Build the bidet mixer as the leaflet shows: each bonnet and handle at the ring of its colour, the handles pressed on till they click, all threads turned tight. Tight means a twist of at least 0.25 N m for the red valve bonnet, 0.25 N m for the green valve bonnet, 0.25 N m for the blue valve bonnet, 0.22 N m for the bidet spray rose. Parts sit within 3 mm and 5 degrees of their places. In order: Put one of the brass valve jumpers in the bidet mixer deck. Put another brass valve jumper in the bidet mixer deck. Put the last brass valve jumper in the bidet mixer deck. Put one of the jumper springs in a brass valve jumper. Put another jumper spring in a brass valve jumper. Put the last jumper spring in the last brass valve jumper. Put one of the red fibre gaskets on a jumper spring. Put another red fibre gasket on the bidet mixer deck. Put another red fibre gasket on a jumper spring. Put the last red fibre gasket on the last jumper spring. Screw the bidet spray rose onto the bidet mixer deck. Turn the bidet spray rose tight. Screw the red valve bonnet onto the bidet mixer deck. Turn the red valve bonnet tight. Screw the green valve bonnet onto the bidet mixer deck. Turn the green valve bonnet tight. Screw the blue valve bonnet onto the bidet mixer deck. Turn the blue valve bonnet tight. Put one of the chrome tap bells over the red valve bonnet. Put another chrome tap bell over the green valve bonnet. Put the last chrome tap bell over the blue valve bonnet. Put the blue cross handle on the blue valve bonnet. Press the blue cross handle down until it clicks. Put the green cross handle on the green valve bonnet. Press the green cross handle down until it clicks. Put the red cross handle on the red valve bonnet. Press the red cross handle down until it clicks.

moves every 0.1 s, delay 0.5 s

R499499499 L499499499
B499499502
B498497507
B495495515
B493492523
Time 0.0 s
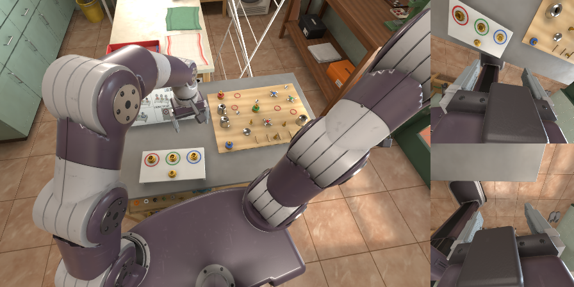C561 R602645332499600499594501534094e563539301 L479645349499600500594501533094e460548294

B491489530
B488486537
B486484544
B485481551
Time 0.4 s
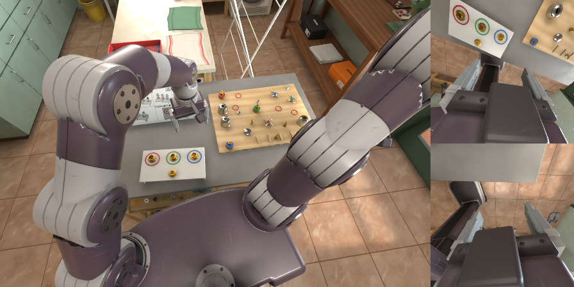C561 R603645332499600499594501534094e564539301 L479645349499600499594501533094e460548295

B483479556
B481477562
B480475567
L500499498 B479474571
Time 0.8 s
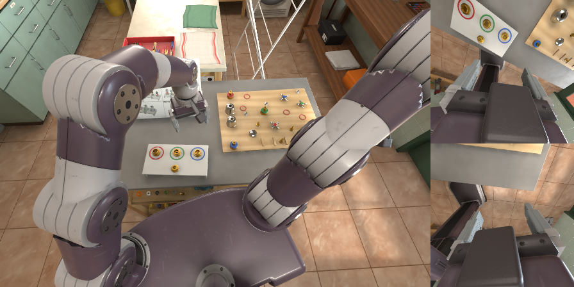C561 R603645332499600499594501534094e564539300 L479645349499600499594501533094e460548295

B478473574
B477471577
B476469580
B476469582
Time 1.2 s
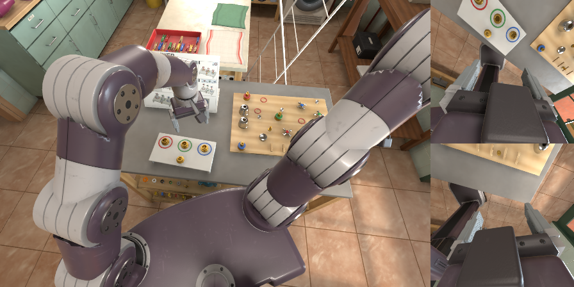C561 R603645332499600499594501534094e564539300 L479645349499600499594501533094e460548296

B476469583
B476469582
B476469582
B476470581
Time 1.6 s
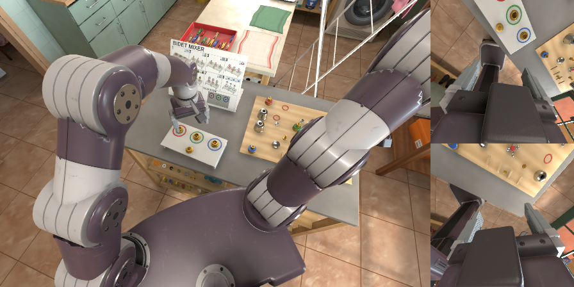C561 R603645332499600499594501534094e564539300 L479645349499600500594501533094e460548296

B476470580
B477471577
B478472573
B479474569
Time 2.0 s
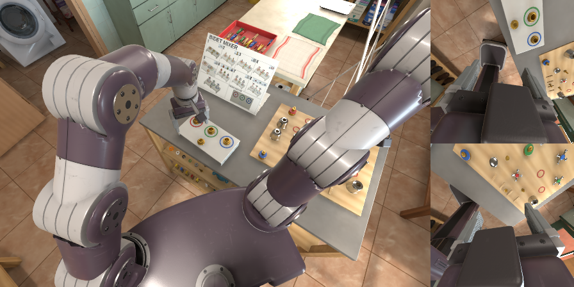C561 R602645332499600499594501534094e563539300 L479645349499600500594501533094e460548297

B481476565
B482478560
B483480554
B485482548
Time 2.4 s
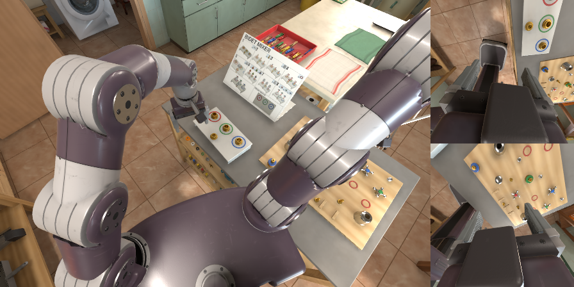C560 R602645332499600499594501534094e563539300 L479645349499600500594501533094e460548297

B488484542
B490487535
B491490528
B493493521
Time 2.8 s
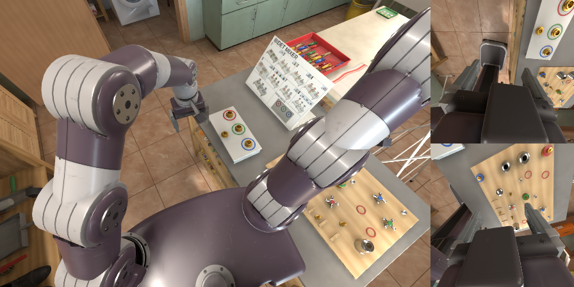C561 R602645332499600499594501534094e563539300 L479645349499600499594501533094e460548296

B496495513
B498498506
hold
hold
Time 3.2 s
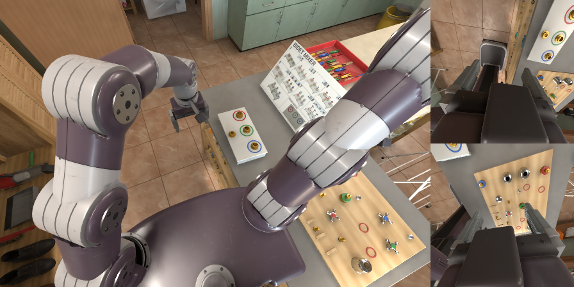C561 R602645332499600499594501534094e563539301 L479645349499600500594501533094e459548295

hold
hold
hold
R499503499e501505500 L499503499e500505500
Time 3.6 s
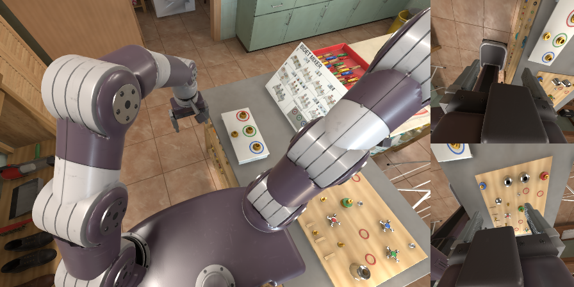C561 R602645332499600499594501534094e563539301 L479645349499600500594501533094e460548295

R499510499e501511500 L499510499e500511500
R499514499e500516500 L499514499e500515500
R500512499e500514500 L499512499e500513500
L499506498e500507500
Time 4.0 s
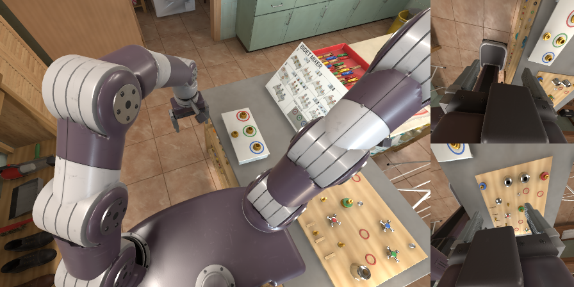C561 R602645332499600499594501534094e564539301 L479645349499600499594501533094e460548294

R499500498
hold
hold
hold
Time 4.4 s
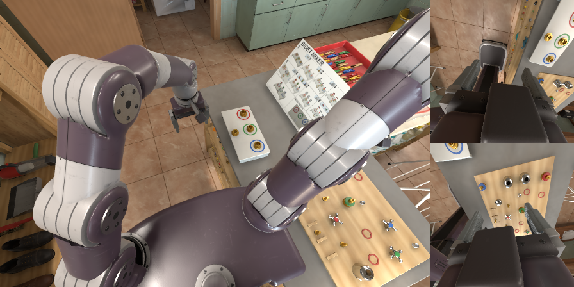C561 R602645332499600499594501534094e564538301 L479645349499600499594501533094e460547295

R502507494500500500460
R505517488500500500460
R508528481500500500460 L500499499
R511535476500500500475
R512540473
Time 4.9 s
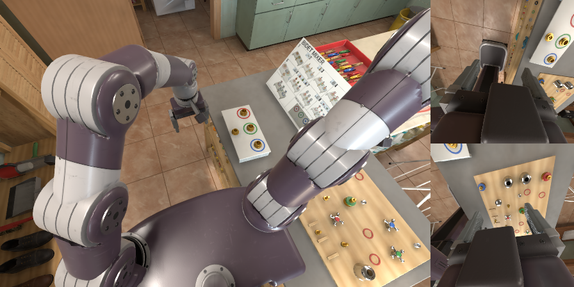C561 R602645332499600499594501534094e563539301 L479645349499600500594501533094e460548294

R512542473
R512543473
R512544473
R512544474
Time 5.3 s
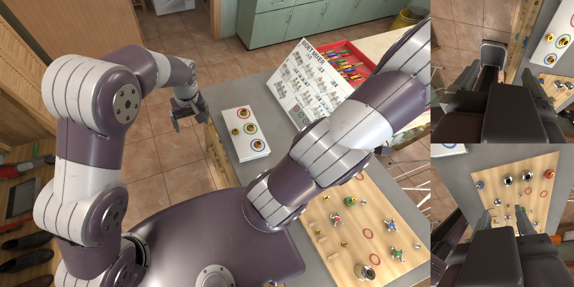C561 R605652327499600499594502534047e568542302 L479645349499600499594501533094e460548294

R512544475
R511544477
R510543479
R508537483
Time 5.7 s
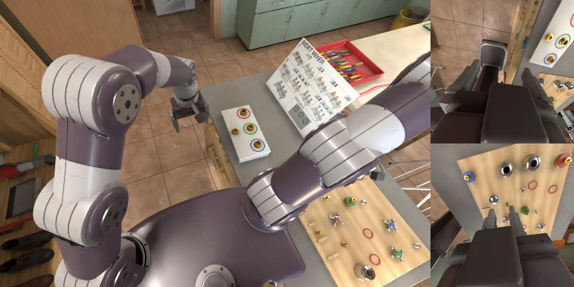C561 R610671316498600499594502534030e581552301 L479645349499600500594501533094e460548294

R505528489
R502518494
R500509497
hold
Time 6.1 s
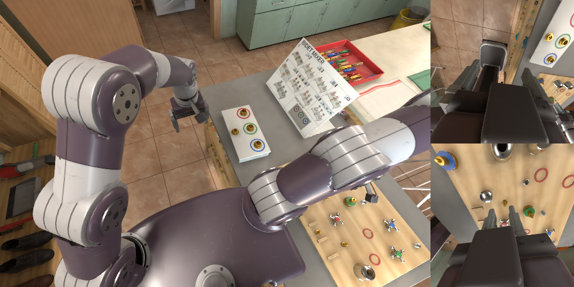C561 R615691306498600499594503534030e595567299 L479645349499600500594501533094e460548294

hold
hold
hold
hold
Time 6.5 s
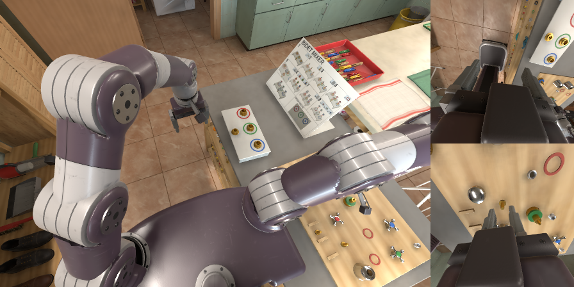C561 R617704301498600499594502534030e601579296 L479645349499600500594501533094e460548295

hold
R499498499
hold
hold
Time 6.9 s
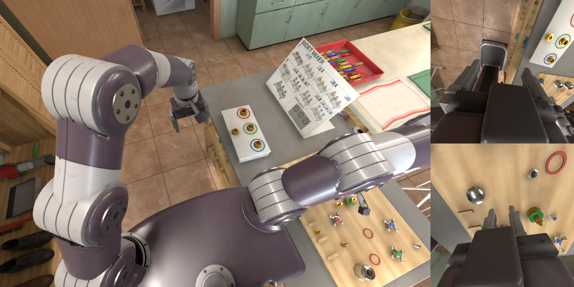C561 R617705301499600499594502534030e601580296 L479645349499600500594501533094e460548295

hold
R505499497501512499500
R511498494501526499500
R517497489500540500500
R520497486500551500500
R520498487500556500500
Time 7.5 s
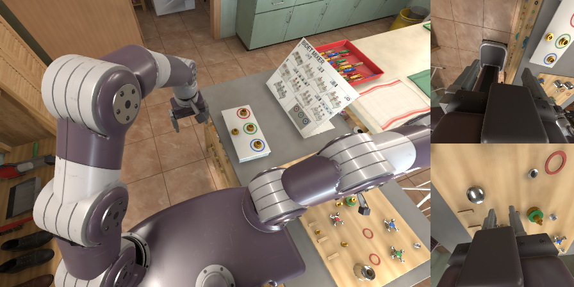C561 R617705301499600499594502534030e601579296 L479645349499600500594501533094e460548295

R515500490500555500500
R508501494500545500500
R503502498500532500500
R501501499500517500500
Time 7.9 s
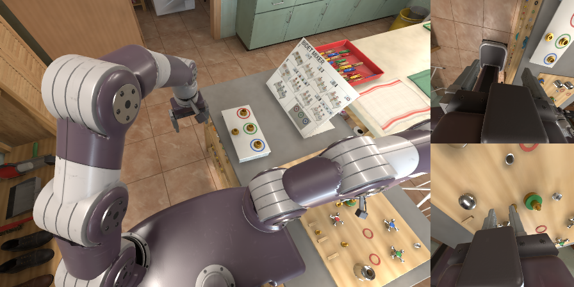C561 R623704298499600500599501488030e603580293 L479645349499600499594501533094e460548294

hold
R499499499500501499500
hold
hold
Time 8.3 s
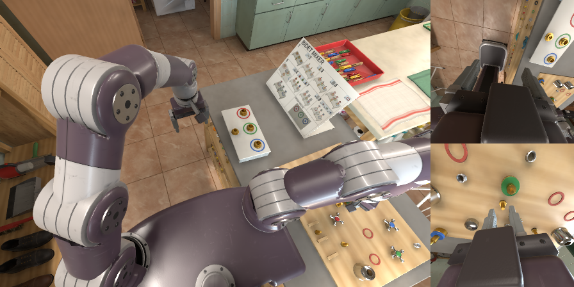C561 R629705294499600500565501424030e604582290 L479645349499600500594501533094e460548295

R499504500
R499509500500499501500
R499511500
R499510499
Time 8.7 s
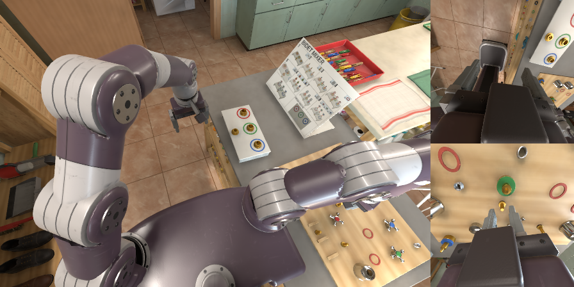C561 R629705294499600500557500418030e605582290 L479645349499600500594501533094e460548295

R499506499
R499503499
hold
hold
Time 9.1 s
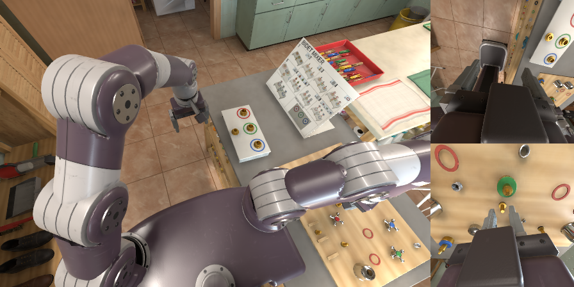C561 R629708294499600500558501418030e605584290 L479645349499600500594501533094e460548295

R499499500500500499476
hold
hold
hold
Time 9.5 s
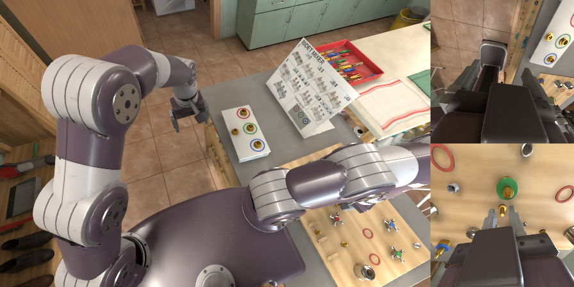C561 R629711294498600500558501418030e606587290 L479645349499600500594501533094e460548295

R499497500
R498489501500500500497
R495479505500500500497
R486473516500500500497
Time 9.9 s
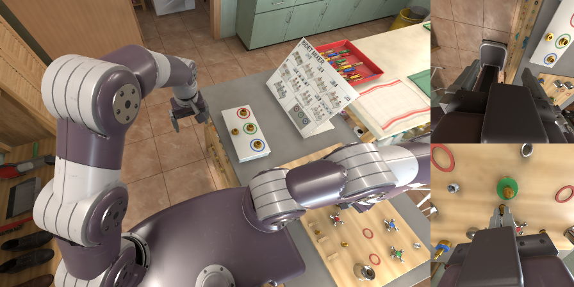C561 R629711294499600500558500418009e606587290 L479645349499600500594501533094e460548295

R476472528500500501497
R470477535500500501497
R467482539500500500497
R466486541501500500497
R465489542501500501497
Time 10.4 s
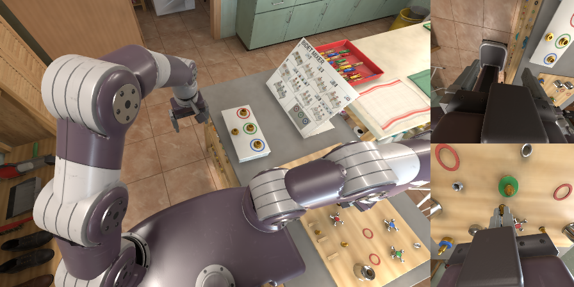C561 R628706295499600500558500418009e604583291 L479645349499600500594501533094e460548295

R464491542500500501497
R464492542500500501497
R465494542501500501497
R465494542501500501497
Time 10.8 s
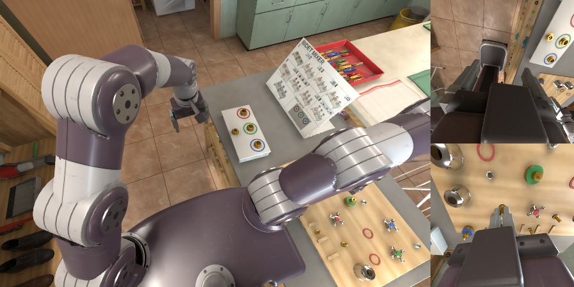C561 R617696309500600499557499418009e596572302 L479645349499600500594501533094e460548295

R464495543501500501497e474498531 Le501501500
R464496543501500500497
R465497542501500500497
R465497542501500501497
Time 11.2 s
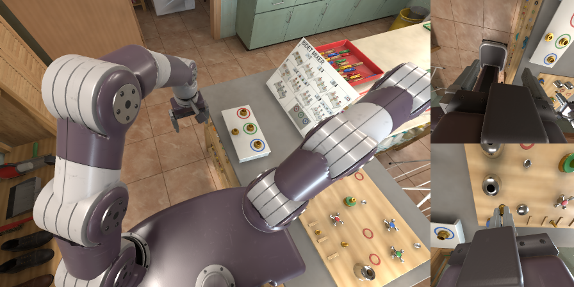C561 R602692328500600499557499418009e585568316 L479645349499600500594501533094e460548294

R464498543501500501497
R464499543501500501497
R464499543501500501497
R465499542501500501497
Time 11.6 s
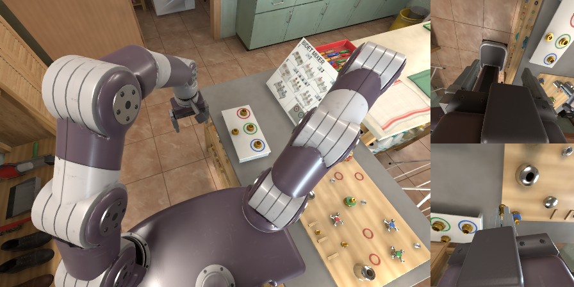C561 R587691346500600499557499418009e573567329 L479645349499600500594501533094e460548294

R465500542501500500497
R465501543501500500497
R464501543501500501497
R464502543501500501497
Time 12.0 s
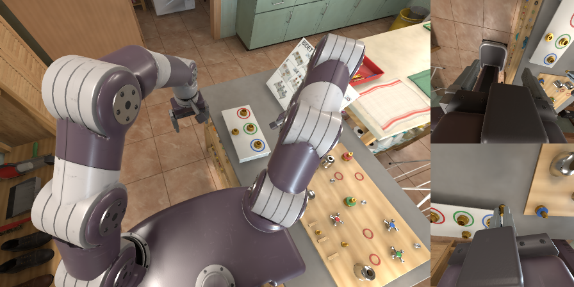C561 R572690365500600498557499418009e560569339 L479645349499600500594501533094e460548294

R465503542501499500497
R467504540501499500497
R472505533501500500497
R478506526501500501497
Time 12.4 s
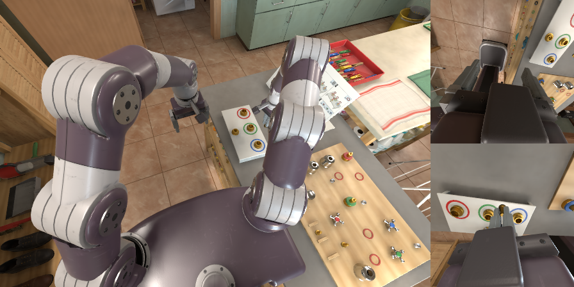C561 R558691384501600498557498418009e549575346 L479645349499600500594501533094e460548294

R487505516501500501497
R494504507502500500497
R497502501501500500497
R499499499501500500497
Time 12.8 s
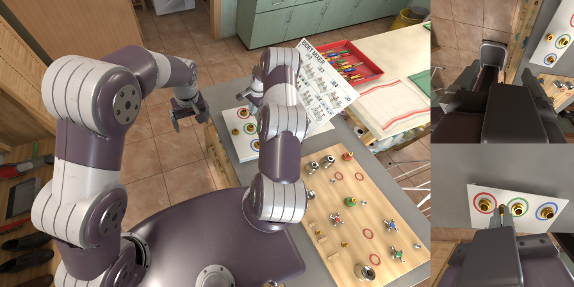C561 R543692402501600498557498418009e539586353 L479645348499600500594501533094e461548294

R499498499501500500497
R500499499500500500497
R500499499500500500497
hold
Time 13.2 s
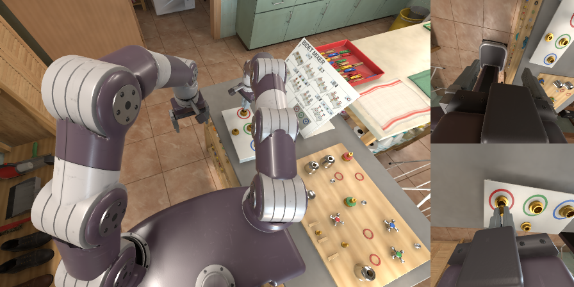C561 R537695410500600499557499418009e535595355 L479645348499600499594501533094e461548293

R499499498500500500497
R499499498500500500497
R499498497500500500497
R499498498500500500497
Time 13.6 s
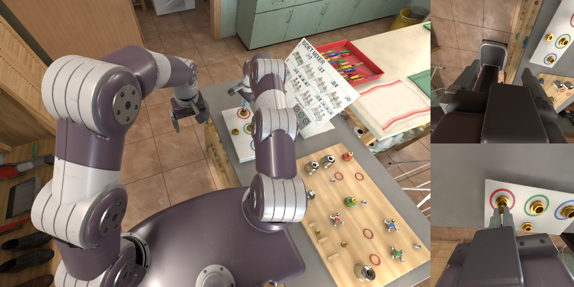C561 R537695410500600499557499418009e535595355 L479645348499600499594501533094e461548294

R499499499500500500497
R499499499500500500497
R500498498500500500497
R500499498500500500497
R500501499500501500497
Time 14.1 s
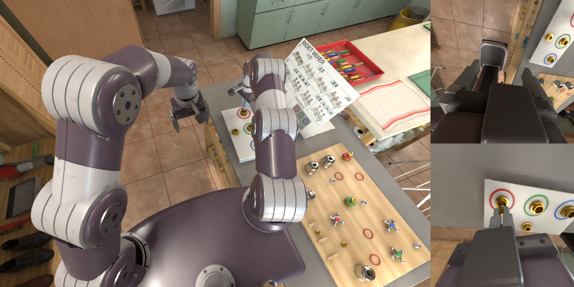C561 R537695410500600499557499418009e535595355 L479645348499600499594501533094e461548294

R500502500501501500497
R500503499501500500497
R500503498500500500497
R500503499500500500497
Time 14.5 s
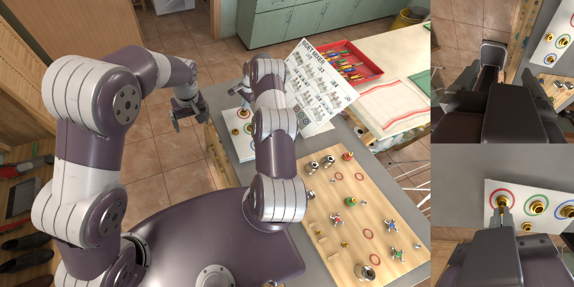C561 R537695410500600499557499418009e535595355 L479645348499600499594501533094e461548294

R500502499
R499501499500500500497
R499501498500500500497
hold
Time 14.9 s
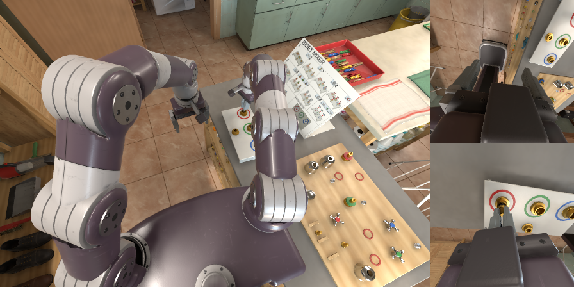C561 R537697410500600499557499418009e535596355 L479645348499600499594501533094e461548294

R500499499500500500497
R500498499500500500497
hold
R499498498501500500497
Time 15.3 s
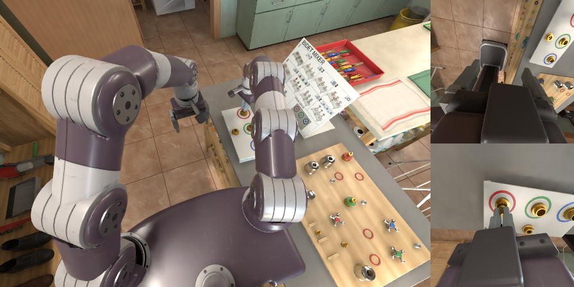C561 R537698410500600499557499418009e535598356 L479645348499600499594501533094e461548294

R499499499501500500497
R499502499500500499497
R499505499
R499506499
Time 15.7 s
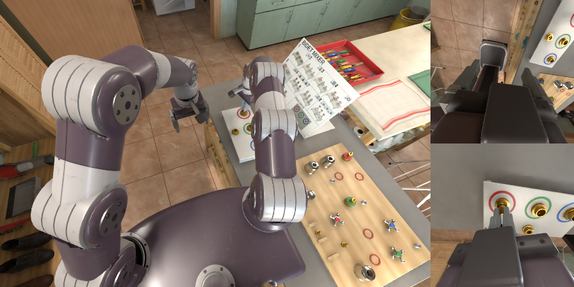C561 R537698410500600499557499418009e535598356 L479645348499600499594501533094e461548294

R500506499
R500504498500500500497
R500503498500500500521
hold
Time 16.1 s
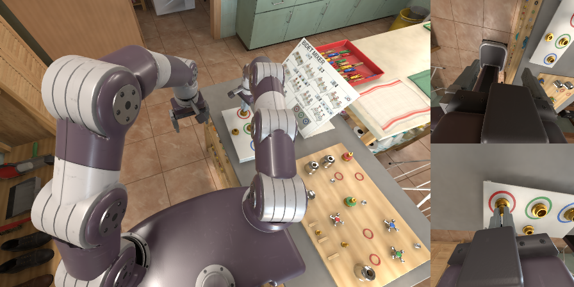C561 R537699410500600499557499418009e535598356 L479645348499600499594501533094e461548294

R499499499
hold
R500497499
R500490497
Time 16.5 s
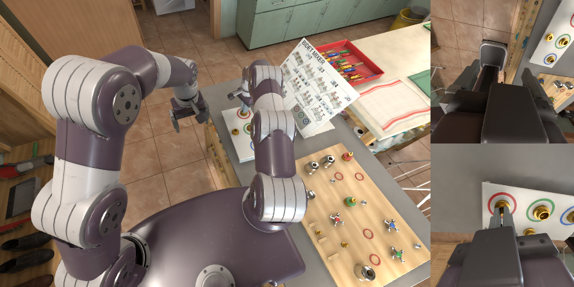C561 R537702410501600499557499418010e535601356 L479645348499600499594501533094e461548294

R502482493
R508481480
R514485465
R518489455
R521492451
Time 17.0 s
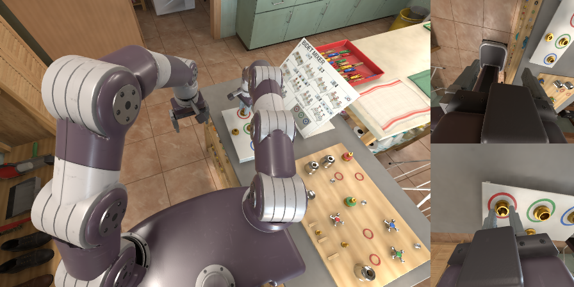C561 R537702410501600499557499418030e535602356 L479645348499600499594501533094e461548294

R522494450
R522496449
R522498449499500500500
R521498449
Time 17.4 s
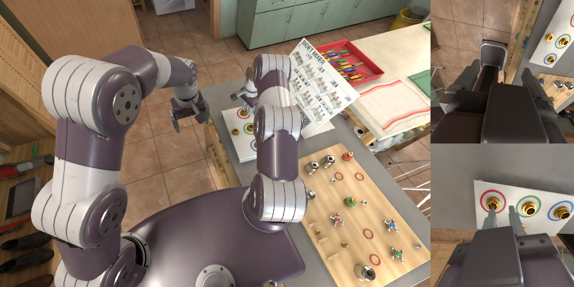C561 R541696402500600499557499418030e537589353 L479645348499600499594501533094e461548294

R521499449
R522499449
R522500449e525491487 Le500501500
R522500449
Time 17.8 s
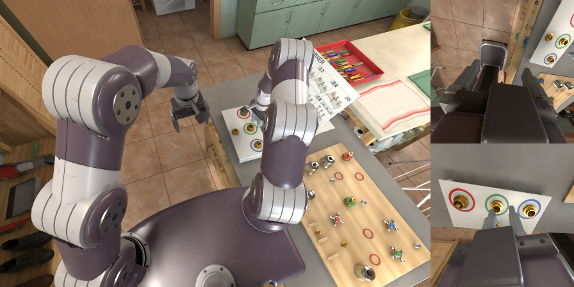C561 R550693381500600500557500418030e544575347 L479645349499600499594501533094e460548294

R522501450
R522501450
R522501450e532500475 Le500500499
R522501450e534501473
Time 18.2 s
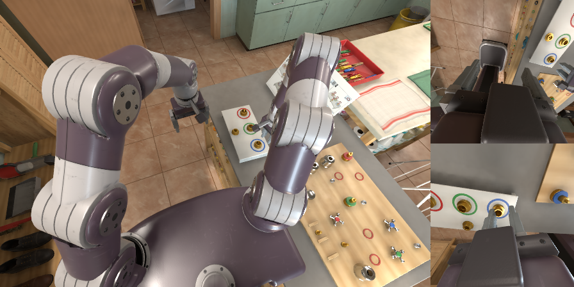C561 R559693360500600500557500418030e553569339 L479645349499600499594501533094e460548294

R522502450e535502470
R521503449e536504466
R522503450e535505461
R522504450e534506457
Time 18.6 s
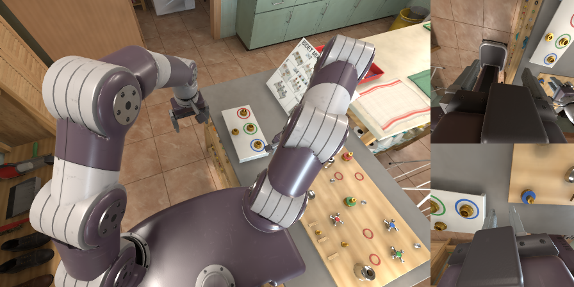C561 R568694338499600500557500418030e565567332 L479645349499600499594501533094e460548294

R522504450
R521505450
R521506450
R521507450499500500500
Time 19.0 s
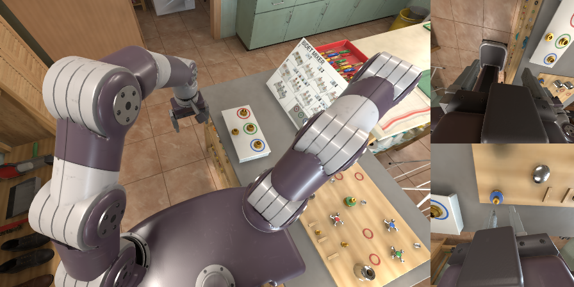C561 R578695317499600500557501418030e580567318 L479645349499600499594501533094e460548294

R522508451
R521510454
R517511462
R512511472499500499500
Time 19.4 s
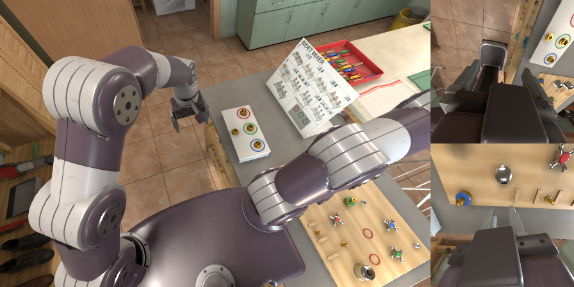C561 R587697296499600501557501418030e593570297 L479645349499600499594501533094e460548294

R507509484
R503506493
hold
hold
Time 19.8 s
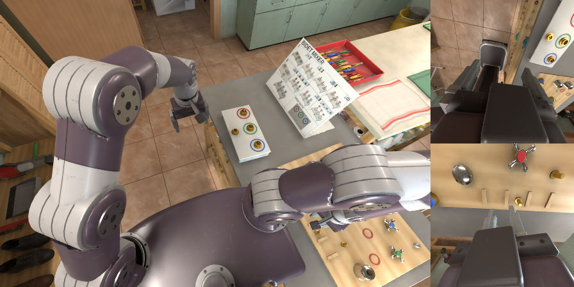C561 R596701276498600501557502418030e599573275 L479645349499600499594501533094e460548295

R500499500
hold
hold
hold
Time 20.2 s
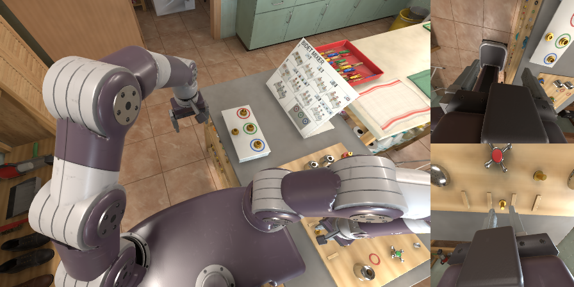C560 R600705268499600501557501418030e600577267 L479645349499600500594501533094e460548295

hold
R500500501
hold
hold
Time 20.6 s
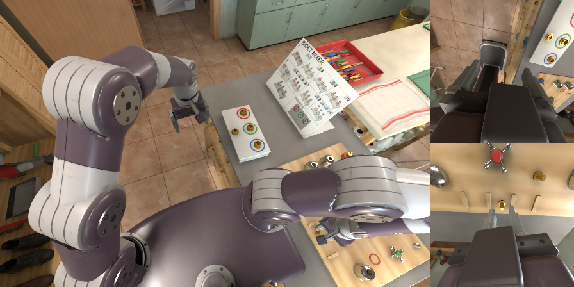C561 R600705268499600500557501418030e601577267 L479645349499600500594501533094e460548295

R499499500
hold
R499502500
R499507500
R499510500
R499511500
R499508499
R499504499
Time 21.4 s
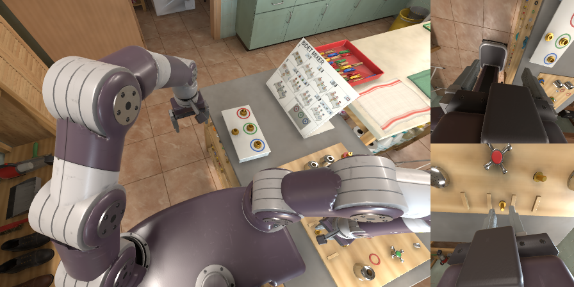C561 R600705268499600500557501418030e601578268 L479645349499600500594501533094e460548295

R499501500
hold
hold
R500499500500500500476
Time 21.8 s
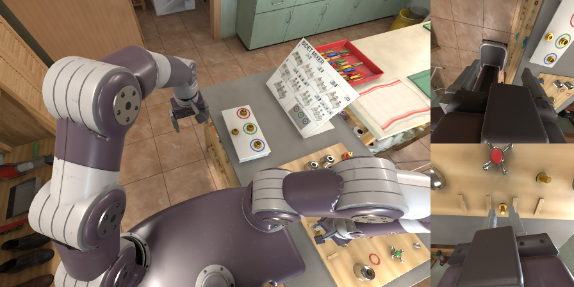C561 R600709268499600500557501418030e602582267 L479645349499600500594501533094e460548295

hold
hold
hold
R499498500
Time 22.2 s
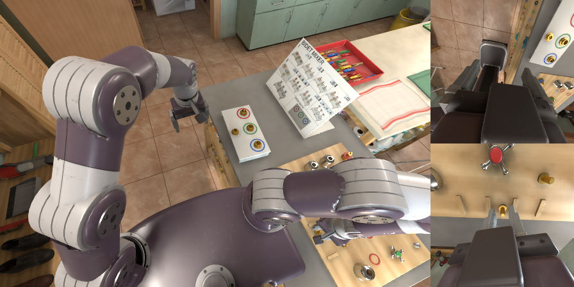C561 R600711268499600500557501418030e603583267 L479645349499600500594501533094e460548295

R498490501500500500497
R496480505500500500497
R491473517500500500497
R484472530500500500497
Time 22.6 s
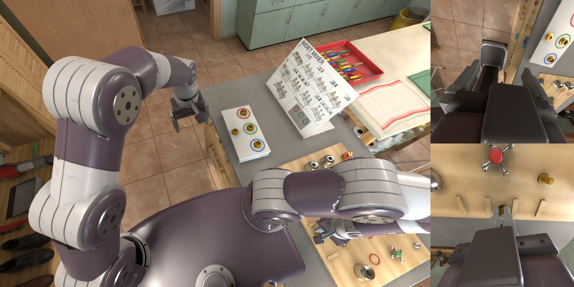C561 R600711268499600500557501418009e603583267 L479645349499600500594501533094e460548295

R480476539500500500497
R478481544500500500497
R476486546501500501497
R475489547501500501497
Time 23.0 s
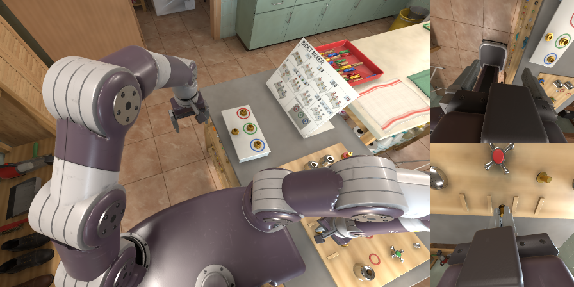C560 R599706269499600500557501418009e601579269 L479645349499600500594501533094e460548295

R476491547501500500497
R476493547501500500497
R476494548501500501497
R476495548502500501497
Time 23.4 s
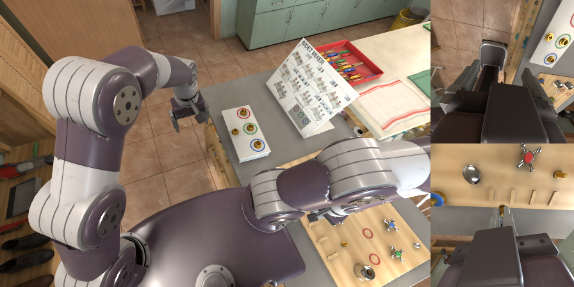C561 R592696285500600499557499418009e596569285 L479645349499600500594501533094e460548294

R476496547502500500497
R476497547501500500497
R476497547501500501497
R477498547501500501497
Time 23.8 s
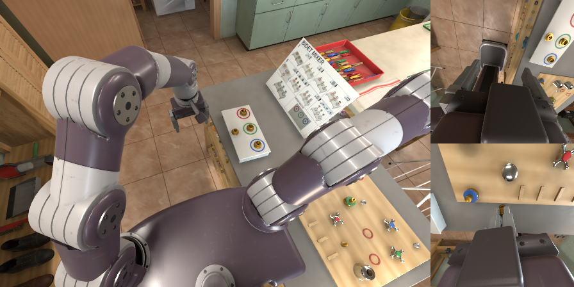C561 R582692305500600498557499418009e585565308 L479645349499600500594501533094e460548294

R477498548501499500497
R477498549501499500497e469505517 Le501500500
R476499549500500500497
R475500548501500500497
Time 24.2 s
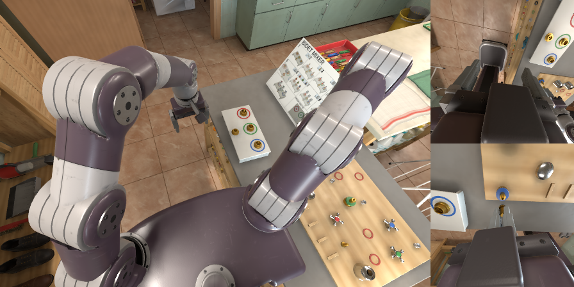C561 R572691326500600498557499418009e570563324 L479645349499600500594501533094e460548294

R475501549501500500497
R476502548501500501497
R476503547501500501497
R477505545501500500497
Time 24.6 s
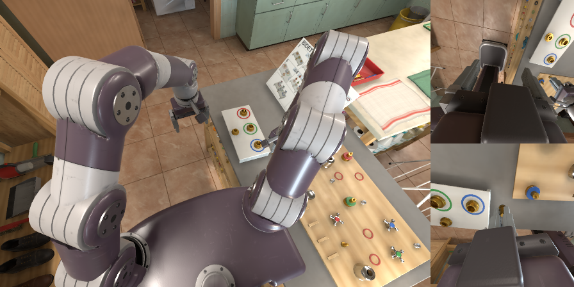C561 R563690346500600499557499418009e557564334 L479645349499600500594501533094e460548294

R481506538501500500497
R485506528501500501497
R491505516501500501497
R496503507501500500497
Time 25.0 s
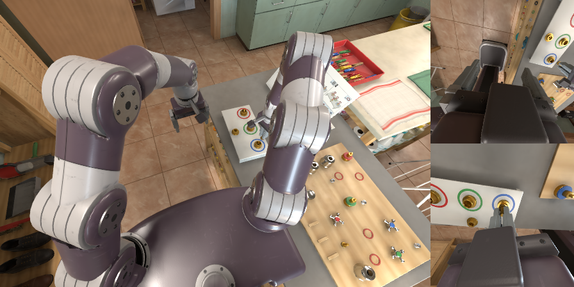C561 R553691368500600498557498418009e547569341 L479645349499600500594501533094e460548294

R498501502501500500497
R499499500501500500497
R499499499501500500497
R499499499501500500497
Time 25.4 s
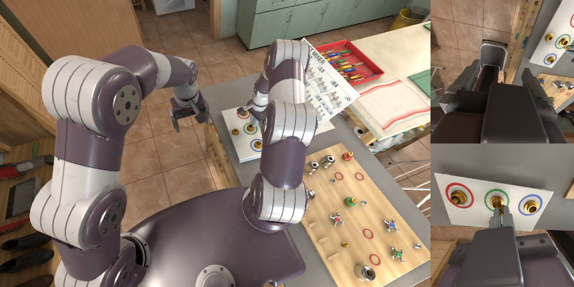C561 R545694384500600498557498418009e541577347 L479645348499600500594501533094e461548294

R499499499500500500497
R500499499500500500497
hold
R500500499500500500497
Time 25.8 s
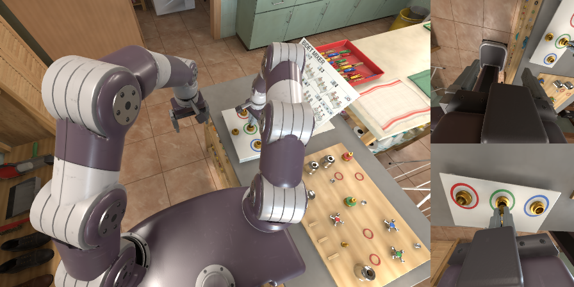C561 R544695386500600499557499418009e540579349 L479645348499600500594501533094e460548294

R500501499500500500497
R500502499
R499503499500500500497
R499503499500500500497
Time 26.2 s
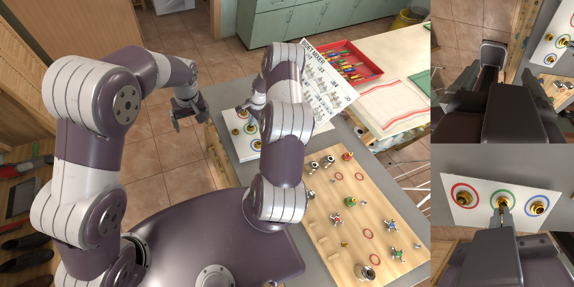C561 R544695386500600499557499418009e540579348 L479645348499600499594501533094e460548294

R500502499500500500497
R500502498500500500497
hold
R499501499500500500497
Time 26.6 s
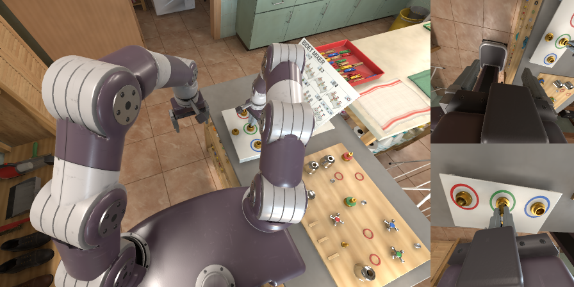C561 R544696387500600499557499418009e540580349 L479645348499600499594501533094e460548294

R499499500500500500497
R499499499500500500497
R500498499501500500497
hold
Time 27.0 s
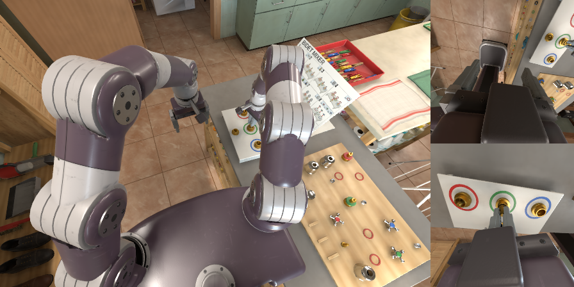C561 R544698387500600499557499418009e540581349 L479645349499600500594501533094e461548294

R499499499500500500497
R499499499
hold
hold
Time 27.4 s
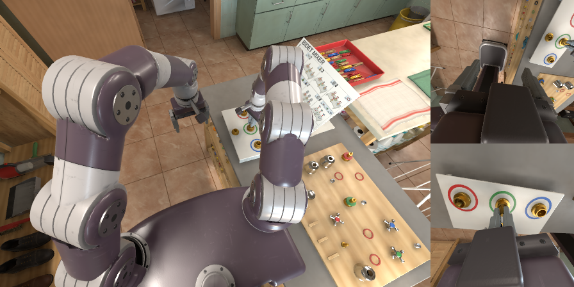C561 R544698386500600498557499418009e540582349 L479645348499600499594501533094e460548294

R500499499501500500497
R500500499
R500503499500500500497
R500506499
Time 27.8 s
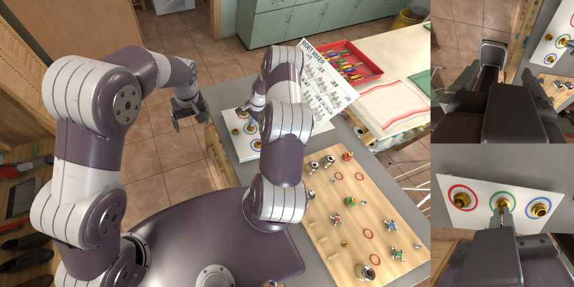C561 R544698386500600499557499418009e540582349 L479645348499600499594501533094e460548294

R499507499
R499506499
R499504499
R500501499500500500521
hold
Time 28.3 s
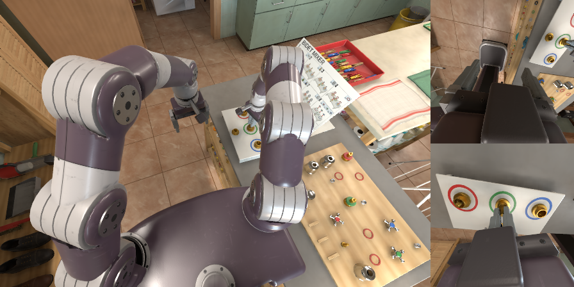C561 R544699387500600499557499418009e540582350 L479645349499600500594501533094e461548294

hold
hold
R499495498
R500486496
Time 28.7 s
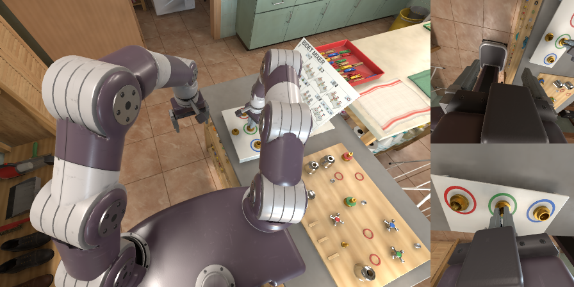C561 R544702386500600499557499418009e540585350 L479645348499600499594501533094e460548294

R506482488
R515483475
R521487464
R525491457
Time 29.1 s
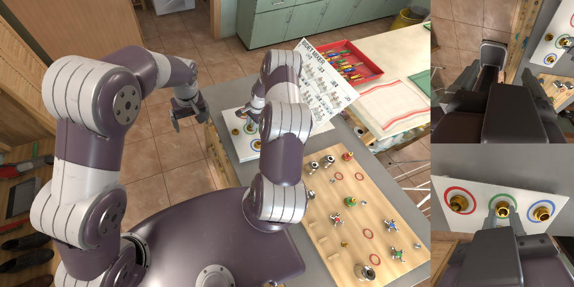C561 R544702387500600499557499418030e540585350 L479645348499600499594501533094e460548294

R527494455
R527496454
R527497454
R527497454
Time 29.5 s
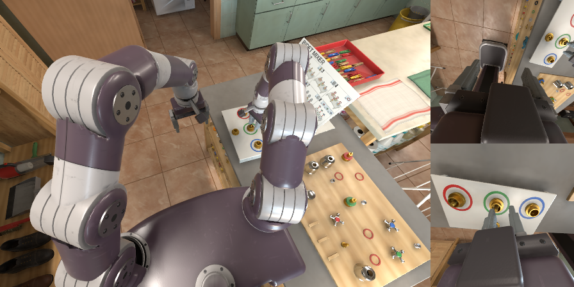C561 R547696381500600499557499418030e543578347 L479645348499600499594501533094e461548294

R527498454
R527499454
R527500454
R527500454
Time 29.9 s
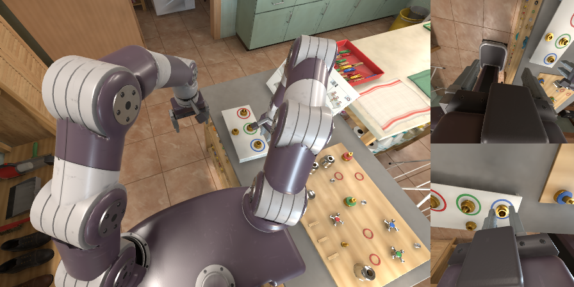C561 R558693363499600499557500418030e552570340 L479645349499600499594501533094e460548294

R527500453e526501466 Le500499500
R527501454e521503459 Le500499501
R528500455e516504455 Le501500502
R528500455e513504454 Le502500501
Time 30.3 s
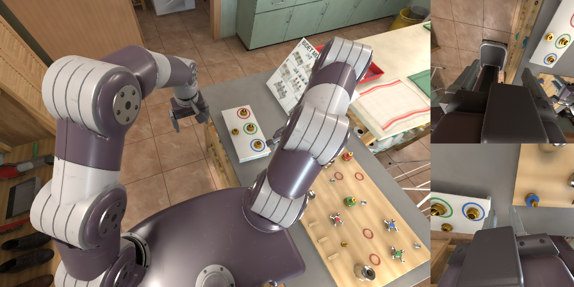C561 R570693343499600499557500418030e564567331 L479645349499600499594501533094e460548294

R528501455e516504458
R529502454e519504462
R529502455e518505463
R529502454e515506462 Le500500499
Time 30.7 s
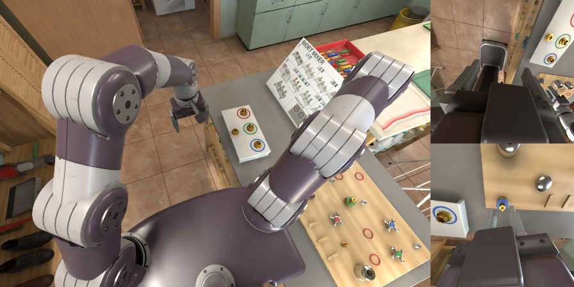C561 R581694323499600499557500418030e575567317 L479645349499600499594501533094e460548294

R528503453
R527504454
R528505454
R528506454
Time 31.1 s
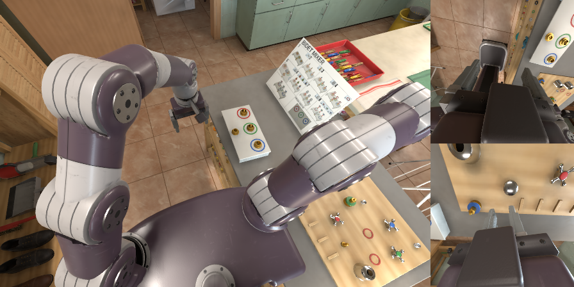C561 R593694304498600500557501418030e583568300 L479645349499600499594501533094e460548295

R527507454
R526509455
R523510461
R518511470
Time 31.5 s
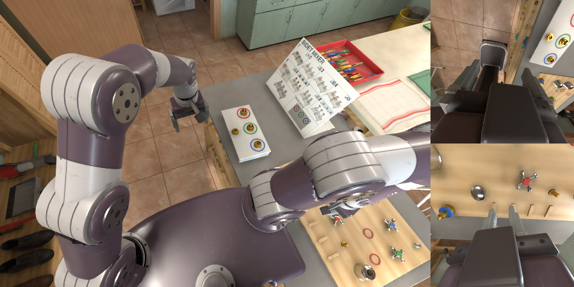C561 R605696285498600501557501418030e590570283 L479645349499600499594501533094e460548295

R512510480
R506507489
R502504496
hold
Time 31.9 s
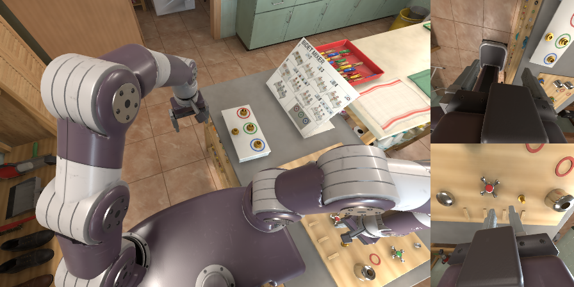C561 R617700266498600501557502418030e594576269 L479645349499600500594501533094e460548295

R499499500
hold
hold
R499505500
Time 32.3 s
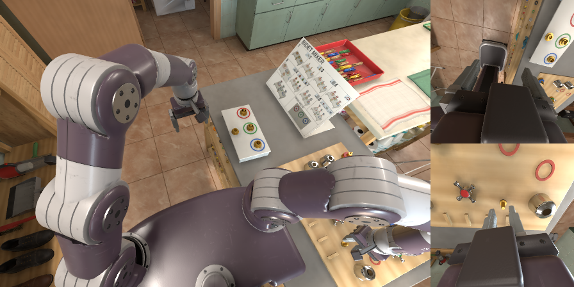C560 R622704257498600501557501418030e597582263 L479645349499600500594501533094e460548295

R499511500
R499512500
R499510500
R499506500
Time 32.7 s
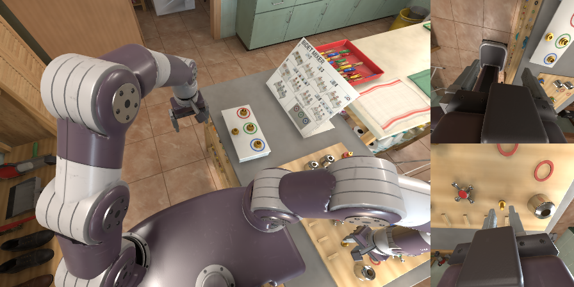C561 R623704257499600500557501418030e597582263 L479645349499600500594501533094e460548295

R499503500
hold
hold
R499499500500500500476
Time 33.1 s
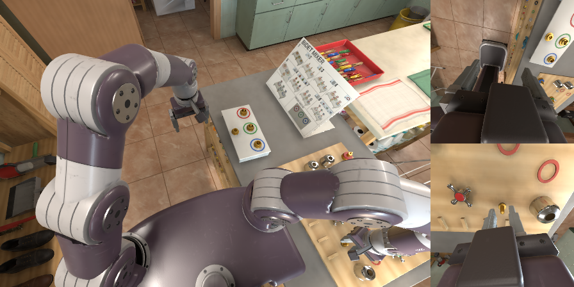C561 R623709257498600500557501418030e598586262 L479645349499600500594501533094e460548295

hold
hold
hold
R499497500
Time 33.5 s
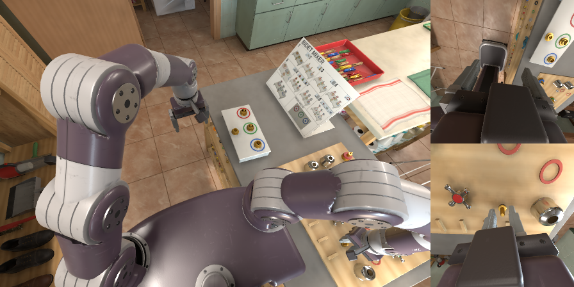C560 R623710257499600500557501418030e599588262 L479645349499600500594501533094e460548295

R499489501500500499497
R496481504500500500497
R488474515500500500497
R481472526500500500497
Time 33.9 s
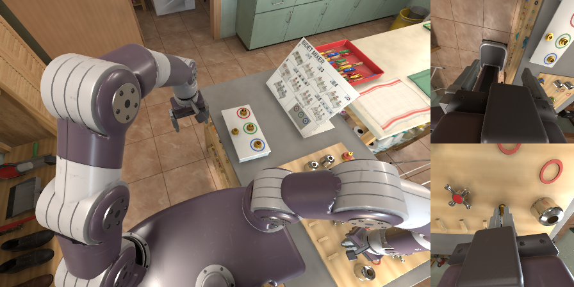C560 R622710257498600500557501418009e599588262 L479645349499600500594501533094e460548295

R475475534501500500497
R472481539
R470486542501500501497
R470489542500500501497
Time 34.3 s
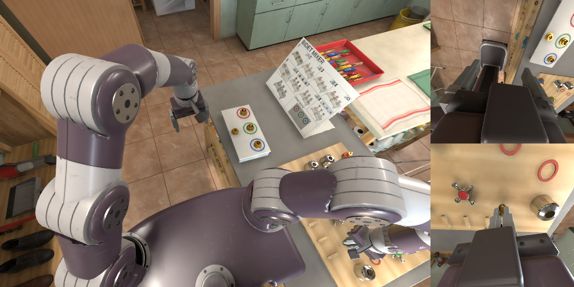C560 R621705259499600500557501418009e597584263 L479645349499600500594501533094e460548295

R469491542500500501497
R469492543501500501497
R469494543501500501497
R469495543501500500497
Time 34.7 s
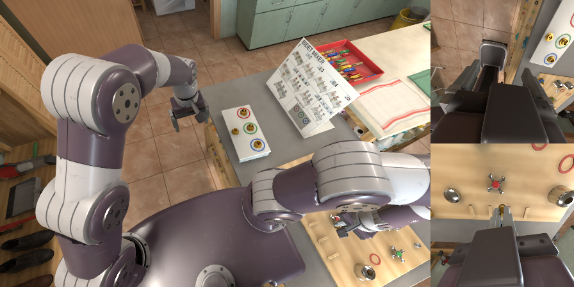C561 R611695274500600500557500418009e592572273 L479645349499600500594501533094e460548295

R469496543501500500497
R469496543500500501497e474498532 Le500499500
R470497543500500501497e469500530
R469497543501500500497e472501530
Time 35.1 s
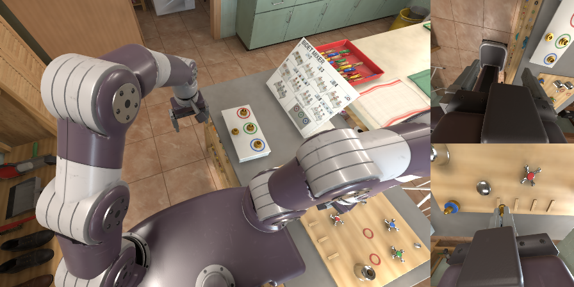C561 R598691292499600499557500418009e585566287 L479645349499600500594501533094e460548295

R468499543501500500497e474501530
R469499544501500500497e473502529
R470500544501500501497e474504526 Le500500500
R469501543501500501497
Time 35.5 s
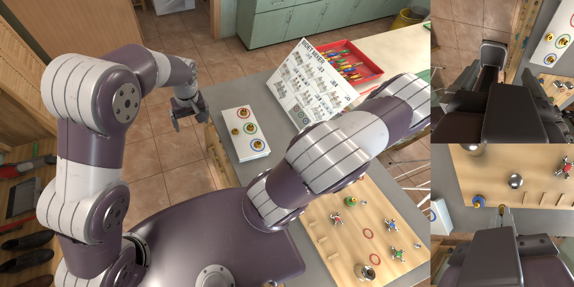C561 R585690311499600499557499418009e576564303 L479645349499600500594501533094e460548294

R468502543501500501497
R468502543501500501497
R469503542501500501497
R471505539501500501497
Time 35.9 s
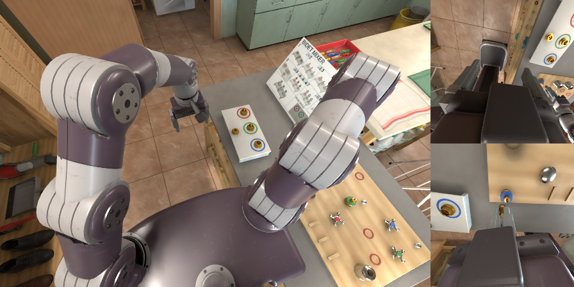C561 R573689329500600498557498418009e564564316 L479644349499600500594501533094e460547294

R476505533501500501497
R482505526501500501497
R489505515501500501497
R494504507502500500497
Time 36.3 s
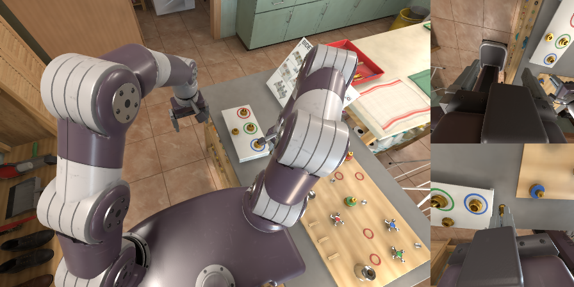C561 R560691348500600498557498418009e553567327 L479645349499600500594501533094e460547294

R498501501501500500497
R499499499501500500497
R499499499501500500497
R499499500500500500497
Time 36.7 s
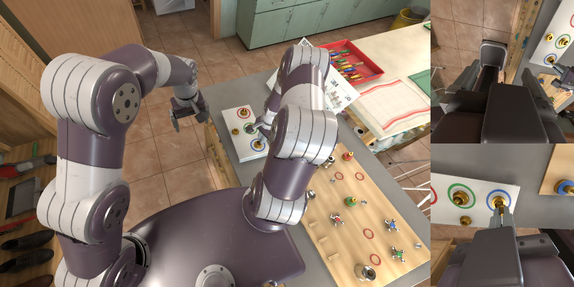C561 R551694361500600498557498418009e546572334 L479645349499600500594501533094e461547294

R500499500500500500497
hold
R499501498500500500497
R499502498500500500497
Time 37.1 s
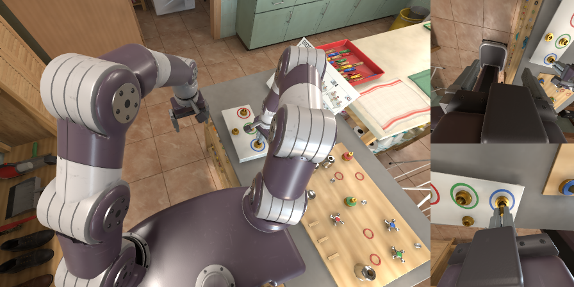C561 R550695362500600499557499418009e545573335 L479645349499600500594501533094e460547294

R499502499500500500497
R499503499500500500497
R499503499500500500497
R499502499500500500497
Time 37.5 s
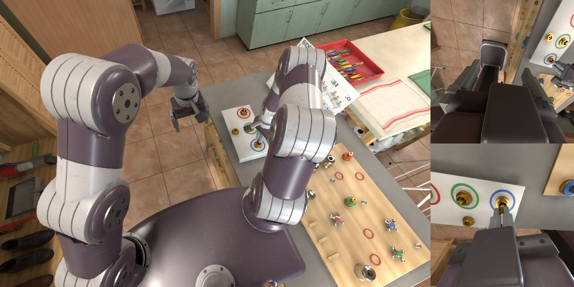C561 R550695362500600499557499418009e545573335 L479645349499600499594501533094e460547294

R500501499501500500497
R500501498501500500497
R499501499500500500497
hold
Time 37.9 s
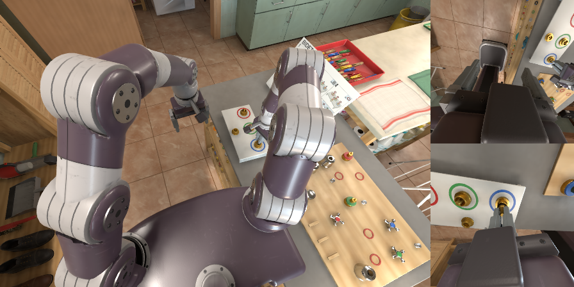C561 R550697362500600499557499418009e545574336 L479645349499600499594501533094e460547294

hold
hold
R500499499500500500497
hold
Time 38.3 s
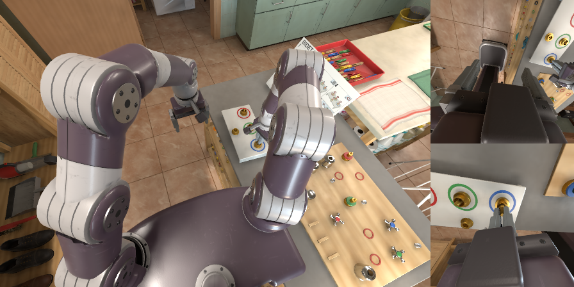C561 R550698362500600499557499418009e545575337 L479645349499600500594501533094e461547294

R500502498
R499505498501500500497
R499506499
R500505499500500500497
R500504499
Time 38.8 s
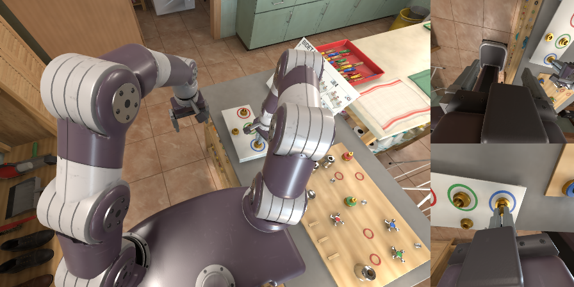C561 R550698362500600499557499418009e545576337 L479645349499600499594501533094e460547294

R499503499500500500521
R499501499
hold
hold
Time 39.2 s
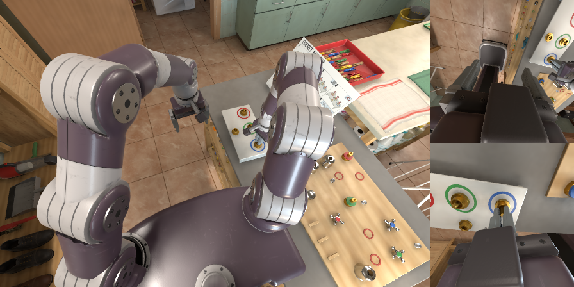C561 R550700362500600499557499418009e545577337 L479645349499600499594501533094e460547294

R500498499
R501490498
R504482496500500500503
R515481490
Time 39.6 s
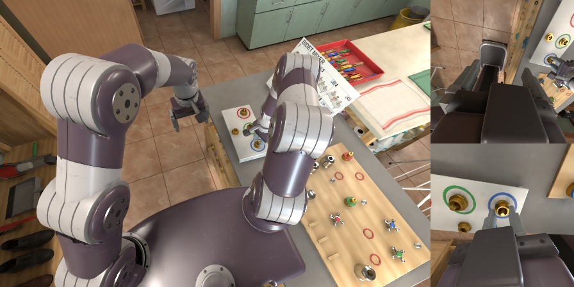C561 R550702362500600499557499418030e545579338 L479645349499600499594501533094e460547294

R529483484
R539487479
R544492476
R546496474
R546498474
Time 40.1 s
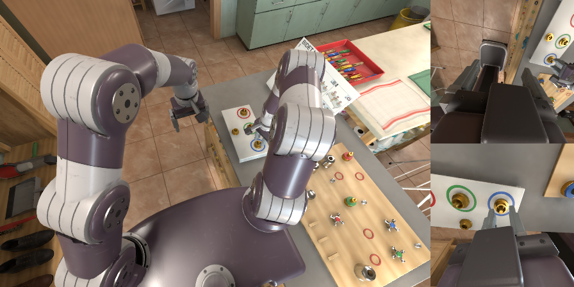C561 R552697361499600499557499418033e546575336 L479645349499600499594501533094e461547294

R546499474
R546500474
R546502475
R546504475
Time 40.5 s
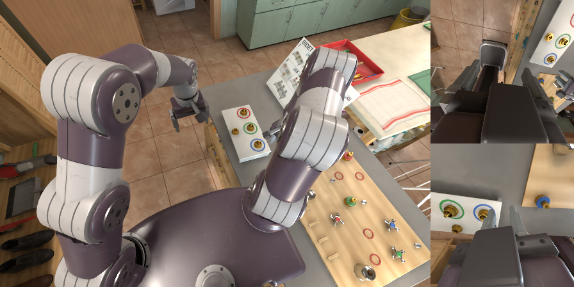C561 R569692353499600499557500418033e556570330 L479645349499600499594501533094e460547294

R546505475
R546507475
R545509475
R545511475
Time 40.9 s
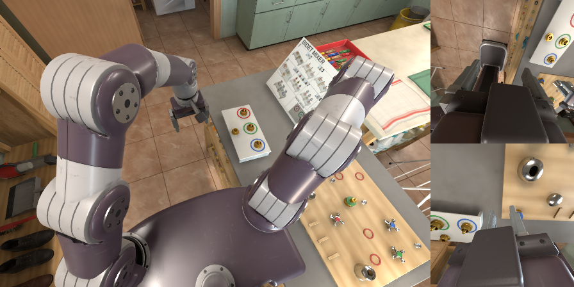C561 R589692342498600499557501418033e570570322 L479645349499600499594501533094e460547294

R544514476
R540518478
R530520483
R519520488
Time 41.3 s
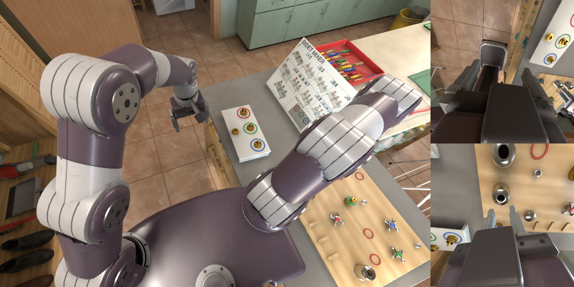C561 R608695332498600499557501418033e582575314 L479645349499600500594501533094e460547294

R510514493
R503508497
hold
hold
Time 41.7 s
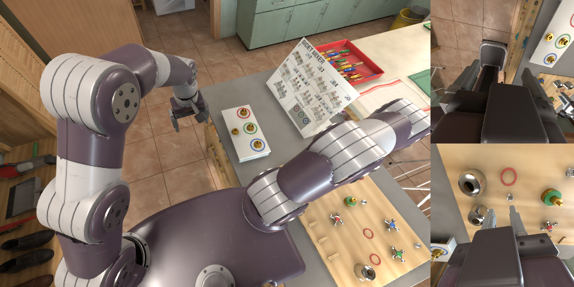C561 R626703323498600499557501418033e593584307 L479644349499600500594501533094e460547294

hold
R499504500
R499509500
R499510500
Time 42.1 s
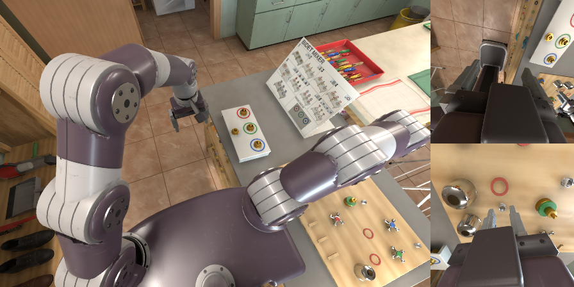C561 R630708320498600499557500418033e597591306 L479645349499600500594501533094e460547294

R500508499
R499505499
hold
R499500499
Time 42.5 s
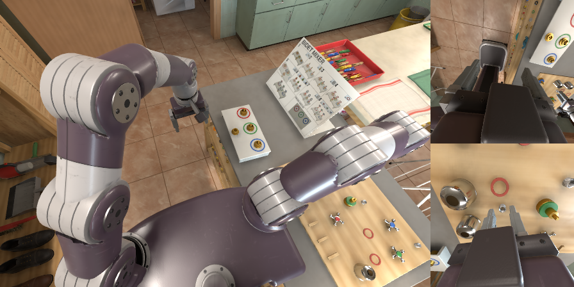C561 R630710321499600499557500418033e597592306 L479645349499600500594501533094e460547294

R500499499500500500477
R500499499
hold
hold
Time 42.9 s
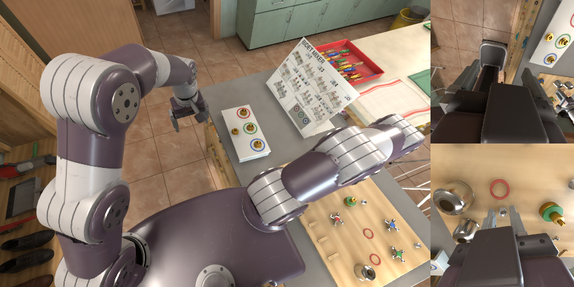C561 R630713321499600499557500418033e598595306 L479645349499600499594501533094e460547294

R499497499501500500493
R498489500
R496479502500500500500
R489469509
R480464517
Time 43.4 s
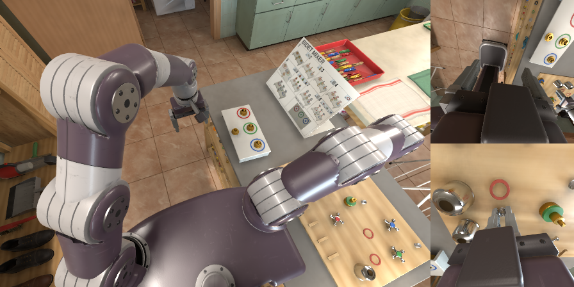C561 R630713321499600499557500418016e598596306 L479645349499600499594501533094e460547294

R472467526
R466473531
R462479534
R462484535
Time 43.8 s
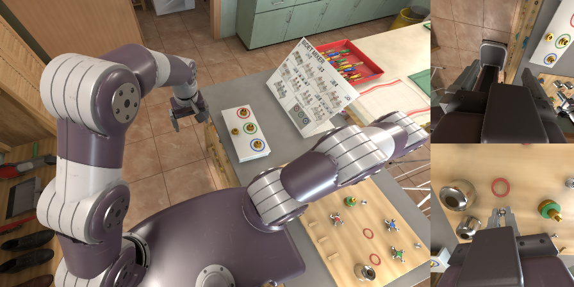C561 R629709321499600500557500418016e597591306 L479645349499600499594501533094e460547294

R461488536
R460490537
R460492537
R460494536
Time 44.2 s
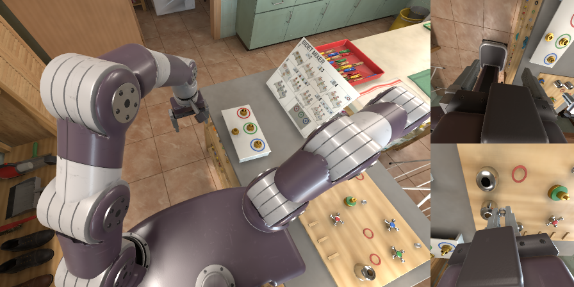C561 R619695332500600499557500418016e588578312 L479645349499600499594501533094e460547294

R460495536
R460496537
R460498537
R460499537
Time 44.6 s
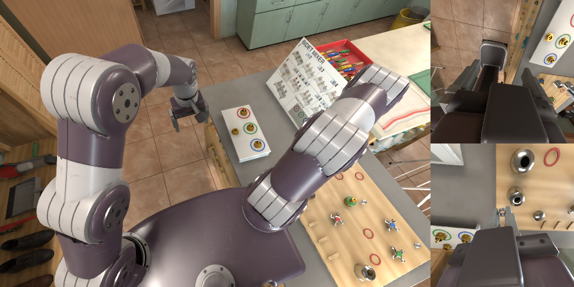C561 R602690347500600499557499418016e576573321 L479645349499600499594501533094e460547294

R460500537
R460500537
R460501537501500500500
R459502537
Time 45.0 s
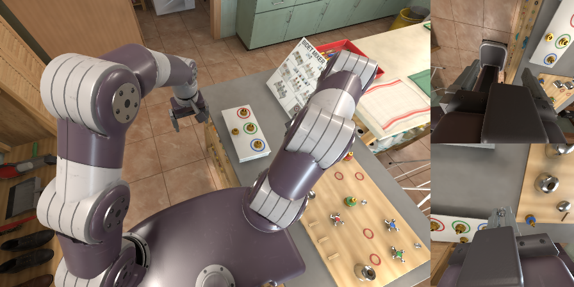C561 R586688363500600498557499418016e565572330 L479645349499600500594501533094e460547294

R459504537
R460505537
R461506536
R462506534
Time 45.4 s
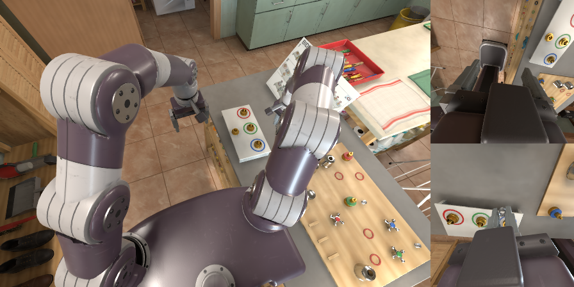C561 R569688380500600498557499418016e555576339 L479645349499600500594501533094e460547294

R468507528
R476508521
R485507513
R493504505
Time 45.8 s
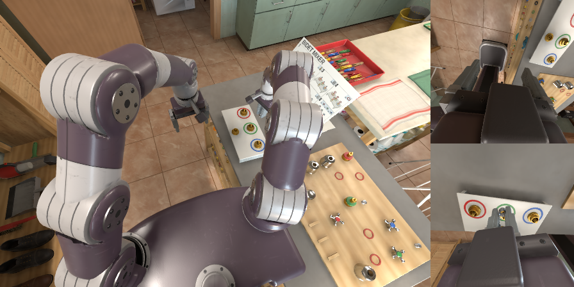C561 R552690396500600498557498418016e544584347 L479645349499600500594501533094e460547294

R497501501
hold
R499499499
hold
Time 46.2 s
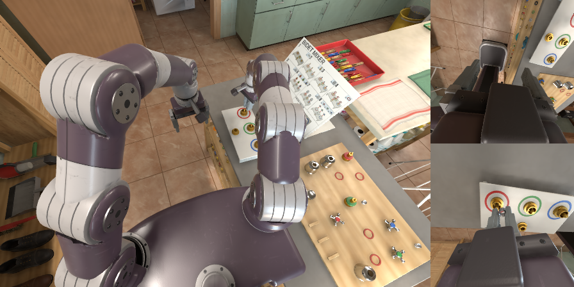C561 R539693408500600498557498418016e536596352 L479645348499600500594501533094e461547294

hold
hold
hold
R499498497
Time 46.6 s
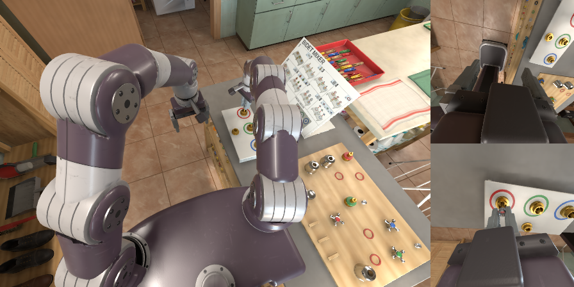C561 R537695410500600499557499418016e535598353 L479645348499600499594501533094e461547294

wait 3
R500500499
R500502499
R500503499
R500503499
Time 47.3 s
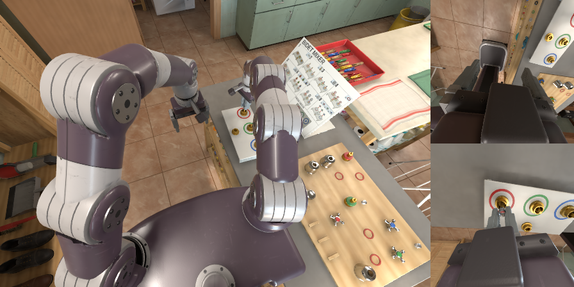C561 R537695410500600499557499418016e535598353 L479645348499600499594501533094e461547294

R500503498
R500502498
R499502498
R499501499
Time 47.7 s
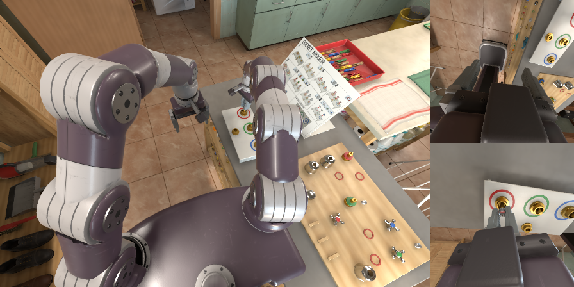C561 R537696410500600499557499418016e535598353 L479645348499600499594501533094e461547294

R499500499
hold
hold
hold
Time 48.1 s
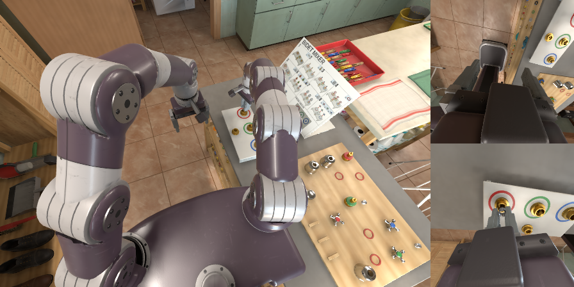C561 R537697410500600499557499418016e536600353 L479645348499600499594501533094e461547294

R500502499
R500505499
R499507499
R499507499
R499505499
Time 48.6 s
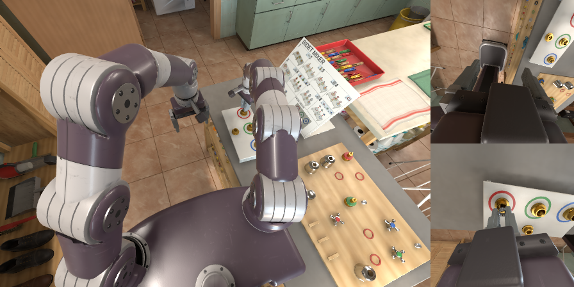C561 R537698410500600499557499418016e535600353 L479645348499600499594501533094e461547294

R500503499500500500517
hold
hold
R499499498
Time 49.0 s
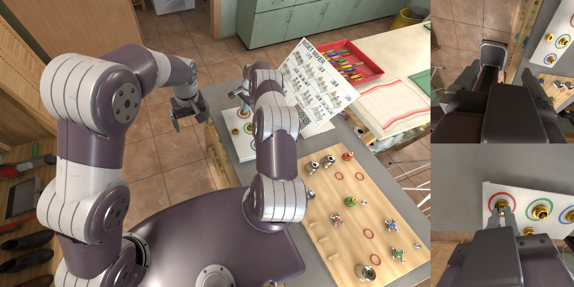C561 R537701410500600499557499418016e535603354 L479645348499600499594501533094e461547294

R499498498
R500489498
R504481495
R515481484
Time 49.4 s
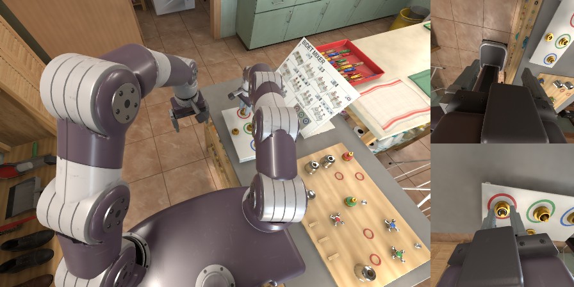C561 R537702410500600498557499418033e536605354 L479645348499600499594501533094e461547294

R527484472
R535488465
R539491462
R540494460
R540495460
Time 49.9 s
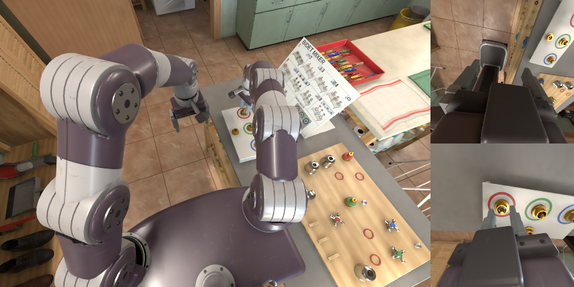C561 R538699409500600499557499418033e536600353 L479645348499600499594501533094e461547294

R540496460
R540497460
R540498460
R541498460
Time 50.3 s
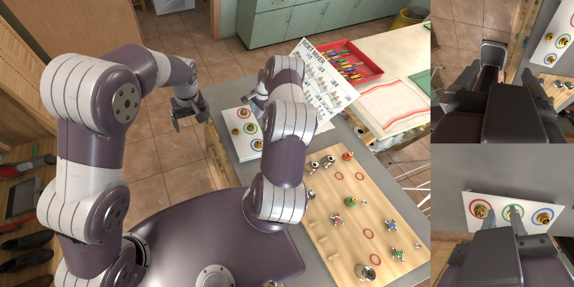C561 R552693396499600499557500418033e544587348 L479645348499600499594501533094e461547294

R541499460
R540499459
R540499460
R540500460
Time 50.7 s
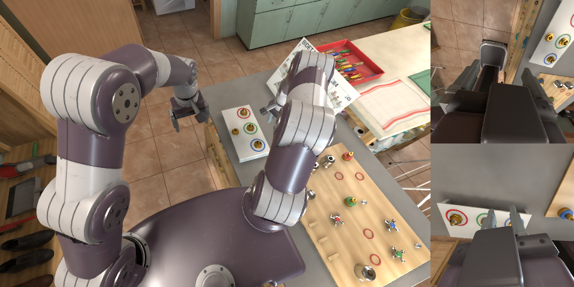C561 R569692379499600499557500418033e556579340 L479645349499600499594501533094e460547294

R541501460
R541501460
R541501460
R541501460
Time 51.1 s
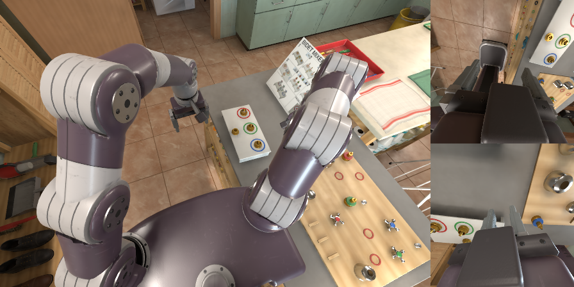C561 R587692363499600499557500418033e567575331 L479645349499600499594501533094e460547294

R540502460
R540502460
R541502460
R540504460
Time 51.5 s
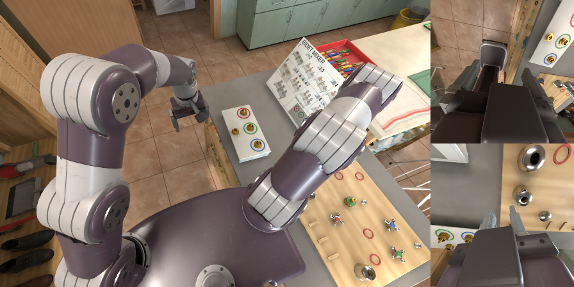C561 R604692346499600500557500418033e579575321 L479645349499600499594501533094e460547294

R540505460
R541505460
R541506460
R539508461
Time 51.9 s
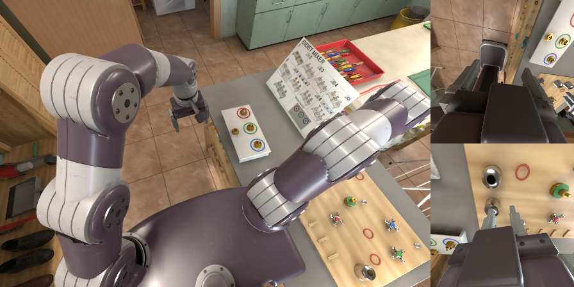C561 R622693330498600500557501418033e589577310 L479645349499600499594501533094e460547294

R536511464
R530514470
R518519481
R508523492500500499500
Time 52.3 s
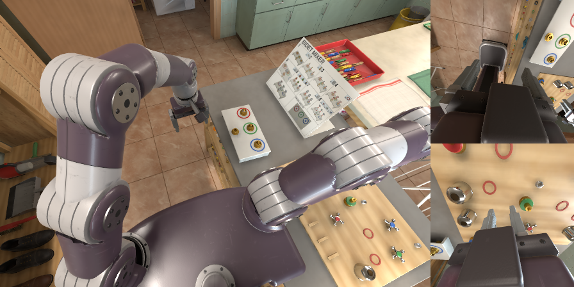C561 R639696313498600500557501418033e599583299 L479644349499600500594501533094e460547294

R502518497
R500510499
hold
hold
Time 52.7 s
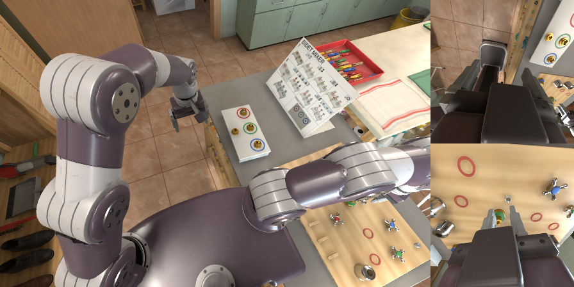C561 R654701298498600500557501418033e606594290 L479644349499600500594501533094e460547295

hold
hold
hold
R499499501
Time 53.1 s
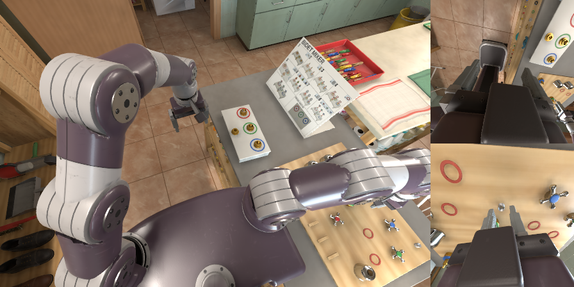C561 R657708296498600500557501418033e608602288 L479644349499600500594501533094e460547294

hold
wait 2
R498504500
R498509500
R499510500
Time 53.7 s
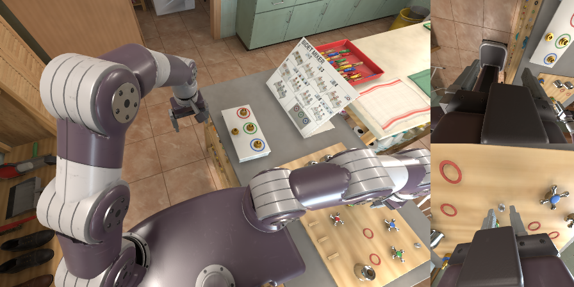C561 R657708296499600500557501418033e608602289 L479644349499600500594501533094e460547295

R499507500
R498505500
hold
R500500499
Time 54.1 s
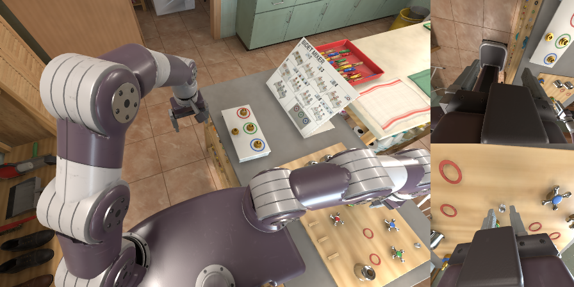C561 R656710297499600500557501418033e608603289 L479644349499600500594501533094e460547295

R500499499500500500477
hold
hold
hold
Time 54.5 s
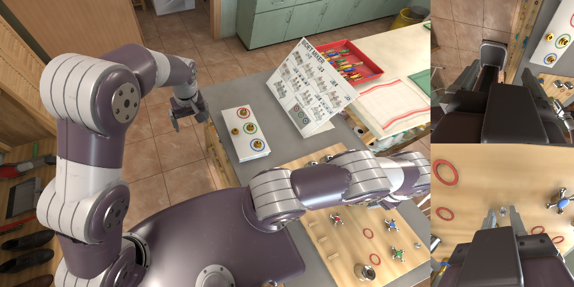C561 R656713297499600500557501418033e608606289 L479644349499600500594501533094e460547294

R499497500500500500493
R498489499
R498479499
R498469500
R494464504
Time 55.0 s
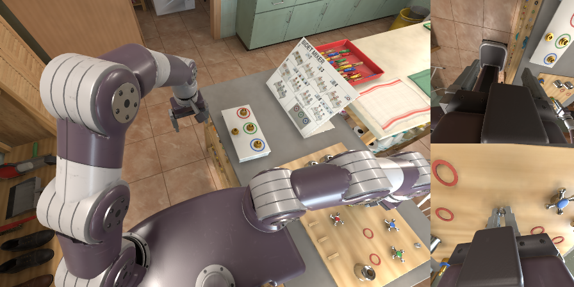C561 R656713297499600500557501418016e608607289 L479644349499600500594501533094e460547294

R483467513
R471475522
R463482528
R458487531
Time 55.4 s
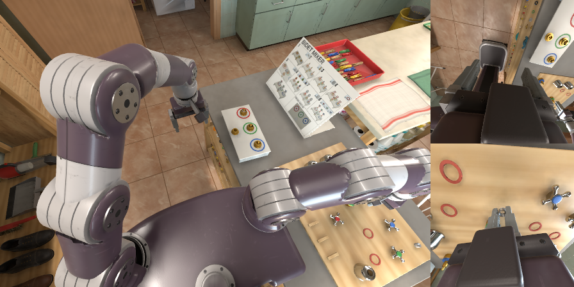C561 R656707297499600500557500418016e607602289 L479644349499600500594501533094e460547294

R457490533
R457492533
R457494532
R457495532
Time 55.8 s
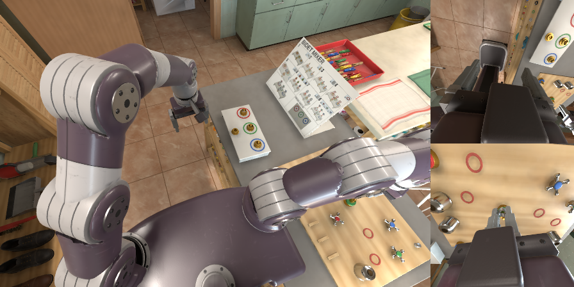C561 R648695304500600500557500418016e603587292 L479644349499600500594501533094e460547295

R457496533
R456497533
R456498532
R457498532
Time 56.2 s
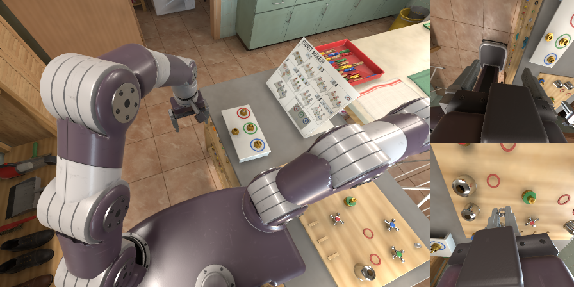C561 R630691318500600499557499418016e594577301 L479645349499600499594501533094e460547294

R457498532
R457499532
R457499533
R457500533
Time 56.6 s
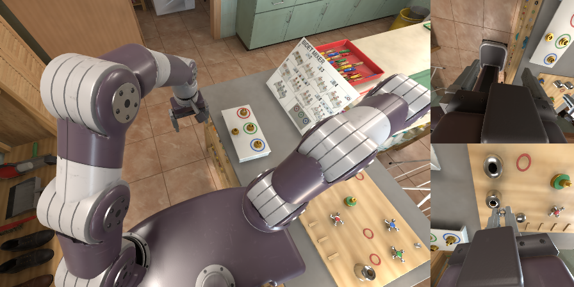C561 R611690332499600499557499418016e584572311 L479645349499600499594501533094e460547294

R457500533
R457500533
R456501533
R456502532
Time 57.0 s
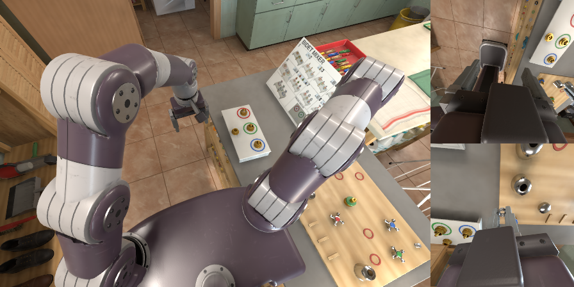C561 R594689346500600498557499418016e574570321 L479645349499600499594501533094e460547294

R457502532
R458502533
R458504532
R459505530
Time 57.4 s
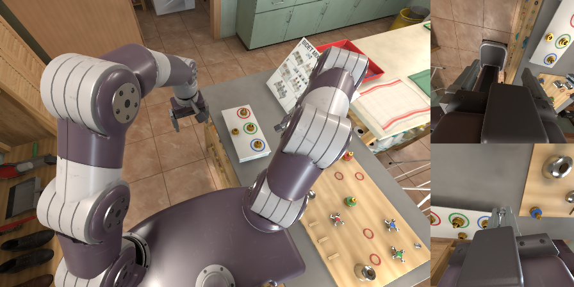C561 R576690361500600498557499418016e562571330 L479645349499600499594501533094e460547294

R466505525
R474505519
R484505511501500500500
R492503505
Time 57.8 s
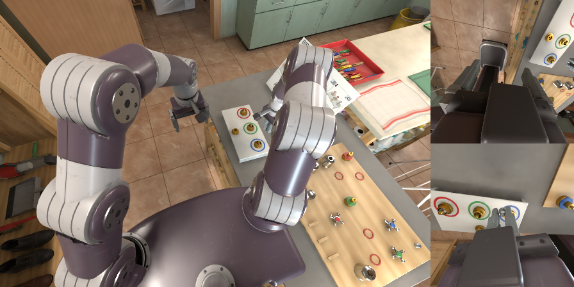C561 R558691375500600498557498418016e550574338 L479645349499600500594501533094e460547294

R497501501
hold
hold
R499499499
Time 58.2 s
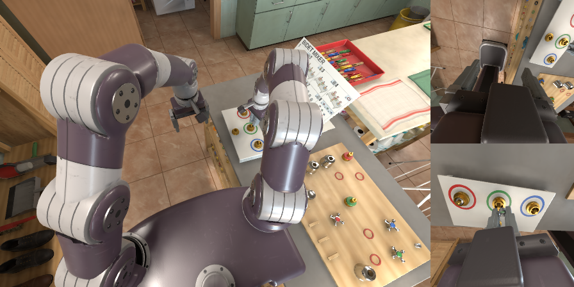C561 R545694385500600498557499418016e541580344 L479645348499600500594501533094e461547294

hold
R499499498
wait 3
R500500499
R500501499
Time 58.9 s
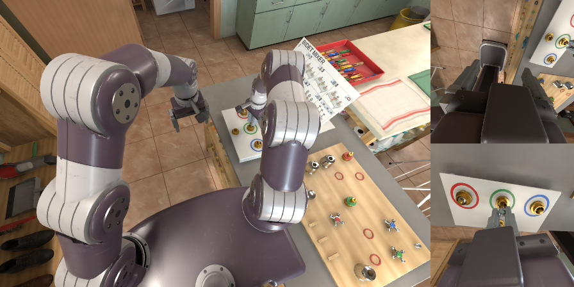C561 R544695386500600499557499418016e540581345 L479645349499600499594501533094e461547294

R499502499
R499503498
R499503498
R500503498
R500502499
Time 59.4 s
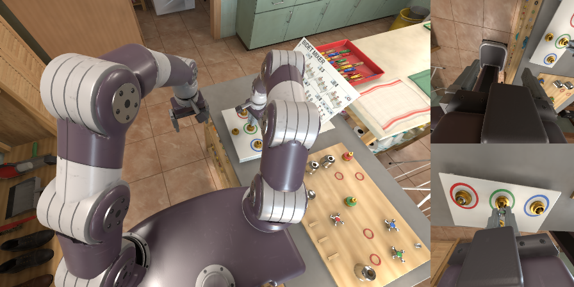C561 R544695386500600499557499418016e540581345 L479645349499600499594501533094e461547294

R499501499
R499500499
hold
hold
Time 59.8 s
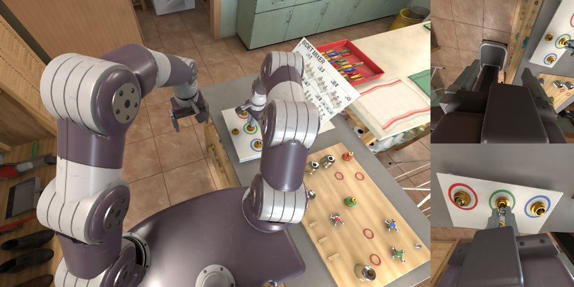C561 R544697386500600499557499418016e540583345 L479645349499600499594501533094e461547294

R500502499
R500505499
R500507499
R499507499
R499505499
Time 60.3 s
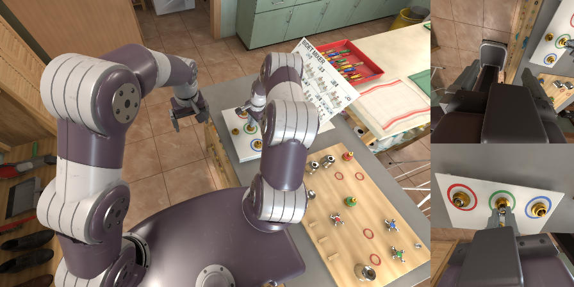C561 R544698386500600499557499418016e540584346 L479645349499600499594501533094e461547294

R499503498500500500517
R500501498
hold
hold
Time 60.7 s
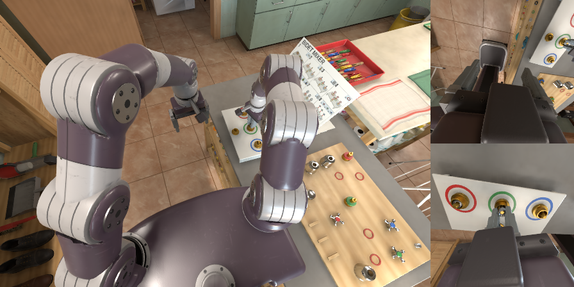C561 R544700386500600499557499418016e540586346 L479645349499600499594501533094e461547294

R499498499
R500490498
R503482496
R515481488501501500500
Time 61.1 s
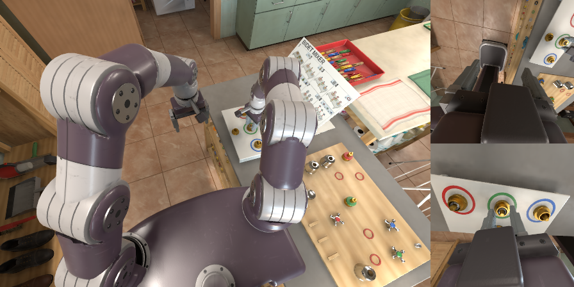C561 R544702386500600498557499418033e540587347 L479645349499600499594501533094e461547294

R528484478501502500500
R537488472502503500500
R541491469502504499500
R543493468502505498500
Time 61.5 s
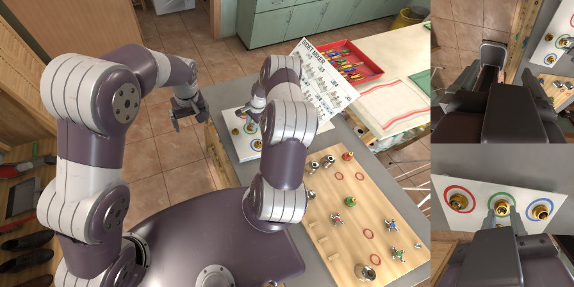C561 R544700386500600499557499418033e540586346 L479645348499600499594501533094e461547294

R543494468502505498500
R543495468501505498500
R543496468501504498500
R543497468501504497500
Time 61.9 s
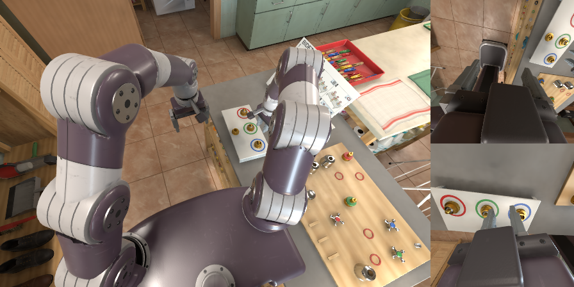C561 R557694376499600502554502416033e547577341 L479645349499600499594501533094e461547294

R543498467501505497500
R543498467501505497500
R544498467501505497500
R544498468501505497500
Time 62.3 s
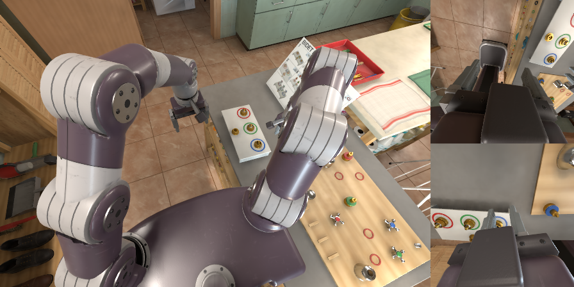C561 R575691363502600505547503412033e559572333 L479645349499600499594501533094e460547294

R544499468501505496500
R544499467500505496500
R544499467500505496500
R544500467500505496500
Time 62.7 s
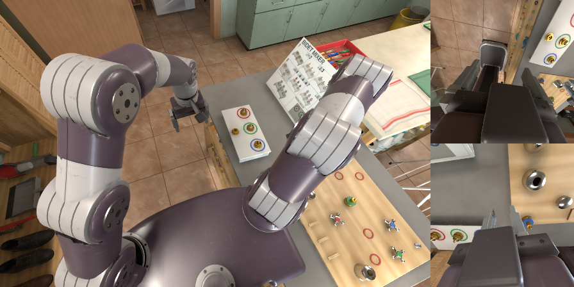C561 R594691349505600507541504409033e570570324 L479645349499600499594501533094e460547294

R544501467499505496500
R544501467499505496500
R544501467500505496500
R544501467500505496500
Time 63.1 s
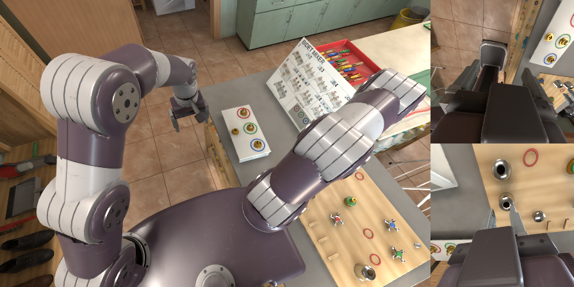C561 R613691336509599508535504406033e580571314 L479645349499600499594501533094e460547294

R544502468499505496500
R543503468499505497500
R543503467499505497500
R544504467499505496500
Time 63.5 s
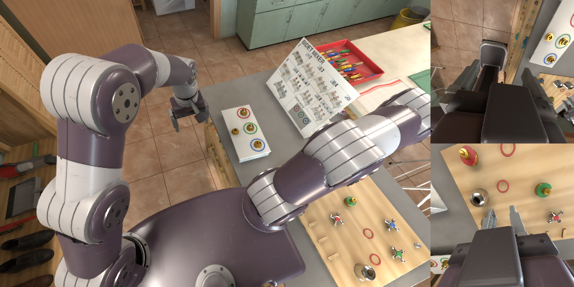C561 R631692323514599507528503404033e589574305 L479645349499600499594501533094e460547294

R544505468499505496500
R543506468499505496500
R543507468499504496500
R541510469499504496500
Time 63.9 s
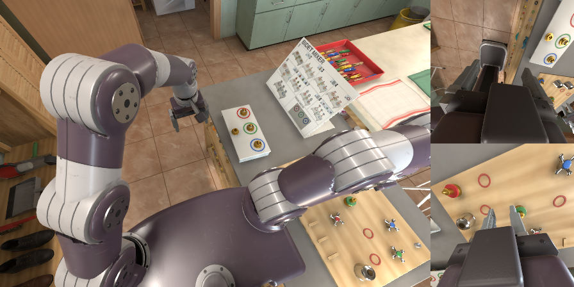C561 R650693309518598506521502402033e597580296 L479644349499600500594501533094e460547294

R539512471500505496500
R531514476500505496500
R522515483500505496500
R512511491500504497500
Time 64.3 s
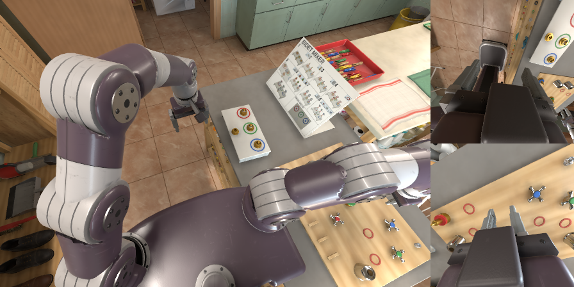C561 R669696296523597503514500401033e605590288 L479644349499600500594501533094e460547294

R504506496500503497500
R501502499
hold
hold
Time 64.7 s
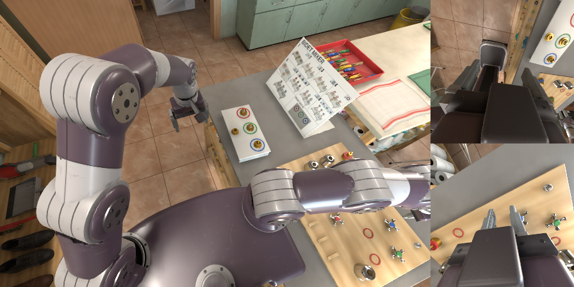C561 R684702285527596502507500400033e610606281 L478644349499600500594501533094e459547295

hold
hold
hold
hold
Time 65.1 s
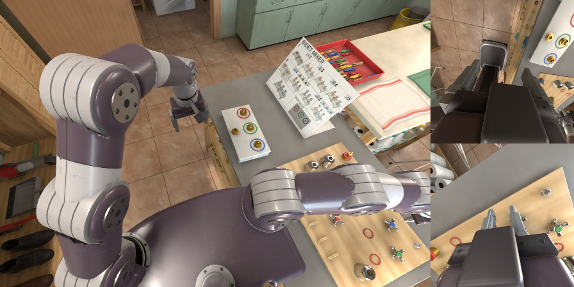C561 R686705283529596501503500400033e610613280 L478644349499600500594501533094e460547295

hold
B496500500
B484501500
R499499499501500500500 B468502500
R500499495 B456503500
B450503500
B452503500
B461502499
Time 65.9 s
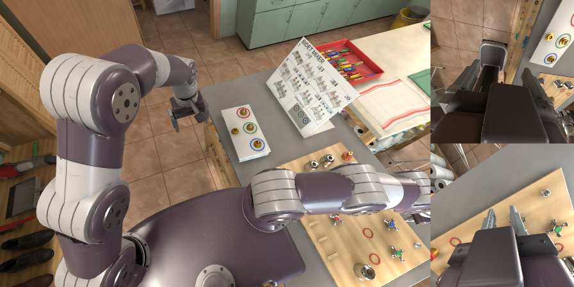C561 R687705282530595500503499400033e611613280 L479645348499600499594501533094e460547294

B476501499
hold
hold
hold
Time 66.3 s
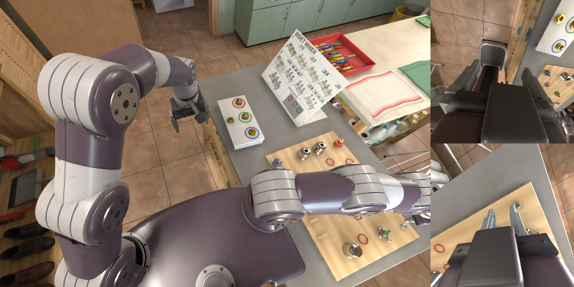C560 R687705283530596502503501400033e609613283 L479644349499600500594501533094e459547298

hold
hold
hold
hold
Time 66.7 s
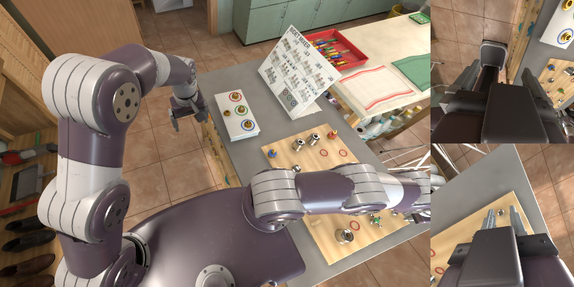C560 R686705285530596501504500400033e610613282 L478644350499600500594501533094e459548296

hold
R497501503
R497504504
R498506503
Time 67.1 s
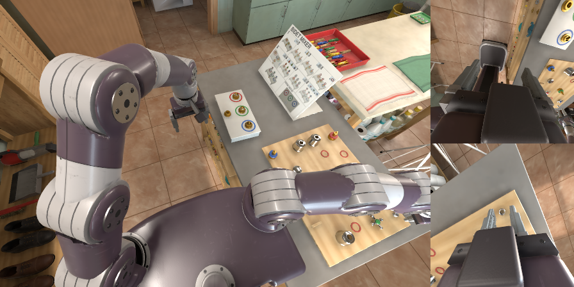C560 R687705283530596501503500400033e610613280 L479644349499600500594501533094e460547295

R499506501
R499504500
R498502500
hold
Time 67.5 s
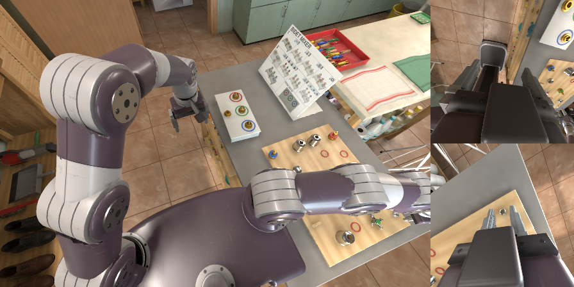C561 R686706284530596501503500400033e610613280 L479644349499600500594501533094e460547294

hold
hold
R499503499500499500500
R499507498
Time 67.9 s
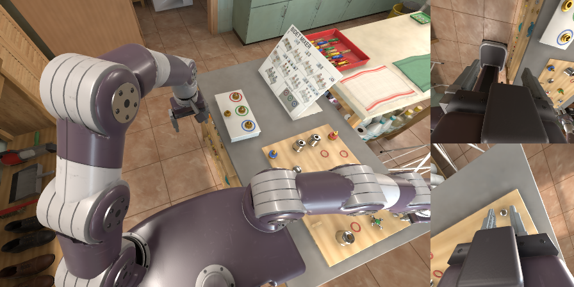C561 R686709285530596501503500400033e610616281 L479644349499600500594501533094e460547295

R499508498
R500506499
R499504500
R499501500
hold
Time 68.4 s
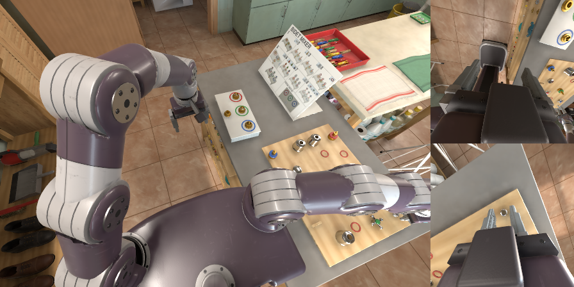C561 R686709284530596501504500400033e610617281 L479644349499600500594501533094e460547295

hold
R498499499500500500477
hold
hold
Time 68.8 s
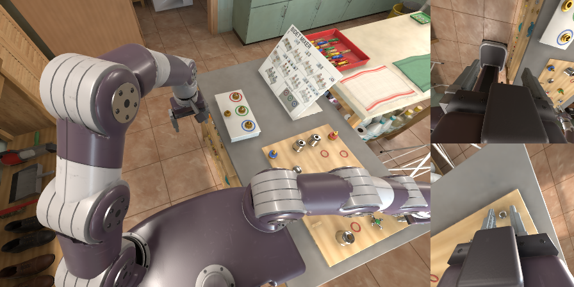C561 R686713284529596501504500400033e610621280 L479644349499600500594501533094e460547295

R499498500
R499497500500500499493
R497489501
R492480504
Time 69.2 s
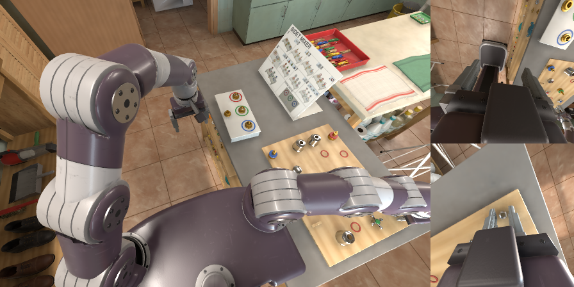C561 R686713284529596501504500400016e610621280 L479644349499600500594501533094e460547295

R482474513500497501500
R470472521500494501500
R461476527499492501500
R457480530499490501500
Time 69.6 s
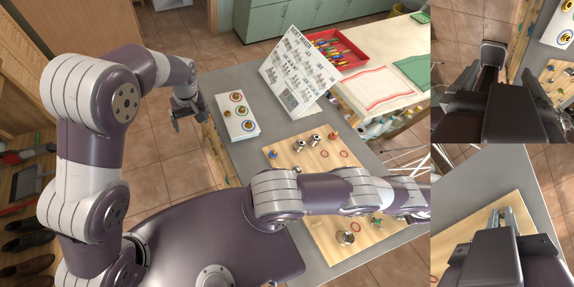C561 R686712284530595501504500400016e610621280 L478644349499600500594501533094e460547295

R456485531499488501500
R456487531499488501500
R456489531499488501500
R456491532499488501500
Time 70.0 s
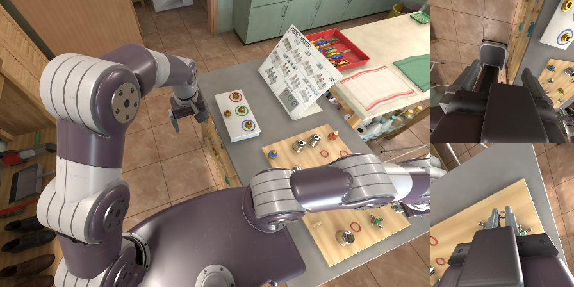C561 R677702291531595503510500401016e608603283 L478644349499600500594501533094e460547295

R455492532500488501500
R455493532500488501500
R455493532500487501500
R455494533500487501500
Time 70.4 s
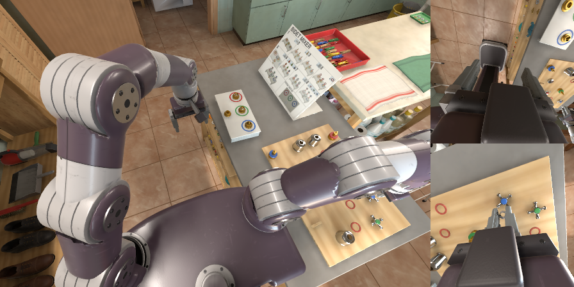C561 R659695304530595506527498404016e601586290 L479644349499600499594501533094e460547295

R455495533500488501500
R455495533500488501500e474493518 Le501500500
R455495534500488501500e470497515 Le501500500
R454495535501487501500e470498516
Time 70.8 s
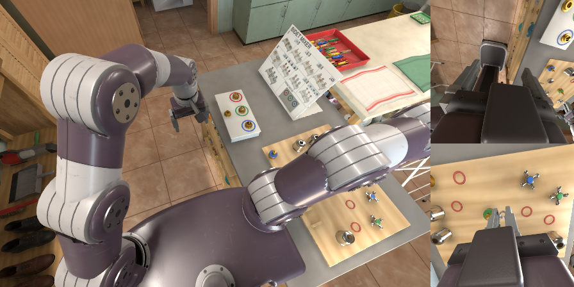C561 R640692318529595511544497410016e593577298 L479645349499600499594501533094e460547294

R453496535501487501500e470499515 Le500500500
R454497536501488501500e471500515
R454497536501488502500e471500514 Le501500500
R453497536501487502500
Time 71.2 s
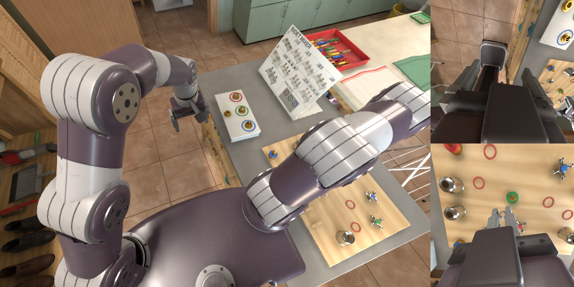C561 R621690331526595516559497419016e583571306 L479645349499600499594501533094e460547294

R453497536501487501500
R452497535501487501500
R453498535501488502500
R452499535501488502500
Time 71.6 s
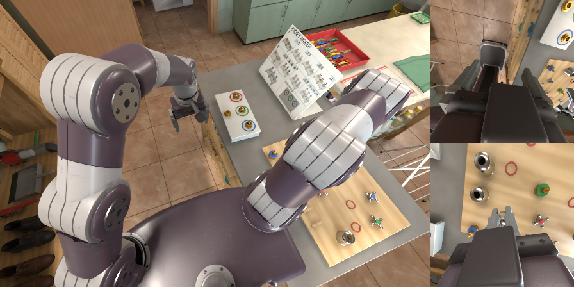C561 R603688345522595521573498432016e572570312 L479644349499600500594501533094e460547294

R452499535501487501500e476502521 Le501500500
R452499535501487501500e477503523
R452500535500488501500e476504523 Le500500501
R452501535500488501500e476505524 Le500501499
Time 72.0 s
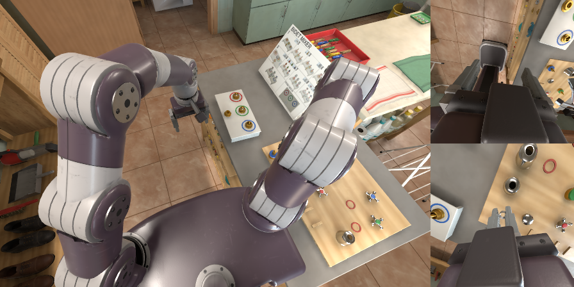C561 R584688359516595525584500446016e561569319 L479644349499600499594501533094e460547294

R453503533500487501500e475507524 Le499501499
R455504532501487500500e476509523 Le500501500
R462506527501488500500e479510520 Le499501501
R470507520500489499500e483511516 Le500501500
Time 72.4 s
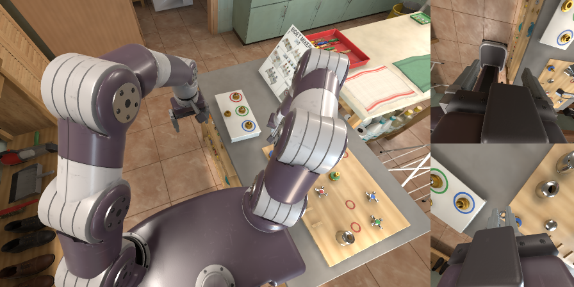C561 R565689373510595528593501463016e552570329 L479645349499600499594501533094e460548294

R481506512500490499500
R490504505501493498500
R496501501
R499500499500499500500
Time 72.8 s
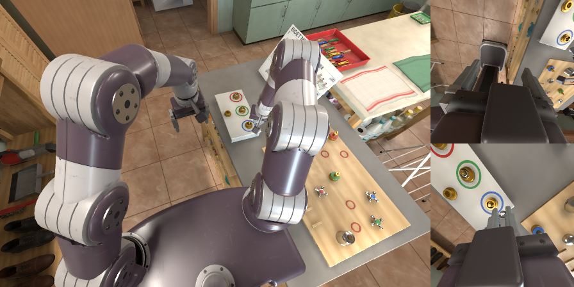C561 R548691386504596529598502480016e543572340 L479645349499600500594501533094e461547294

hold
hold
R499499499
hold
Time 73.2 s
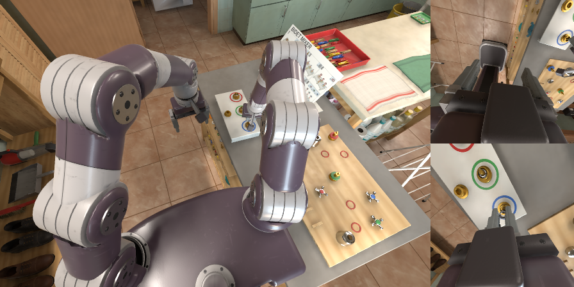C561 R541694391502595530600500492016e538575344 L479645348499600499594501533094e461548294

R500500499
R502501501
R503502501
R501502500
R500502499
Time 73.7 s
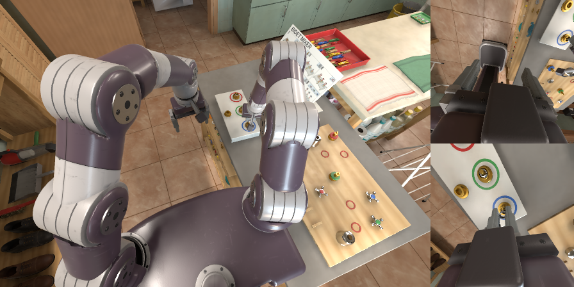C561 R541694391502596530600500493016e538576345 L479645349499600499594501533094e460548294

R500502499
R500502499
hold
hold
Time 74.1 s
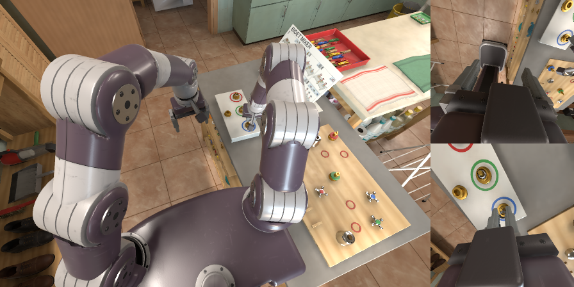C561 R542696392502596529600500493016e538577345 L479645349499600499594501533094e460548294

hold
R499500498
hold
R500502499
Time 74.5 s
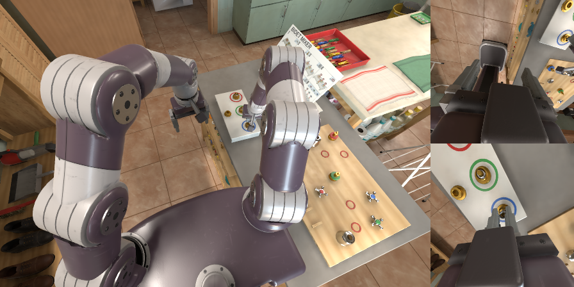C561 R542697392502596529600500493016e538579345 L479645349499600499594501533094e460548294

R500505499
R500506499
R500506498
R500505498
R499503499500501500517
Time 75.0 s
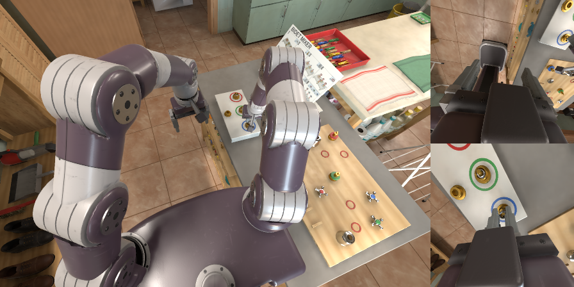C561 R542697392502596529600500493016e538579344 L479645349499600499594501533094e460548294

hold
hold
hold
R500497498
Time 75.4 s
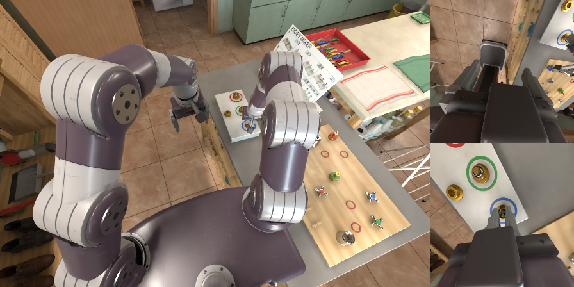C561 R542701391502596529600500493016e538582344 L479645349499600499594501533094e460548294

R500490498
R502481496500500500520
R511479485500500499500
R522482472499501498500
R529487464498501498500
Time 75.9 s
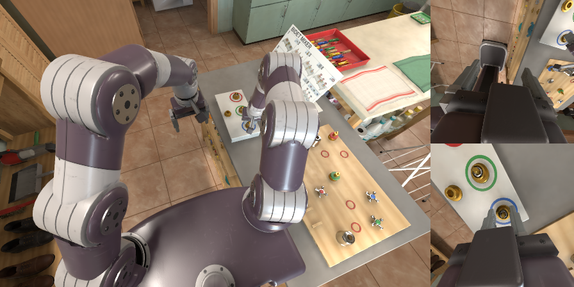C561 R542701392502596529600500492033e538583345 L479645349499600499594501533094e460548294

R533492459496502498500
R535497457496502498500
R536500456496502498500e527491491 Le499501501
R537501456496502498500e528493491
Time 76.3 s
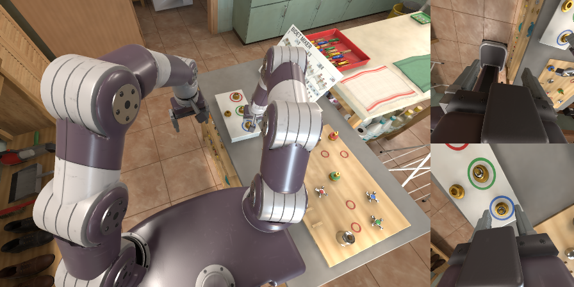C561 R544695389503596529600500492053e540576342 L479645348499600499594501533094e461548294

R536502456496502498500e528496487
R536503456495502498500e528499484
R536503456495503498500e528500483
R535504456495503498500e529501482
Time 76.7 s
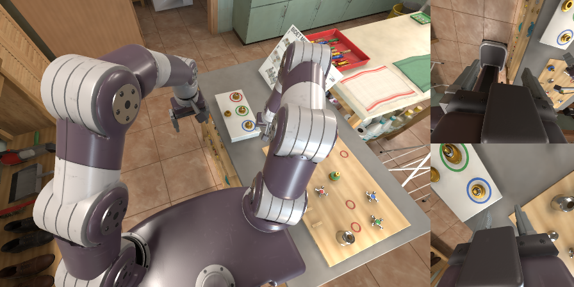C561 R557691373506597525599496490053e547570335 L479645349499600499594501533094e460548294

R535504457495502498500e529502480
R535505457495502499500e530503478
R535505457495502499500e530504476
R535505456495502499500e529505475
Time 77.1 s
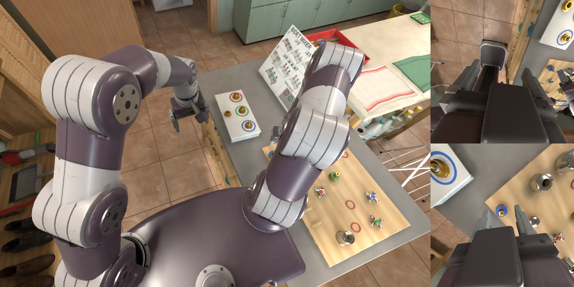C561 R572692355509598520599494488053e560568329 L479645349499600499594501533094e460548294

R534506456496502500500e529506473
R534506457496502500500e528507471
R535507456496503500500e526509470
R535506457496503501500e521510467 Le500500500
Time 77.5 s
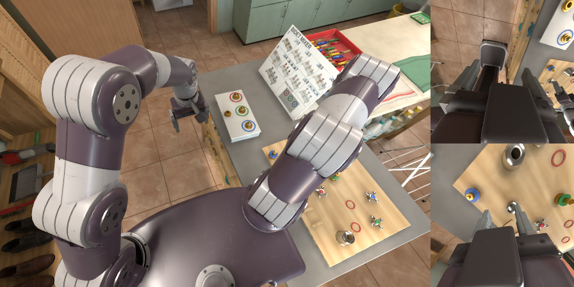C561 R587694337510599513598492485053e572569320 L479645349499600499594501533094e460548294

R534507456497502502500e519511467
R535507456497502502500e518514465 Le501500500
R536507456498502502500
R535508456498502502500
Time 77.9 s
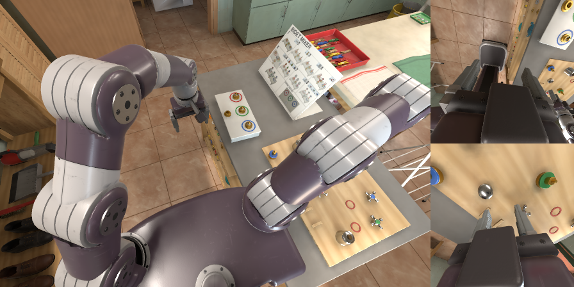C561 R601697319510599507598491483053e585571308 L479645349499600499594501533094e460548294

R534510456498501502500
R533510458499501502500
R532510460499502502500
R526510467499502502500
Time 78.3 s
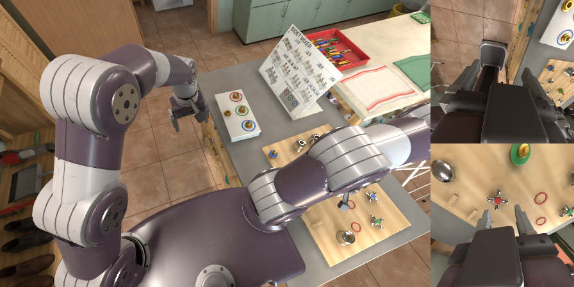C561 R616700302507600502598493480053e594575295 L479644349499600499594501533094e460548294

R520510475499502502500
R512507484499502502500
R505504493
R501502498
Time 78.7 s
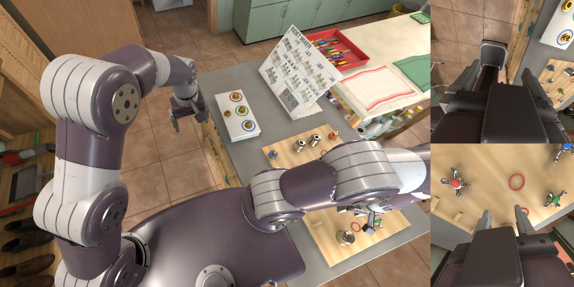C561 R631704284503600501598497478053e601583281 L479644349499600500594501533094e460548294

hold
hold
hold
R499505499
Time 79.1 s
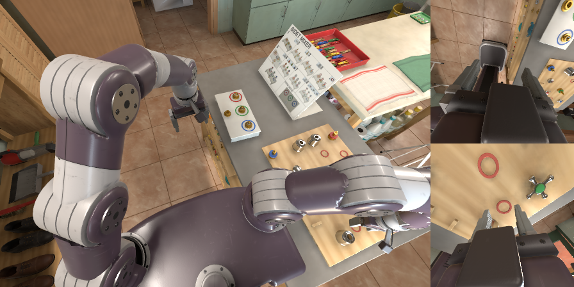C560 R640709273499600501597501475053e605591274 L479644349499600500594501533094e460548295

R499511500
R499512500
R499511500
R499507500
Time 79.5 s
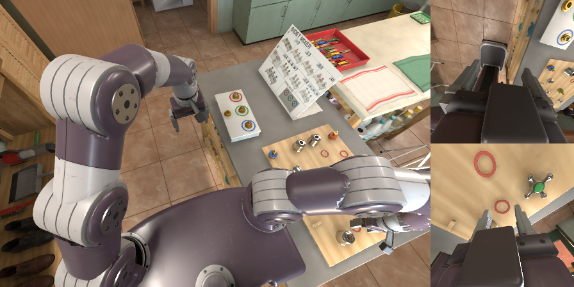C561 R640710272499600500597501475053e605592274 L479644349499600500594501533094e460548294

R499503500
hold
hold
R499500500500500500472
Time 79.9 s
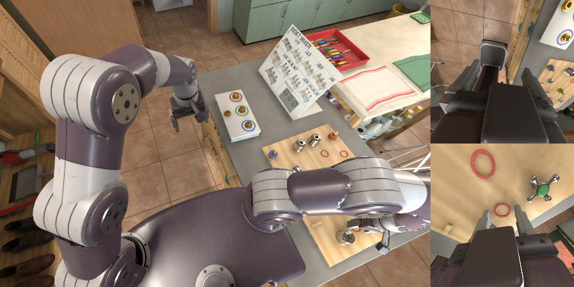C561 R640714272499600500597501475053e606595274 L479644349499600500594501533094e460548294

hold
hold
hold
R499499500
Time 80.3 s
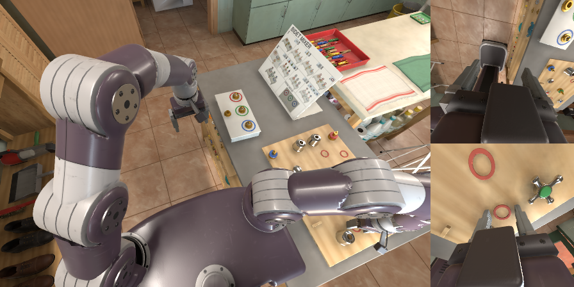C561 R640716272499600500597501475053e607597274 L479644349499600500594501533094e460548294

R496492503
R492484509
R483481521
R475482532
R470484538
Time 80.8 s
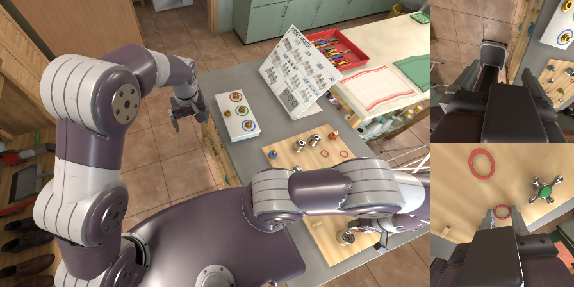C561 R640716273499600500597501475038e606597274 L479644349499600500594501533094e460548295

R468486541
R468488541
R468489541
R467489542
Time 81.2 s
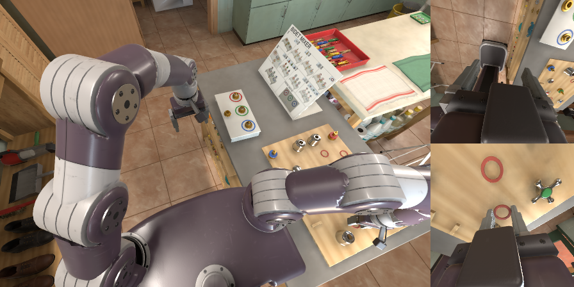C560 R636710277500600500597500475038e604591277 L479644349499600500594501533094e460548295

R468490542
R467491541
R468491542
R467491542
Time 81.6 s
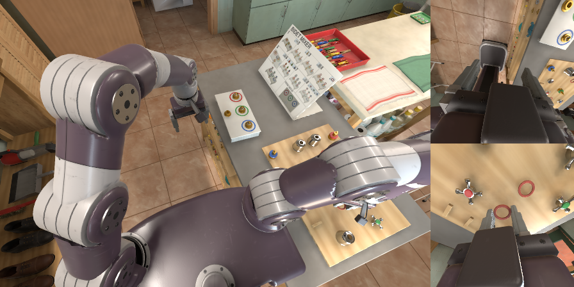C561 R624704294500600499597500475038e599582290 L479644349499600500594501533094e460548294

R467492541
R467492542
R467492542
R467492542
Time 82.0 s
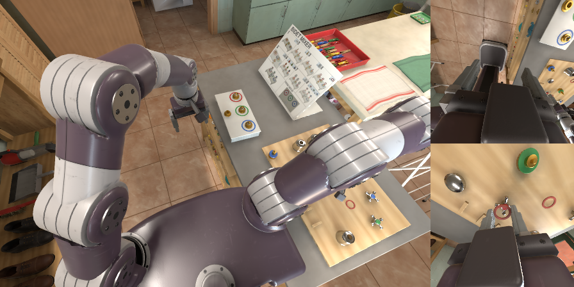C561 R610700312500600499597500475038e591576304 L479644349499600500594501533094e460548294

R467493542
R467493542
R468493542
R467494542
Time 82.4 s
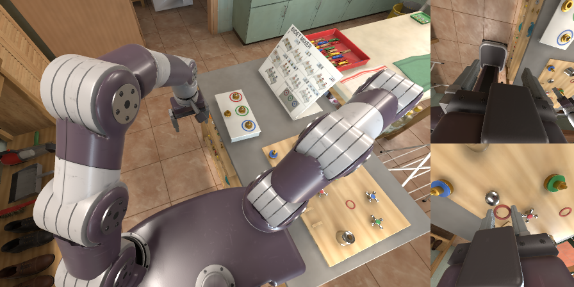C561 R596697330500600499597500475038e580573317 L479644349499600500594501533094e460548294

R467494542
R467494542
R467495542
R467495543
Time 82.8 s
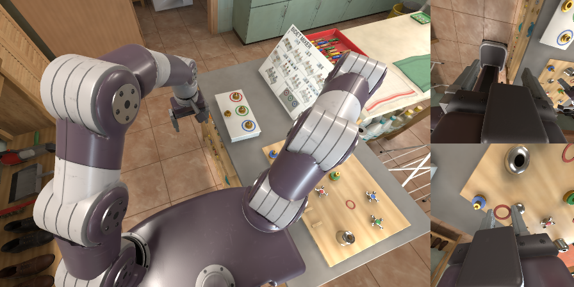C561 R583694349500600499597499475038e568571328 L479644349499600499594501533094e460548294

R468495543
R467497542
R467498542
R468499542
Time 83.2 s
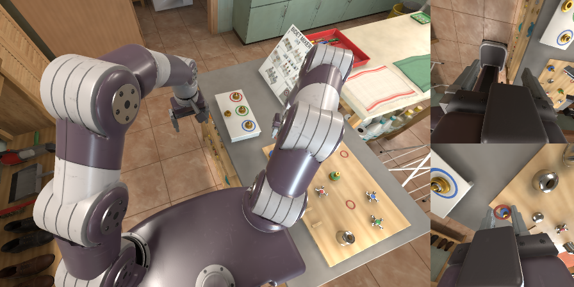C561 R569692367500600498597499475038e557573337 L479644349499600500594501533094e460548294

R470501539
R474503532
R480505525
R489505514
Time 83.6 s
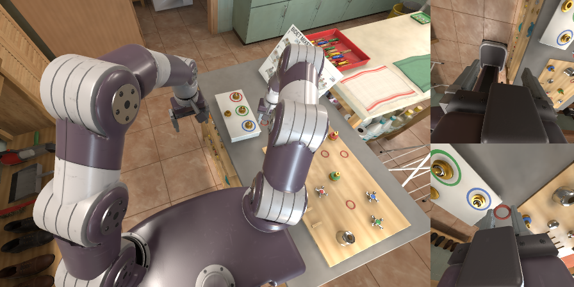C561 R555691385500600498597499475038e547578344 L479644349499600500594501533094e460548294

R495504506
R498502501
R499500499500500500500
hold
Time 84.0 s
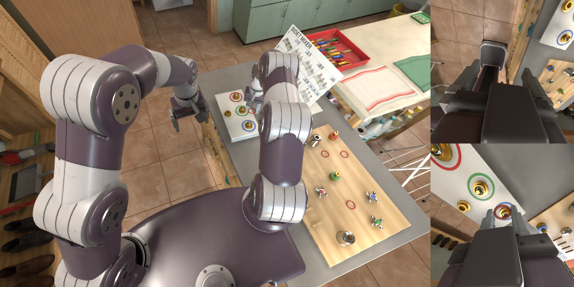C561 R543692402500600498597499475038e539588351 L479644348499600500594501533094e461547293

hold
hold
hold
hold
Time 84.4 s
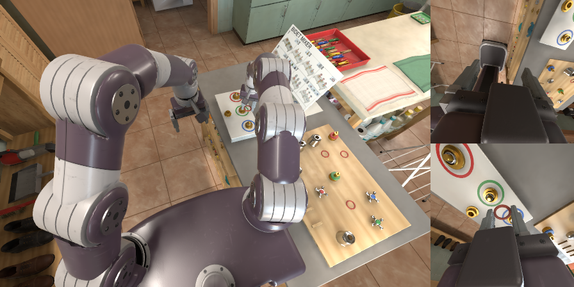C561 R540694406500600499597500475038e537593352 L479644348499600500594501533094e460547293

R501498498
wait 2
R499499498
hold
B503500500
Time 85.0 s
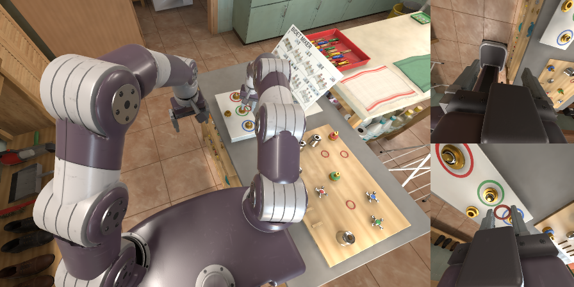C561 R540694406500600498597500475038e537593353 L479644348499600499594501533094e460547294

B513500500
B527500500
R498501503 B539500500
B547500500
B550500500
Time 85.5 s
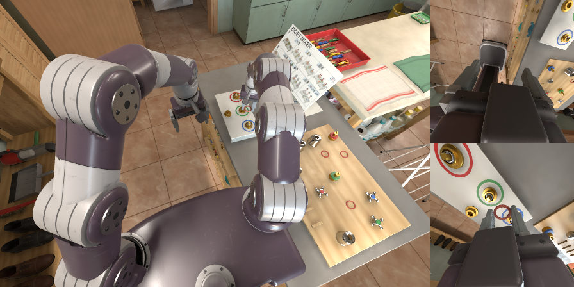C561 R540694406500600498597500475038e537593352 L479644348499600499594501533094e460547294

B547500500
B539500500
B528500500
B514500500
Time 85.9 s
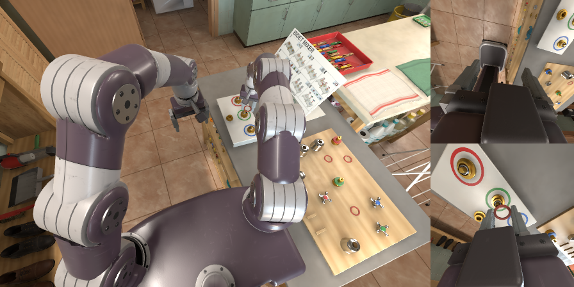C560 R540693407500600499597500475038e536593355 L479644349499600500594501533094e460548296

hold
hold
hold
hold
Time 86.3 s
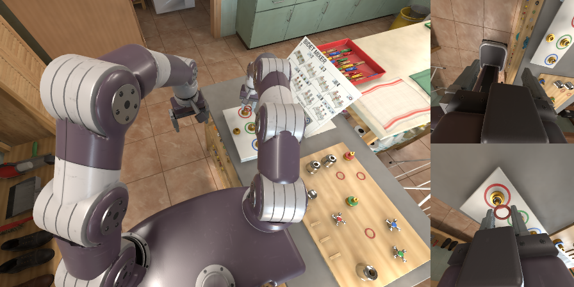C561 R541694405500600498597499475038e538592350 L479645348499600499594501533094e461547291

hold
hold
hold
hold
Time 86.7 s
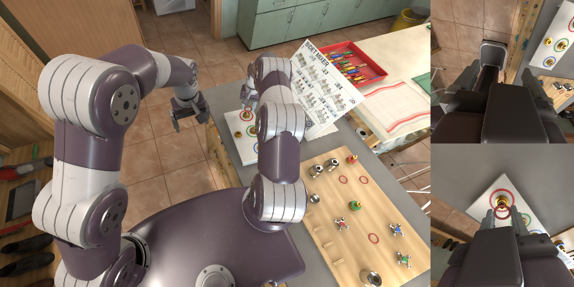C561 R540693406500600499597500475038e537592352 L479644348499600500594501533094e460547293

hold
R500502499
R500506500
R500507500
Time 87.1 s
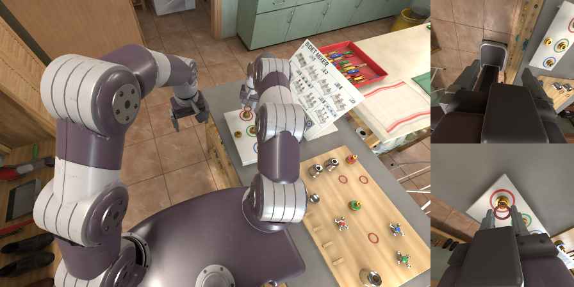C561 R540694406500600498597500475038e537593352 L479645348499600499594501533094e461548293

R500505499
R499503498
R499501498
hold
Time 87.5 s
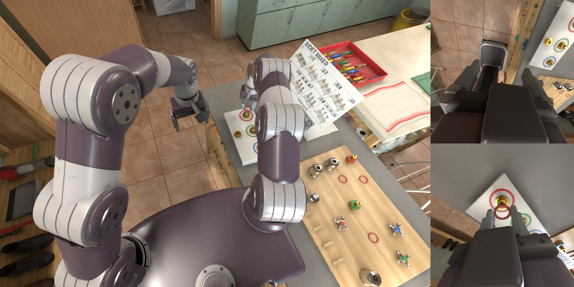C561 R540694406500600498597500475038e537593353 L479644349499600500594501533094e460548294

hold
R499500499
R499502498501500500500
R499504498
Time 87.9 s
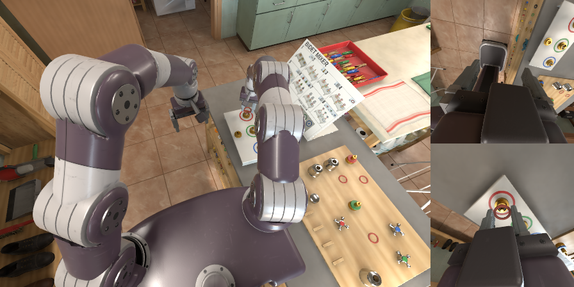C561 R540697406500600498597500475038e537596353 L479644348499600499594501533094e460547293

R499506499
R499506499
R500504499
R500504499
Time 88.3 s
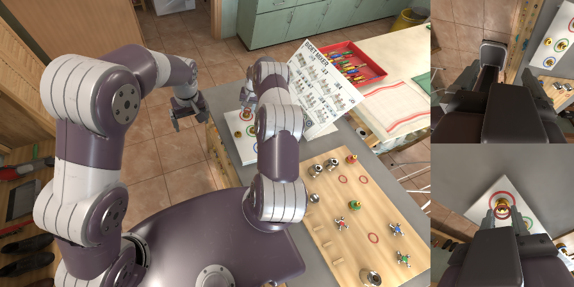C561 R540698406500600499597500475038e537596353 L479644348499600499594501533094e460547294

R499503499
R499502499
R500502498
R500502498
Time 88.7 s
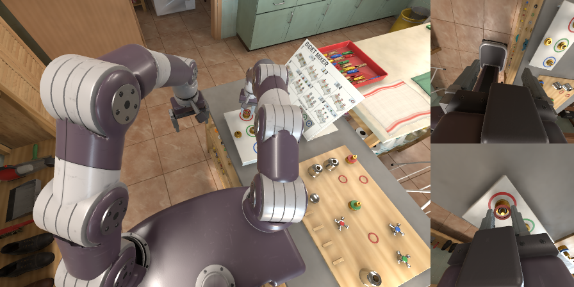C561 R540701406500600499597500475038e537598353 L479644348499600499594501533094e460547294

hold
hold
R500500498
R500498498
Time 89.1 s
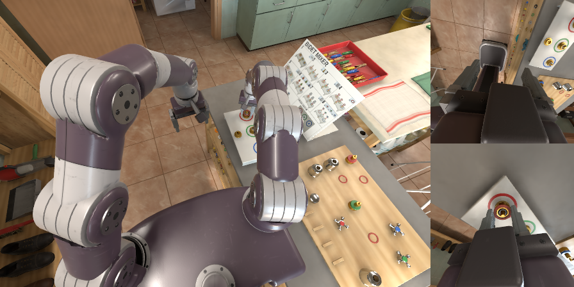C561 R540702406500600499597500475038e537600354 L479644348499600500594501533094e460548294

R500500497
R500501498
hold
hold
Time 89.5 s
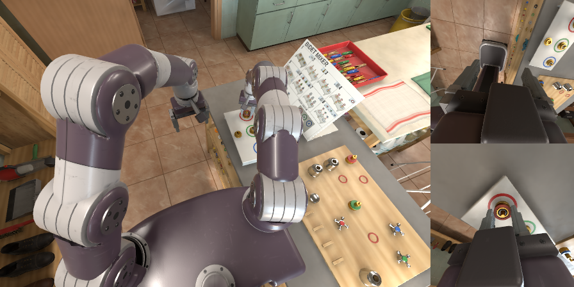C561 R540702407500600499597500475038e537600354 L479644349499600499594501533094e461548294

R499502499
R499504499
R499504499
R499502499500500500515
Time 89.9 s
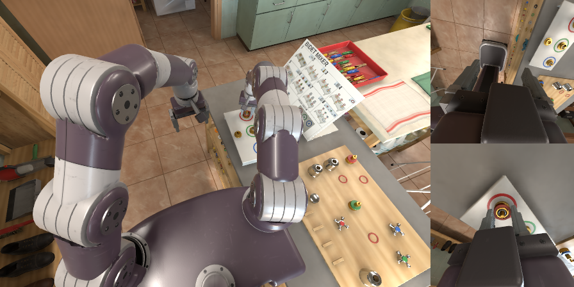C561 R540703406500600499597500475038e537600353 L479644348499600499594501533094e460547294

hold
hold
hold
R500498498
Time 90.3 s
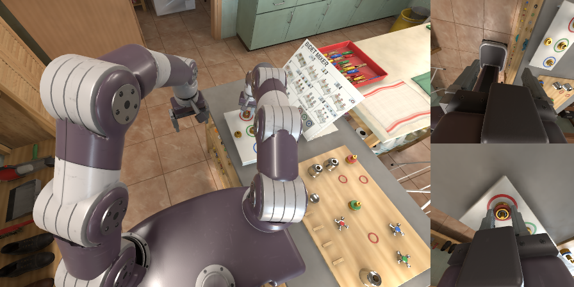C561 R540705406500600499597500475038e537601354 L479644348499600499594501533094e460547294

R500489498
R501480498
R507476493
R515477486
R526481477
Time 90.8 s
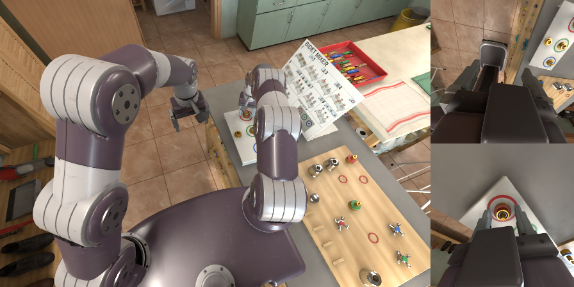C561 R540705406500600499597500475053e537602354 L479644348499600499594501533094e460547294

R536487470
R540491467
R541493466
R541495465
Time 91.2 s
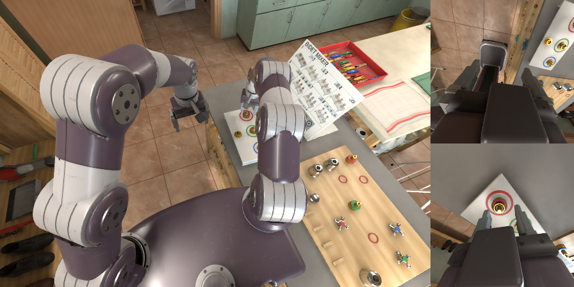C561 R543698404500600499597500475053e538595353 L479644348499600499594501533094e461547293

R541497465
R542498465
R542499465
R541499464
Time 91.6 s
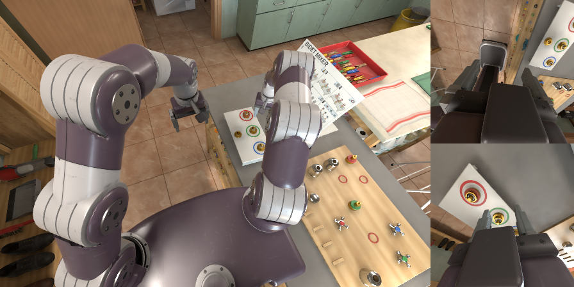C561 R558692392499600500597501475053e547584347 L479644348499600499594501533094e460548294

R541500465
R542501465
R542501465
R542502466
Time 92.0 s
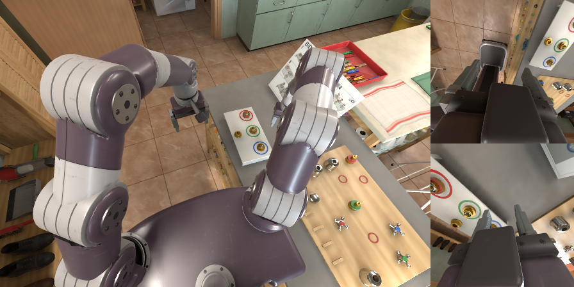C561 R576692377499600500597501475053e558578340 L479644349499600499594501533094e460548294

R542503466
R542504465
R541504465
R541505466
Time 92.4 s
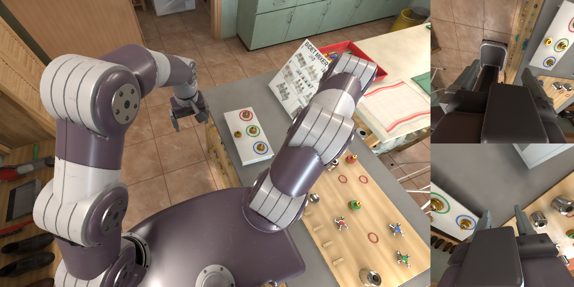C561 R594692362499600500597501475053e570576332 L479644349499600499594501533094e460548294

R542507466
R542508465
R541510466
R539514467
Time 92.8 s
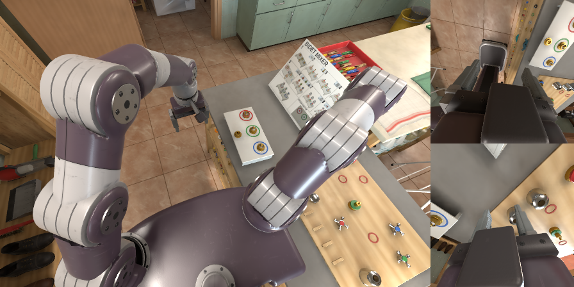C561 R612694348498600500597502475053e582578323 L479644349499600499594501533094e460548294

R536518470
R525522479
R514523488
R506517494
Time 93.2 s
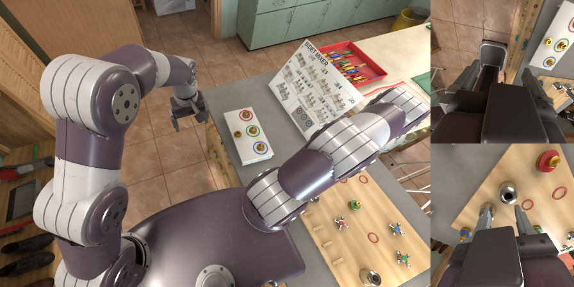C561 R629697334498600500597502475053e593583314 L479644349499600499594501533094e460548294

R502509498
hold
hold
hold
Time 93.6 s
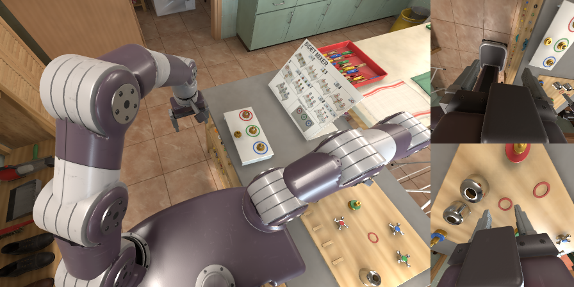C561 R642706323498600500597502475053e601593306 L479644349499600500594501533094e460548294

hold
hold
R499499500
hold
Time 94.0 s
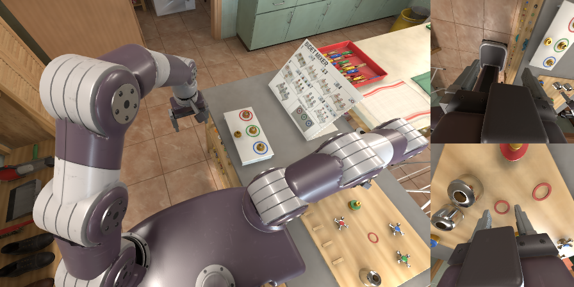C561 R643710323499600500597501475053e603599306 L479644349499600500594501533094e460548294

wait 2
R498505499
R498510499
R499511499
R499510499
R499507499
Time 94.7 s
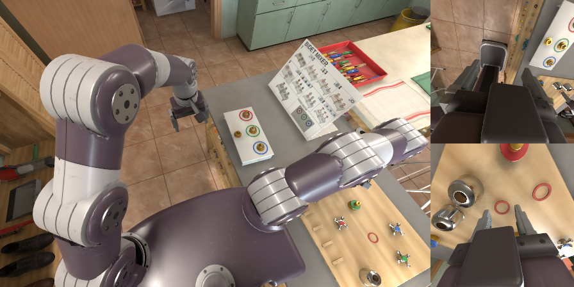C561 R643710323499600500597501475053e602599306 L479644349499600499594501533094e460548294

R499503499
hold
hold
hold
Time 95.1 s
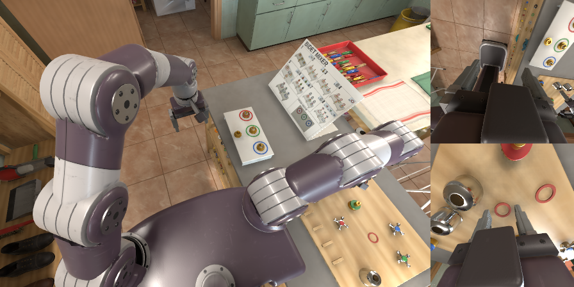C561 R643714323499600500597501475053e603602306 L479644349499600500594501533094e460548294

R500500499500500500472
hold
hold
hold
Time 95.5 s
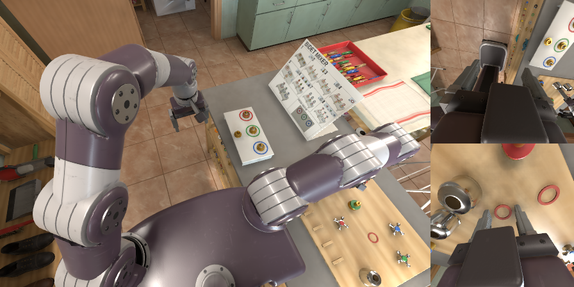C561 R643716323499600500597501475053e603604306 L479644349499600500594501533094e460548294

R499494499
R499484499
R495472501
R487462505
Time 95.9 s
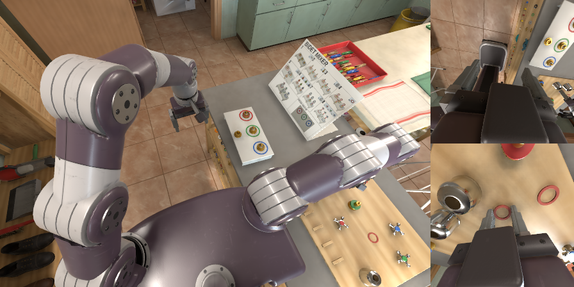C561 R643716323499600500597501475038e603604306 L479644349499600500594501533094e460548294

R476460510
R463467516
R455476520
R451482522
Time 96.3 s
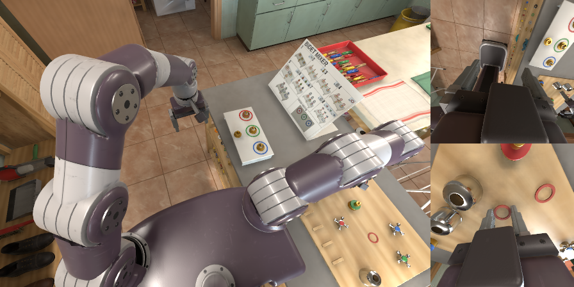C561 R643711323499600500597501475038e602601306 L479644349499600499594501533094e459548294

R450486523
R449489523
R449491522
R448493522
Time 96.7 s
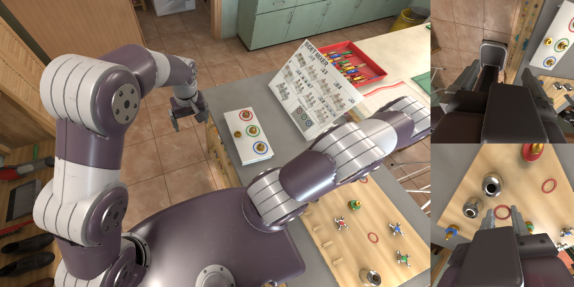C561 R631697328500600500597500475038e596584309 L479644349499600499594501533094e460548294

R448494523
R448495523
R448497523
R448499522
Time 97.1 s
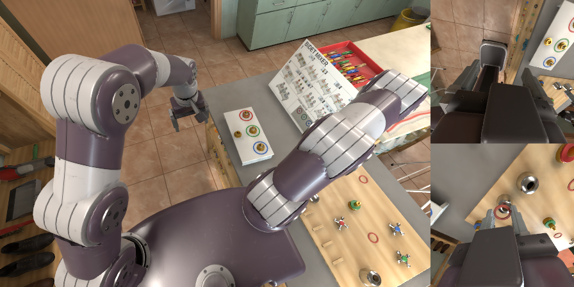C561 R610691338500600499597500475038e584573316 L479644349499600499594501533094e460548294

R448499523
R448500523
R448502522
R448503522
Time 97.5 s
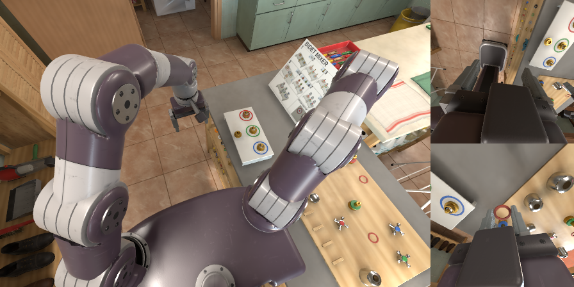C561 R588689348500600499597499475038e571569324 L479644349499600499594501533094e460548294

R448505523
R449507523
R449509523
R451512521
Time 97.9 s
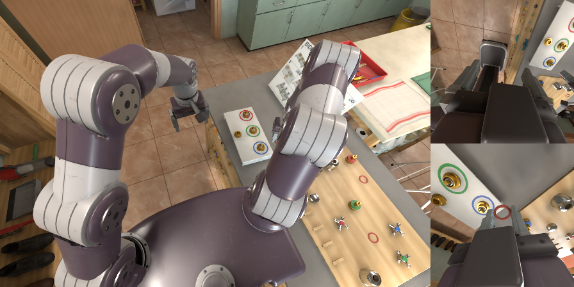C561 R566689359501600499597499475038e557568332 L479644349499600499594501533094e460548294

R457515518
R467518514
R479516508
R490510504
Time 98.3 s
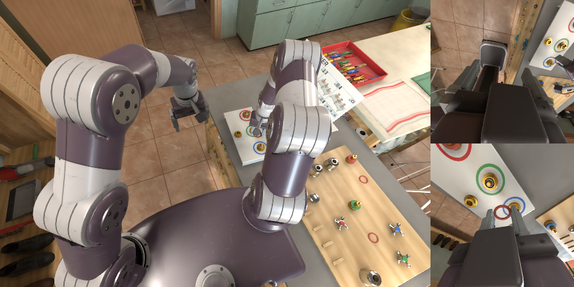C561 R545692369501600498597499475038e542571338 L479644349499600500594501533094e460548294

R497504501
R499501499
hold
hold
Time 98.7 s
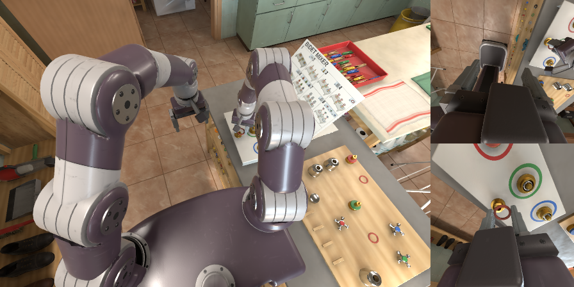C561 R529700376501600498597499475038e531579344 L479644349499600500594501533094e461548294

hold
R499500499
R499502499
R499503499
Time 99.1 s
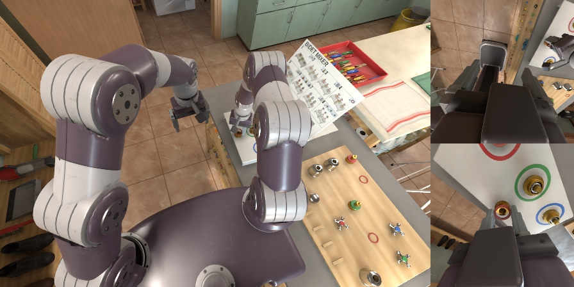C561 R528702377500600499597500475038e529582345 L479644349499600500594501533094e461548294

R500503498
R500502498
R499502499
R499502499
hold
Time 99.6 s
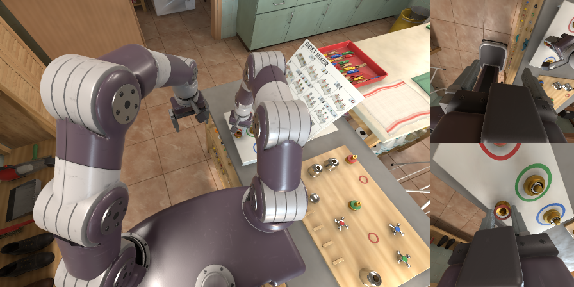C561 R528702377500600499597500475038e529583345 L479644349499600499594501533094e461548294

hold
hold
R500501499
R500504499
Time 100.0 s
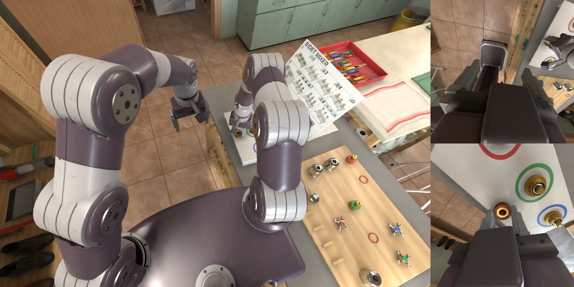C561 R528704377500600499597500475038e529584346 L479644349499600499594501533094e461548294

R500504499
R499503499500500500515
hold
hold
hold
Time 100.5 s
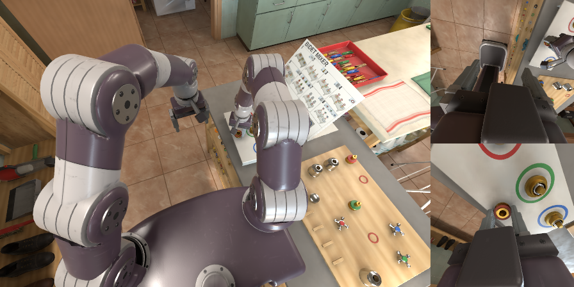C561 R528705377500600499597500475038e529585346 L479644349499600499594501533094e461548294

R500497499
R500488499
R503478498
R516471493501502500500
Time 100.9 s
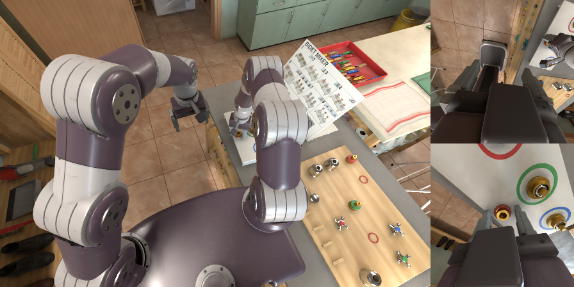C561 R528707377500600499597500475053e529586346 L479644349499600499594501533094e461548294

R530469487501504500500
R541474483501506500500
R547481480501508499500
R550485479501509499500
R550489480501509499500
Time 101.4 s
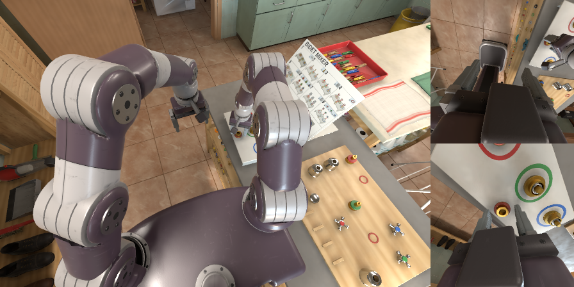C561 R528702377500600499597500475053e530582345 L479644348499600499594501533094e461548294

R551491479501509499500
R551493479501509498500
R552495479500509498500
R552496479500510498500
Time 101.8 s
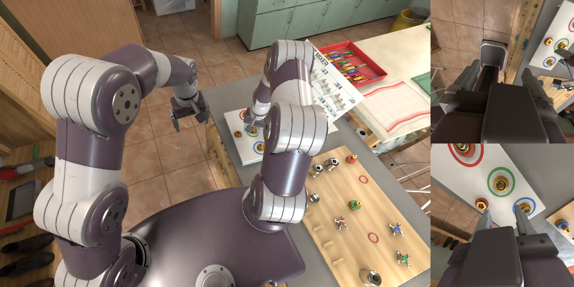C561 R545691370500600501594501467053e541571339 L479644349499600499594501533094e460548294

R552497479501510498500
R552498479501509498500
R552499479501509498500
R552500479501509497500
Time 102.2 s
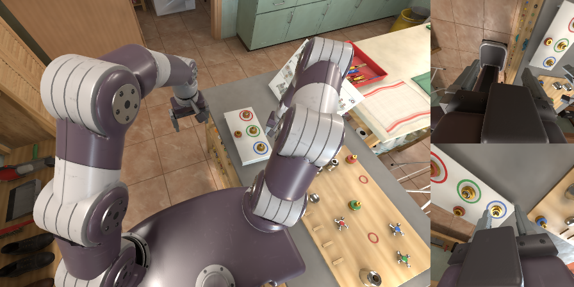C561 R566687362500600504589501454053e555566332 L479644349499600499594501533094e460548294

R552501478501509497500
R552502479501509498500
R552503479501509498500
R552504478501509498500
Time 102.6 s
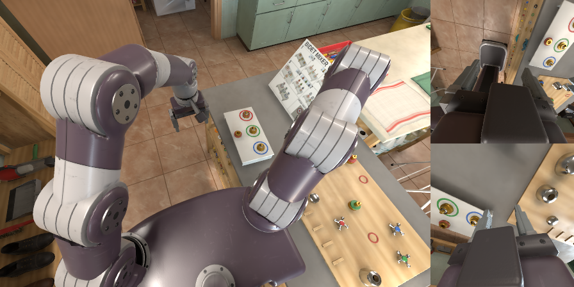C561 R589686354502600505582501442053e568566325 L479644349499600499594501533094e460548294

R552505478501509498500
R552507479501510498500
R551508479501509497500
R551510479501509497500
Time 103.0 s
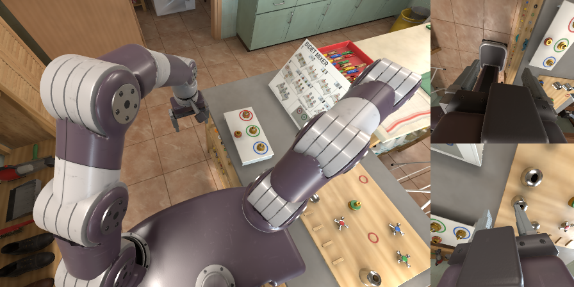C561 R611687345505600507573501432053e580570317 L479644349499600500594501533094e460548294

R550513480501509498500
R549516480501509498500
R546520481500508497500
R542525483500506497500
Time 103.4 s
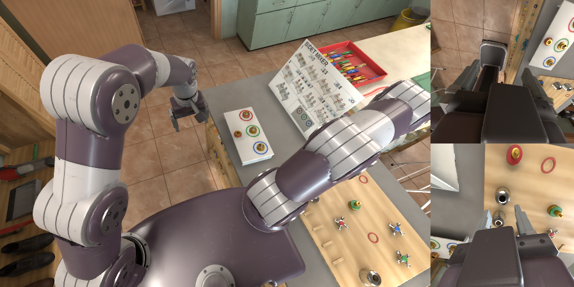C561 R633689337507599508563502422053e592577311 L479644349499600500594501533094e460548294

R528528488
R514528493
R506520496
R501510498
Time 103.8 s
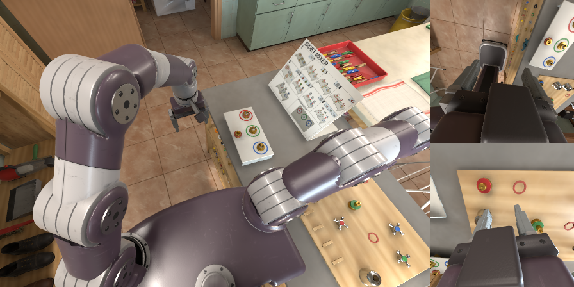C561 R655695328510599508552502415053e602591305 L479644349499600500594501533094e460548294

R499503499
hold
hold
hold
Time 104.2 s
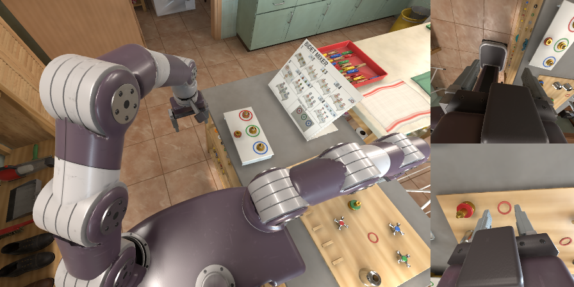C561 R668707324511599507548501412053e607609301 L478644349499600500594501533094e459548294

R499504500
R499510499
R499511499
R499510499
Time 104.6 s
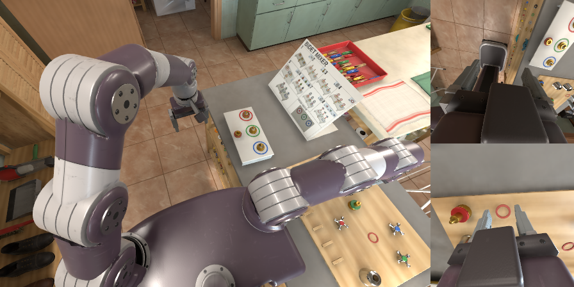C561 R668710323513599507548500412053e607613301 L479644349499600500594501533094e460548294

R499506500
R499502499
R499500499
R499500499500500500472
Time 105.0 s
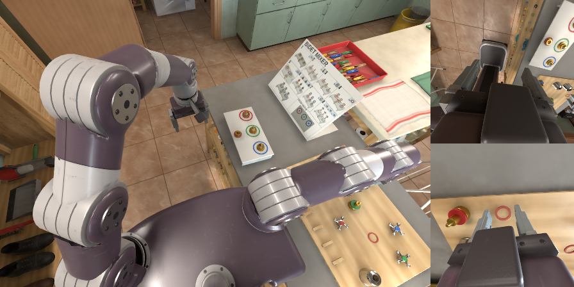C561 R668713323512599507548500412053e607615301 L479644349499600500594501533094e460548294

hold
hold
hold
R499498499
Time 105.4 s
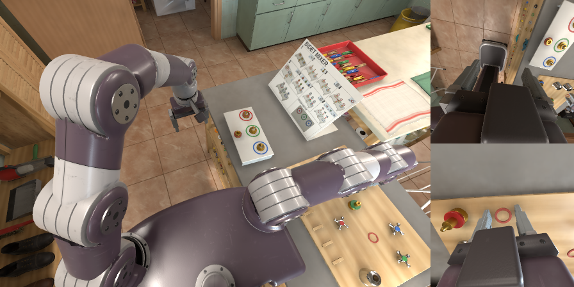C561 R669715323513599507548500412053e607619301 L479644349499600500594501533094e460548294

R499490499
R498479500
R492467502
R484462506
R472465513500498501500
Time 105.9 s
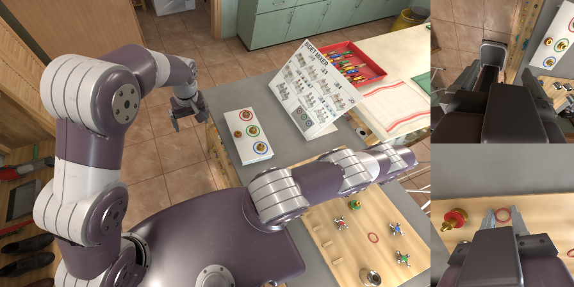C561 R669715323512599507548500412038e607619301 L479644349499600500594501533094e460548294

R461473518500495501500
R454481521500492501500
R452486523500491501500
R452489524500490501500
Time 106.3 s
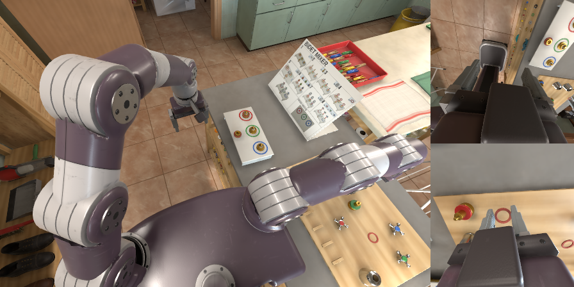C561 R666705324514599507548500412038e606609302 L478644349499600499594501533094e459548294

R451491523500489501500
R451493523500489501500
R451495523499490501500
R451496523499490501500
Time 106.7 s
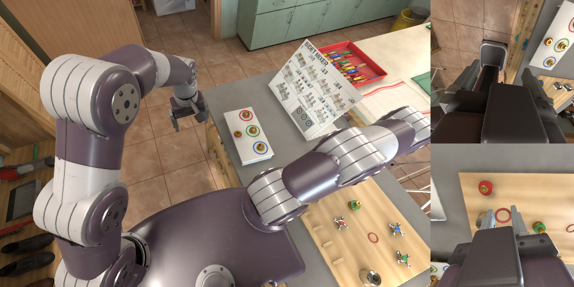C561 R650695332513599508555500417038e600589306 L479644349499600499594501533094e460548294

R451496523500489501500
R451497523500489501500
R451499523500490501500
R450499524500490501500
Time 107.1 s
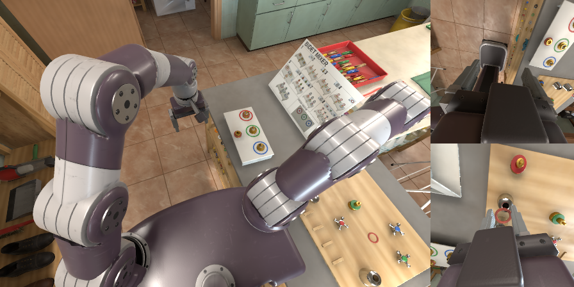C561 R632692342512599510566499425038e590579313 L479644349499600499594501533094e460548294

R450499524501489501500
R451500523501489501500
R451501523501490501500
R451502523500490501500
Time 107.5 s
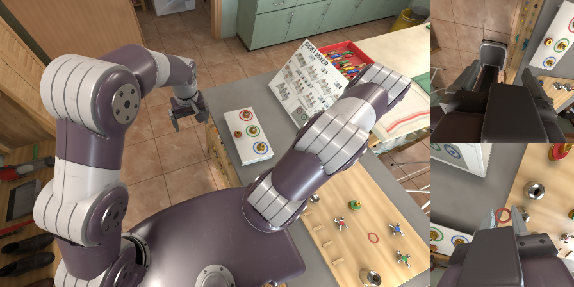C561 R609690353510599510578499438038e579573321 L479644349499600499594501533094e460548294

R451502523500489501500
R451503523501489501500
R451504523501490502500
R451505523501489502500
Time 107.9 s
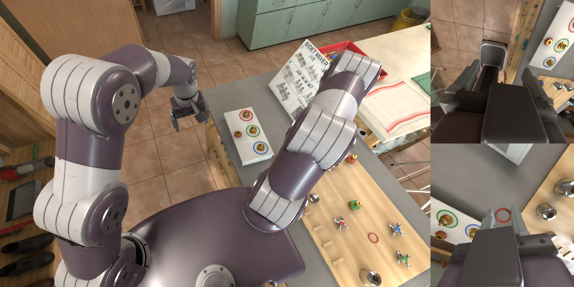C561 R588691364508599512587499450038e568572328 L479644349499600499594501533094e460548294

R453505522501489501500
R461506518501490501500
R470507513500490501500
R482505508500492500500
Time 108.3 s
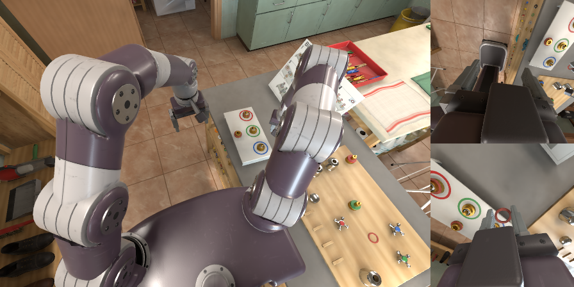C561 R568692374506599513594499465038e555572335 L479644349499600499594501533094e460548294

R491503503501494500500
R496501500501496500500
hold
hold
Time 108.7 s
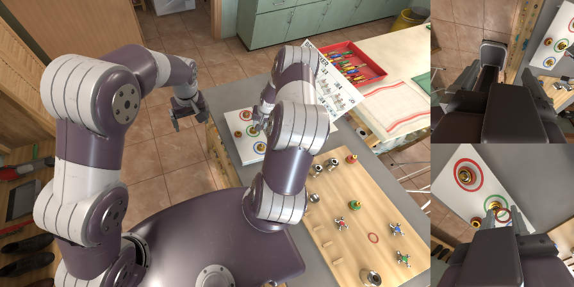C561 R551695383503599514598500480038e544576341 L479644349499600499594501533094e461548294

R500501500
R500503500
R500504499
R499505499
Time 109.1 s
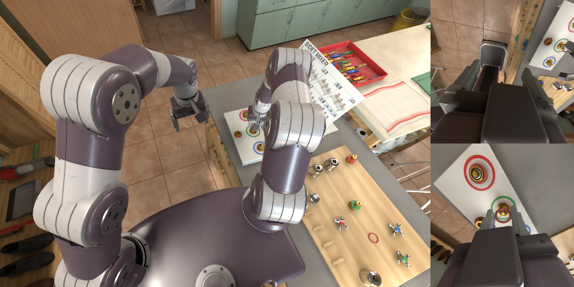C561 R547697384502599515599500488038e542578342 L479644349499600499594501533094e460548294

R499505499
R499505499
R500504499
R500503499
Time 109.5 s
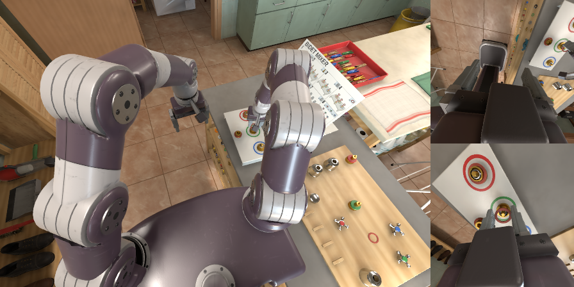C561 R547698385502599514599500488038e542579343 L479644349499600499594501533094e460548294

R500502499
R499502499
R499502499
hold
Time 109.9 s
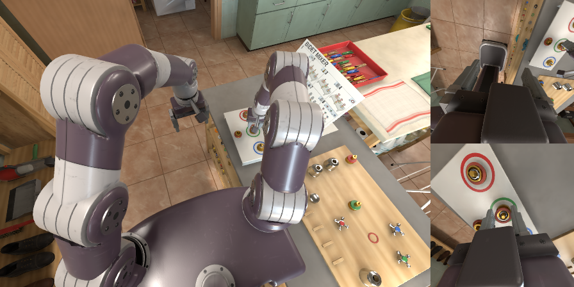C561 R547701385502599515599500488038e542582344 L479644349499600499594501533094e460548294

hold
hold
hold
hold
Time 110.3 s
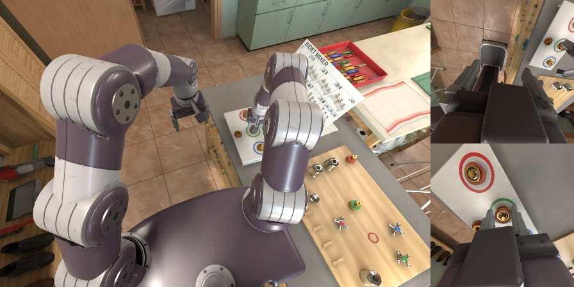C561 R547702385502599515599500488038e542583344 L479644349499600500594501533094e461548294

hold
R500501499
R500504498
R499504498
R499503499500500500516
hold
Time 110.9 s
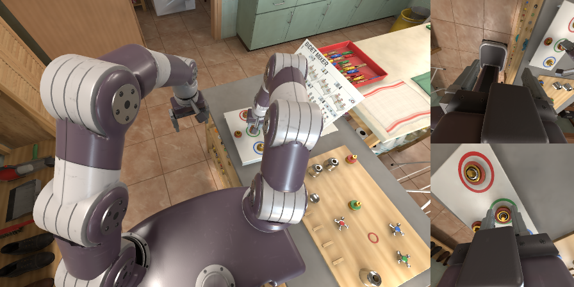C561 R547702385502599515599500488038e542583344 L479644349499600499594501533094e460548294

hold
hold
R500497498
R500489498
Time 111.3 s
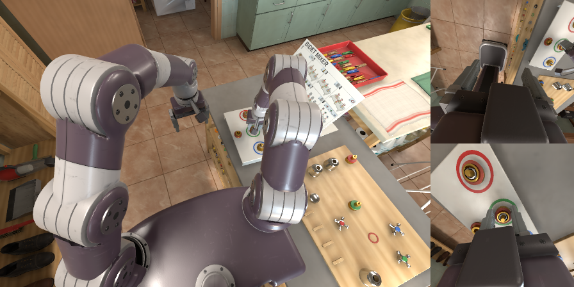C561 R547704384502599515599500487038e542584345 L479644349499600499594501533094e460548294

R500480497
R506476491
R515478482
R525483472499500499500
R532488463498501498500
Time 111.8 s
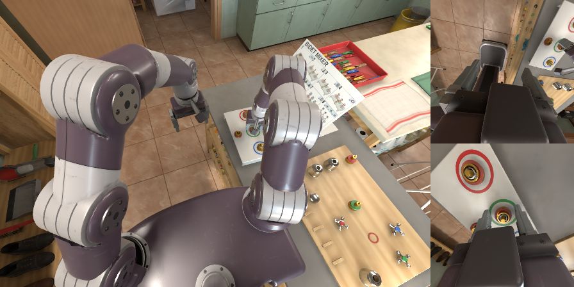C561 R547704384502599515599500487054e542585345 L479644349499600499594501533094e460548294

R535492459498501498500
R536493458498500498500
R536494458497500498500
R536496457497500498500
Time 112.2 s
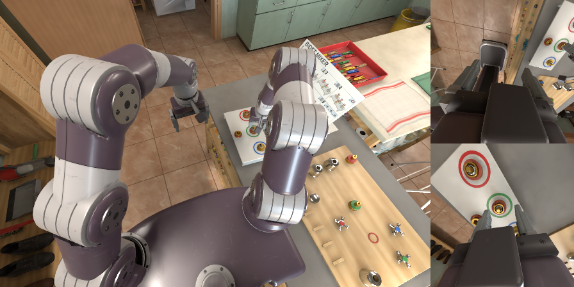C561 R550695381502599515599500488054e544576340 L479644348499600499594501533094e461548294

R537497457497500498500
R537498457
R538498457497501499500
R538498456497501499500
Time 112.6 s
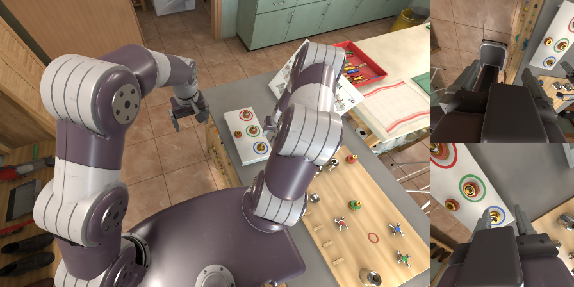C561 R565691364504599513599498487054e553569332 L479644349499600499594501533094e460548294

R538499456497500499500
R538500456497500499500
R538501456497500499500
R538501456
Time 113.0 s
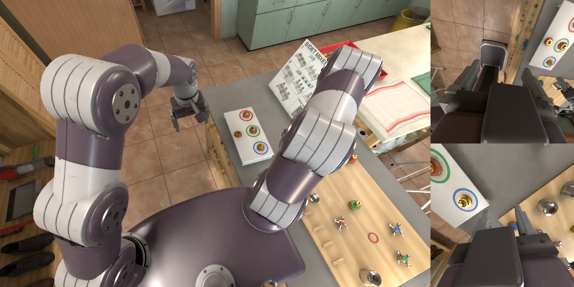C561 R580690347506599510599496487054e564566323 L479644349499600499594501533094e460548294

R537501456498500500500
R537502456497501500500
R537503456497501500500
R537504457497500500500
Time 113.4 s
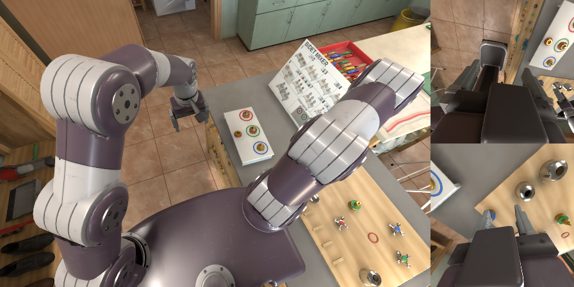C561 R595690329506600506599495487054e576566312 L479644349499600499594501533094e460548294

R536505457498500500500
R536506457498500501500
R536506457
R536507458498500500500
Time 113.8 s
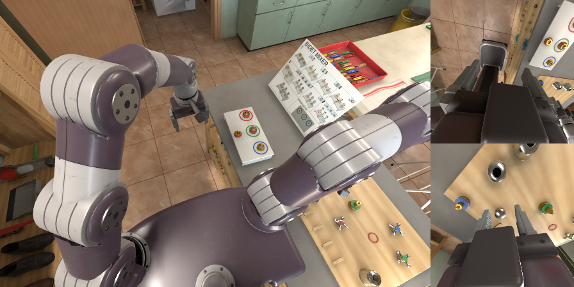C561 R611691311505600504599495487054e586568300 L479644349499600499594501533094e460548294

R536510459
R535513459499501501500
R533516460
R531519463499500501500
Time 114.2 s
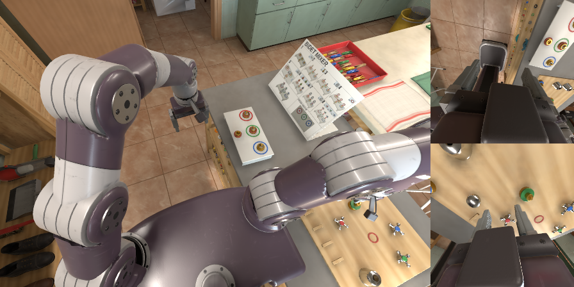C561 R627693293503600502599497487054e595573287 L479644349499600500594501533094e460548294

R524521472
R515521481499500500500
R508516490
R503509496500500500500
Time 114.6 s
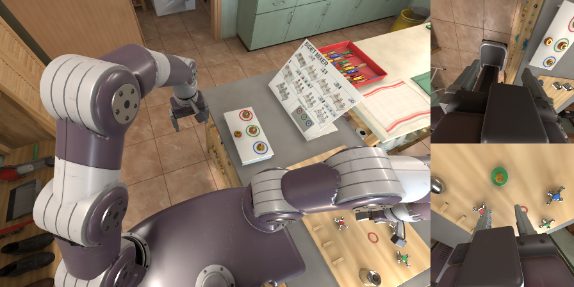C561 R642698276501600501599499487054e602583276 L479644349499600500594501533094e460548294

R500504499
hold
R499499500
hold
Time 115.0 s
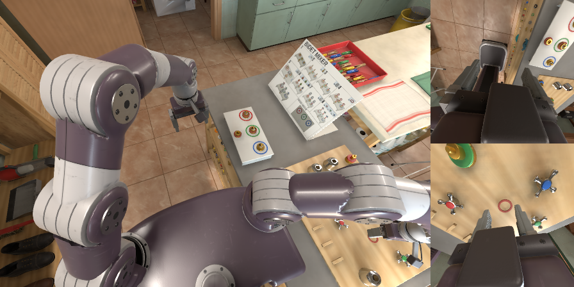C560 R653707264499600501599501487054e607597269 L479644349499600500594501533094e459548295

hold
hold
hold
hold
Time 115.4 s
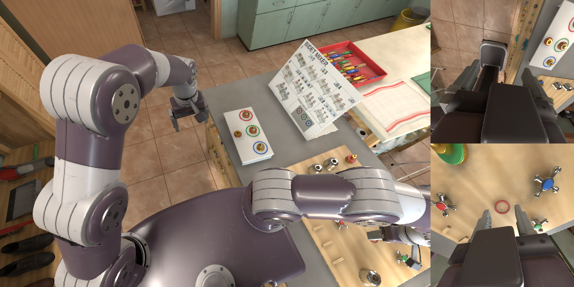C561 R654710263498600501599502487054e608601268 L479644349499600500594501533094e460548295

R499499501
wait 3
R499504499
R499509499
R499512499
R499511500
R498507500
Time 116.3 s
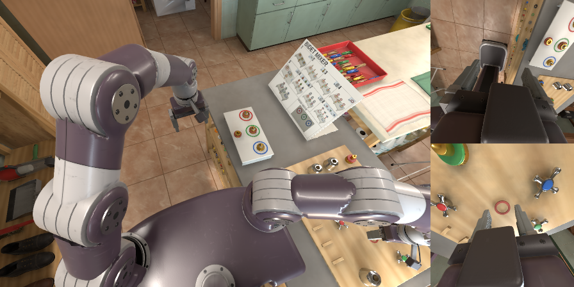C561 R654710263498600500599502487054e608600268 L479644349499600500594501533094e460548294

R499502500
R499500500
hold
R499500500500500500472
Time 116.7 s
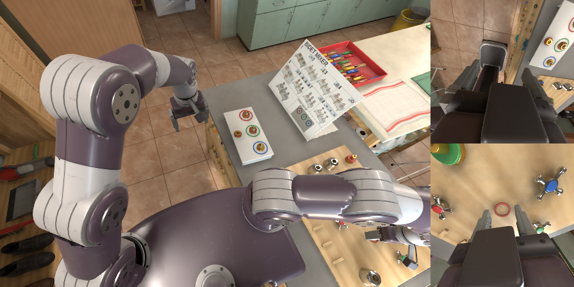C561 R654714263498600501599502487054e608604268 L479644349499600500594501533094e460548295

hold
hold
hold
R498498500
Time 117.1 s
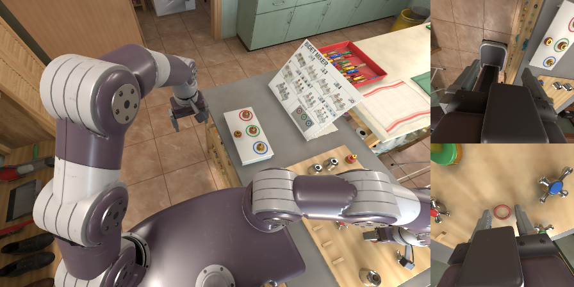C561 R654716263499600500599502487054e609606268 L479644349499600500594501533094e460548295

R497490501
R496479502
R489469509
R480464518
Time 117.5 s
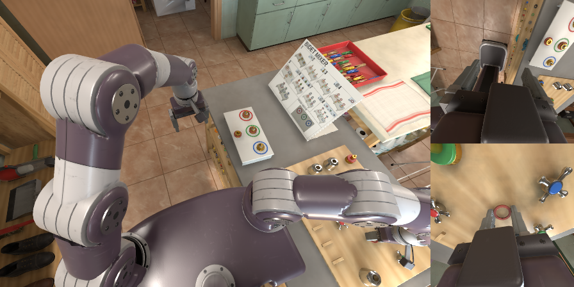C561 R654716263499600500599501487038e609606268 L479644349499600500594501533094e460548295

R472467526
R467473531
R464480534500500501500
R462484536
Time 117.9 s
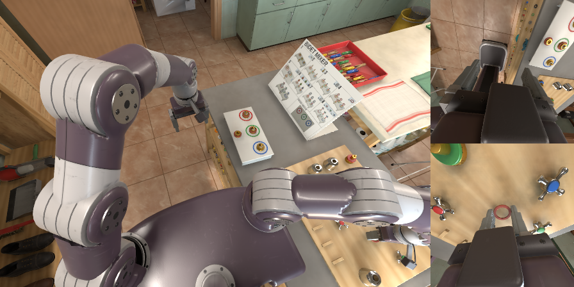C561 R653712263499600500599501487038e608601268 L479644349499600500594501533094e459548295

R461487536
R460490536
R460492536
R460494537
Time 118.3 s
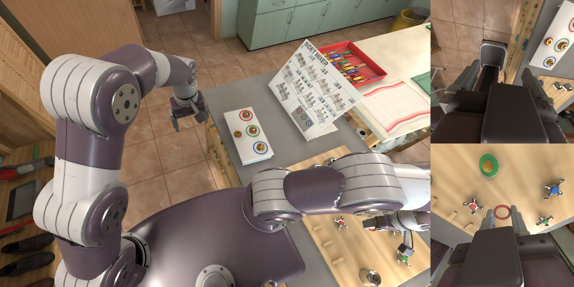C561 R642698274500600500599500487038e603583275 L479644349499600500594501533094e460548295

R460495537
R461496537
R460497537
R460498536
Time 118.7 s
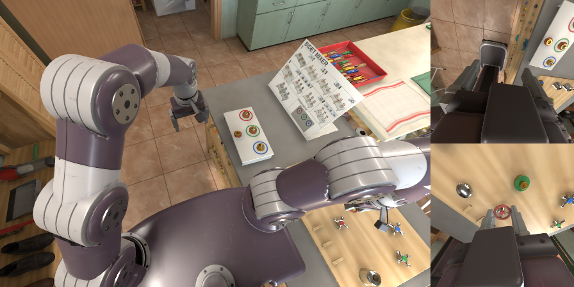C561 R626692289499600499599500487038e595572285 L479644349499600500594501533094e460548294

R460499536
R460500537
R460500537
R461501536
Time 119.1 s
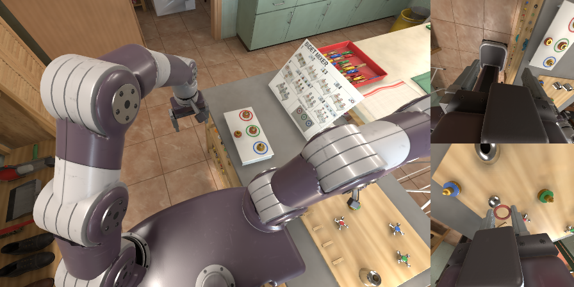C561 R609690305499600499599500487038e587567297 L479644349499600500594501533094e460548294

R460502536
R460503536
R460503537
R460504537
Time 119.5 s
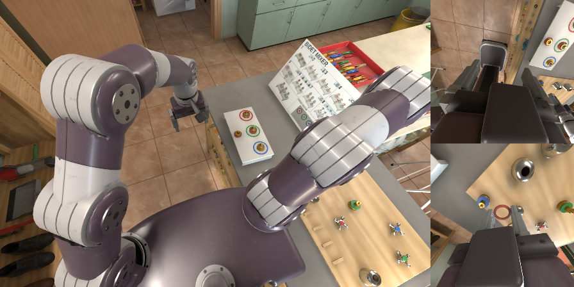C561 R592690321500600499599500487038e577565310 L479644349499600500594501533094e460548294

R461506535
R463506534
R469506529
R475507522
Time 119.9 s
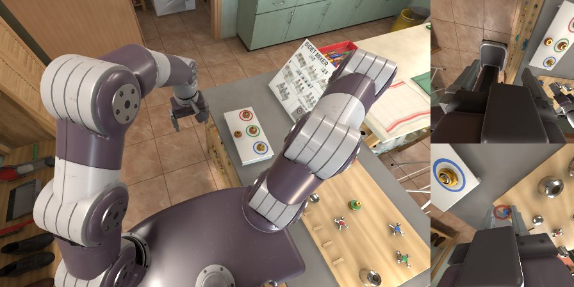C561 R576691336500600498599500487038e566566323 L479644349499600500594501533094e460548294

R485506512
R493504505
hold
hold
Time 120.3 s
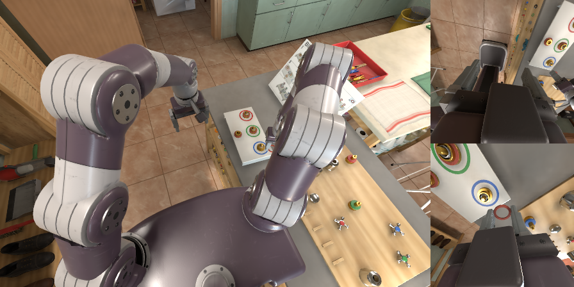C561 R560694352500600498599500487038e553570333 L479644349499600500594501533094e460548294

hold
hold
hold
hold
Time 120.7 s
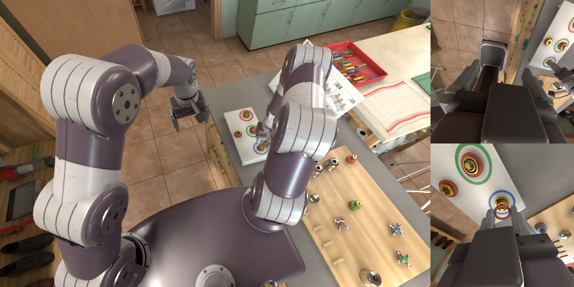C561 R553697358499600499599500487038e548573337 L479644349499600499594501533094e460548294

hold
R500501498
R500503498
R499505499
R499506499
R499505499
R500504499
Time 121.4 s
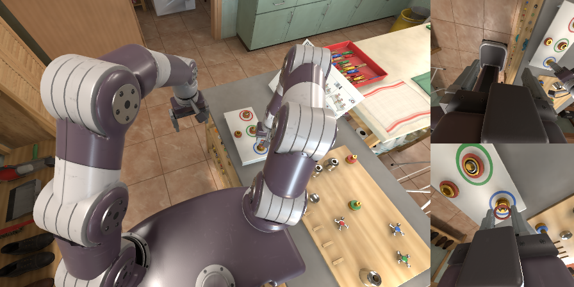C561 R553697358499600499599501487038e548573337 L479644349499600499594501533094e460548294

R500504499
R499503499
R499503499
R500503498
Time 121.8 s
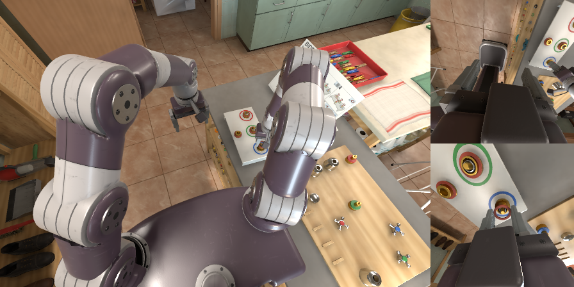C561 R553699358499600499599501487038e548575338 L479644349499600499594501533094e460548294

hold
hold
hold
R500500498
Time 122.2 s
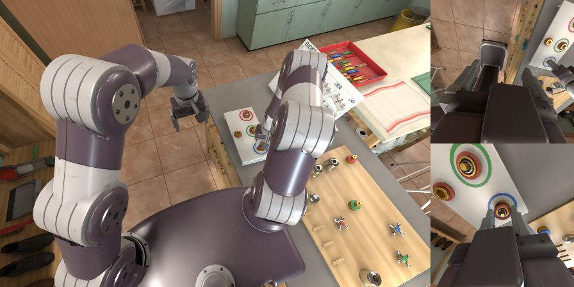C561 R553702358499600499599501487038e548577339 L479644349499600499594501533094e460548294

R500499498
R500500498
R500501498
hold
hold
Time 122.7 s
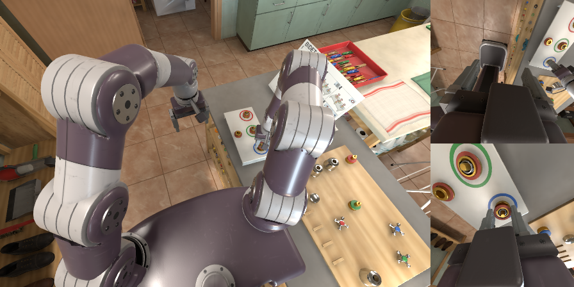C561 R554702359499600499599500487038e549578339 L479645349499600499594501533094e461548294

hold
R499502499
R499505499
R499505499
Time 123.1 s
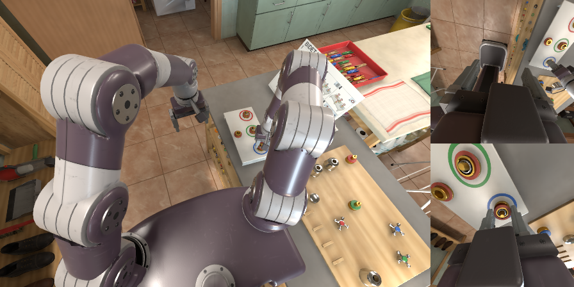C561 R553702358499600499599501487038e549578339 L479644349499600499594501533094e460548294

R499502499500500500516
R500500499
hold
hold
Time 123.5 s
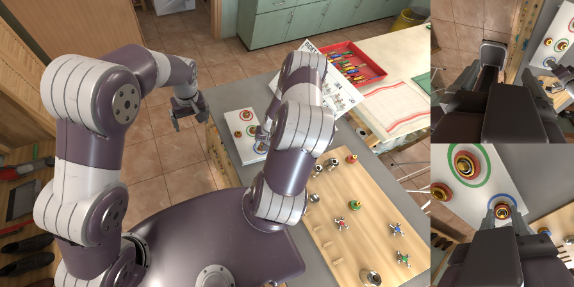C561 R553703358499600499599501487038e549579339 L479644349499600499594501533094e460548294

R499499499
hold
hold
hold
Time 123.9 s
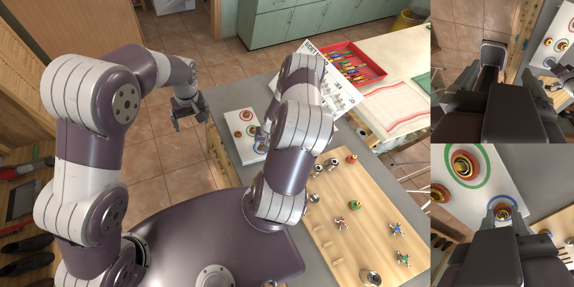C561 R553705358499600499599501487038e549580340 L479644349499600499594501533094e460548294

R500497499
R500489499
R500480498
R505475492
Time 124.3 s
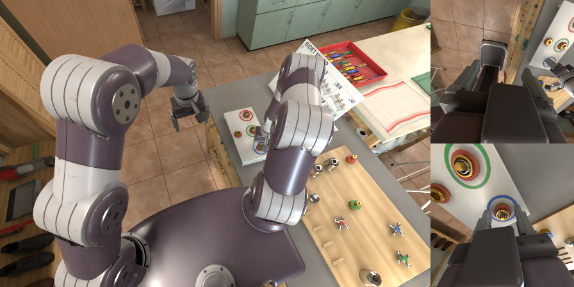C561 R553705358499600499599501487054e549580340 L479644349499600499594501533094e460548294

R513475484500499500503
R523481473500497500500
R531487464499494500500
R535493460499490499500
R535496459500486499500
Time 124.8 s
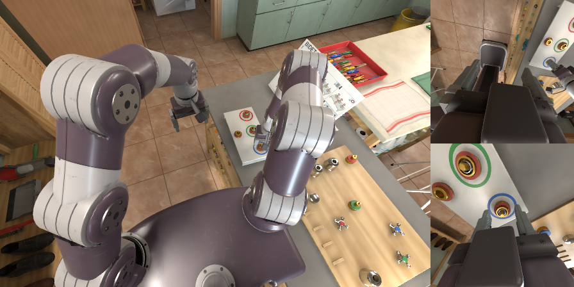C561 R553701358499600499599501487054e549576338 L479644349499600499594501533094e460548294

R535499458500485500500
R535501458499486500500
R536503458499485499500
R536506458500485499500e530506471
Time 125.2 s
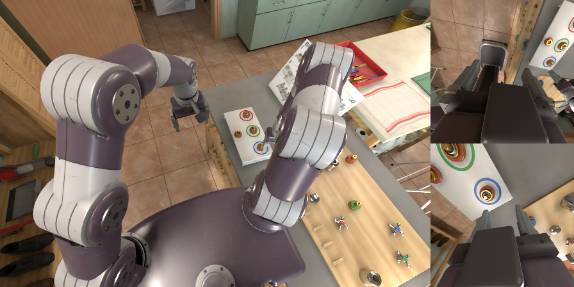C561 R563692348499600499600501492057e556568330 L479644349499600499594501533094e461548294

R536508458500485499500
R535510459500485499500
R533515460499485499500
R531519463499486499500e527521473 Le501499500
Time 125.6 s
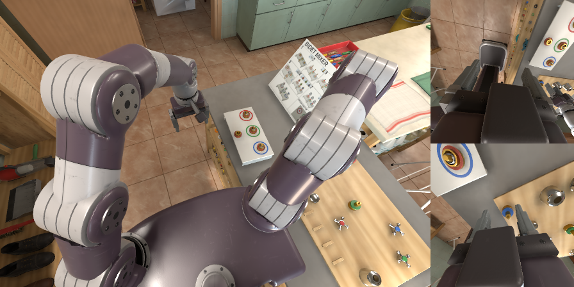C561 R578692330498600500599502513057e569566319 L479644349499600499594501533094e460548294

R524521472500486500500e521523479 Le501498501
R516521482500486499500
R508516490500488499500
R502508496500491499500
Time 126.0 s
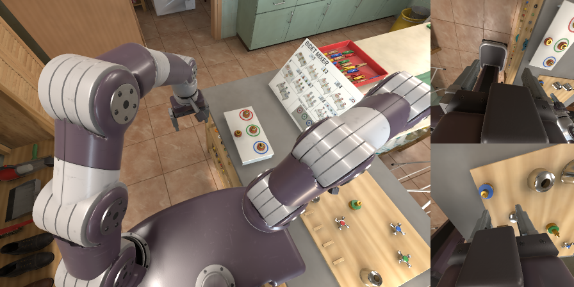C561 R593694313498600500594501535057e582568306 L479643349499600499594501533094e460547294

R500503498
hold
hold
hold
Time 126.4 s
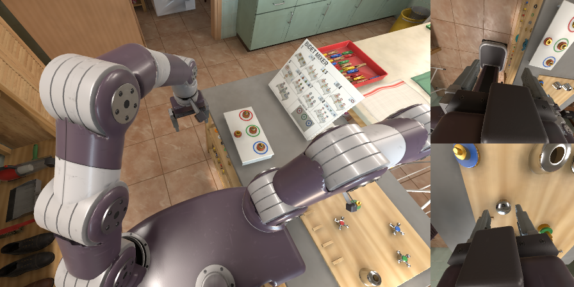C561 R603704302498600500584502554057e591578297 L479644349499600500594501533094e460547294

R500506499
R500513499500499500500
R500516500
R499514500e499516501 Le501499500
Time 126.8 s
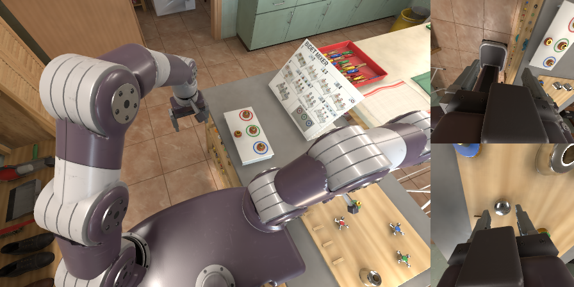C561 R604707301499600500579501561057e593580297 L479644349499600500594501533094e460547294

R499509499e498511500
R499503499500500500472e500505501
Re501502501
hold
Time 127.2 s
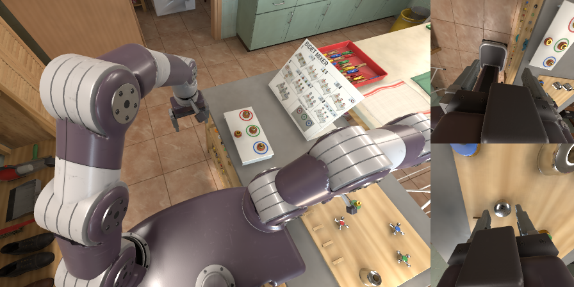C561 R604710301499600500579501561057e594583297 L479644349499600500594501533094e460547294

hold
R499498499
R499490500
R497479502
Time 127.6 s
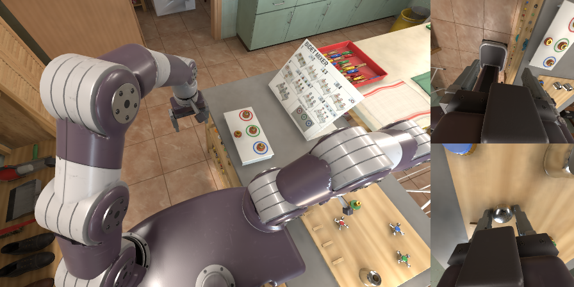C561 R604715301498600500579502561039e594588297 L479644349499600499594501533094e460547294

R491469507500495500500
R484464514500488500500
R476466522500480500500
R470472528500475501500
R466479532500473501500
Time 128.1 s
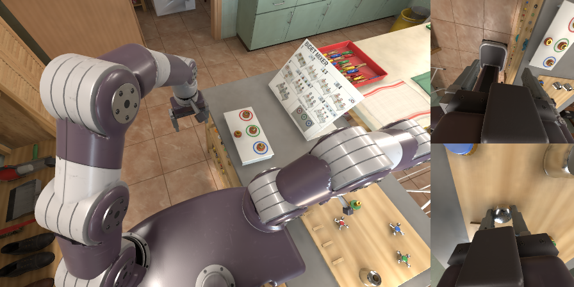C561 R604713301499600500579501561039e593587297 L479644349499600499594501533094e460547294

R464483534500472501500
R463487535500472501500
R463490535501472501500
R462493535501472501500
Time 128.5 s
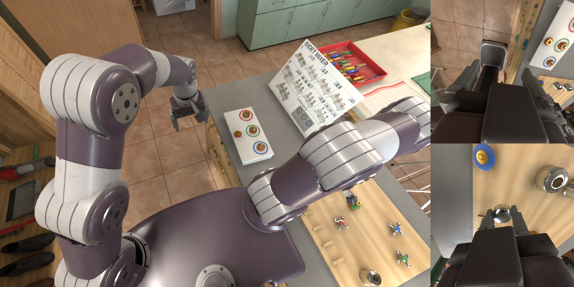C561 R598699307500600499567501574039e585573301 L479644349499600499594501533094e460547294

R462495535501472501500
R462497536501472501500
R462498536501472501500
R462499536501472501500
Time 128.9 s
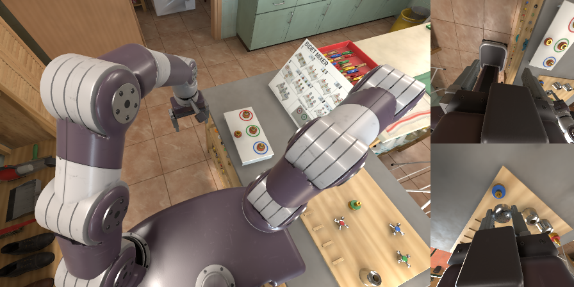C561 R583692321500600498532502595039e572566312 L479644349499600499594501533094e460547294

R461501535500472501500
R461503536500472501500
R462504536501472501500
R463506535501472501500
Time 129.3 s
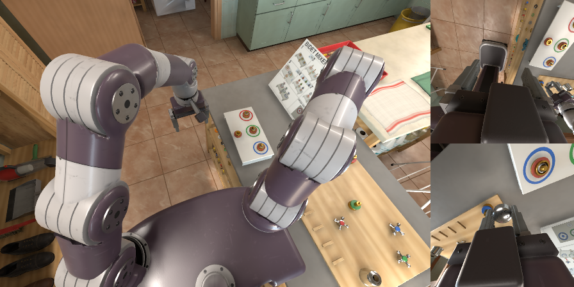C561 R568690337500600498490502600039e559564322 L479644349499600499594501533094e460547294

R462507534501472501500
R463509533501472501500
R466512531501472501500
R473513525501472501500
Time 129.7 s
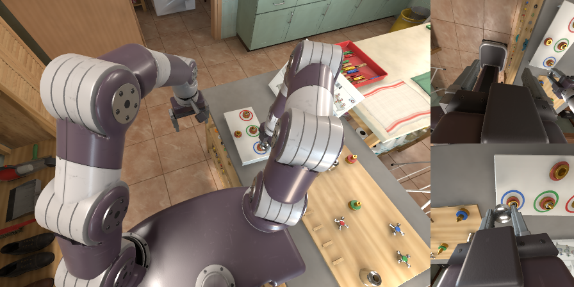C561 R552690353500600498450502587039e546567331 L479644349499600500594501533094e460547294

R480513519501473501500
R488510510501478501500
R495506503501484500500
R498502499501491500500
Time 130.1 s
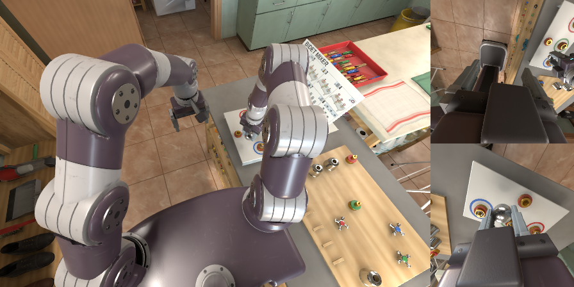C561 R536694368501600498419502559039e535574339 L479644349499600500594501533094e460547294

hold
hold
hold
R500500500
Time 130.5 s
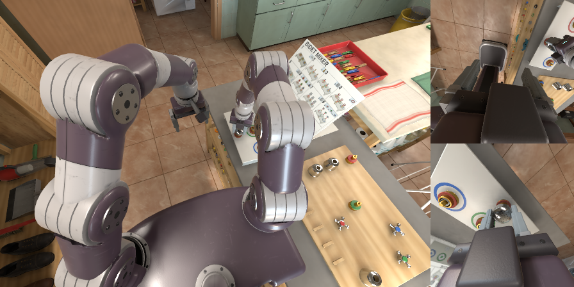C561 R528700376500600498403501524039e530581343 L479644348499600499594501533094e461547293

R500502500
R500502499
R499502499
R499502499
R500502499
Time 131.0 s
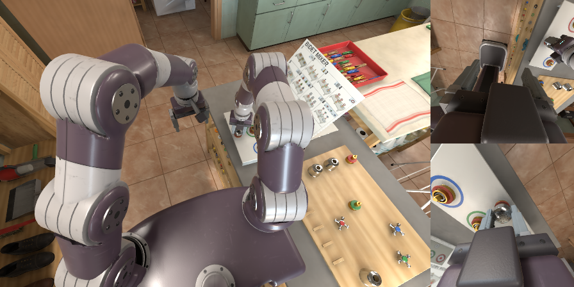C561 R528701377500600499401500516039e529582343 L479644349499600499594501533094e461547294

R500502499
hold
hold
R499499498
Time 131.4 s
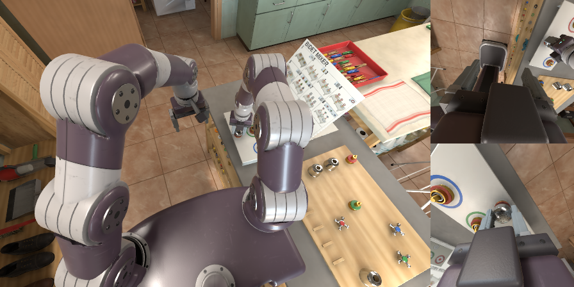C561 R528702377500600499401500516039e529583344 L479644349499600499594501533094e461547294

hold
hold
R500500499
R500501499500504500500
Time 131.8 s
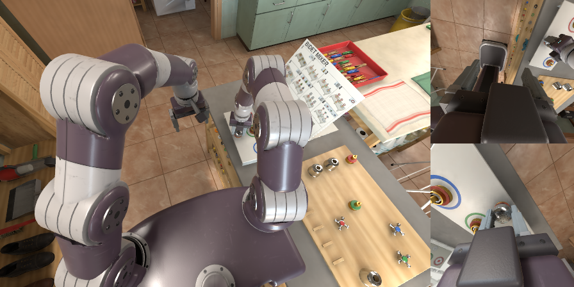C561 R528704377500600499401500516039e529584344 L479644349499600499594501533094e461547294

R499501499500523500500
R499501499500544500500
R499501499500554500500
R499501499500555500500
R499501499500555500500
R499501499500555500500
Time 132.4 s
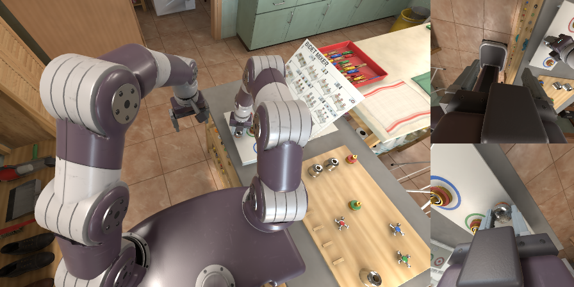C561 R528704377500600499402500518039e529585345 L479644349499600499594501533094e461547294

R499501499500556500500
R499501499500556500500
R499500499500556500500
R499500499500555500500
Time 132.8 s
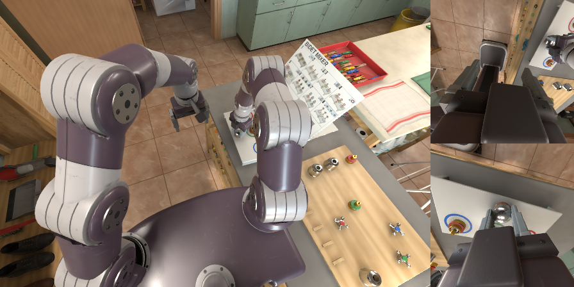C561 R528704377500600499440501580039e529585345 L479644349499600500594501533094e461547294

R499500499500555500500
R499500499500555500500
R499500499500556500500
R499500499500556500500
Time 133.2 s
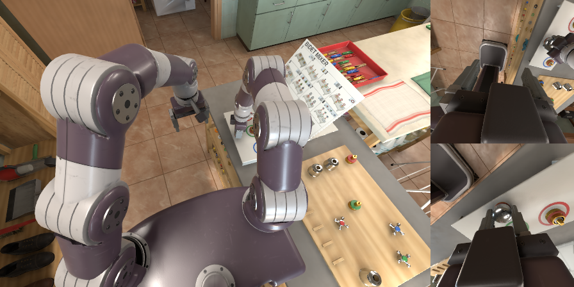C561 R528704377500600499519501598039e529585345 L479644349499600500594501533094e461547294

R499500499500556500500
R499500499500555500500
R499500499500555500500
R499500499500555500500
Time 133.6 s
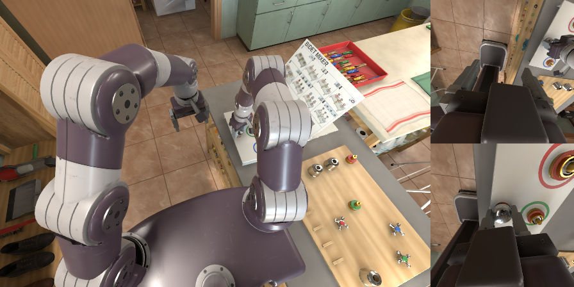C561 R528704377500600499585501552039e529585345 L479644349499600499594501533094e461547294

R499500499500556500500
R500500499500555500500
R500500499500555500500
R500500499500556500500
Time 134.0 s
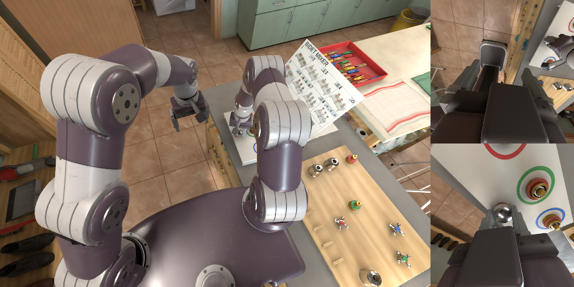C561 R528704377500600499596500471039e529585345 L479644349499600499594501533094e461547294

R500500499500556500500
R500500499500555500500
R500500499499555500500
R500500499499555500500
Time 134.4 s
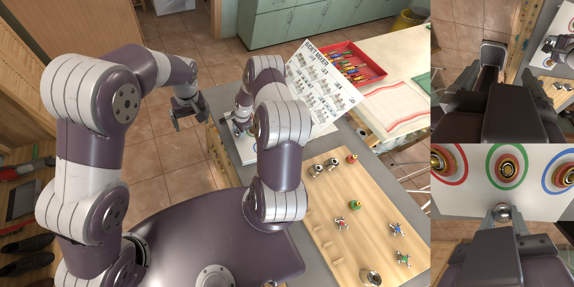C561 R528704377500600499544499410039e530585345 L479644349499600499594501533094e461547294

R500500499500556500500
R500500498500552500500
R500500498500532500500
R499499498500511500500
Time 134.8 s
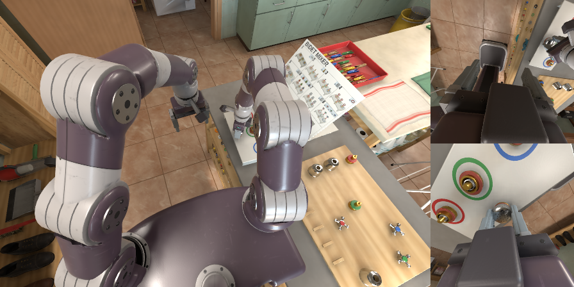C561 R528704377500600499462499407039e530585345 L479644349499600499594501533094e461547294

hold
hold
R500500498500500500510
R500500498500500500509
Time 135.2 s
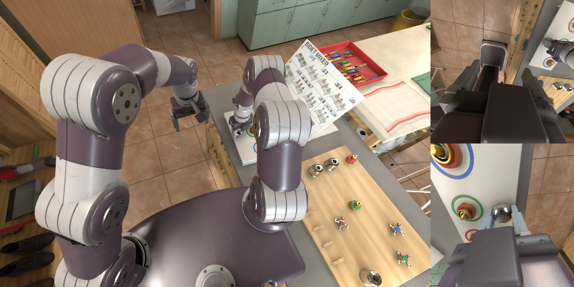C561 R528704377500600499407500464039e530585345 L479644349499600499594501533094e461547294

hold
hold
R499498500500496500500
R499498500500476500500
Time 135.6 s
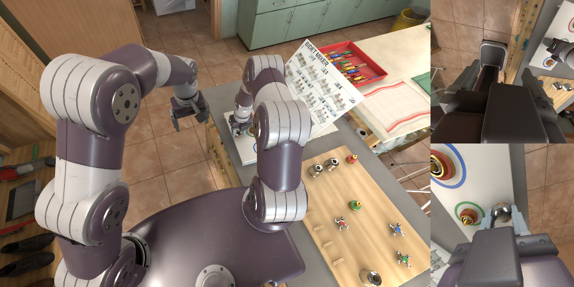C561 R528704377500600499404500473039e529585345 L479644348499600499594501533094e460547294

R499499499500453500500
R500499498500443500500
R500499499500441500500
R499499499500441500500
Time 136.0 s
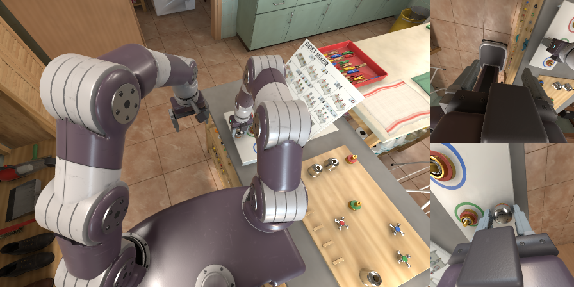C561 R528705377500600499404500473048e529585345 L479644349499600499594501533094e461547294

R499499499500441500500
R500499499500441500500
R500499499500441500500
R499499498500441500500
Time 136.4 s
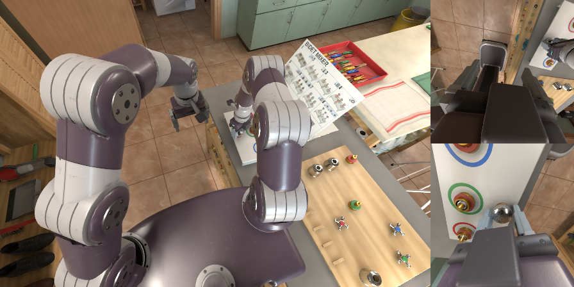C561 R528705377500600499435499424048e529585345 L479644349499600499594501533094e461547294

R499499498500442500500
R500499499500442500500
R500499500500441500500
R500499499500441500500
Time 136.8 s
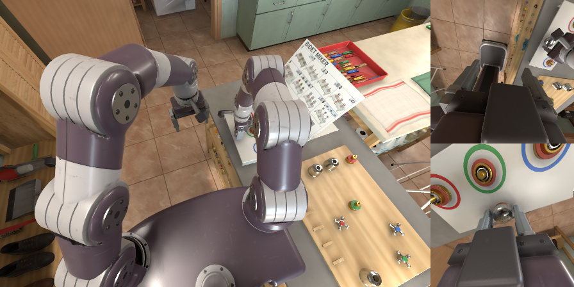C561 R528705377500600499519499402048e529585345 L479644349499600499594501533094e461547294

R499499499500441500500e500503497 Le500500501
R499499499500441500500
R500498498500441500500
R500499498500441500500
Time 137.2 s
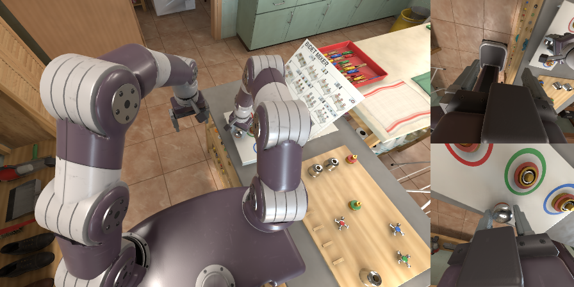C561 R528705377500600499588499453048e529585345 L479644349499600499594501533094e461547294

R499499499500442500500
R499499499500441500500
R500499499500441500500
R500499499500442500500
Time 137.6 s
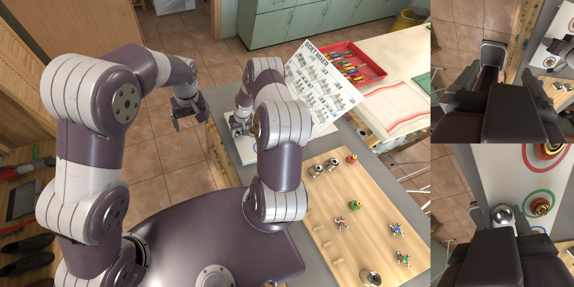C561 R528705377500600499592501540048e529586344 L479644349499600499594501533094e461547294

R500499499501445500480
R499498499501466500500
hold
R499498499500498500500
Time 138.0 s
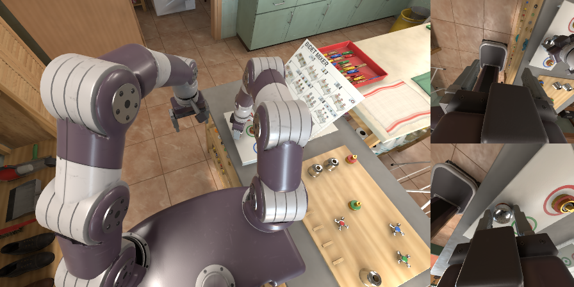C561 R528705377500600498525502597048e529586344 L479644349499600499594501533094e461547294

R499498499500504500500
R499498499501525500500
R499498499500547500500
R499498499500557500500
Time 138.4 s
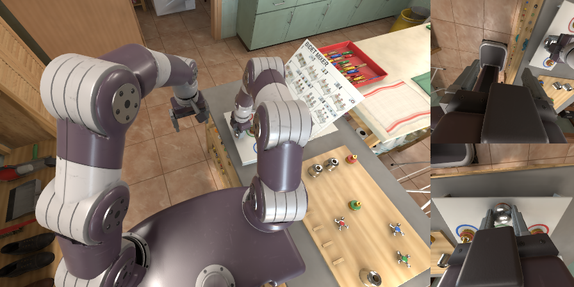C561 R528705377500600498454501589040e529586344 L479644349499600499594501533094e461547294

R499498499500559499500
R499498499500559499500
R499498499500559500500
R499498499500559500500
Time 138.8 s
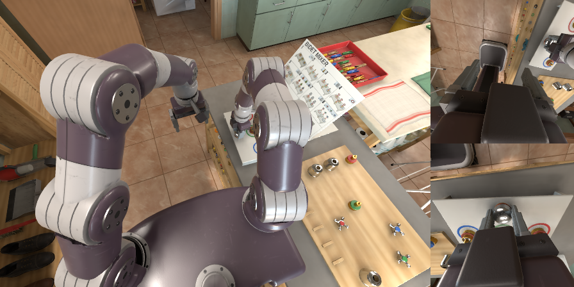C561 R528705377500600499467501594040e529586344 L479644348499600499594501533094e460547294

R499498499500559500500
R499498499500559500500
R499498499500559500500
R499498499500559499500
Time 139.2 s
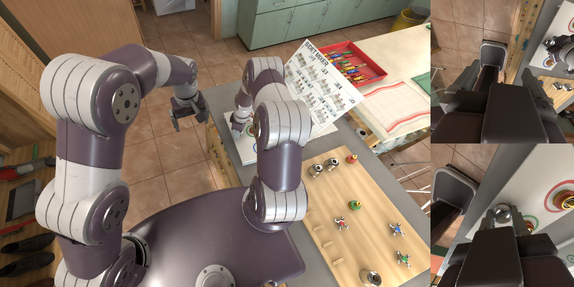C561 R528705377500600499552501585040e529586344 L479644348499600499594501533094e460547294

R499498499500559499500
R499498499500559499500
R499498499500559499500
R499498499500559499500
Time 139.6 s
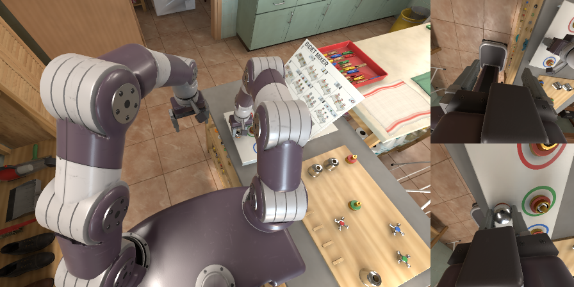C561 R528705377500600498599500512040e529586345 L479644348499600499594501533094e460547294

R499498499500559499500
R499498499500559500500
R499498499500558500500
R499498499500558500500
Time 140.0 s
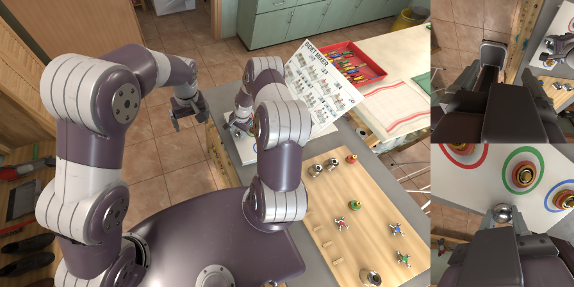C561 R528705377500600499571499430040e529586345 L479644349499600499594501533094e460547294

R499497499500559500500
R499497499500559500500
R499497499500555500500
R499497499500534500500
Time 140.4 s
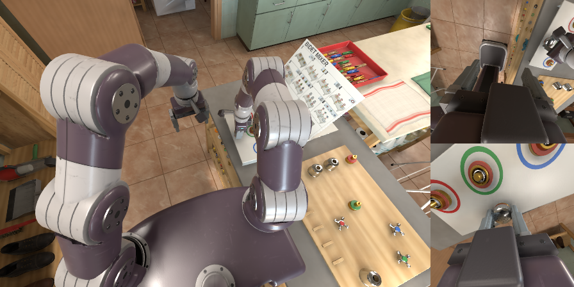C561 R528705377500600499490499401040e529586345 L479644349499600499594501533094e460547294

R499497499500512500500
hold
hold
hold
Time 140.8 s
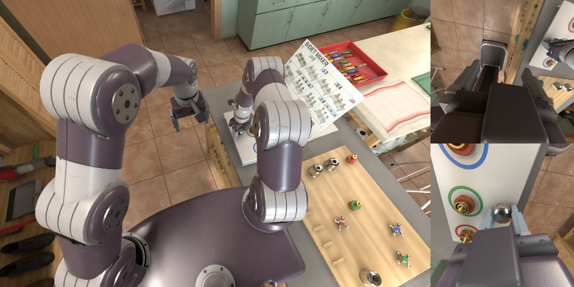C561 R528705377500600499416499446040e529585344 L479644348499600499594501533094e460547294

hold
R499496499
hold
R499495499
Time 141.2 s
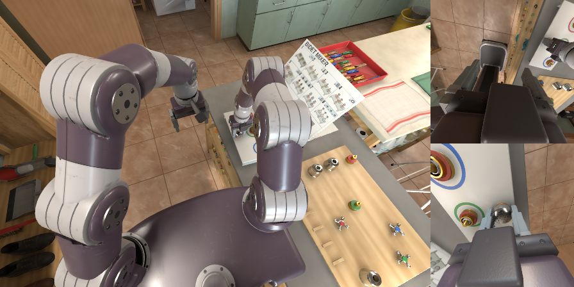C561 R528705377500600499403500474040e529585345 L479644348499600499594501533094e460547294

hold
hold
R499495499500500500510
R499495499500500500509
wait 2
R500500498500486500500
R500500498500463500500
R500499498500447500500
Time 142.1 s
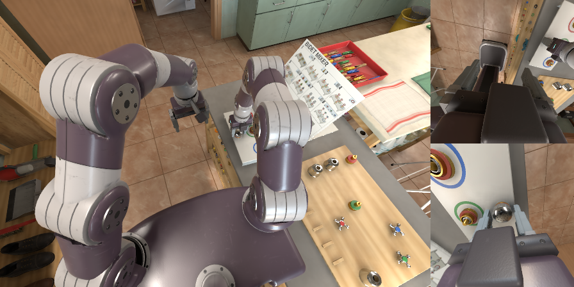C561 R528704377500600499403500474050e529585344 L479644348499600499594501533094e460547293

R499499499500442500500
R499499499500441500500
R500499499500441500500
R500499499500441500500
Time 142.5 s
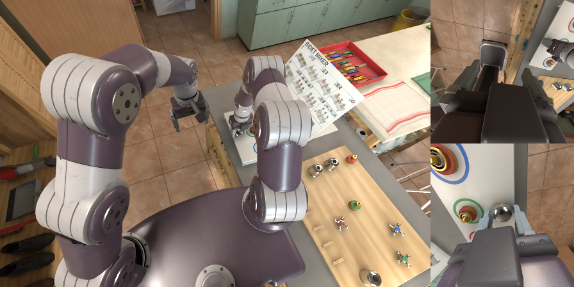C561 R528704377500600499409499458049e529585344 L479645349499600499594501533094e461547294

R499499498500441500500
R499499498500441500500
R500498499500441500500
R500499499500441500500
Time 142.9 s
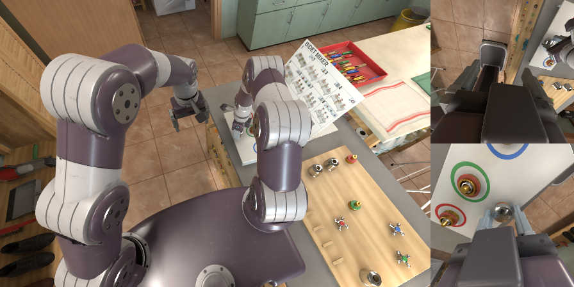C561 R528704377500600499474499403049e529585345 L479644349499600499594501533094e461547294

R499499499500441500500
R499499499500441500500
R500499499500442500500
R500499498500441500500
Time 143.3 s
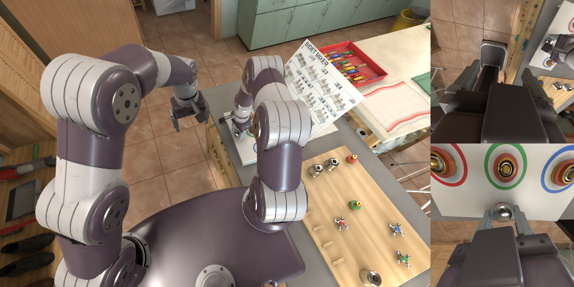C561 R528704377500600499560499420049e529585345 L479644349499600499594501533094e461547294

R500498498500441500500
R499498499500441500500
R499499499500441500500
R500499499500441499500
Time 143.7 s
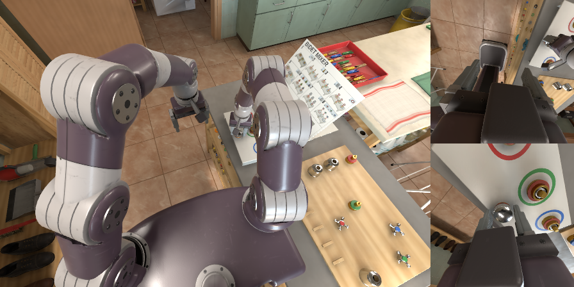C561 R528704377500600499600500497049e529585345 L479644349499600499594501533094e461547294

R500499499500442500500
R499499499500442500500
R500499499501441500500
R500498499501454500480
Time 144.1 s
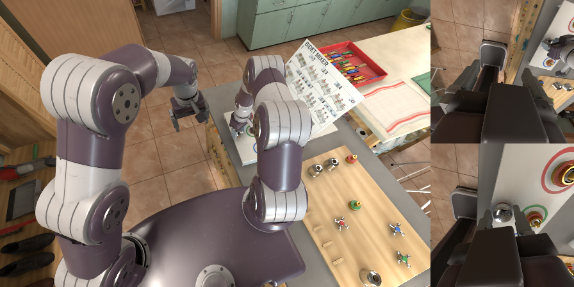C561 R528704377499600499565501576049e529585345 L479644349499600499594501533094e461547294

R499498499500478500500
R499499499
hold
R499499499500514500500
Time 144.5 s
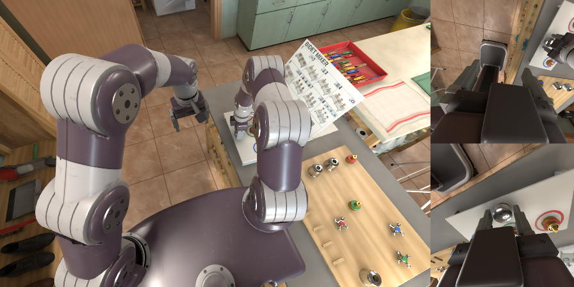C561 R528704377500600498481502598049e529585345 L479644349499600499594501533094e461547294

R499499499500538500500
R499499499500554500500
R499499499500558500500
R499499499500559500500
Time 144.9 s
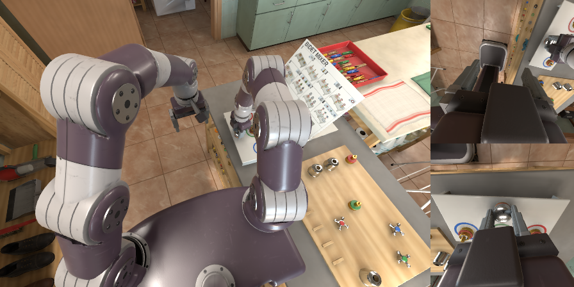C561 R528704377500600499452501588039e529585345 L479644349499600499594501533094e460547294

R499499499500559500500
R499499499500559500500
R499499499500559500500
R499499499500559500500
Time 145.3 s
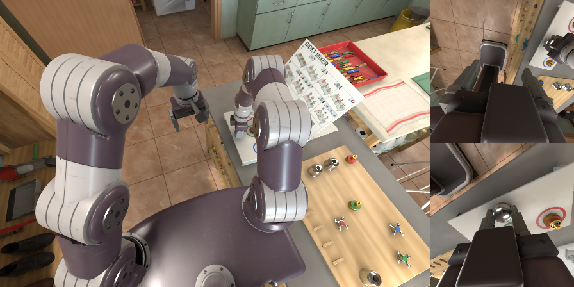C561 R528704377500600499510501600039e529585345 L479644349499600499594501533094e460547294

R499499499500559500500
R499499499500559500500
R499498499500559500500
R499498499500559500500
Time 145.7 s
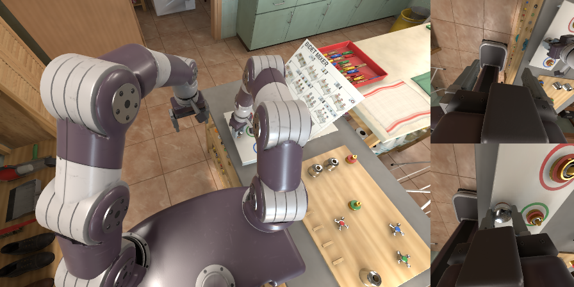C561 R528704377500600499584501554039e529585345 L479644349499600499594501533094e460547294

R499498499500559500500
R499498499500558500500
R499498499500558500500
R499498499500559500500
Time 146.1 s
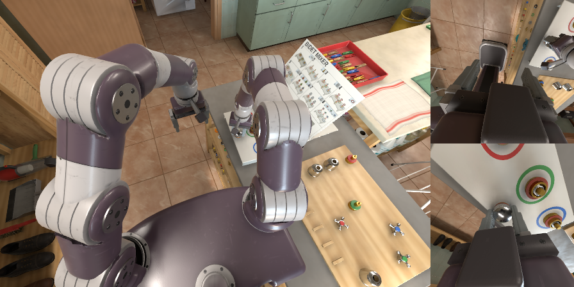C561 R528704377500600499595500468039e529585345 L479644349499600499594501533094e460547294

R499498499500559500500
R499498499500559500500
R499498499500559500500
R499498499500559500500
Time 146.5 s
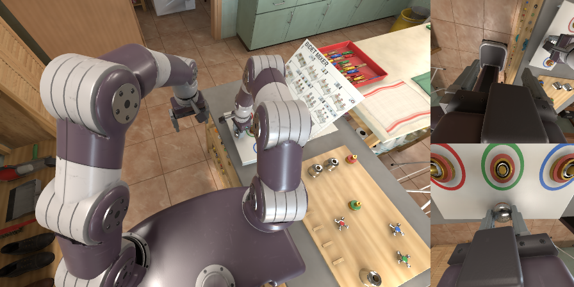C561 R528704377500600499534499406039e529585345 L479644349499600499594501533094e460547294

R499498499500558500500
R499498499500545500500
R499498499500522500500
hold
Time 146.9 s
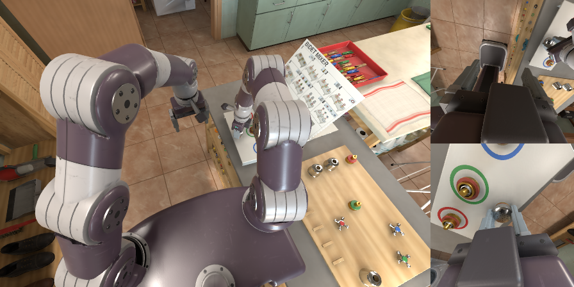C561 R528704377500600499448499415039e529585345 L479644349499600499594501533094e460547294

hold
R499498499500500500510
R499498499500500500509
hold
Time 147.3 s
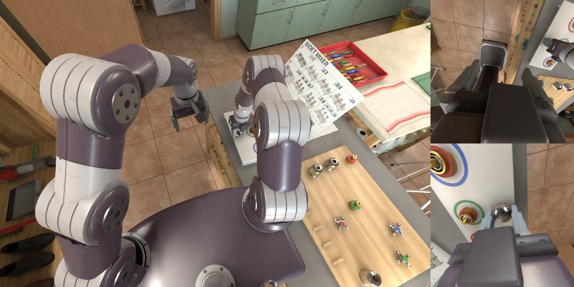C561 R528704377500600499404500472039e529585345 L479644349499600499594501533094e460547294

hold
R500499498500496500500
R500499498500475500500
R499499499500453500500
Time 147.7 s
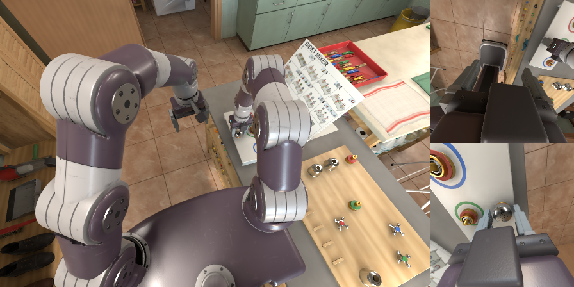C561 R528704377500600499403500474049e529585345 L479644349499600499594501533094e460547294

R499499499500443500500
R500499499500441500500e500503497 Le501501501
R500499499500441500500
R500498498500442500500
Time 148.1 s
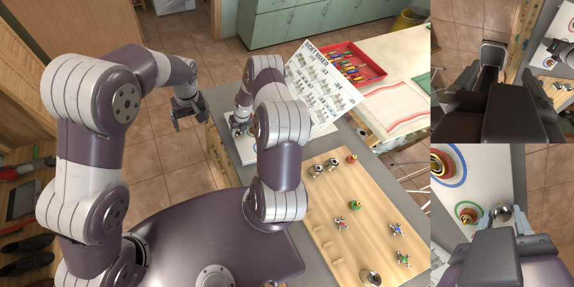C561 R528704377500600499406500466048e529585345 L479644349499600499594501533094e461547294

R499499498500442500500
R499499499500441500500
R500499499499441500500
R500499499499442500500
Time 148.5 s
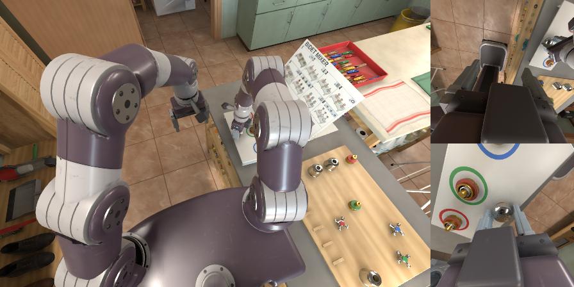C561 R528704377500600499464499407048e529585344 L479644349499600499594501533094e461547294

R499499499500442500500
R499499499500441500500
R500499499500441500500
R500498499500441500500
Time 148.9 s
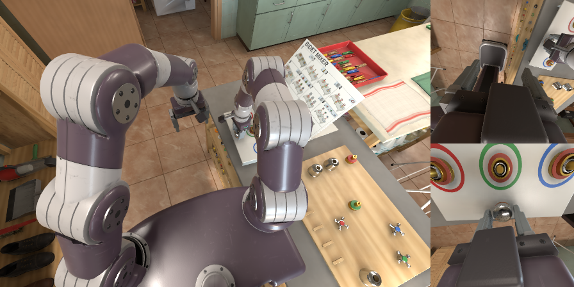C561 R528704377500600499550499414048e529585344 L479644349499600499594501533094e461547294

R500498499500441500500
R499499499500441500500
R499499498500441500500
R499499499500441500500
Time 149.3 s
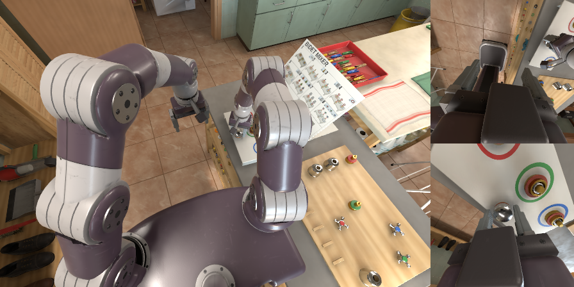C561 R528704377500600499599499485048e529585344 L479644349499600499594501533094e461547294

R500499499500442500500
R500499499500446500480
R500499499500466500500
hold
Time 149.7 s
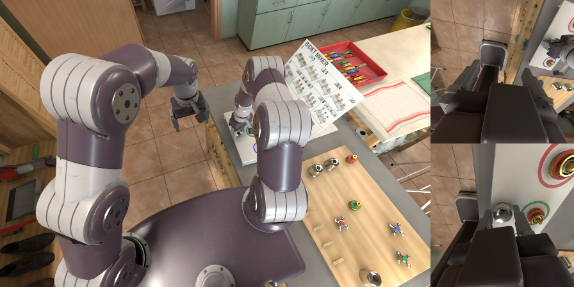C561 R528704377500600499573501568048e529585344 L479644349499600499594501533094e461547294

hold
R499499499500504500500
R499499499500525500500
R499499499500547500500
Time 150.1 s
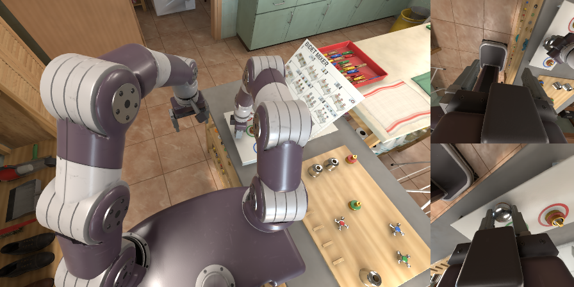C561 R528704377500600499500501600039e529585345 L479644349499600499594501533094e461547294

R499499499500557500500
R499499499500558500500
R499498498500559500500
R499498498500559500500
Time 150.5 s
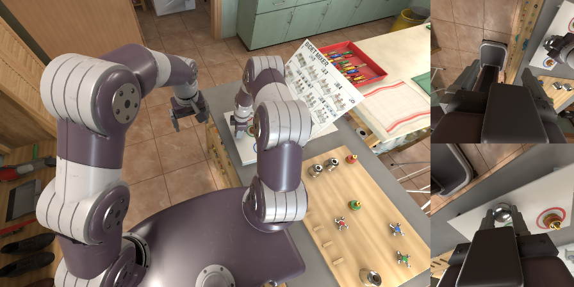C561 R528704377500600499503501600039e529585345 L479644349499600499594501533094e461547294

R499498498500559500500
R499498498500558499500
R499498498500558499500
R499498498500559500500
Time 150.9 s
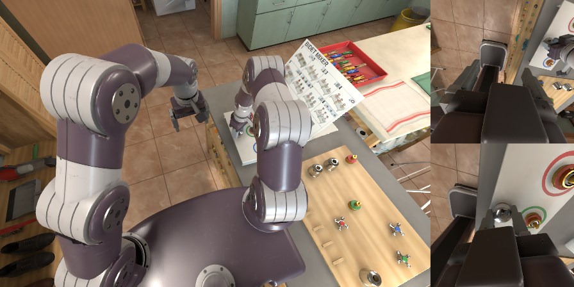C561 R528704377500600499578501563039e529585345 L479644349499600499594501533094e460547294

R499498498500559500500
R499498498500558500500
R499498498500558500500
R499498498500559500500
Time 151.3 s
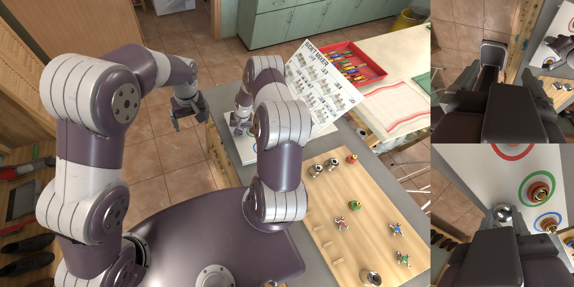C561 R528704377500600499598500479039e529585345 L479644348499600499594501533094e460547294

R499498499500559500500
R499498499500558500500
R499498499500558500500
R499498499500556500500
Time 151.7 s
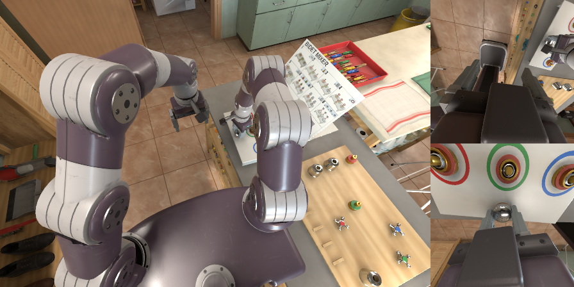C561 R528704377500600499545499411039e529585344 L479644348499600499594501533094e460547294

R499498499500544500500
R499498498500530500500
R499498499501518500500
R499498498500511500500
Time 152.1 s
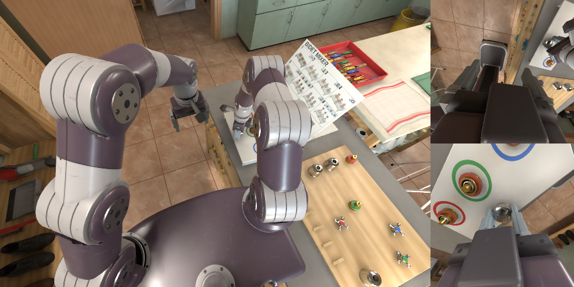C561 R528704377500600499459499409039e529585345 L479644349499600499594501533094e460547294

R499498499500506500500
hold
hold
R500498498500501500517
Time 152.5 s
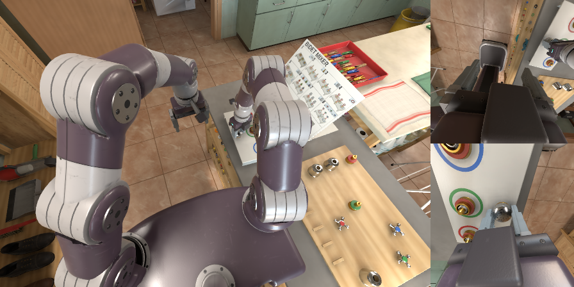C561 R528704377500600499417499445040e529585345 L479644348499600499594501533094e460547294

hold
hold
R499499499
R499498499
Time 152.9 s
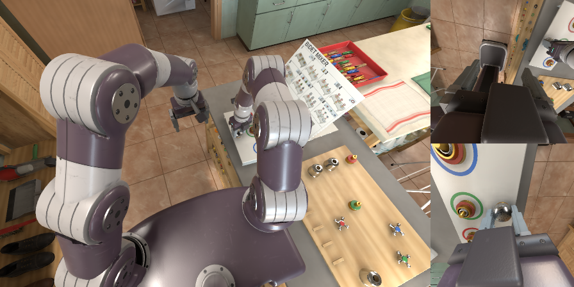C561 R528704377500600499413499450040e529585345 L479644348499600499594501533094e460547294

R500489499
R503479498
R515475493500496500500
R529476486501492500500
R540481482501488499500
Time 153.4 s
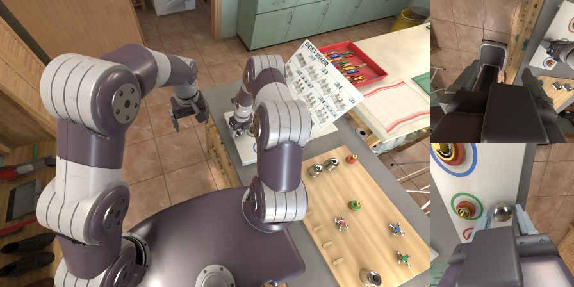C561 R528704377500600499413499451057e529585345 L479644349499600499594501533094e461547294

R548487480501485499500
R551491480501484499500
R552494480501483498500
R552496481501483498500
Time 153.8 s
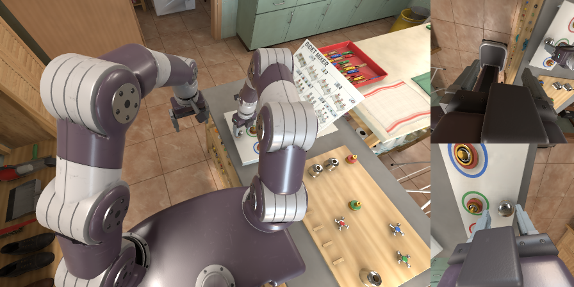C561 R532696375500600499415499447057e532578342 L479644348499600499594501533094e461547294

R553497481501483497500
R554498482501483497500
R554499483500483497500
R554499484500483496500
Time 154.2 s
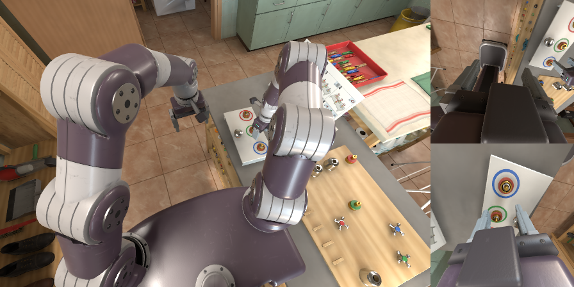C561 R553690367500600502429501430057e544571336 L479644349499600499594501533094e460547294

R554500485500483496500
R554501486500483496500
R555501487500483496500
R556501488499483496500
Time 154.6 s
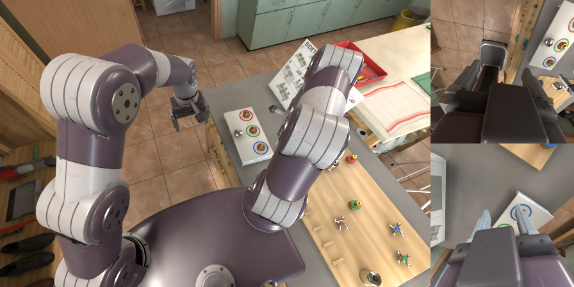C561 R575690360501600504449504414057e559569330 L479644349499600499594501533094e460547294

R555502488499483496500
R555503489499483496500
R556504490499483496500
R556505491499483496500
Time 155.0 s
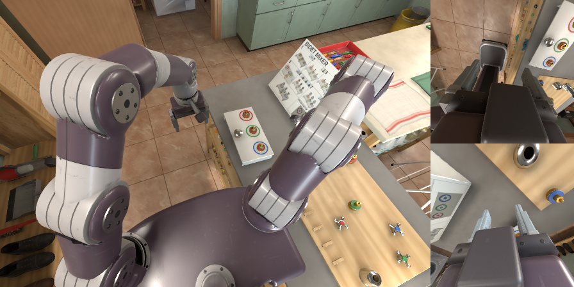C561 R599690354504600506473506404057e572572325 L479644349499600500594501533094e460547294

R555505492499483495500
R554506493499483495500
R552507494498483496500
R545507495498483496500
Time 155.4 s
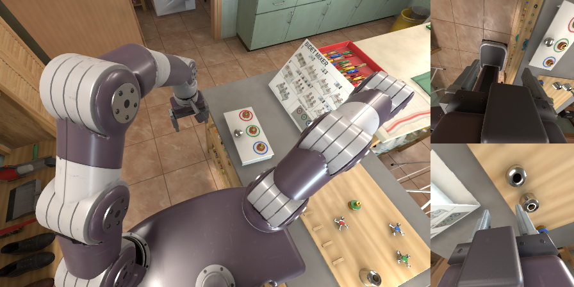C561 R623692350506600506499506400057e584578320 L479644349499600500594501533094e460547294

R534507497499484496500
R520506498499487496500
R509504498499491497500
R502502499500495498500
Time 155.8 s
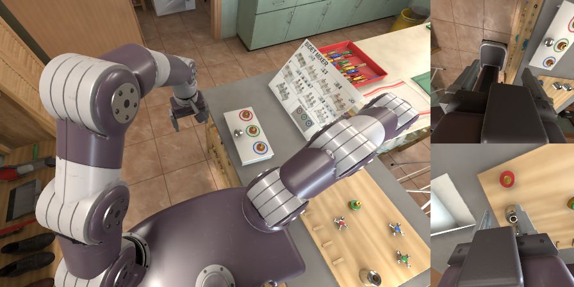C561 R646695347509599506525504403057e595589316 L479644349499600500594501533094e460547294

hold
R500499499
hold
hold
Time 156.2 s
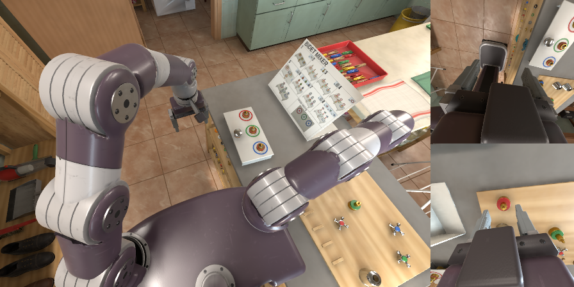C561 R658698346511599506545500411057e600602314 L478644349499600500594501533094e459547294

hold
R499500499
hold
hold
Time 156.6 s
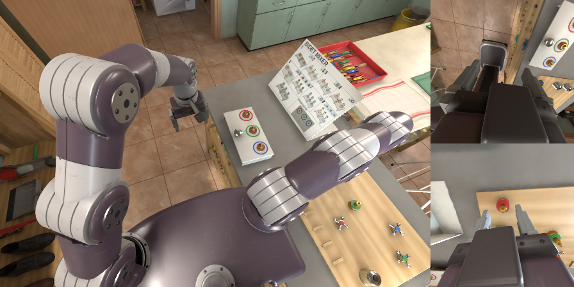C561 R659698346512599507548500412057e601603314 L479644349499600499594501533094e460547294

hold
R499505499
R499511499
R499518499
R499521499
R499522499
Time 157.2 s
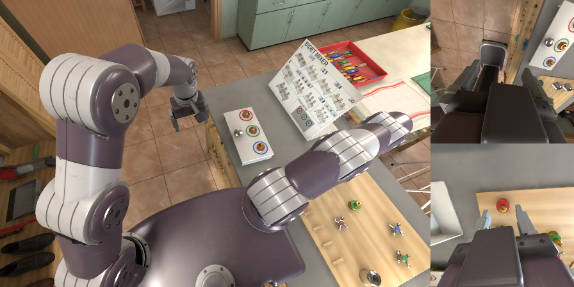C561 R659699346512599507547500412057e601604314 L479644349499600499594501533094e460547294

R499520499
R499516499
R499511499
R499506499
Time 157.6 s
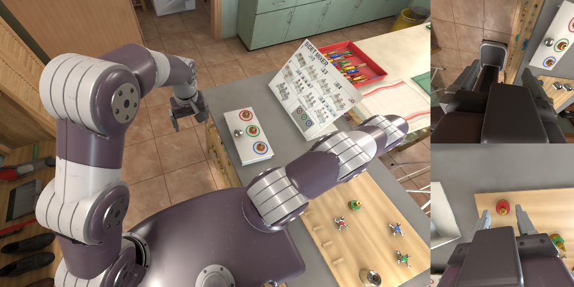C561 R659704346512599507547500412057e601608314 L479644349499600500594501533094e460547294

R499502499
hold
hold
hold
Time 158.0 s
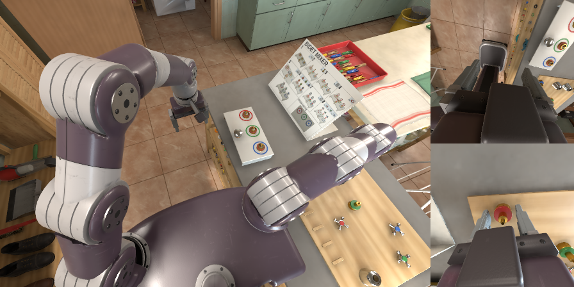C561 R659713346512599507547500412057e601618314 L479644349499600500594501533094e460547294

R499498498500500500470
hold
R499499499
hold
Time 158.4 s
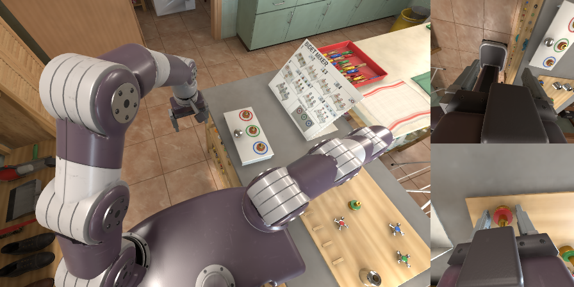C561 R659715346512599507547500412057e601620314 L479644349499600499594501533094e460547294

R498493499
R497484499
R491473501500499500500
R479465502500497500500
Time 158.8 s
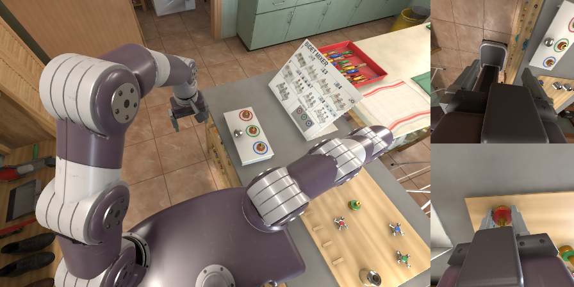C561 R659715346512599507547500412039e601620314 L479644349499600499594501533094e460547294

R468464503500494500500
R458469504499491501500
R453476507499490501500
R451481509499490501500
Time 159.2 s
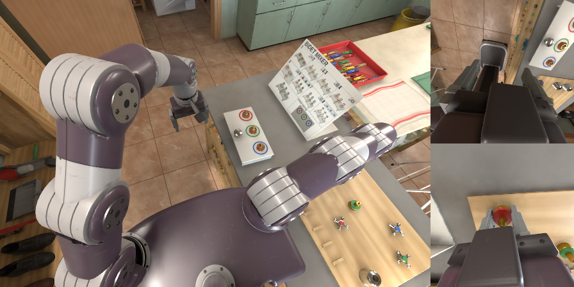C561 R658711346513599507548500412039e600616314 L478644349499600499594501533094e459547294

R450485511499490501500
R449487512500489501500
R449490513500489501500
R449492515500489501500
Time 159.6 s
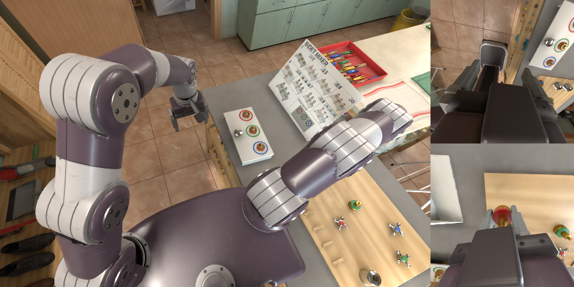C561 R644698349513599508556499417039e596594316 L479644349499600499594501533094e460547294

R450493517500490501500
R451494519500490501500
R451496521501489501500
R451497521501489501500
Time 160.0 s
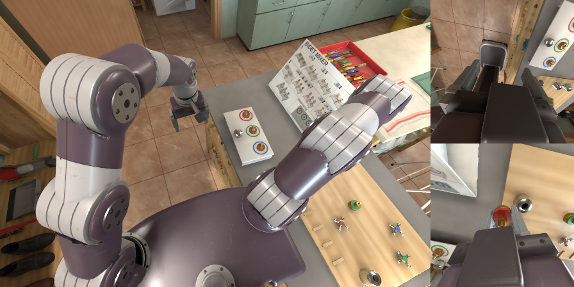C561 R622692354512599509569499427039e585580320 L479644349499600499594501533094e460547294

R452498523501490501500
R453498525500490502500
R454499526500489502500
R454500528501489501500
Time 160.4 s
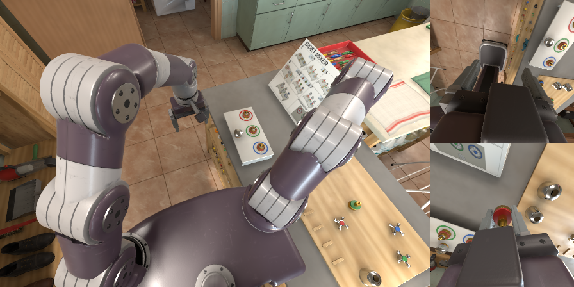C561 R602689362510599511579499439039e574574325 L479644349499600499594501533094e460547294

R455501529501490501500
R456501530501490501500
R457502532501489501500
R459503533501489501500
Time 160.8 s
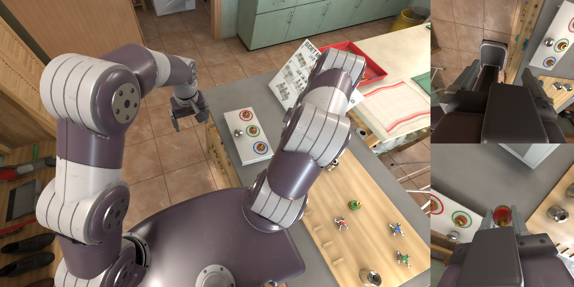C561 R581689373507599512588500452039e562572332 L479644349499600499594501533094e460547294

R460505533500489501500
R462505534501489500500
R466506531501490500500
R473506525501490500500
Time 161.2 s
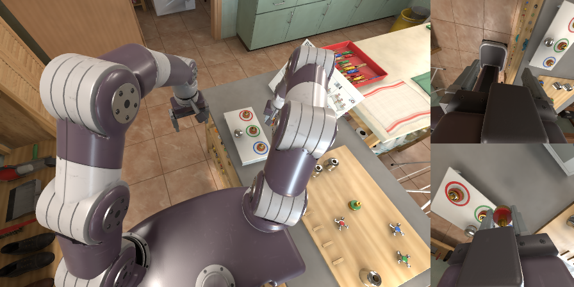C561 R563690386504599513594500466039e551575338 L479644349499600500594501533094e460547294

R482505517501490500500
R491503509501493500500
R496502503501496500500
hold
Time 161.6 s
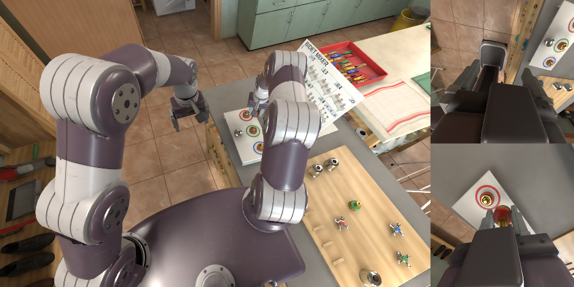C561 R546693400502599514598501482039e541582345 L479644348499600500594501533094e460547294

hold
hold
R499500499
R499502499
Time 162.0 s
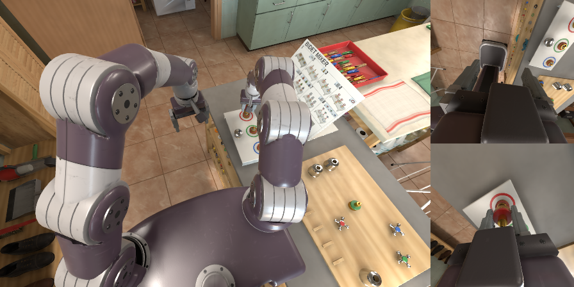C561 R540696407500599514600501493039e537589349 L479644348499600500594501533094e461547293

R499504499
R500505499
R500504499
R499504499
R499503499
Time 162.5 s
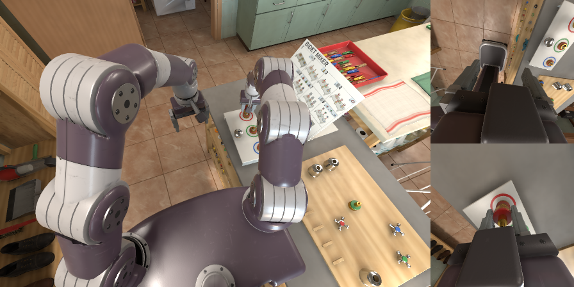C561 R540697407500599514600501494039e537590349 L479644348499600499594501533094e460547294

R500502498
R500502498
R499502498
R499501499
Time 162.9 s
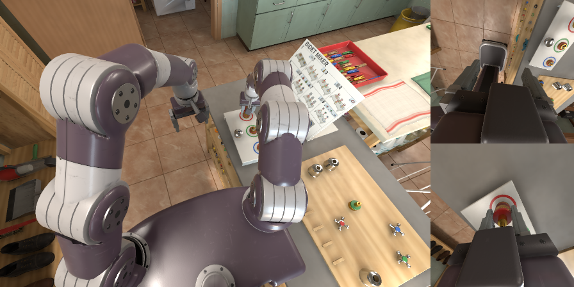C561 R540700407500599514600501494039e537592350 L479644348499600499594501533094e460547294

hold
hold
hold
hold
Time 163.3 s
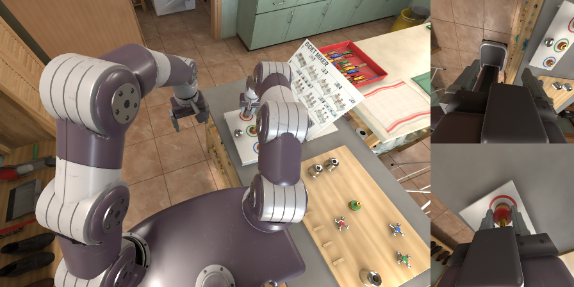C561 R540702407500599514600501494039e537594350 L479644348499600499594501533094e460547294

R500500499500499500510
R500500499500499500508
R499499498499496499500
R499499497492477498500
R500499496485457497500
R500500497489448497500
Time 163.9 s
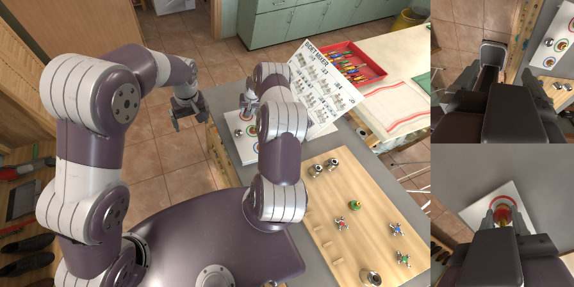C561 R540702407500599514600500494039e537594350 L479644348499600499594501533094e460547294

R499500498496446499500
R499498498499445500500
R500498497500445500500
R500498498501445500500
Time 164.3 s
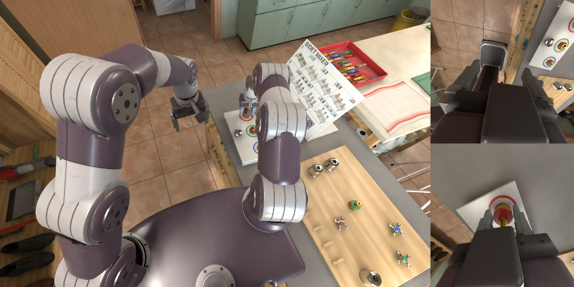C561 R540702407500600509599499510047e537596352 L479644349499600500594501533094e461547294

R500499499501445500500
R499499499500446500500
R499499499500446500500
R499499499500445500500
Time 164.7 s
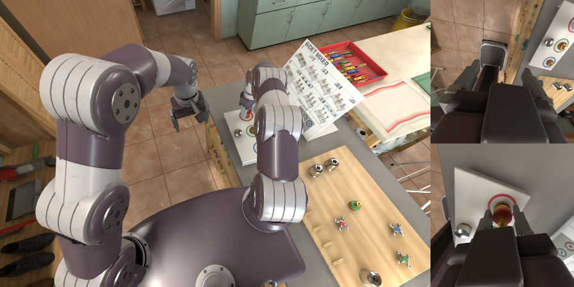C561 R540703406500600498561502579047e537601353 L479644348499600499594501533094e460547293

R500499499500446500500
R500498499501445500500
R500498499501449500480
R499498498500469500500
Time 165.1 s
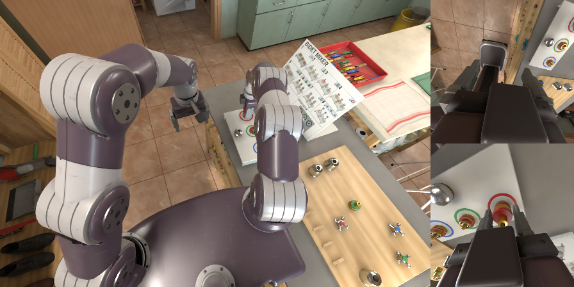C561 R540702406500600499482501598047e537600353 L479644348499600499594501533094e460547294

R499499498500489500500
hold
hold
hold
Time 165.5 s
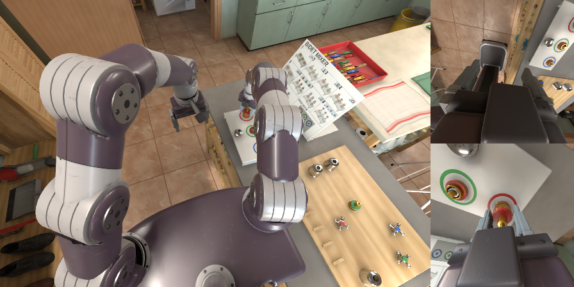C561 R540703406500600499415501553047e537601353 L479644348499600499594501533094e461547294

R500500499
R500500499500504500500
R500501499500523500500
R499501499500544500500
R499501499500553500500
R500501499500555500500
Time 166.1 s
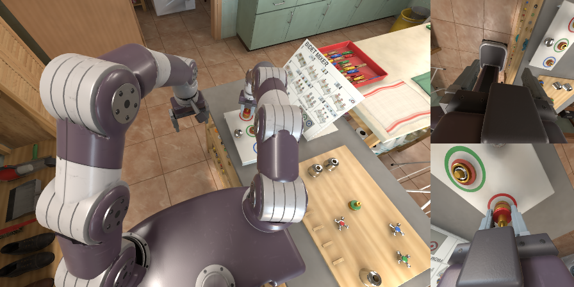C561 R540702406500600499404500527039e537600353 L479644348499600499594501533094e460547294

R500501499500556500500
R500500499500556500500
R500500499500555500500
R500500499500555500500
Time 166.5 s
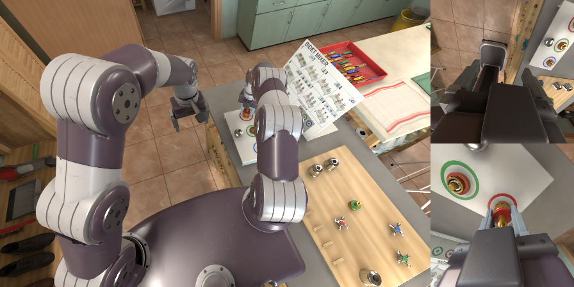C561 R540702407500600499418501558039e537601354 L479644349499600500594501533094e461547294

R500500499500556500500
R500500499500556500500
R500500499500556500500
R500500499500555500500
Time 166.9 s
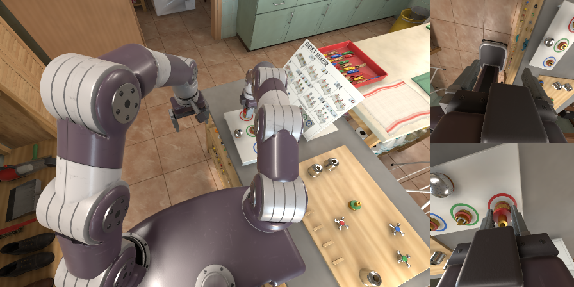C561 R540702406500600499488501599039e537601353 L479644349499600499594501533094e461547294

R500500499500555500500
R500500499500556500500
R499500499500556500500
R499500499500556500500
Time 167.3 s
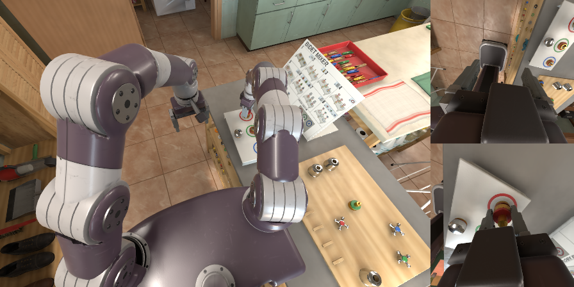C561 R540703406500600499565501576039e537600353 L479644349499600499594501533094e461547294

R499500498500556500500
R499500498500555500500
R499500499500555500500
R499500499500556500500
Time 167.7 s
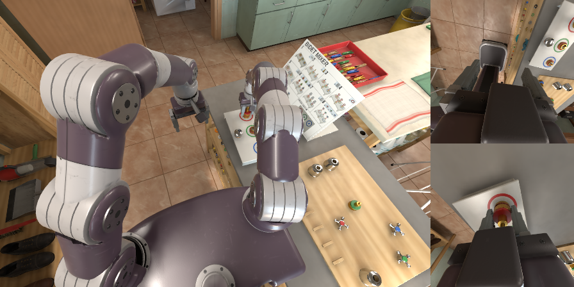C561 R540703406500600499600500503039e537600353 L479644349499600499594501533094e461547294

R499500499500556500500
R499500499500555500500
R499500499500555500500e500506498 Le500501502
R499500499500555500500
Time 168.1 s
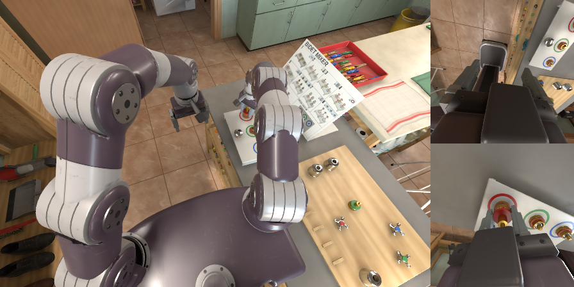C561 R540703406500600499569499428039e537600353 L479644349499600499594501533094e460547294

R499500499500556500500
R499500499500556500500
R499500499500555500500
R499500499500551500500
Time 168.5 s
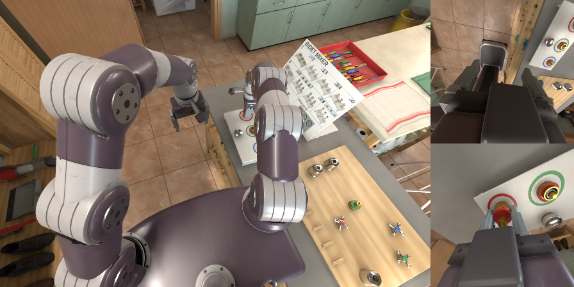C561 R540703406500600499492499400039e537600353 L479644349499600500594501533094e460547294

R499500499500532500500
R499500499500512500500
hold
hold
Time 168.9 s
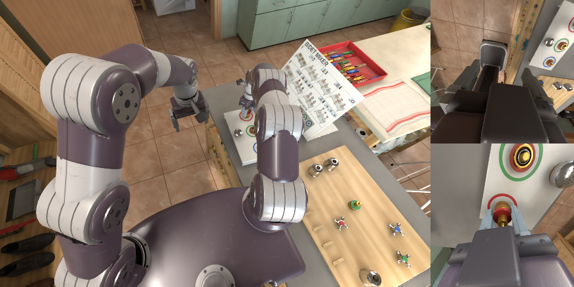C561 R540703406500600499421499439039e537601353 L479644349499600499594501533094e460547294

R499500499500500500510
R499500499500500500508
hold
R500498499
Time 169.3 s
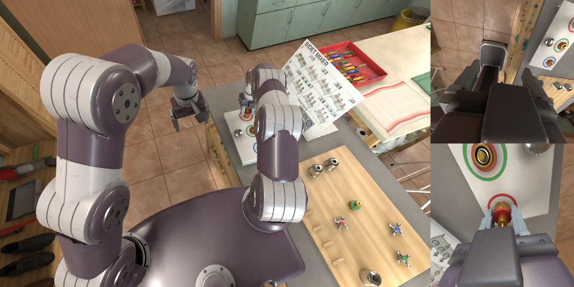C561 R540703406500600499401500483039e537601353 L479644349499600499594501533094e460547294

R500498499500496500500
R500498498500475500500
R499499498500453500500
R499499499500443500500
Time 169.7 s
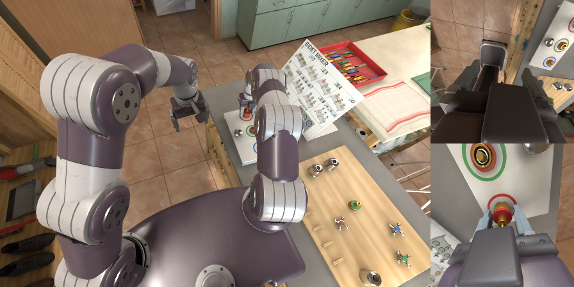C561 R540703406500600499401500484046e537602353 L479644349499600499594501533094e460547294

R500499499500441500500
R500498499500441501500
R500498499500441501500
R499499498500442500500
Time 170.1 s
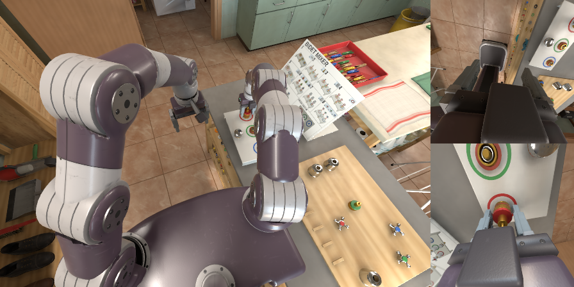C561 R540703406500600499405500468047e537602353 L479644348499600500594501533094e460547294

R499499498500442500500
R499499499500441500500
R500499499500441500500
R500498499500441500500
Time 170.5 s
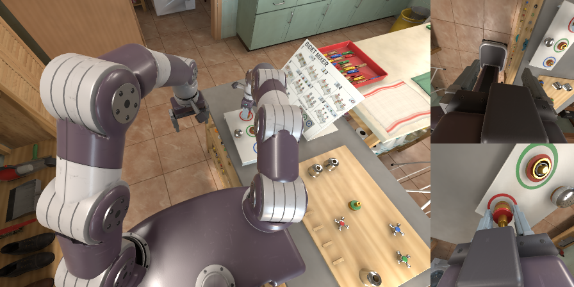C561 R540703406500600499465499406047e537602353 L479644348499600499594501533094e461547294

R500498498500441500500
R499499498500442500500
R499499498500442500500
R500499499500441500500
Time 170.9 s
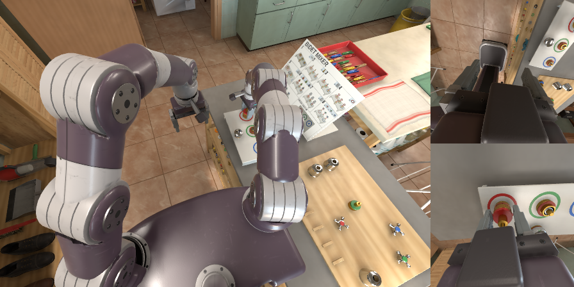C561 R540703406500600499551499414047e537602353 L479644348499600499594501533094e461547294

R500498499500441500500
R499498499500441500500
R499499499500441500500
R500499499500441500500
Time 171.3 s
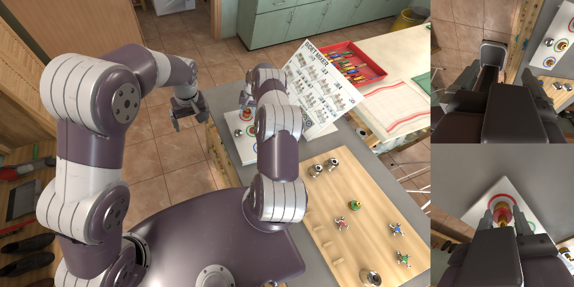C561 R540703406500600499599500486047e537601353 L479644348499600499594501533094e460547294

R500498499500442500500
R499498499500442500500
R499499498501445500480
R500499499501465500500
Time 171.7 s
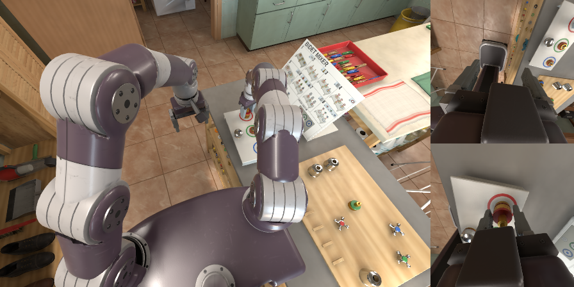C561 R540703406500600499573501569047e537601353 L479644348499600499594501533094e460547294

R500499499
hold
R500499499500505500500
R500499499500525500500
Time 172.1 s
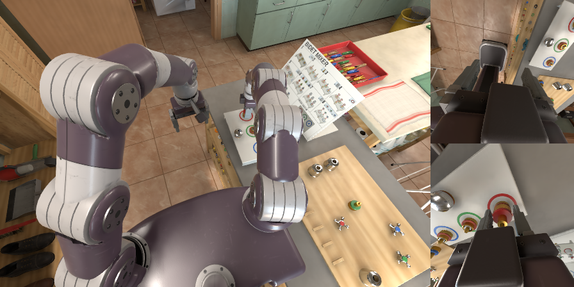C561 R540703406500600498492502600047e537602353 L479644348499600499594501533094e460547294

R500499499500547500500
R500499499500557500500
R500499499500559500500
R500499499500559500500
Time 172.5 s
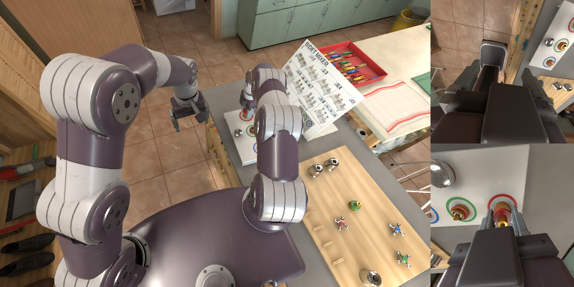C561 R540703406500600499462501592039e537601353 L479644348499600499594501533094e461547294

R500498499500558499500
R500498498500559499500
R500498498500559500500
R500498498500559500500
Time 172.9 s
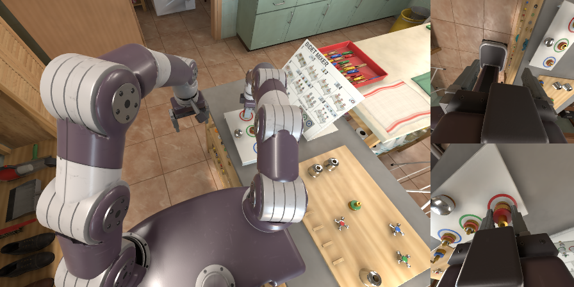C561 R540703406500600499521501598039e537601353 L479644348499600499594501533094e461547294

R500498498500558500500
R499498498500558500500
R499498498500559499500
R499498498500559500500
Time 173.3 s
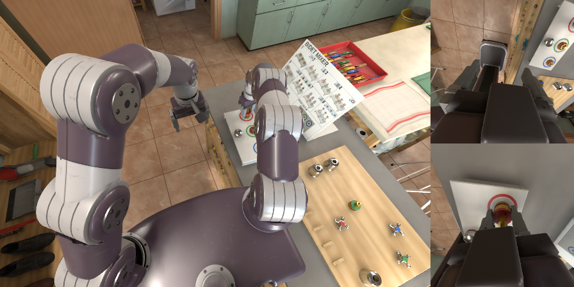C561 R540703406500600499589501545039e537601353 L479644348499600499594501533094e461547294

R499498498500559500500
R499498498500559500500
R499498498500559500500
R499498499499558500500
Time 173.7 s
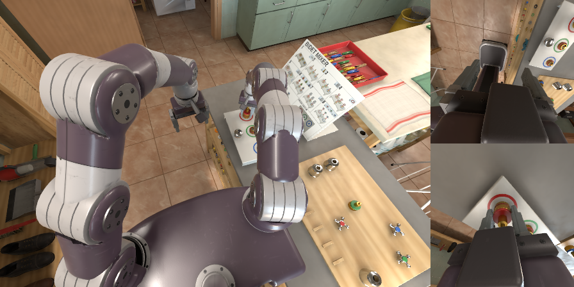C561 R540703406500600499591500458038e537601353 L479644348499600499594501533094e461547293

R499498499499558500500
R499498499500559500500
R499498499500559500500
R499498499500559500500
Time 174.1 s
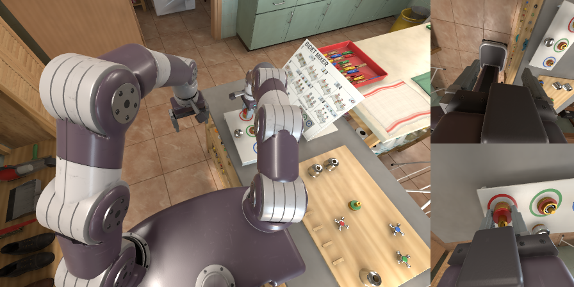C561 R540703406500600499524499403038e537601353 L479644348499600499594501533094e460547293

R499498499500555500500
R499498499500534500500
R499498499500512500500
hold
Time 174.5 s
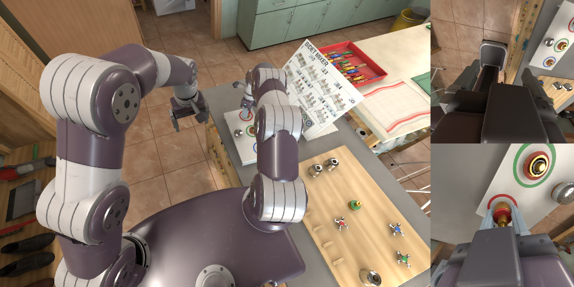C561 R540703406500600499439499421038e537601353 L479644348499600499594501533094e460547294

hold
R499498499500499500510
R499498499500499500508
R500498498500496500500
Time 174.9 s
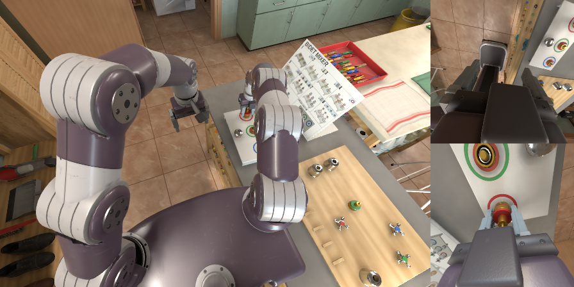C561 R540703406500600499402500482038e537601353 L479644348499600499594501533094e460547294

R500499498500475500500
R500499499500453500500
R499499499500443500500
R499498499500442500500
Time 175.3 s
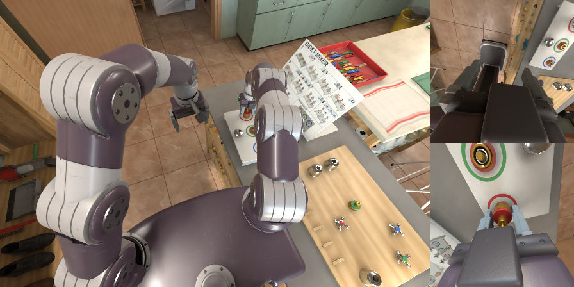C561 R540703406500600499401500484049e537601353 L479644348499600499594501533094e460547294

R500498498500441500500
R500499498500441500500
R500499499500441500500
R499499499500441500500
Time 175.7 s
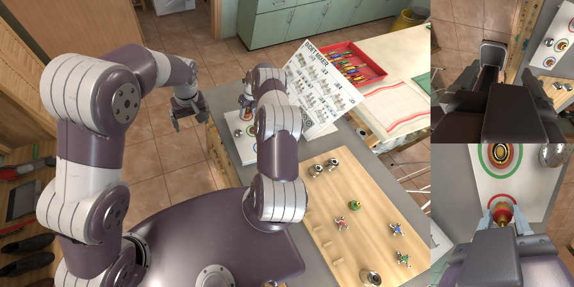C561 R540703406500600499414499449046e537601353 L479644348499600499594501533094e461547294

R499498499500441500500
R500498498500442500500
R500498498500442500500
R499499499500441500500
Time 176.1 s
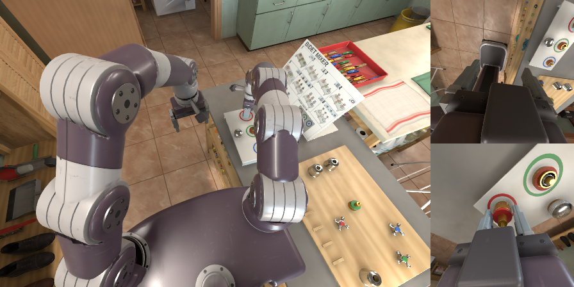C561 R540703406500600499486499401046e537601353 L479644348499600499594501533094e461547294

R499499499500441500500
R500499499500441500500
R500498499500441500500
R499498499500442500500
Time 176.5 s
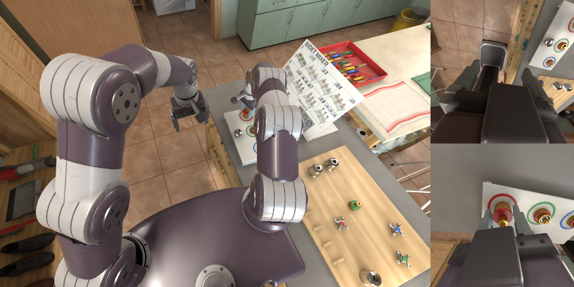C561 R540703406500600499569499427046e537601353 L479644348499600499594501533094e461547294

R499499499500442500500
R500499498500441500500
R500498498500441500500
R500498499500442500500
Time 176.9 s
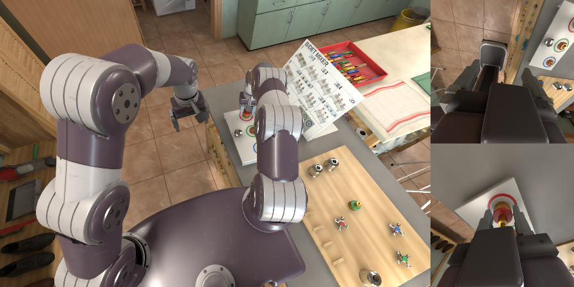C561 R540703406500600499600500509046e537601353 L479644348499600499594501533094e461547294

R499499499500441500500
R499499499501445500480
R499499499501466500500
hold
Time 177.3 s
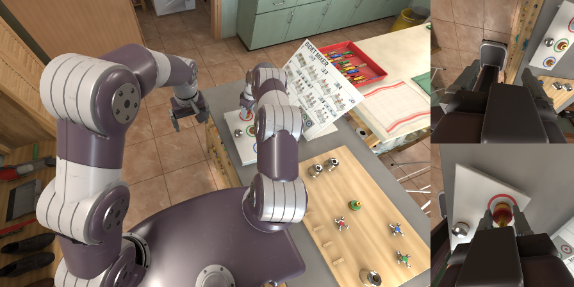C561 R540703406499600499555501583046e537601353 L479644348499600499594501533094e461547294

hold
R500499499500504500500
R500499499500525500500
R500499499500547499500
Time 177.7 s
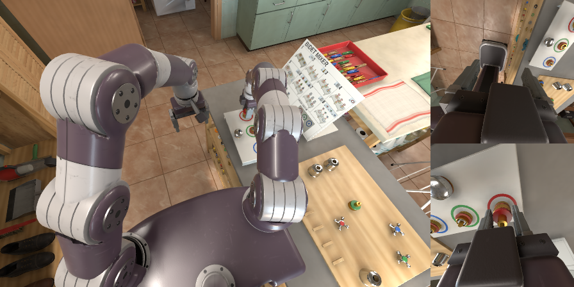C561 R540703406500600498472501596038e537601353 L479644348499600499594501533094e460547294

R500498499500557499500
R500498499500559500500
R500498499500559500500
R500498499500558500500e500504498 Le501501501
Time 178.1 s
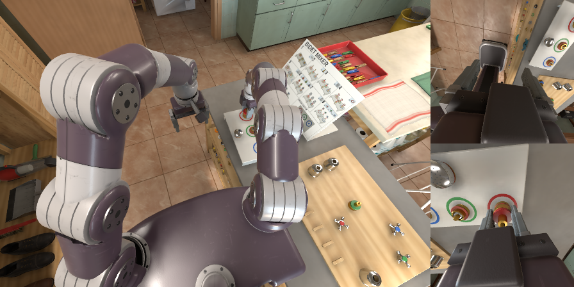C561 R540703406500600498464501593039e537601353 L479644348499600499594501533094e461547294

R500498499500559499500
R500498499500559499500
R499498499500559499500
R499498499500559499500
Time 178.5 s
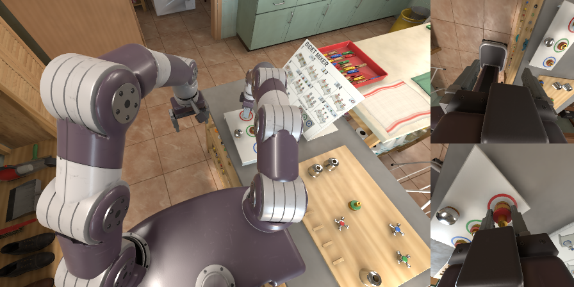C561 R540703406500600499542501591039e537601353 L479644348499600499594501533094e461547294

R500498499500559499500
R500498498500559499500
R500498498500559499500
R499498499500559499500
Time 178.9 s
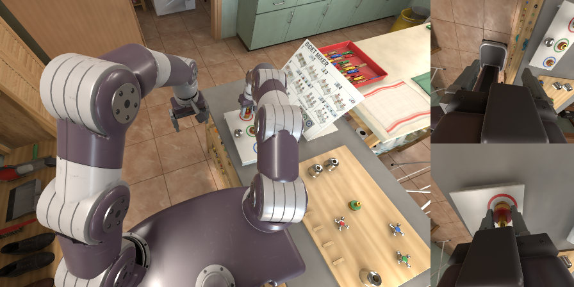C561 R540703406500600499597501524039e537602353 L479644348499600499594501533094e461547294

R499498499500559499500
R499498499500558499500
R499498499500559500500
R499498499500559500500
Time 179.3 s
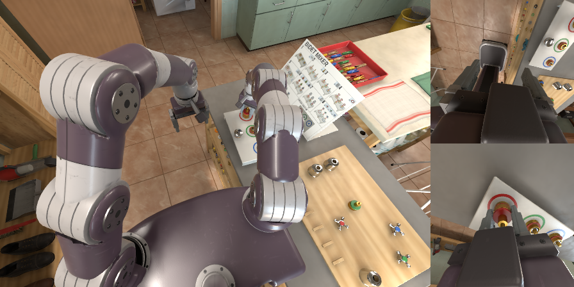C561 R540703406499600499579500439039e537602353 L479644348499600499594501533094e460547294

R499498499500559500500
R499498499500559500500
R499498499500559500500
R499497499500555500500
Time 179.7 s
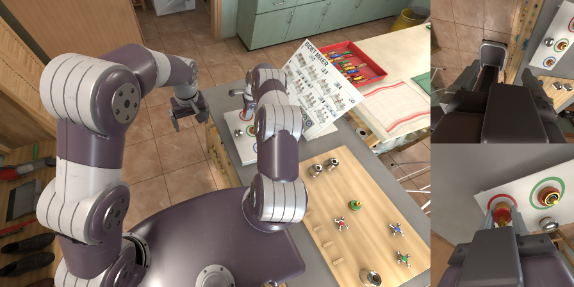C561 R540703406500600499502499400039e537601353 L479644348499600499594501533094e460547294

R499497499500533500500
R499497499500511500500
R499497499500502500500
hold
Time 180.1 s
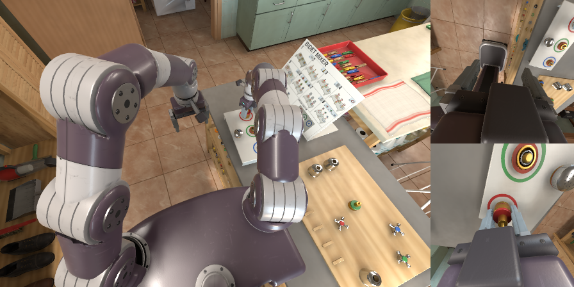C561 R540703406500600499423499436039e537601353 L479644348499600499594501533094e460547294

R499497499500500500510
R499497499500500500508
R500499498499496500500
R500500498500475500500
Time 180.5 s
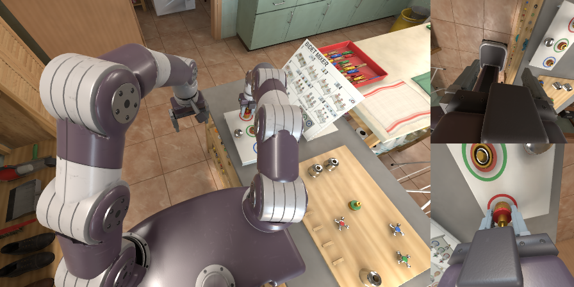C561 R540703406500600499401500484039e537601353 L479644348499600499594501533094e460547294

R500499498500453500500
R500498499500443500500
R499499499500441500500
R499499498500441500500
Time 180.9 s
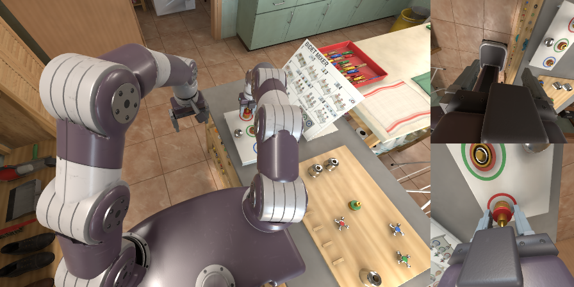C561 R540703406500600499401500484046e537601353 L479644348499600499594501533094e460547294

R500499498500441500500
R500498499500441501500
R500498499500442501500
R499499499500442500500
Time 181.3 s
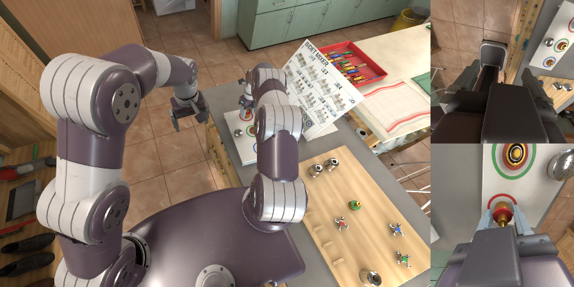C561 R540703406500600499427499431047e537601353 L479644348499600499594501533094e460547294

R499499499500441500500
R499498499500441500500
R500498498500441500500
R500499498500441500500
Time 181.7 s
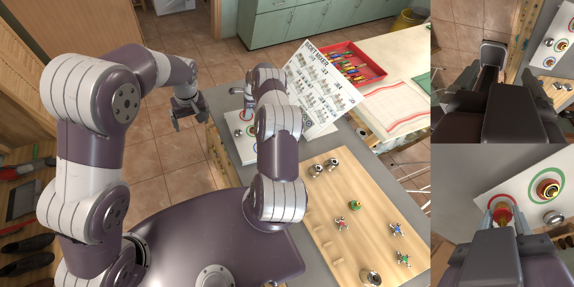C561 R540703406500600499509499400047e537601353 L479644348499600499594501533094e461547294

R500499499500442500500
R499498499500441500500
R499498499500441500500
R499499498500442500500
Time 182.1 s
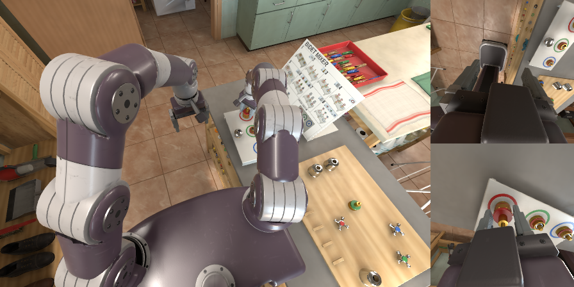C561 R540703406500600499583500444047e537601353 L479644348499600499594501533094e461547294

R500499498501441500500
R500499499501441500500
R500498499500446500480
R499498499500467500500
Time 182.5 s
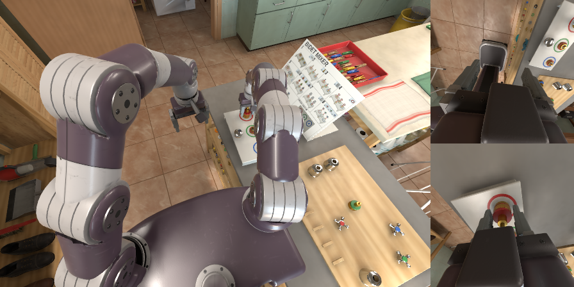C561 R540703406500600498595501530047e537601353 L479644348499600499594501533094e460547294

R499499499500488500500
hold
R499499499500504500500
R499499499500525500500
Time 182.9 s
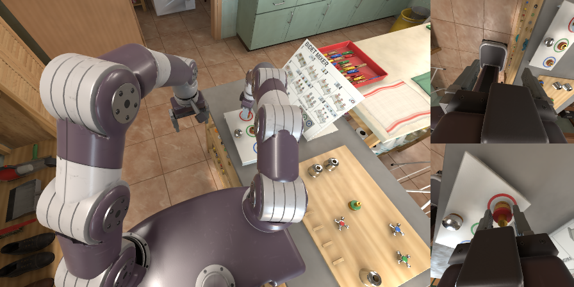C561 R540703406500600499536501593047e537601353 L479644348499600499594501533094e461547294

R499499499500548500500
R499499499500558499500
R499499499500559499500
R499499499500559500500
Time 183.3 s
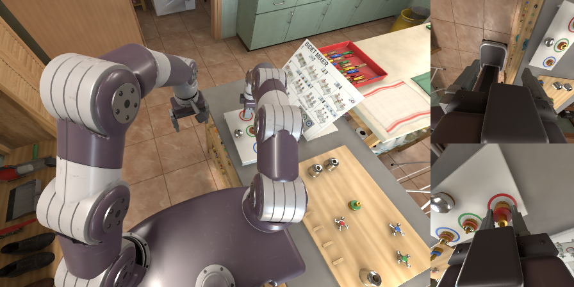C561 R540703406500600498506502600039e537601353 L479644349499600500594501533094e460547294

R499499499501559500500
R499499499500559500500
R499499499500559499500
R500498499500559499500
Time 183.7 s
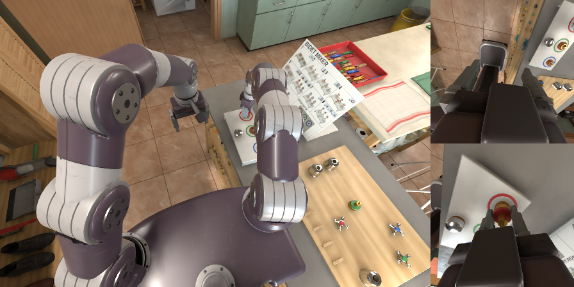C561 R540703406500600498561501579039e537601353 L479644349499600499594501533094e460547294

R500498499500559499500
R500498499500558499500
R500498499500558499500
R500498499500559499500
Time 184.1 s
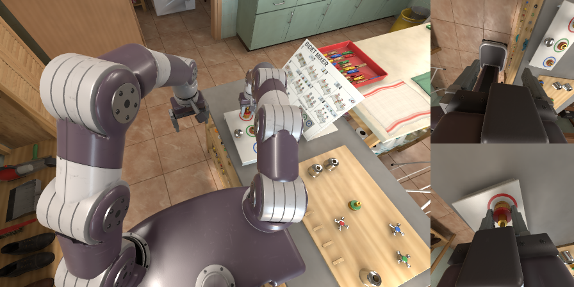C561 R540703406500600499600501502039e537601353 L479644349499600499594501533094e460547294

R499498499500559499500
R499498499500559500500
R499498499500558500500
R500498499500559500500
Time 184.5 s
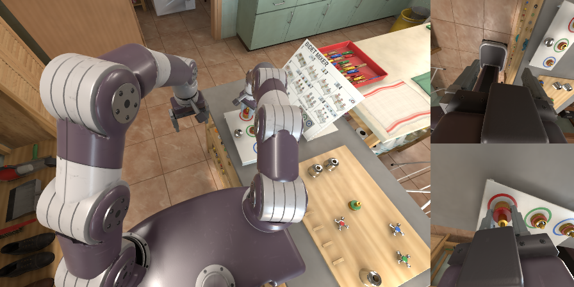C561 R540703406499600499564499423039e537601353 L479644348499600499594501533094e460547294

R500498499500556500500
R499498499500543500500
R499498499500529500500
R500498498500518500500
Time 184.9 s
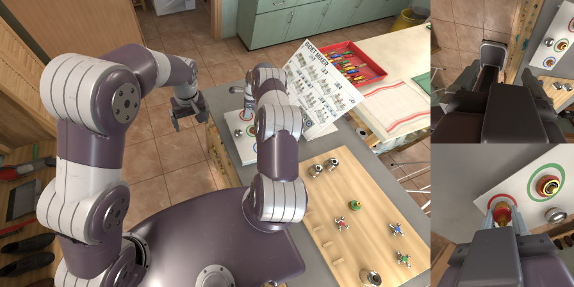C561 R540703406500600499480499402039e537601353 L479644348499600499594501533094e460547294

R500498498500510500500
R500498498500505500500
hold
hold
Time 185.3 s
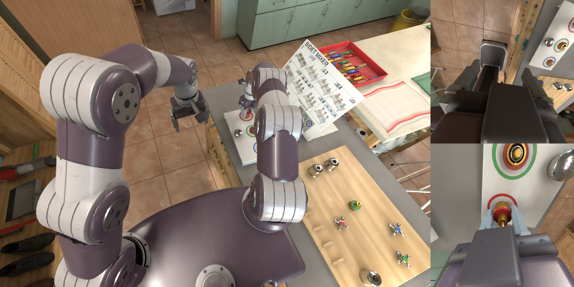C561 R540703406500600499417499444039e537601353 L479644348499600499594501533094e460547294

R500498498500502500517
hold
hold
R499499499
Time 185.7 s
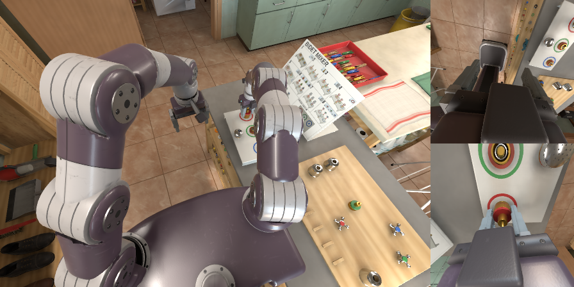C561 R540703406500600499409499458038e537601353 L479644348499600499594501533094e461547294

R499498499
R499489499
R499479499
R500470498
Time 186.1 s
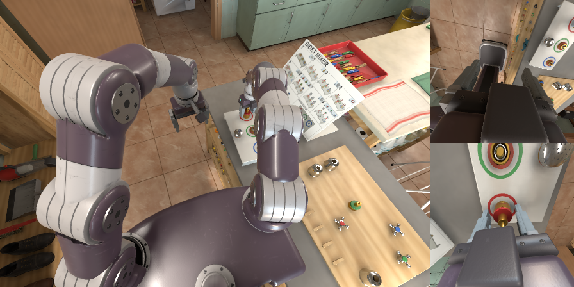C561 R540703406500600499409499460055e537601353 L479644348499600499594501533094e461547294

R502466495500499500500
R511471486500495500500
R522480475499489500500
R530488466499482500500
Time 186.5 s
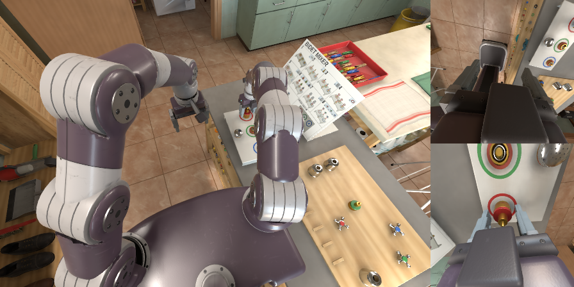C561 R540701406500600499408499460055e537599353 L479644348499600499594501533094e460547294

R534493462500476500500
R536495459499474500500e521483480 Le500501502
R536496459499474500500
R536498460500473500500
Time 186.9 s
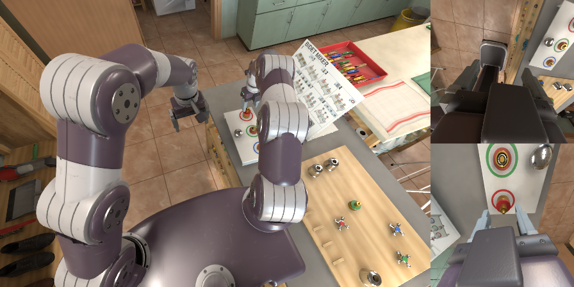C561 R542689404500600500410500457055e539587350 L479644348499600499594501533094e461547294

R537499459499473499500
R537500459499474499500
R537500459499474500500
R536500459499473500500
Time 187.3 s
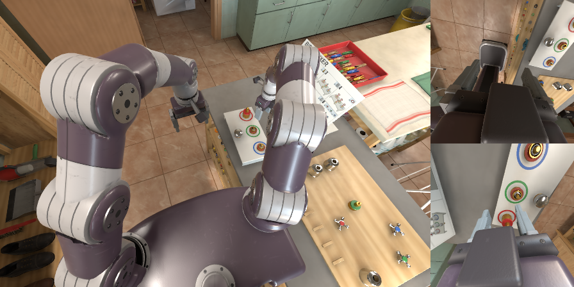C561 R556685388499600499428499431055e547576342 L479644348499600499594501533094e460547294

R536501459500473499500
R536502459500474499500
R537502459499474499500
R537502459499473499500
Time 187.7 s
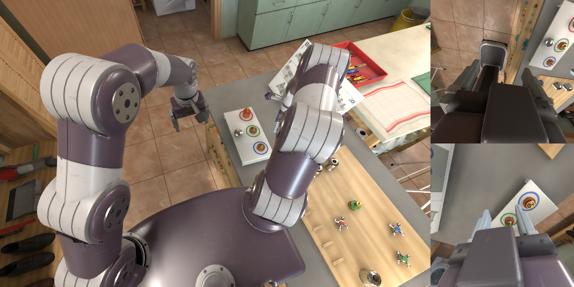C561 R572685371499600499461499408055e557571333 L479645349499600499594501533094e460547294

R537502460500473499500
R537503459499474499500
R536504459499474499500
R537504459499474500500
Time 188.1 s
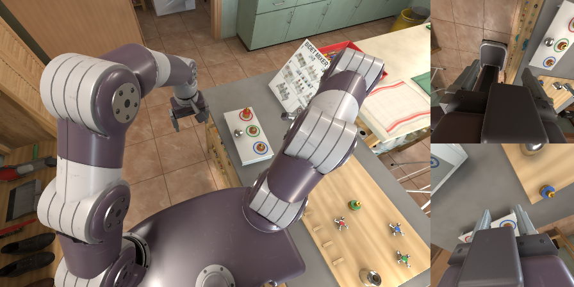C561 R588686354499600500499500400055e567568324 L479644349499600499594501533094e460547294

R537504459499474499500
R537505460500473499500
R536506460500473499500
R536507459499474499500
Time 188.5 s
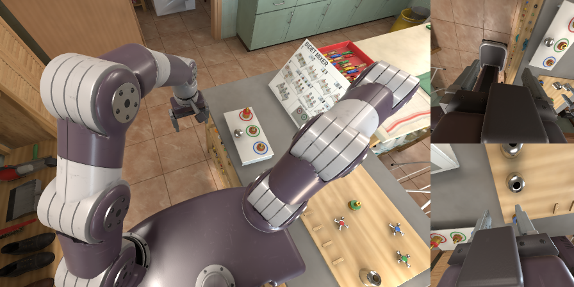C561 R603687337499600500538500408055e577569315 L479644349499600499594501533094e460547294

R536507459499474499500
R535509460500474499500
R534511463500474499500
R528511469499473499500
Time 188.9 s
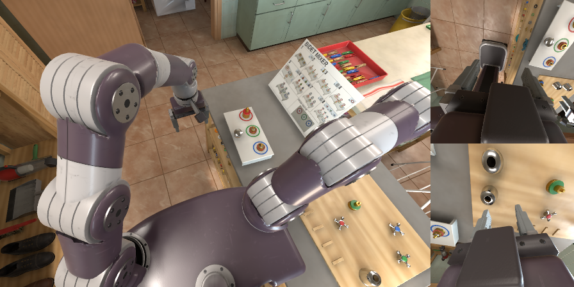C561 R619689321498600500571502430055e588572304 L479644349499600499594501533094e460547294

R520511477499474499500
R512509487500479499500
R505506494500485499500
R501503497499492499500
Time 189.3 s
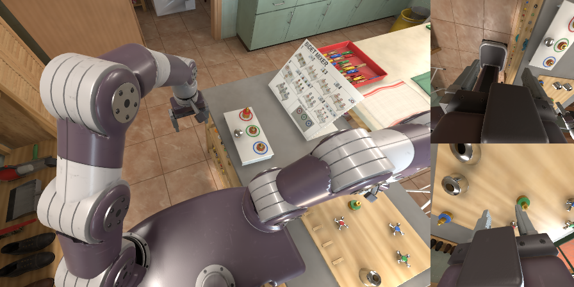C561 R634693304498600501593502463055e597578293 L479644349499600500594501533094e460547294

hold
hold
R499505500
R499511500501500499500
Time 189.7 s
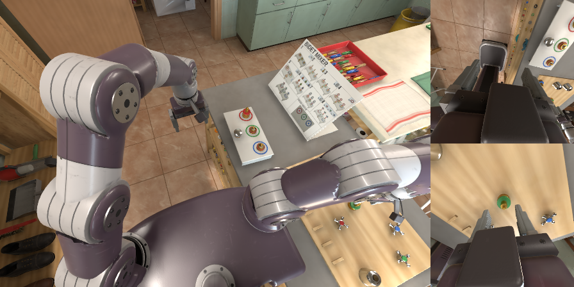C561 R644698294498600500600502499055e602586287 L479644349499600500594501533094e460547295

R499518500
R499521500
R499522500500500500500
R499520499
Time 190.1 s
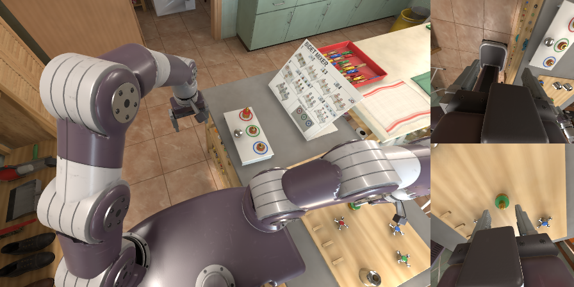C561 R644699293498600499600502506055e602586287 L479644349499600500594501533094e460547294

R499516499
R499511500
R499506500
R500502499500500499471
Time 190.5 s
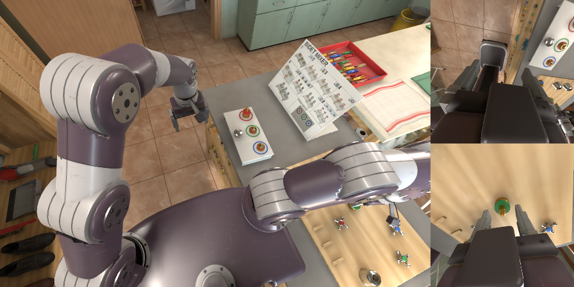C561 R644706294499600500600501506055e604593287 L479644349499600500594501533094e460547295

R499500499
hold
hold
R499497500
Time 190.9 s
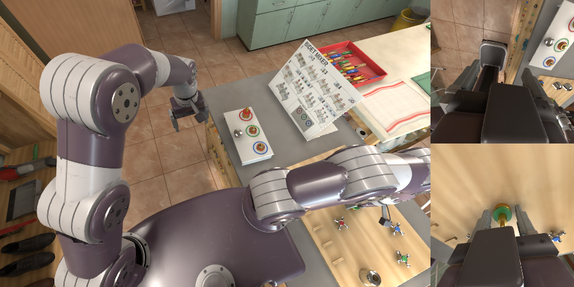C561 R644714294498600500600502506055e605599287 L479644349499600500594501533094e460547294

R497490502
R493481505500499500500
R482476514500494500500
R472474524500487501500
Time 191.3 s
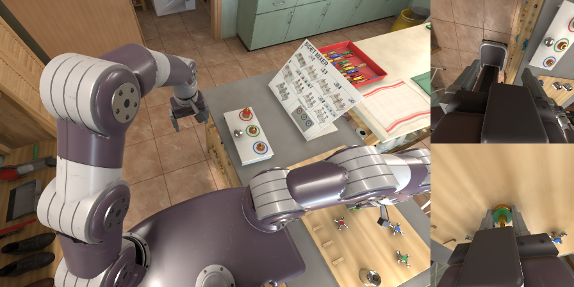C561 R644715293499600500600501506039e605600288 L479644349499600500594501533094e460547295

R465477531500479501500
R462482534500473501500
R460485534500470501500
R460487534501470501500
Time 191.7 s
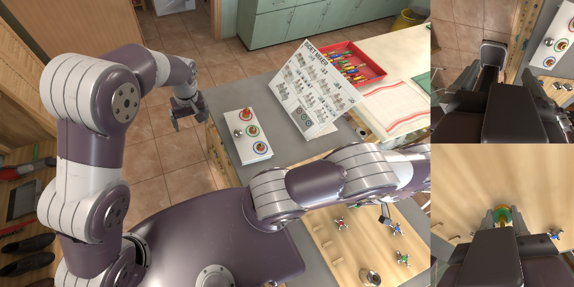C561 R642710295499600500600501508039e604596288 L478644349499600500594501533094e459547295

R460488535501470501500
R460489535500470501500
R460490535500470500500
R459491535501469500500
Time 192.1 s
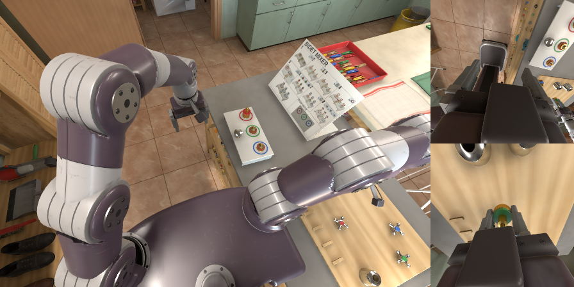C561 R627701309499600499592501540039e597583297 L479644349499600499594501533094e460547294

R459492535501469501500
R459493534500470501500
R459493535500470501500
R459494535501470501500
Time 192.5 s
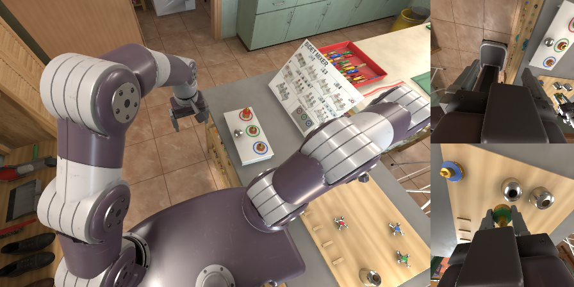C561 R610696324500600499565501576039e587576308 L479644349499600499594501533094e460547294

R459495535501470501500
R459495535501470501500
R460496535501469501500
R460497536501469501500
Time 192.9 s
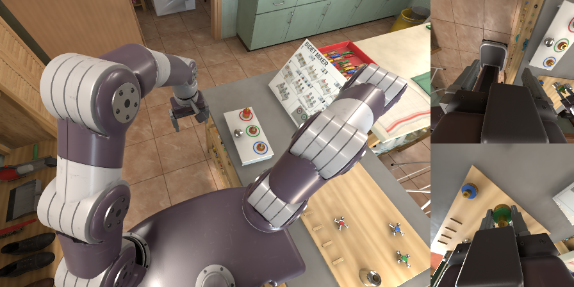C561 R593694339500600498524502597039e575572319 L479644349499600499594501533094e460547294

R459497536500470501500
R459499535500470501500
R460501535501470501500
R462502533501470501500
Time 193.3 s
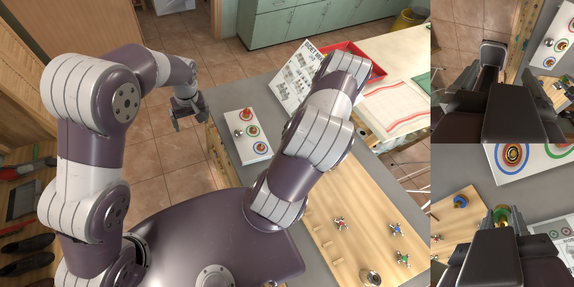C561 R576692355500600499479501598039e563571328 L479644349499600499594501533094e460547294

R468505527501470501500
R476507521501470500500
R486506512501476500500
R494504504501483501500
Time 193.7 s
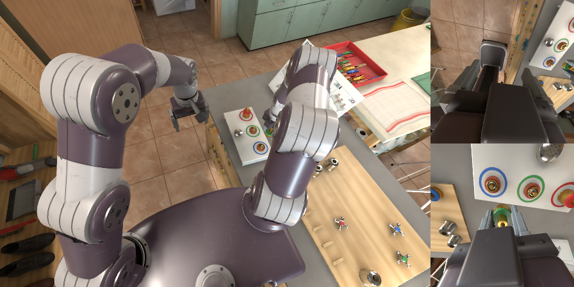C561 R559692370500600498438502578039e551573336 L479644349499600500594501533094e460547294

R498502500501491501500
hold
hold
hold
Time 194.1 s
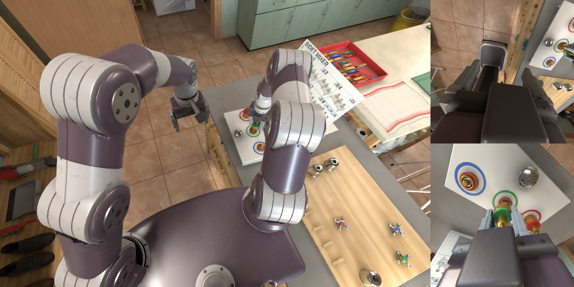C561 R547695381501600498410501544039e542579342 L479645348499600499594501533094e461547294

R499500500
R500502500
R500504499
R500505499
R500505499
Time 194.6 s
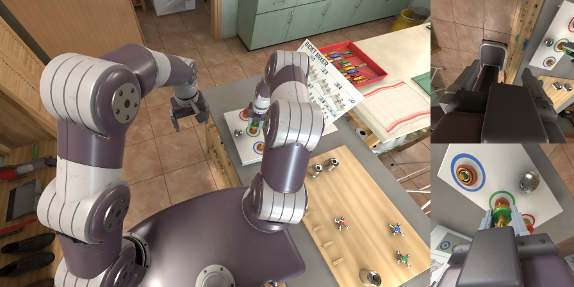C561 R546696382500600499406500534039e541581343 L479644349499600499594501533094e460547294

R500505499
R499504499
R499502499
R499502498
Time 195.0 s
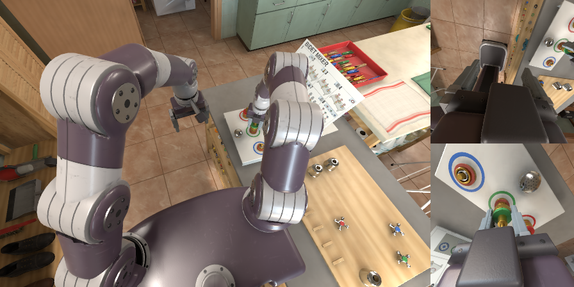C561 R546698382500600499406500534039e542582344 L479644349499600499594501533094e460547294

R500502498
R500501499
R500502499
hold
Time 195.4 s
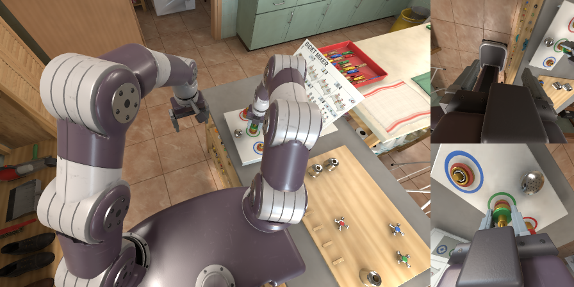C561 R546701382500600499406500534039e542584345 L479644348499600499594501533094e460547294

hold
R500500498
R500498498
R500500498
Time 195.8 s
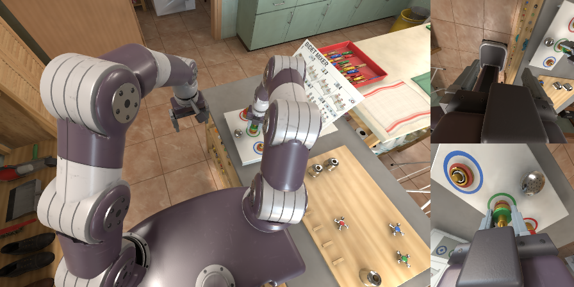C561 R547701383500600499406500534039e542585345 L479644349499600500594501533094e461547294

R500502498
hold
hold
hold
R499499498
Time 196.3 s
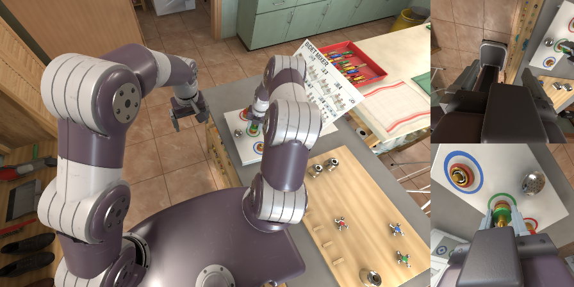C561 R547701382500600499406500534039e542585345 L479645349499600499594501533094e461547294

R499500498500503500500
R499500499500523500500
R499500499500544500500
R499500499500553500500
R499500499500555500500
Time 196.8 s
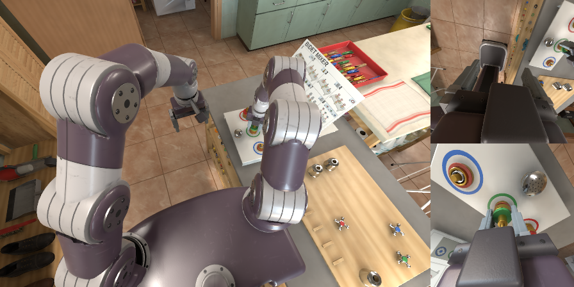C561 R547702382500600499406500534039e542586345 L479644348499600499594501533094e460547294

R498500499500555500500
R498500499500555500500
R499500499500555500500
R499500499500555500500
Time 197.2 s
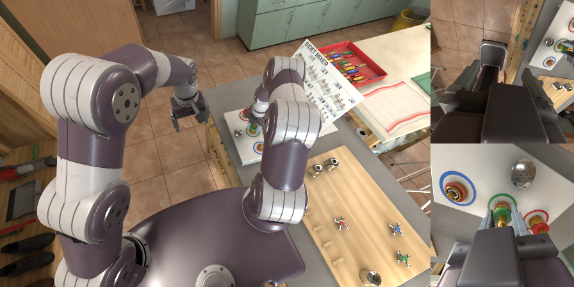C561 R547703382500600499430500571039e542586345 L479644349499600499594501533094e460547294

R499500500500556500500
R499500500500556500500
R499500500500555500500
R499500500500555500500
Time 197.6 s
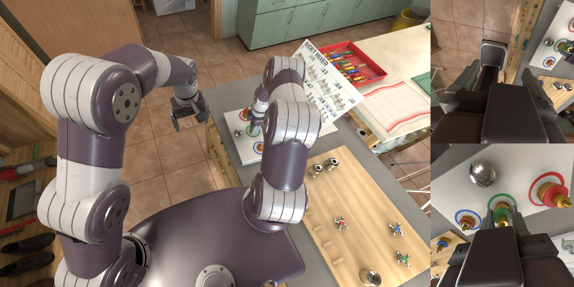C561 R546703382500600499505501600039e541586345 L479644349499600499594501533094e460547294

R499500500500555500500
R499500500500555500500
R499500500500555500500
R500500500501555500500
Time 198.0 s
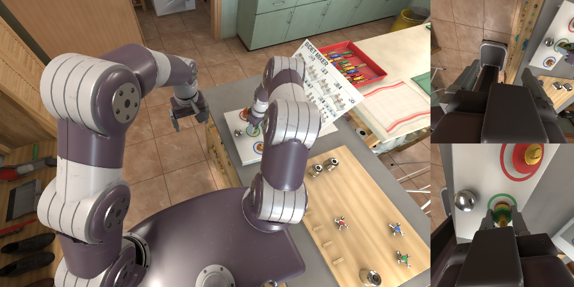C561 R547703382500600499578501563039e542586346 L479644349499600500594501533094e460547294

R500500500501555500500
R500500500500556500500
R500500499501556500500
R500500499501555500500
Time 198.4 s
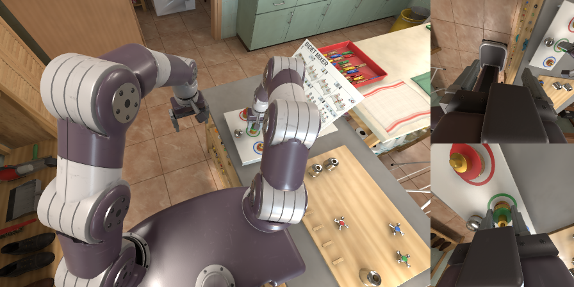C561 R547703382500600499599500485039e542586346 L479644349499600500594501533094e460547294

R500500499500555500500
R500500499500555500500
R500500499500555500500
R500500499500555500500
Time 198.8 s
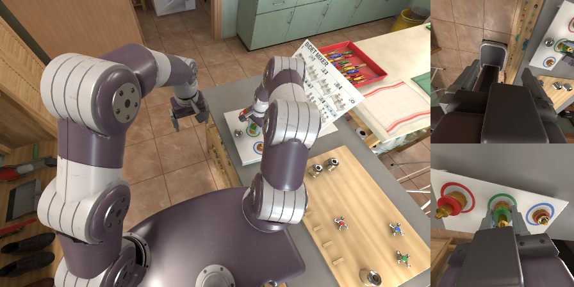C561 R547703382500600499555499416039e542586346 L479644349499600499594501533094e461547294

R500500499500555500500
R499500499500555500500
R499500499500555500500
R499500499500551500500
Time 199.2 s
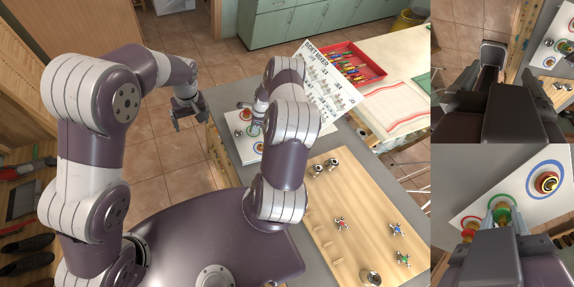C561 R547703382500600499475499403039e542586346 L479644349499600499594501533094e461547294

R499500499500532500500
hold
hold
R499500499500500500500
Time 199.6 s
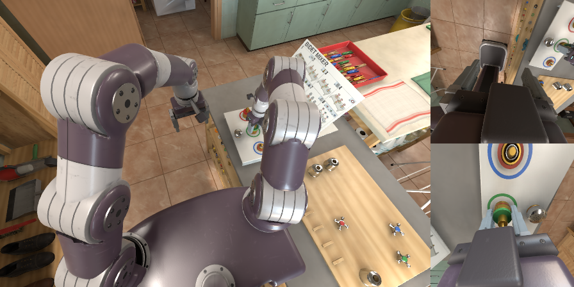C561 R547703382500600499411499454039e542586346 L479644349499600499594501533094e461547294

hold
R499500499500500500510
R499500499500500500508
hold
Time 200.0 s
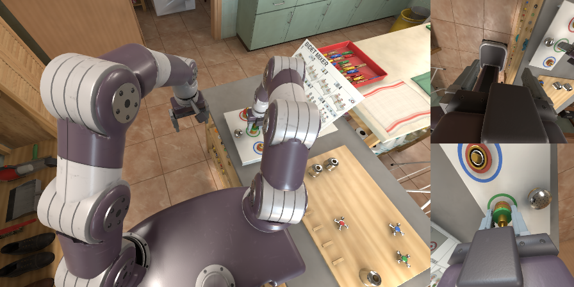C561 R547703382500600499400500491039e542586346 L479644349499600499594501533094e460547294

hold
R500498499500496500500
R500498499500475500500
R500499499500453500500
R499499499500443500500
R499499499501441500500
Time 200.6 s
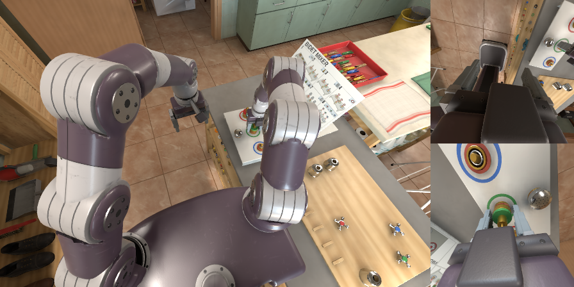C561 R547703382500600499400500492047e542586346 L479644349499600499594501533094e460547294

R499499498501441500500
R500499498500441500500
R500499499500441500500
R500499499500441500500e500503497 Le501501501
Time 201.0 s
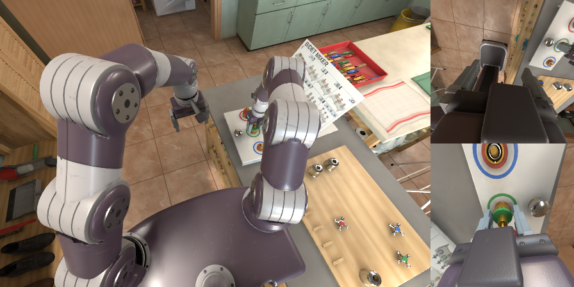C561 R547703382500600499410499456047e542586346 L479644349499600499594501533094e460547294

R499499499500441500500
R499498499500441500500
R499498499500441500500
R500499499500441500500
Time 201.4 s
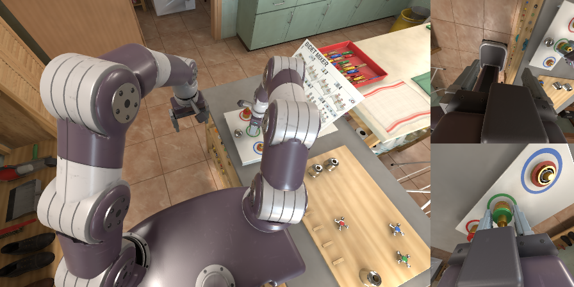C561 R547703382500600499479499402047e542586346 L479644349499600499594501533094e461547294

R500499498500441499500
R500499498500441499500
R499499499500442500500
R499499499500442500500
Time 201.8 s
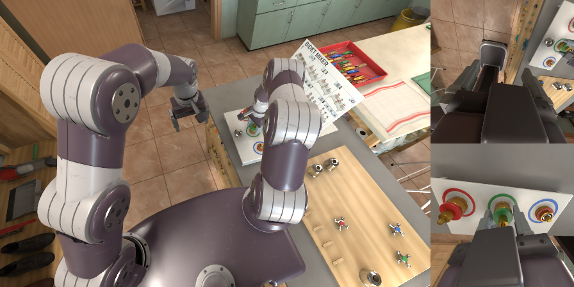C561 R547703382500600499563500423047e542587345 L479644349499600499594501533094e460547294

R500499499500441500500
R500498499500441500500
R499498499500441500500
R499499499500441499500
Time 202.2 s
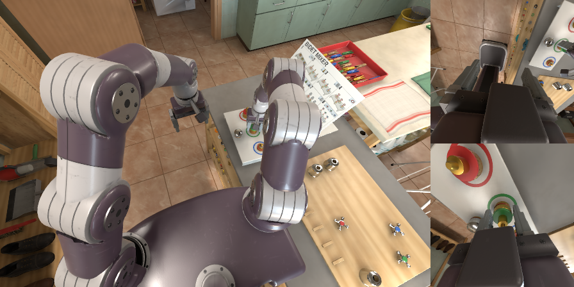C561 R547703382500600499600500502047e542587345 L479644349499600499594501533094e460547294

R500499499500441499500
R500498499500446500480
R500499499500467500500
R499499499501488500500
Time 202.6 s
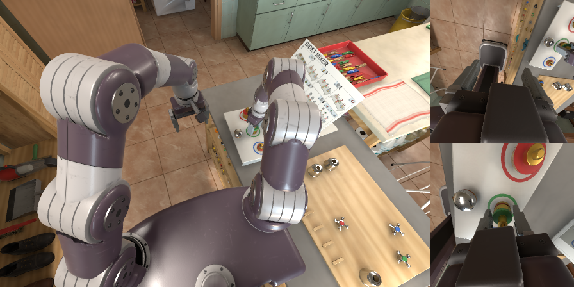C561 R547703382500600499562501579047e542587345 L479644349499600499594501533094e460547294

hold
R499499499500504500500
R499499499500525500500
R500499499501548500500
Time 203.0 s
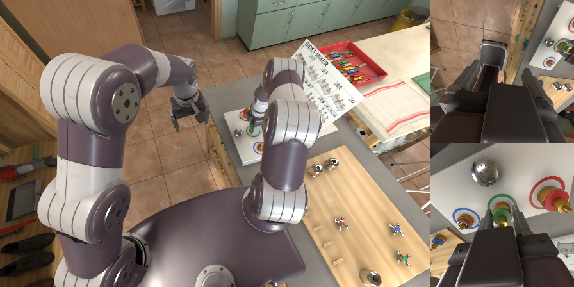C561 R547703382500600499479501598039e542587345 L479644349499600499594501533094e461547294

R500499499501557500500
R499499499500559500500
R499499499501559500500
R499499499501559500500
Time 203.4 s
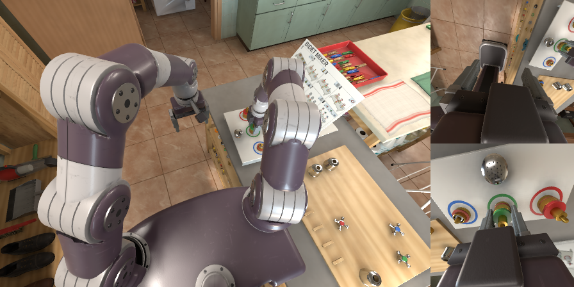C561 R547703382500600499471501596039e541587345 L479644349499600499594501533094e460547294

R499499499500558500500
R499499499500559500500
R499499499500559500500
R499499499500559500500
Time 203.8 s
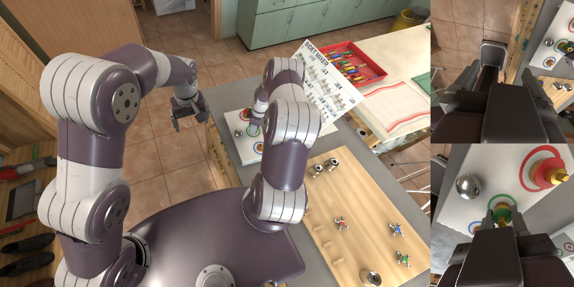C561 R547703382500600499548501588039e542587345 L479644349499600499594501533094e461547294

R499499499500559500500
R499498499500558500500
R499498499500559500500
R499498499500559500500
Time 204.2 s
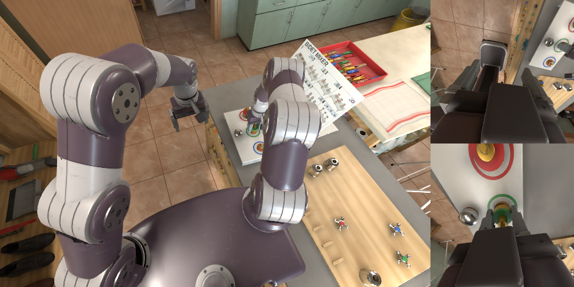C561 R547703382500600499599500516039e542587345 L479644349499600499594501533094e460547294

R499498499500559499500
R499498499500559500500
R499498499500559500500
R499498499500559500500
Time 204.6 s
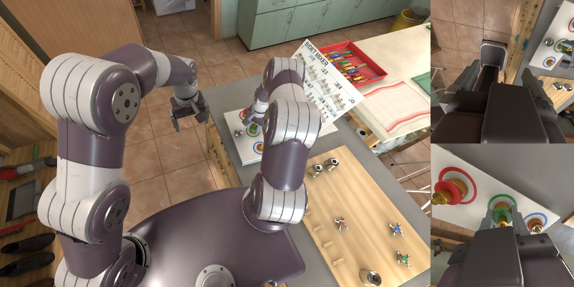C561 R547703382500600499575500434039e542587345 L479644349499600499594501533094e460547294

R499498499500559500500
R499498499500559500500
R499498499500558500500
R499498499500554500500
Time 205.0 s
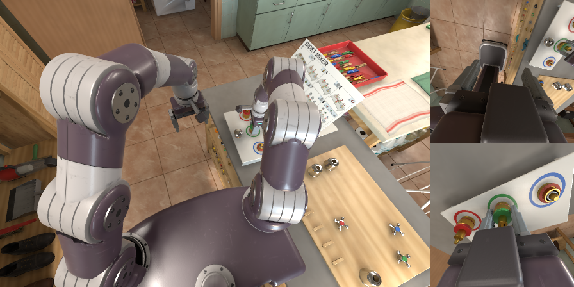C561 R547703382500600499494499400039e542587345 L479644349499600499594501533094e460547294

R499498499500534500500
R499498499500512500500
hold
hold
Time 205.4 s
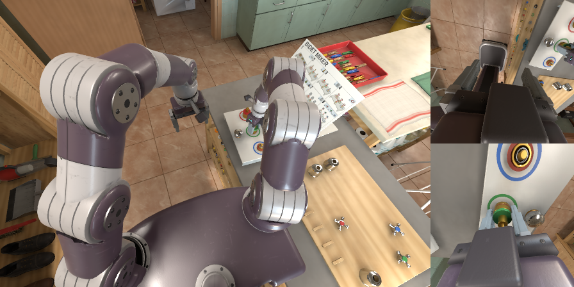C561 R547703382500600499418499443039e542587345 L479644349499600499594501533094e460547294

R499498499500500500510
R499498499500500500508
R499498499
hold
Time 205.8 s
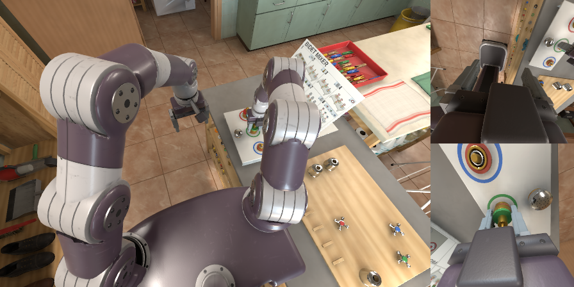C561 R547703382500600499400500491039e542587345 L479644349499600499594501533094e460547294

R500499499500495500500
R500499499500475500500
R500499498500453500500
R499499498500443500500
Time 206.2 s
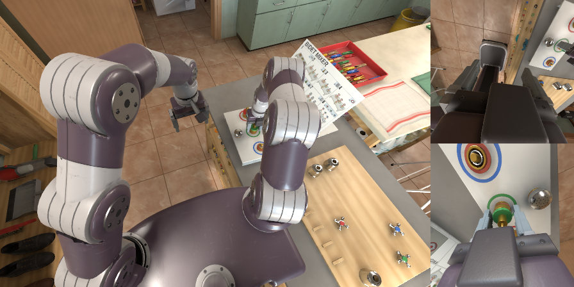C561 R547703382500600499400500492047e542587345 L479644349499600499594501533094e460547294

R499499499500441500500
R500499499500441500500
R500499499500441500500
R499498499500442500500
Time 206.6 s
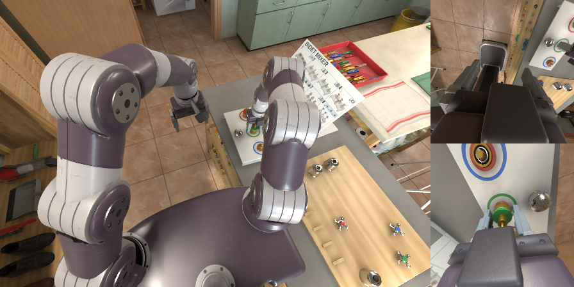C561 R547703382500600499403500475047e542587346 L479644349499600499594501533094e460547294

R499498499500441500500
R500499499500441500500
R500499499500441500500
R500499499500442500500
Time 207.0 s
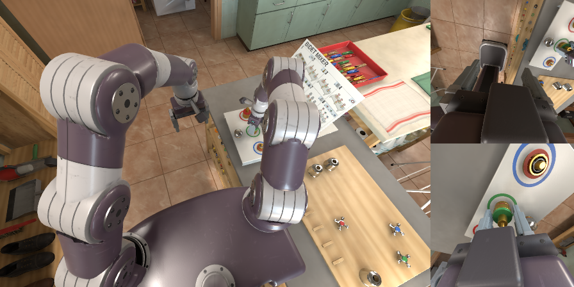C561 R547703382500600499458499409047e542587346 L479644349499600499594501533094e461547294

R499499499500442500500
R499499498499441500500
R499498499499441500500
R500498499500441500500
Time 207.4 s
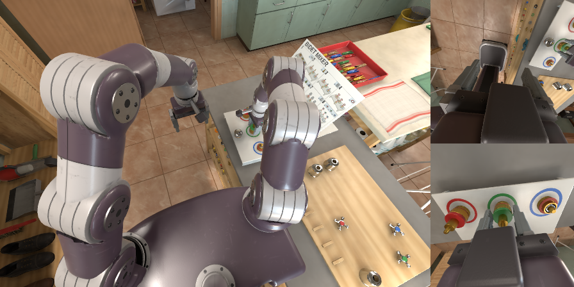C561 R547703382500600499544499410047e542586346 L479644349499600499594501533094e461547294

R500499499500441500500
R500499499500441500500
R499499499500441500500e499503497 Le501501501
R499499498500441500500
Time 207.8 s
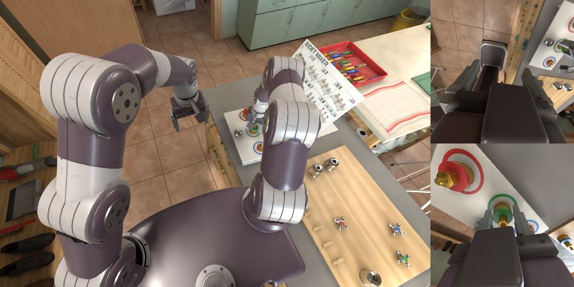C561 R547703382500600499598500479047e542586346 L479644349499600499594501533094e460547294

R499499498500441500500
R500498499500441500500
R500499499500446500480
R500499499501466500500
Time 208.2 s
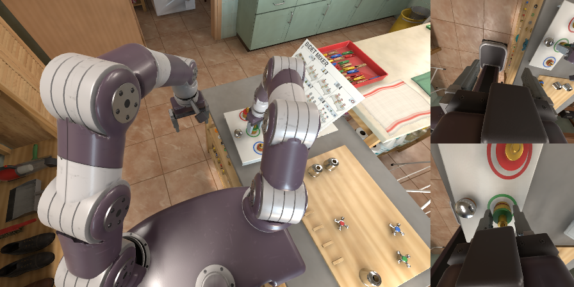C561 R547703382500600499578501563047e542586346 L479644349499600499594501533094e460547294

R499499499501488500500
hold
R499499499501505500500
R499499499501525500500
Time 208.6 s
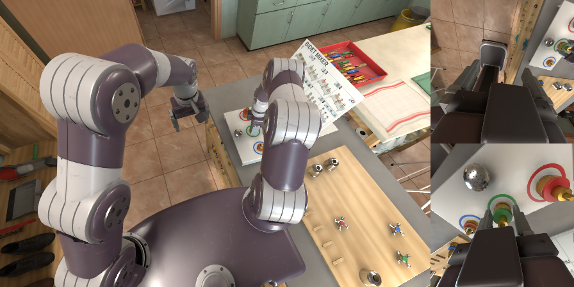C561 R547703382500600499499501600047e542587345 L479644349499600499594501533094e461547294

R499499499501547500500
R499499499501557500500
R499499499501559500500
R499499499501559500500
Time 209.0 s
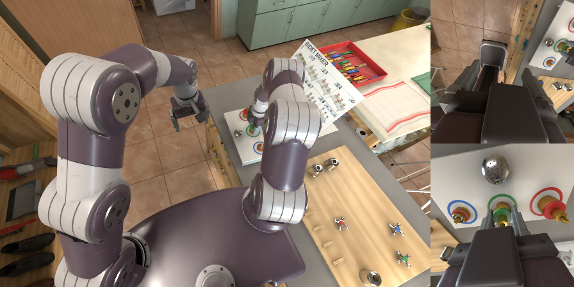C561 R547703382500600499469501595039e542587345 L479644349499600499594501533094e460547294

R499499499501559500500
R499499499500559500500
R499498499500559500500
R499498499500559500500
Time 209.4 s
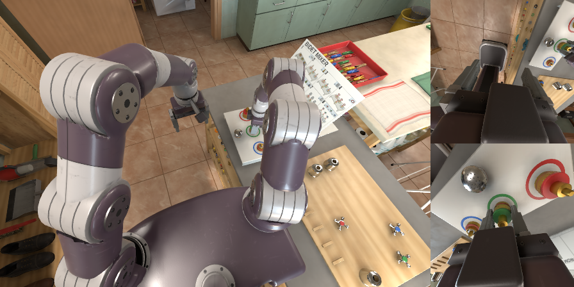C561 R547703382500600499527501596039e542587345 L479644348499600499594501533094e460547294

R499498499500559500500
R499498499500559500500
R499498499500559500500
R499498499500559500500
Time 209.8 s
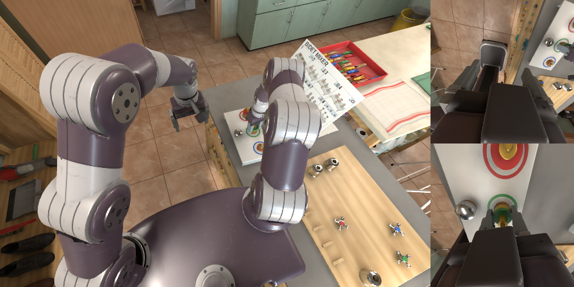C561 R547703382500600499592501538039e542587345 L479644349499600499594501533094e460547294

R499498499500558500500
R499498499500558500500
R499498499500559500500
R499498499500559500500
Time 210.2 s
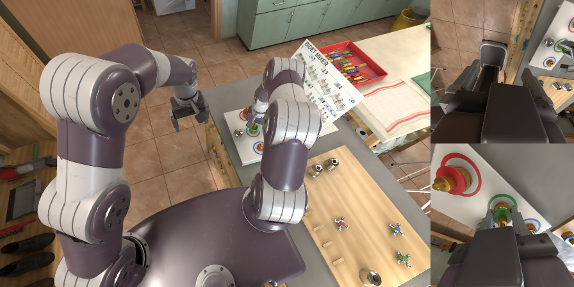C561 R547703382500600499587500451039e542587345 L479644348499600499594501533094e460547294

R499498499500559500500
R499498499500559500500
R499498499500559500500
R499498499500559500500
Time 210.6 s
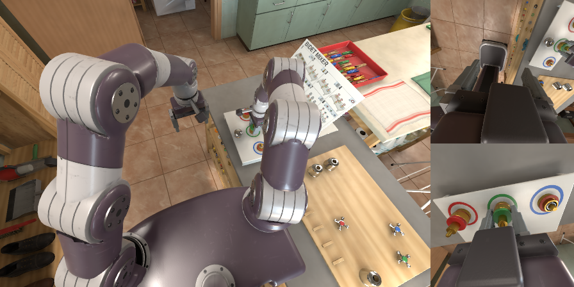C561 R547703382500600499517499401039e542587345 L479644349499600499594501533094e460547294

R499498499500555500500
R499498499500534500500
hold
hold
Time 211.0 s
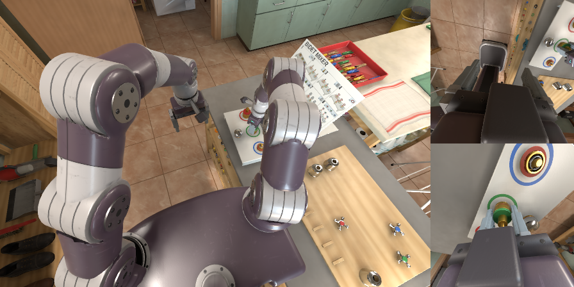C561 R547703382500600499433499426039e542587345 L479644349499600499594501533094e460547294

R499498499500500500500
hold
R499498499500500500510
R499498499500500500508
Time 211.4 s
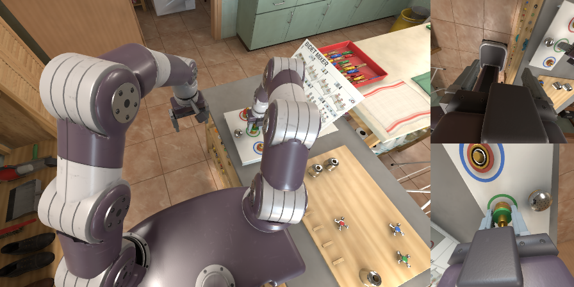C561 R547703382500600499401500490039e542587345 L479644349499600499594501533094e460547294

R499498499500496500500
R500499499500475500500
R500499499500453500500
R500499498500443500500
R499499498500441500500
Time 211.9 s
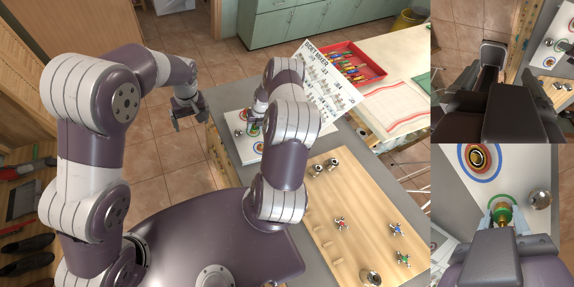C561 R547703382500600499400500491049e542587345 L479644349499600499594501533094e460547294

R499499499500441500500
R500499499500441500500
R500498499500442500500
R500498499500442500500
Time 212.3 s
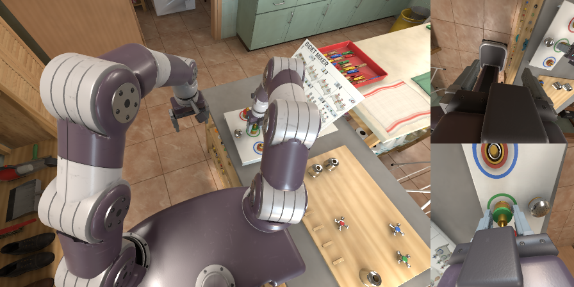C561 R547703382500600499410500456047e542587345 L479644349499600499594501533094e460547294

R499499499500441500500
R499499498500441500500
R499499498500442500500
R500499499500441500500
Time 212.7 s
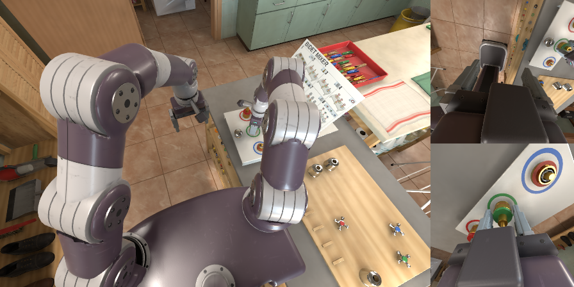C561 R547703382500600499479499402047e542587345 L479644349499600499594501533094e461547294

R500499499500441500500
R500498499500442500500
R499498499500442499500
R499499499500441499500
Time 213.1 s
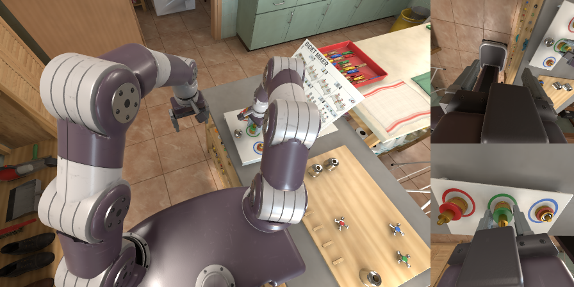C561 R547703382500600499563499422047e542586345 L479644349499600499594501533094e460547294

R499499499500441500500
R500499499500442500500
R500499499500441500500
R500499499500445500480
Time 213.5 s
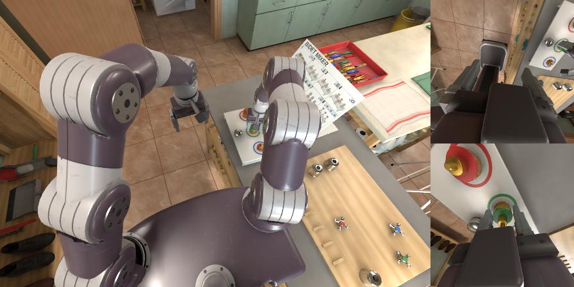C561 R547703382499600499600501500047e542586345 L479644349499600499594501533094e460547294

R499498499500467500500
R499498499500489499500
R499498499
R499498499501504500500
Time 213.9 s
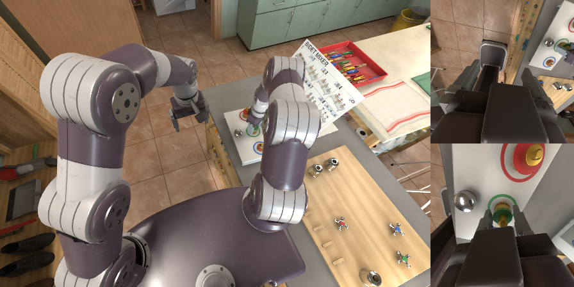C561 R547703382500600499562501578047e542586346 L479644349499600499594501533094e461547294

R499498499501525500500
R499498499500547500500
R499498499501557500500
R499498499501558500500
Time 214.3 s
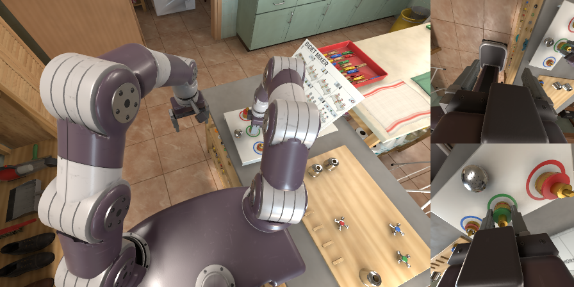C561 R547703382500600499514501599038e542586346 L479644349499600499594501533094e460547294

R499498499501559500500
R499498499501559500500
R499498499501559500500
R499498499500559500500
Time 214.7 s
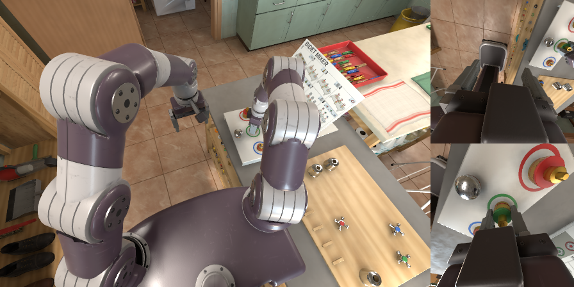C561 R547703382500600499549501587038e542586346 L479644348499600499594501533094e460547294

R499498499500559500500
R499498499500558500500
R499498499500558500500
R499498499500559500500
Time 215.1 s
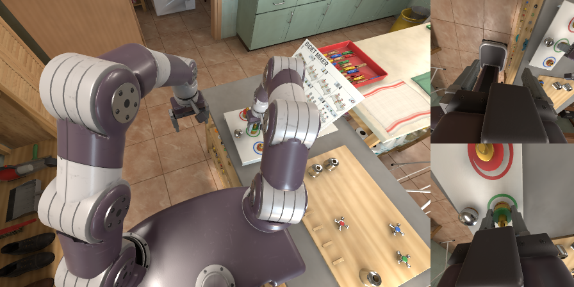C561 R547703382500600499599500516038e542586346 L479644348499600499594501533094e460547294

R499498499500559500500
R499498499500558500500
R499498499500558500500e499502497 Le501501501
R499498499500559500500
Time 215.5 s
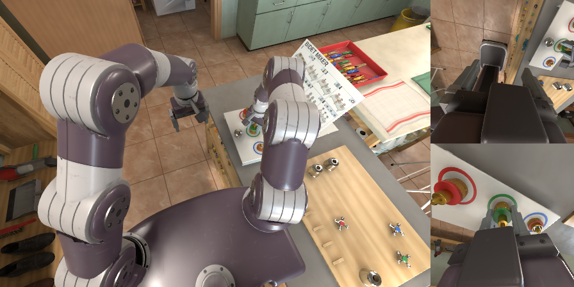C561 R547703382500600499574499433038e542586346 L479644348499600499594501533094e460547294

R499498499500559500500
R499498499500556500500
R499498499500544500500
R499498499500530500500
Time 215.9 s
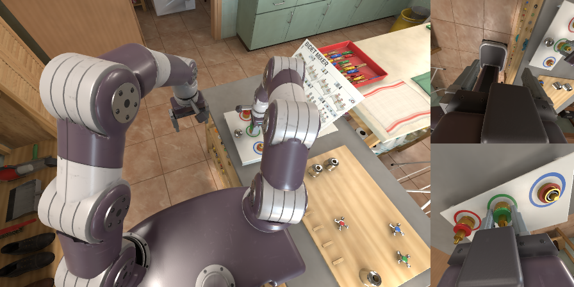C561 R547703382500600499495499400038e542586346 L479644349499600499594501533094e460547294

R499498499500517500500
R499498499500510500500
hold
R500498498
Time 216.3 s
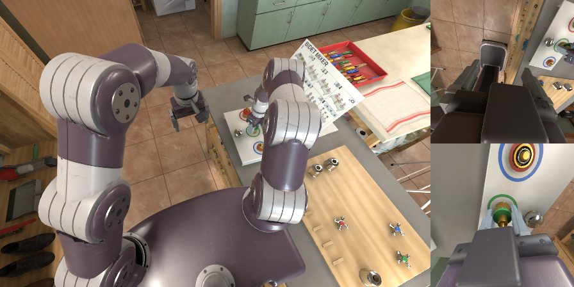C561 R546703382500600499421499439039e542587345 L479644349499600499594501533094e460547294

hold
hold
R500498498500502500517
hold
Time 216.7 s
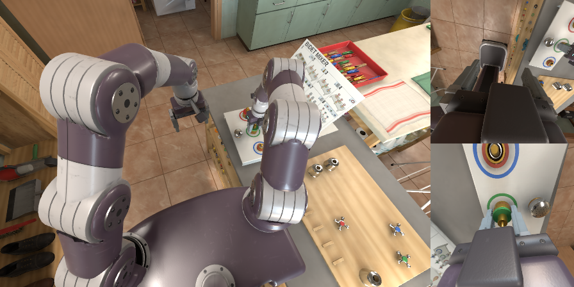C561 R546703382500600499406499465038e542587345 L479644348499600499594501533094e460547294

hold
hold
R499494499
R499484499
R499474498
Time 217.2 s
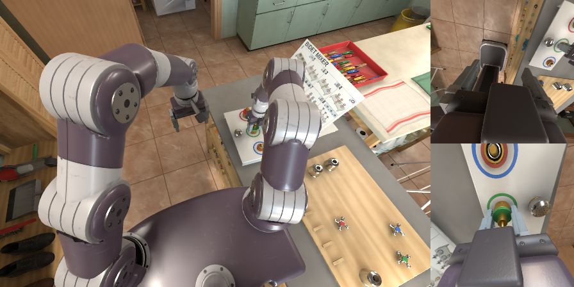C561 R547703382500600499406499467047e542587345 L479644348499600499594501533094e461547294

R500466498
R504466492500494500500
R510475479500484500500
R516486467500471500500
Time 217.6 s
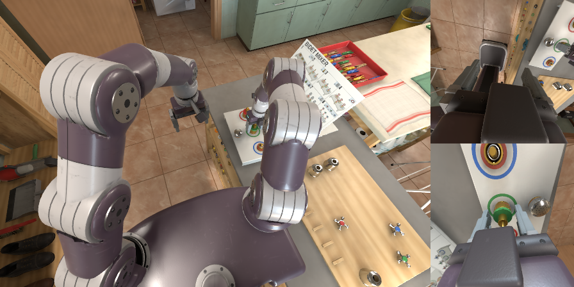C561 R547702382500600499405499468055e542586345 L479644349499600499594501533094e460547294

R522494458499459499500
R525499453499451499500
R525503452499449500500
R524505452499449500500
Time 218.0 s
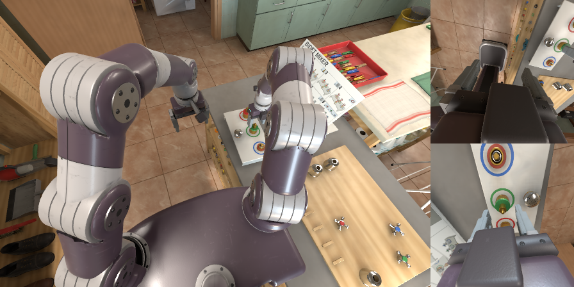C561 R547690381500600500407499464055e542575340 L479644349499600499594501533094e461547294

R524507452499449499500
R525508452499449499500
R525510452499449500500
R524511453499449500500
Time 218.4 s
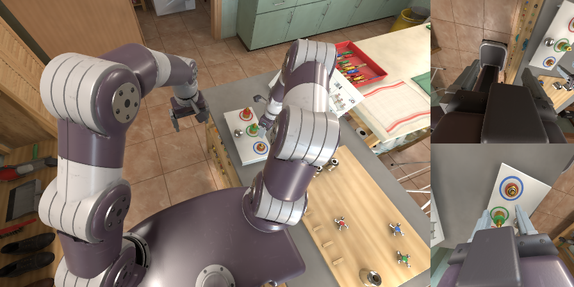C561 R556686365500600500441500419055e547567332 L479644349499600499594501533094e460547294

R523513454500449499500e525508479 Le501500500
R521513459500449499500e524511481
R516513467500449499500e518512482 Le501500500
R510511478500455499500e509512485 Le501500500
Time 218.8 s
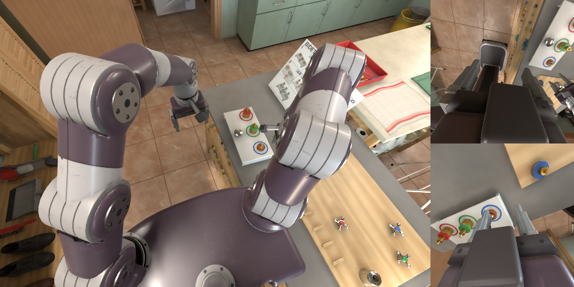C561 R567689345499600500514500401055e557565324 L479644349499600499594501533094e460547294

R505507488500465500500e505509492
R502504494499478500500e503505498
R500502497500491499500e502503501
hold
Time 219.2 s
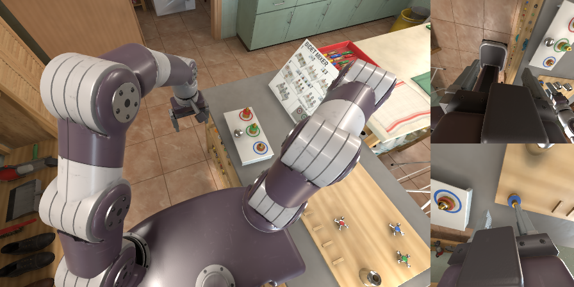C561 R576695326499600500579501439055e568568316 L479644349499600499594501533094e460547294

R500499499500500500500
hold
hold
R499504499
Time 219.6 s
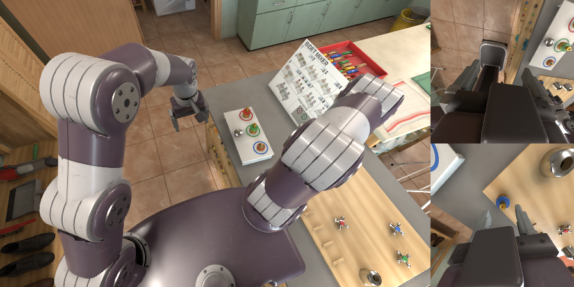C561 R579698320499600499599501488055e570572312 L479644349499600499594501533094e460547294

R500511499e500512500 Le500499500
R500517499e500519499 Le501499501
R500521499e501522500 Le501499500
R499522499e501523501 Le500500501
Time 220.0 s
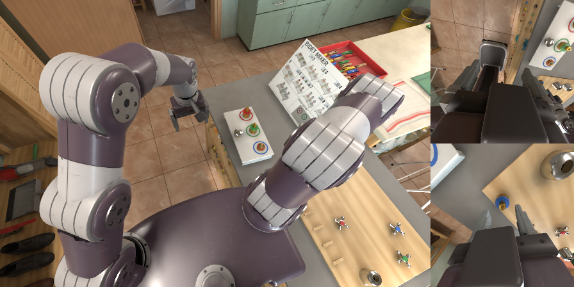C561 R579698320499600499599501489055e570572312 L479644349499600499594501533094e460547294

R499520499e499521500 Le501500500
R499515499e499517499 Le500500500
R499510499e500511499
R499506498e500507499 Le500501499
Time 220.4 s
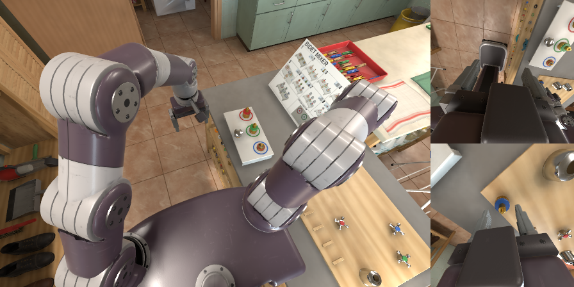C561 R579703320499600499599501489055e571577312 L479644349499600499594501533094e460547294

R500502499500500500472
hold
hold
hold
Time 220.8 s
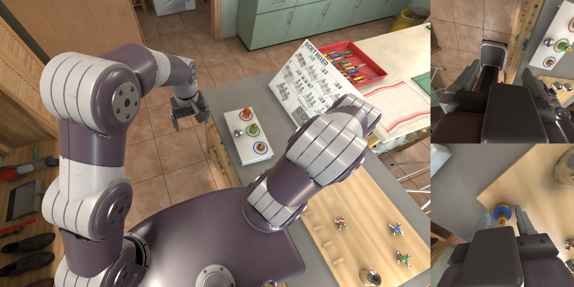C561 R579713320499600499599501489055e571586312 L479644349499600500594501533094e460547294

R499498499
R499493500
R498487501500498500500
R494480506500489500500
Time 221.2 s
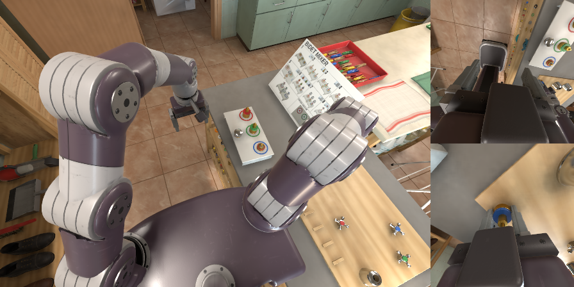C561 R579714320499600499599501489038e571588312 L479644349499600500594501533094e460547294

R489476513500477500500
R485475520500464500500
R482477525500453500500
R479479528500448501500
R478481529500448501500
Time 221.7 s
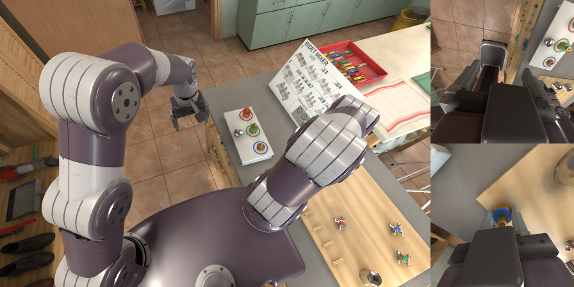C561 R579711320499600499600501490038e570585312 L479644349499600499594501533094e460547294

R478483530501448501500e479492508 Le500499500
R478485530501448501500
R477487531501447501500
R477490531501447501500
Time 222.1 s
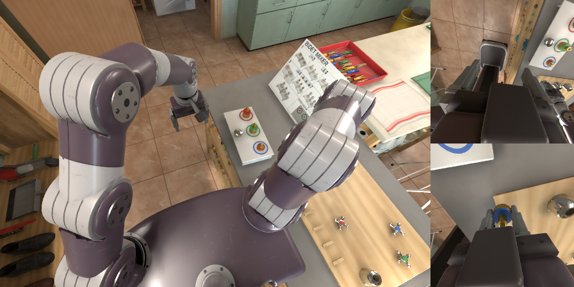C561 R573701329500600499591500541038e562576315 L479644349499600499594501533094e460547294

R479495529500448500500
R481499526501448500500
R485503519501447501500
R490507512500449501500
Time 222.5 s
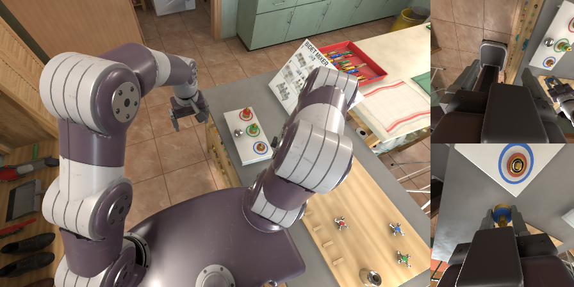C561 R564695342500600499535501594038e553572319 L479644349499600499594501533094e460547294

R495506506501459500500
R498503502501471500500
R499501499500485500500
hold
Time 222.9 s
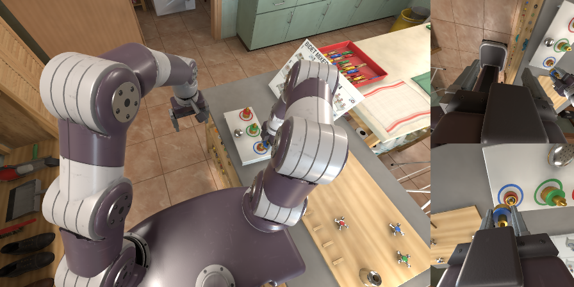C561 R556693354500600498458502591038e547573325 L479644349499600499594501533094e460547294

hold
R500500499
R500502498
R500504498
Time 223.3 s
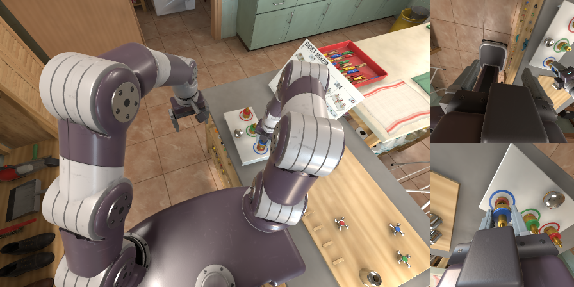C561 R553696358500600499413501549038e545576328 L479644349499600499594501533094e460547294

R499506499
R499505499501499500500
R500504499
R500503499
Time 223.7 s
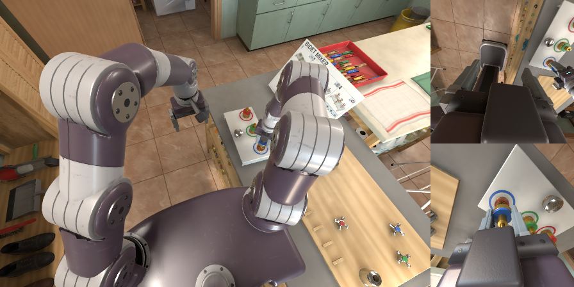C561 R553696358500600499411501545038e545576328 L479644349499600499594501533094e460547294

R499503499
R499502499
R500502499
R500501499
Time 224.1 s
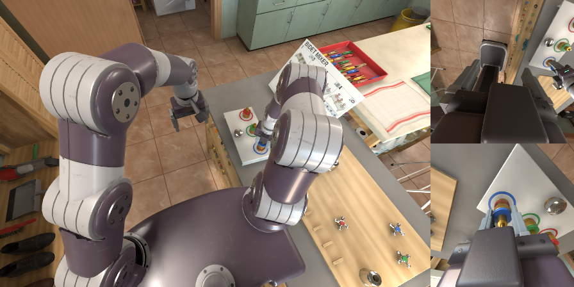C561 R553699358500600499411500545038e546578329 L479644349499600499594501533094e460547294

hold
hold
R499500499
R499501499500504500500
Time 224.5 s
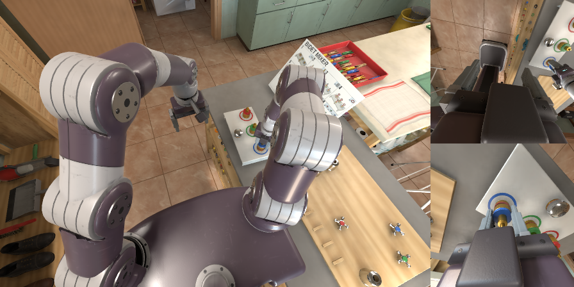C561 R553701358500600499410500544038e546580330 L479644349499600499594501533094e460547294

R499500499500523500500
R499500499500544500500
R499500499500553500500
R499500499500555500500
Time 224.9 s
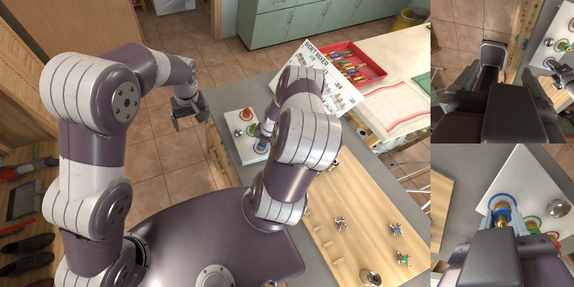C561 R553702358500600499410500544038e546581330 L479644349499600499594501533094e460547294

R499500499500556500500
R499500499500555500500
R499500499500555500500
R499500499500555500500
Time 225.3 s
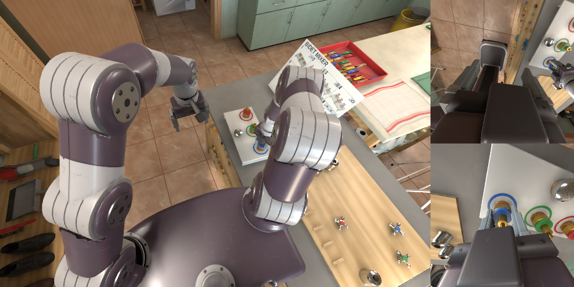C561 R553702358500600499438501579038e546581331 L479644349499600500594501533094e460547294

R499500499500555500500
R499500499500555500500
R500500499500555500500
R500500499500556500500
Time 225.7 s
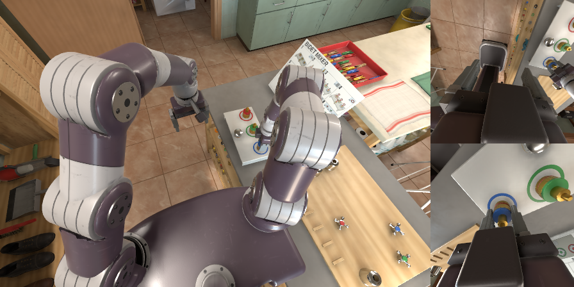C561 R553702358500600499517501598038e546581331 L479644349499600499594501533094e460547294

R500500499500556500500
R500500499500555500500e499503497 Le500500500
R500500499500555500500
R500500499500555500500
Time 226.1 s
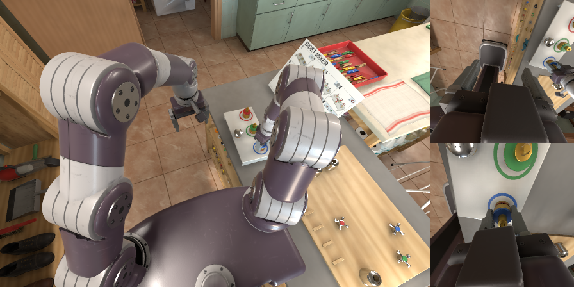C561 R553702358500600499584501554038e546581331 L479644349499600499594501533094e460547294

R500500499500555500500
R500500499500555500500
R500500499500555500500
R500500499500555500500
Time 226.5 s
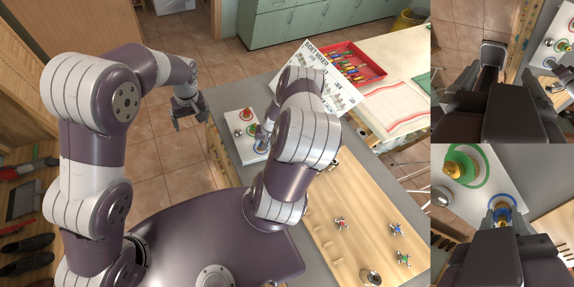C561 R553702358499600499596500473038e547581331 L479644349499600499594501533094e461547294

R500500499500555500500
R500500499500554500500
R500500499500555500500
R500500499500555500500e499501499
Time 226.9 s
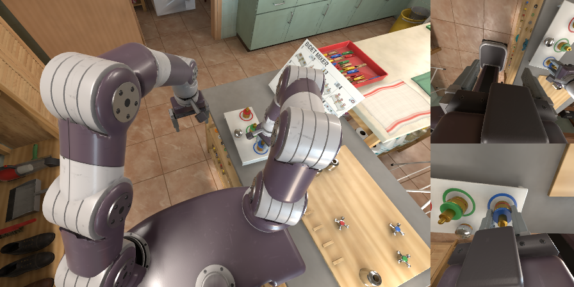C561 R553702358499600499544499410038e547581331 L479644349499600499594501533094e461547294

R500500498500555500500
R500500498500554500500
R500500499499554500500
R500500499499551500500
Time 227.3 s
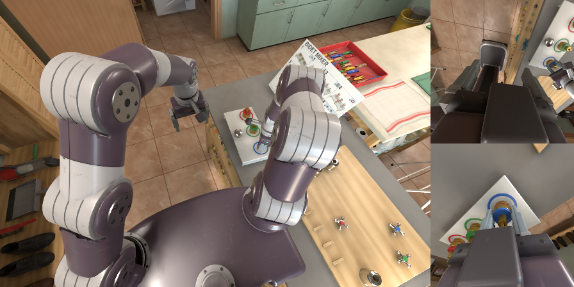C561 R553702358499600499463499407038e547581331 L479644349499600499594501533094e461547294

R500499499500532500500
hold
hold
R500499499500500500500
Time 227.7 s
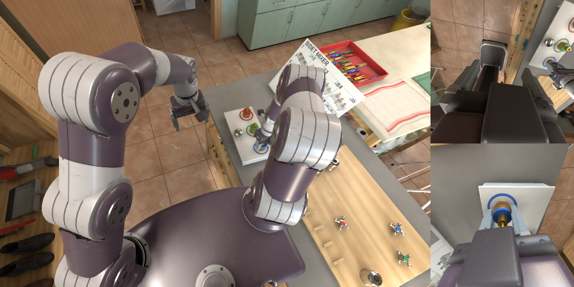C561 R553702358500600499406499465038e547580331 L479643349499600500594501533094e461547294

hold
hold
R500500499500500500510
R500500499500500500508
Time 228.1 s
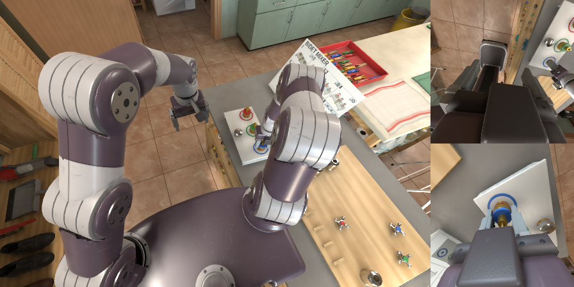C561 R553702358500600499400500503038e547580331 L479643349499600499594501533094e461547294

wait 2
R499499498500495500500
R499499498500475500500
R499499499500453500500
R499498499501443500500e499501497 Le500500501
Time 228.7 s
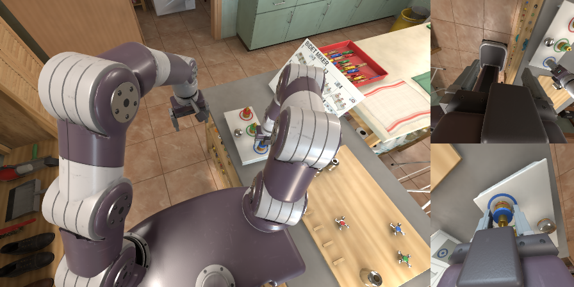C561 R553702358500600499400500503046e547580331 L479643349499600499594501533094e460547294

R499498499501441500500
R500499499500441500500
R500499499500441500500
R500499499500441500500
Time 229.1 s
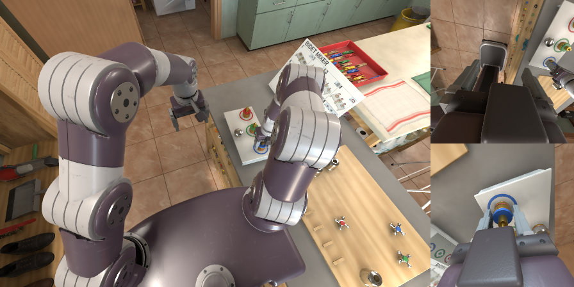C561 R553702358500600499403499477046e547580331 L479643349499600499594501533094e460547294

R499499499500442500500
R499499499500442500500
R499499499500441500500
R500499498500441500500
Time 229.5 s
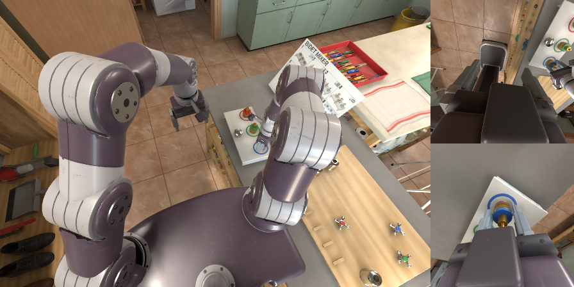C561 R553702358500600499458499409046e546581331 L479644349499600499594501533094e460547294

R500499498500441500500
R500499499500441500500e499502498 Le500500501
R499499499500441500500
R499499499500441500500
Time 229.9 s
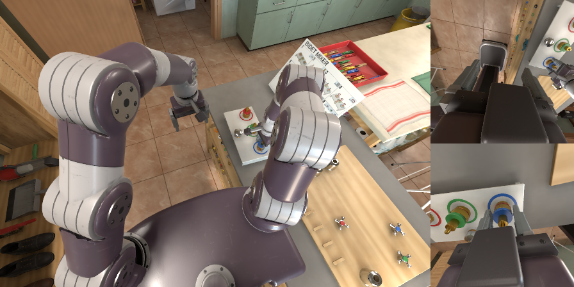C561 R553702358500600499544499410046e546581331 L479644349499600499594501533094e460547294

R499499499500441500500
R500499499500441500500
R500499499500442500500
R500499499501441500500
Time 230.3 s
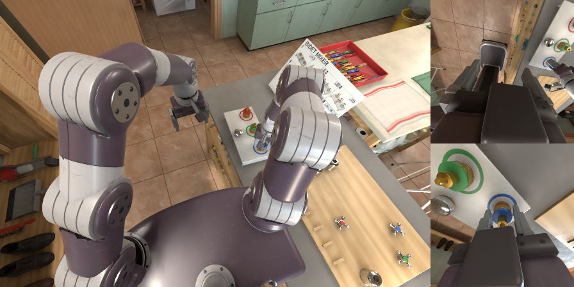C561 R553702358499600499598500478046e546581331 L479644349499600499594501533094e460547294

R499498499501441500500
R499498499500441499500
R500499499500445499480
R500499499500466500500
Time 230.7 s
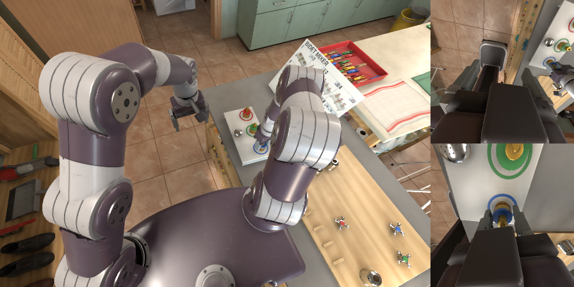C561 R553702358499600498578502563046e547581331 L479644349499600499594501533094e460547294

hold
R500499499501499500500
R499499499501504500500
R499499499500525500500
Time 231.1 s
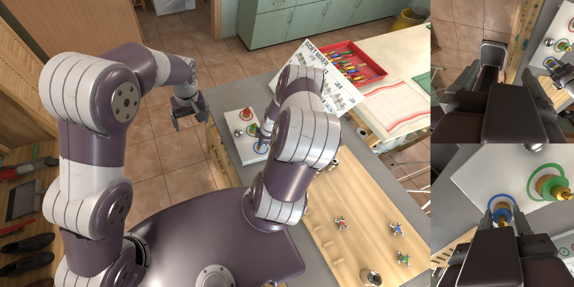C561 R553702358500600499500501600046e546581331 L479644349499600499594501533094e460547294

R499499499500547500500
R499499499500557500500e500502497 Le500499500
R500499499500559500500
R500499499500559500500
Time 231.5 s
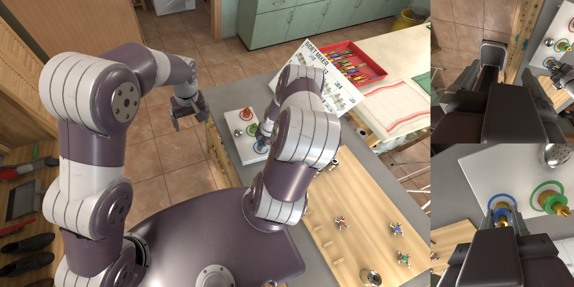C561 R553702358500600499481501598038e546581331 L479644349499600499594501533094e461547294

R500499499500559500500
R499499499500559500500
R499499499500559500500
R499499499500559500500
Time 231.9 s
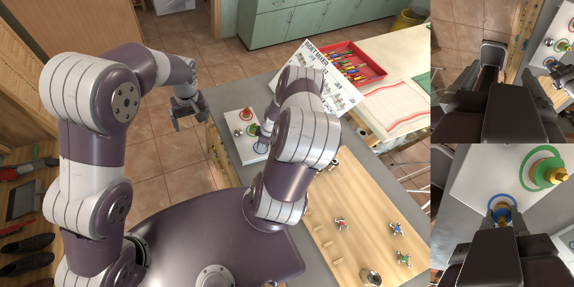C561 R553703358500600499548501588038e546581331 L479644349499600499594501533094e460547294

R500499499500559500500
R500499499500559500500
R500498499500558499500
R500498499500558500500e499501497 Le501500500
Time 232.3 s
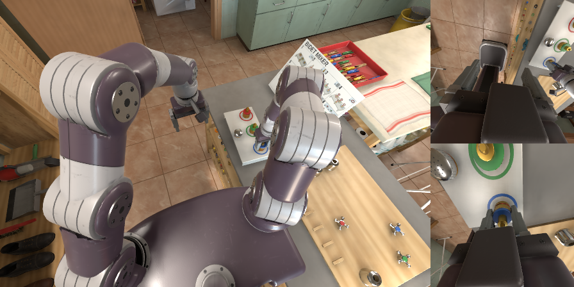C561 R553703358499600499599501517038e546581331 L479644349499600499594501533094e460547294

R500498499500559500500
R500498499500559500500
R500498499500559500500
R500498499500559500500
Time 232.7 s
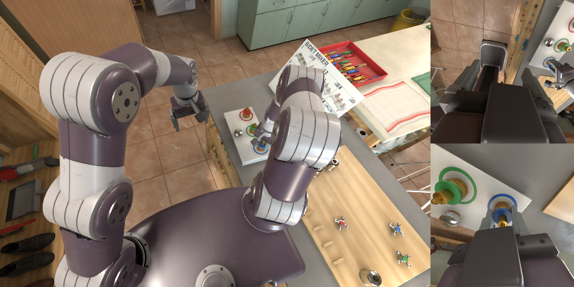C561 R553703358499600499574500433038e547581331 L479644349499600499594501533094e461547294

R500498499500558500500
R499498499500558500500
R499498499500559500500
R500498499499559500500e499501498 Le501501501
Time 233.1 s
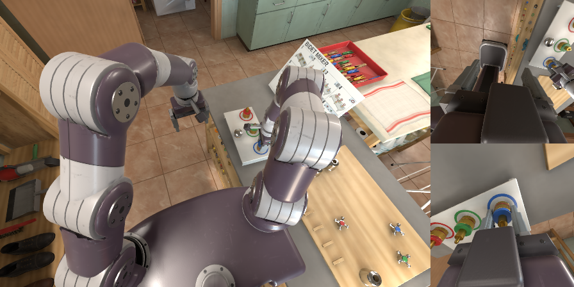C561 R553703358499600499494499400038e547581331 L479644349499600499594501533094e461547294

R500498499499555500500
R500498499500534500500
R500498499500512500500
hold
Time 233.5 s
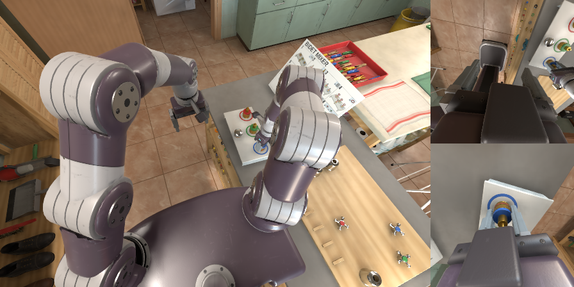C561 R553703358500600499418499442038e547581331 L479644349499600499594501533094e460547294

hold
R499498499500499500510
R499498499500499500508
hold
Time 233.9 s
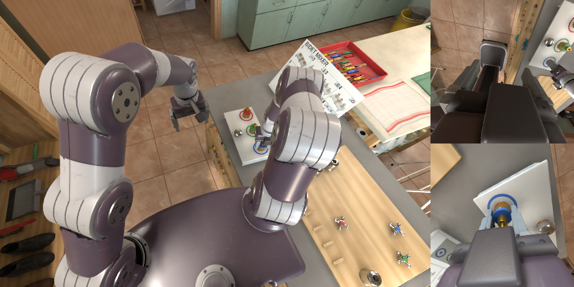C561 R553703358500600499400500503038e546582331 L479644349499600499594501533094e461547294

hold
R500499498500496500500
R500499499500475500500
R500499499500453500500
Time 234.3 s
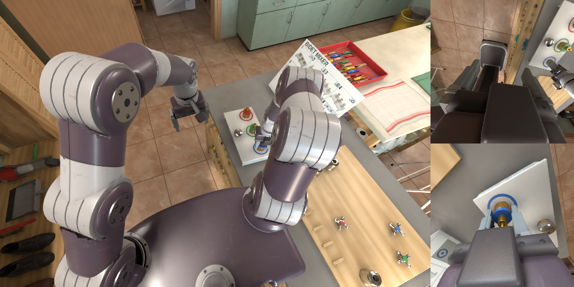C561 R553703358500600499400500503048e546582331 L479644349499600499594501533094e460547294

R499499498500443500500
R499499498500441500500
R499499499500441500500
R500499499500441500500
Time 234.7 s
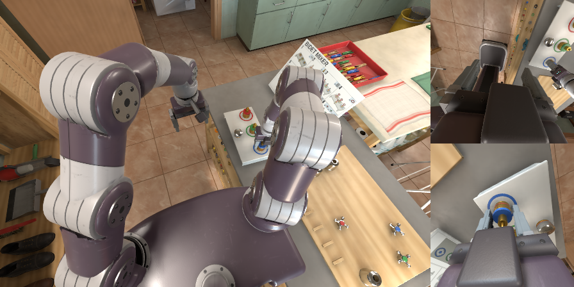C561 R553703358500600499400500495046e546581331 L479644349499600499594501533094e460547294

R500499499500442501500
R500499499500442501500
R499498499500441500500e499501497 Le500500500
R499498499500441500500
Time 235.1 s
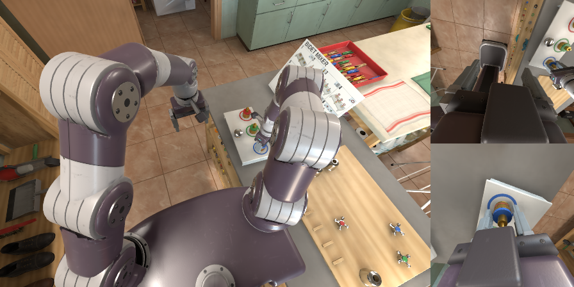C561 R553703358500600499438499421046e546581331 L479644349499600499594501533094e460547294

R499499499500441500500
R500499499500441500500
R500499499500441500500
R500499499500441500500
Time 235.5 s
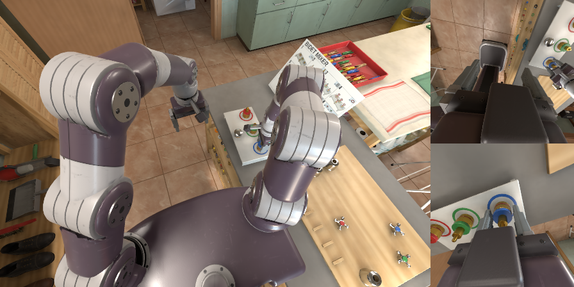C561 R553703358499600499523499403046e547581331 L479644349499600499594501533094e460547294

R499499499500441500500
R499499499500442500500
R500499499500442500500
R500499499500441500500e500501497 Le500500500
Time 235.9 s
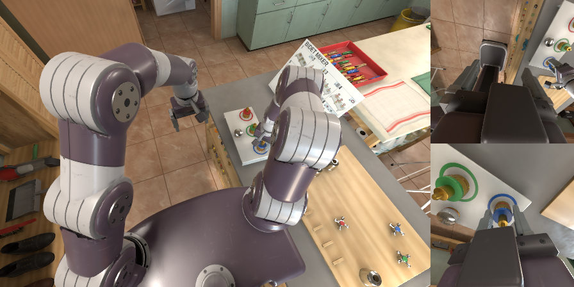C561 R553702358500600499590500457046e546581331 L479644349499600499594501533094e461547294

R499499499500441500500
R499498499501441500500
R500499498501441500500
R500499498500445500480
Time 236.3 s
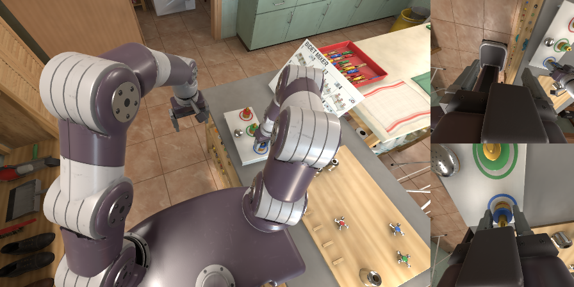C561 R553703358500600499590501544046e546581331 L479644349499600499594501533094e460547294

R499499499500466500500
hold
hold
R499499499500504500500
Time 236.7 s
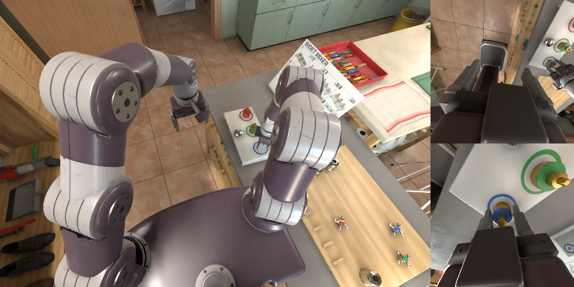C561 R553703358500600499521501598046e546581331 L479644349499600499594501533094e460547294

R499499499500525500500
R499499499500548500500
R499499499500558500500
R499499499500559500500
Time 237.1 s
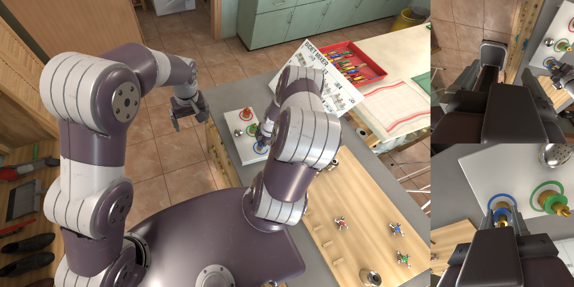C561 R553703358500600499480501598039e546581331 L479644349499600499594501533094e460547294

R499499499500559500500e499502498 Le499500500
R499499499500559500500
R499499499500559500500
R499499499500559500500
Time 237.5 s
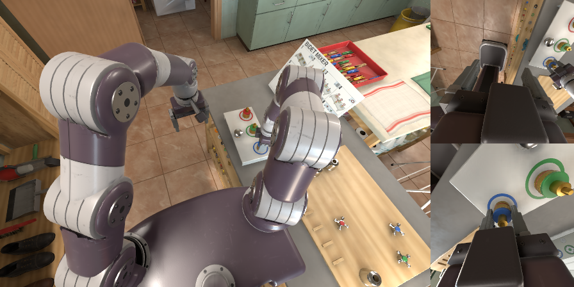C561 R553703358499600499528501596039e546581331 L479644349499600499594501533094e460547294

R499498499500559500500
R500498499500559500500
R500498499500558500500
R500498499500559500500
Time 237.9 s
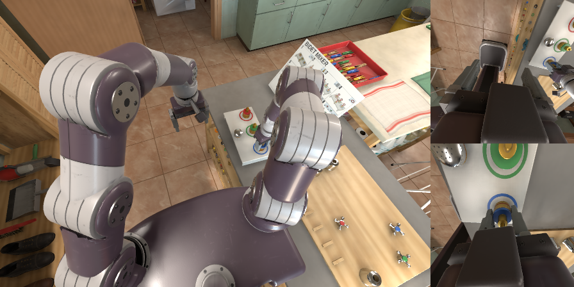C561 R553703358500600499593501538039e546581331 L479644349499600500594501533094e460547294

R500498499500559500500
R500498499500558500500e499501498 Le501501501
R500498499500559500500
R500498499500559500500
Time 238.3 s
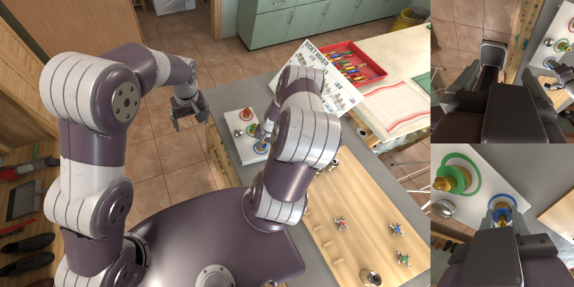C561 R553703358500600499587500451039e546581331 L479644349499600499594501533094e460547294

R500498499500559500500
R500498499500559500500
R500498499500559500500
R500498499500559500500
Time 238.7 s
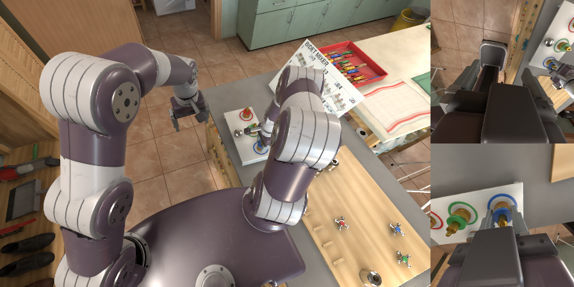C561 R553703358500600499517499401039e547581331 L479644349499600499594501533094e461547294

R500498499500559500500
R500498499500554500500
R500498499500534500500
R499498499500512500500
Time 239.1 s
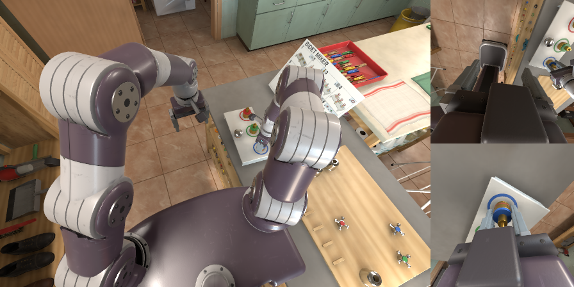C561 R553703358500600499433499426039e547581331 L479644349499600499594501533094e461547294

hold
hold
R500498499500500500510
R500498499500500500508
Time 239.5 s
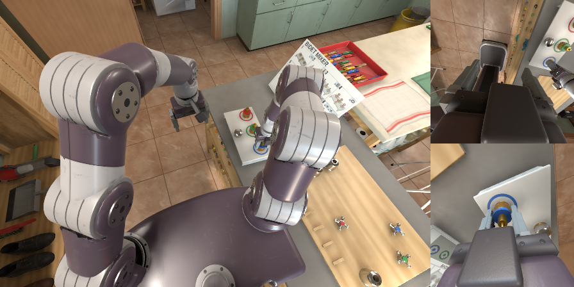C561 R553703358500600499400500498039e547581331 L479644349499600499594501533094e461547294

hold
hold
R499499498500495500500
R499499498500475500500
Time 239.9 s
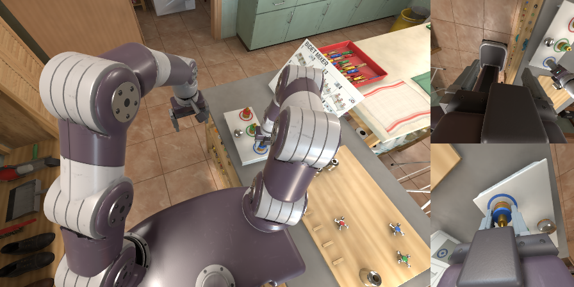C561 R553703358500600499400500503039e546581331 L479644349499600499594501533094e460547294

R499499499500453500500
R499499499500443500500e500502497 Le500500500
R500499499500442500500
R500498499500442500500
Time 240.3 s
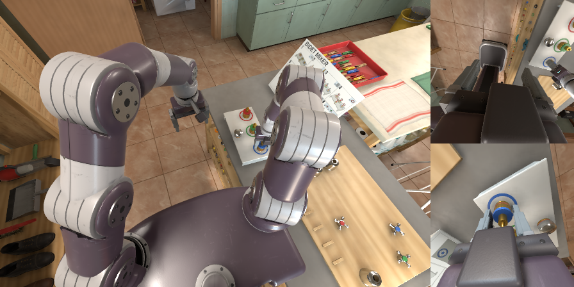C561 R553703358500600499400500502047e546581331 L479644349499600499594501533094e460547294

R499499498500441500500
R499499499500441500500
R500499499500441500500
R500499499500441500500
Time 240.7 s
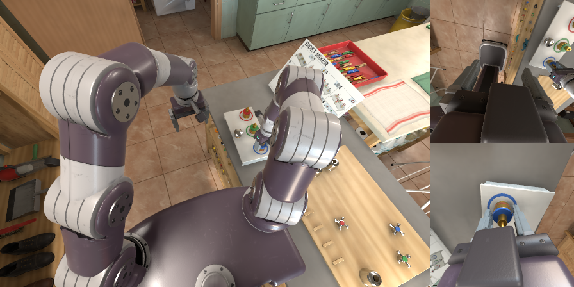C561 R553703358500600499422499437047e546581331 L479644349499600499594501533094e460547294

R500499499500442500500
R499499499500442500500
R499499499500441500500e500502498 Le500500500
R499499499500441500500
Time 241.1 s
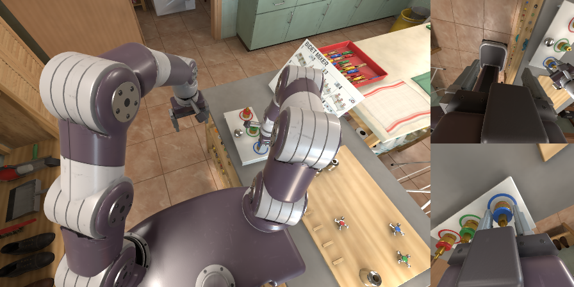C561 R553703358500600499500499400047e546581331 L479644349499600499594501533094e460547294

R500498499500441500500
R500499498500441500500
R500499498500441500500
R499499499500441500500
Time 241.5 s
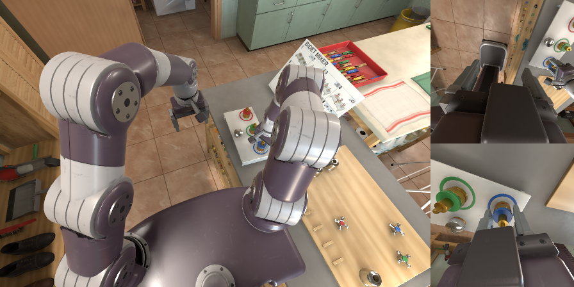C561 R553703358500600499578500438047e546581331 L479644349499600499594501533094e460547294

R499499499500441499500
R500499499500441499500
R500498499500446500480
R499498499500467500500
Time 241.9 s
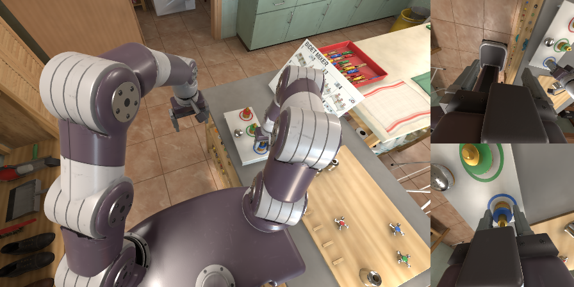C561 R553703358499600499597501522047e547581331 L479644349499600499594501533094e460547294

R499499499500488500500
hold
R499499499500505500500
R499499499500526500500e500502497 Le501501501
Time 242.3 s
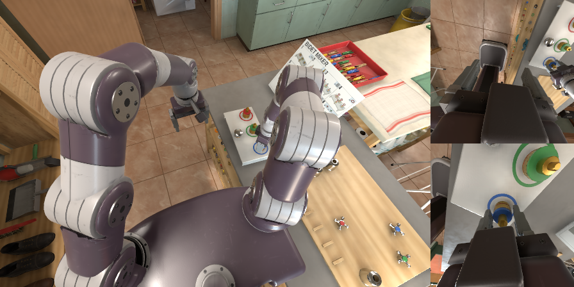C561 R553703358500600499544501590044e546581331 L479644349499600499594501533094e461547294

R499499499500547500500
R499499499500556500500
R499499499500559500500
R499499499500559500500
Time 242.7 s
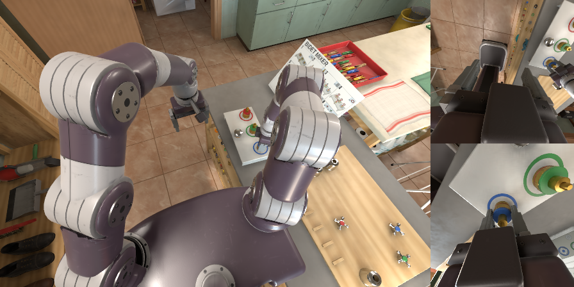C561 R553703358500600499526501597039e546581332 L479644349499600499594501533094e460547294

R500498499500559500500
R500498499500559500500
R499498499500559500500
R499498499500558500500
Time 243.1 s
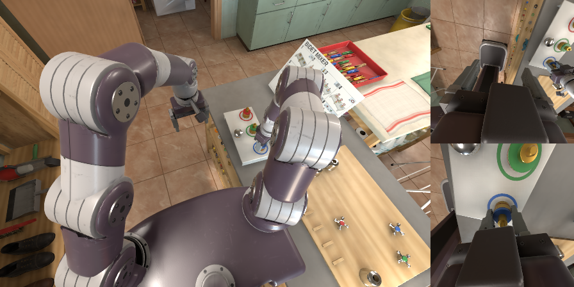C561 R553703358500600499582501558039e546581331 L479644349499600499594501533094e460547294

R500498499500559500500e499501498 Le501501501
R500498499500559500500
R500498499500559500500
R500498499500559500500
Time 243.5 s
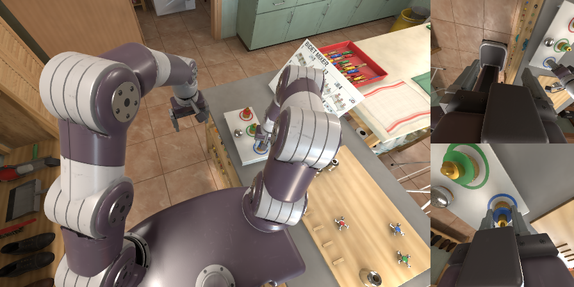C561 R553703358499600499596500472039e547581331 L479644349499600499594501533094e461547294

R500498499500558500500
R500498499500559500500
R500498499500559500500
R500498499500559500500
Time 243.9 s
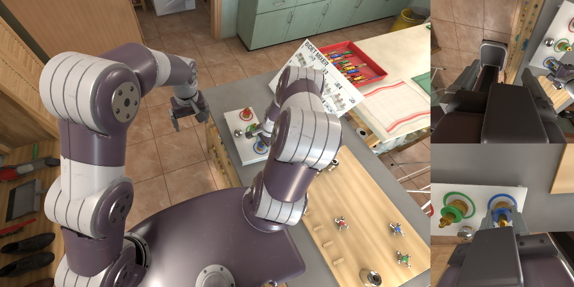C561 R553703358499600499538499407039e547581331 L479644349499600499594501533094e461547294

R499498499500556500500e499501498 Le501501501
R499498499499544500500
R500498499500529500500
R500498499500517500500
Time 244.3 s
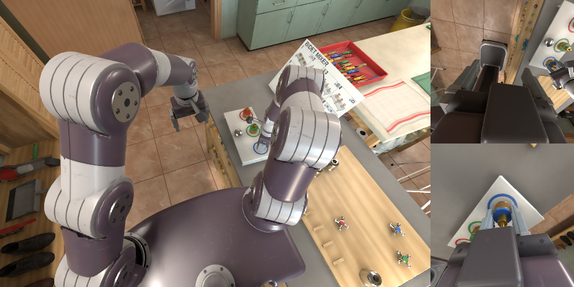C561 R553703358500600499451499413039e547581331 L479644349499600499594501533094e461547294

R500498499500511500500
R500498499500506500500
hold
hold
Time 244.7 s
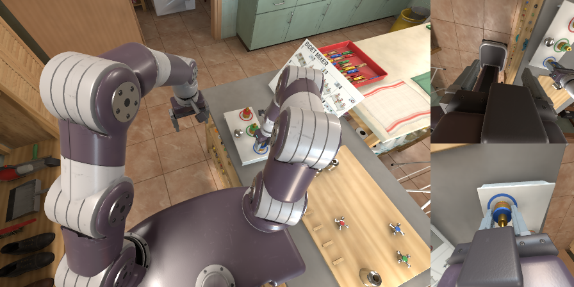C561 R553703358499600499406499466039e546581331 L479644349499600499594501533094e460547294

R500499499500501500516
hold
hold
hold
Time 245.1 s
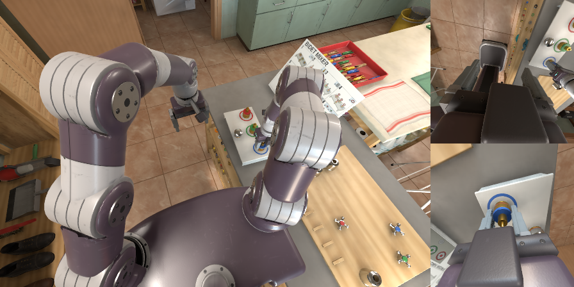C561 R553703358500600499403499478039e546581331 L479644349499600499594501533094e461547294

R499497498
R499489498
R499480499
R499470499
R502466498500500500513
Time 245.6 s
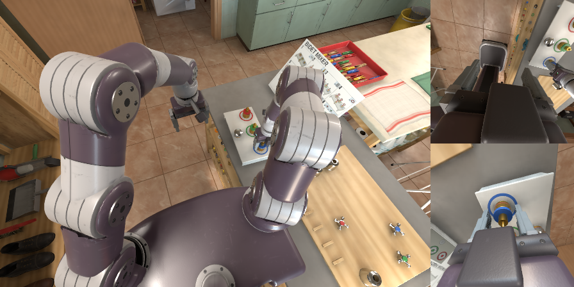C561 R553703358499600499402499478055e546581331 L479644349499600499594501533094e460547294

R512470494500497500500
R524479488500494500500
R536488483499491500500
R544495480499488500500
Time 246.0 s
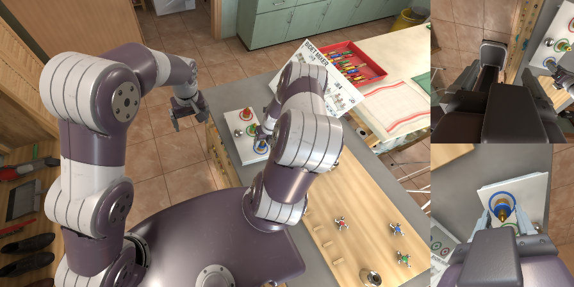C561 R553697358500600499402499478055e546578329 L479644349499600499594501533094e460547294

R547500479500487499500
R547503478500487499500
R546506478500487499500
R546508478500487499500
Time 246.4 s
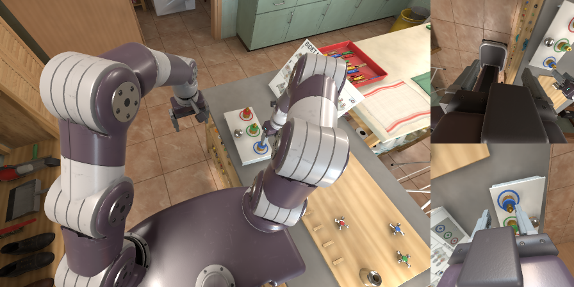C561 R561686355499600500404499473055e548568323 L479644349499600499594501533094e461547294

R547510478499487499500
R546512478499487499500
R544515479500487499500
R540517480500487499500
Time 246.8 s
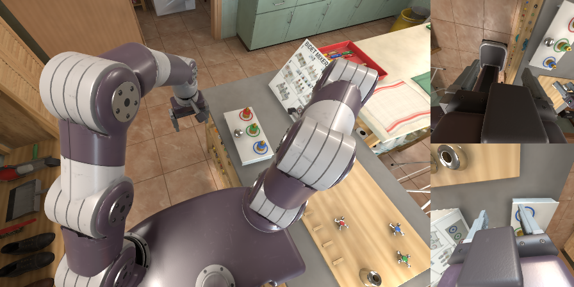C561 R580686346498600500411498455068e559568318 L479644349499600499594501533094e460547294

R532518484500486498500
R522517489500487498500
R512512494500490499500
R504507497500493499500
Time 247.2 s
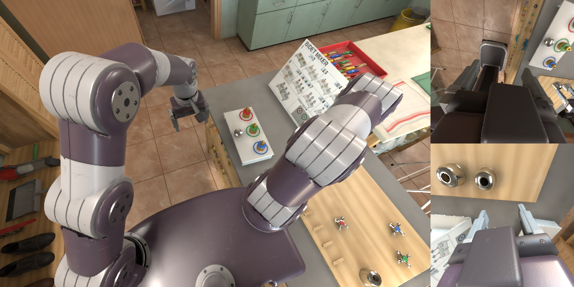C561 R600691338498600499422498438068e572573314 L479644349499600500594501533094e460547294

R501503498500496499500
R500500499
hold
hold
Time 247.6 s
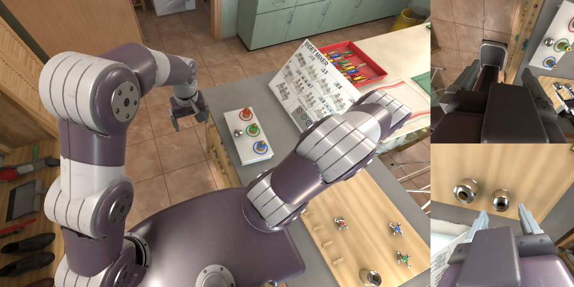C561 R612699332498600500435499424068e582582311 L479644349499600500594501533094e460547294

R499505499
R499512499
R499517499
R499519499
R499517499
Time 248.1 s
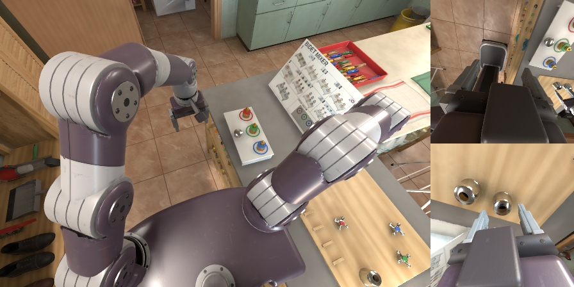C561 R613701332499600499439499421068e583584311 L479644349499600499594501533094e460547294

R499512499
R499507499
hold
R500500499
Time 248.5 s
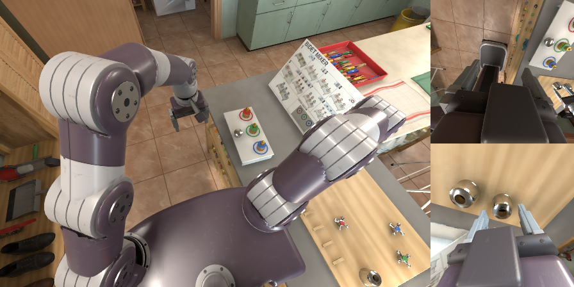C561 R613706332499600499439499421068e584588312 L479644349499600500594501533094e460547294

R500499499500500500472
hold
hold
hold
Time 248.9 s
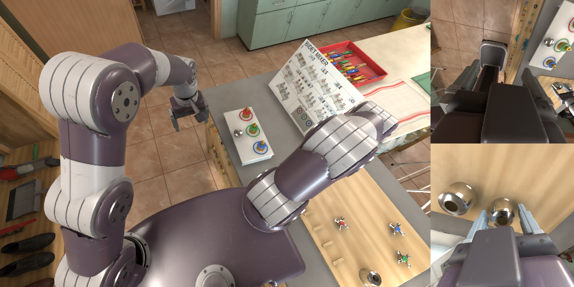C561 R612712332499600499439499421068e585593313 L479644349499600499594501533094e460547294

R499497499
R497489501
R494480504
R486473512500499500500e485480503
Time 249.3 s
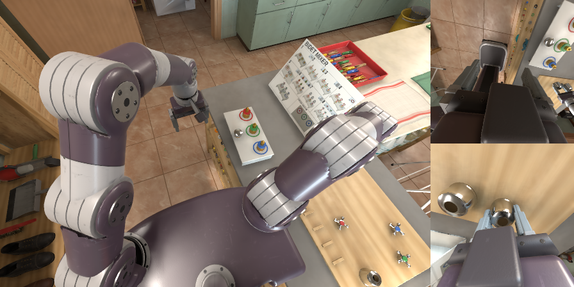C561 R613712332499600499439498421049e585593313 L479644349499600499594501533094e460547294

R476470522
R469471529
R467474533500499501500
R466477534
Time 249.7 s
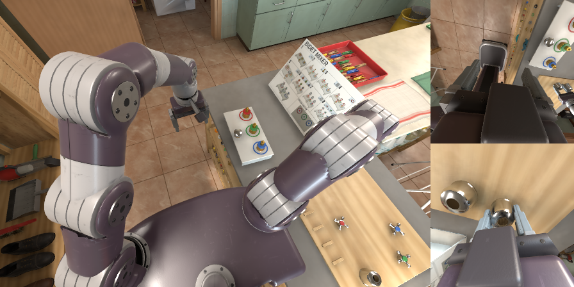C561 R612709333499600499439499421049e585591313 L479644349499600499594501533094e460547294

R464479535501499501500
R463481535501498501500
R463483535
R463484536
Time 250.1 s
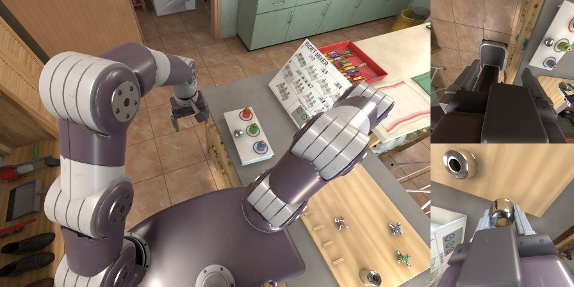C561 R602697343500600499439499420049e576582317 L479644349499600499594501533094e460547294

R463485536500499500500
R463486536500498500500
R462488537
R461489537501499501500
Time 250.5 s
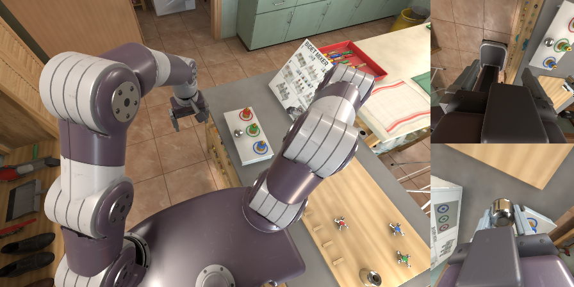C561 R587689358500600499441499419049e565575323 L479644349499600499594501533094e460547294

R461490537501499501500
R462492537
R462494537501498501500
R462498536
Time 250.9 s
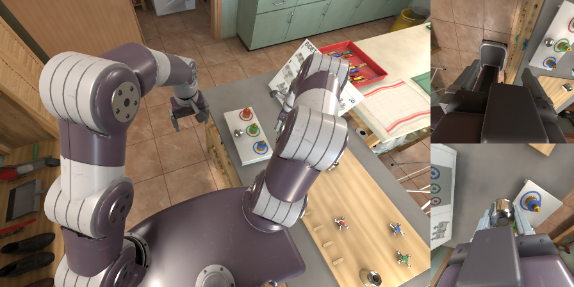C561 R571683374500600498443499418049e555574330 L479644349499600499594501533094e460547294

R464503535501499500500
R471509528501499500500e485521521 Le501501501
R479513519e490518517
R489511510501499500500
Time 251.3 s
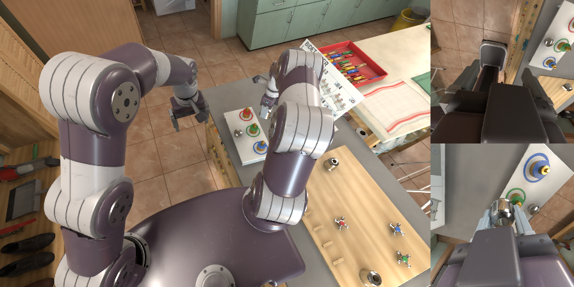C561 R555680391500600498444499417049e546577338 L479644349499600500594501533094e460547294

R496506503501499500500
R499502499
hold
hold
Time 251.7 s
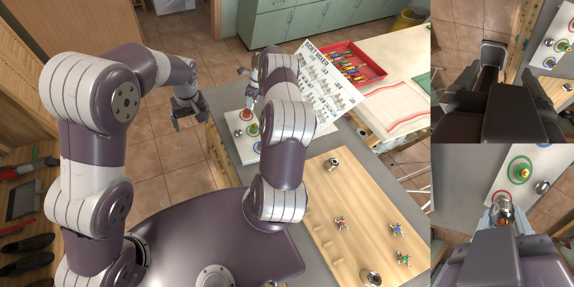C561 R542682404500600498445499416049e538585346 L479644348499600500594501533094e461547294

hold
R500500499
R500502499
R500504498
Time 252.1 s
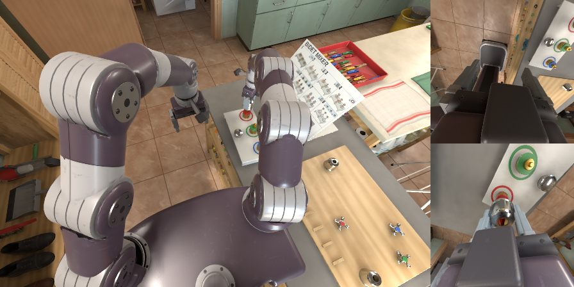C561 R540686406500600499446499416049e537589349 L479644348499600500594501533094e461547294

R499507498
R499513498
R499517499
R500519499
R500518499
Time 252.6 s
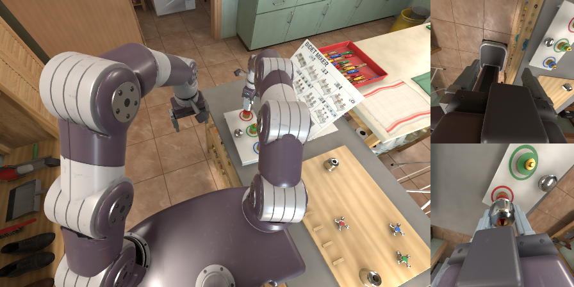C561 R540687406500600499446499416049e537590349 L479644348499600499594501533094e461547294

R499513499
R499507499
R499504498
R500503499
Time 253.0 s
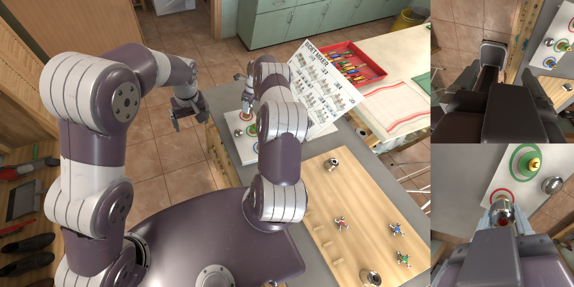C561 R540693406500600499446499416049e537594350 L479644348499600499594501533094e461547294

R500502499
R500502499
R499502498
R499501498
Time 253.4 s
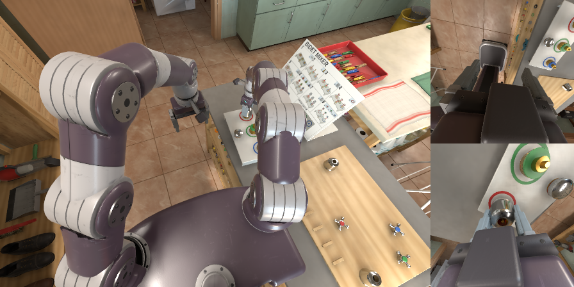C561 R540699406500600499446499416049e537599351 L479644348499600499594501533094e461547294

hold
hold
hold
R500502499
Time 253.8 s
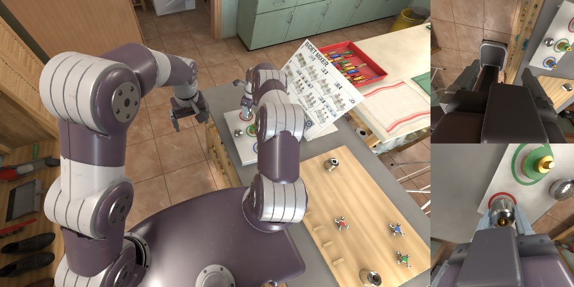C561 R540701406500600499446499416049e537601351 L479644348499600499594501533094e461547294

R500505499
R500505499
R500504498500500500519
R499502498
R499499499
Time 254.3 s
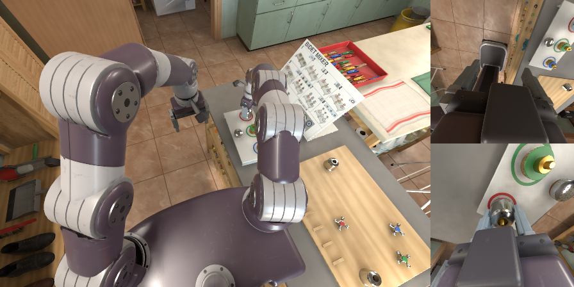C561 R540702406500600499446499416049e537601351 L479644348499600499594501533094e461547294

hold
R500497499
R500489498
R500479498
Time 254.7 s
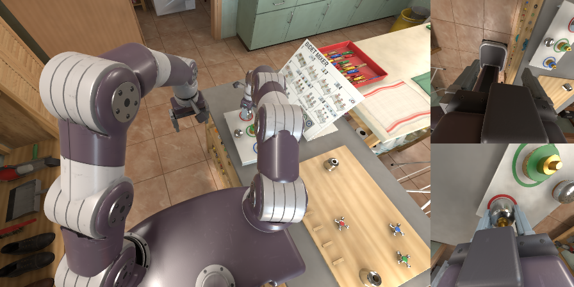C561 R540704406500600499446499416049e537604352 L479644348499600499594501533094e461547294

R499469498
R501464498
R510469491
R521478483
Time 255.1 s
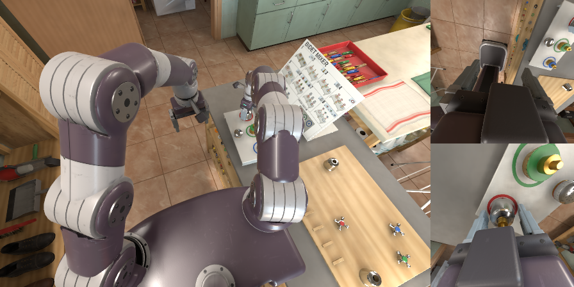C561 R540704406500600499446499416068e537604352 L479644348499600499594501533094e461547294

R532486476
R540492471
R542496468
R542498468
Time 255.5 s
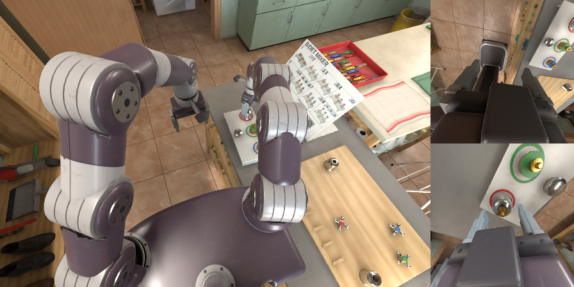C561 R540692406500600499446499416068e537594350 L479644348499600499594501533094e461547294

R543500468
R543501467
R543502467
R543503468
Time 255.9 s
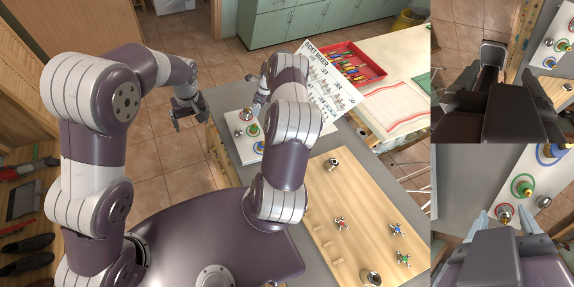C561 R553686397500600499446499416068e545583345 L479644348499600499594501533094e461547294

R543503468
R543504468
R543505468
R543506468
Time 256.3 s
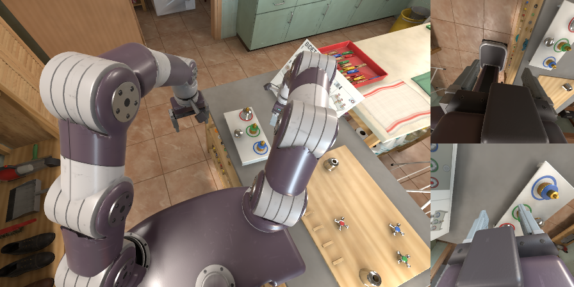C561 R572686383499600500446499416068e555578338 L479644349499600499594501533094e460547294

R543506468
R543507468
R543508468
R542510468
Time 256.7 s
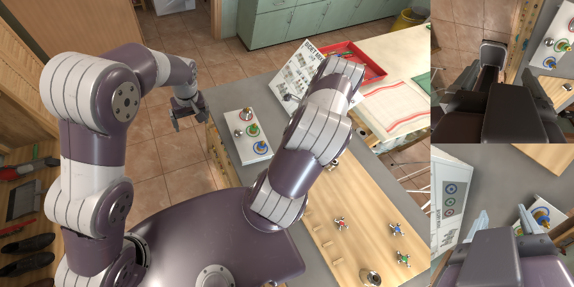C561 R590688370499600500446499416068e567577331 L479644349499600499594501533094e460547294

R541512469
R539513472
R531514476
R523513482
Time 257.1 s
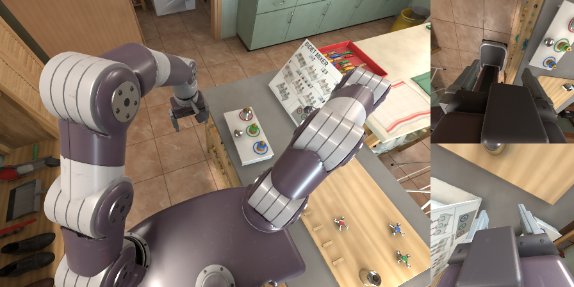C561 R609691357499600500446499416068e578580324 L479644349499600499594501533094e460547294

R513510489
R505506495
hold
R500500499
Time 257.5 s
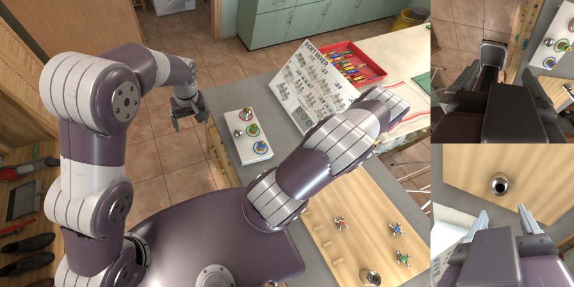C561 R626696344498600500446499416068e589587317 L479644349499600500594501533094e460547294

R500499499500500500500
hold
hold
R499505499
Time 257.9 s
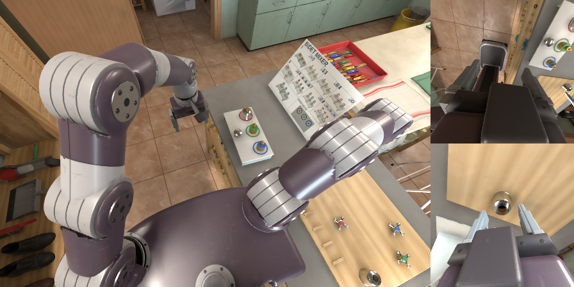C561 R633701339499600499446499416068e593592314 L479644349499600500594501533094e460547294

R499512499
R499517499
R499519499
R499517500
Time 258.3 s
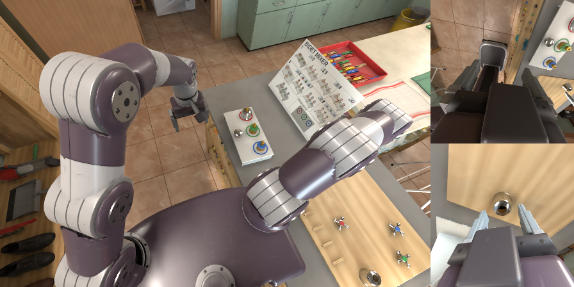C561 R633701339499600499446499416068e593592314 L479644349499600499594501533094e460547294

R499512499
R500506499
R499502499
hold
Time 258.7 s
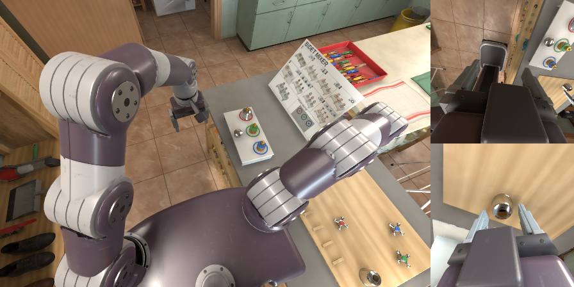C561 R633706339499600499446498416068e594597315 L479644349499600499594501533094e460547294

hold
R500499499
R500499499500500500472
hold
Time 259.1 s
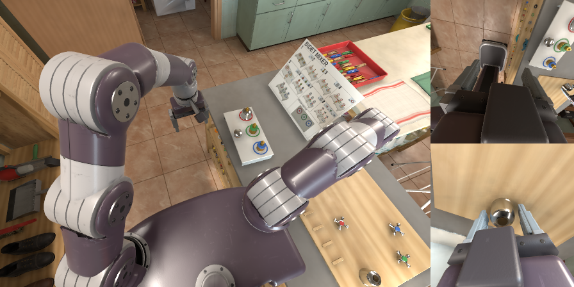C561 R633712339499600499446498416068e595602315 L479644349499600499594501533094e460547294

hold
hold
R497494500
R492487502
R483480507
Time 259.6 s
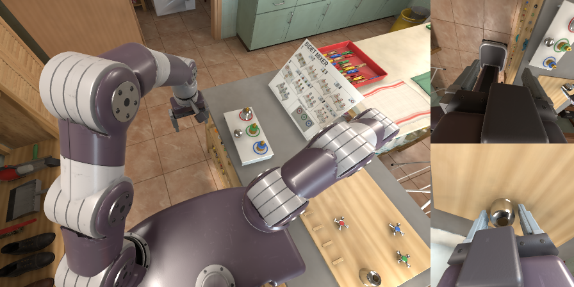C561 R633713339499600499446499416056e595602316 L479644349499600499594501533094e460547294

R470476514
R460475518
R456477520
R454478521
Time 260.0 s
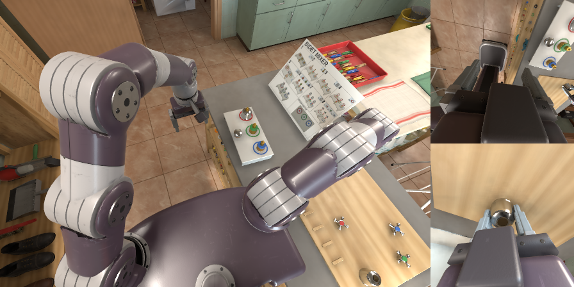C561 R632712340499600499446499416049e594601316 L479644349499600499594501533094e460547294

R454479521
R454480521
R453481521
R453481521
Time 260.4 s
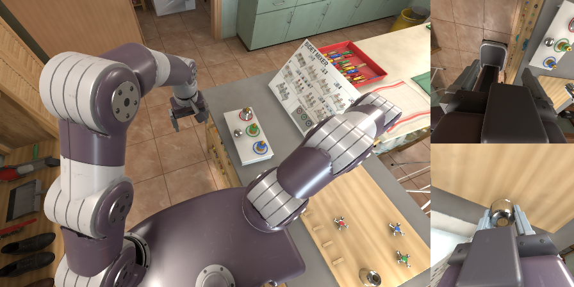C561 R621703345500600499446499416049e587590319 L479644349499600499594501533094e460547294

R453482522
R452483522
R452484522
R452486522
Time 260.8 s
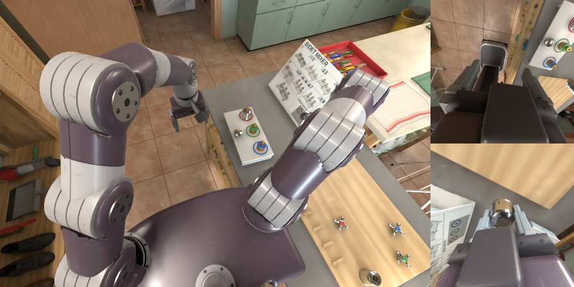C561 R602694355500600499446499416049e575579325 L479644349499600499594501533094e460547294

R452487523
R452490523
R452494522
R457500519
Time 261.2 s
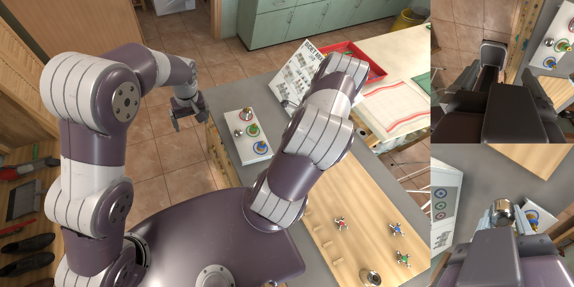C561 R582687365500600499446499416049e562572329 L479644349499600499594501533094e460547294

R467507515
R479510509
R491508504
R497504500501500500500
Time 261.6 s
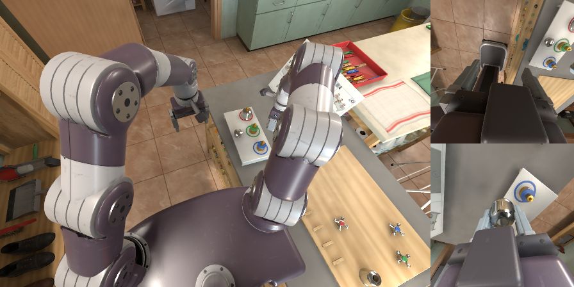C561 R561682375500600498446499416049e549570334 L479644349499600499594501533094e460547294

hold
hold
hold
hold
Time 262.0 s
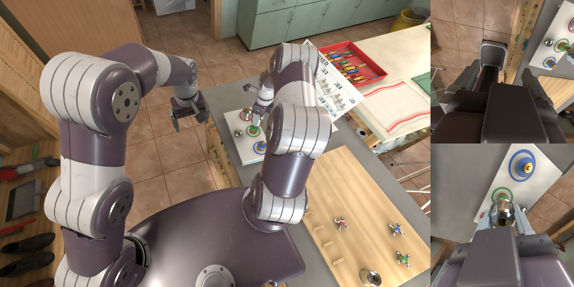C561 R547684382500600498446498416049e541573338 L479644349499600499594501533094e461547294

R500500499
R501502499
R501504498
R500507499
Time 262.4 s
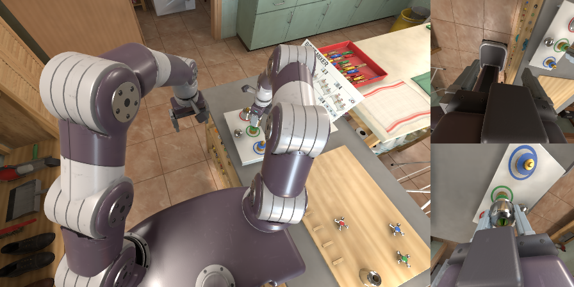C561 R546686382500600499446499416049e541574339 L479644349499600500594501533094e460547294

R499512499
R499517499
R499519499
R499519499
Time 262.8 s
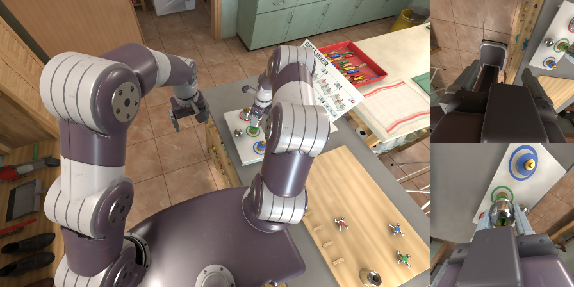C561 R547687382500600499446499416049e541575339 L479644349499600499594501533094e461547294

R499514498
R500508498
R500504499
R499503498
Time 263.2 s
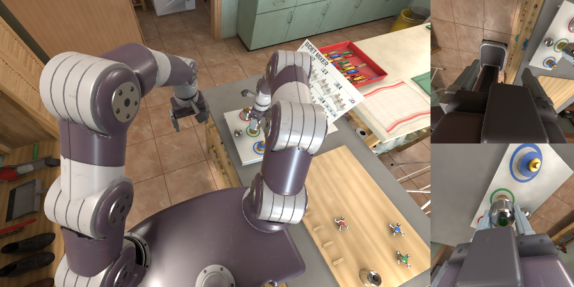C561 R547693382500600498446499416049e541579341 L479644349499600500594501533094e461547294

R499503498
R499502499
R500501499
R500501499
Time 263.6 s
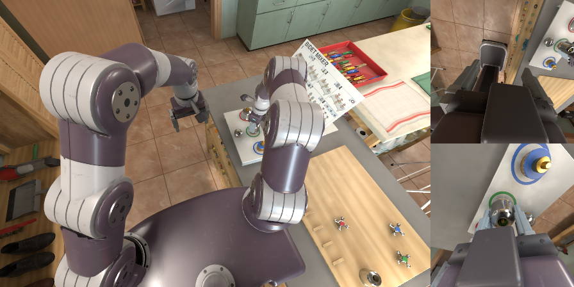C561 R547699382500600499446499416049e542584343 L479644349499600499594501533094e461547294

hold
hold
hold
R499502498
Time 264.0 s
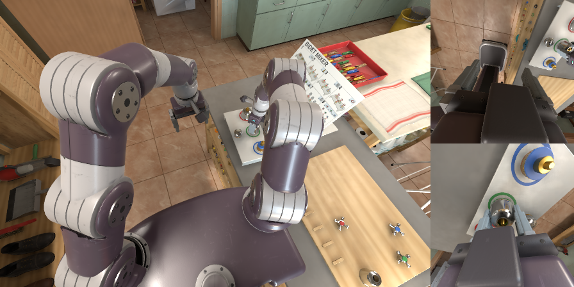C561 R547701382500600499446499416049e542586343 L479644349499600499594501533094e461547294

R499505498
R500506499
R500504499500500500519
hold
hold
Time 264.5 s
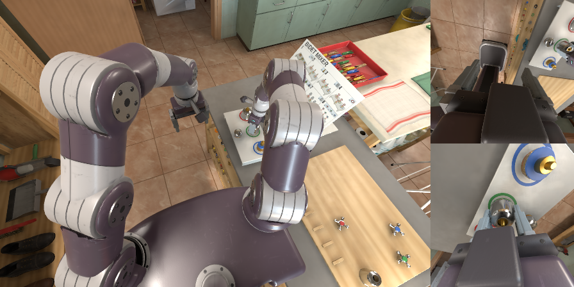C561 R547702382500600499446499416049e542586343 L479644349499600499594501533094e461547294

R499499499
R499498499
R500489499
R500479499
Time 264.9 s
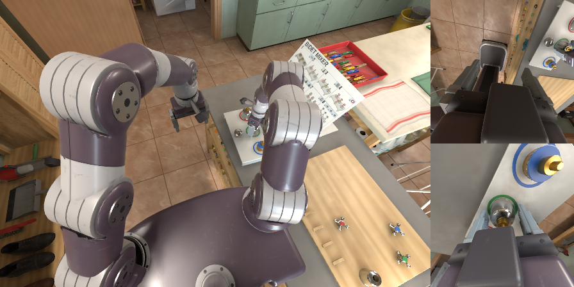C561 R547704382500600499446499416068e542588344 L479644349499600499594501533094e461547294

R499469499
R500464496
R507469488e503476485
R514478478e509480482
R521485467
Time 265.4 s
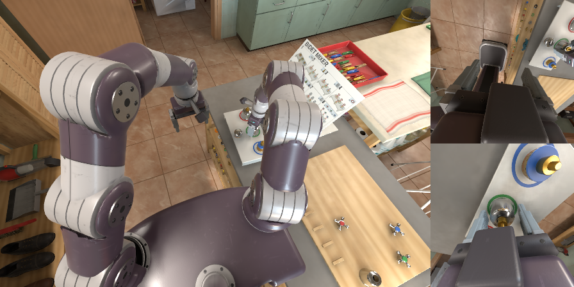C561 R547703382500600499446499416068e542587344 L479644349499600499594501533094e461547294

R526490459
R529494456
R529496455
R529498454
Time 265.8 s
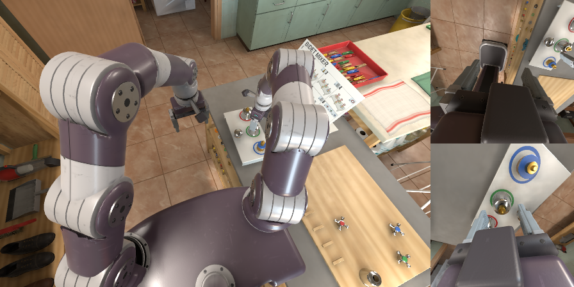C561 R548689380500600499446499416068e542576339 L479644349499600499594501533094e461547294

R529499454
R529499454
R529500455
R529501454
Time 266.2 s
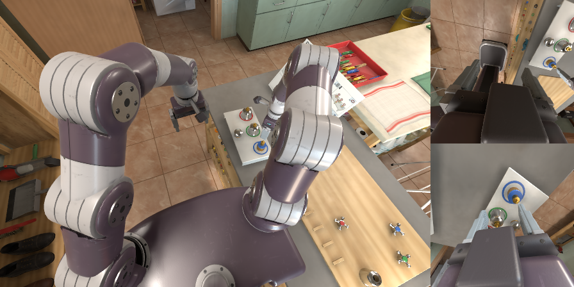C561 R559685364499600500446499416068e548568329 L479644349499600499594501533094e460547294

R529501454
R530501454
R530502454
R529502455
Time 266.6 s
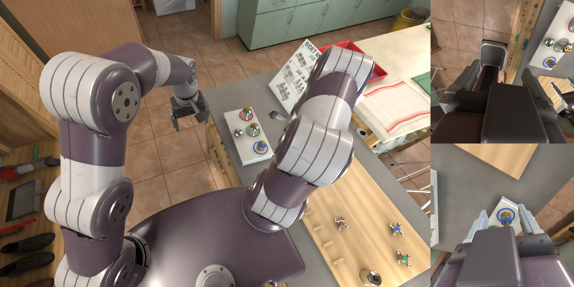C561 R571684345499600500446499416068e557563319 L479644349499600499594501533094e460547294

R529503455
R529504454
R529504454e517507470 Le501500500
R529504454
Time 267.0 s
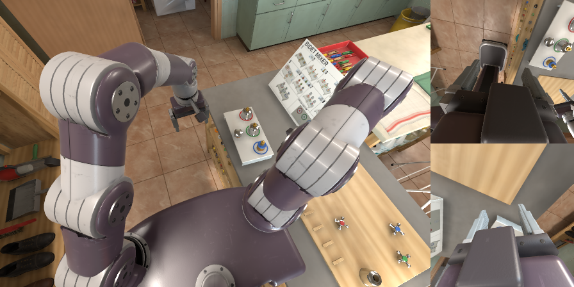C561 R584685326498600500446499416068e566562309 L479644349499600499594501533094e460547294

R529505454
R529506455
R529507455
R528509456
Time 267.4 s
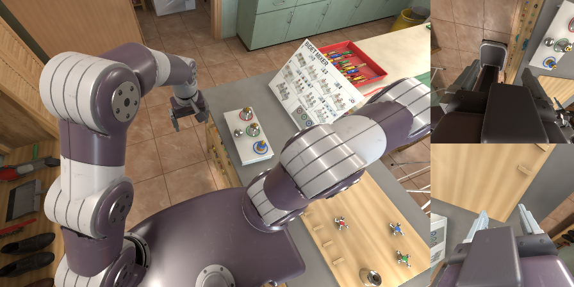C561 R596686308498600500446499416068e576563297 L479644349499600499594501533094e460547295

R526511458
R522512466
R516512475
R509509485
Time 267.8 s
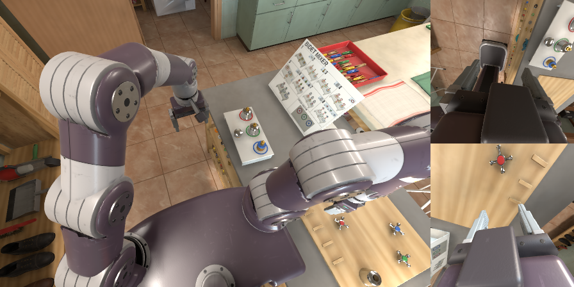C561 R608689289498600501446500416068e583567284 L479644349499600499594501533094e460547295

R503505493
R500502497
R499500499500500500500
hold
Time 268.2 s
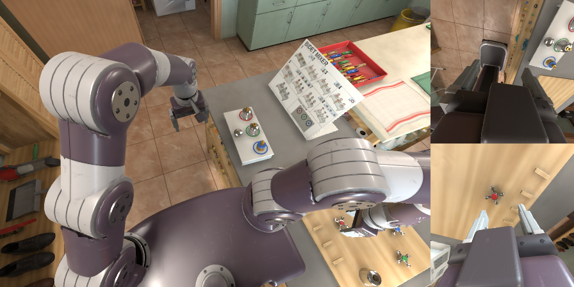C560 R619694272498600501446500416068e590574274 L479644349499600500594501533094e460547295

hold
B499500500
B492500500
B478500500
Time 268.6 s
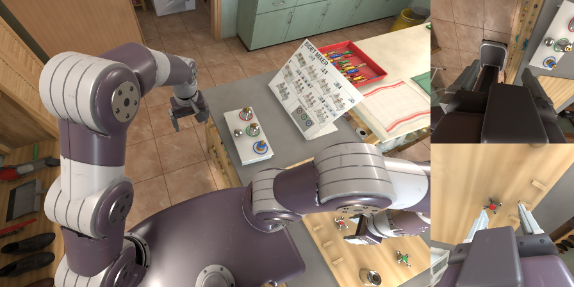C561 R622697268499600500446499416068e592577271 L479644349499600500594501533094e460547295

B463500500
B452500500
B446500500
B445500500
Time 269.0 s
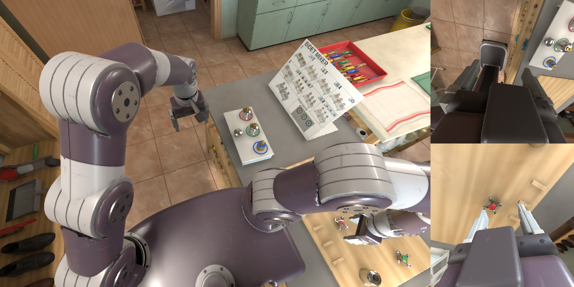C561 R622697268498600500446499416068e592577271 L479644349499600500594501533094e460547295

B450500500
B459500500
B472500500
R498499503 B487500500
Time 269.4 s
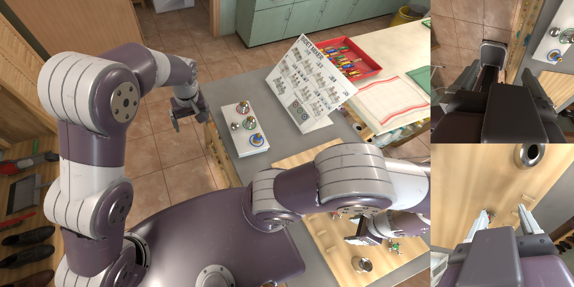C561 R622697267498600500446499416068e592577269 L479644348499600499594501533094e461547293

hold
hold
hold
hold
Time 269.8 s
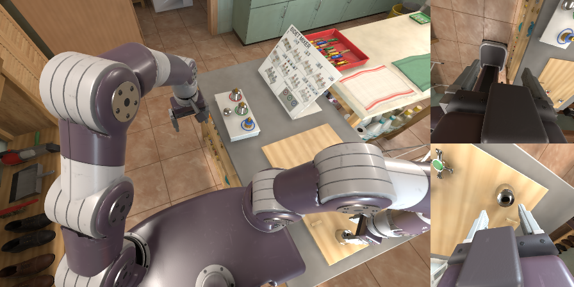C560 R622697269498600501446500416068e591577273 L479644350499600500594501533094e459547297

hold
hold
hold
hold
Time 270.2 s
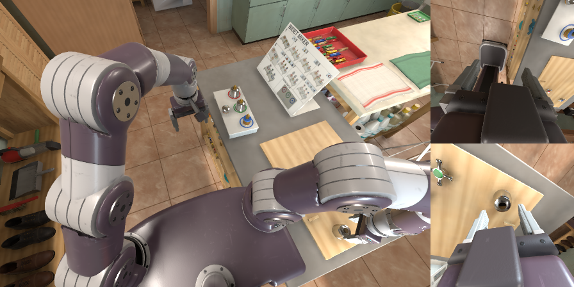C561 R622697268498600500446499416068e592577271 L479644349499600499594501533094e460547295

R499503500
R499506499
R499507499
R499506500
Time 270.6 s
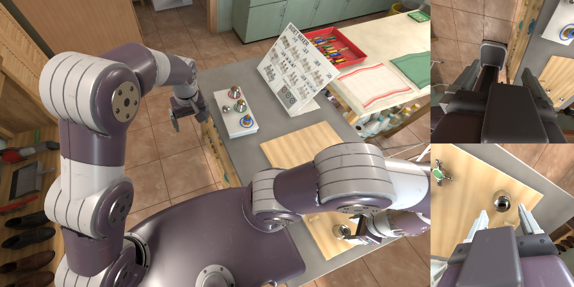C560 R622697268498600500446499416068e592577272 L479644349499600500594501533094e460547295

R499503500
R499501500
hold
hold
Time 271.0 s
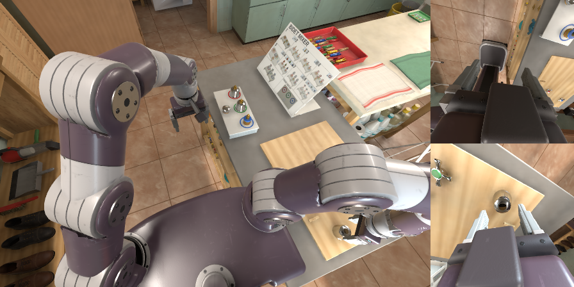C561 R622699268498600500446499416068e593578271 L479644349499600500594501533094e460547295

hold
R499505499500500499500
R499512498
R500517499
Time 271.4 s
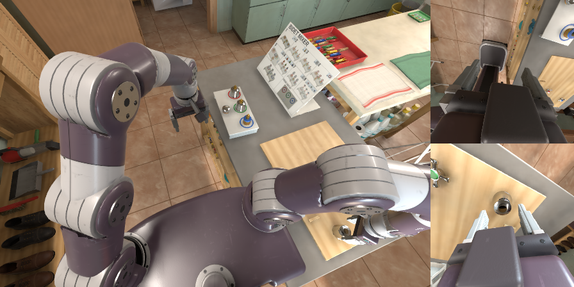C561 R622701268498600500446499416068e593580271 L479644349499600500594501533094e460547295

R499519500
R499517500
R499512499
R500506499
R499503500
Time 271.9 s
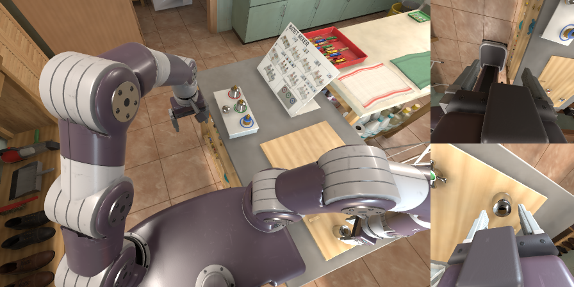C561 R622703268499600500446500416068e594582271 L479644349499600500594501533094e460547295

hold
hold
R500499499500500500472
hold
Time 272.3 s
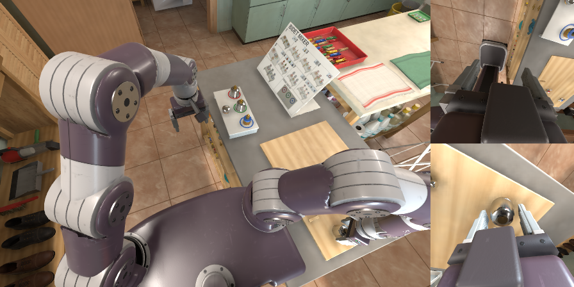C561 R622711268499600500446500416068e596589270 L479644349499600500594501533094e460547295

R499499500
hold
R499497500
R497491503
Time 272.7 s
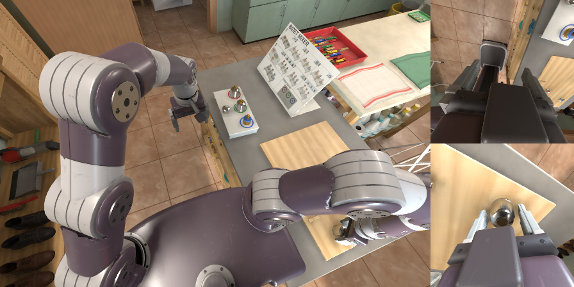C561 R622712268499600500446500416068e597590270 L479644349499600500594501533094e460547295

R493484509
R485480521
R478480532
R473482538
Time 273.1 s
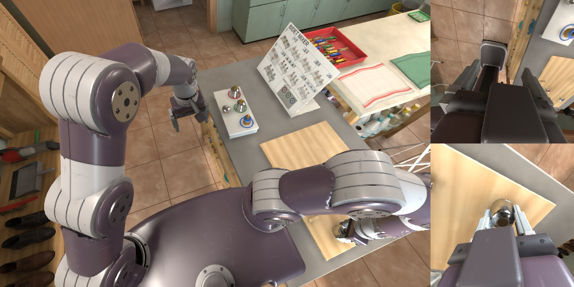C561 R622712268499600500446500416049e597590270 L479644349499600500594501533094e460547295

R472484541
R472486542
R471487542
R470487542
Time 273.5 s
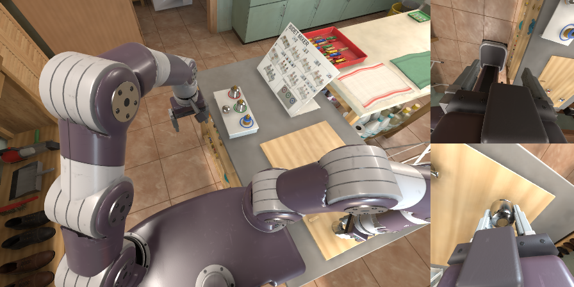C560 R619706273499600500446500416049e594584274 L479644349499600500594501533094e460547295

R471487543
R471488543
R471489542
R470490543
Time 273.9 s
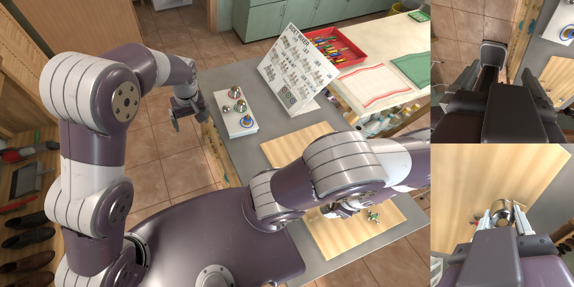C561 R608700290500600499446499416049e588575286 L479644349499600500594501533094e460547295

R470490543
R471490543
R471490542
R470491543
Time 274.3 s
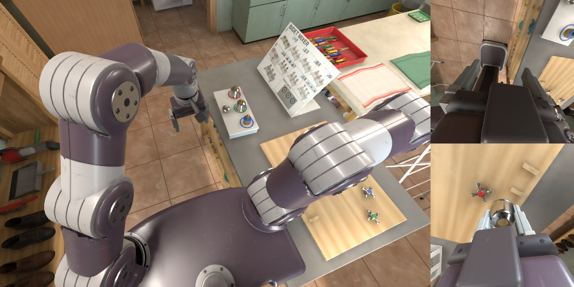C561 R596694308500600499446499416049e579570300 L479644349499600500594501533094e460547295

R470491543
R471491543
R471491543
R471492543
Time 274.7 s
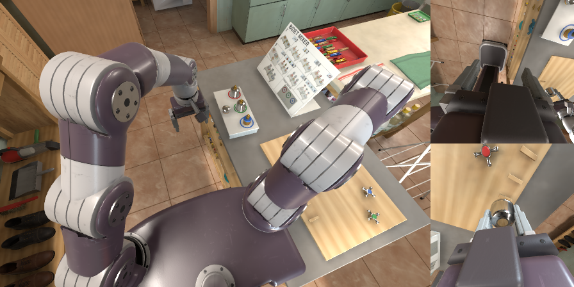C561 R584690327500600498446499416049e568566312 L479644349499600500594501533094e460547294

R470493543
R470493543
R470493543
R471494544
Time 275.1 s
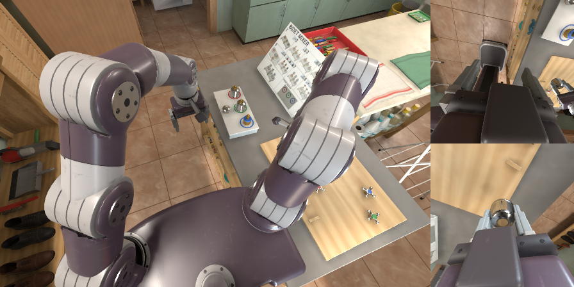C561 R571687345500600498446499416049e558565322 L479644349499600500594501533094e460547294

R471496543
R471497542
R472499540
R477502533
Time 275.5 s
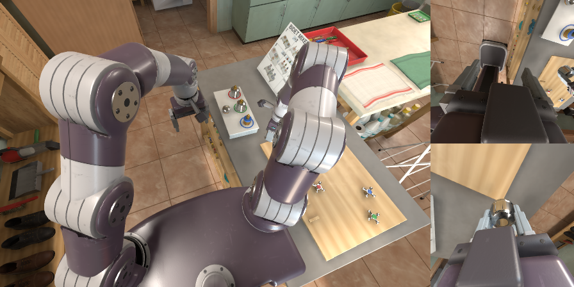C561 R559684364500600498446499416049e549567330 L479644349499600500594501533094e460547294

R483504525
R490504514501500500500
R495504506
hold
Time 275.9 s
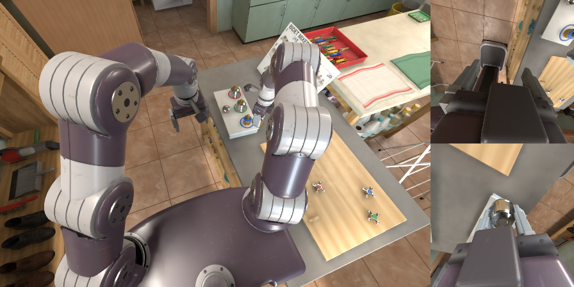C561 R547683383500600498446498416049e541573339 L479644349499600500594501533094e460547294

hold
hold
hold
hold
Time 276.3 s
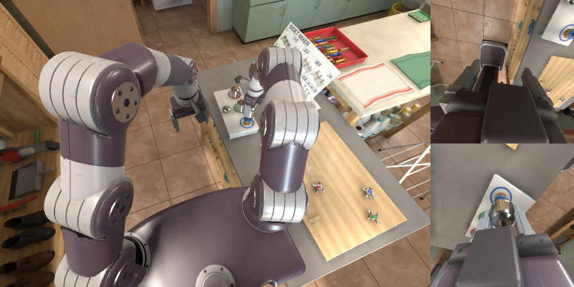C561 R540685394500600498446499416049e537580344 L479644348499600500594501533094e461547294

hold
R500499498
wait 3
R501499499
R502500499
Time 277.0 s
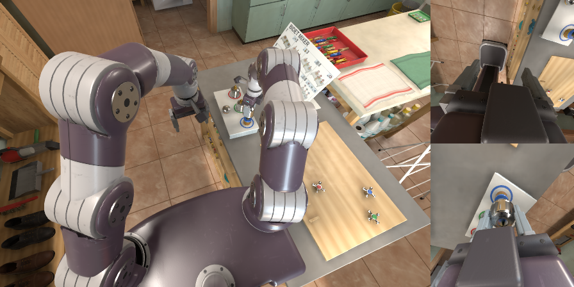C561 R539686395500600499446499416049e537580345 L479644349499600499594501533094e461547294

R501503499
R500506499
R500512499
R500517499
R499519499
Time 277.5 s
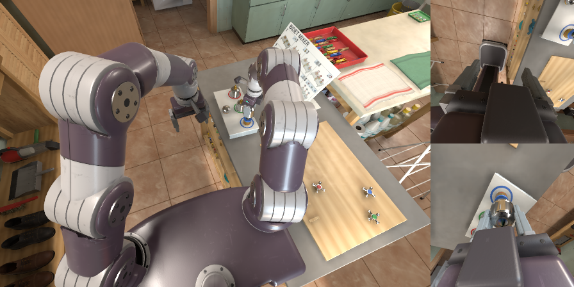C561 R540686395500600499446499416049e537581345 L479644349499600499594501533094e461547294

R499518499
R499513499
R500508499
R500505498
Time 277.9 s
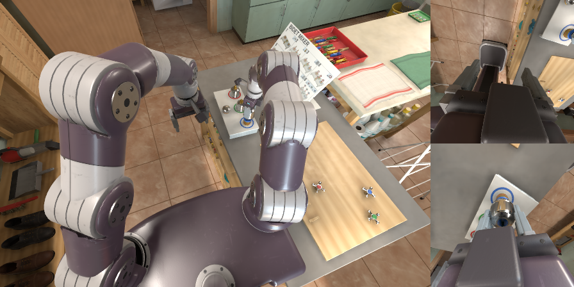C561 R540690395500600499446499416049e537583346 L479644349499600499594501533094e461547294

R499503498
R499502499
R499502499
R500502499
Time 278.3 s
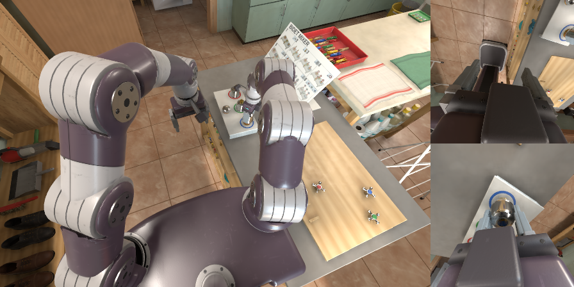C561 R540698395500600499446499416049e537589347 L479644348499600499594501533094e461547294

R500501499
hold
hold
R499500498
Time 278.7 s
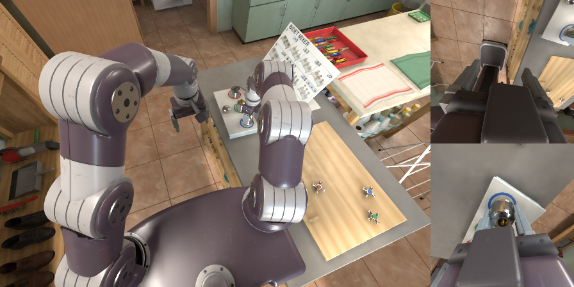C561 R540700395500600499446499416049e537591348 L479644348499600499594501533094e461547294

R499503498
R499504499
R500504499
R500503498
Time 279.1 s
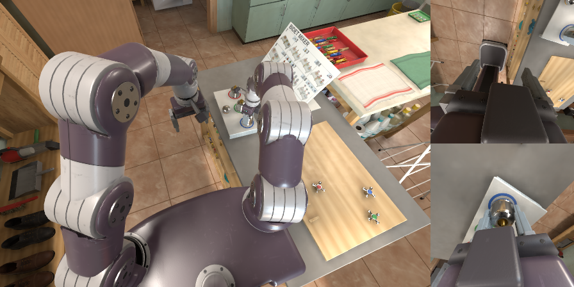C561 R540701395500600499446499416049e537592348 L479644348499600499594501533094e461547294

R500502498500500500520
hold
R499499499
hold
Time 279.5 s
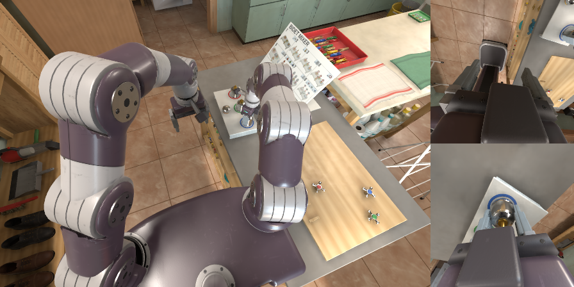C561 R540703395500600499446499416049e537593348 L479644348499600499594501533094e461547294

R499497499
R500489499
R500479499
R499469498
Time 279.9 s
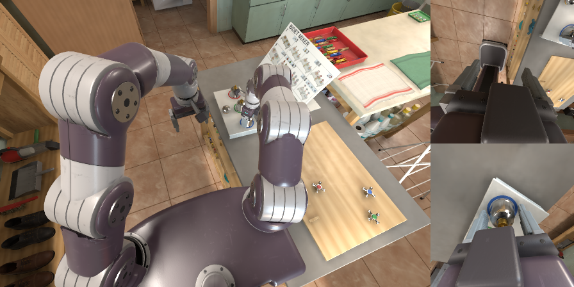C561 R540704395500600499446499416069e537595349 L479644348499600499594501533094e461547294

R501464497
R512473489
R525486481500500500504
R535495475e521490486 Le501501501
R541498470499501500500
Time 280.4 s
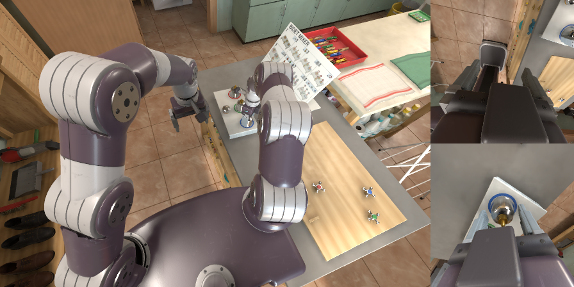C561 R540700395500600499446499416069e537591348 L479644348499600499594501533094e461547294

R543500468499502500500
R542502468500502500500
R542503468500502499500
R543503468499502499500
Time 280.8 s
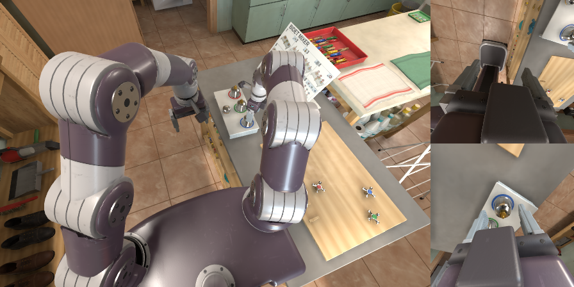C561 R546689391500600499446500416073e541580344 L479644349499600499594501533094e461547294

R543503468
R544503468500502500500
R543503468500502499500
R543504468499502499500
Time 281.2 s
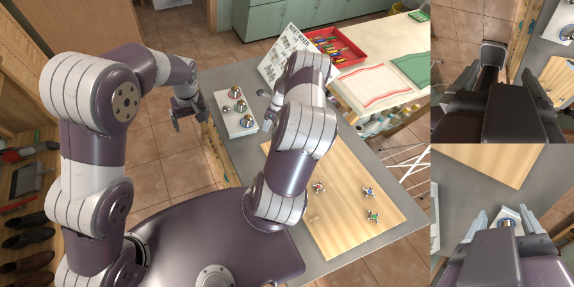C561 R564689378499600500444499417073e551577337 L479644349499600499594501533094e460547294

R543504468499502499500
R544504468500502499500
R543505468500502499500
R543505468500502499500
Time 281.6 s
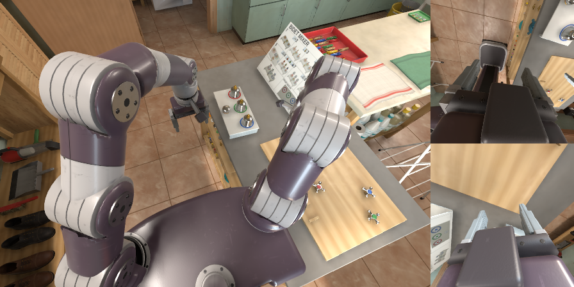C561 R582691365498600500442499418073e564576330 L479644349499600499594501533094e460547294

R543505468500502499500
R544505468499502499500
R543506468499502499500
R543506468500502499500
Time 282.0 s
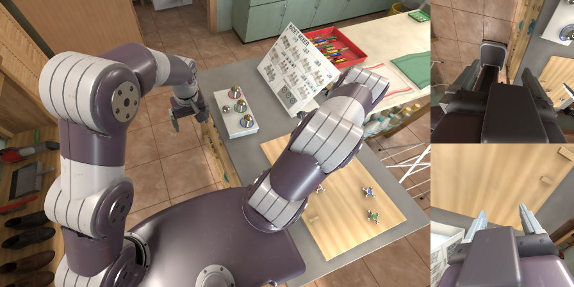C561 R601693352498600500440499420073e575578323 L479644349499600499594501533094e460547294

R543506468500502499500
R543506469500502499500
R543507469499502499500
R543508468499502499500
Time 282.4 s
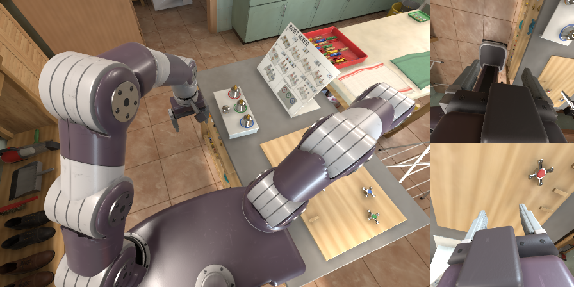C561 R620696338498600500437499422073e587582314 L479644349499600499594501533094e460547294

R542509469500502499500
R540509471500502499500
R532509475500502499500
R525508481500502499500
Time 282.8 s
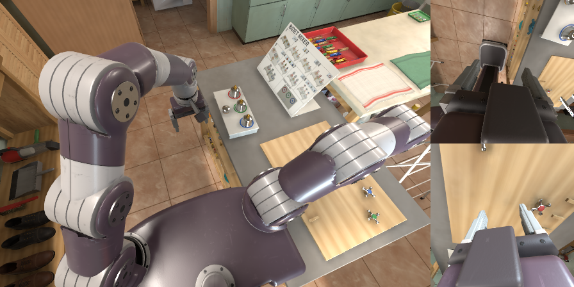C561 R638699325498600500435499424073e597589306 L479644349499600500594501533094e460547294

R515506489
R506504494499501499500
R501502498
hold
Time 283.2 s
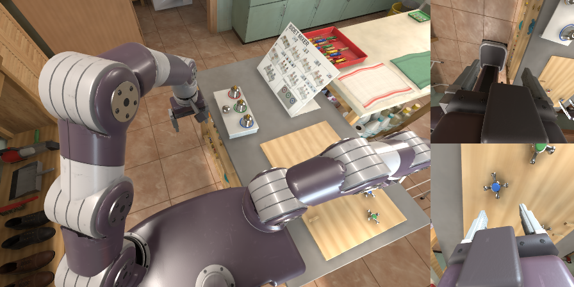C561 R656703312498600500433499426073e605602297 L479644349499600500594501533094e460547294

hold
R499499499
R500500499
R499506500501501499500
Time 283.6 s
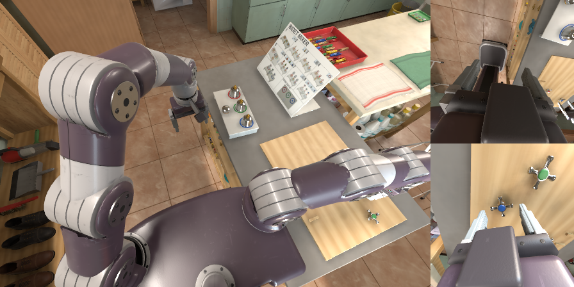C561 R663706307498600500431498427073e608611294 L478644349499600500594501533094e460547295

R499512500
R499514500500501500500
R499513500e503513501 Le501501501
R499509499e502507501
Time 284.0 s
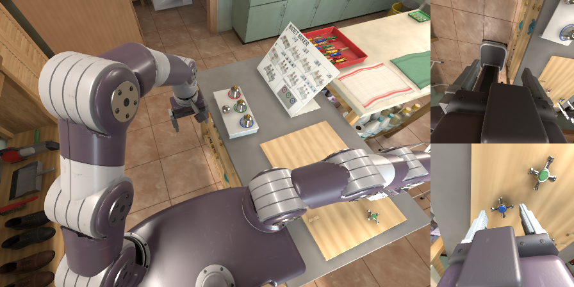C561 R664707307498600500431498427073e608611294 L479644349499600500594501533094e460547295

R499504499e501504500
Re500502500
hold
hold
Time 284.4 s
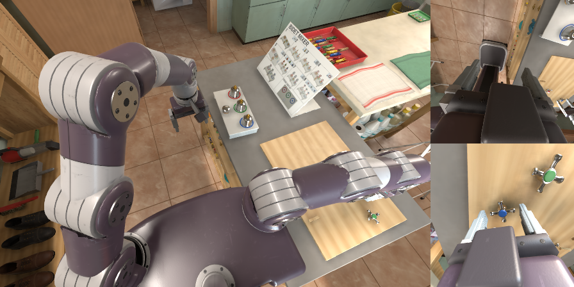C561 R664712307498600500430499428073e608616294 L479644349499600500594501533094e460547295

R499500499500501500470
hold
hold
R498498500
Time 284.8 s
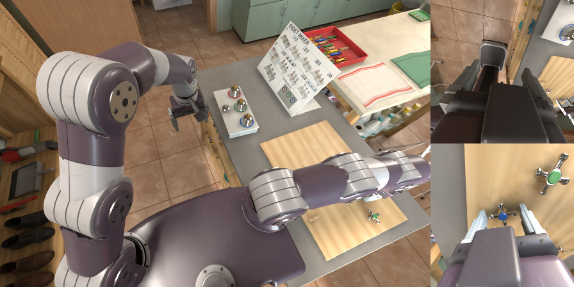C561 R664713307499600500430499428073e609616294 L479643349499600500594501533094e460547294

R498497500
R495491502
R490484505500499500500
R479479513500497500500
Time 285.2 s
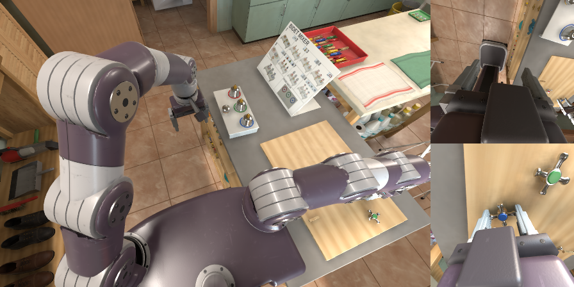C561 R664713307499600500430499429055e609616294 L479643349499600500594501533094e460547294

R468479521500496500500
R461480527500493500500
R458483529500491501500
R457485529500490501500
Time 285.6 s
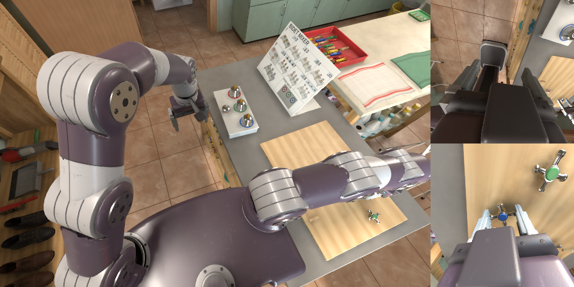C561 R663711308499600500430499429055e608614295 L478643349499600500594501533094e459547294

R458486529500490501500
R458486529500490501500
R457487529500490501500
R457488529501490501500e481480521 Le501499500
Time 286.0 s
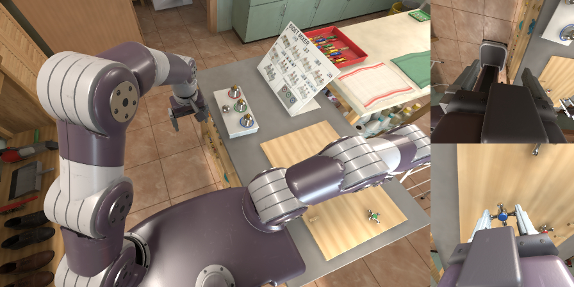C561 R649703318500600500436500423055e604597300 L479643349499600499594501533094e460547294

R457489529501490501500
R457489529500490501500
R457489529500490501500
R457490529500490501500
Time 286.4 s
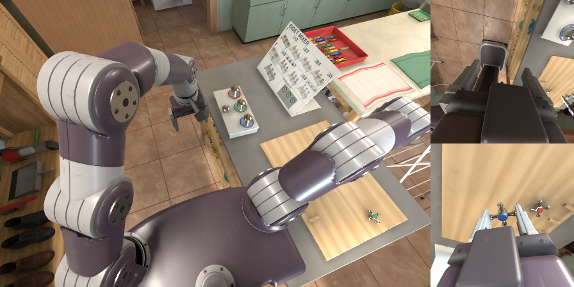C561 R631697330500600499448500415055e595585309 L479643349499600499594501533094e460547294

R457490529500490501500
R457490529501490501500
R457491529501490501500
R457491529500490501500
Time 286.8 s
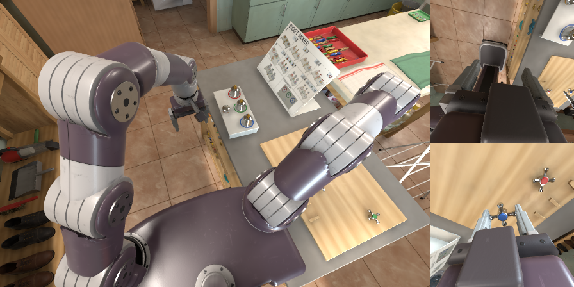C561 R613693343500600499461499408055e585577318 L479644349499600499594501533094e460547294

R456492529500490501500
R456492530501490500500
R457492530501490500500
R457492529500490501500
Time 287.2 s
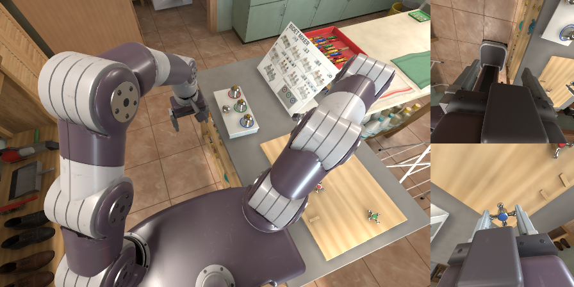C561 R595689356500600499476499403055e574572326 L479644349499600499594501533094e460547294

R457493530500490501500
R457495530501490501500
R456496530501490501500
R457497529500490500500
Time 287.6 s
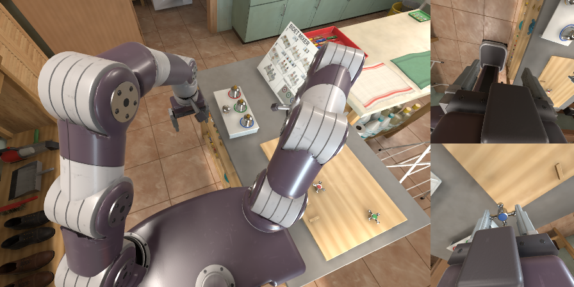C561 R576686369501600499490499400055e561570333 L479644349499600499594501533094e460547294

R460498528501490500500
R466502523501490501500
R474505517501491501500
R485505510501493500500
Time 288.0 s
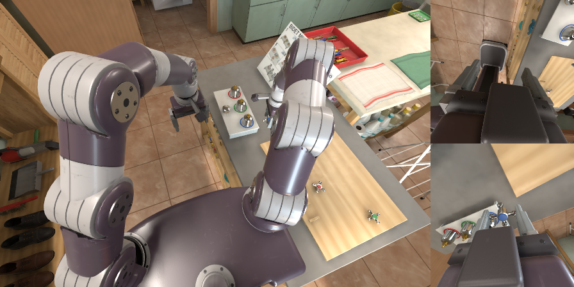C561 R558684382500600499505499400055e549571339 L479644349499600500594501533094e460547294

R493503504501494500500
R497501500
hold
hold
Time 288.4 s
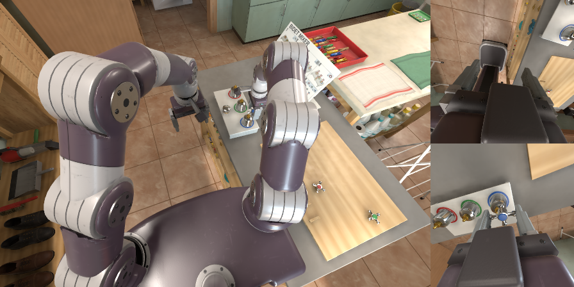C561 R543685393500600499520498402055e539576345 L479644349499600500594501533094e461547294

R500500499
R501502499
R501503499
R500502499
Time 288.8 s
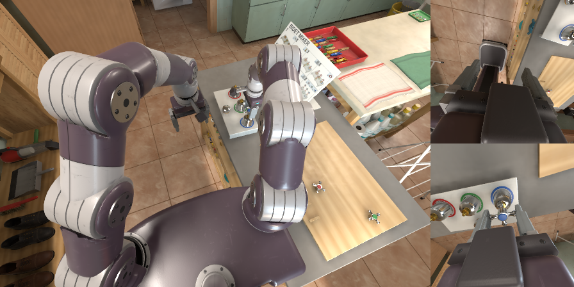C561 R540687395500600499526499404055e537579347 L479644348499600499594501533094e460547294

R499502499
R499502499
R499502498
R500501498
hold
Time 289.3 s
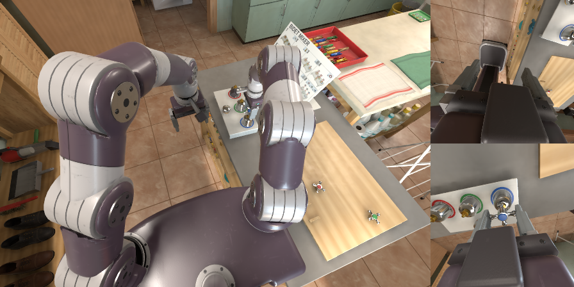C561 R540688395500600499526499404055e537580347 L479644349499600499594501533094e461547294

hold
hold
R499501499
R499503499
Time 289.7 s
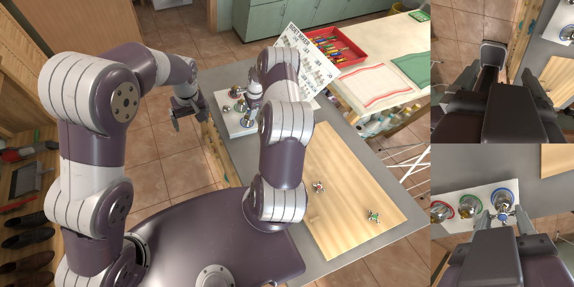C561 R540689395500600499526499404055e537581347 L479644349499600499594501533094e460547294

R500503499
R500502499500500500510
R500500499500500500509
R499499499
hold
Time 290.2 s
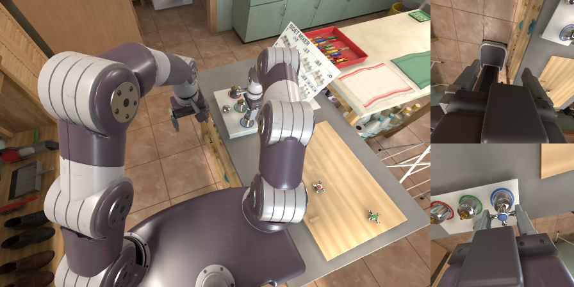C561 R540690395500600499526499404055e537581348 L479644349499600499594501533094e460547294

R499498498
R499492498
R499486499
R499486499
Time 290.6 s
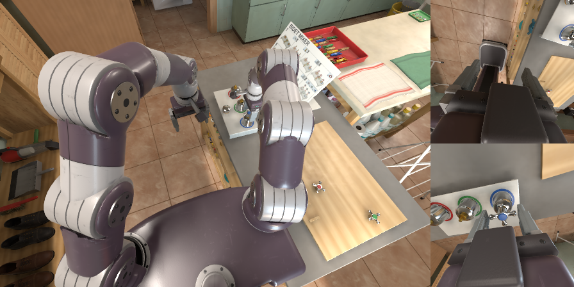C561 R540691395500600499526499404064e537583348 L479644349499600499594501533094e460547294

R499490498
R499494498
hold
hold
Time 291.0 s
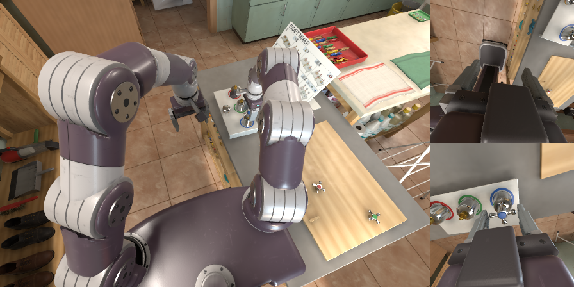C561 R540689395500600499526499404064e537582347 L479644348499600499594501533094e460547294

R499499499500500500460
R499499499500500500460
R500499499500500500460
R500499499500500500475
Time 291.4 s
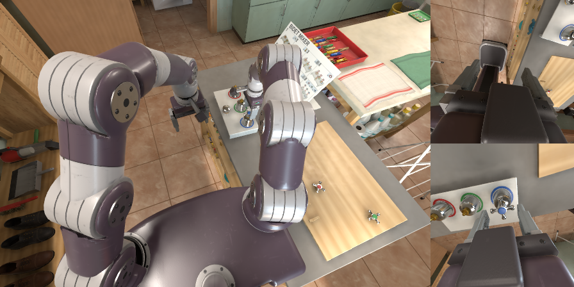C561 R540686395500600499526499404064e537579346 L479644349499600499594501533094e461547294

hold
hold
hold
R499501499
R499503499
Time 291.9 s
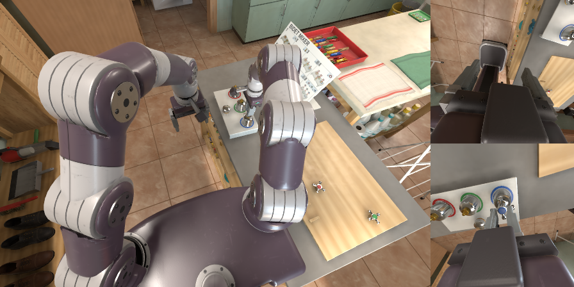C561 R540686395500600499526499404022e537579347 L479644349499600499594501533094e461547294

R500506499
R500509498
R500512498
R500515498
hold
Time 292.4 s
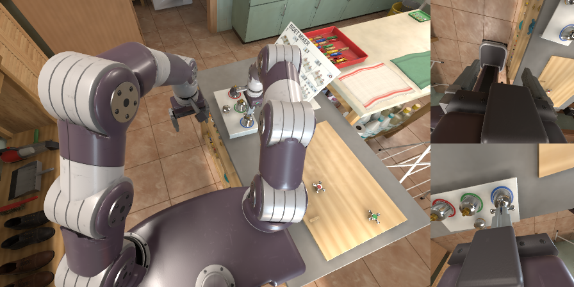C561 R540687395500600499526499404002e537579347 L479644349499600499594501533094e461547294

hold
hold
R500505498
R502495497499500500540
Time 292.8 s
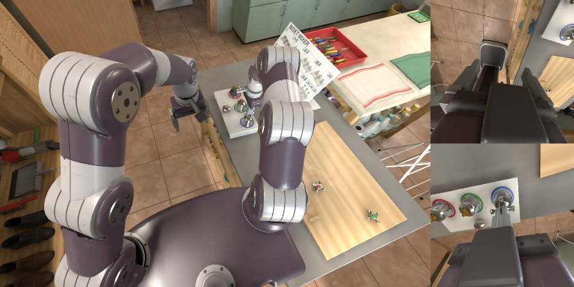C560 R540688397500600500526500404002e537581349 L479644349499600500594501533094e461547295

R510486489500500500540
R519479479500499500540
R528483468500499500537
R535490463500499500500
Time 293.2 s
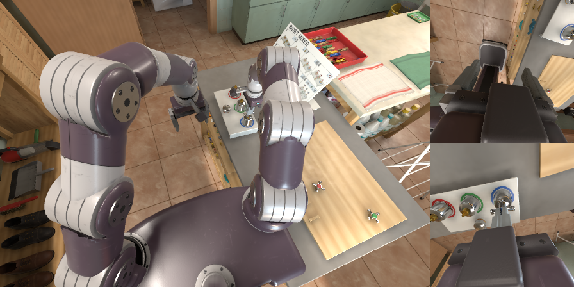C560 R540687397500600500526500404002e537581349 L479644349499600500594501533094e461547296

R538497462
R539500463
R539502462499499500500
R539503461
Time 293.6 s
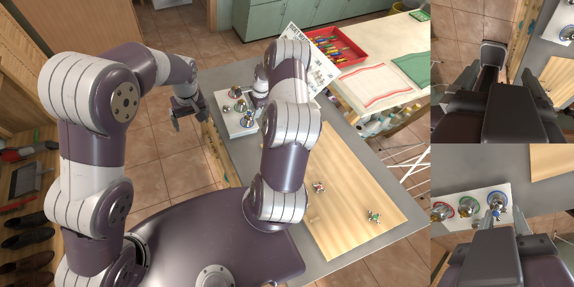C561 R546682389500600499527499404059e540574343 L479644348499600499594501533094e461547293

R539503461499499499500
R539504461499499499500
R539505461500499499500
R539506461500499499500
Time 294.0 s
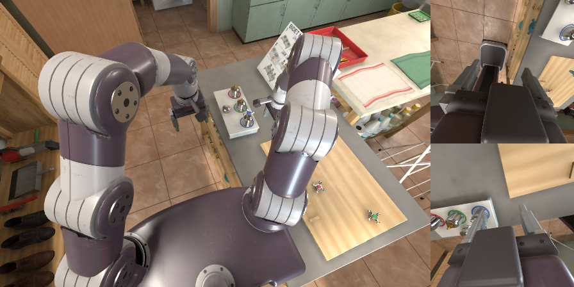C561 R562681374499600500528500404072e549567336 L479644349499600499594501533094e460547294

R539506461
R538506461499499499500
R538507462
R539507462499499499500
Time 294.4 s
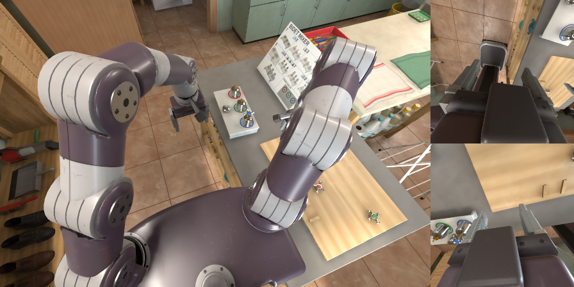C561 R579683358499600500530500404072e561565329 L479644349499600499594501533094e460547294

R539508461
R539508461499499500500
R539508461
R539508462500499499500
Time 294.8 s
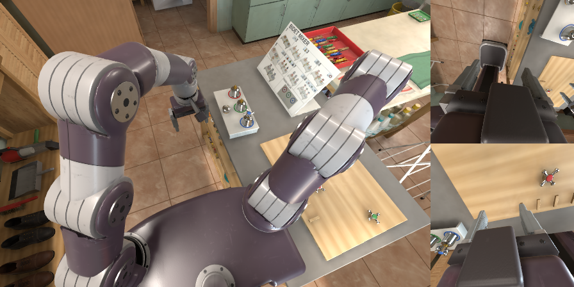C561 R596686341499600500531500405072e573566320 L479644349499600499594501533094e460547294

R539509462
R539510462499499499500
R538510462499499499500
R539510462
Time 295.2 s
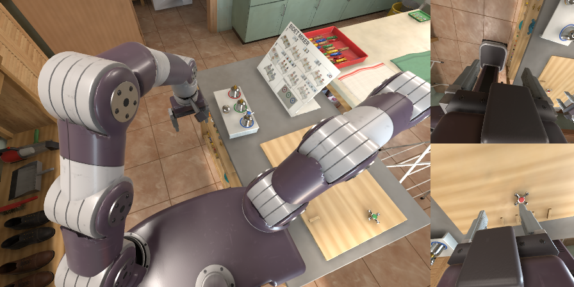C561 R613690325498600500532501405072e585570310 L479644349499600499594501533094e460547294

R539510462500499499500
R538511462
R537512464499499499500
R536513465
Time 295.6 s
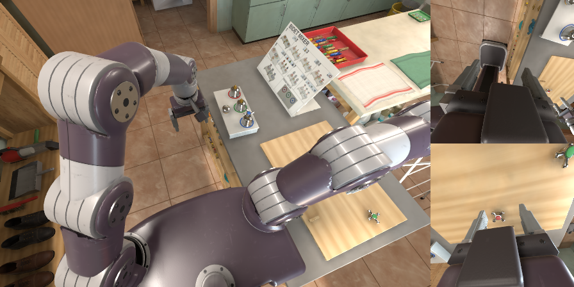C561 R629694310498600500534501406072e595576299 L479644349499600500594501533094e460547294

R530512470499499499500
R522510477
R513507486500499498500
R506504494
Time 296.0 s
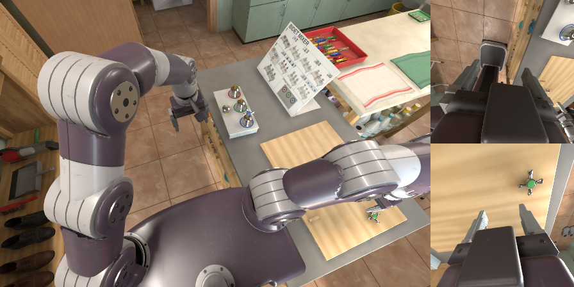C561 R646700294498600501535502406072e603586288 L479644349499600500594501533094e460547294

R502501498
hold
hold
hold
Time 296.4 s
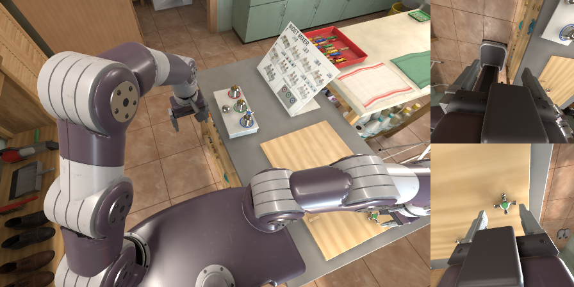C561 R657705283498600500536501407072e608598281 L479643349499600500594501533094e459547295

hold
R499499501
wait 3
R499506499
R499513499
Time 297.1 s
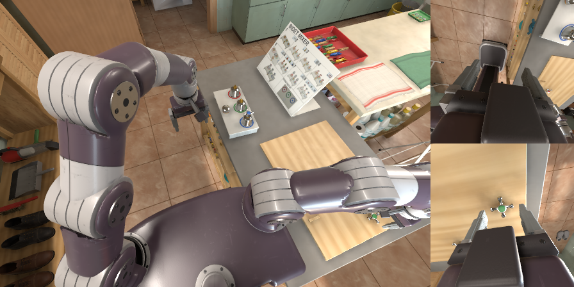C561 R659706282499600500536501407072e609600280 L479644349499600500594501533094e460547294

R499516500
R499514500
R499508500500500500500
R498503499
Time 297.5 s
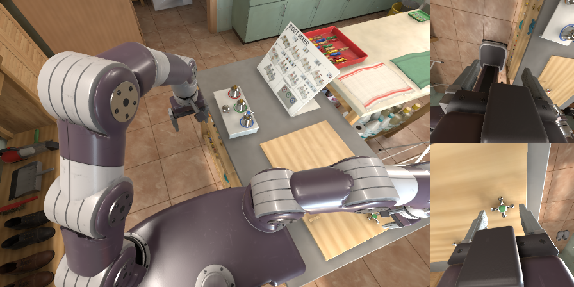C561 R659706282499600500536501407072e609600280 L479644349499600500594501533094e460547294

hold
R499499500
hold
R499499500500500500470
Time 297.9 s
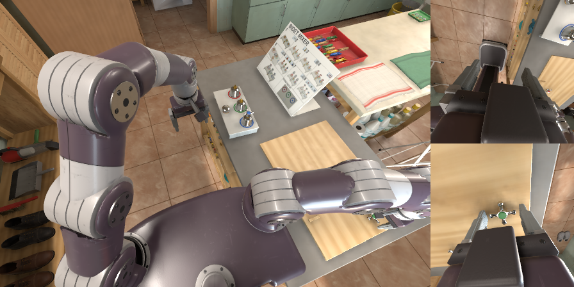C561 R658713282499600500536501407072e609606280 L479644349499600500594501533094e460547294

hold
hold
hold
R497495502
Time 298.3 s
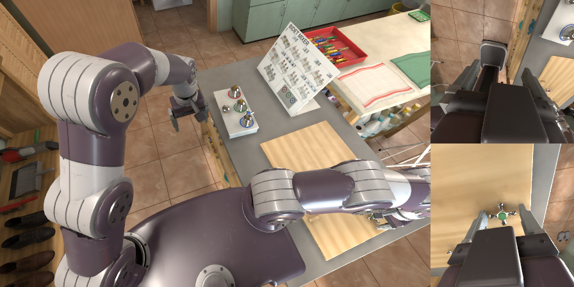C561 R659713282499600500536501407072e610607280 L479644349499600500594501533094e460547294

R492489506
R483484514
R471482524
R463483532
R460484536500501501500
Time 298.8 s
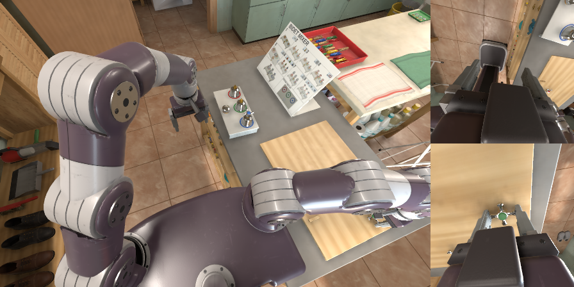C561 R658713282499600500536501407055e610607280 L479644349499600500594501533094e460547294

R459485537
R458486536500501501500
R458487536
R459487536501501501500
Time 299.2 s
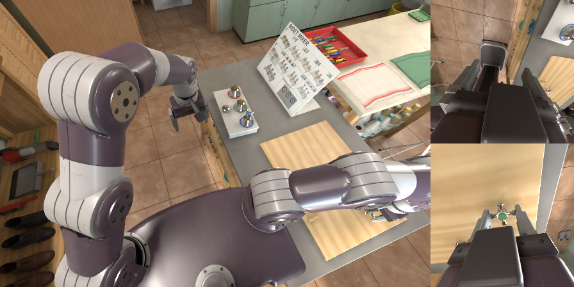C561 R651708288499600500536500407055e607596284 L478644349499600500594501533094e459547295

R459487536
R458488536501501501500
R458488536500501501500
R459488536500501501500
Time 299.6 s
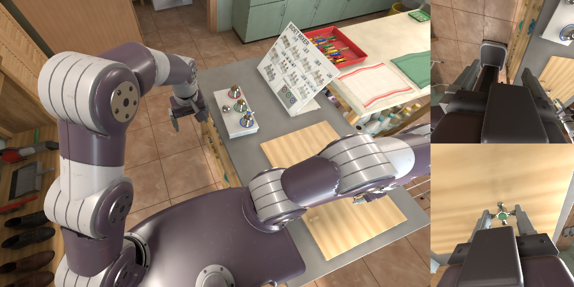C561 R634702304500600499535499406055e600584295 L479644349499600499594501533094e460547294

R458488537501501501500
R458489537501501501500
R458489536501501501500
R458489536501501501500
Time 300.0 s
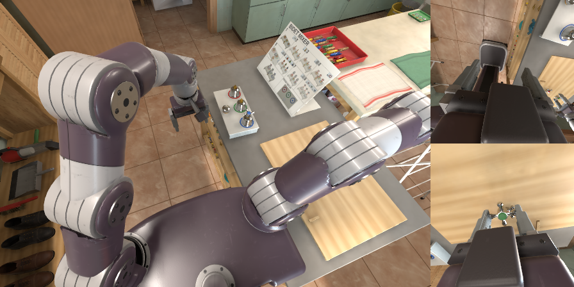C561 R617696320500600499534500406055e590576306 L479644349499600499594501533094e460547294

R458489536
R458490536500501501500
R458490536
R459490537501501501500
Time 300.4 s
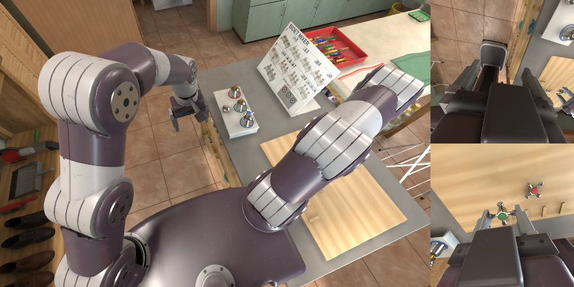C561 R599692335500600499532499405055e578570317 L479644349499600499594501533094e460547294

R459490537501502501500
R458491536
R458491536
R458492536501501500500
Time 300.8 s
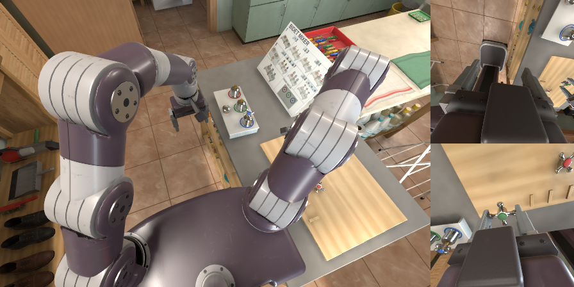C561 R582687351500600498531499405055e565567327 L479644349499600499594501533094e460547294

R462494533
R469497526501501501500
R478499518
R488501510
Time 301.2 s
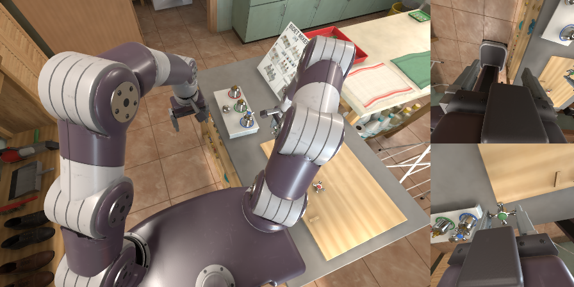C561 R564684367500600498529498404055e552566334 L479644349499600500594501533094e460547294

R495501503
R498499501500501500500
hold
hold
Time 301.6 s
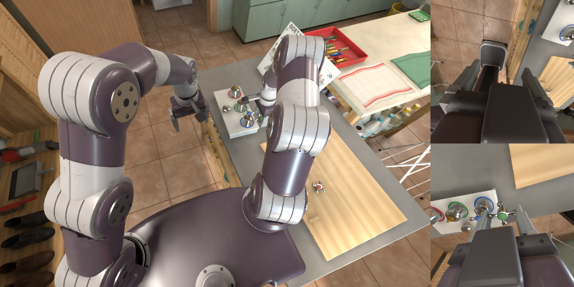C561 R549682381500600498527498404055e543569339 L479644349499600500594501533094e461547294

hold
hold
hold
R500499498
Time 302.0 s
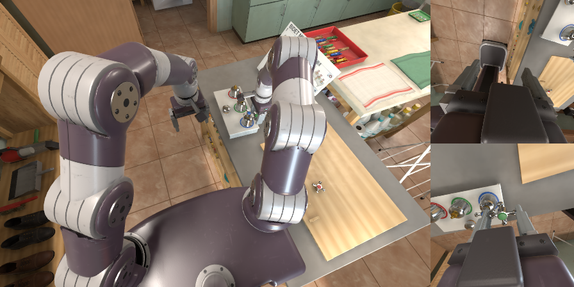C561 R546683384500600499527499404055e541571341 L479644349499600500594501533094e460547294

hold
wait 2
B503500500
B513500500
R499499499 B527500500
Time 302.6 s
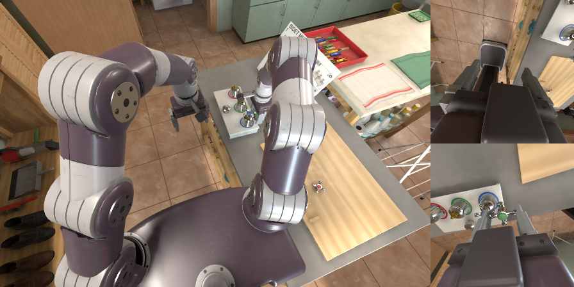C561 R546683384500600499526499404055e541571341 L479644349499600499594501533094e460547294

B539500500
B547500499
B551500499
B551500500
B545500500
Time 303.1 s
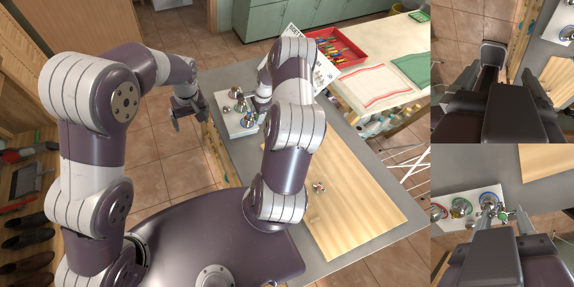C560 R546682385500600499526499404055e540571343 L479643349499600500594501533094e460547296

B535500500
B522500500
hold
hold
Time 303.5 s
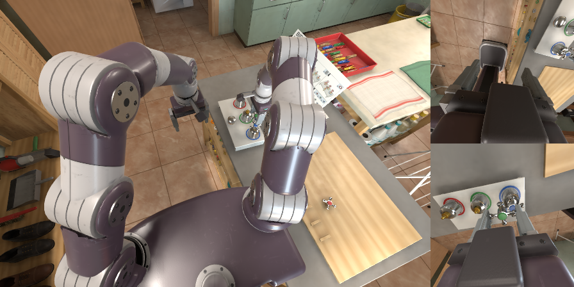C561 R546683384500600498526498404055e541571341 L479644349499600499594501533094e461547294

R500497497
hold
hold
hold
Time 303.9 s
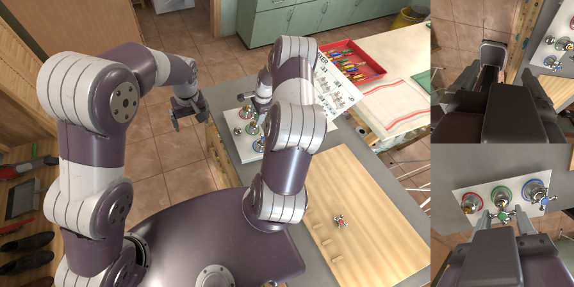C561 R547683383500600498526498404055e542570339 L480644347499600499594501533094e461546291

hold
hold
hold
hold
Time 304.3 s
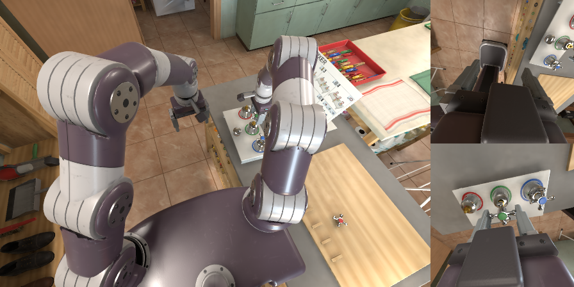C560 R546682384500600499526499404055e540571342 L479643349499600500594501533094e460547295

R499503500
R498507500
R498508499
R499506499501499500500
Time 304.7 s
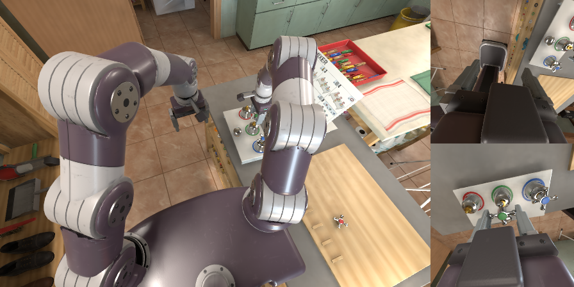C561 R546683384500600499526499404055e541571341 L479644348499600499594501533094e460547294

R500503498
R500501498
hold
hold
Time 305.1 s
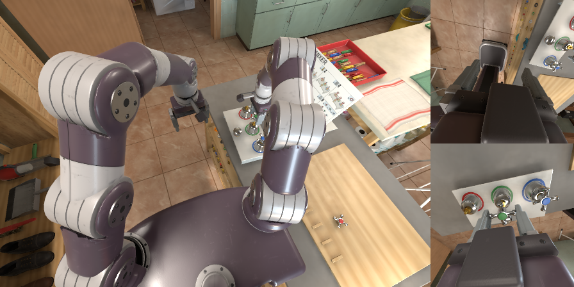C561 R546684384500600498526498404055e541572342 L479644349499600499594501533094e460547294

hold
hold
R499500498
R499501498500501500500
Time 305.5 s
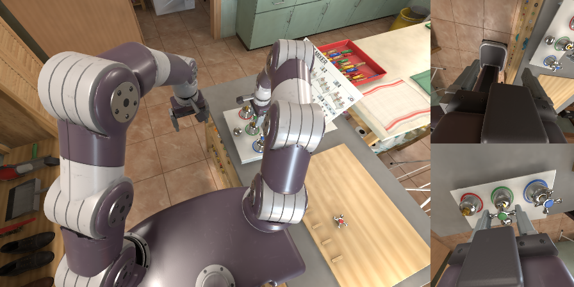C561 R546687384500600499527499404055e541573342 L479644349499600500594501533094e460547294

R500502498
R500502499
R499502499
R499502499
R500501499
R500501499
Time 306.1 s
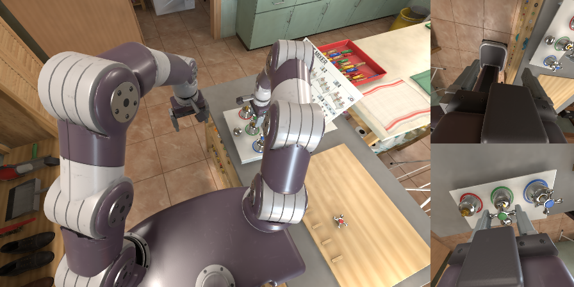C561 R546687384500600499527499404055e541574342 L479644349499600499594501533094e460547294

hold
hold
hold
R499501498
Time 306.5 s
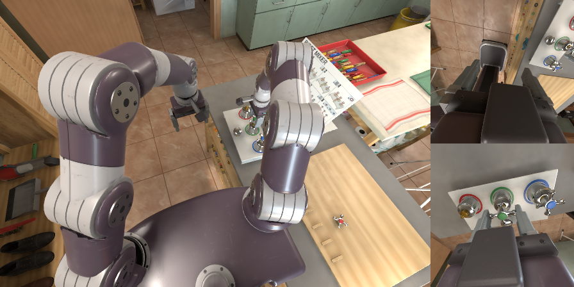C561 R546689384500600499526499404055e541575343 L479644349499600499594501533094e460547294

R499503498
R500503499
R500502499500499500510
R499501499500499500509
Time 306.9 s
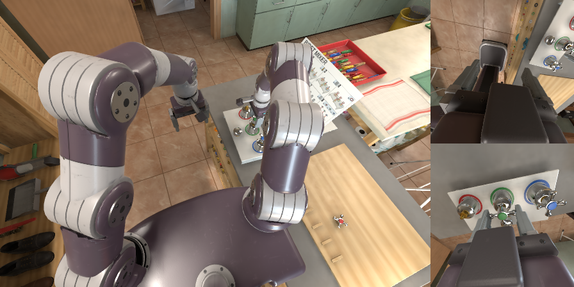C561 R546689384500600499526499404055e541576343 L479644349499600499594501533094e460547294

hold
R500498499
R500497499
R499491499
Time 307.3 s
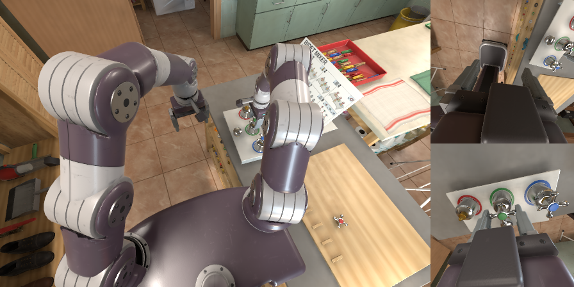C561 R546691384500600499527499404055e541577344 L479644349499600499594501533094e460547294

R499486498
R499487498
R500490499
hold
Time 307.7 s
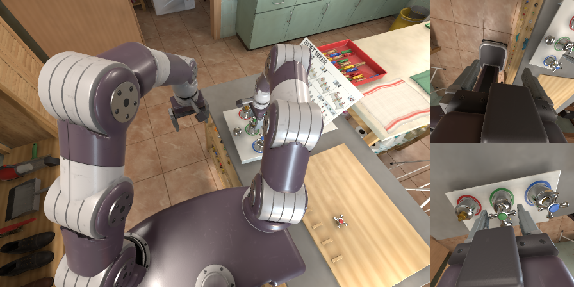C561 R546691384500600499527499404064e541577344 L479644349499600499594501533094e460547294

R499498499
hold
R499499498500500500460
R500499498500501500460
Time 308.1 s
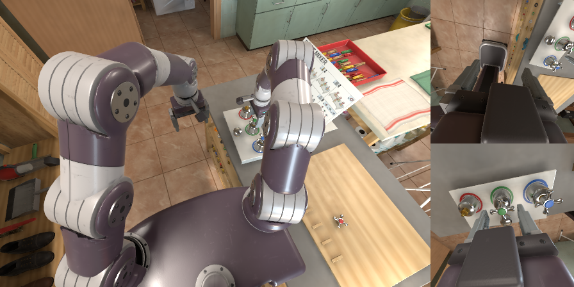C561 R546687384500600499527499404064e541574342 L479644349499600499594501533094e460547294

R500498499500501500463
hold
hold
hold
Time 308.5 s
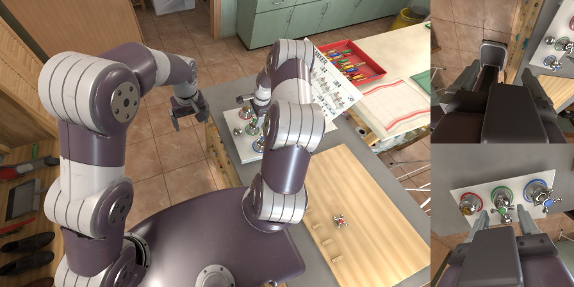C561 R546686384500600499527499404059e541573342 L479644349499600499594501533094e460547294

R499500498
R499502498
R500504499
R500506499
R500509499
R500512499
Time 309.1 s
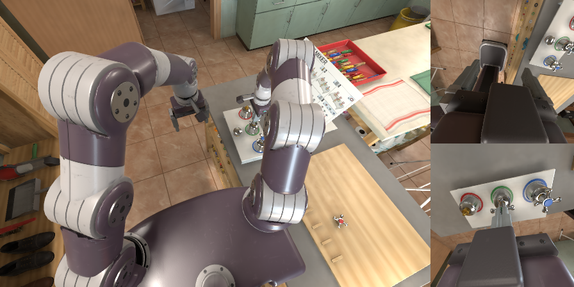C561 R546686384500600498526499404003e541573342 L479644349499600499594501533094e460547294

R500515499
hold
hold
hold
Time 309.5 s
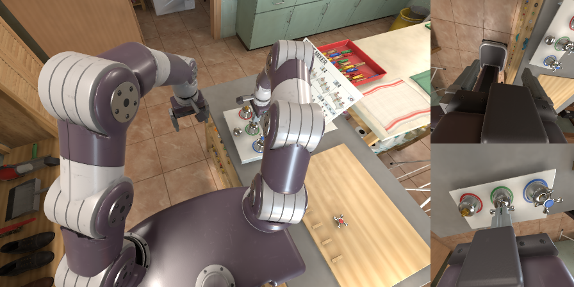C561 R546687384500600499526499404003e541574343 L479644349499600500594501533094e461547294

R500504499
R501494497500499500540
R509484487500498500540
R517477475500497500540
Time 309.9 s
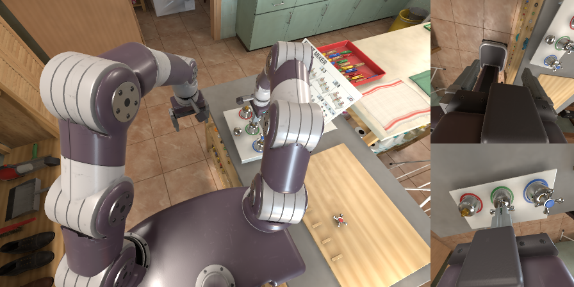C560 R546687386500600499526499404003e541575345 L479644349499600500594501533094e461547296

R524482462500495500531
R530490455500493500500
R533497454500492500500
R533501455499492500500
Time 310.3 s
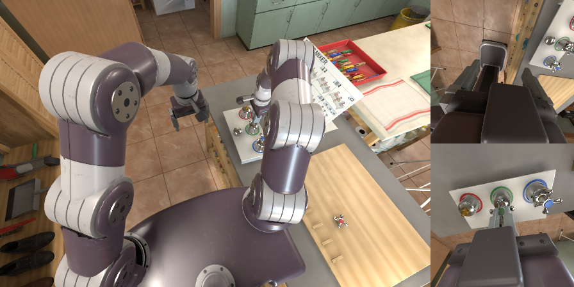C561 R546686383500600499527499404026e541573341 L479644349499600499594501533094e460547293

R533503455499492499500
R533504454499492499500
R533505453500492499500
R533506453500492499500
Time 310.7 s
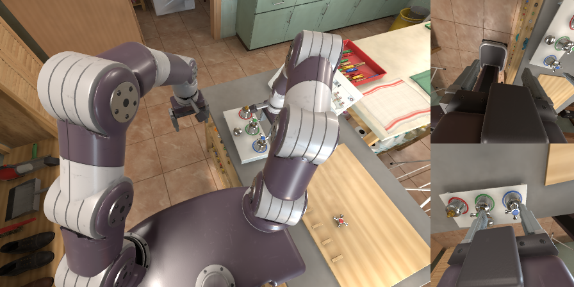C561 R558680368499600500535500406073e547564334 L479643349499600500594501533094e461547294

R532507454499492499500
R532507455499492499500
R533508454499492499500
R533509454499492499500
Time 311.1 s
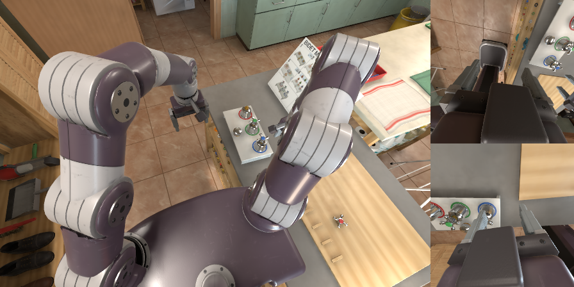C561 R572682348499600500546500411073e557560324 L479644349499600499594501533094e460547294

R532510454499492499500
R532511454499492499500
R533511455499492499500
R533512455499493499500
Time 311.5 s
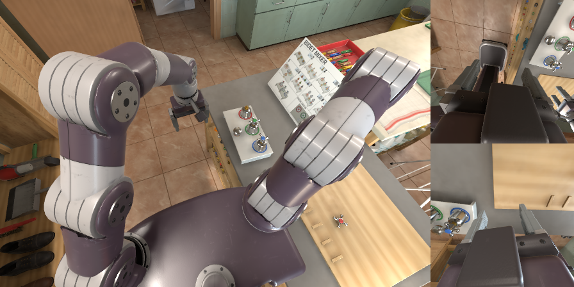C561 R586685329498600500557501418073e569561315 L479644349499600499594501533094e460547294

R532513455499493499500
R532514455499492499500
R531516456499492499500
R529517458500492499500
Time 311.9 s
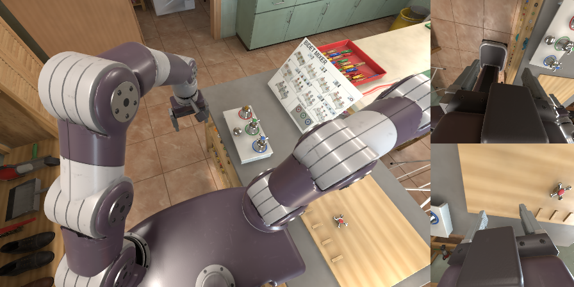C561 R600690310498600500566501425073e582565303 L479644349499600499594501533094e460547294

R525517466500492499500
R518516474499492499500
R510512485499494499500
R504506493499496499500
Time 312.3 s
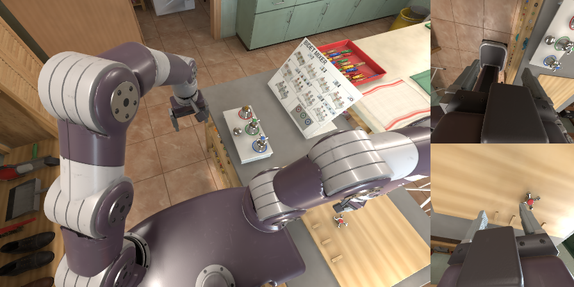C561 R614697291498600500574502433073e592571289 L479644349499600500594501533094e460547294

R501502498499497499500
hold
hold
hold
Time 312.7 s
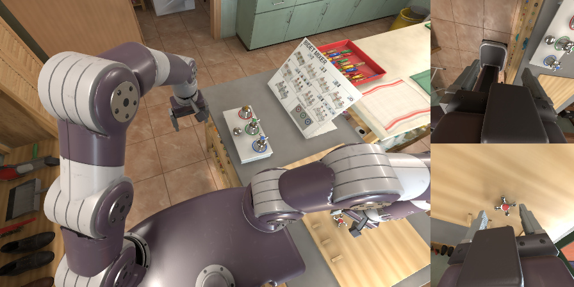C560 R623704279498600501582502442073e599580278 L479643349499600500594501533094e460547295

hold
hold
R499499500
R499499501
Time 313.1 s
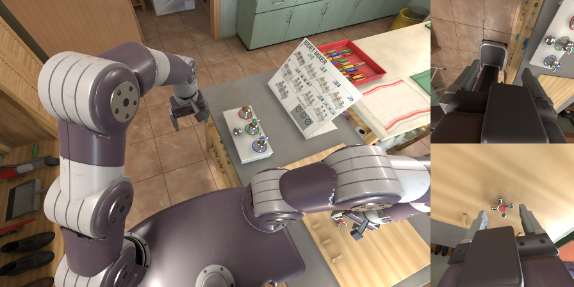C561 R624706278499600500584501445073e600582277 L479644349499600500594501533094e460547294

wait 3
R499506499
R499513499500499500500
R499516499500498500500
R500514500500497500500
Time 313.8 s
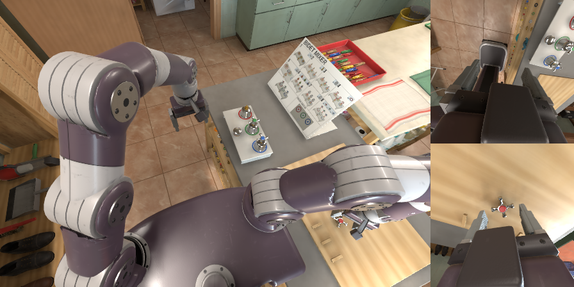C561 R623706278499600500584501445073e600582278 L479644349499600500594501533094e460547294

R500509500
R499503500
hold
hold
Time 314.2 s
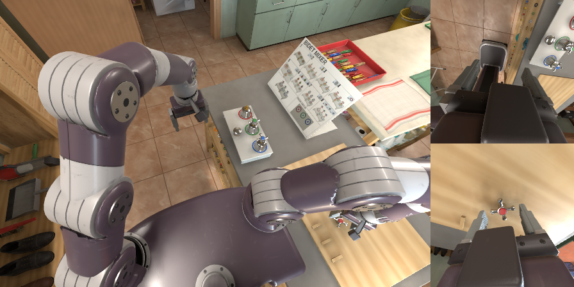C561 R623710278498600500584501446073e601585278 L479644349499600500594501533094e460547295

hold
R499499499500500499470
hold
hold
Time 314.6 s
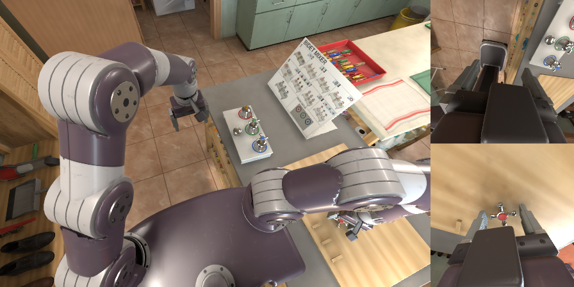C561 R623713278498600500585502448073e602589278 L479644349499600500594501533094e460547294

hold
R499494502
R497485504
R491477512500501500500
R482473525500502501500
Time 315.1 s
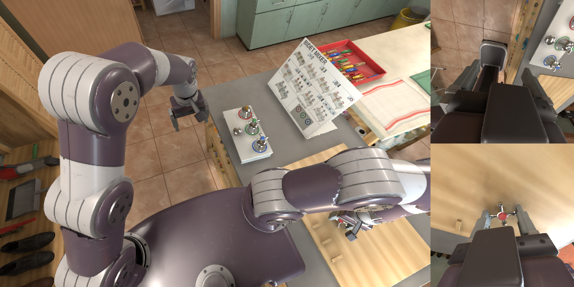C561 R623713278499600500585501448055e602589277 L479644349499600500594501533094e460547294

R475474536500504501500
R472477541501506500500
R471479543501507501500
R471481543501507501500
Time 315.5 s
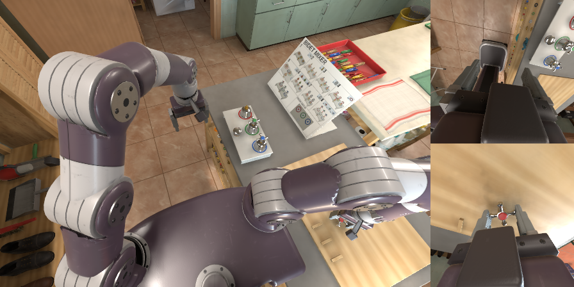C561 R623710279499600500585500448055e601586278 L479644349499600500594501533094e460547295

R470482543501507501500
R470483544501507501500
R470484545500507501500
R470485545500506501500
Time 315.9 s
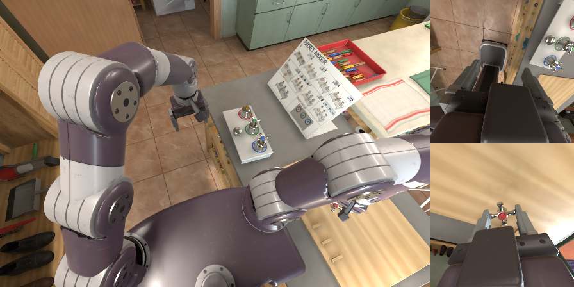C561 R614700292500600499582500443055e594575289 L479644349499600500594501533094e460547294

R469486544501506501500
R469487544501507501500
R469487545501507501500
R469488546501507501500
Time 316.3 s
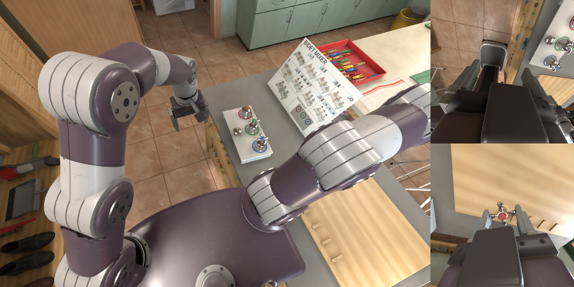C561 R602692311500600499575500434055e584567303 L479644349499600500594501533094e460547294

R469489545501507501500
R469490545501507501500
R469491545501507501500
R469491545501507500500
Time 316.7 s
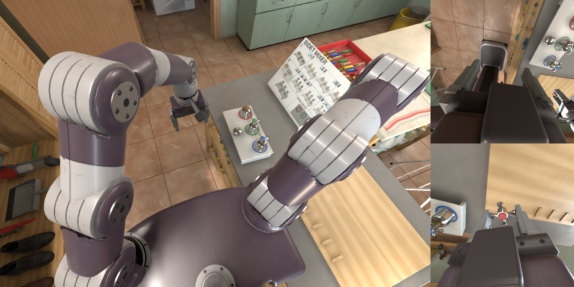C561 R589686330500600498568499427055e572563315 L479644349499600499594501533094e460547294

R470491545501507500500
R469493545501507501500
R469494546501507501500
R469495546501507501500
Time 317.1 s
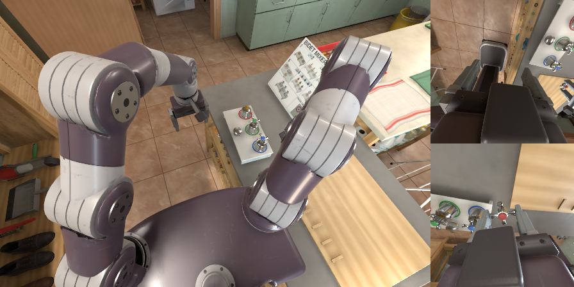C561 R576682350500600498560499420055e561561325 L479644349499600500594501533094e460547294

R469497546501507500500
R469499545501507500500
R469503545501507500500
R469507544501507501500
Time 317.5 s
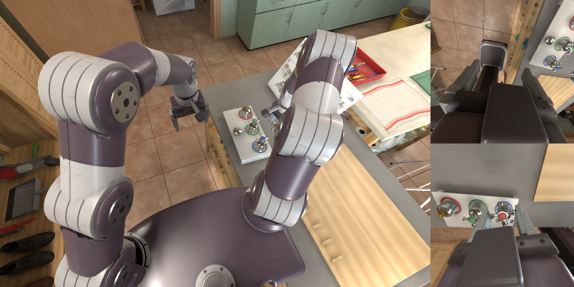C561 R564679370500600498551498414055e551564333 L479644349499600500594501533094e460547294

R474512537502507501500
R481517527502507500500
R488516516501506500500
R494511507501505500500
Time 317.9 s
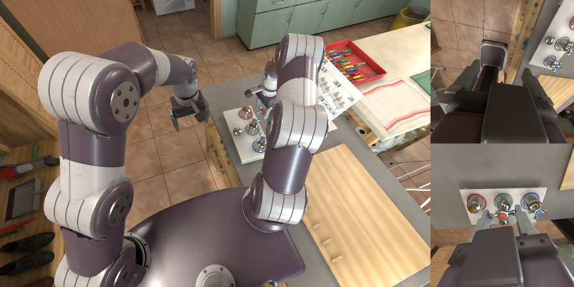C561 R551678390500600498541498409055e543571342 L479644349499600500594501533094e460547294

R498505501
R499501499501501500500
hold
hold
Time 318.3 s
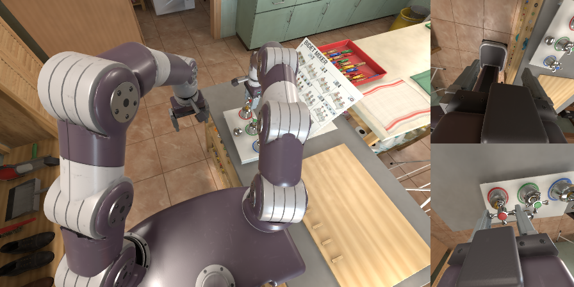C561 R541683406500600498531498405055e537585350 L479644348499600500594501533094e461547293

hold
R500500499
R500501498
R500502498
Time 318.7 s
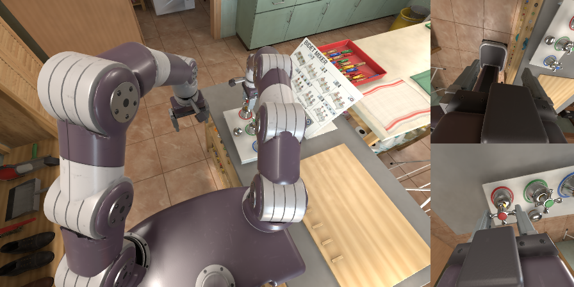C561 R539687408500600499527499404055e536589352 L479644348499600500594501533094e460547294

R499502499
R499502499
R499503498
R500502498
R500501499
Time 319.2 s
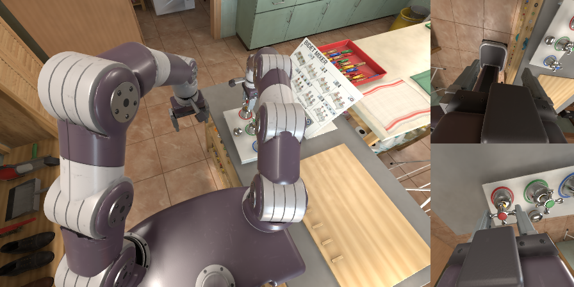C561 R539687408500600499527499404055e536589352 L479644348499600499594501533094e460547294

hold
R500500499
hold
hold
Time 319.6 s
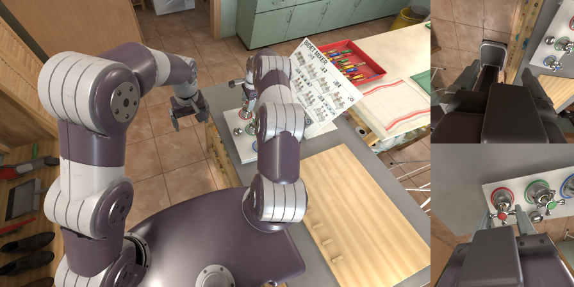C561 R539689408500600499527499404055e536591352 L479644348499600499594501533094e460547294

R500501499
R500503499
R500503499
R500502499500500500510
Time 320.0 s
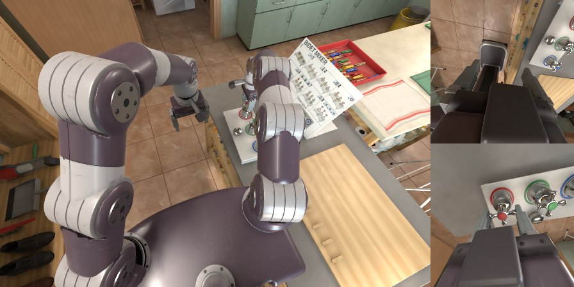C561 R539690408500600498527499404055e537591352 L479644349499600499594501533094e461547294

R500501499501500500509
hold
hold
R499497498
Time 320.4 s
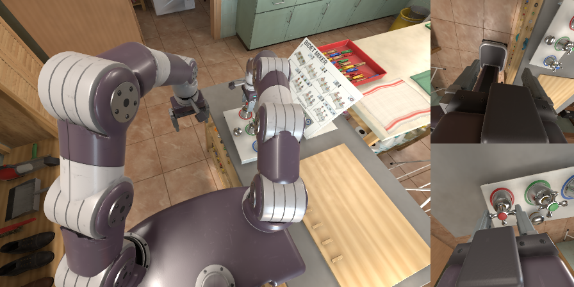C561 R539691408500600499527499404055e537592353 L479644349499600499594501533094e461547294

R499491499
R499486499
R499486499
R500490498
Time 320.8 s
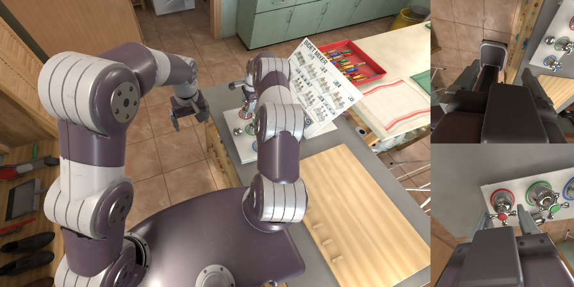C561 R539692408500600499527499404064e537592352 L479644348499600499594501533094e460547294

R500494498
hold
R499499499
R499499499500500500460
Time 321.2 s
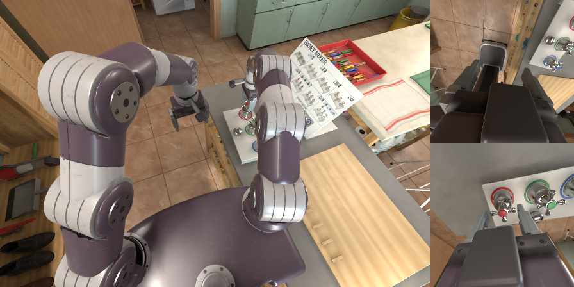C561 R539688408500600499527500404064e537590352 L479644348499600499594501533094e460547294

R499499499500500500460
R500498499500500500460
R500498499500500500475
hold
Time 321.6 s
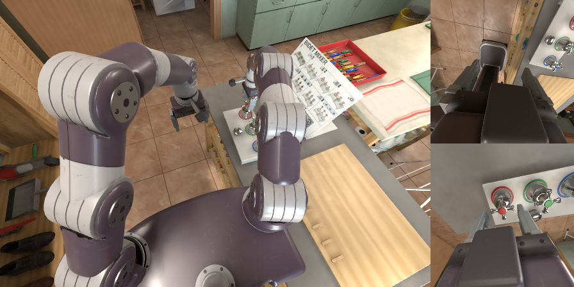C561 R539686408500600499527499404064e537588352 L479644348499600499594501533094e460547294

hold
hold
R499501498
R499504498
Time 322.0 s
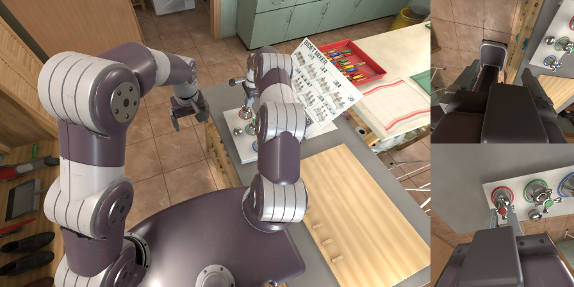C561 R539686408500600499527499404008e537589352 L479644348499600499594501533094e461547294

R499507499
R500509499
R500512499
R500515499
R500515499
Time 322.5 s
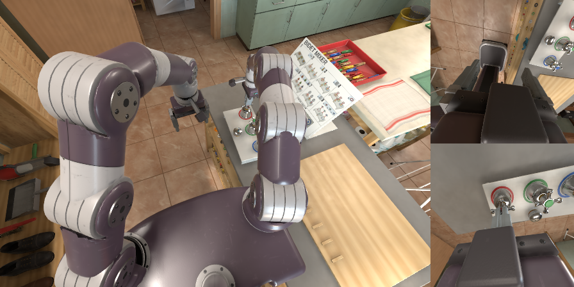C561 R539687408500600499527499404002e537589352 L479644348499600499594501533094e460547294

hold
hold
R500505499
R500494497499500500540
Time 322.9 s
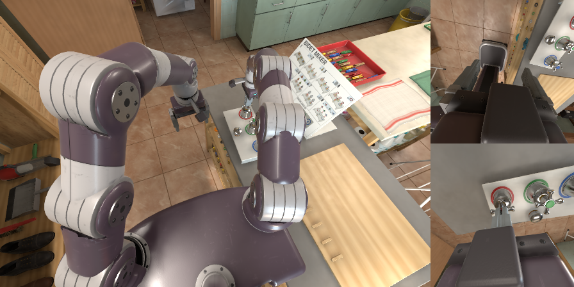C560 R539688410500600500527500404002e537591354 L479644349499600500594501533094e461547296

R499477490500500500540
R499460481501500500540
R498455471500500500540
R497458467499500500533
R498468470
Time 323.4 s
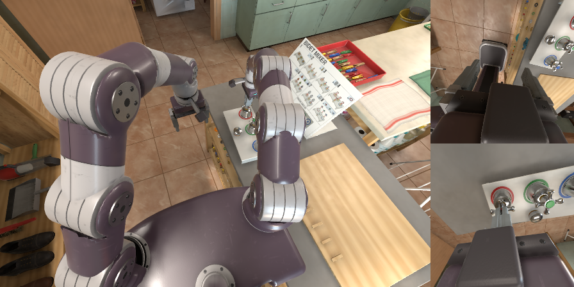C560 R539687409500600499527499404002e537590354 L479644349499600500594501533094e461547295

R499478476
R499489484
R499496491
R499499495
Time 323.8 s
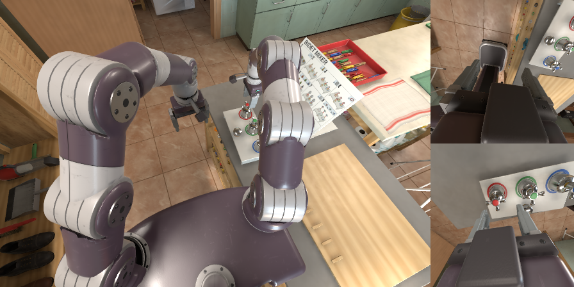C561 R539674401500600500527500404077e536574346 L479643348499600499594501533094e460546293

hold
hold
hold
hold
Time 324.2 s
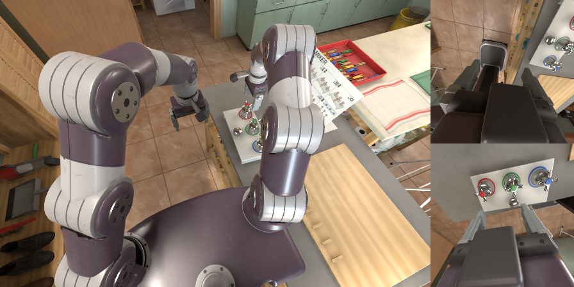C561 R538665392500600500527500404080e536563338 L479644349499600499594501533094e461547294

hold
R499499497
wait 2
R500498499
hold
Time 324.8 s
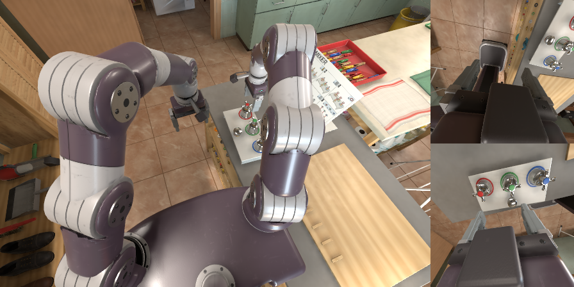C561 R538665391500600499527499404080e536563338 L479644349499600499594501533094e461547294

hold
hold
hold
hold
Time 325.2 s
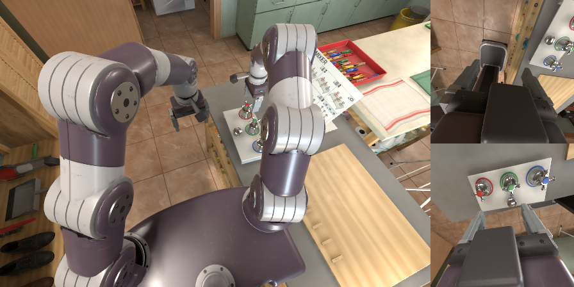C561 R538665391500600499527499404080e536562338 L479644349499600499594501533094e461547294

hold
hold
hold
hold
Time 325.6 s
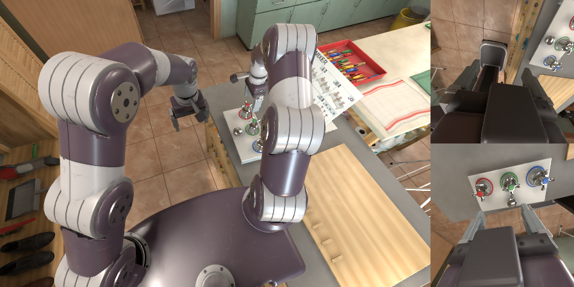C561 R538664391500600499527499404080e536562338 L479644349499600499594501533094e460547294

hold
hold
hold
hold
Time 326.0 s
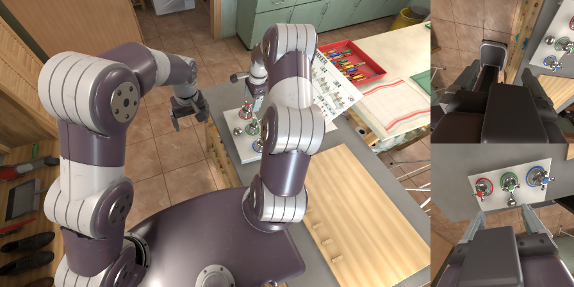C561 R538664391500600499527499404080e536562338 L479644349499600499594501533094e461547294

done
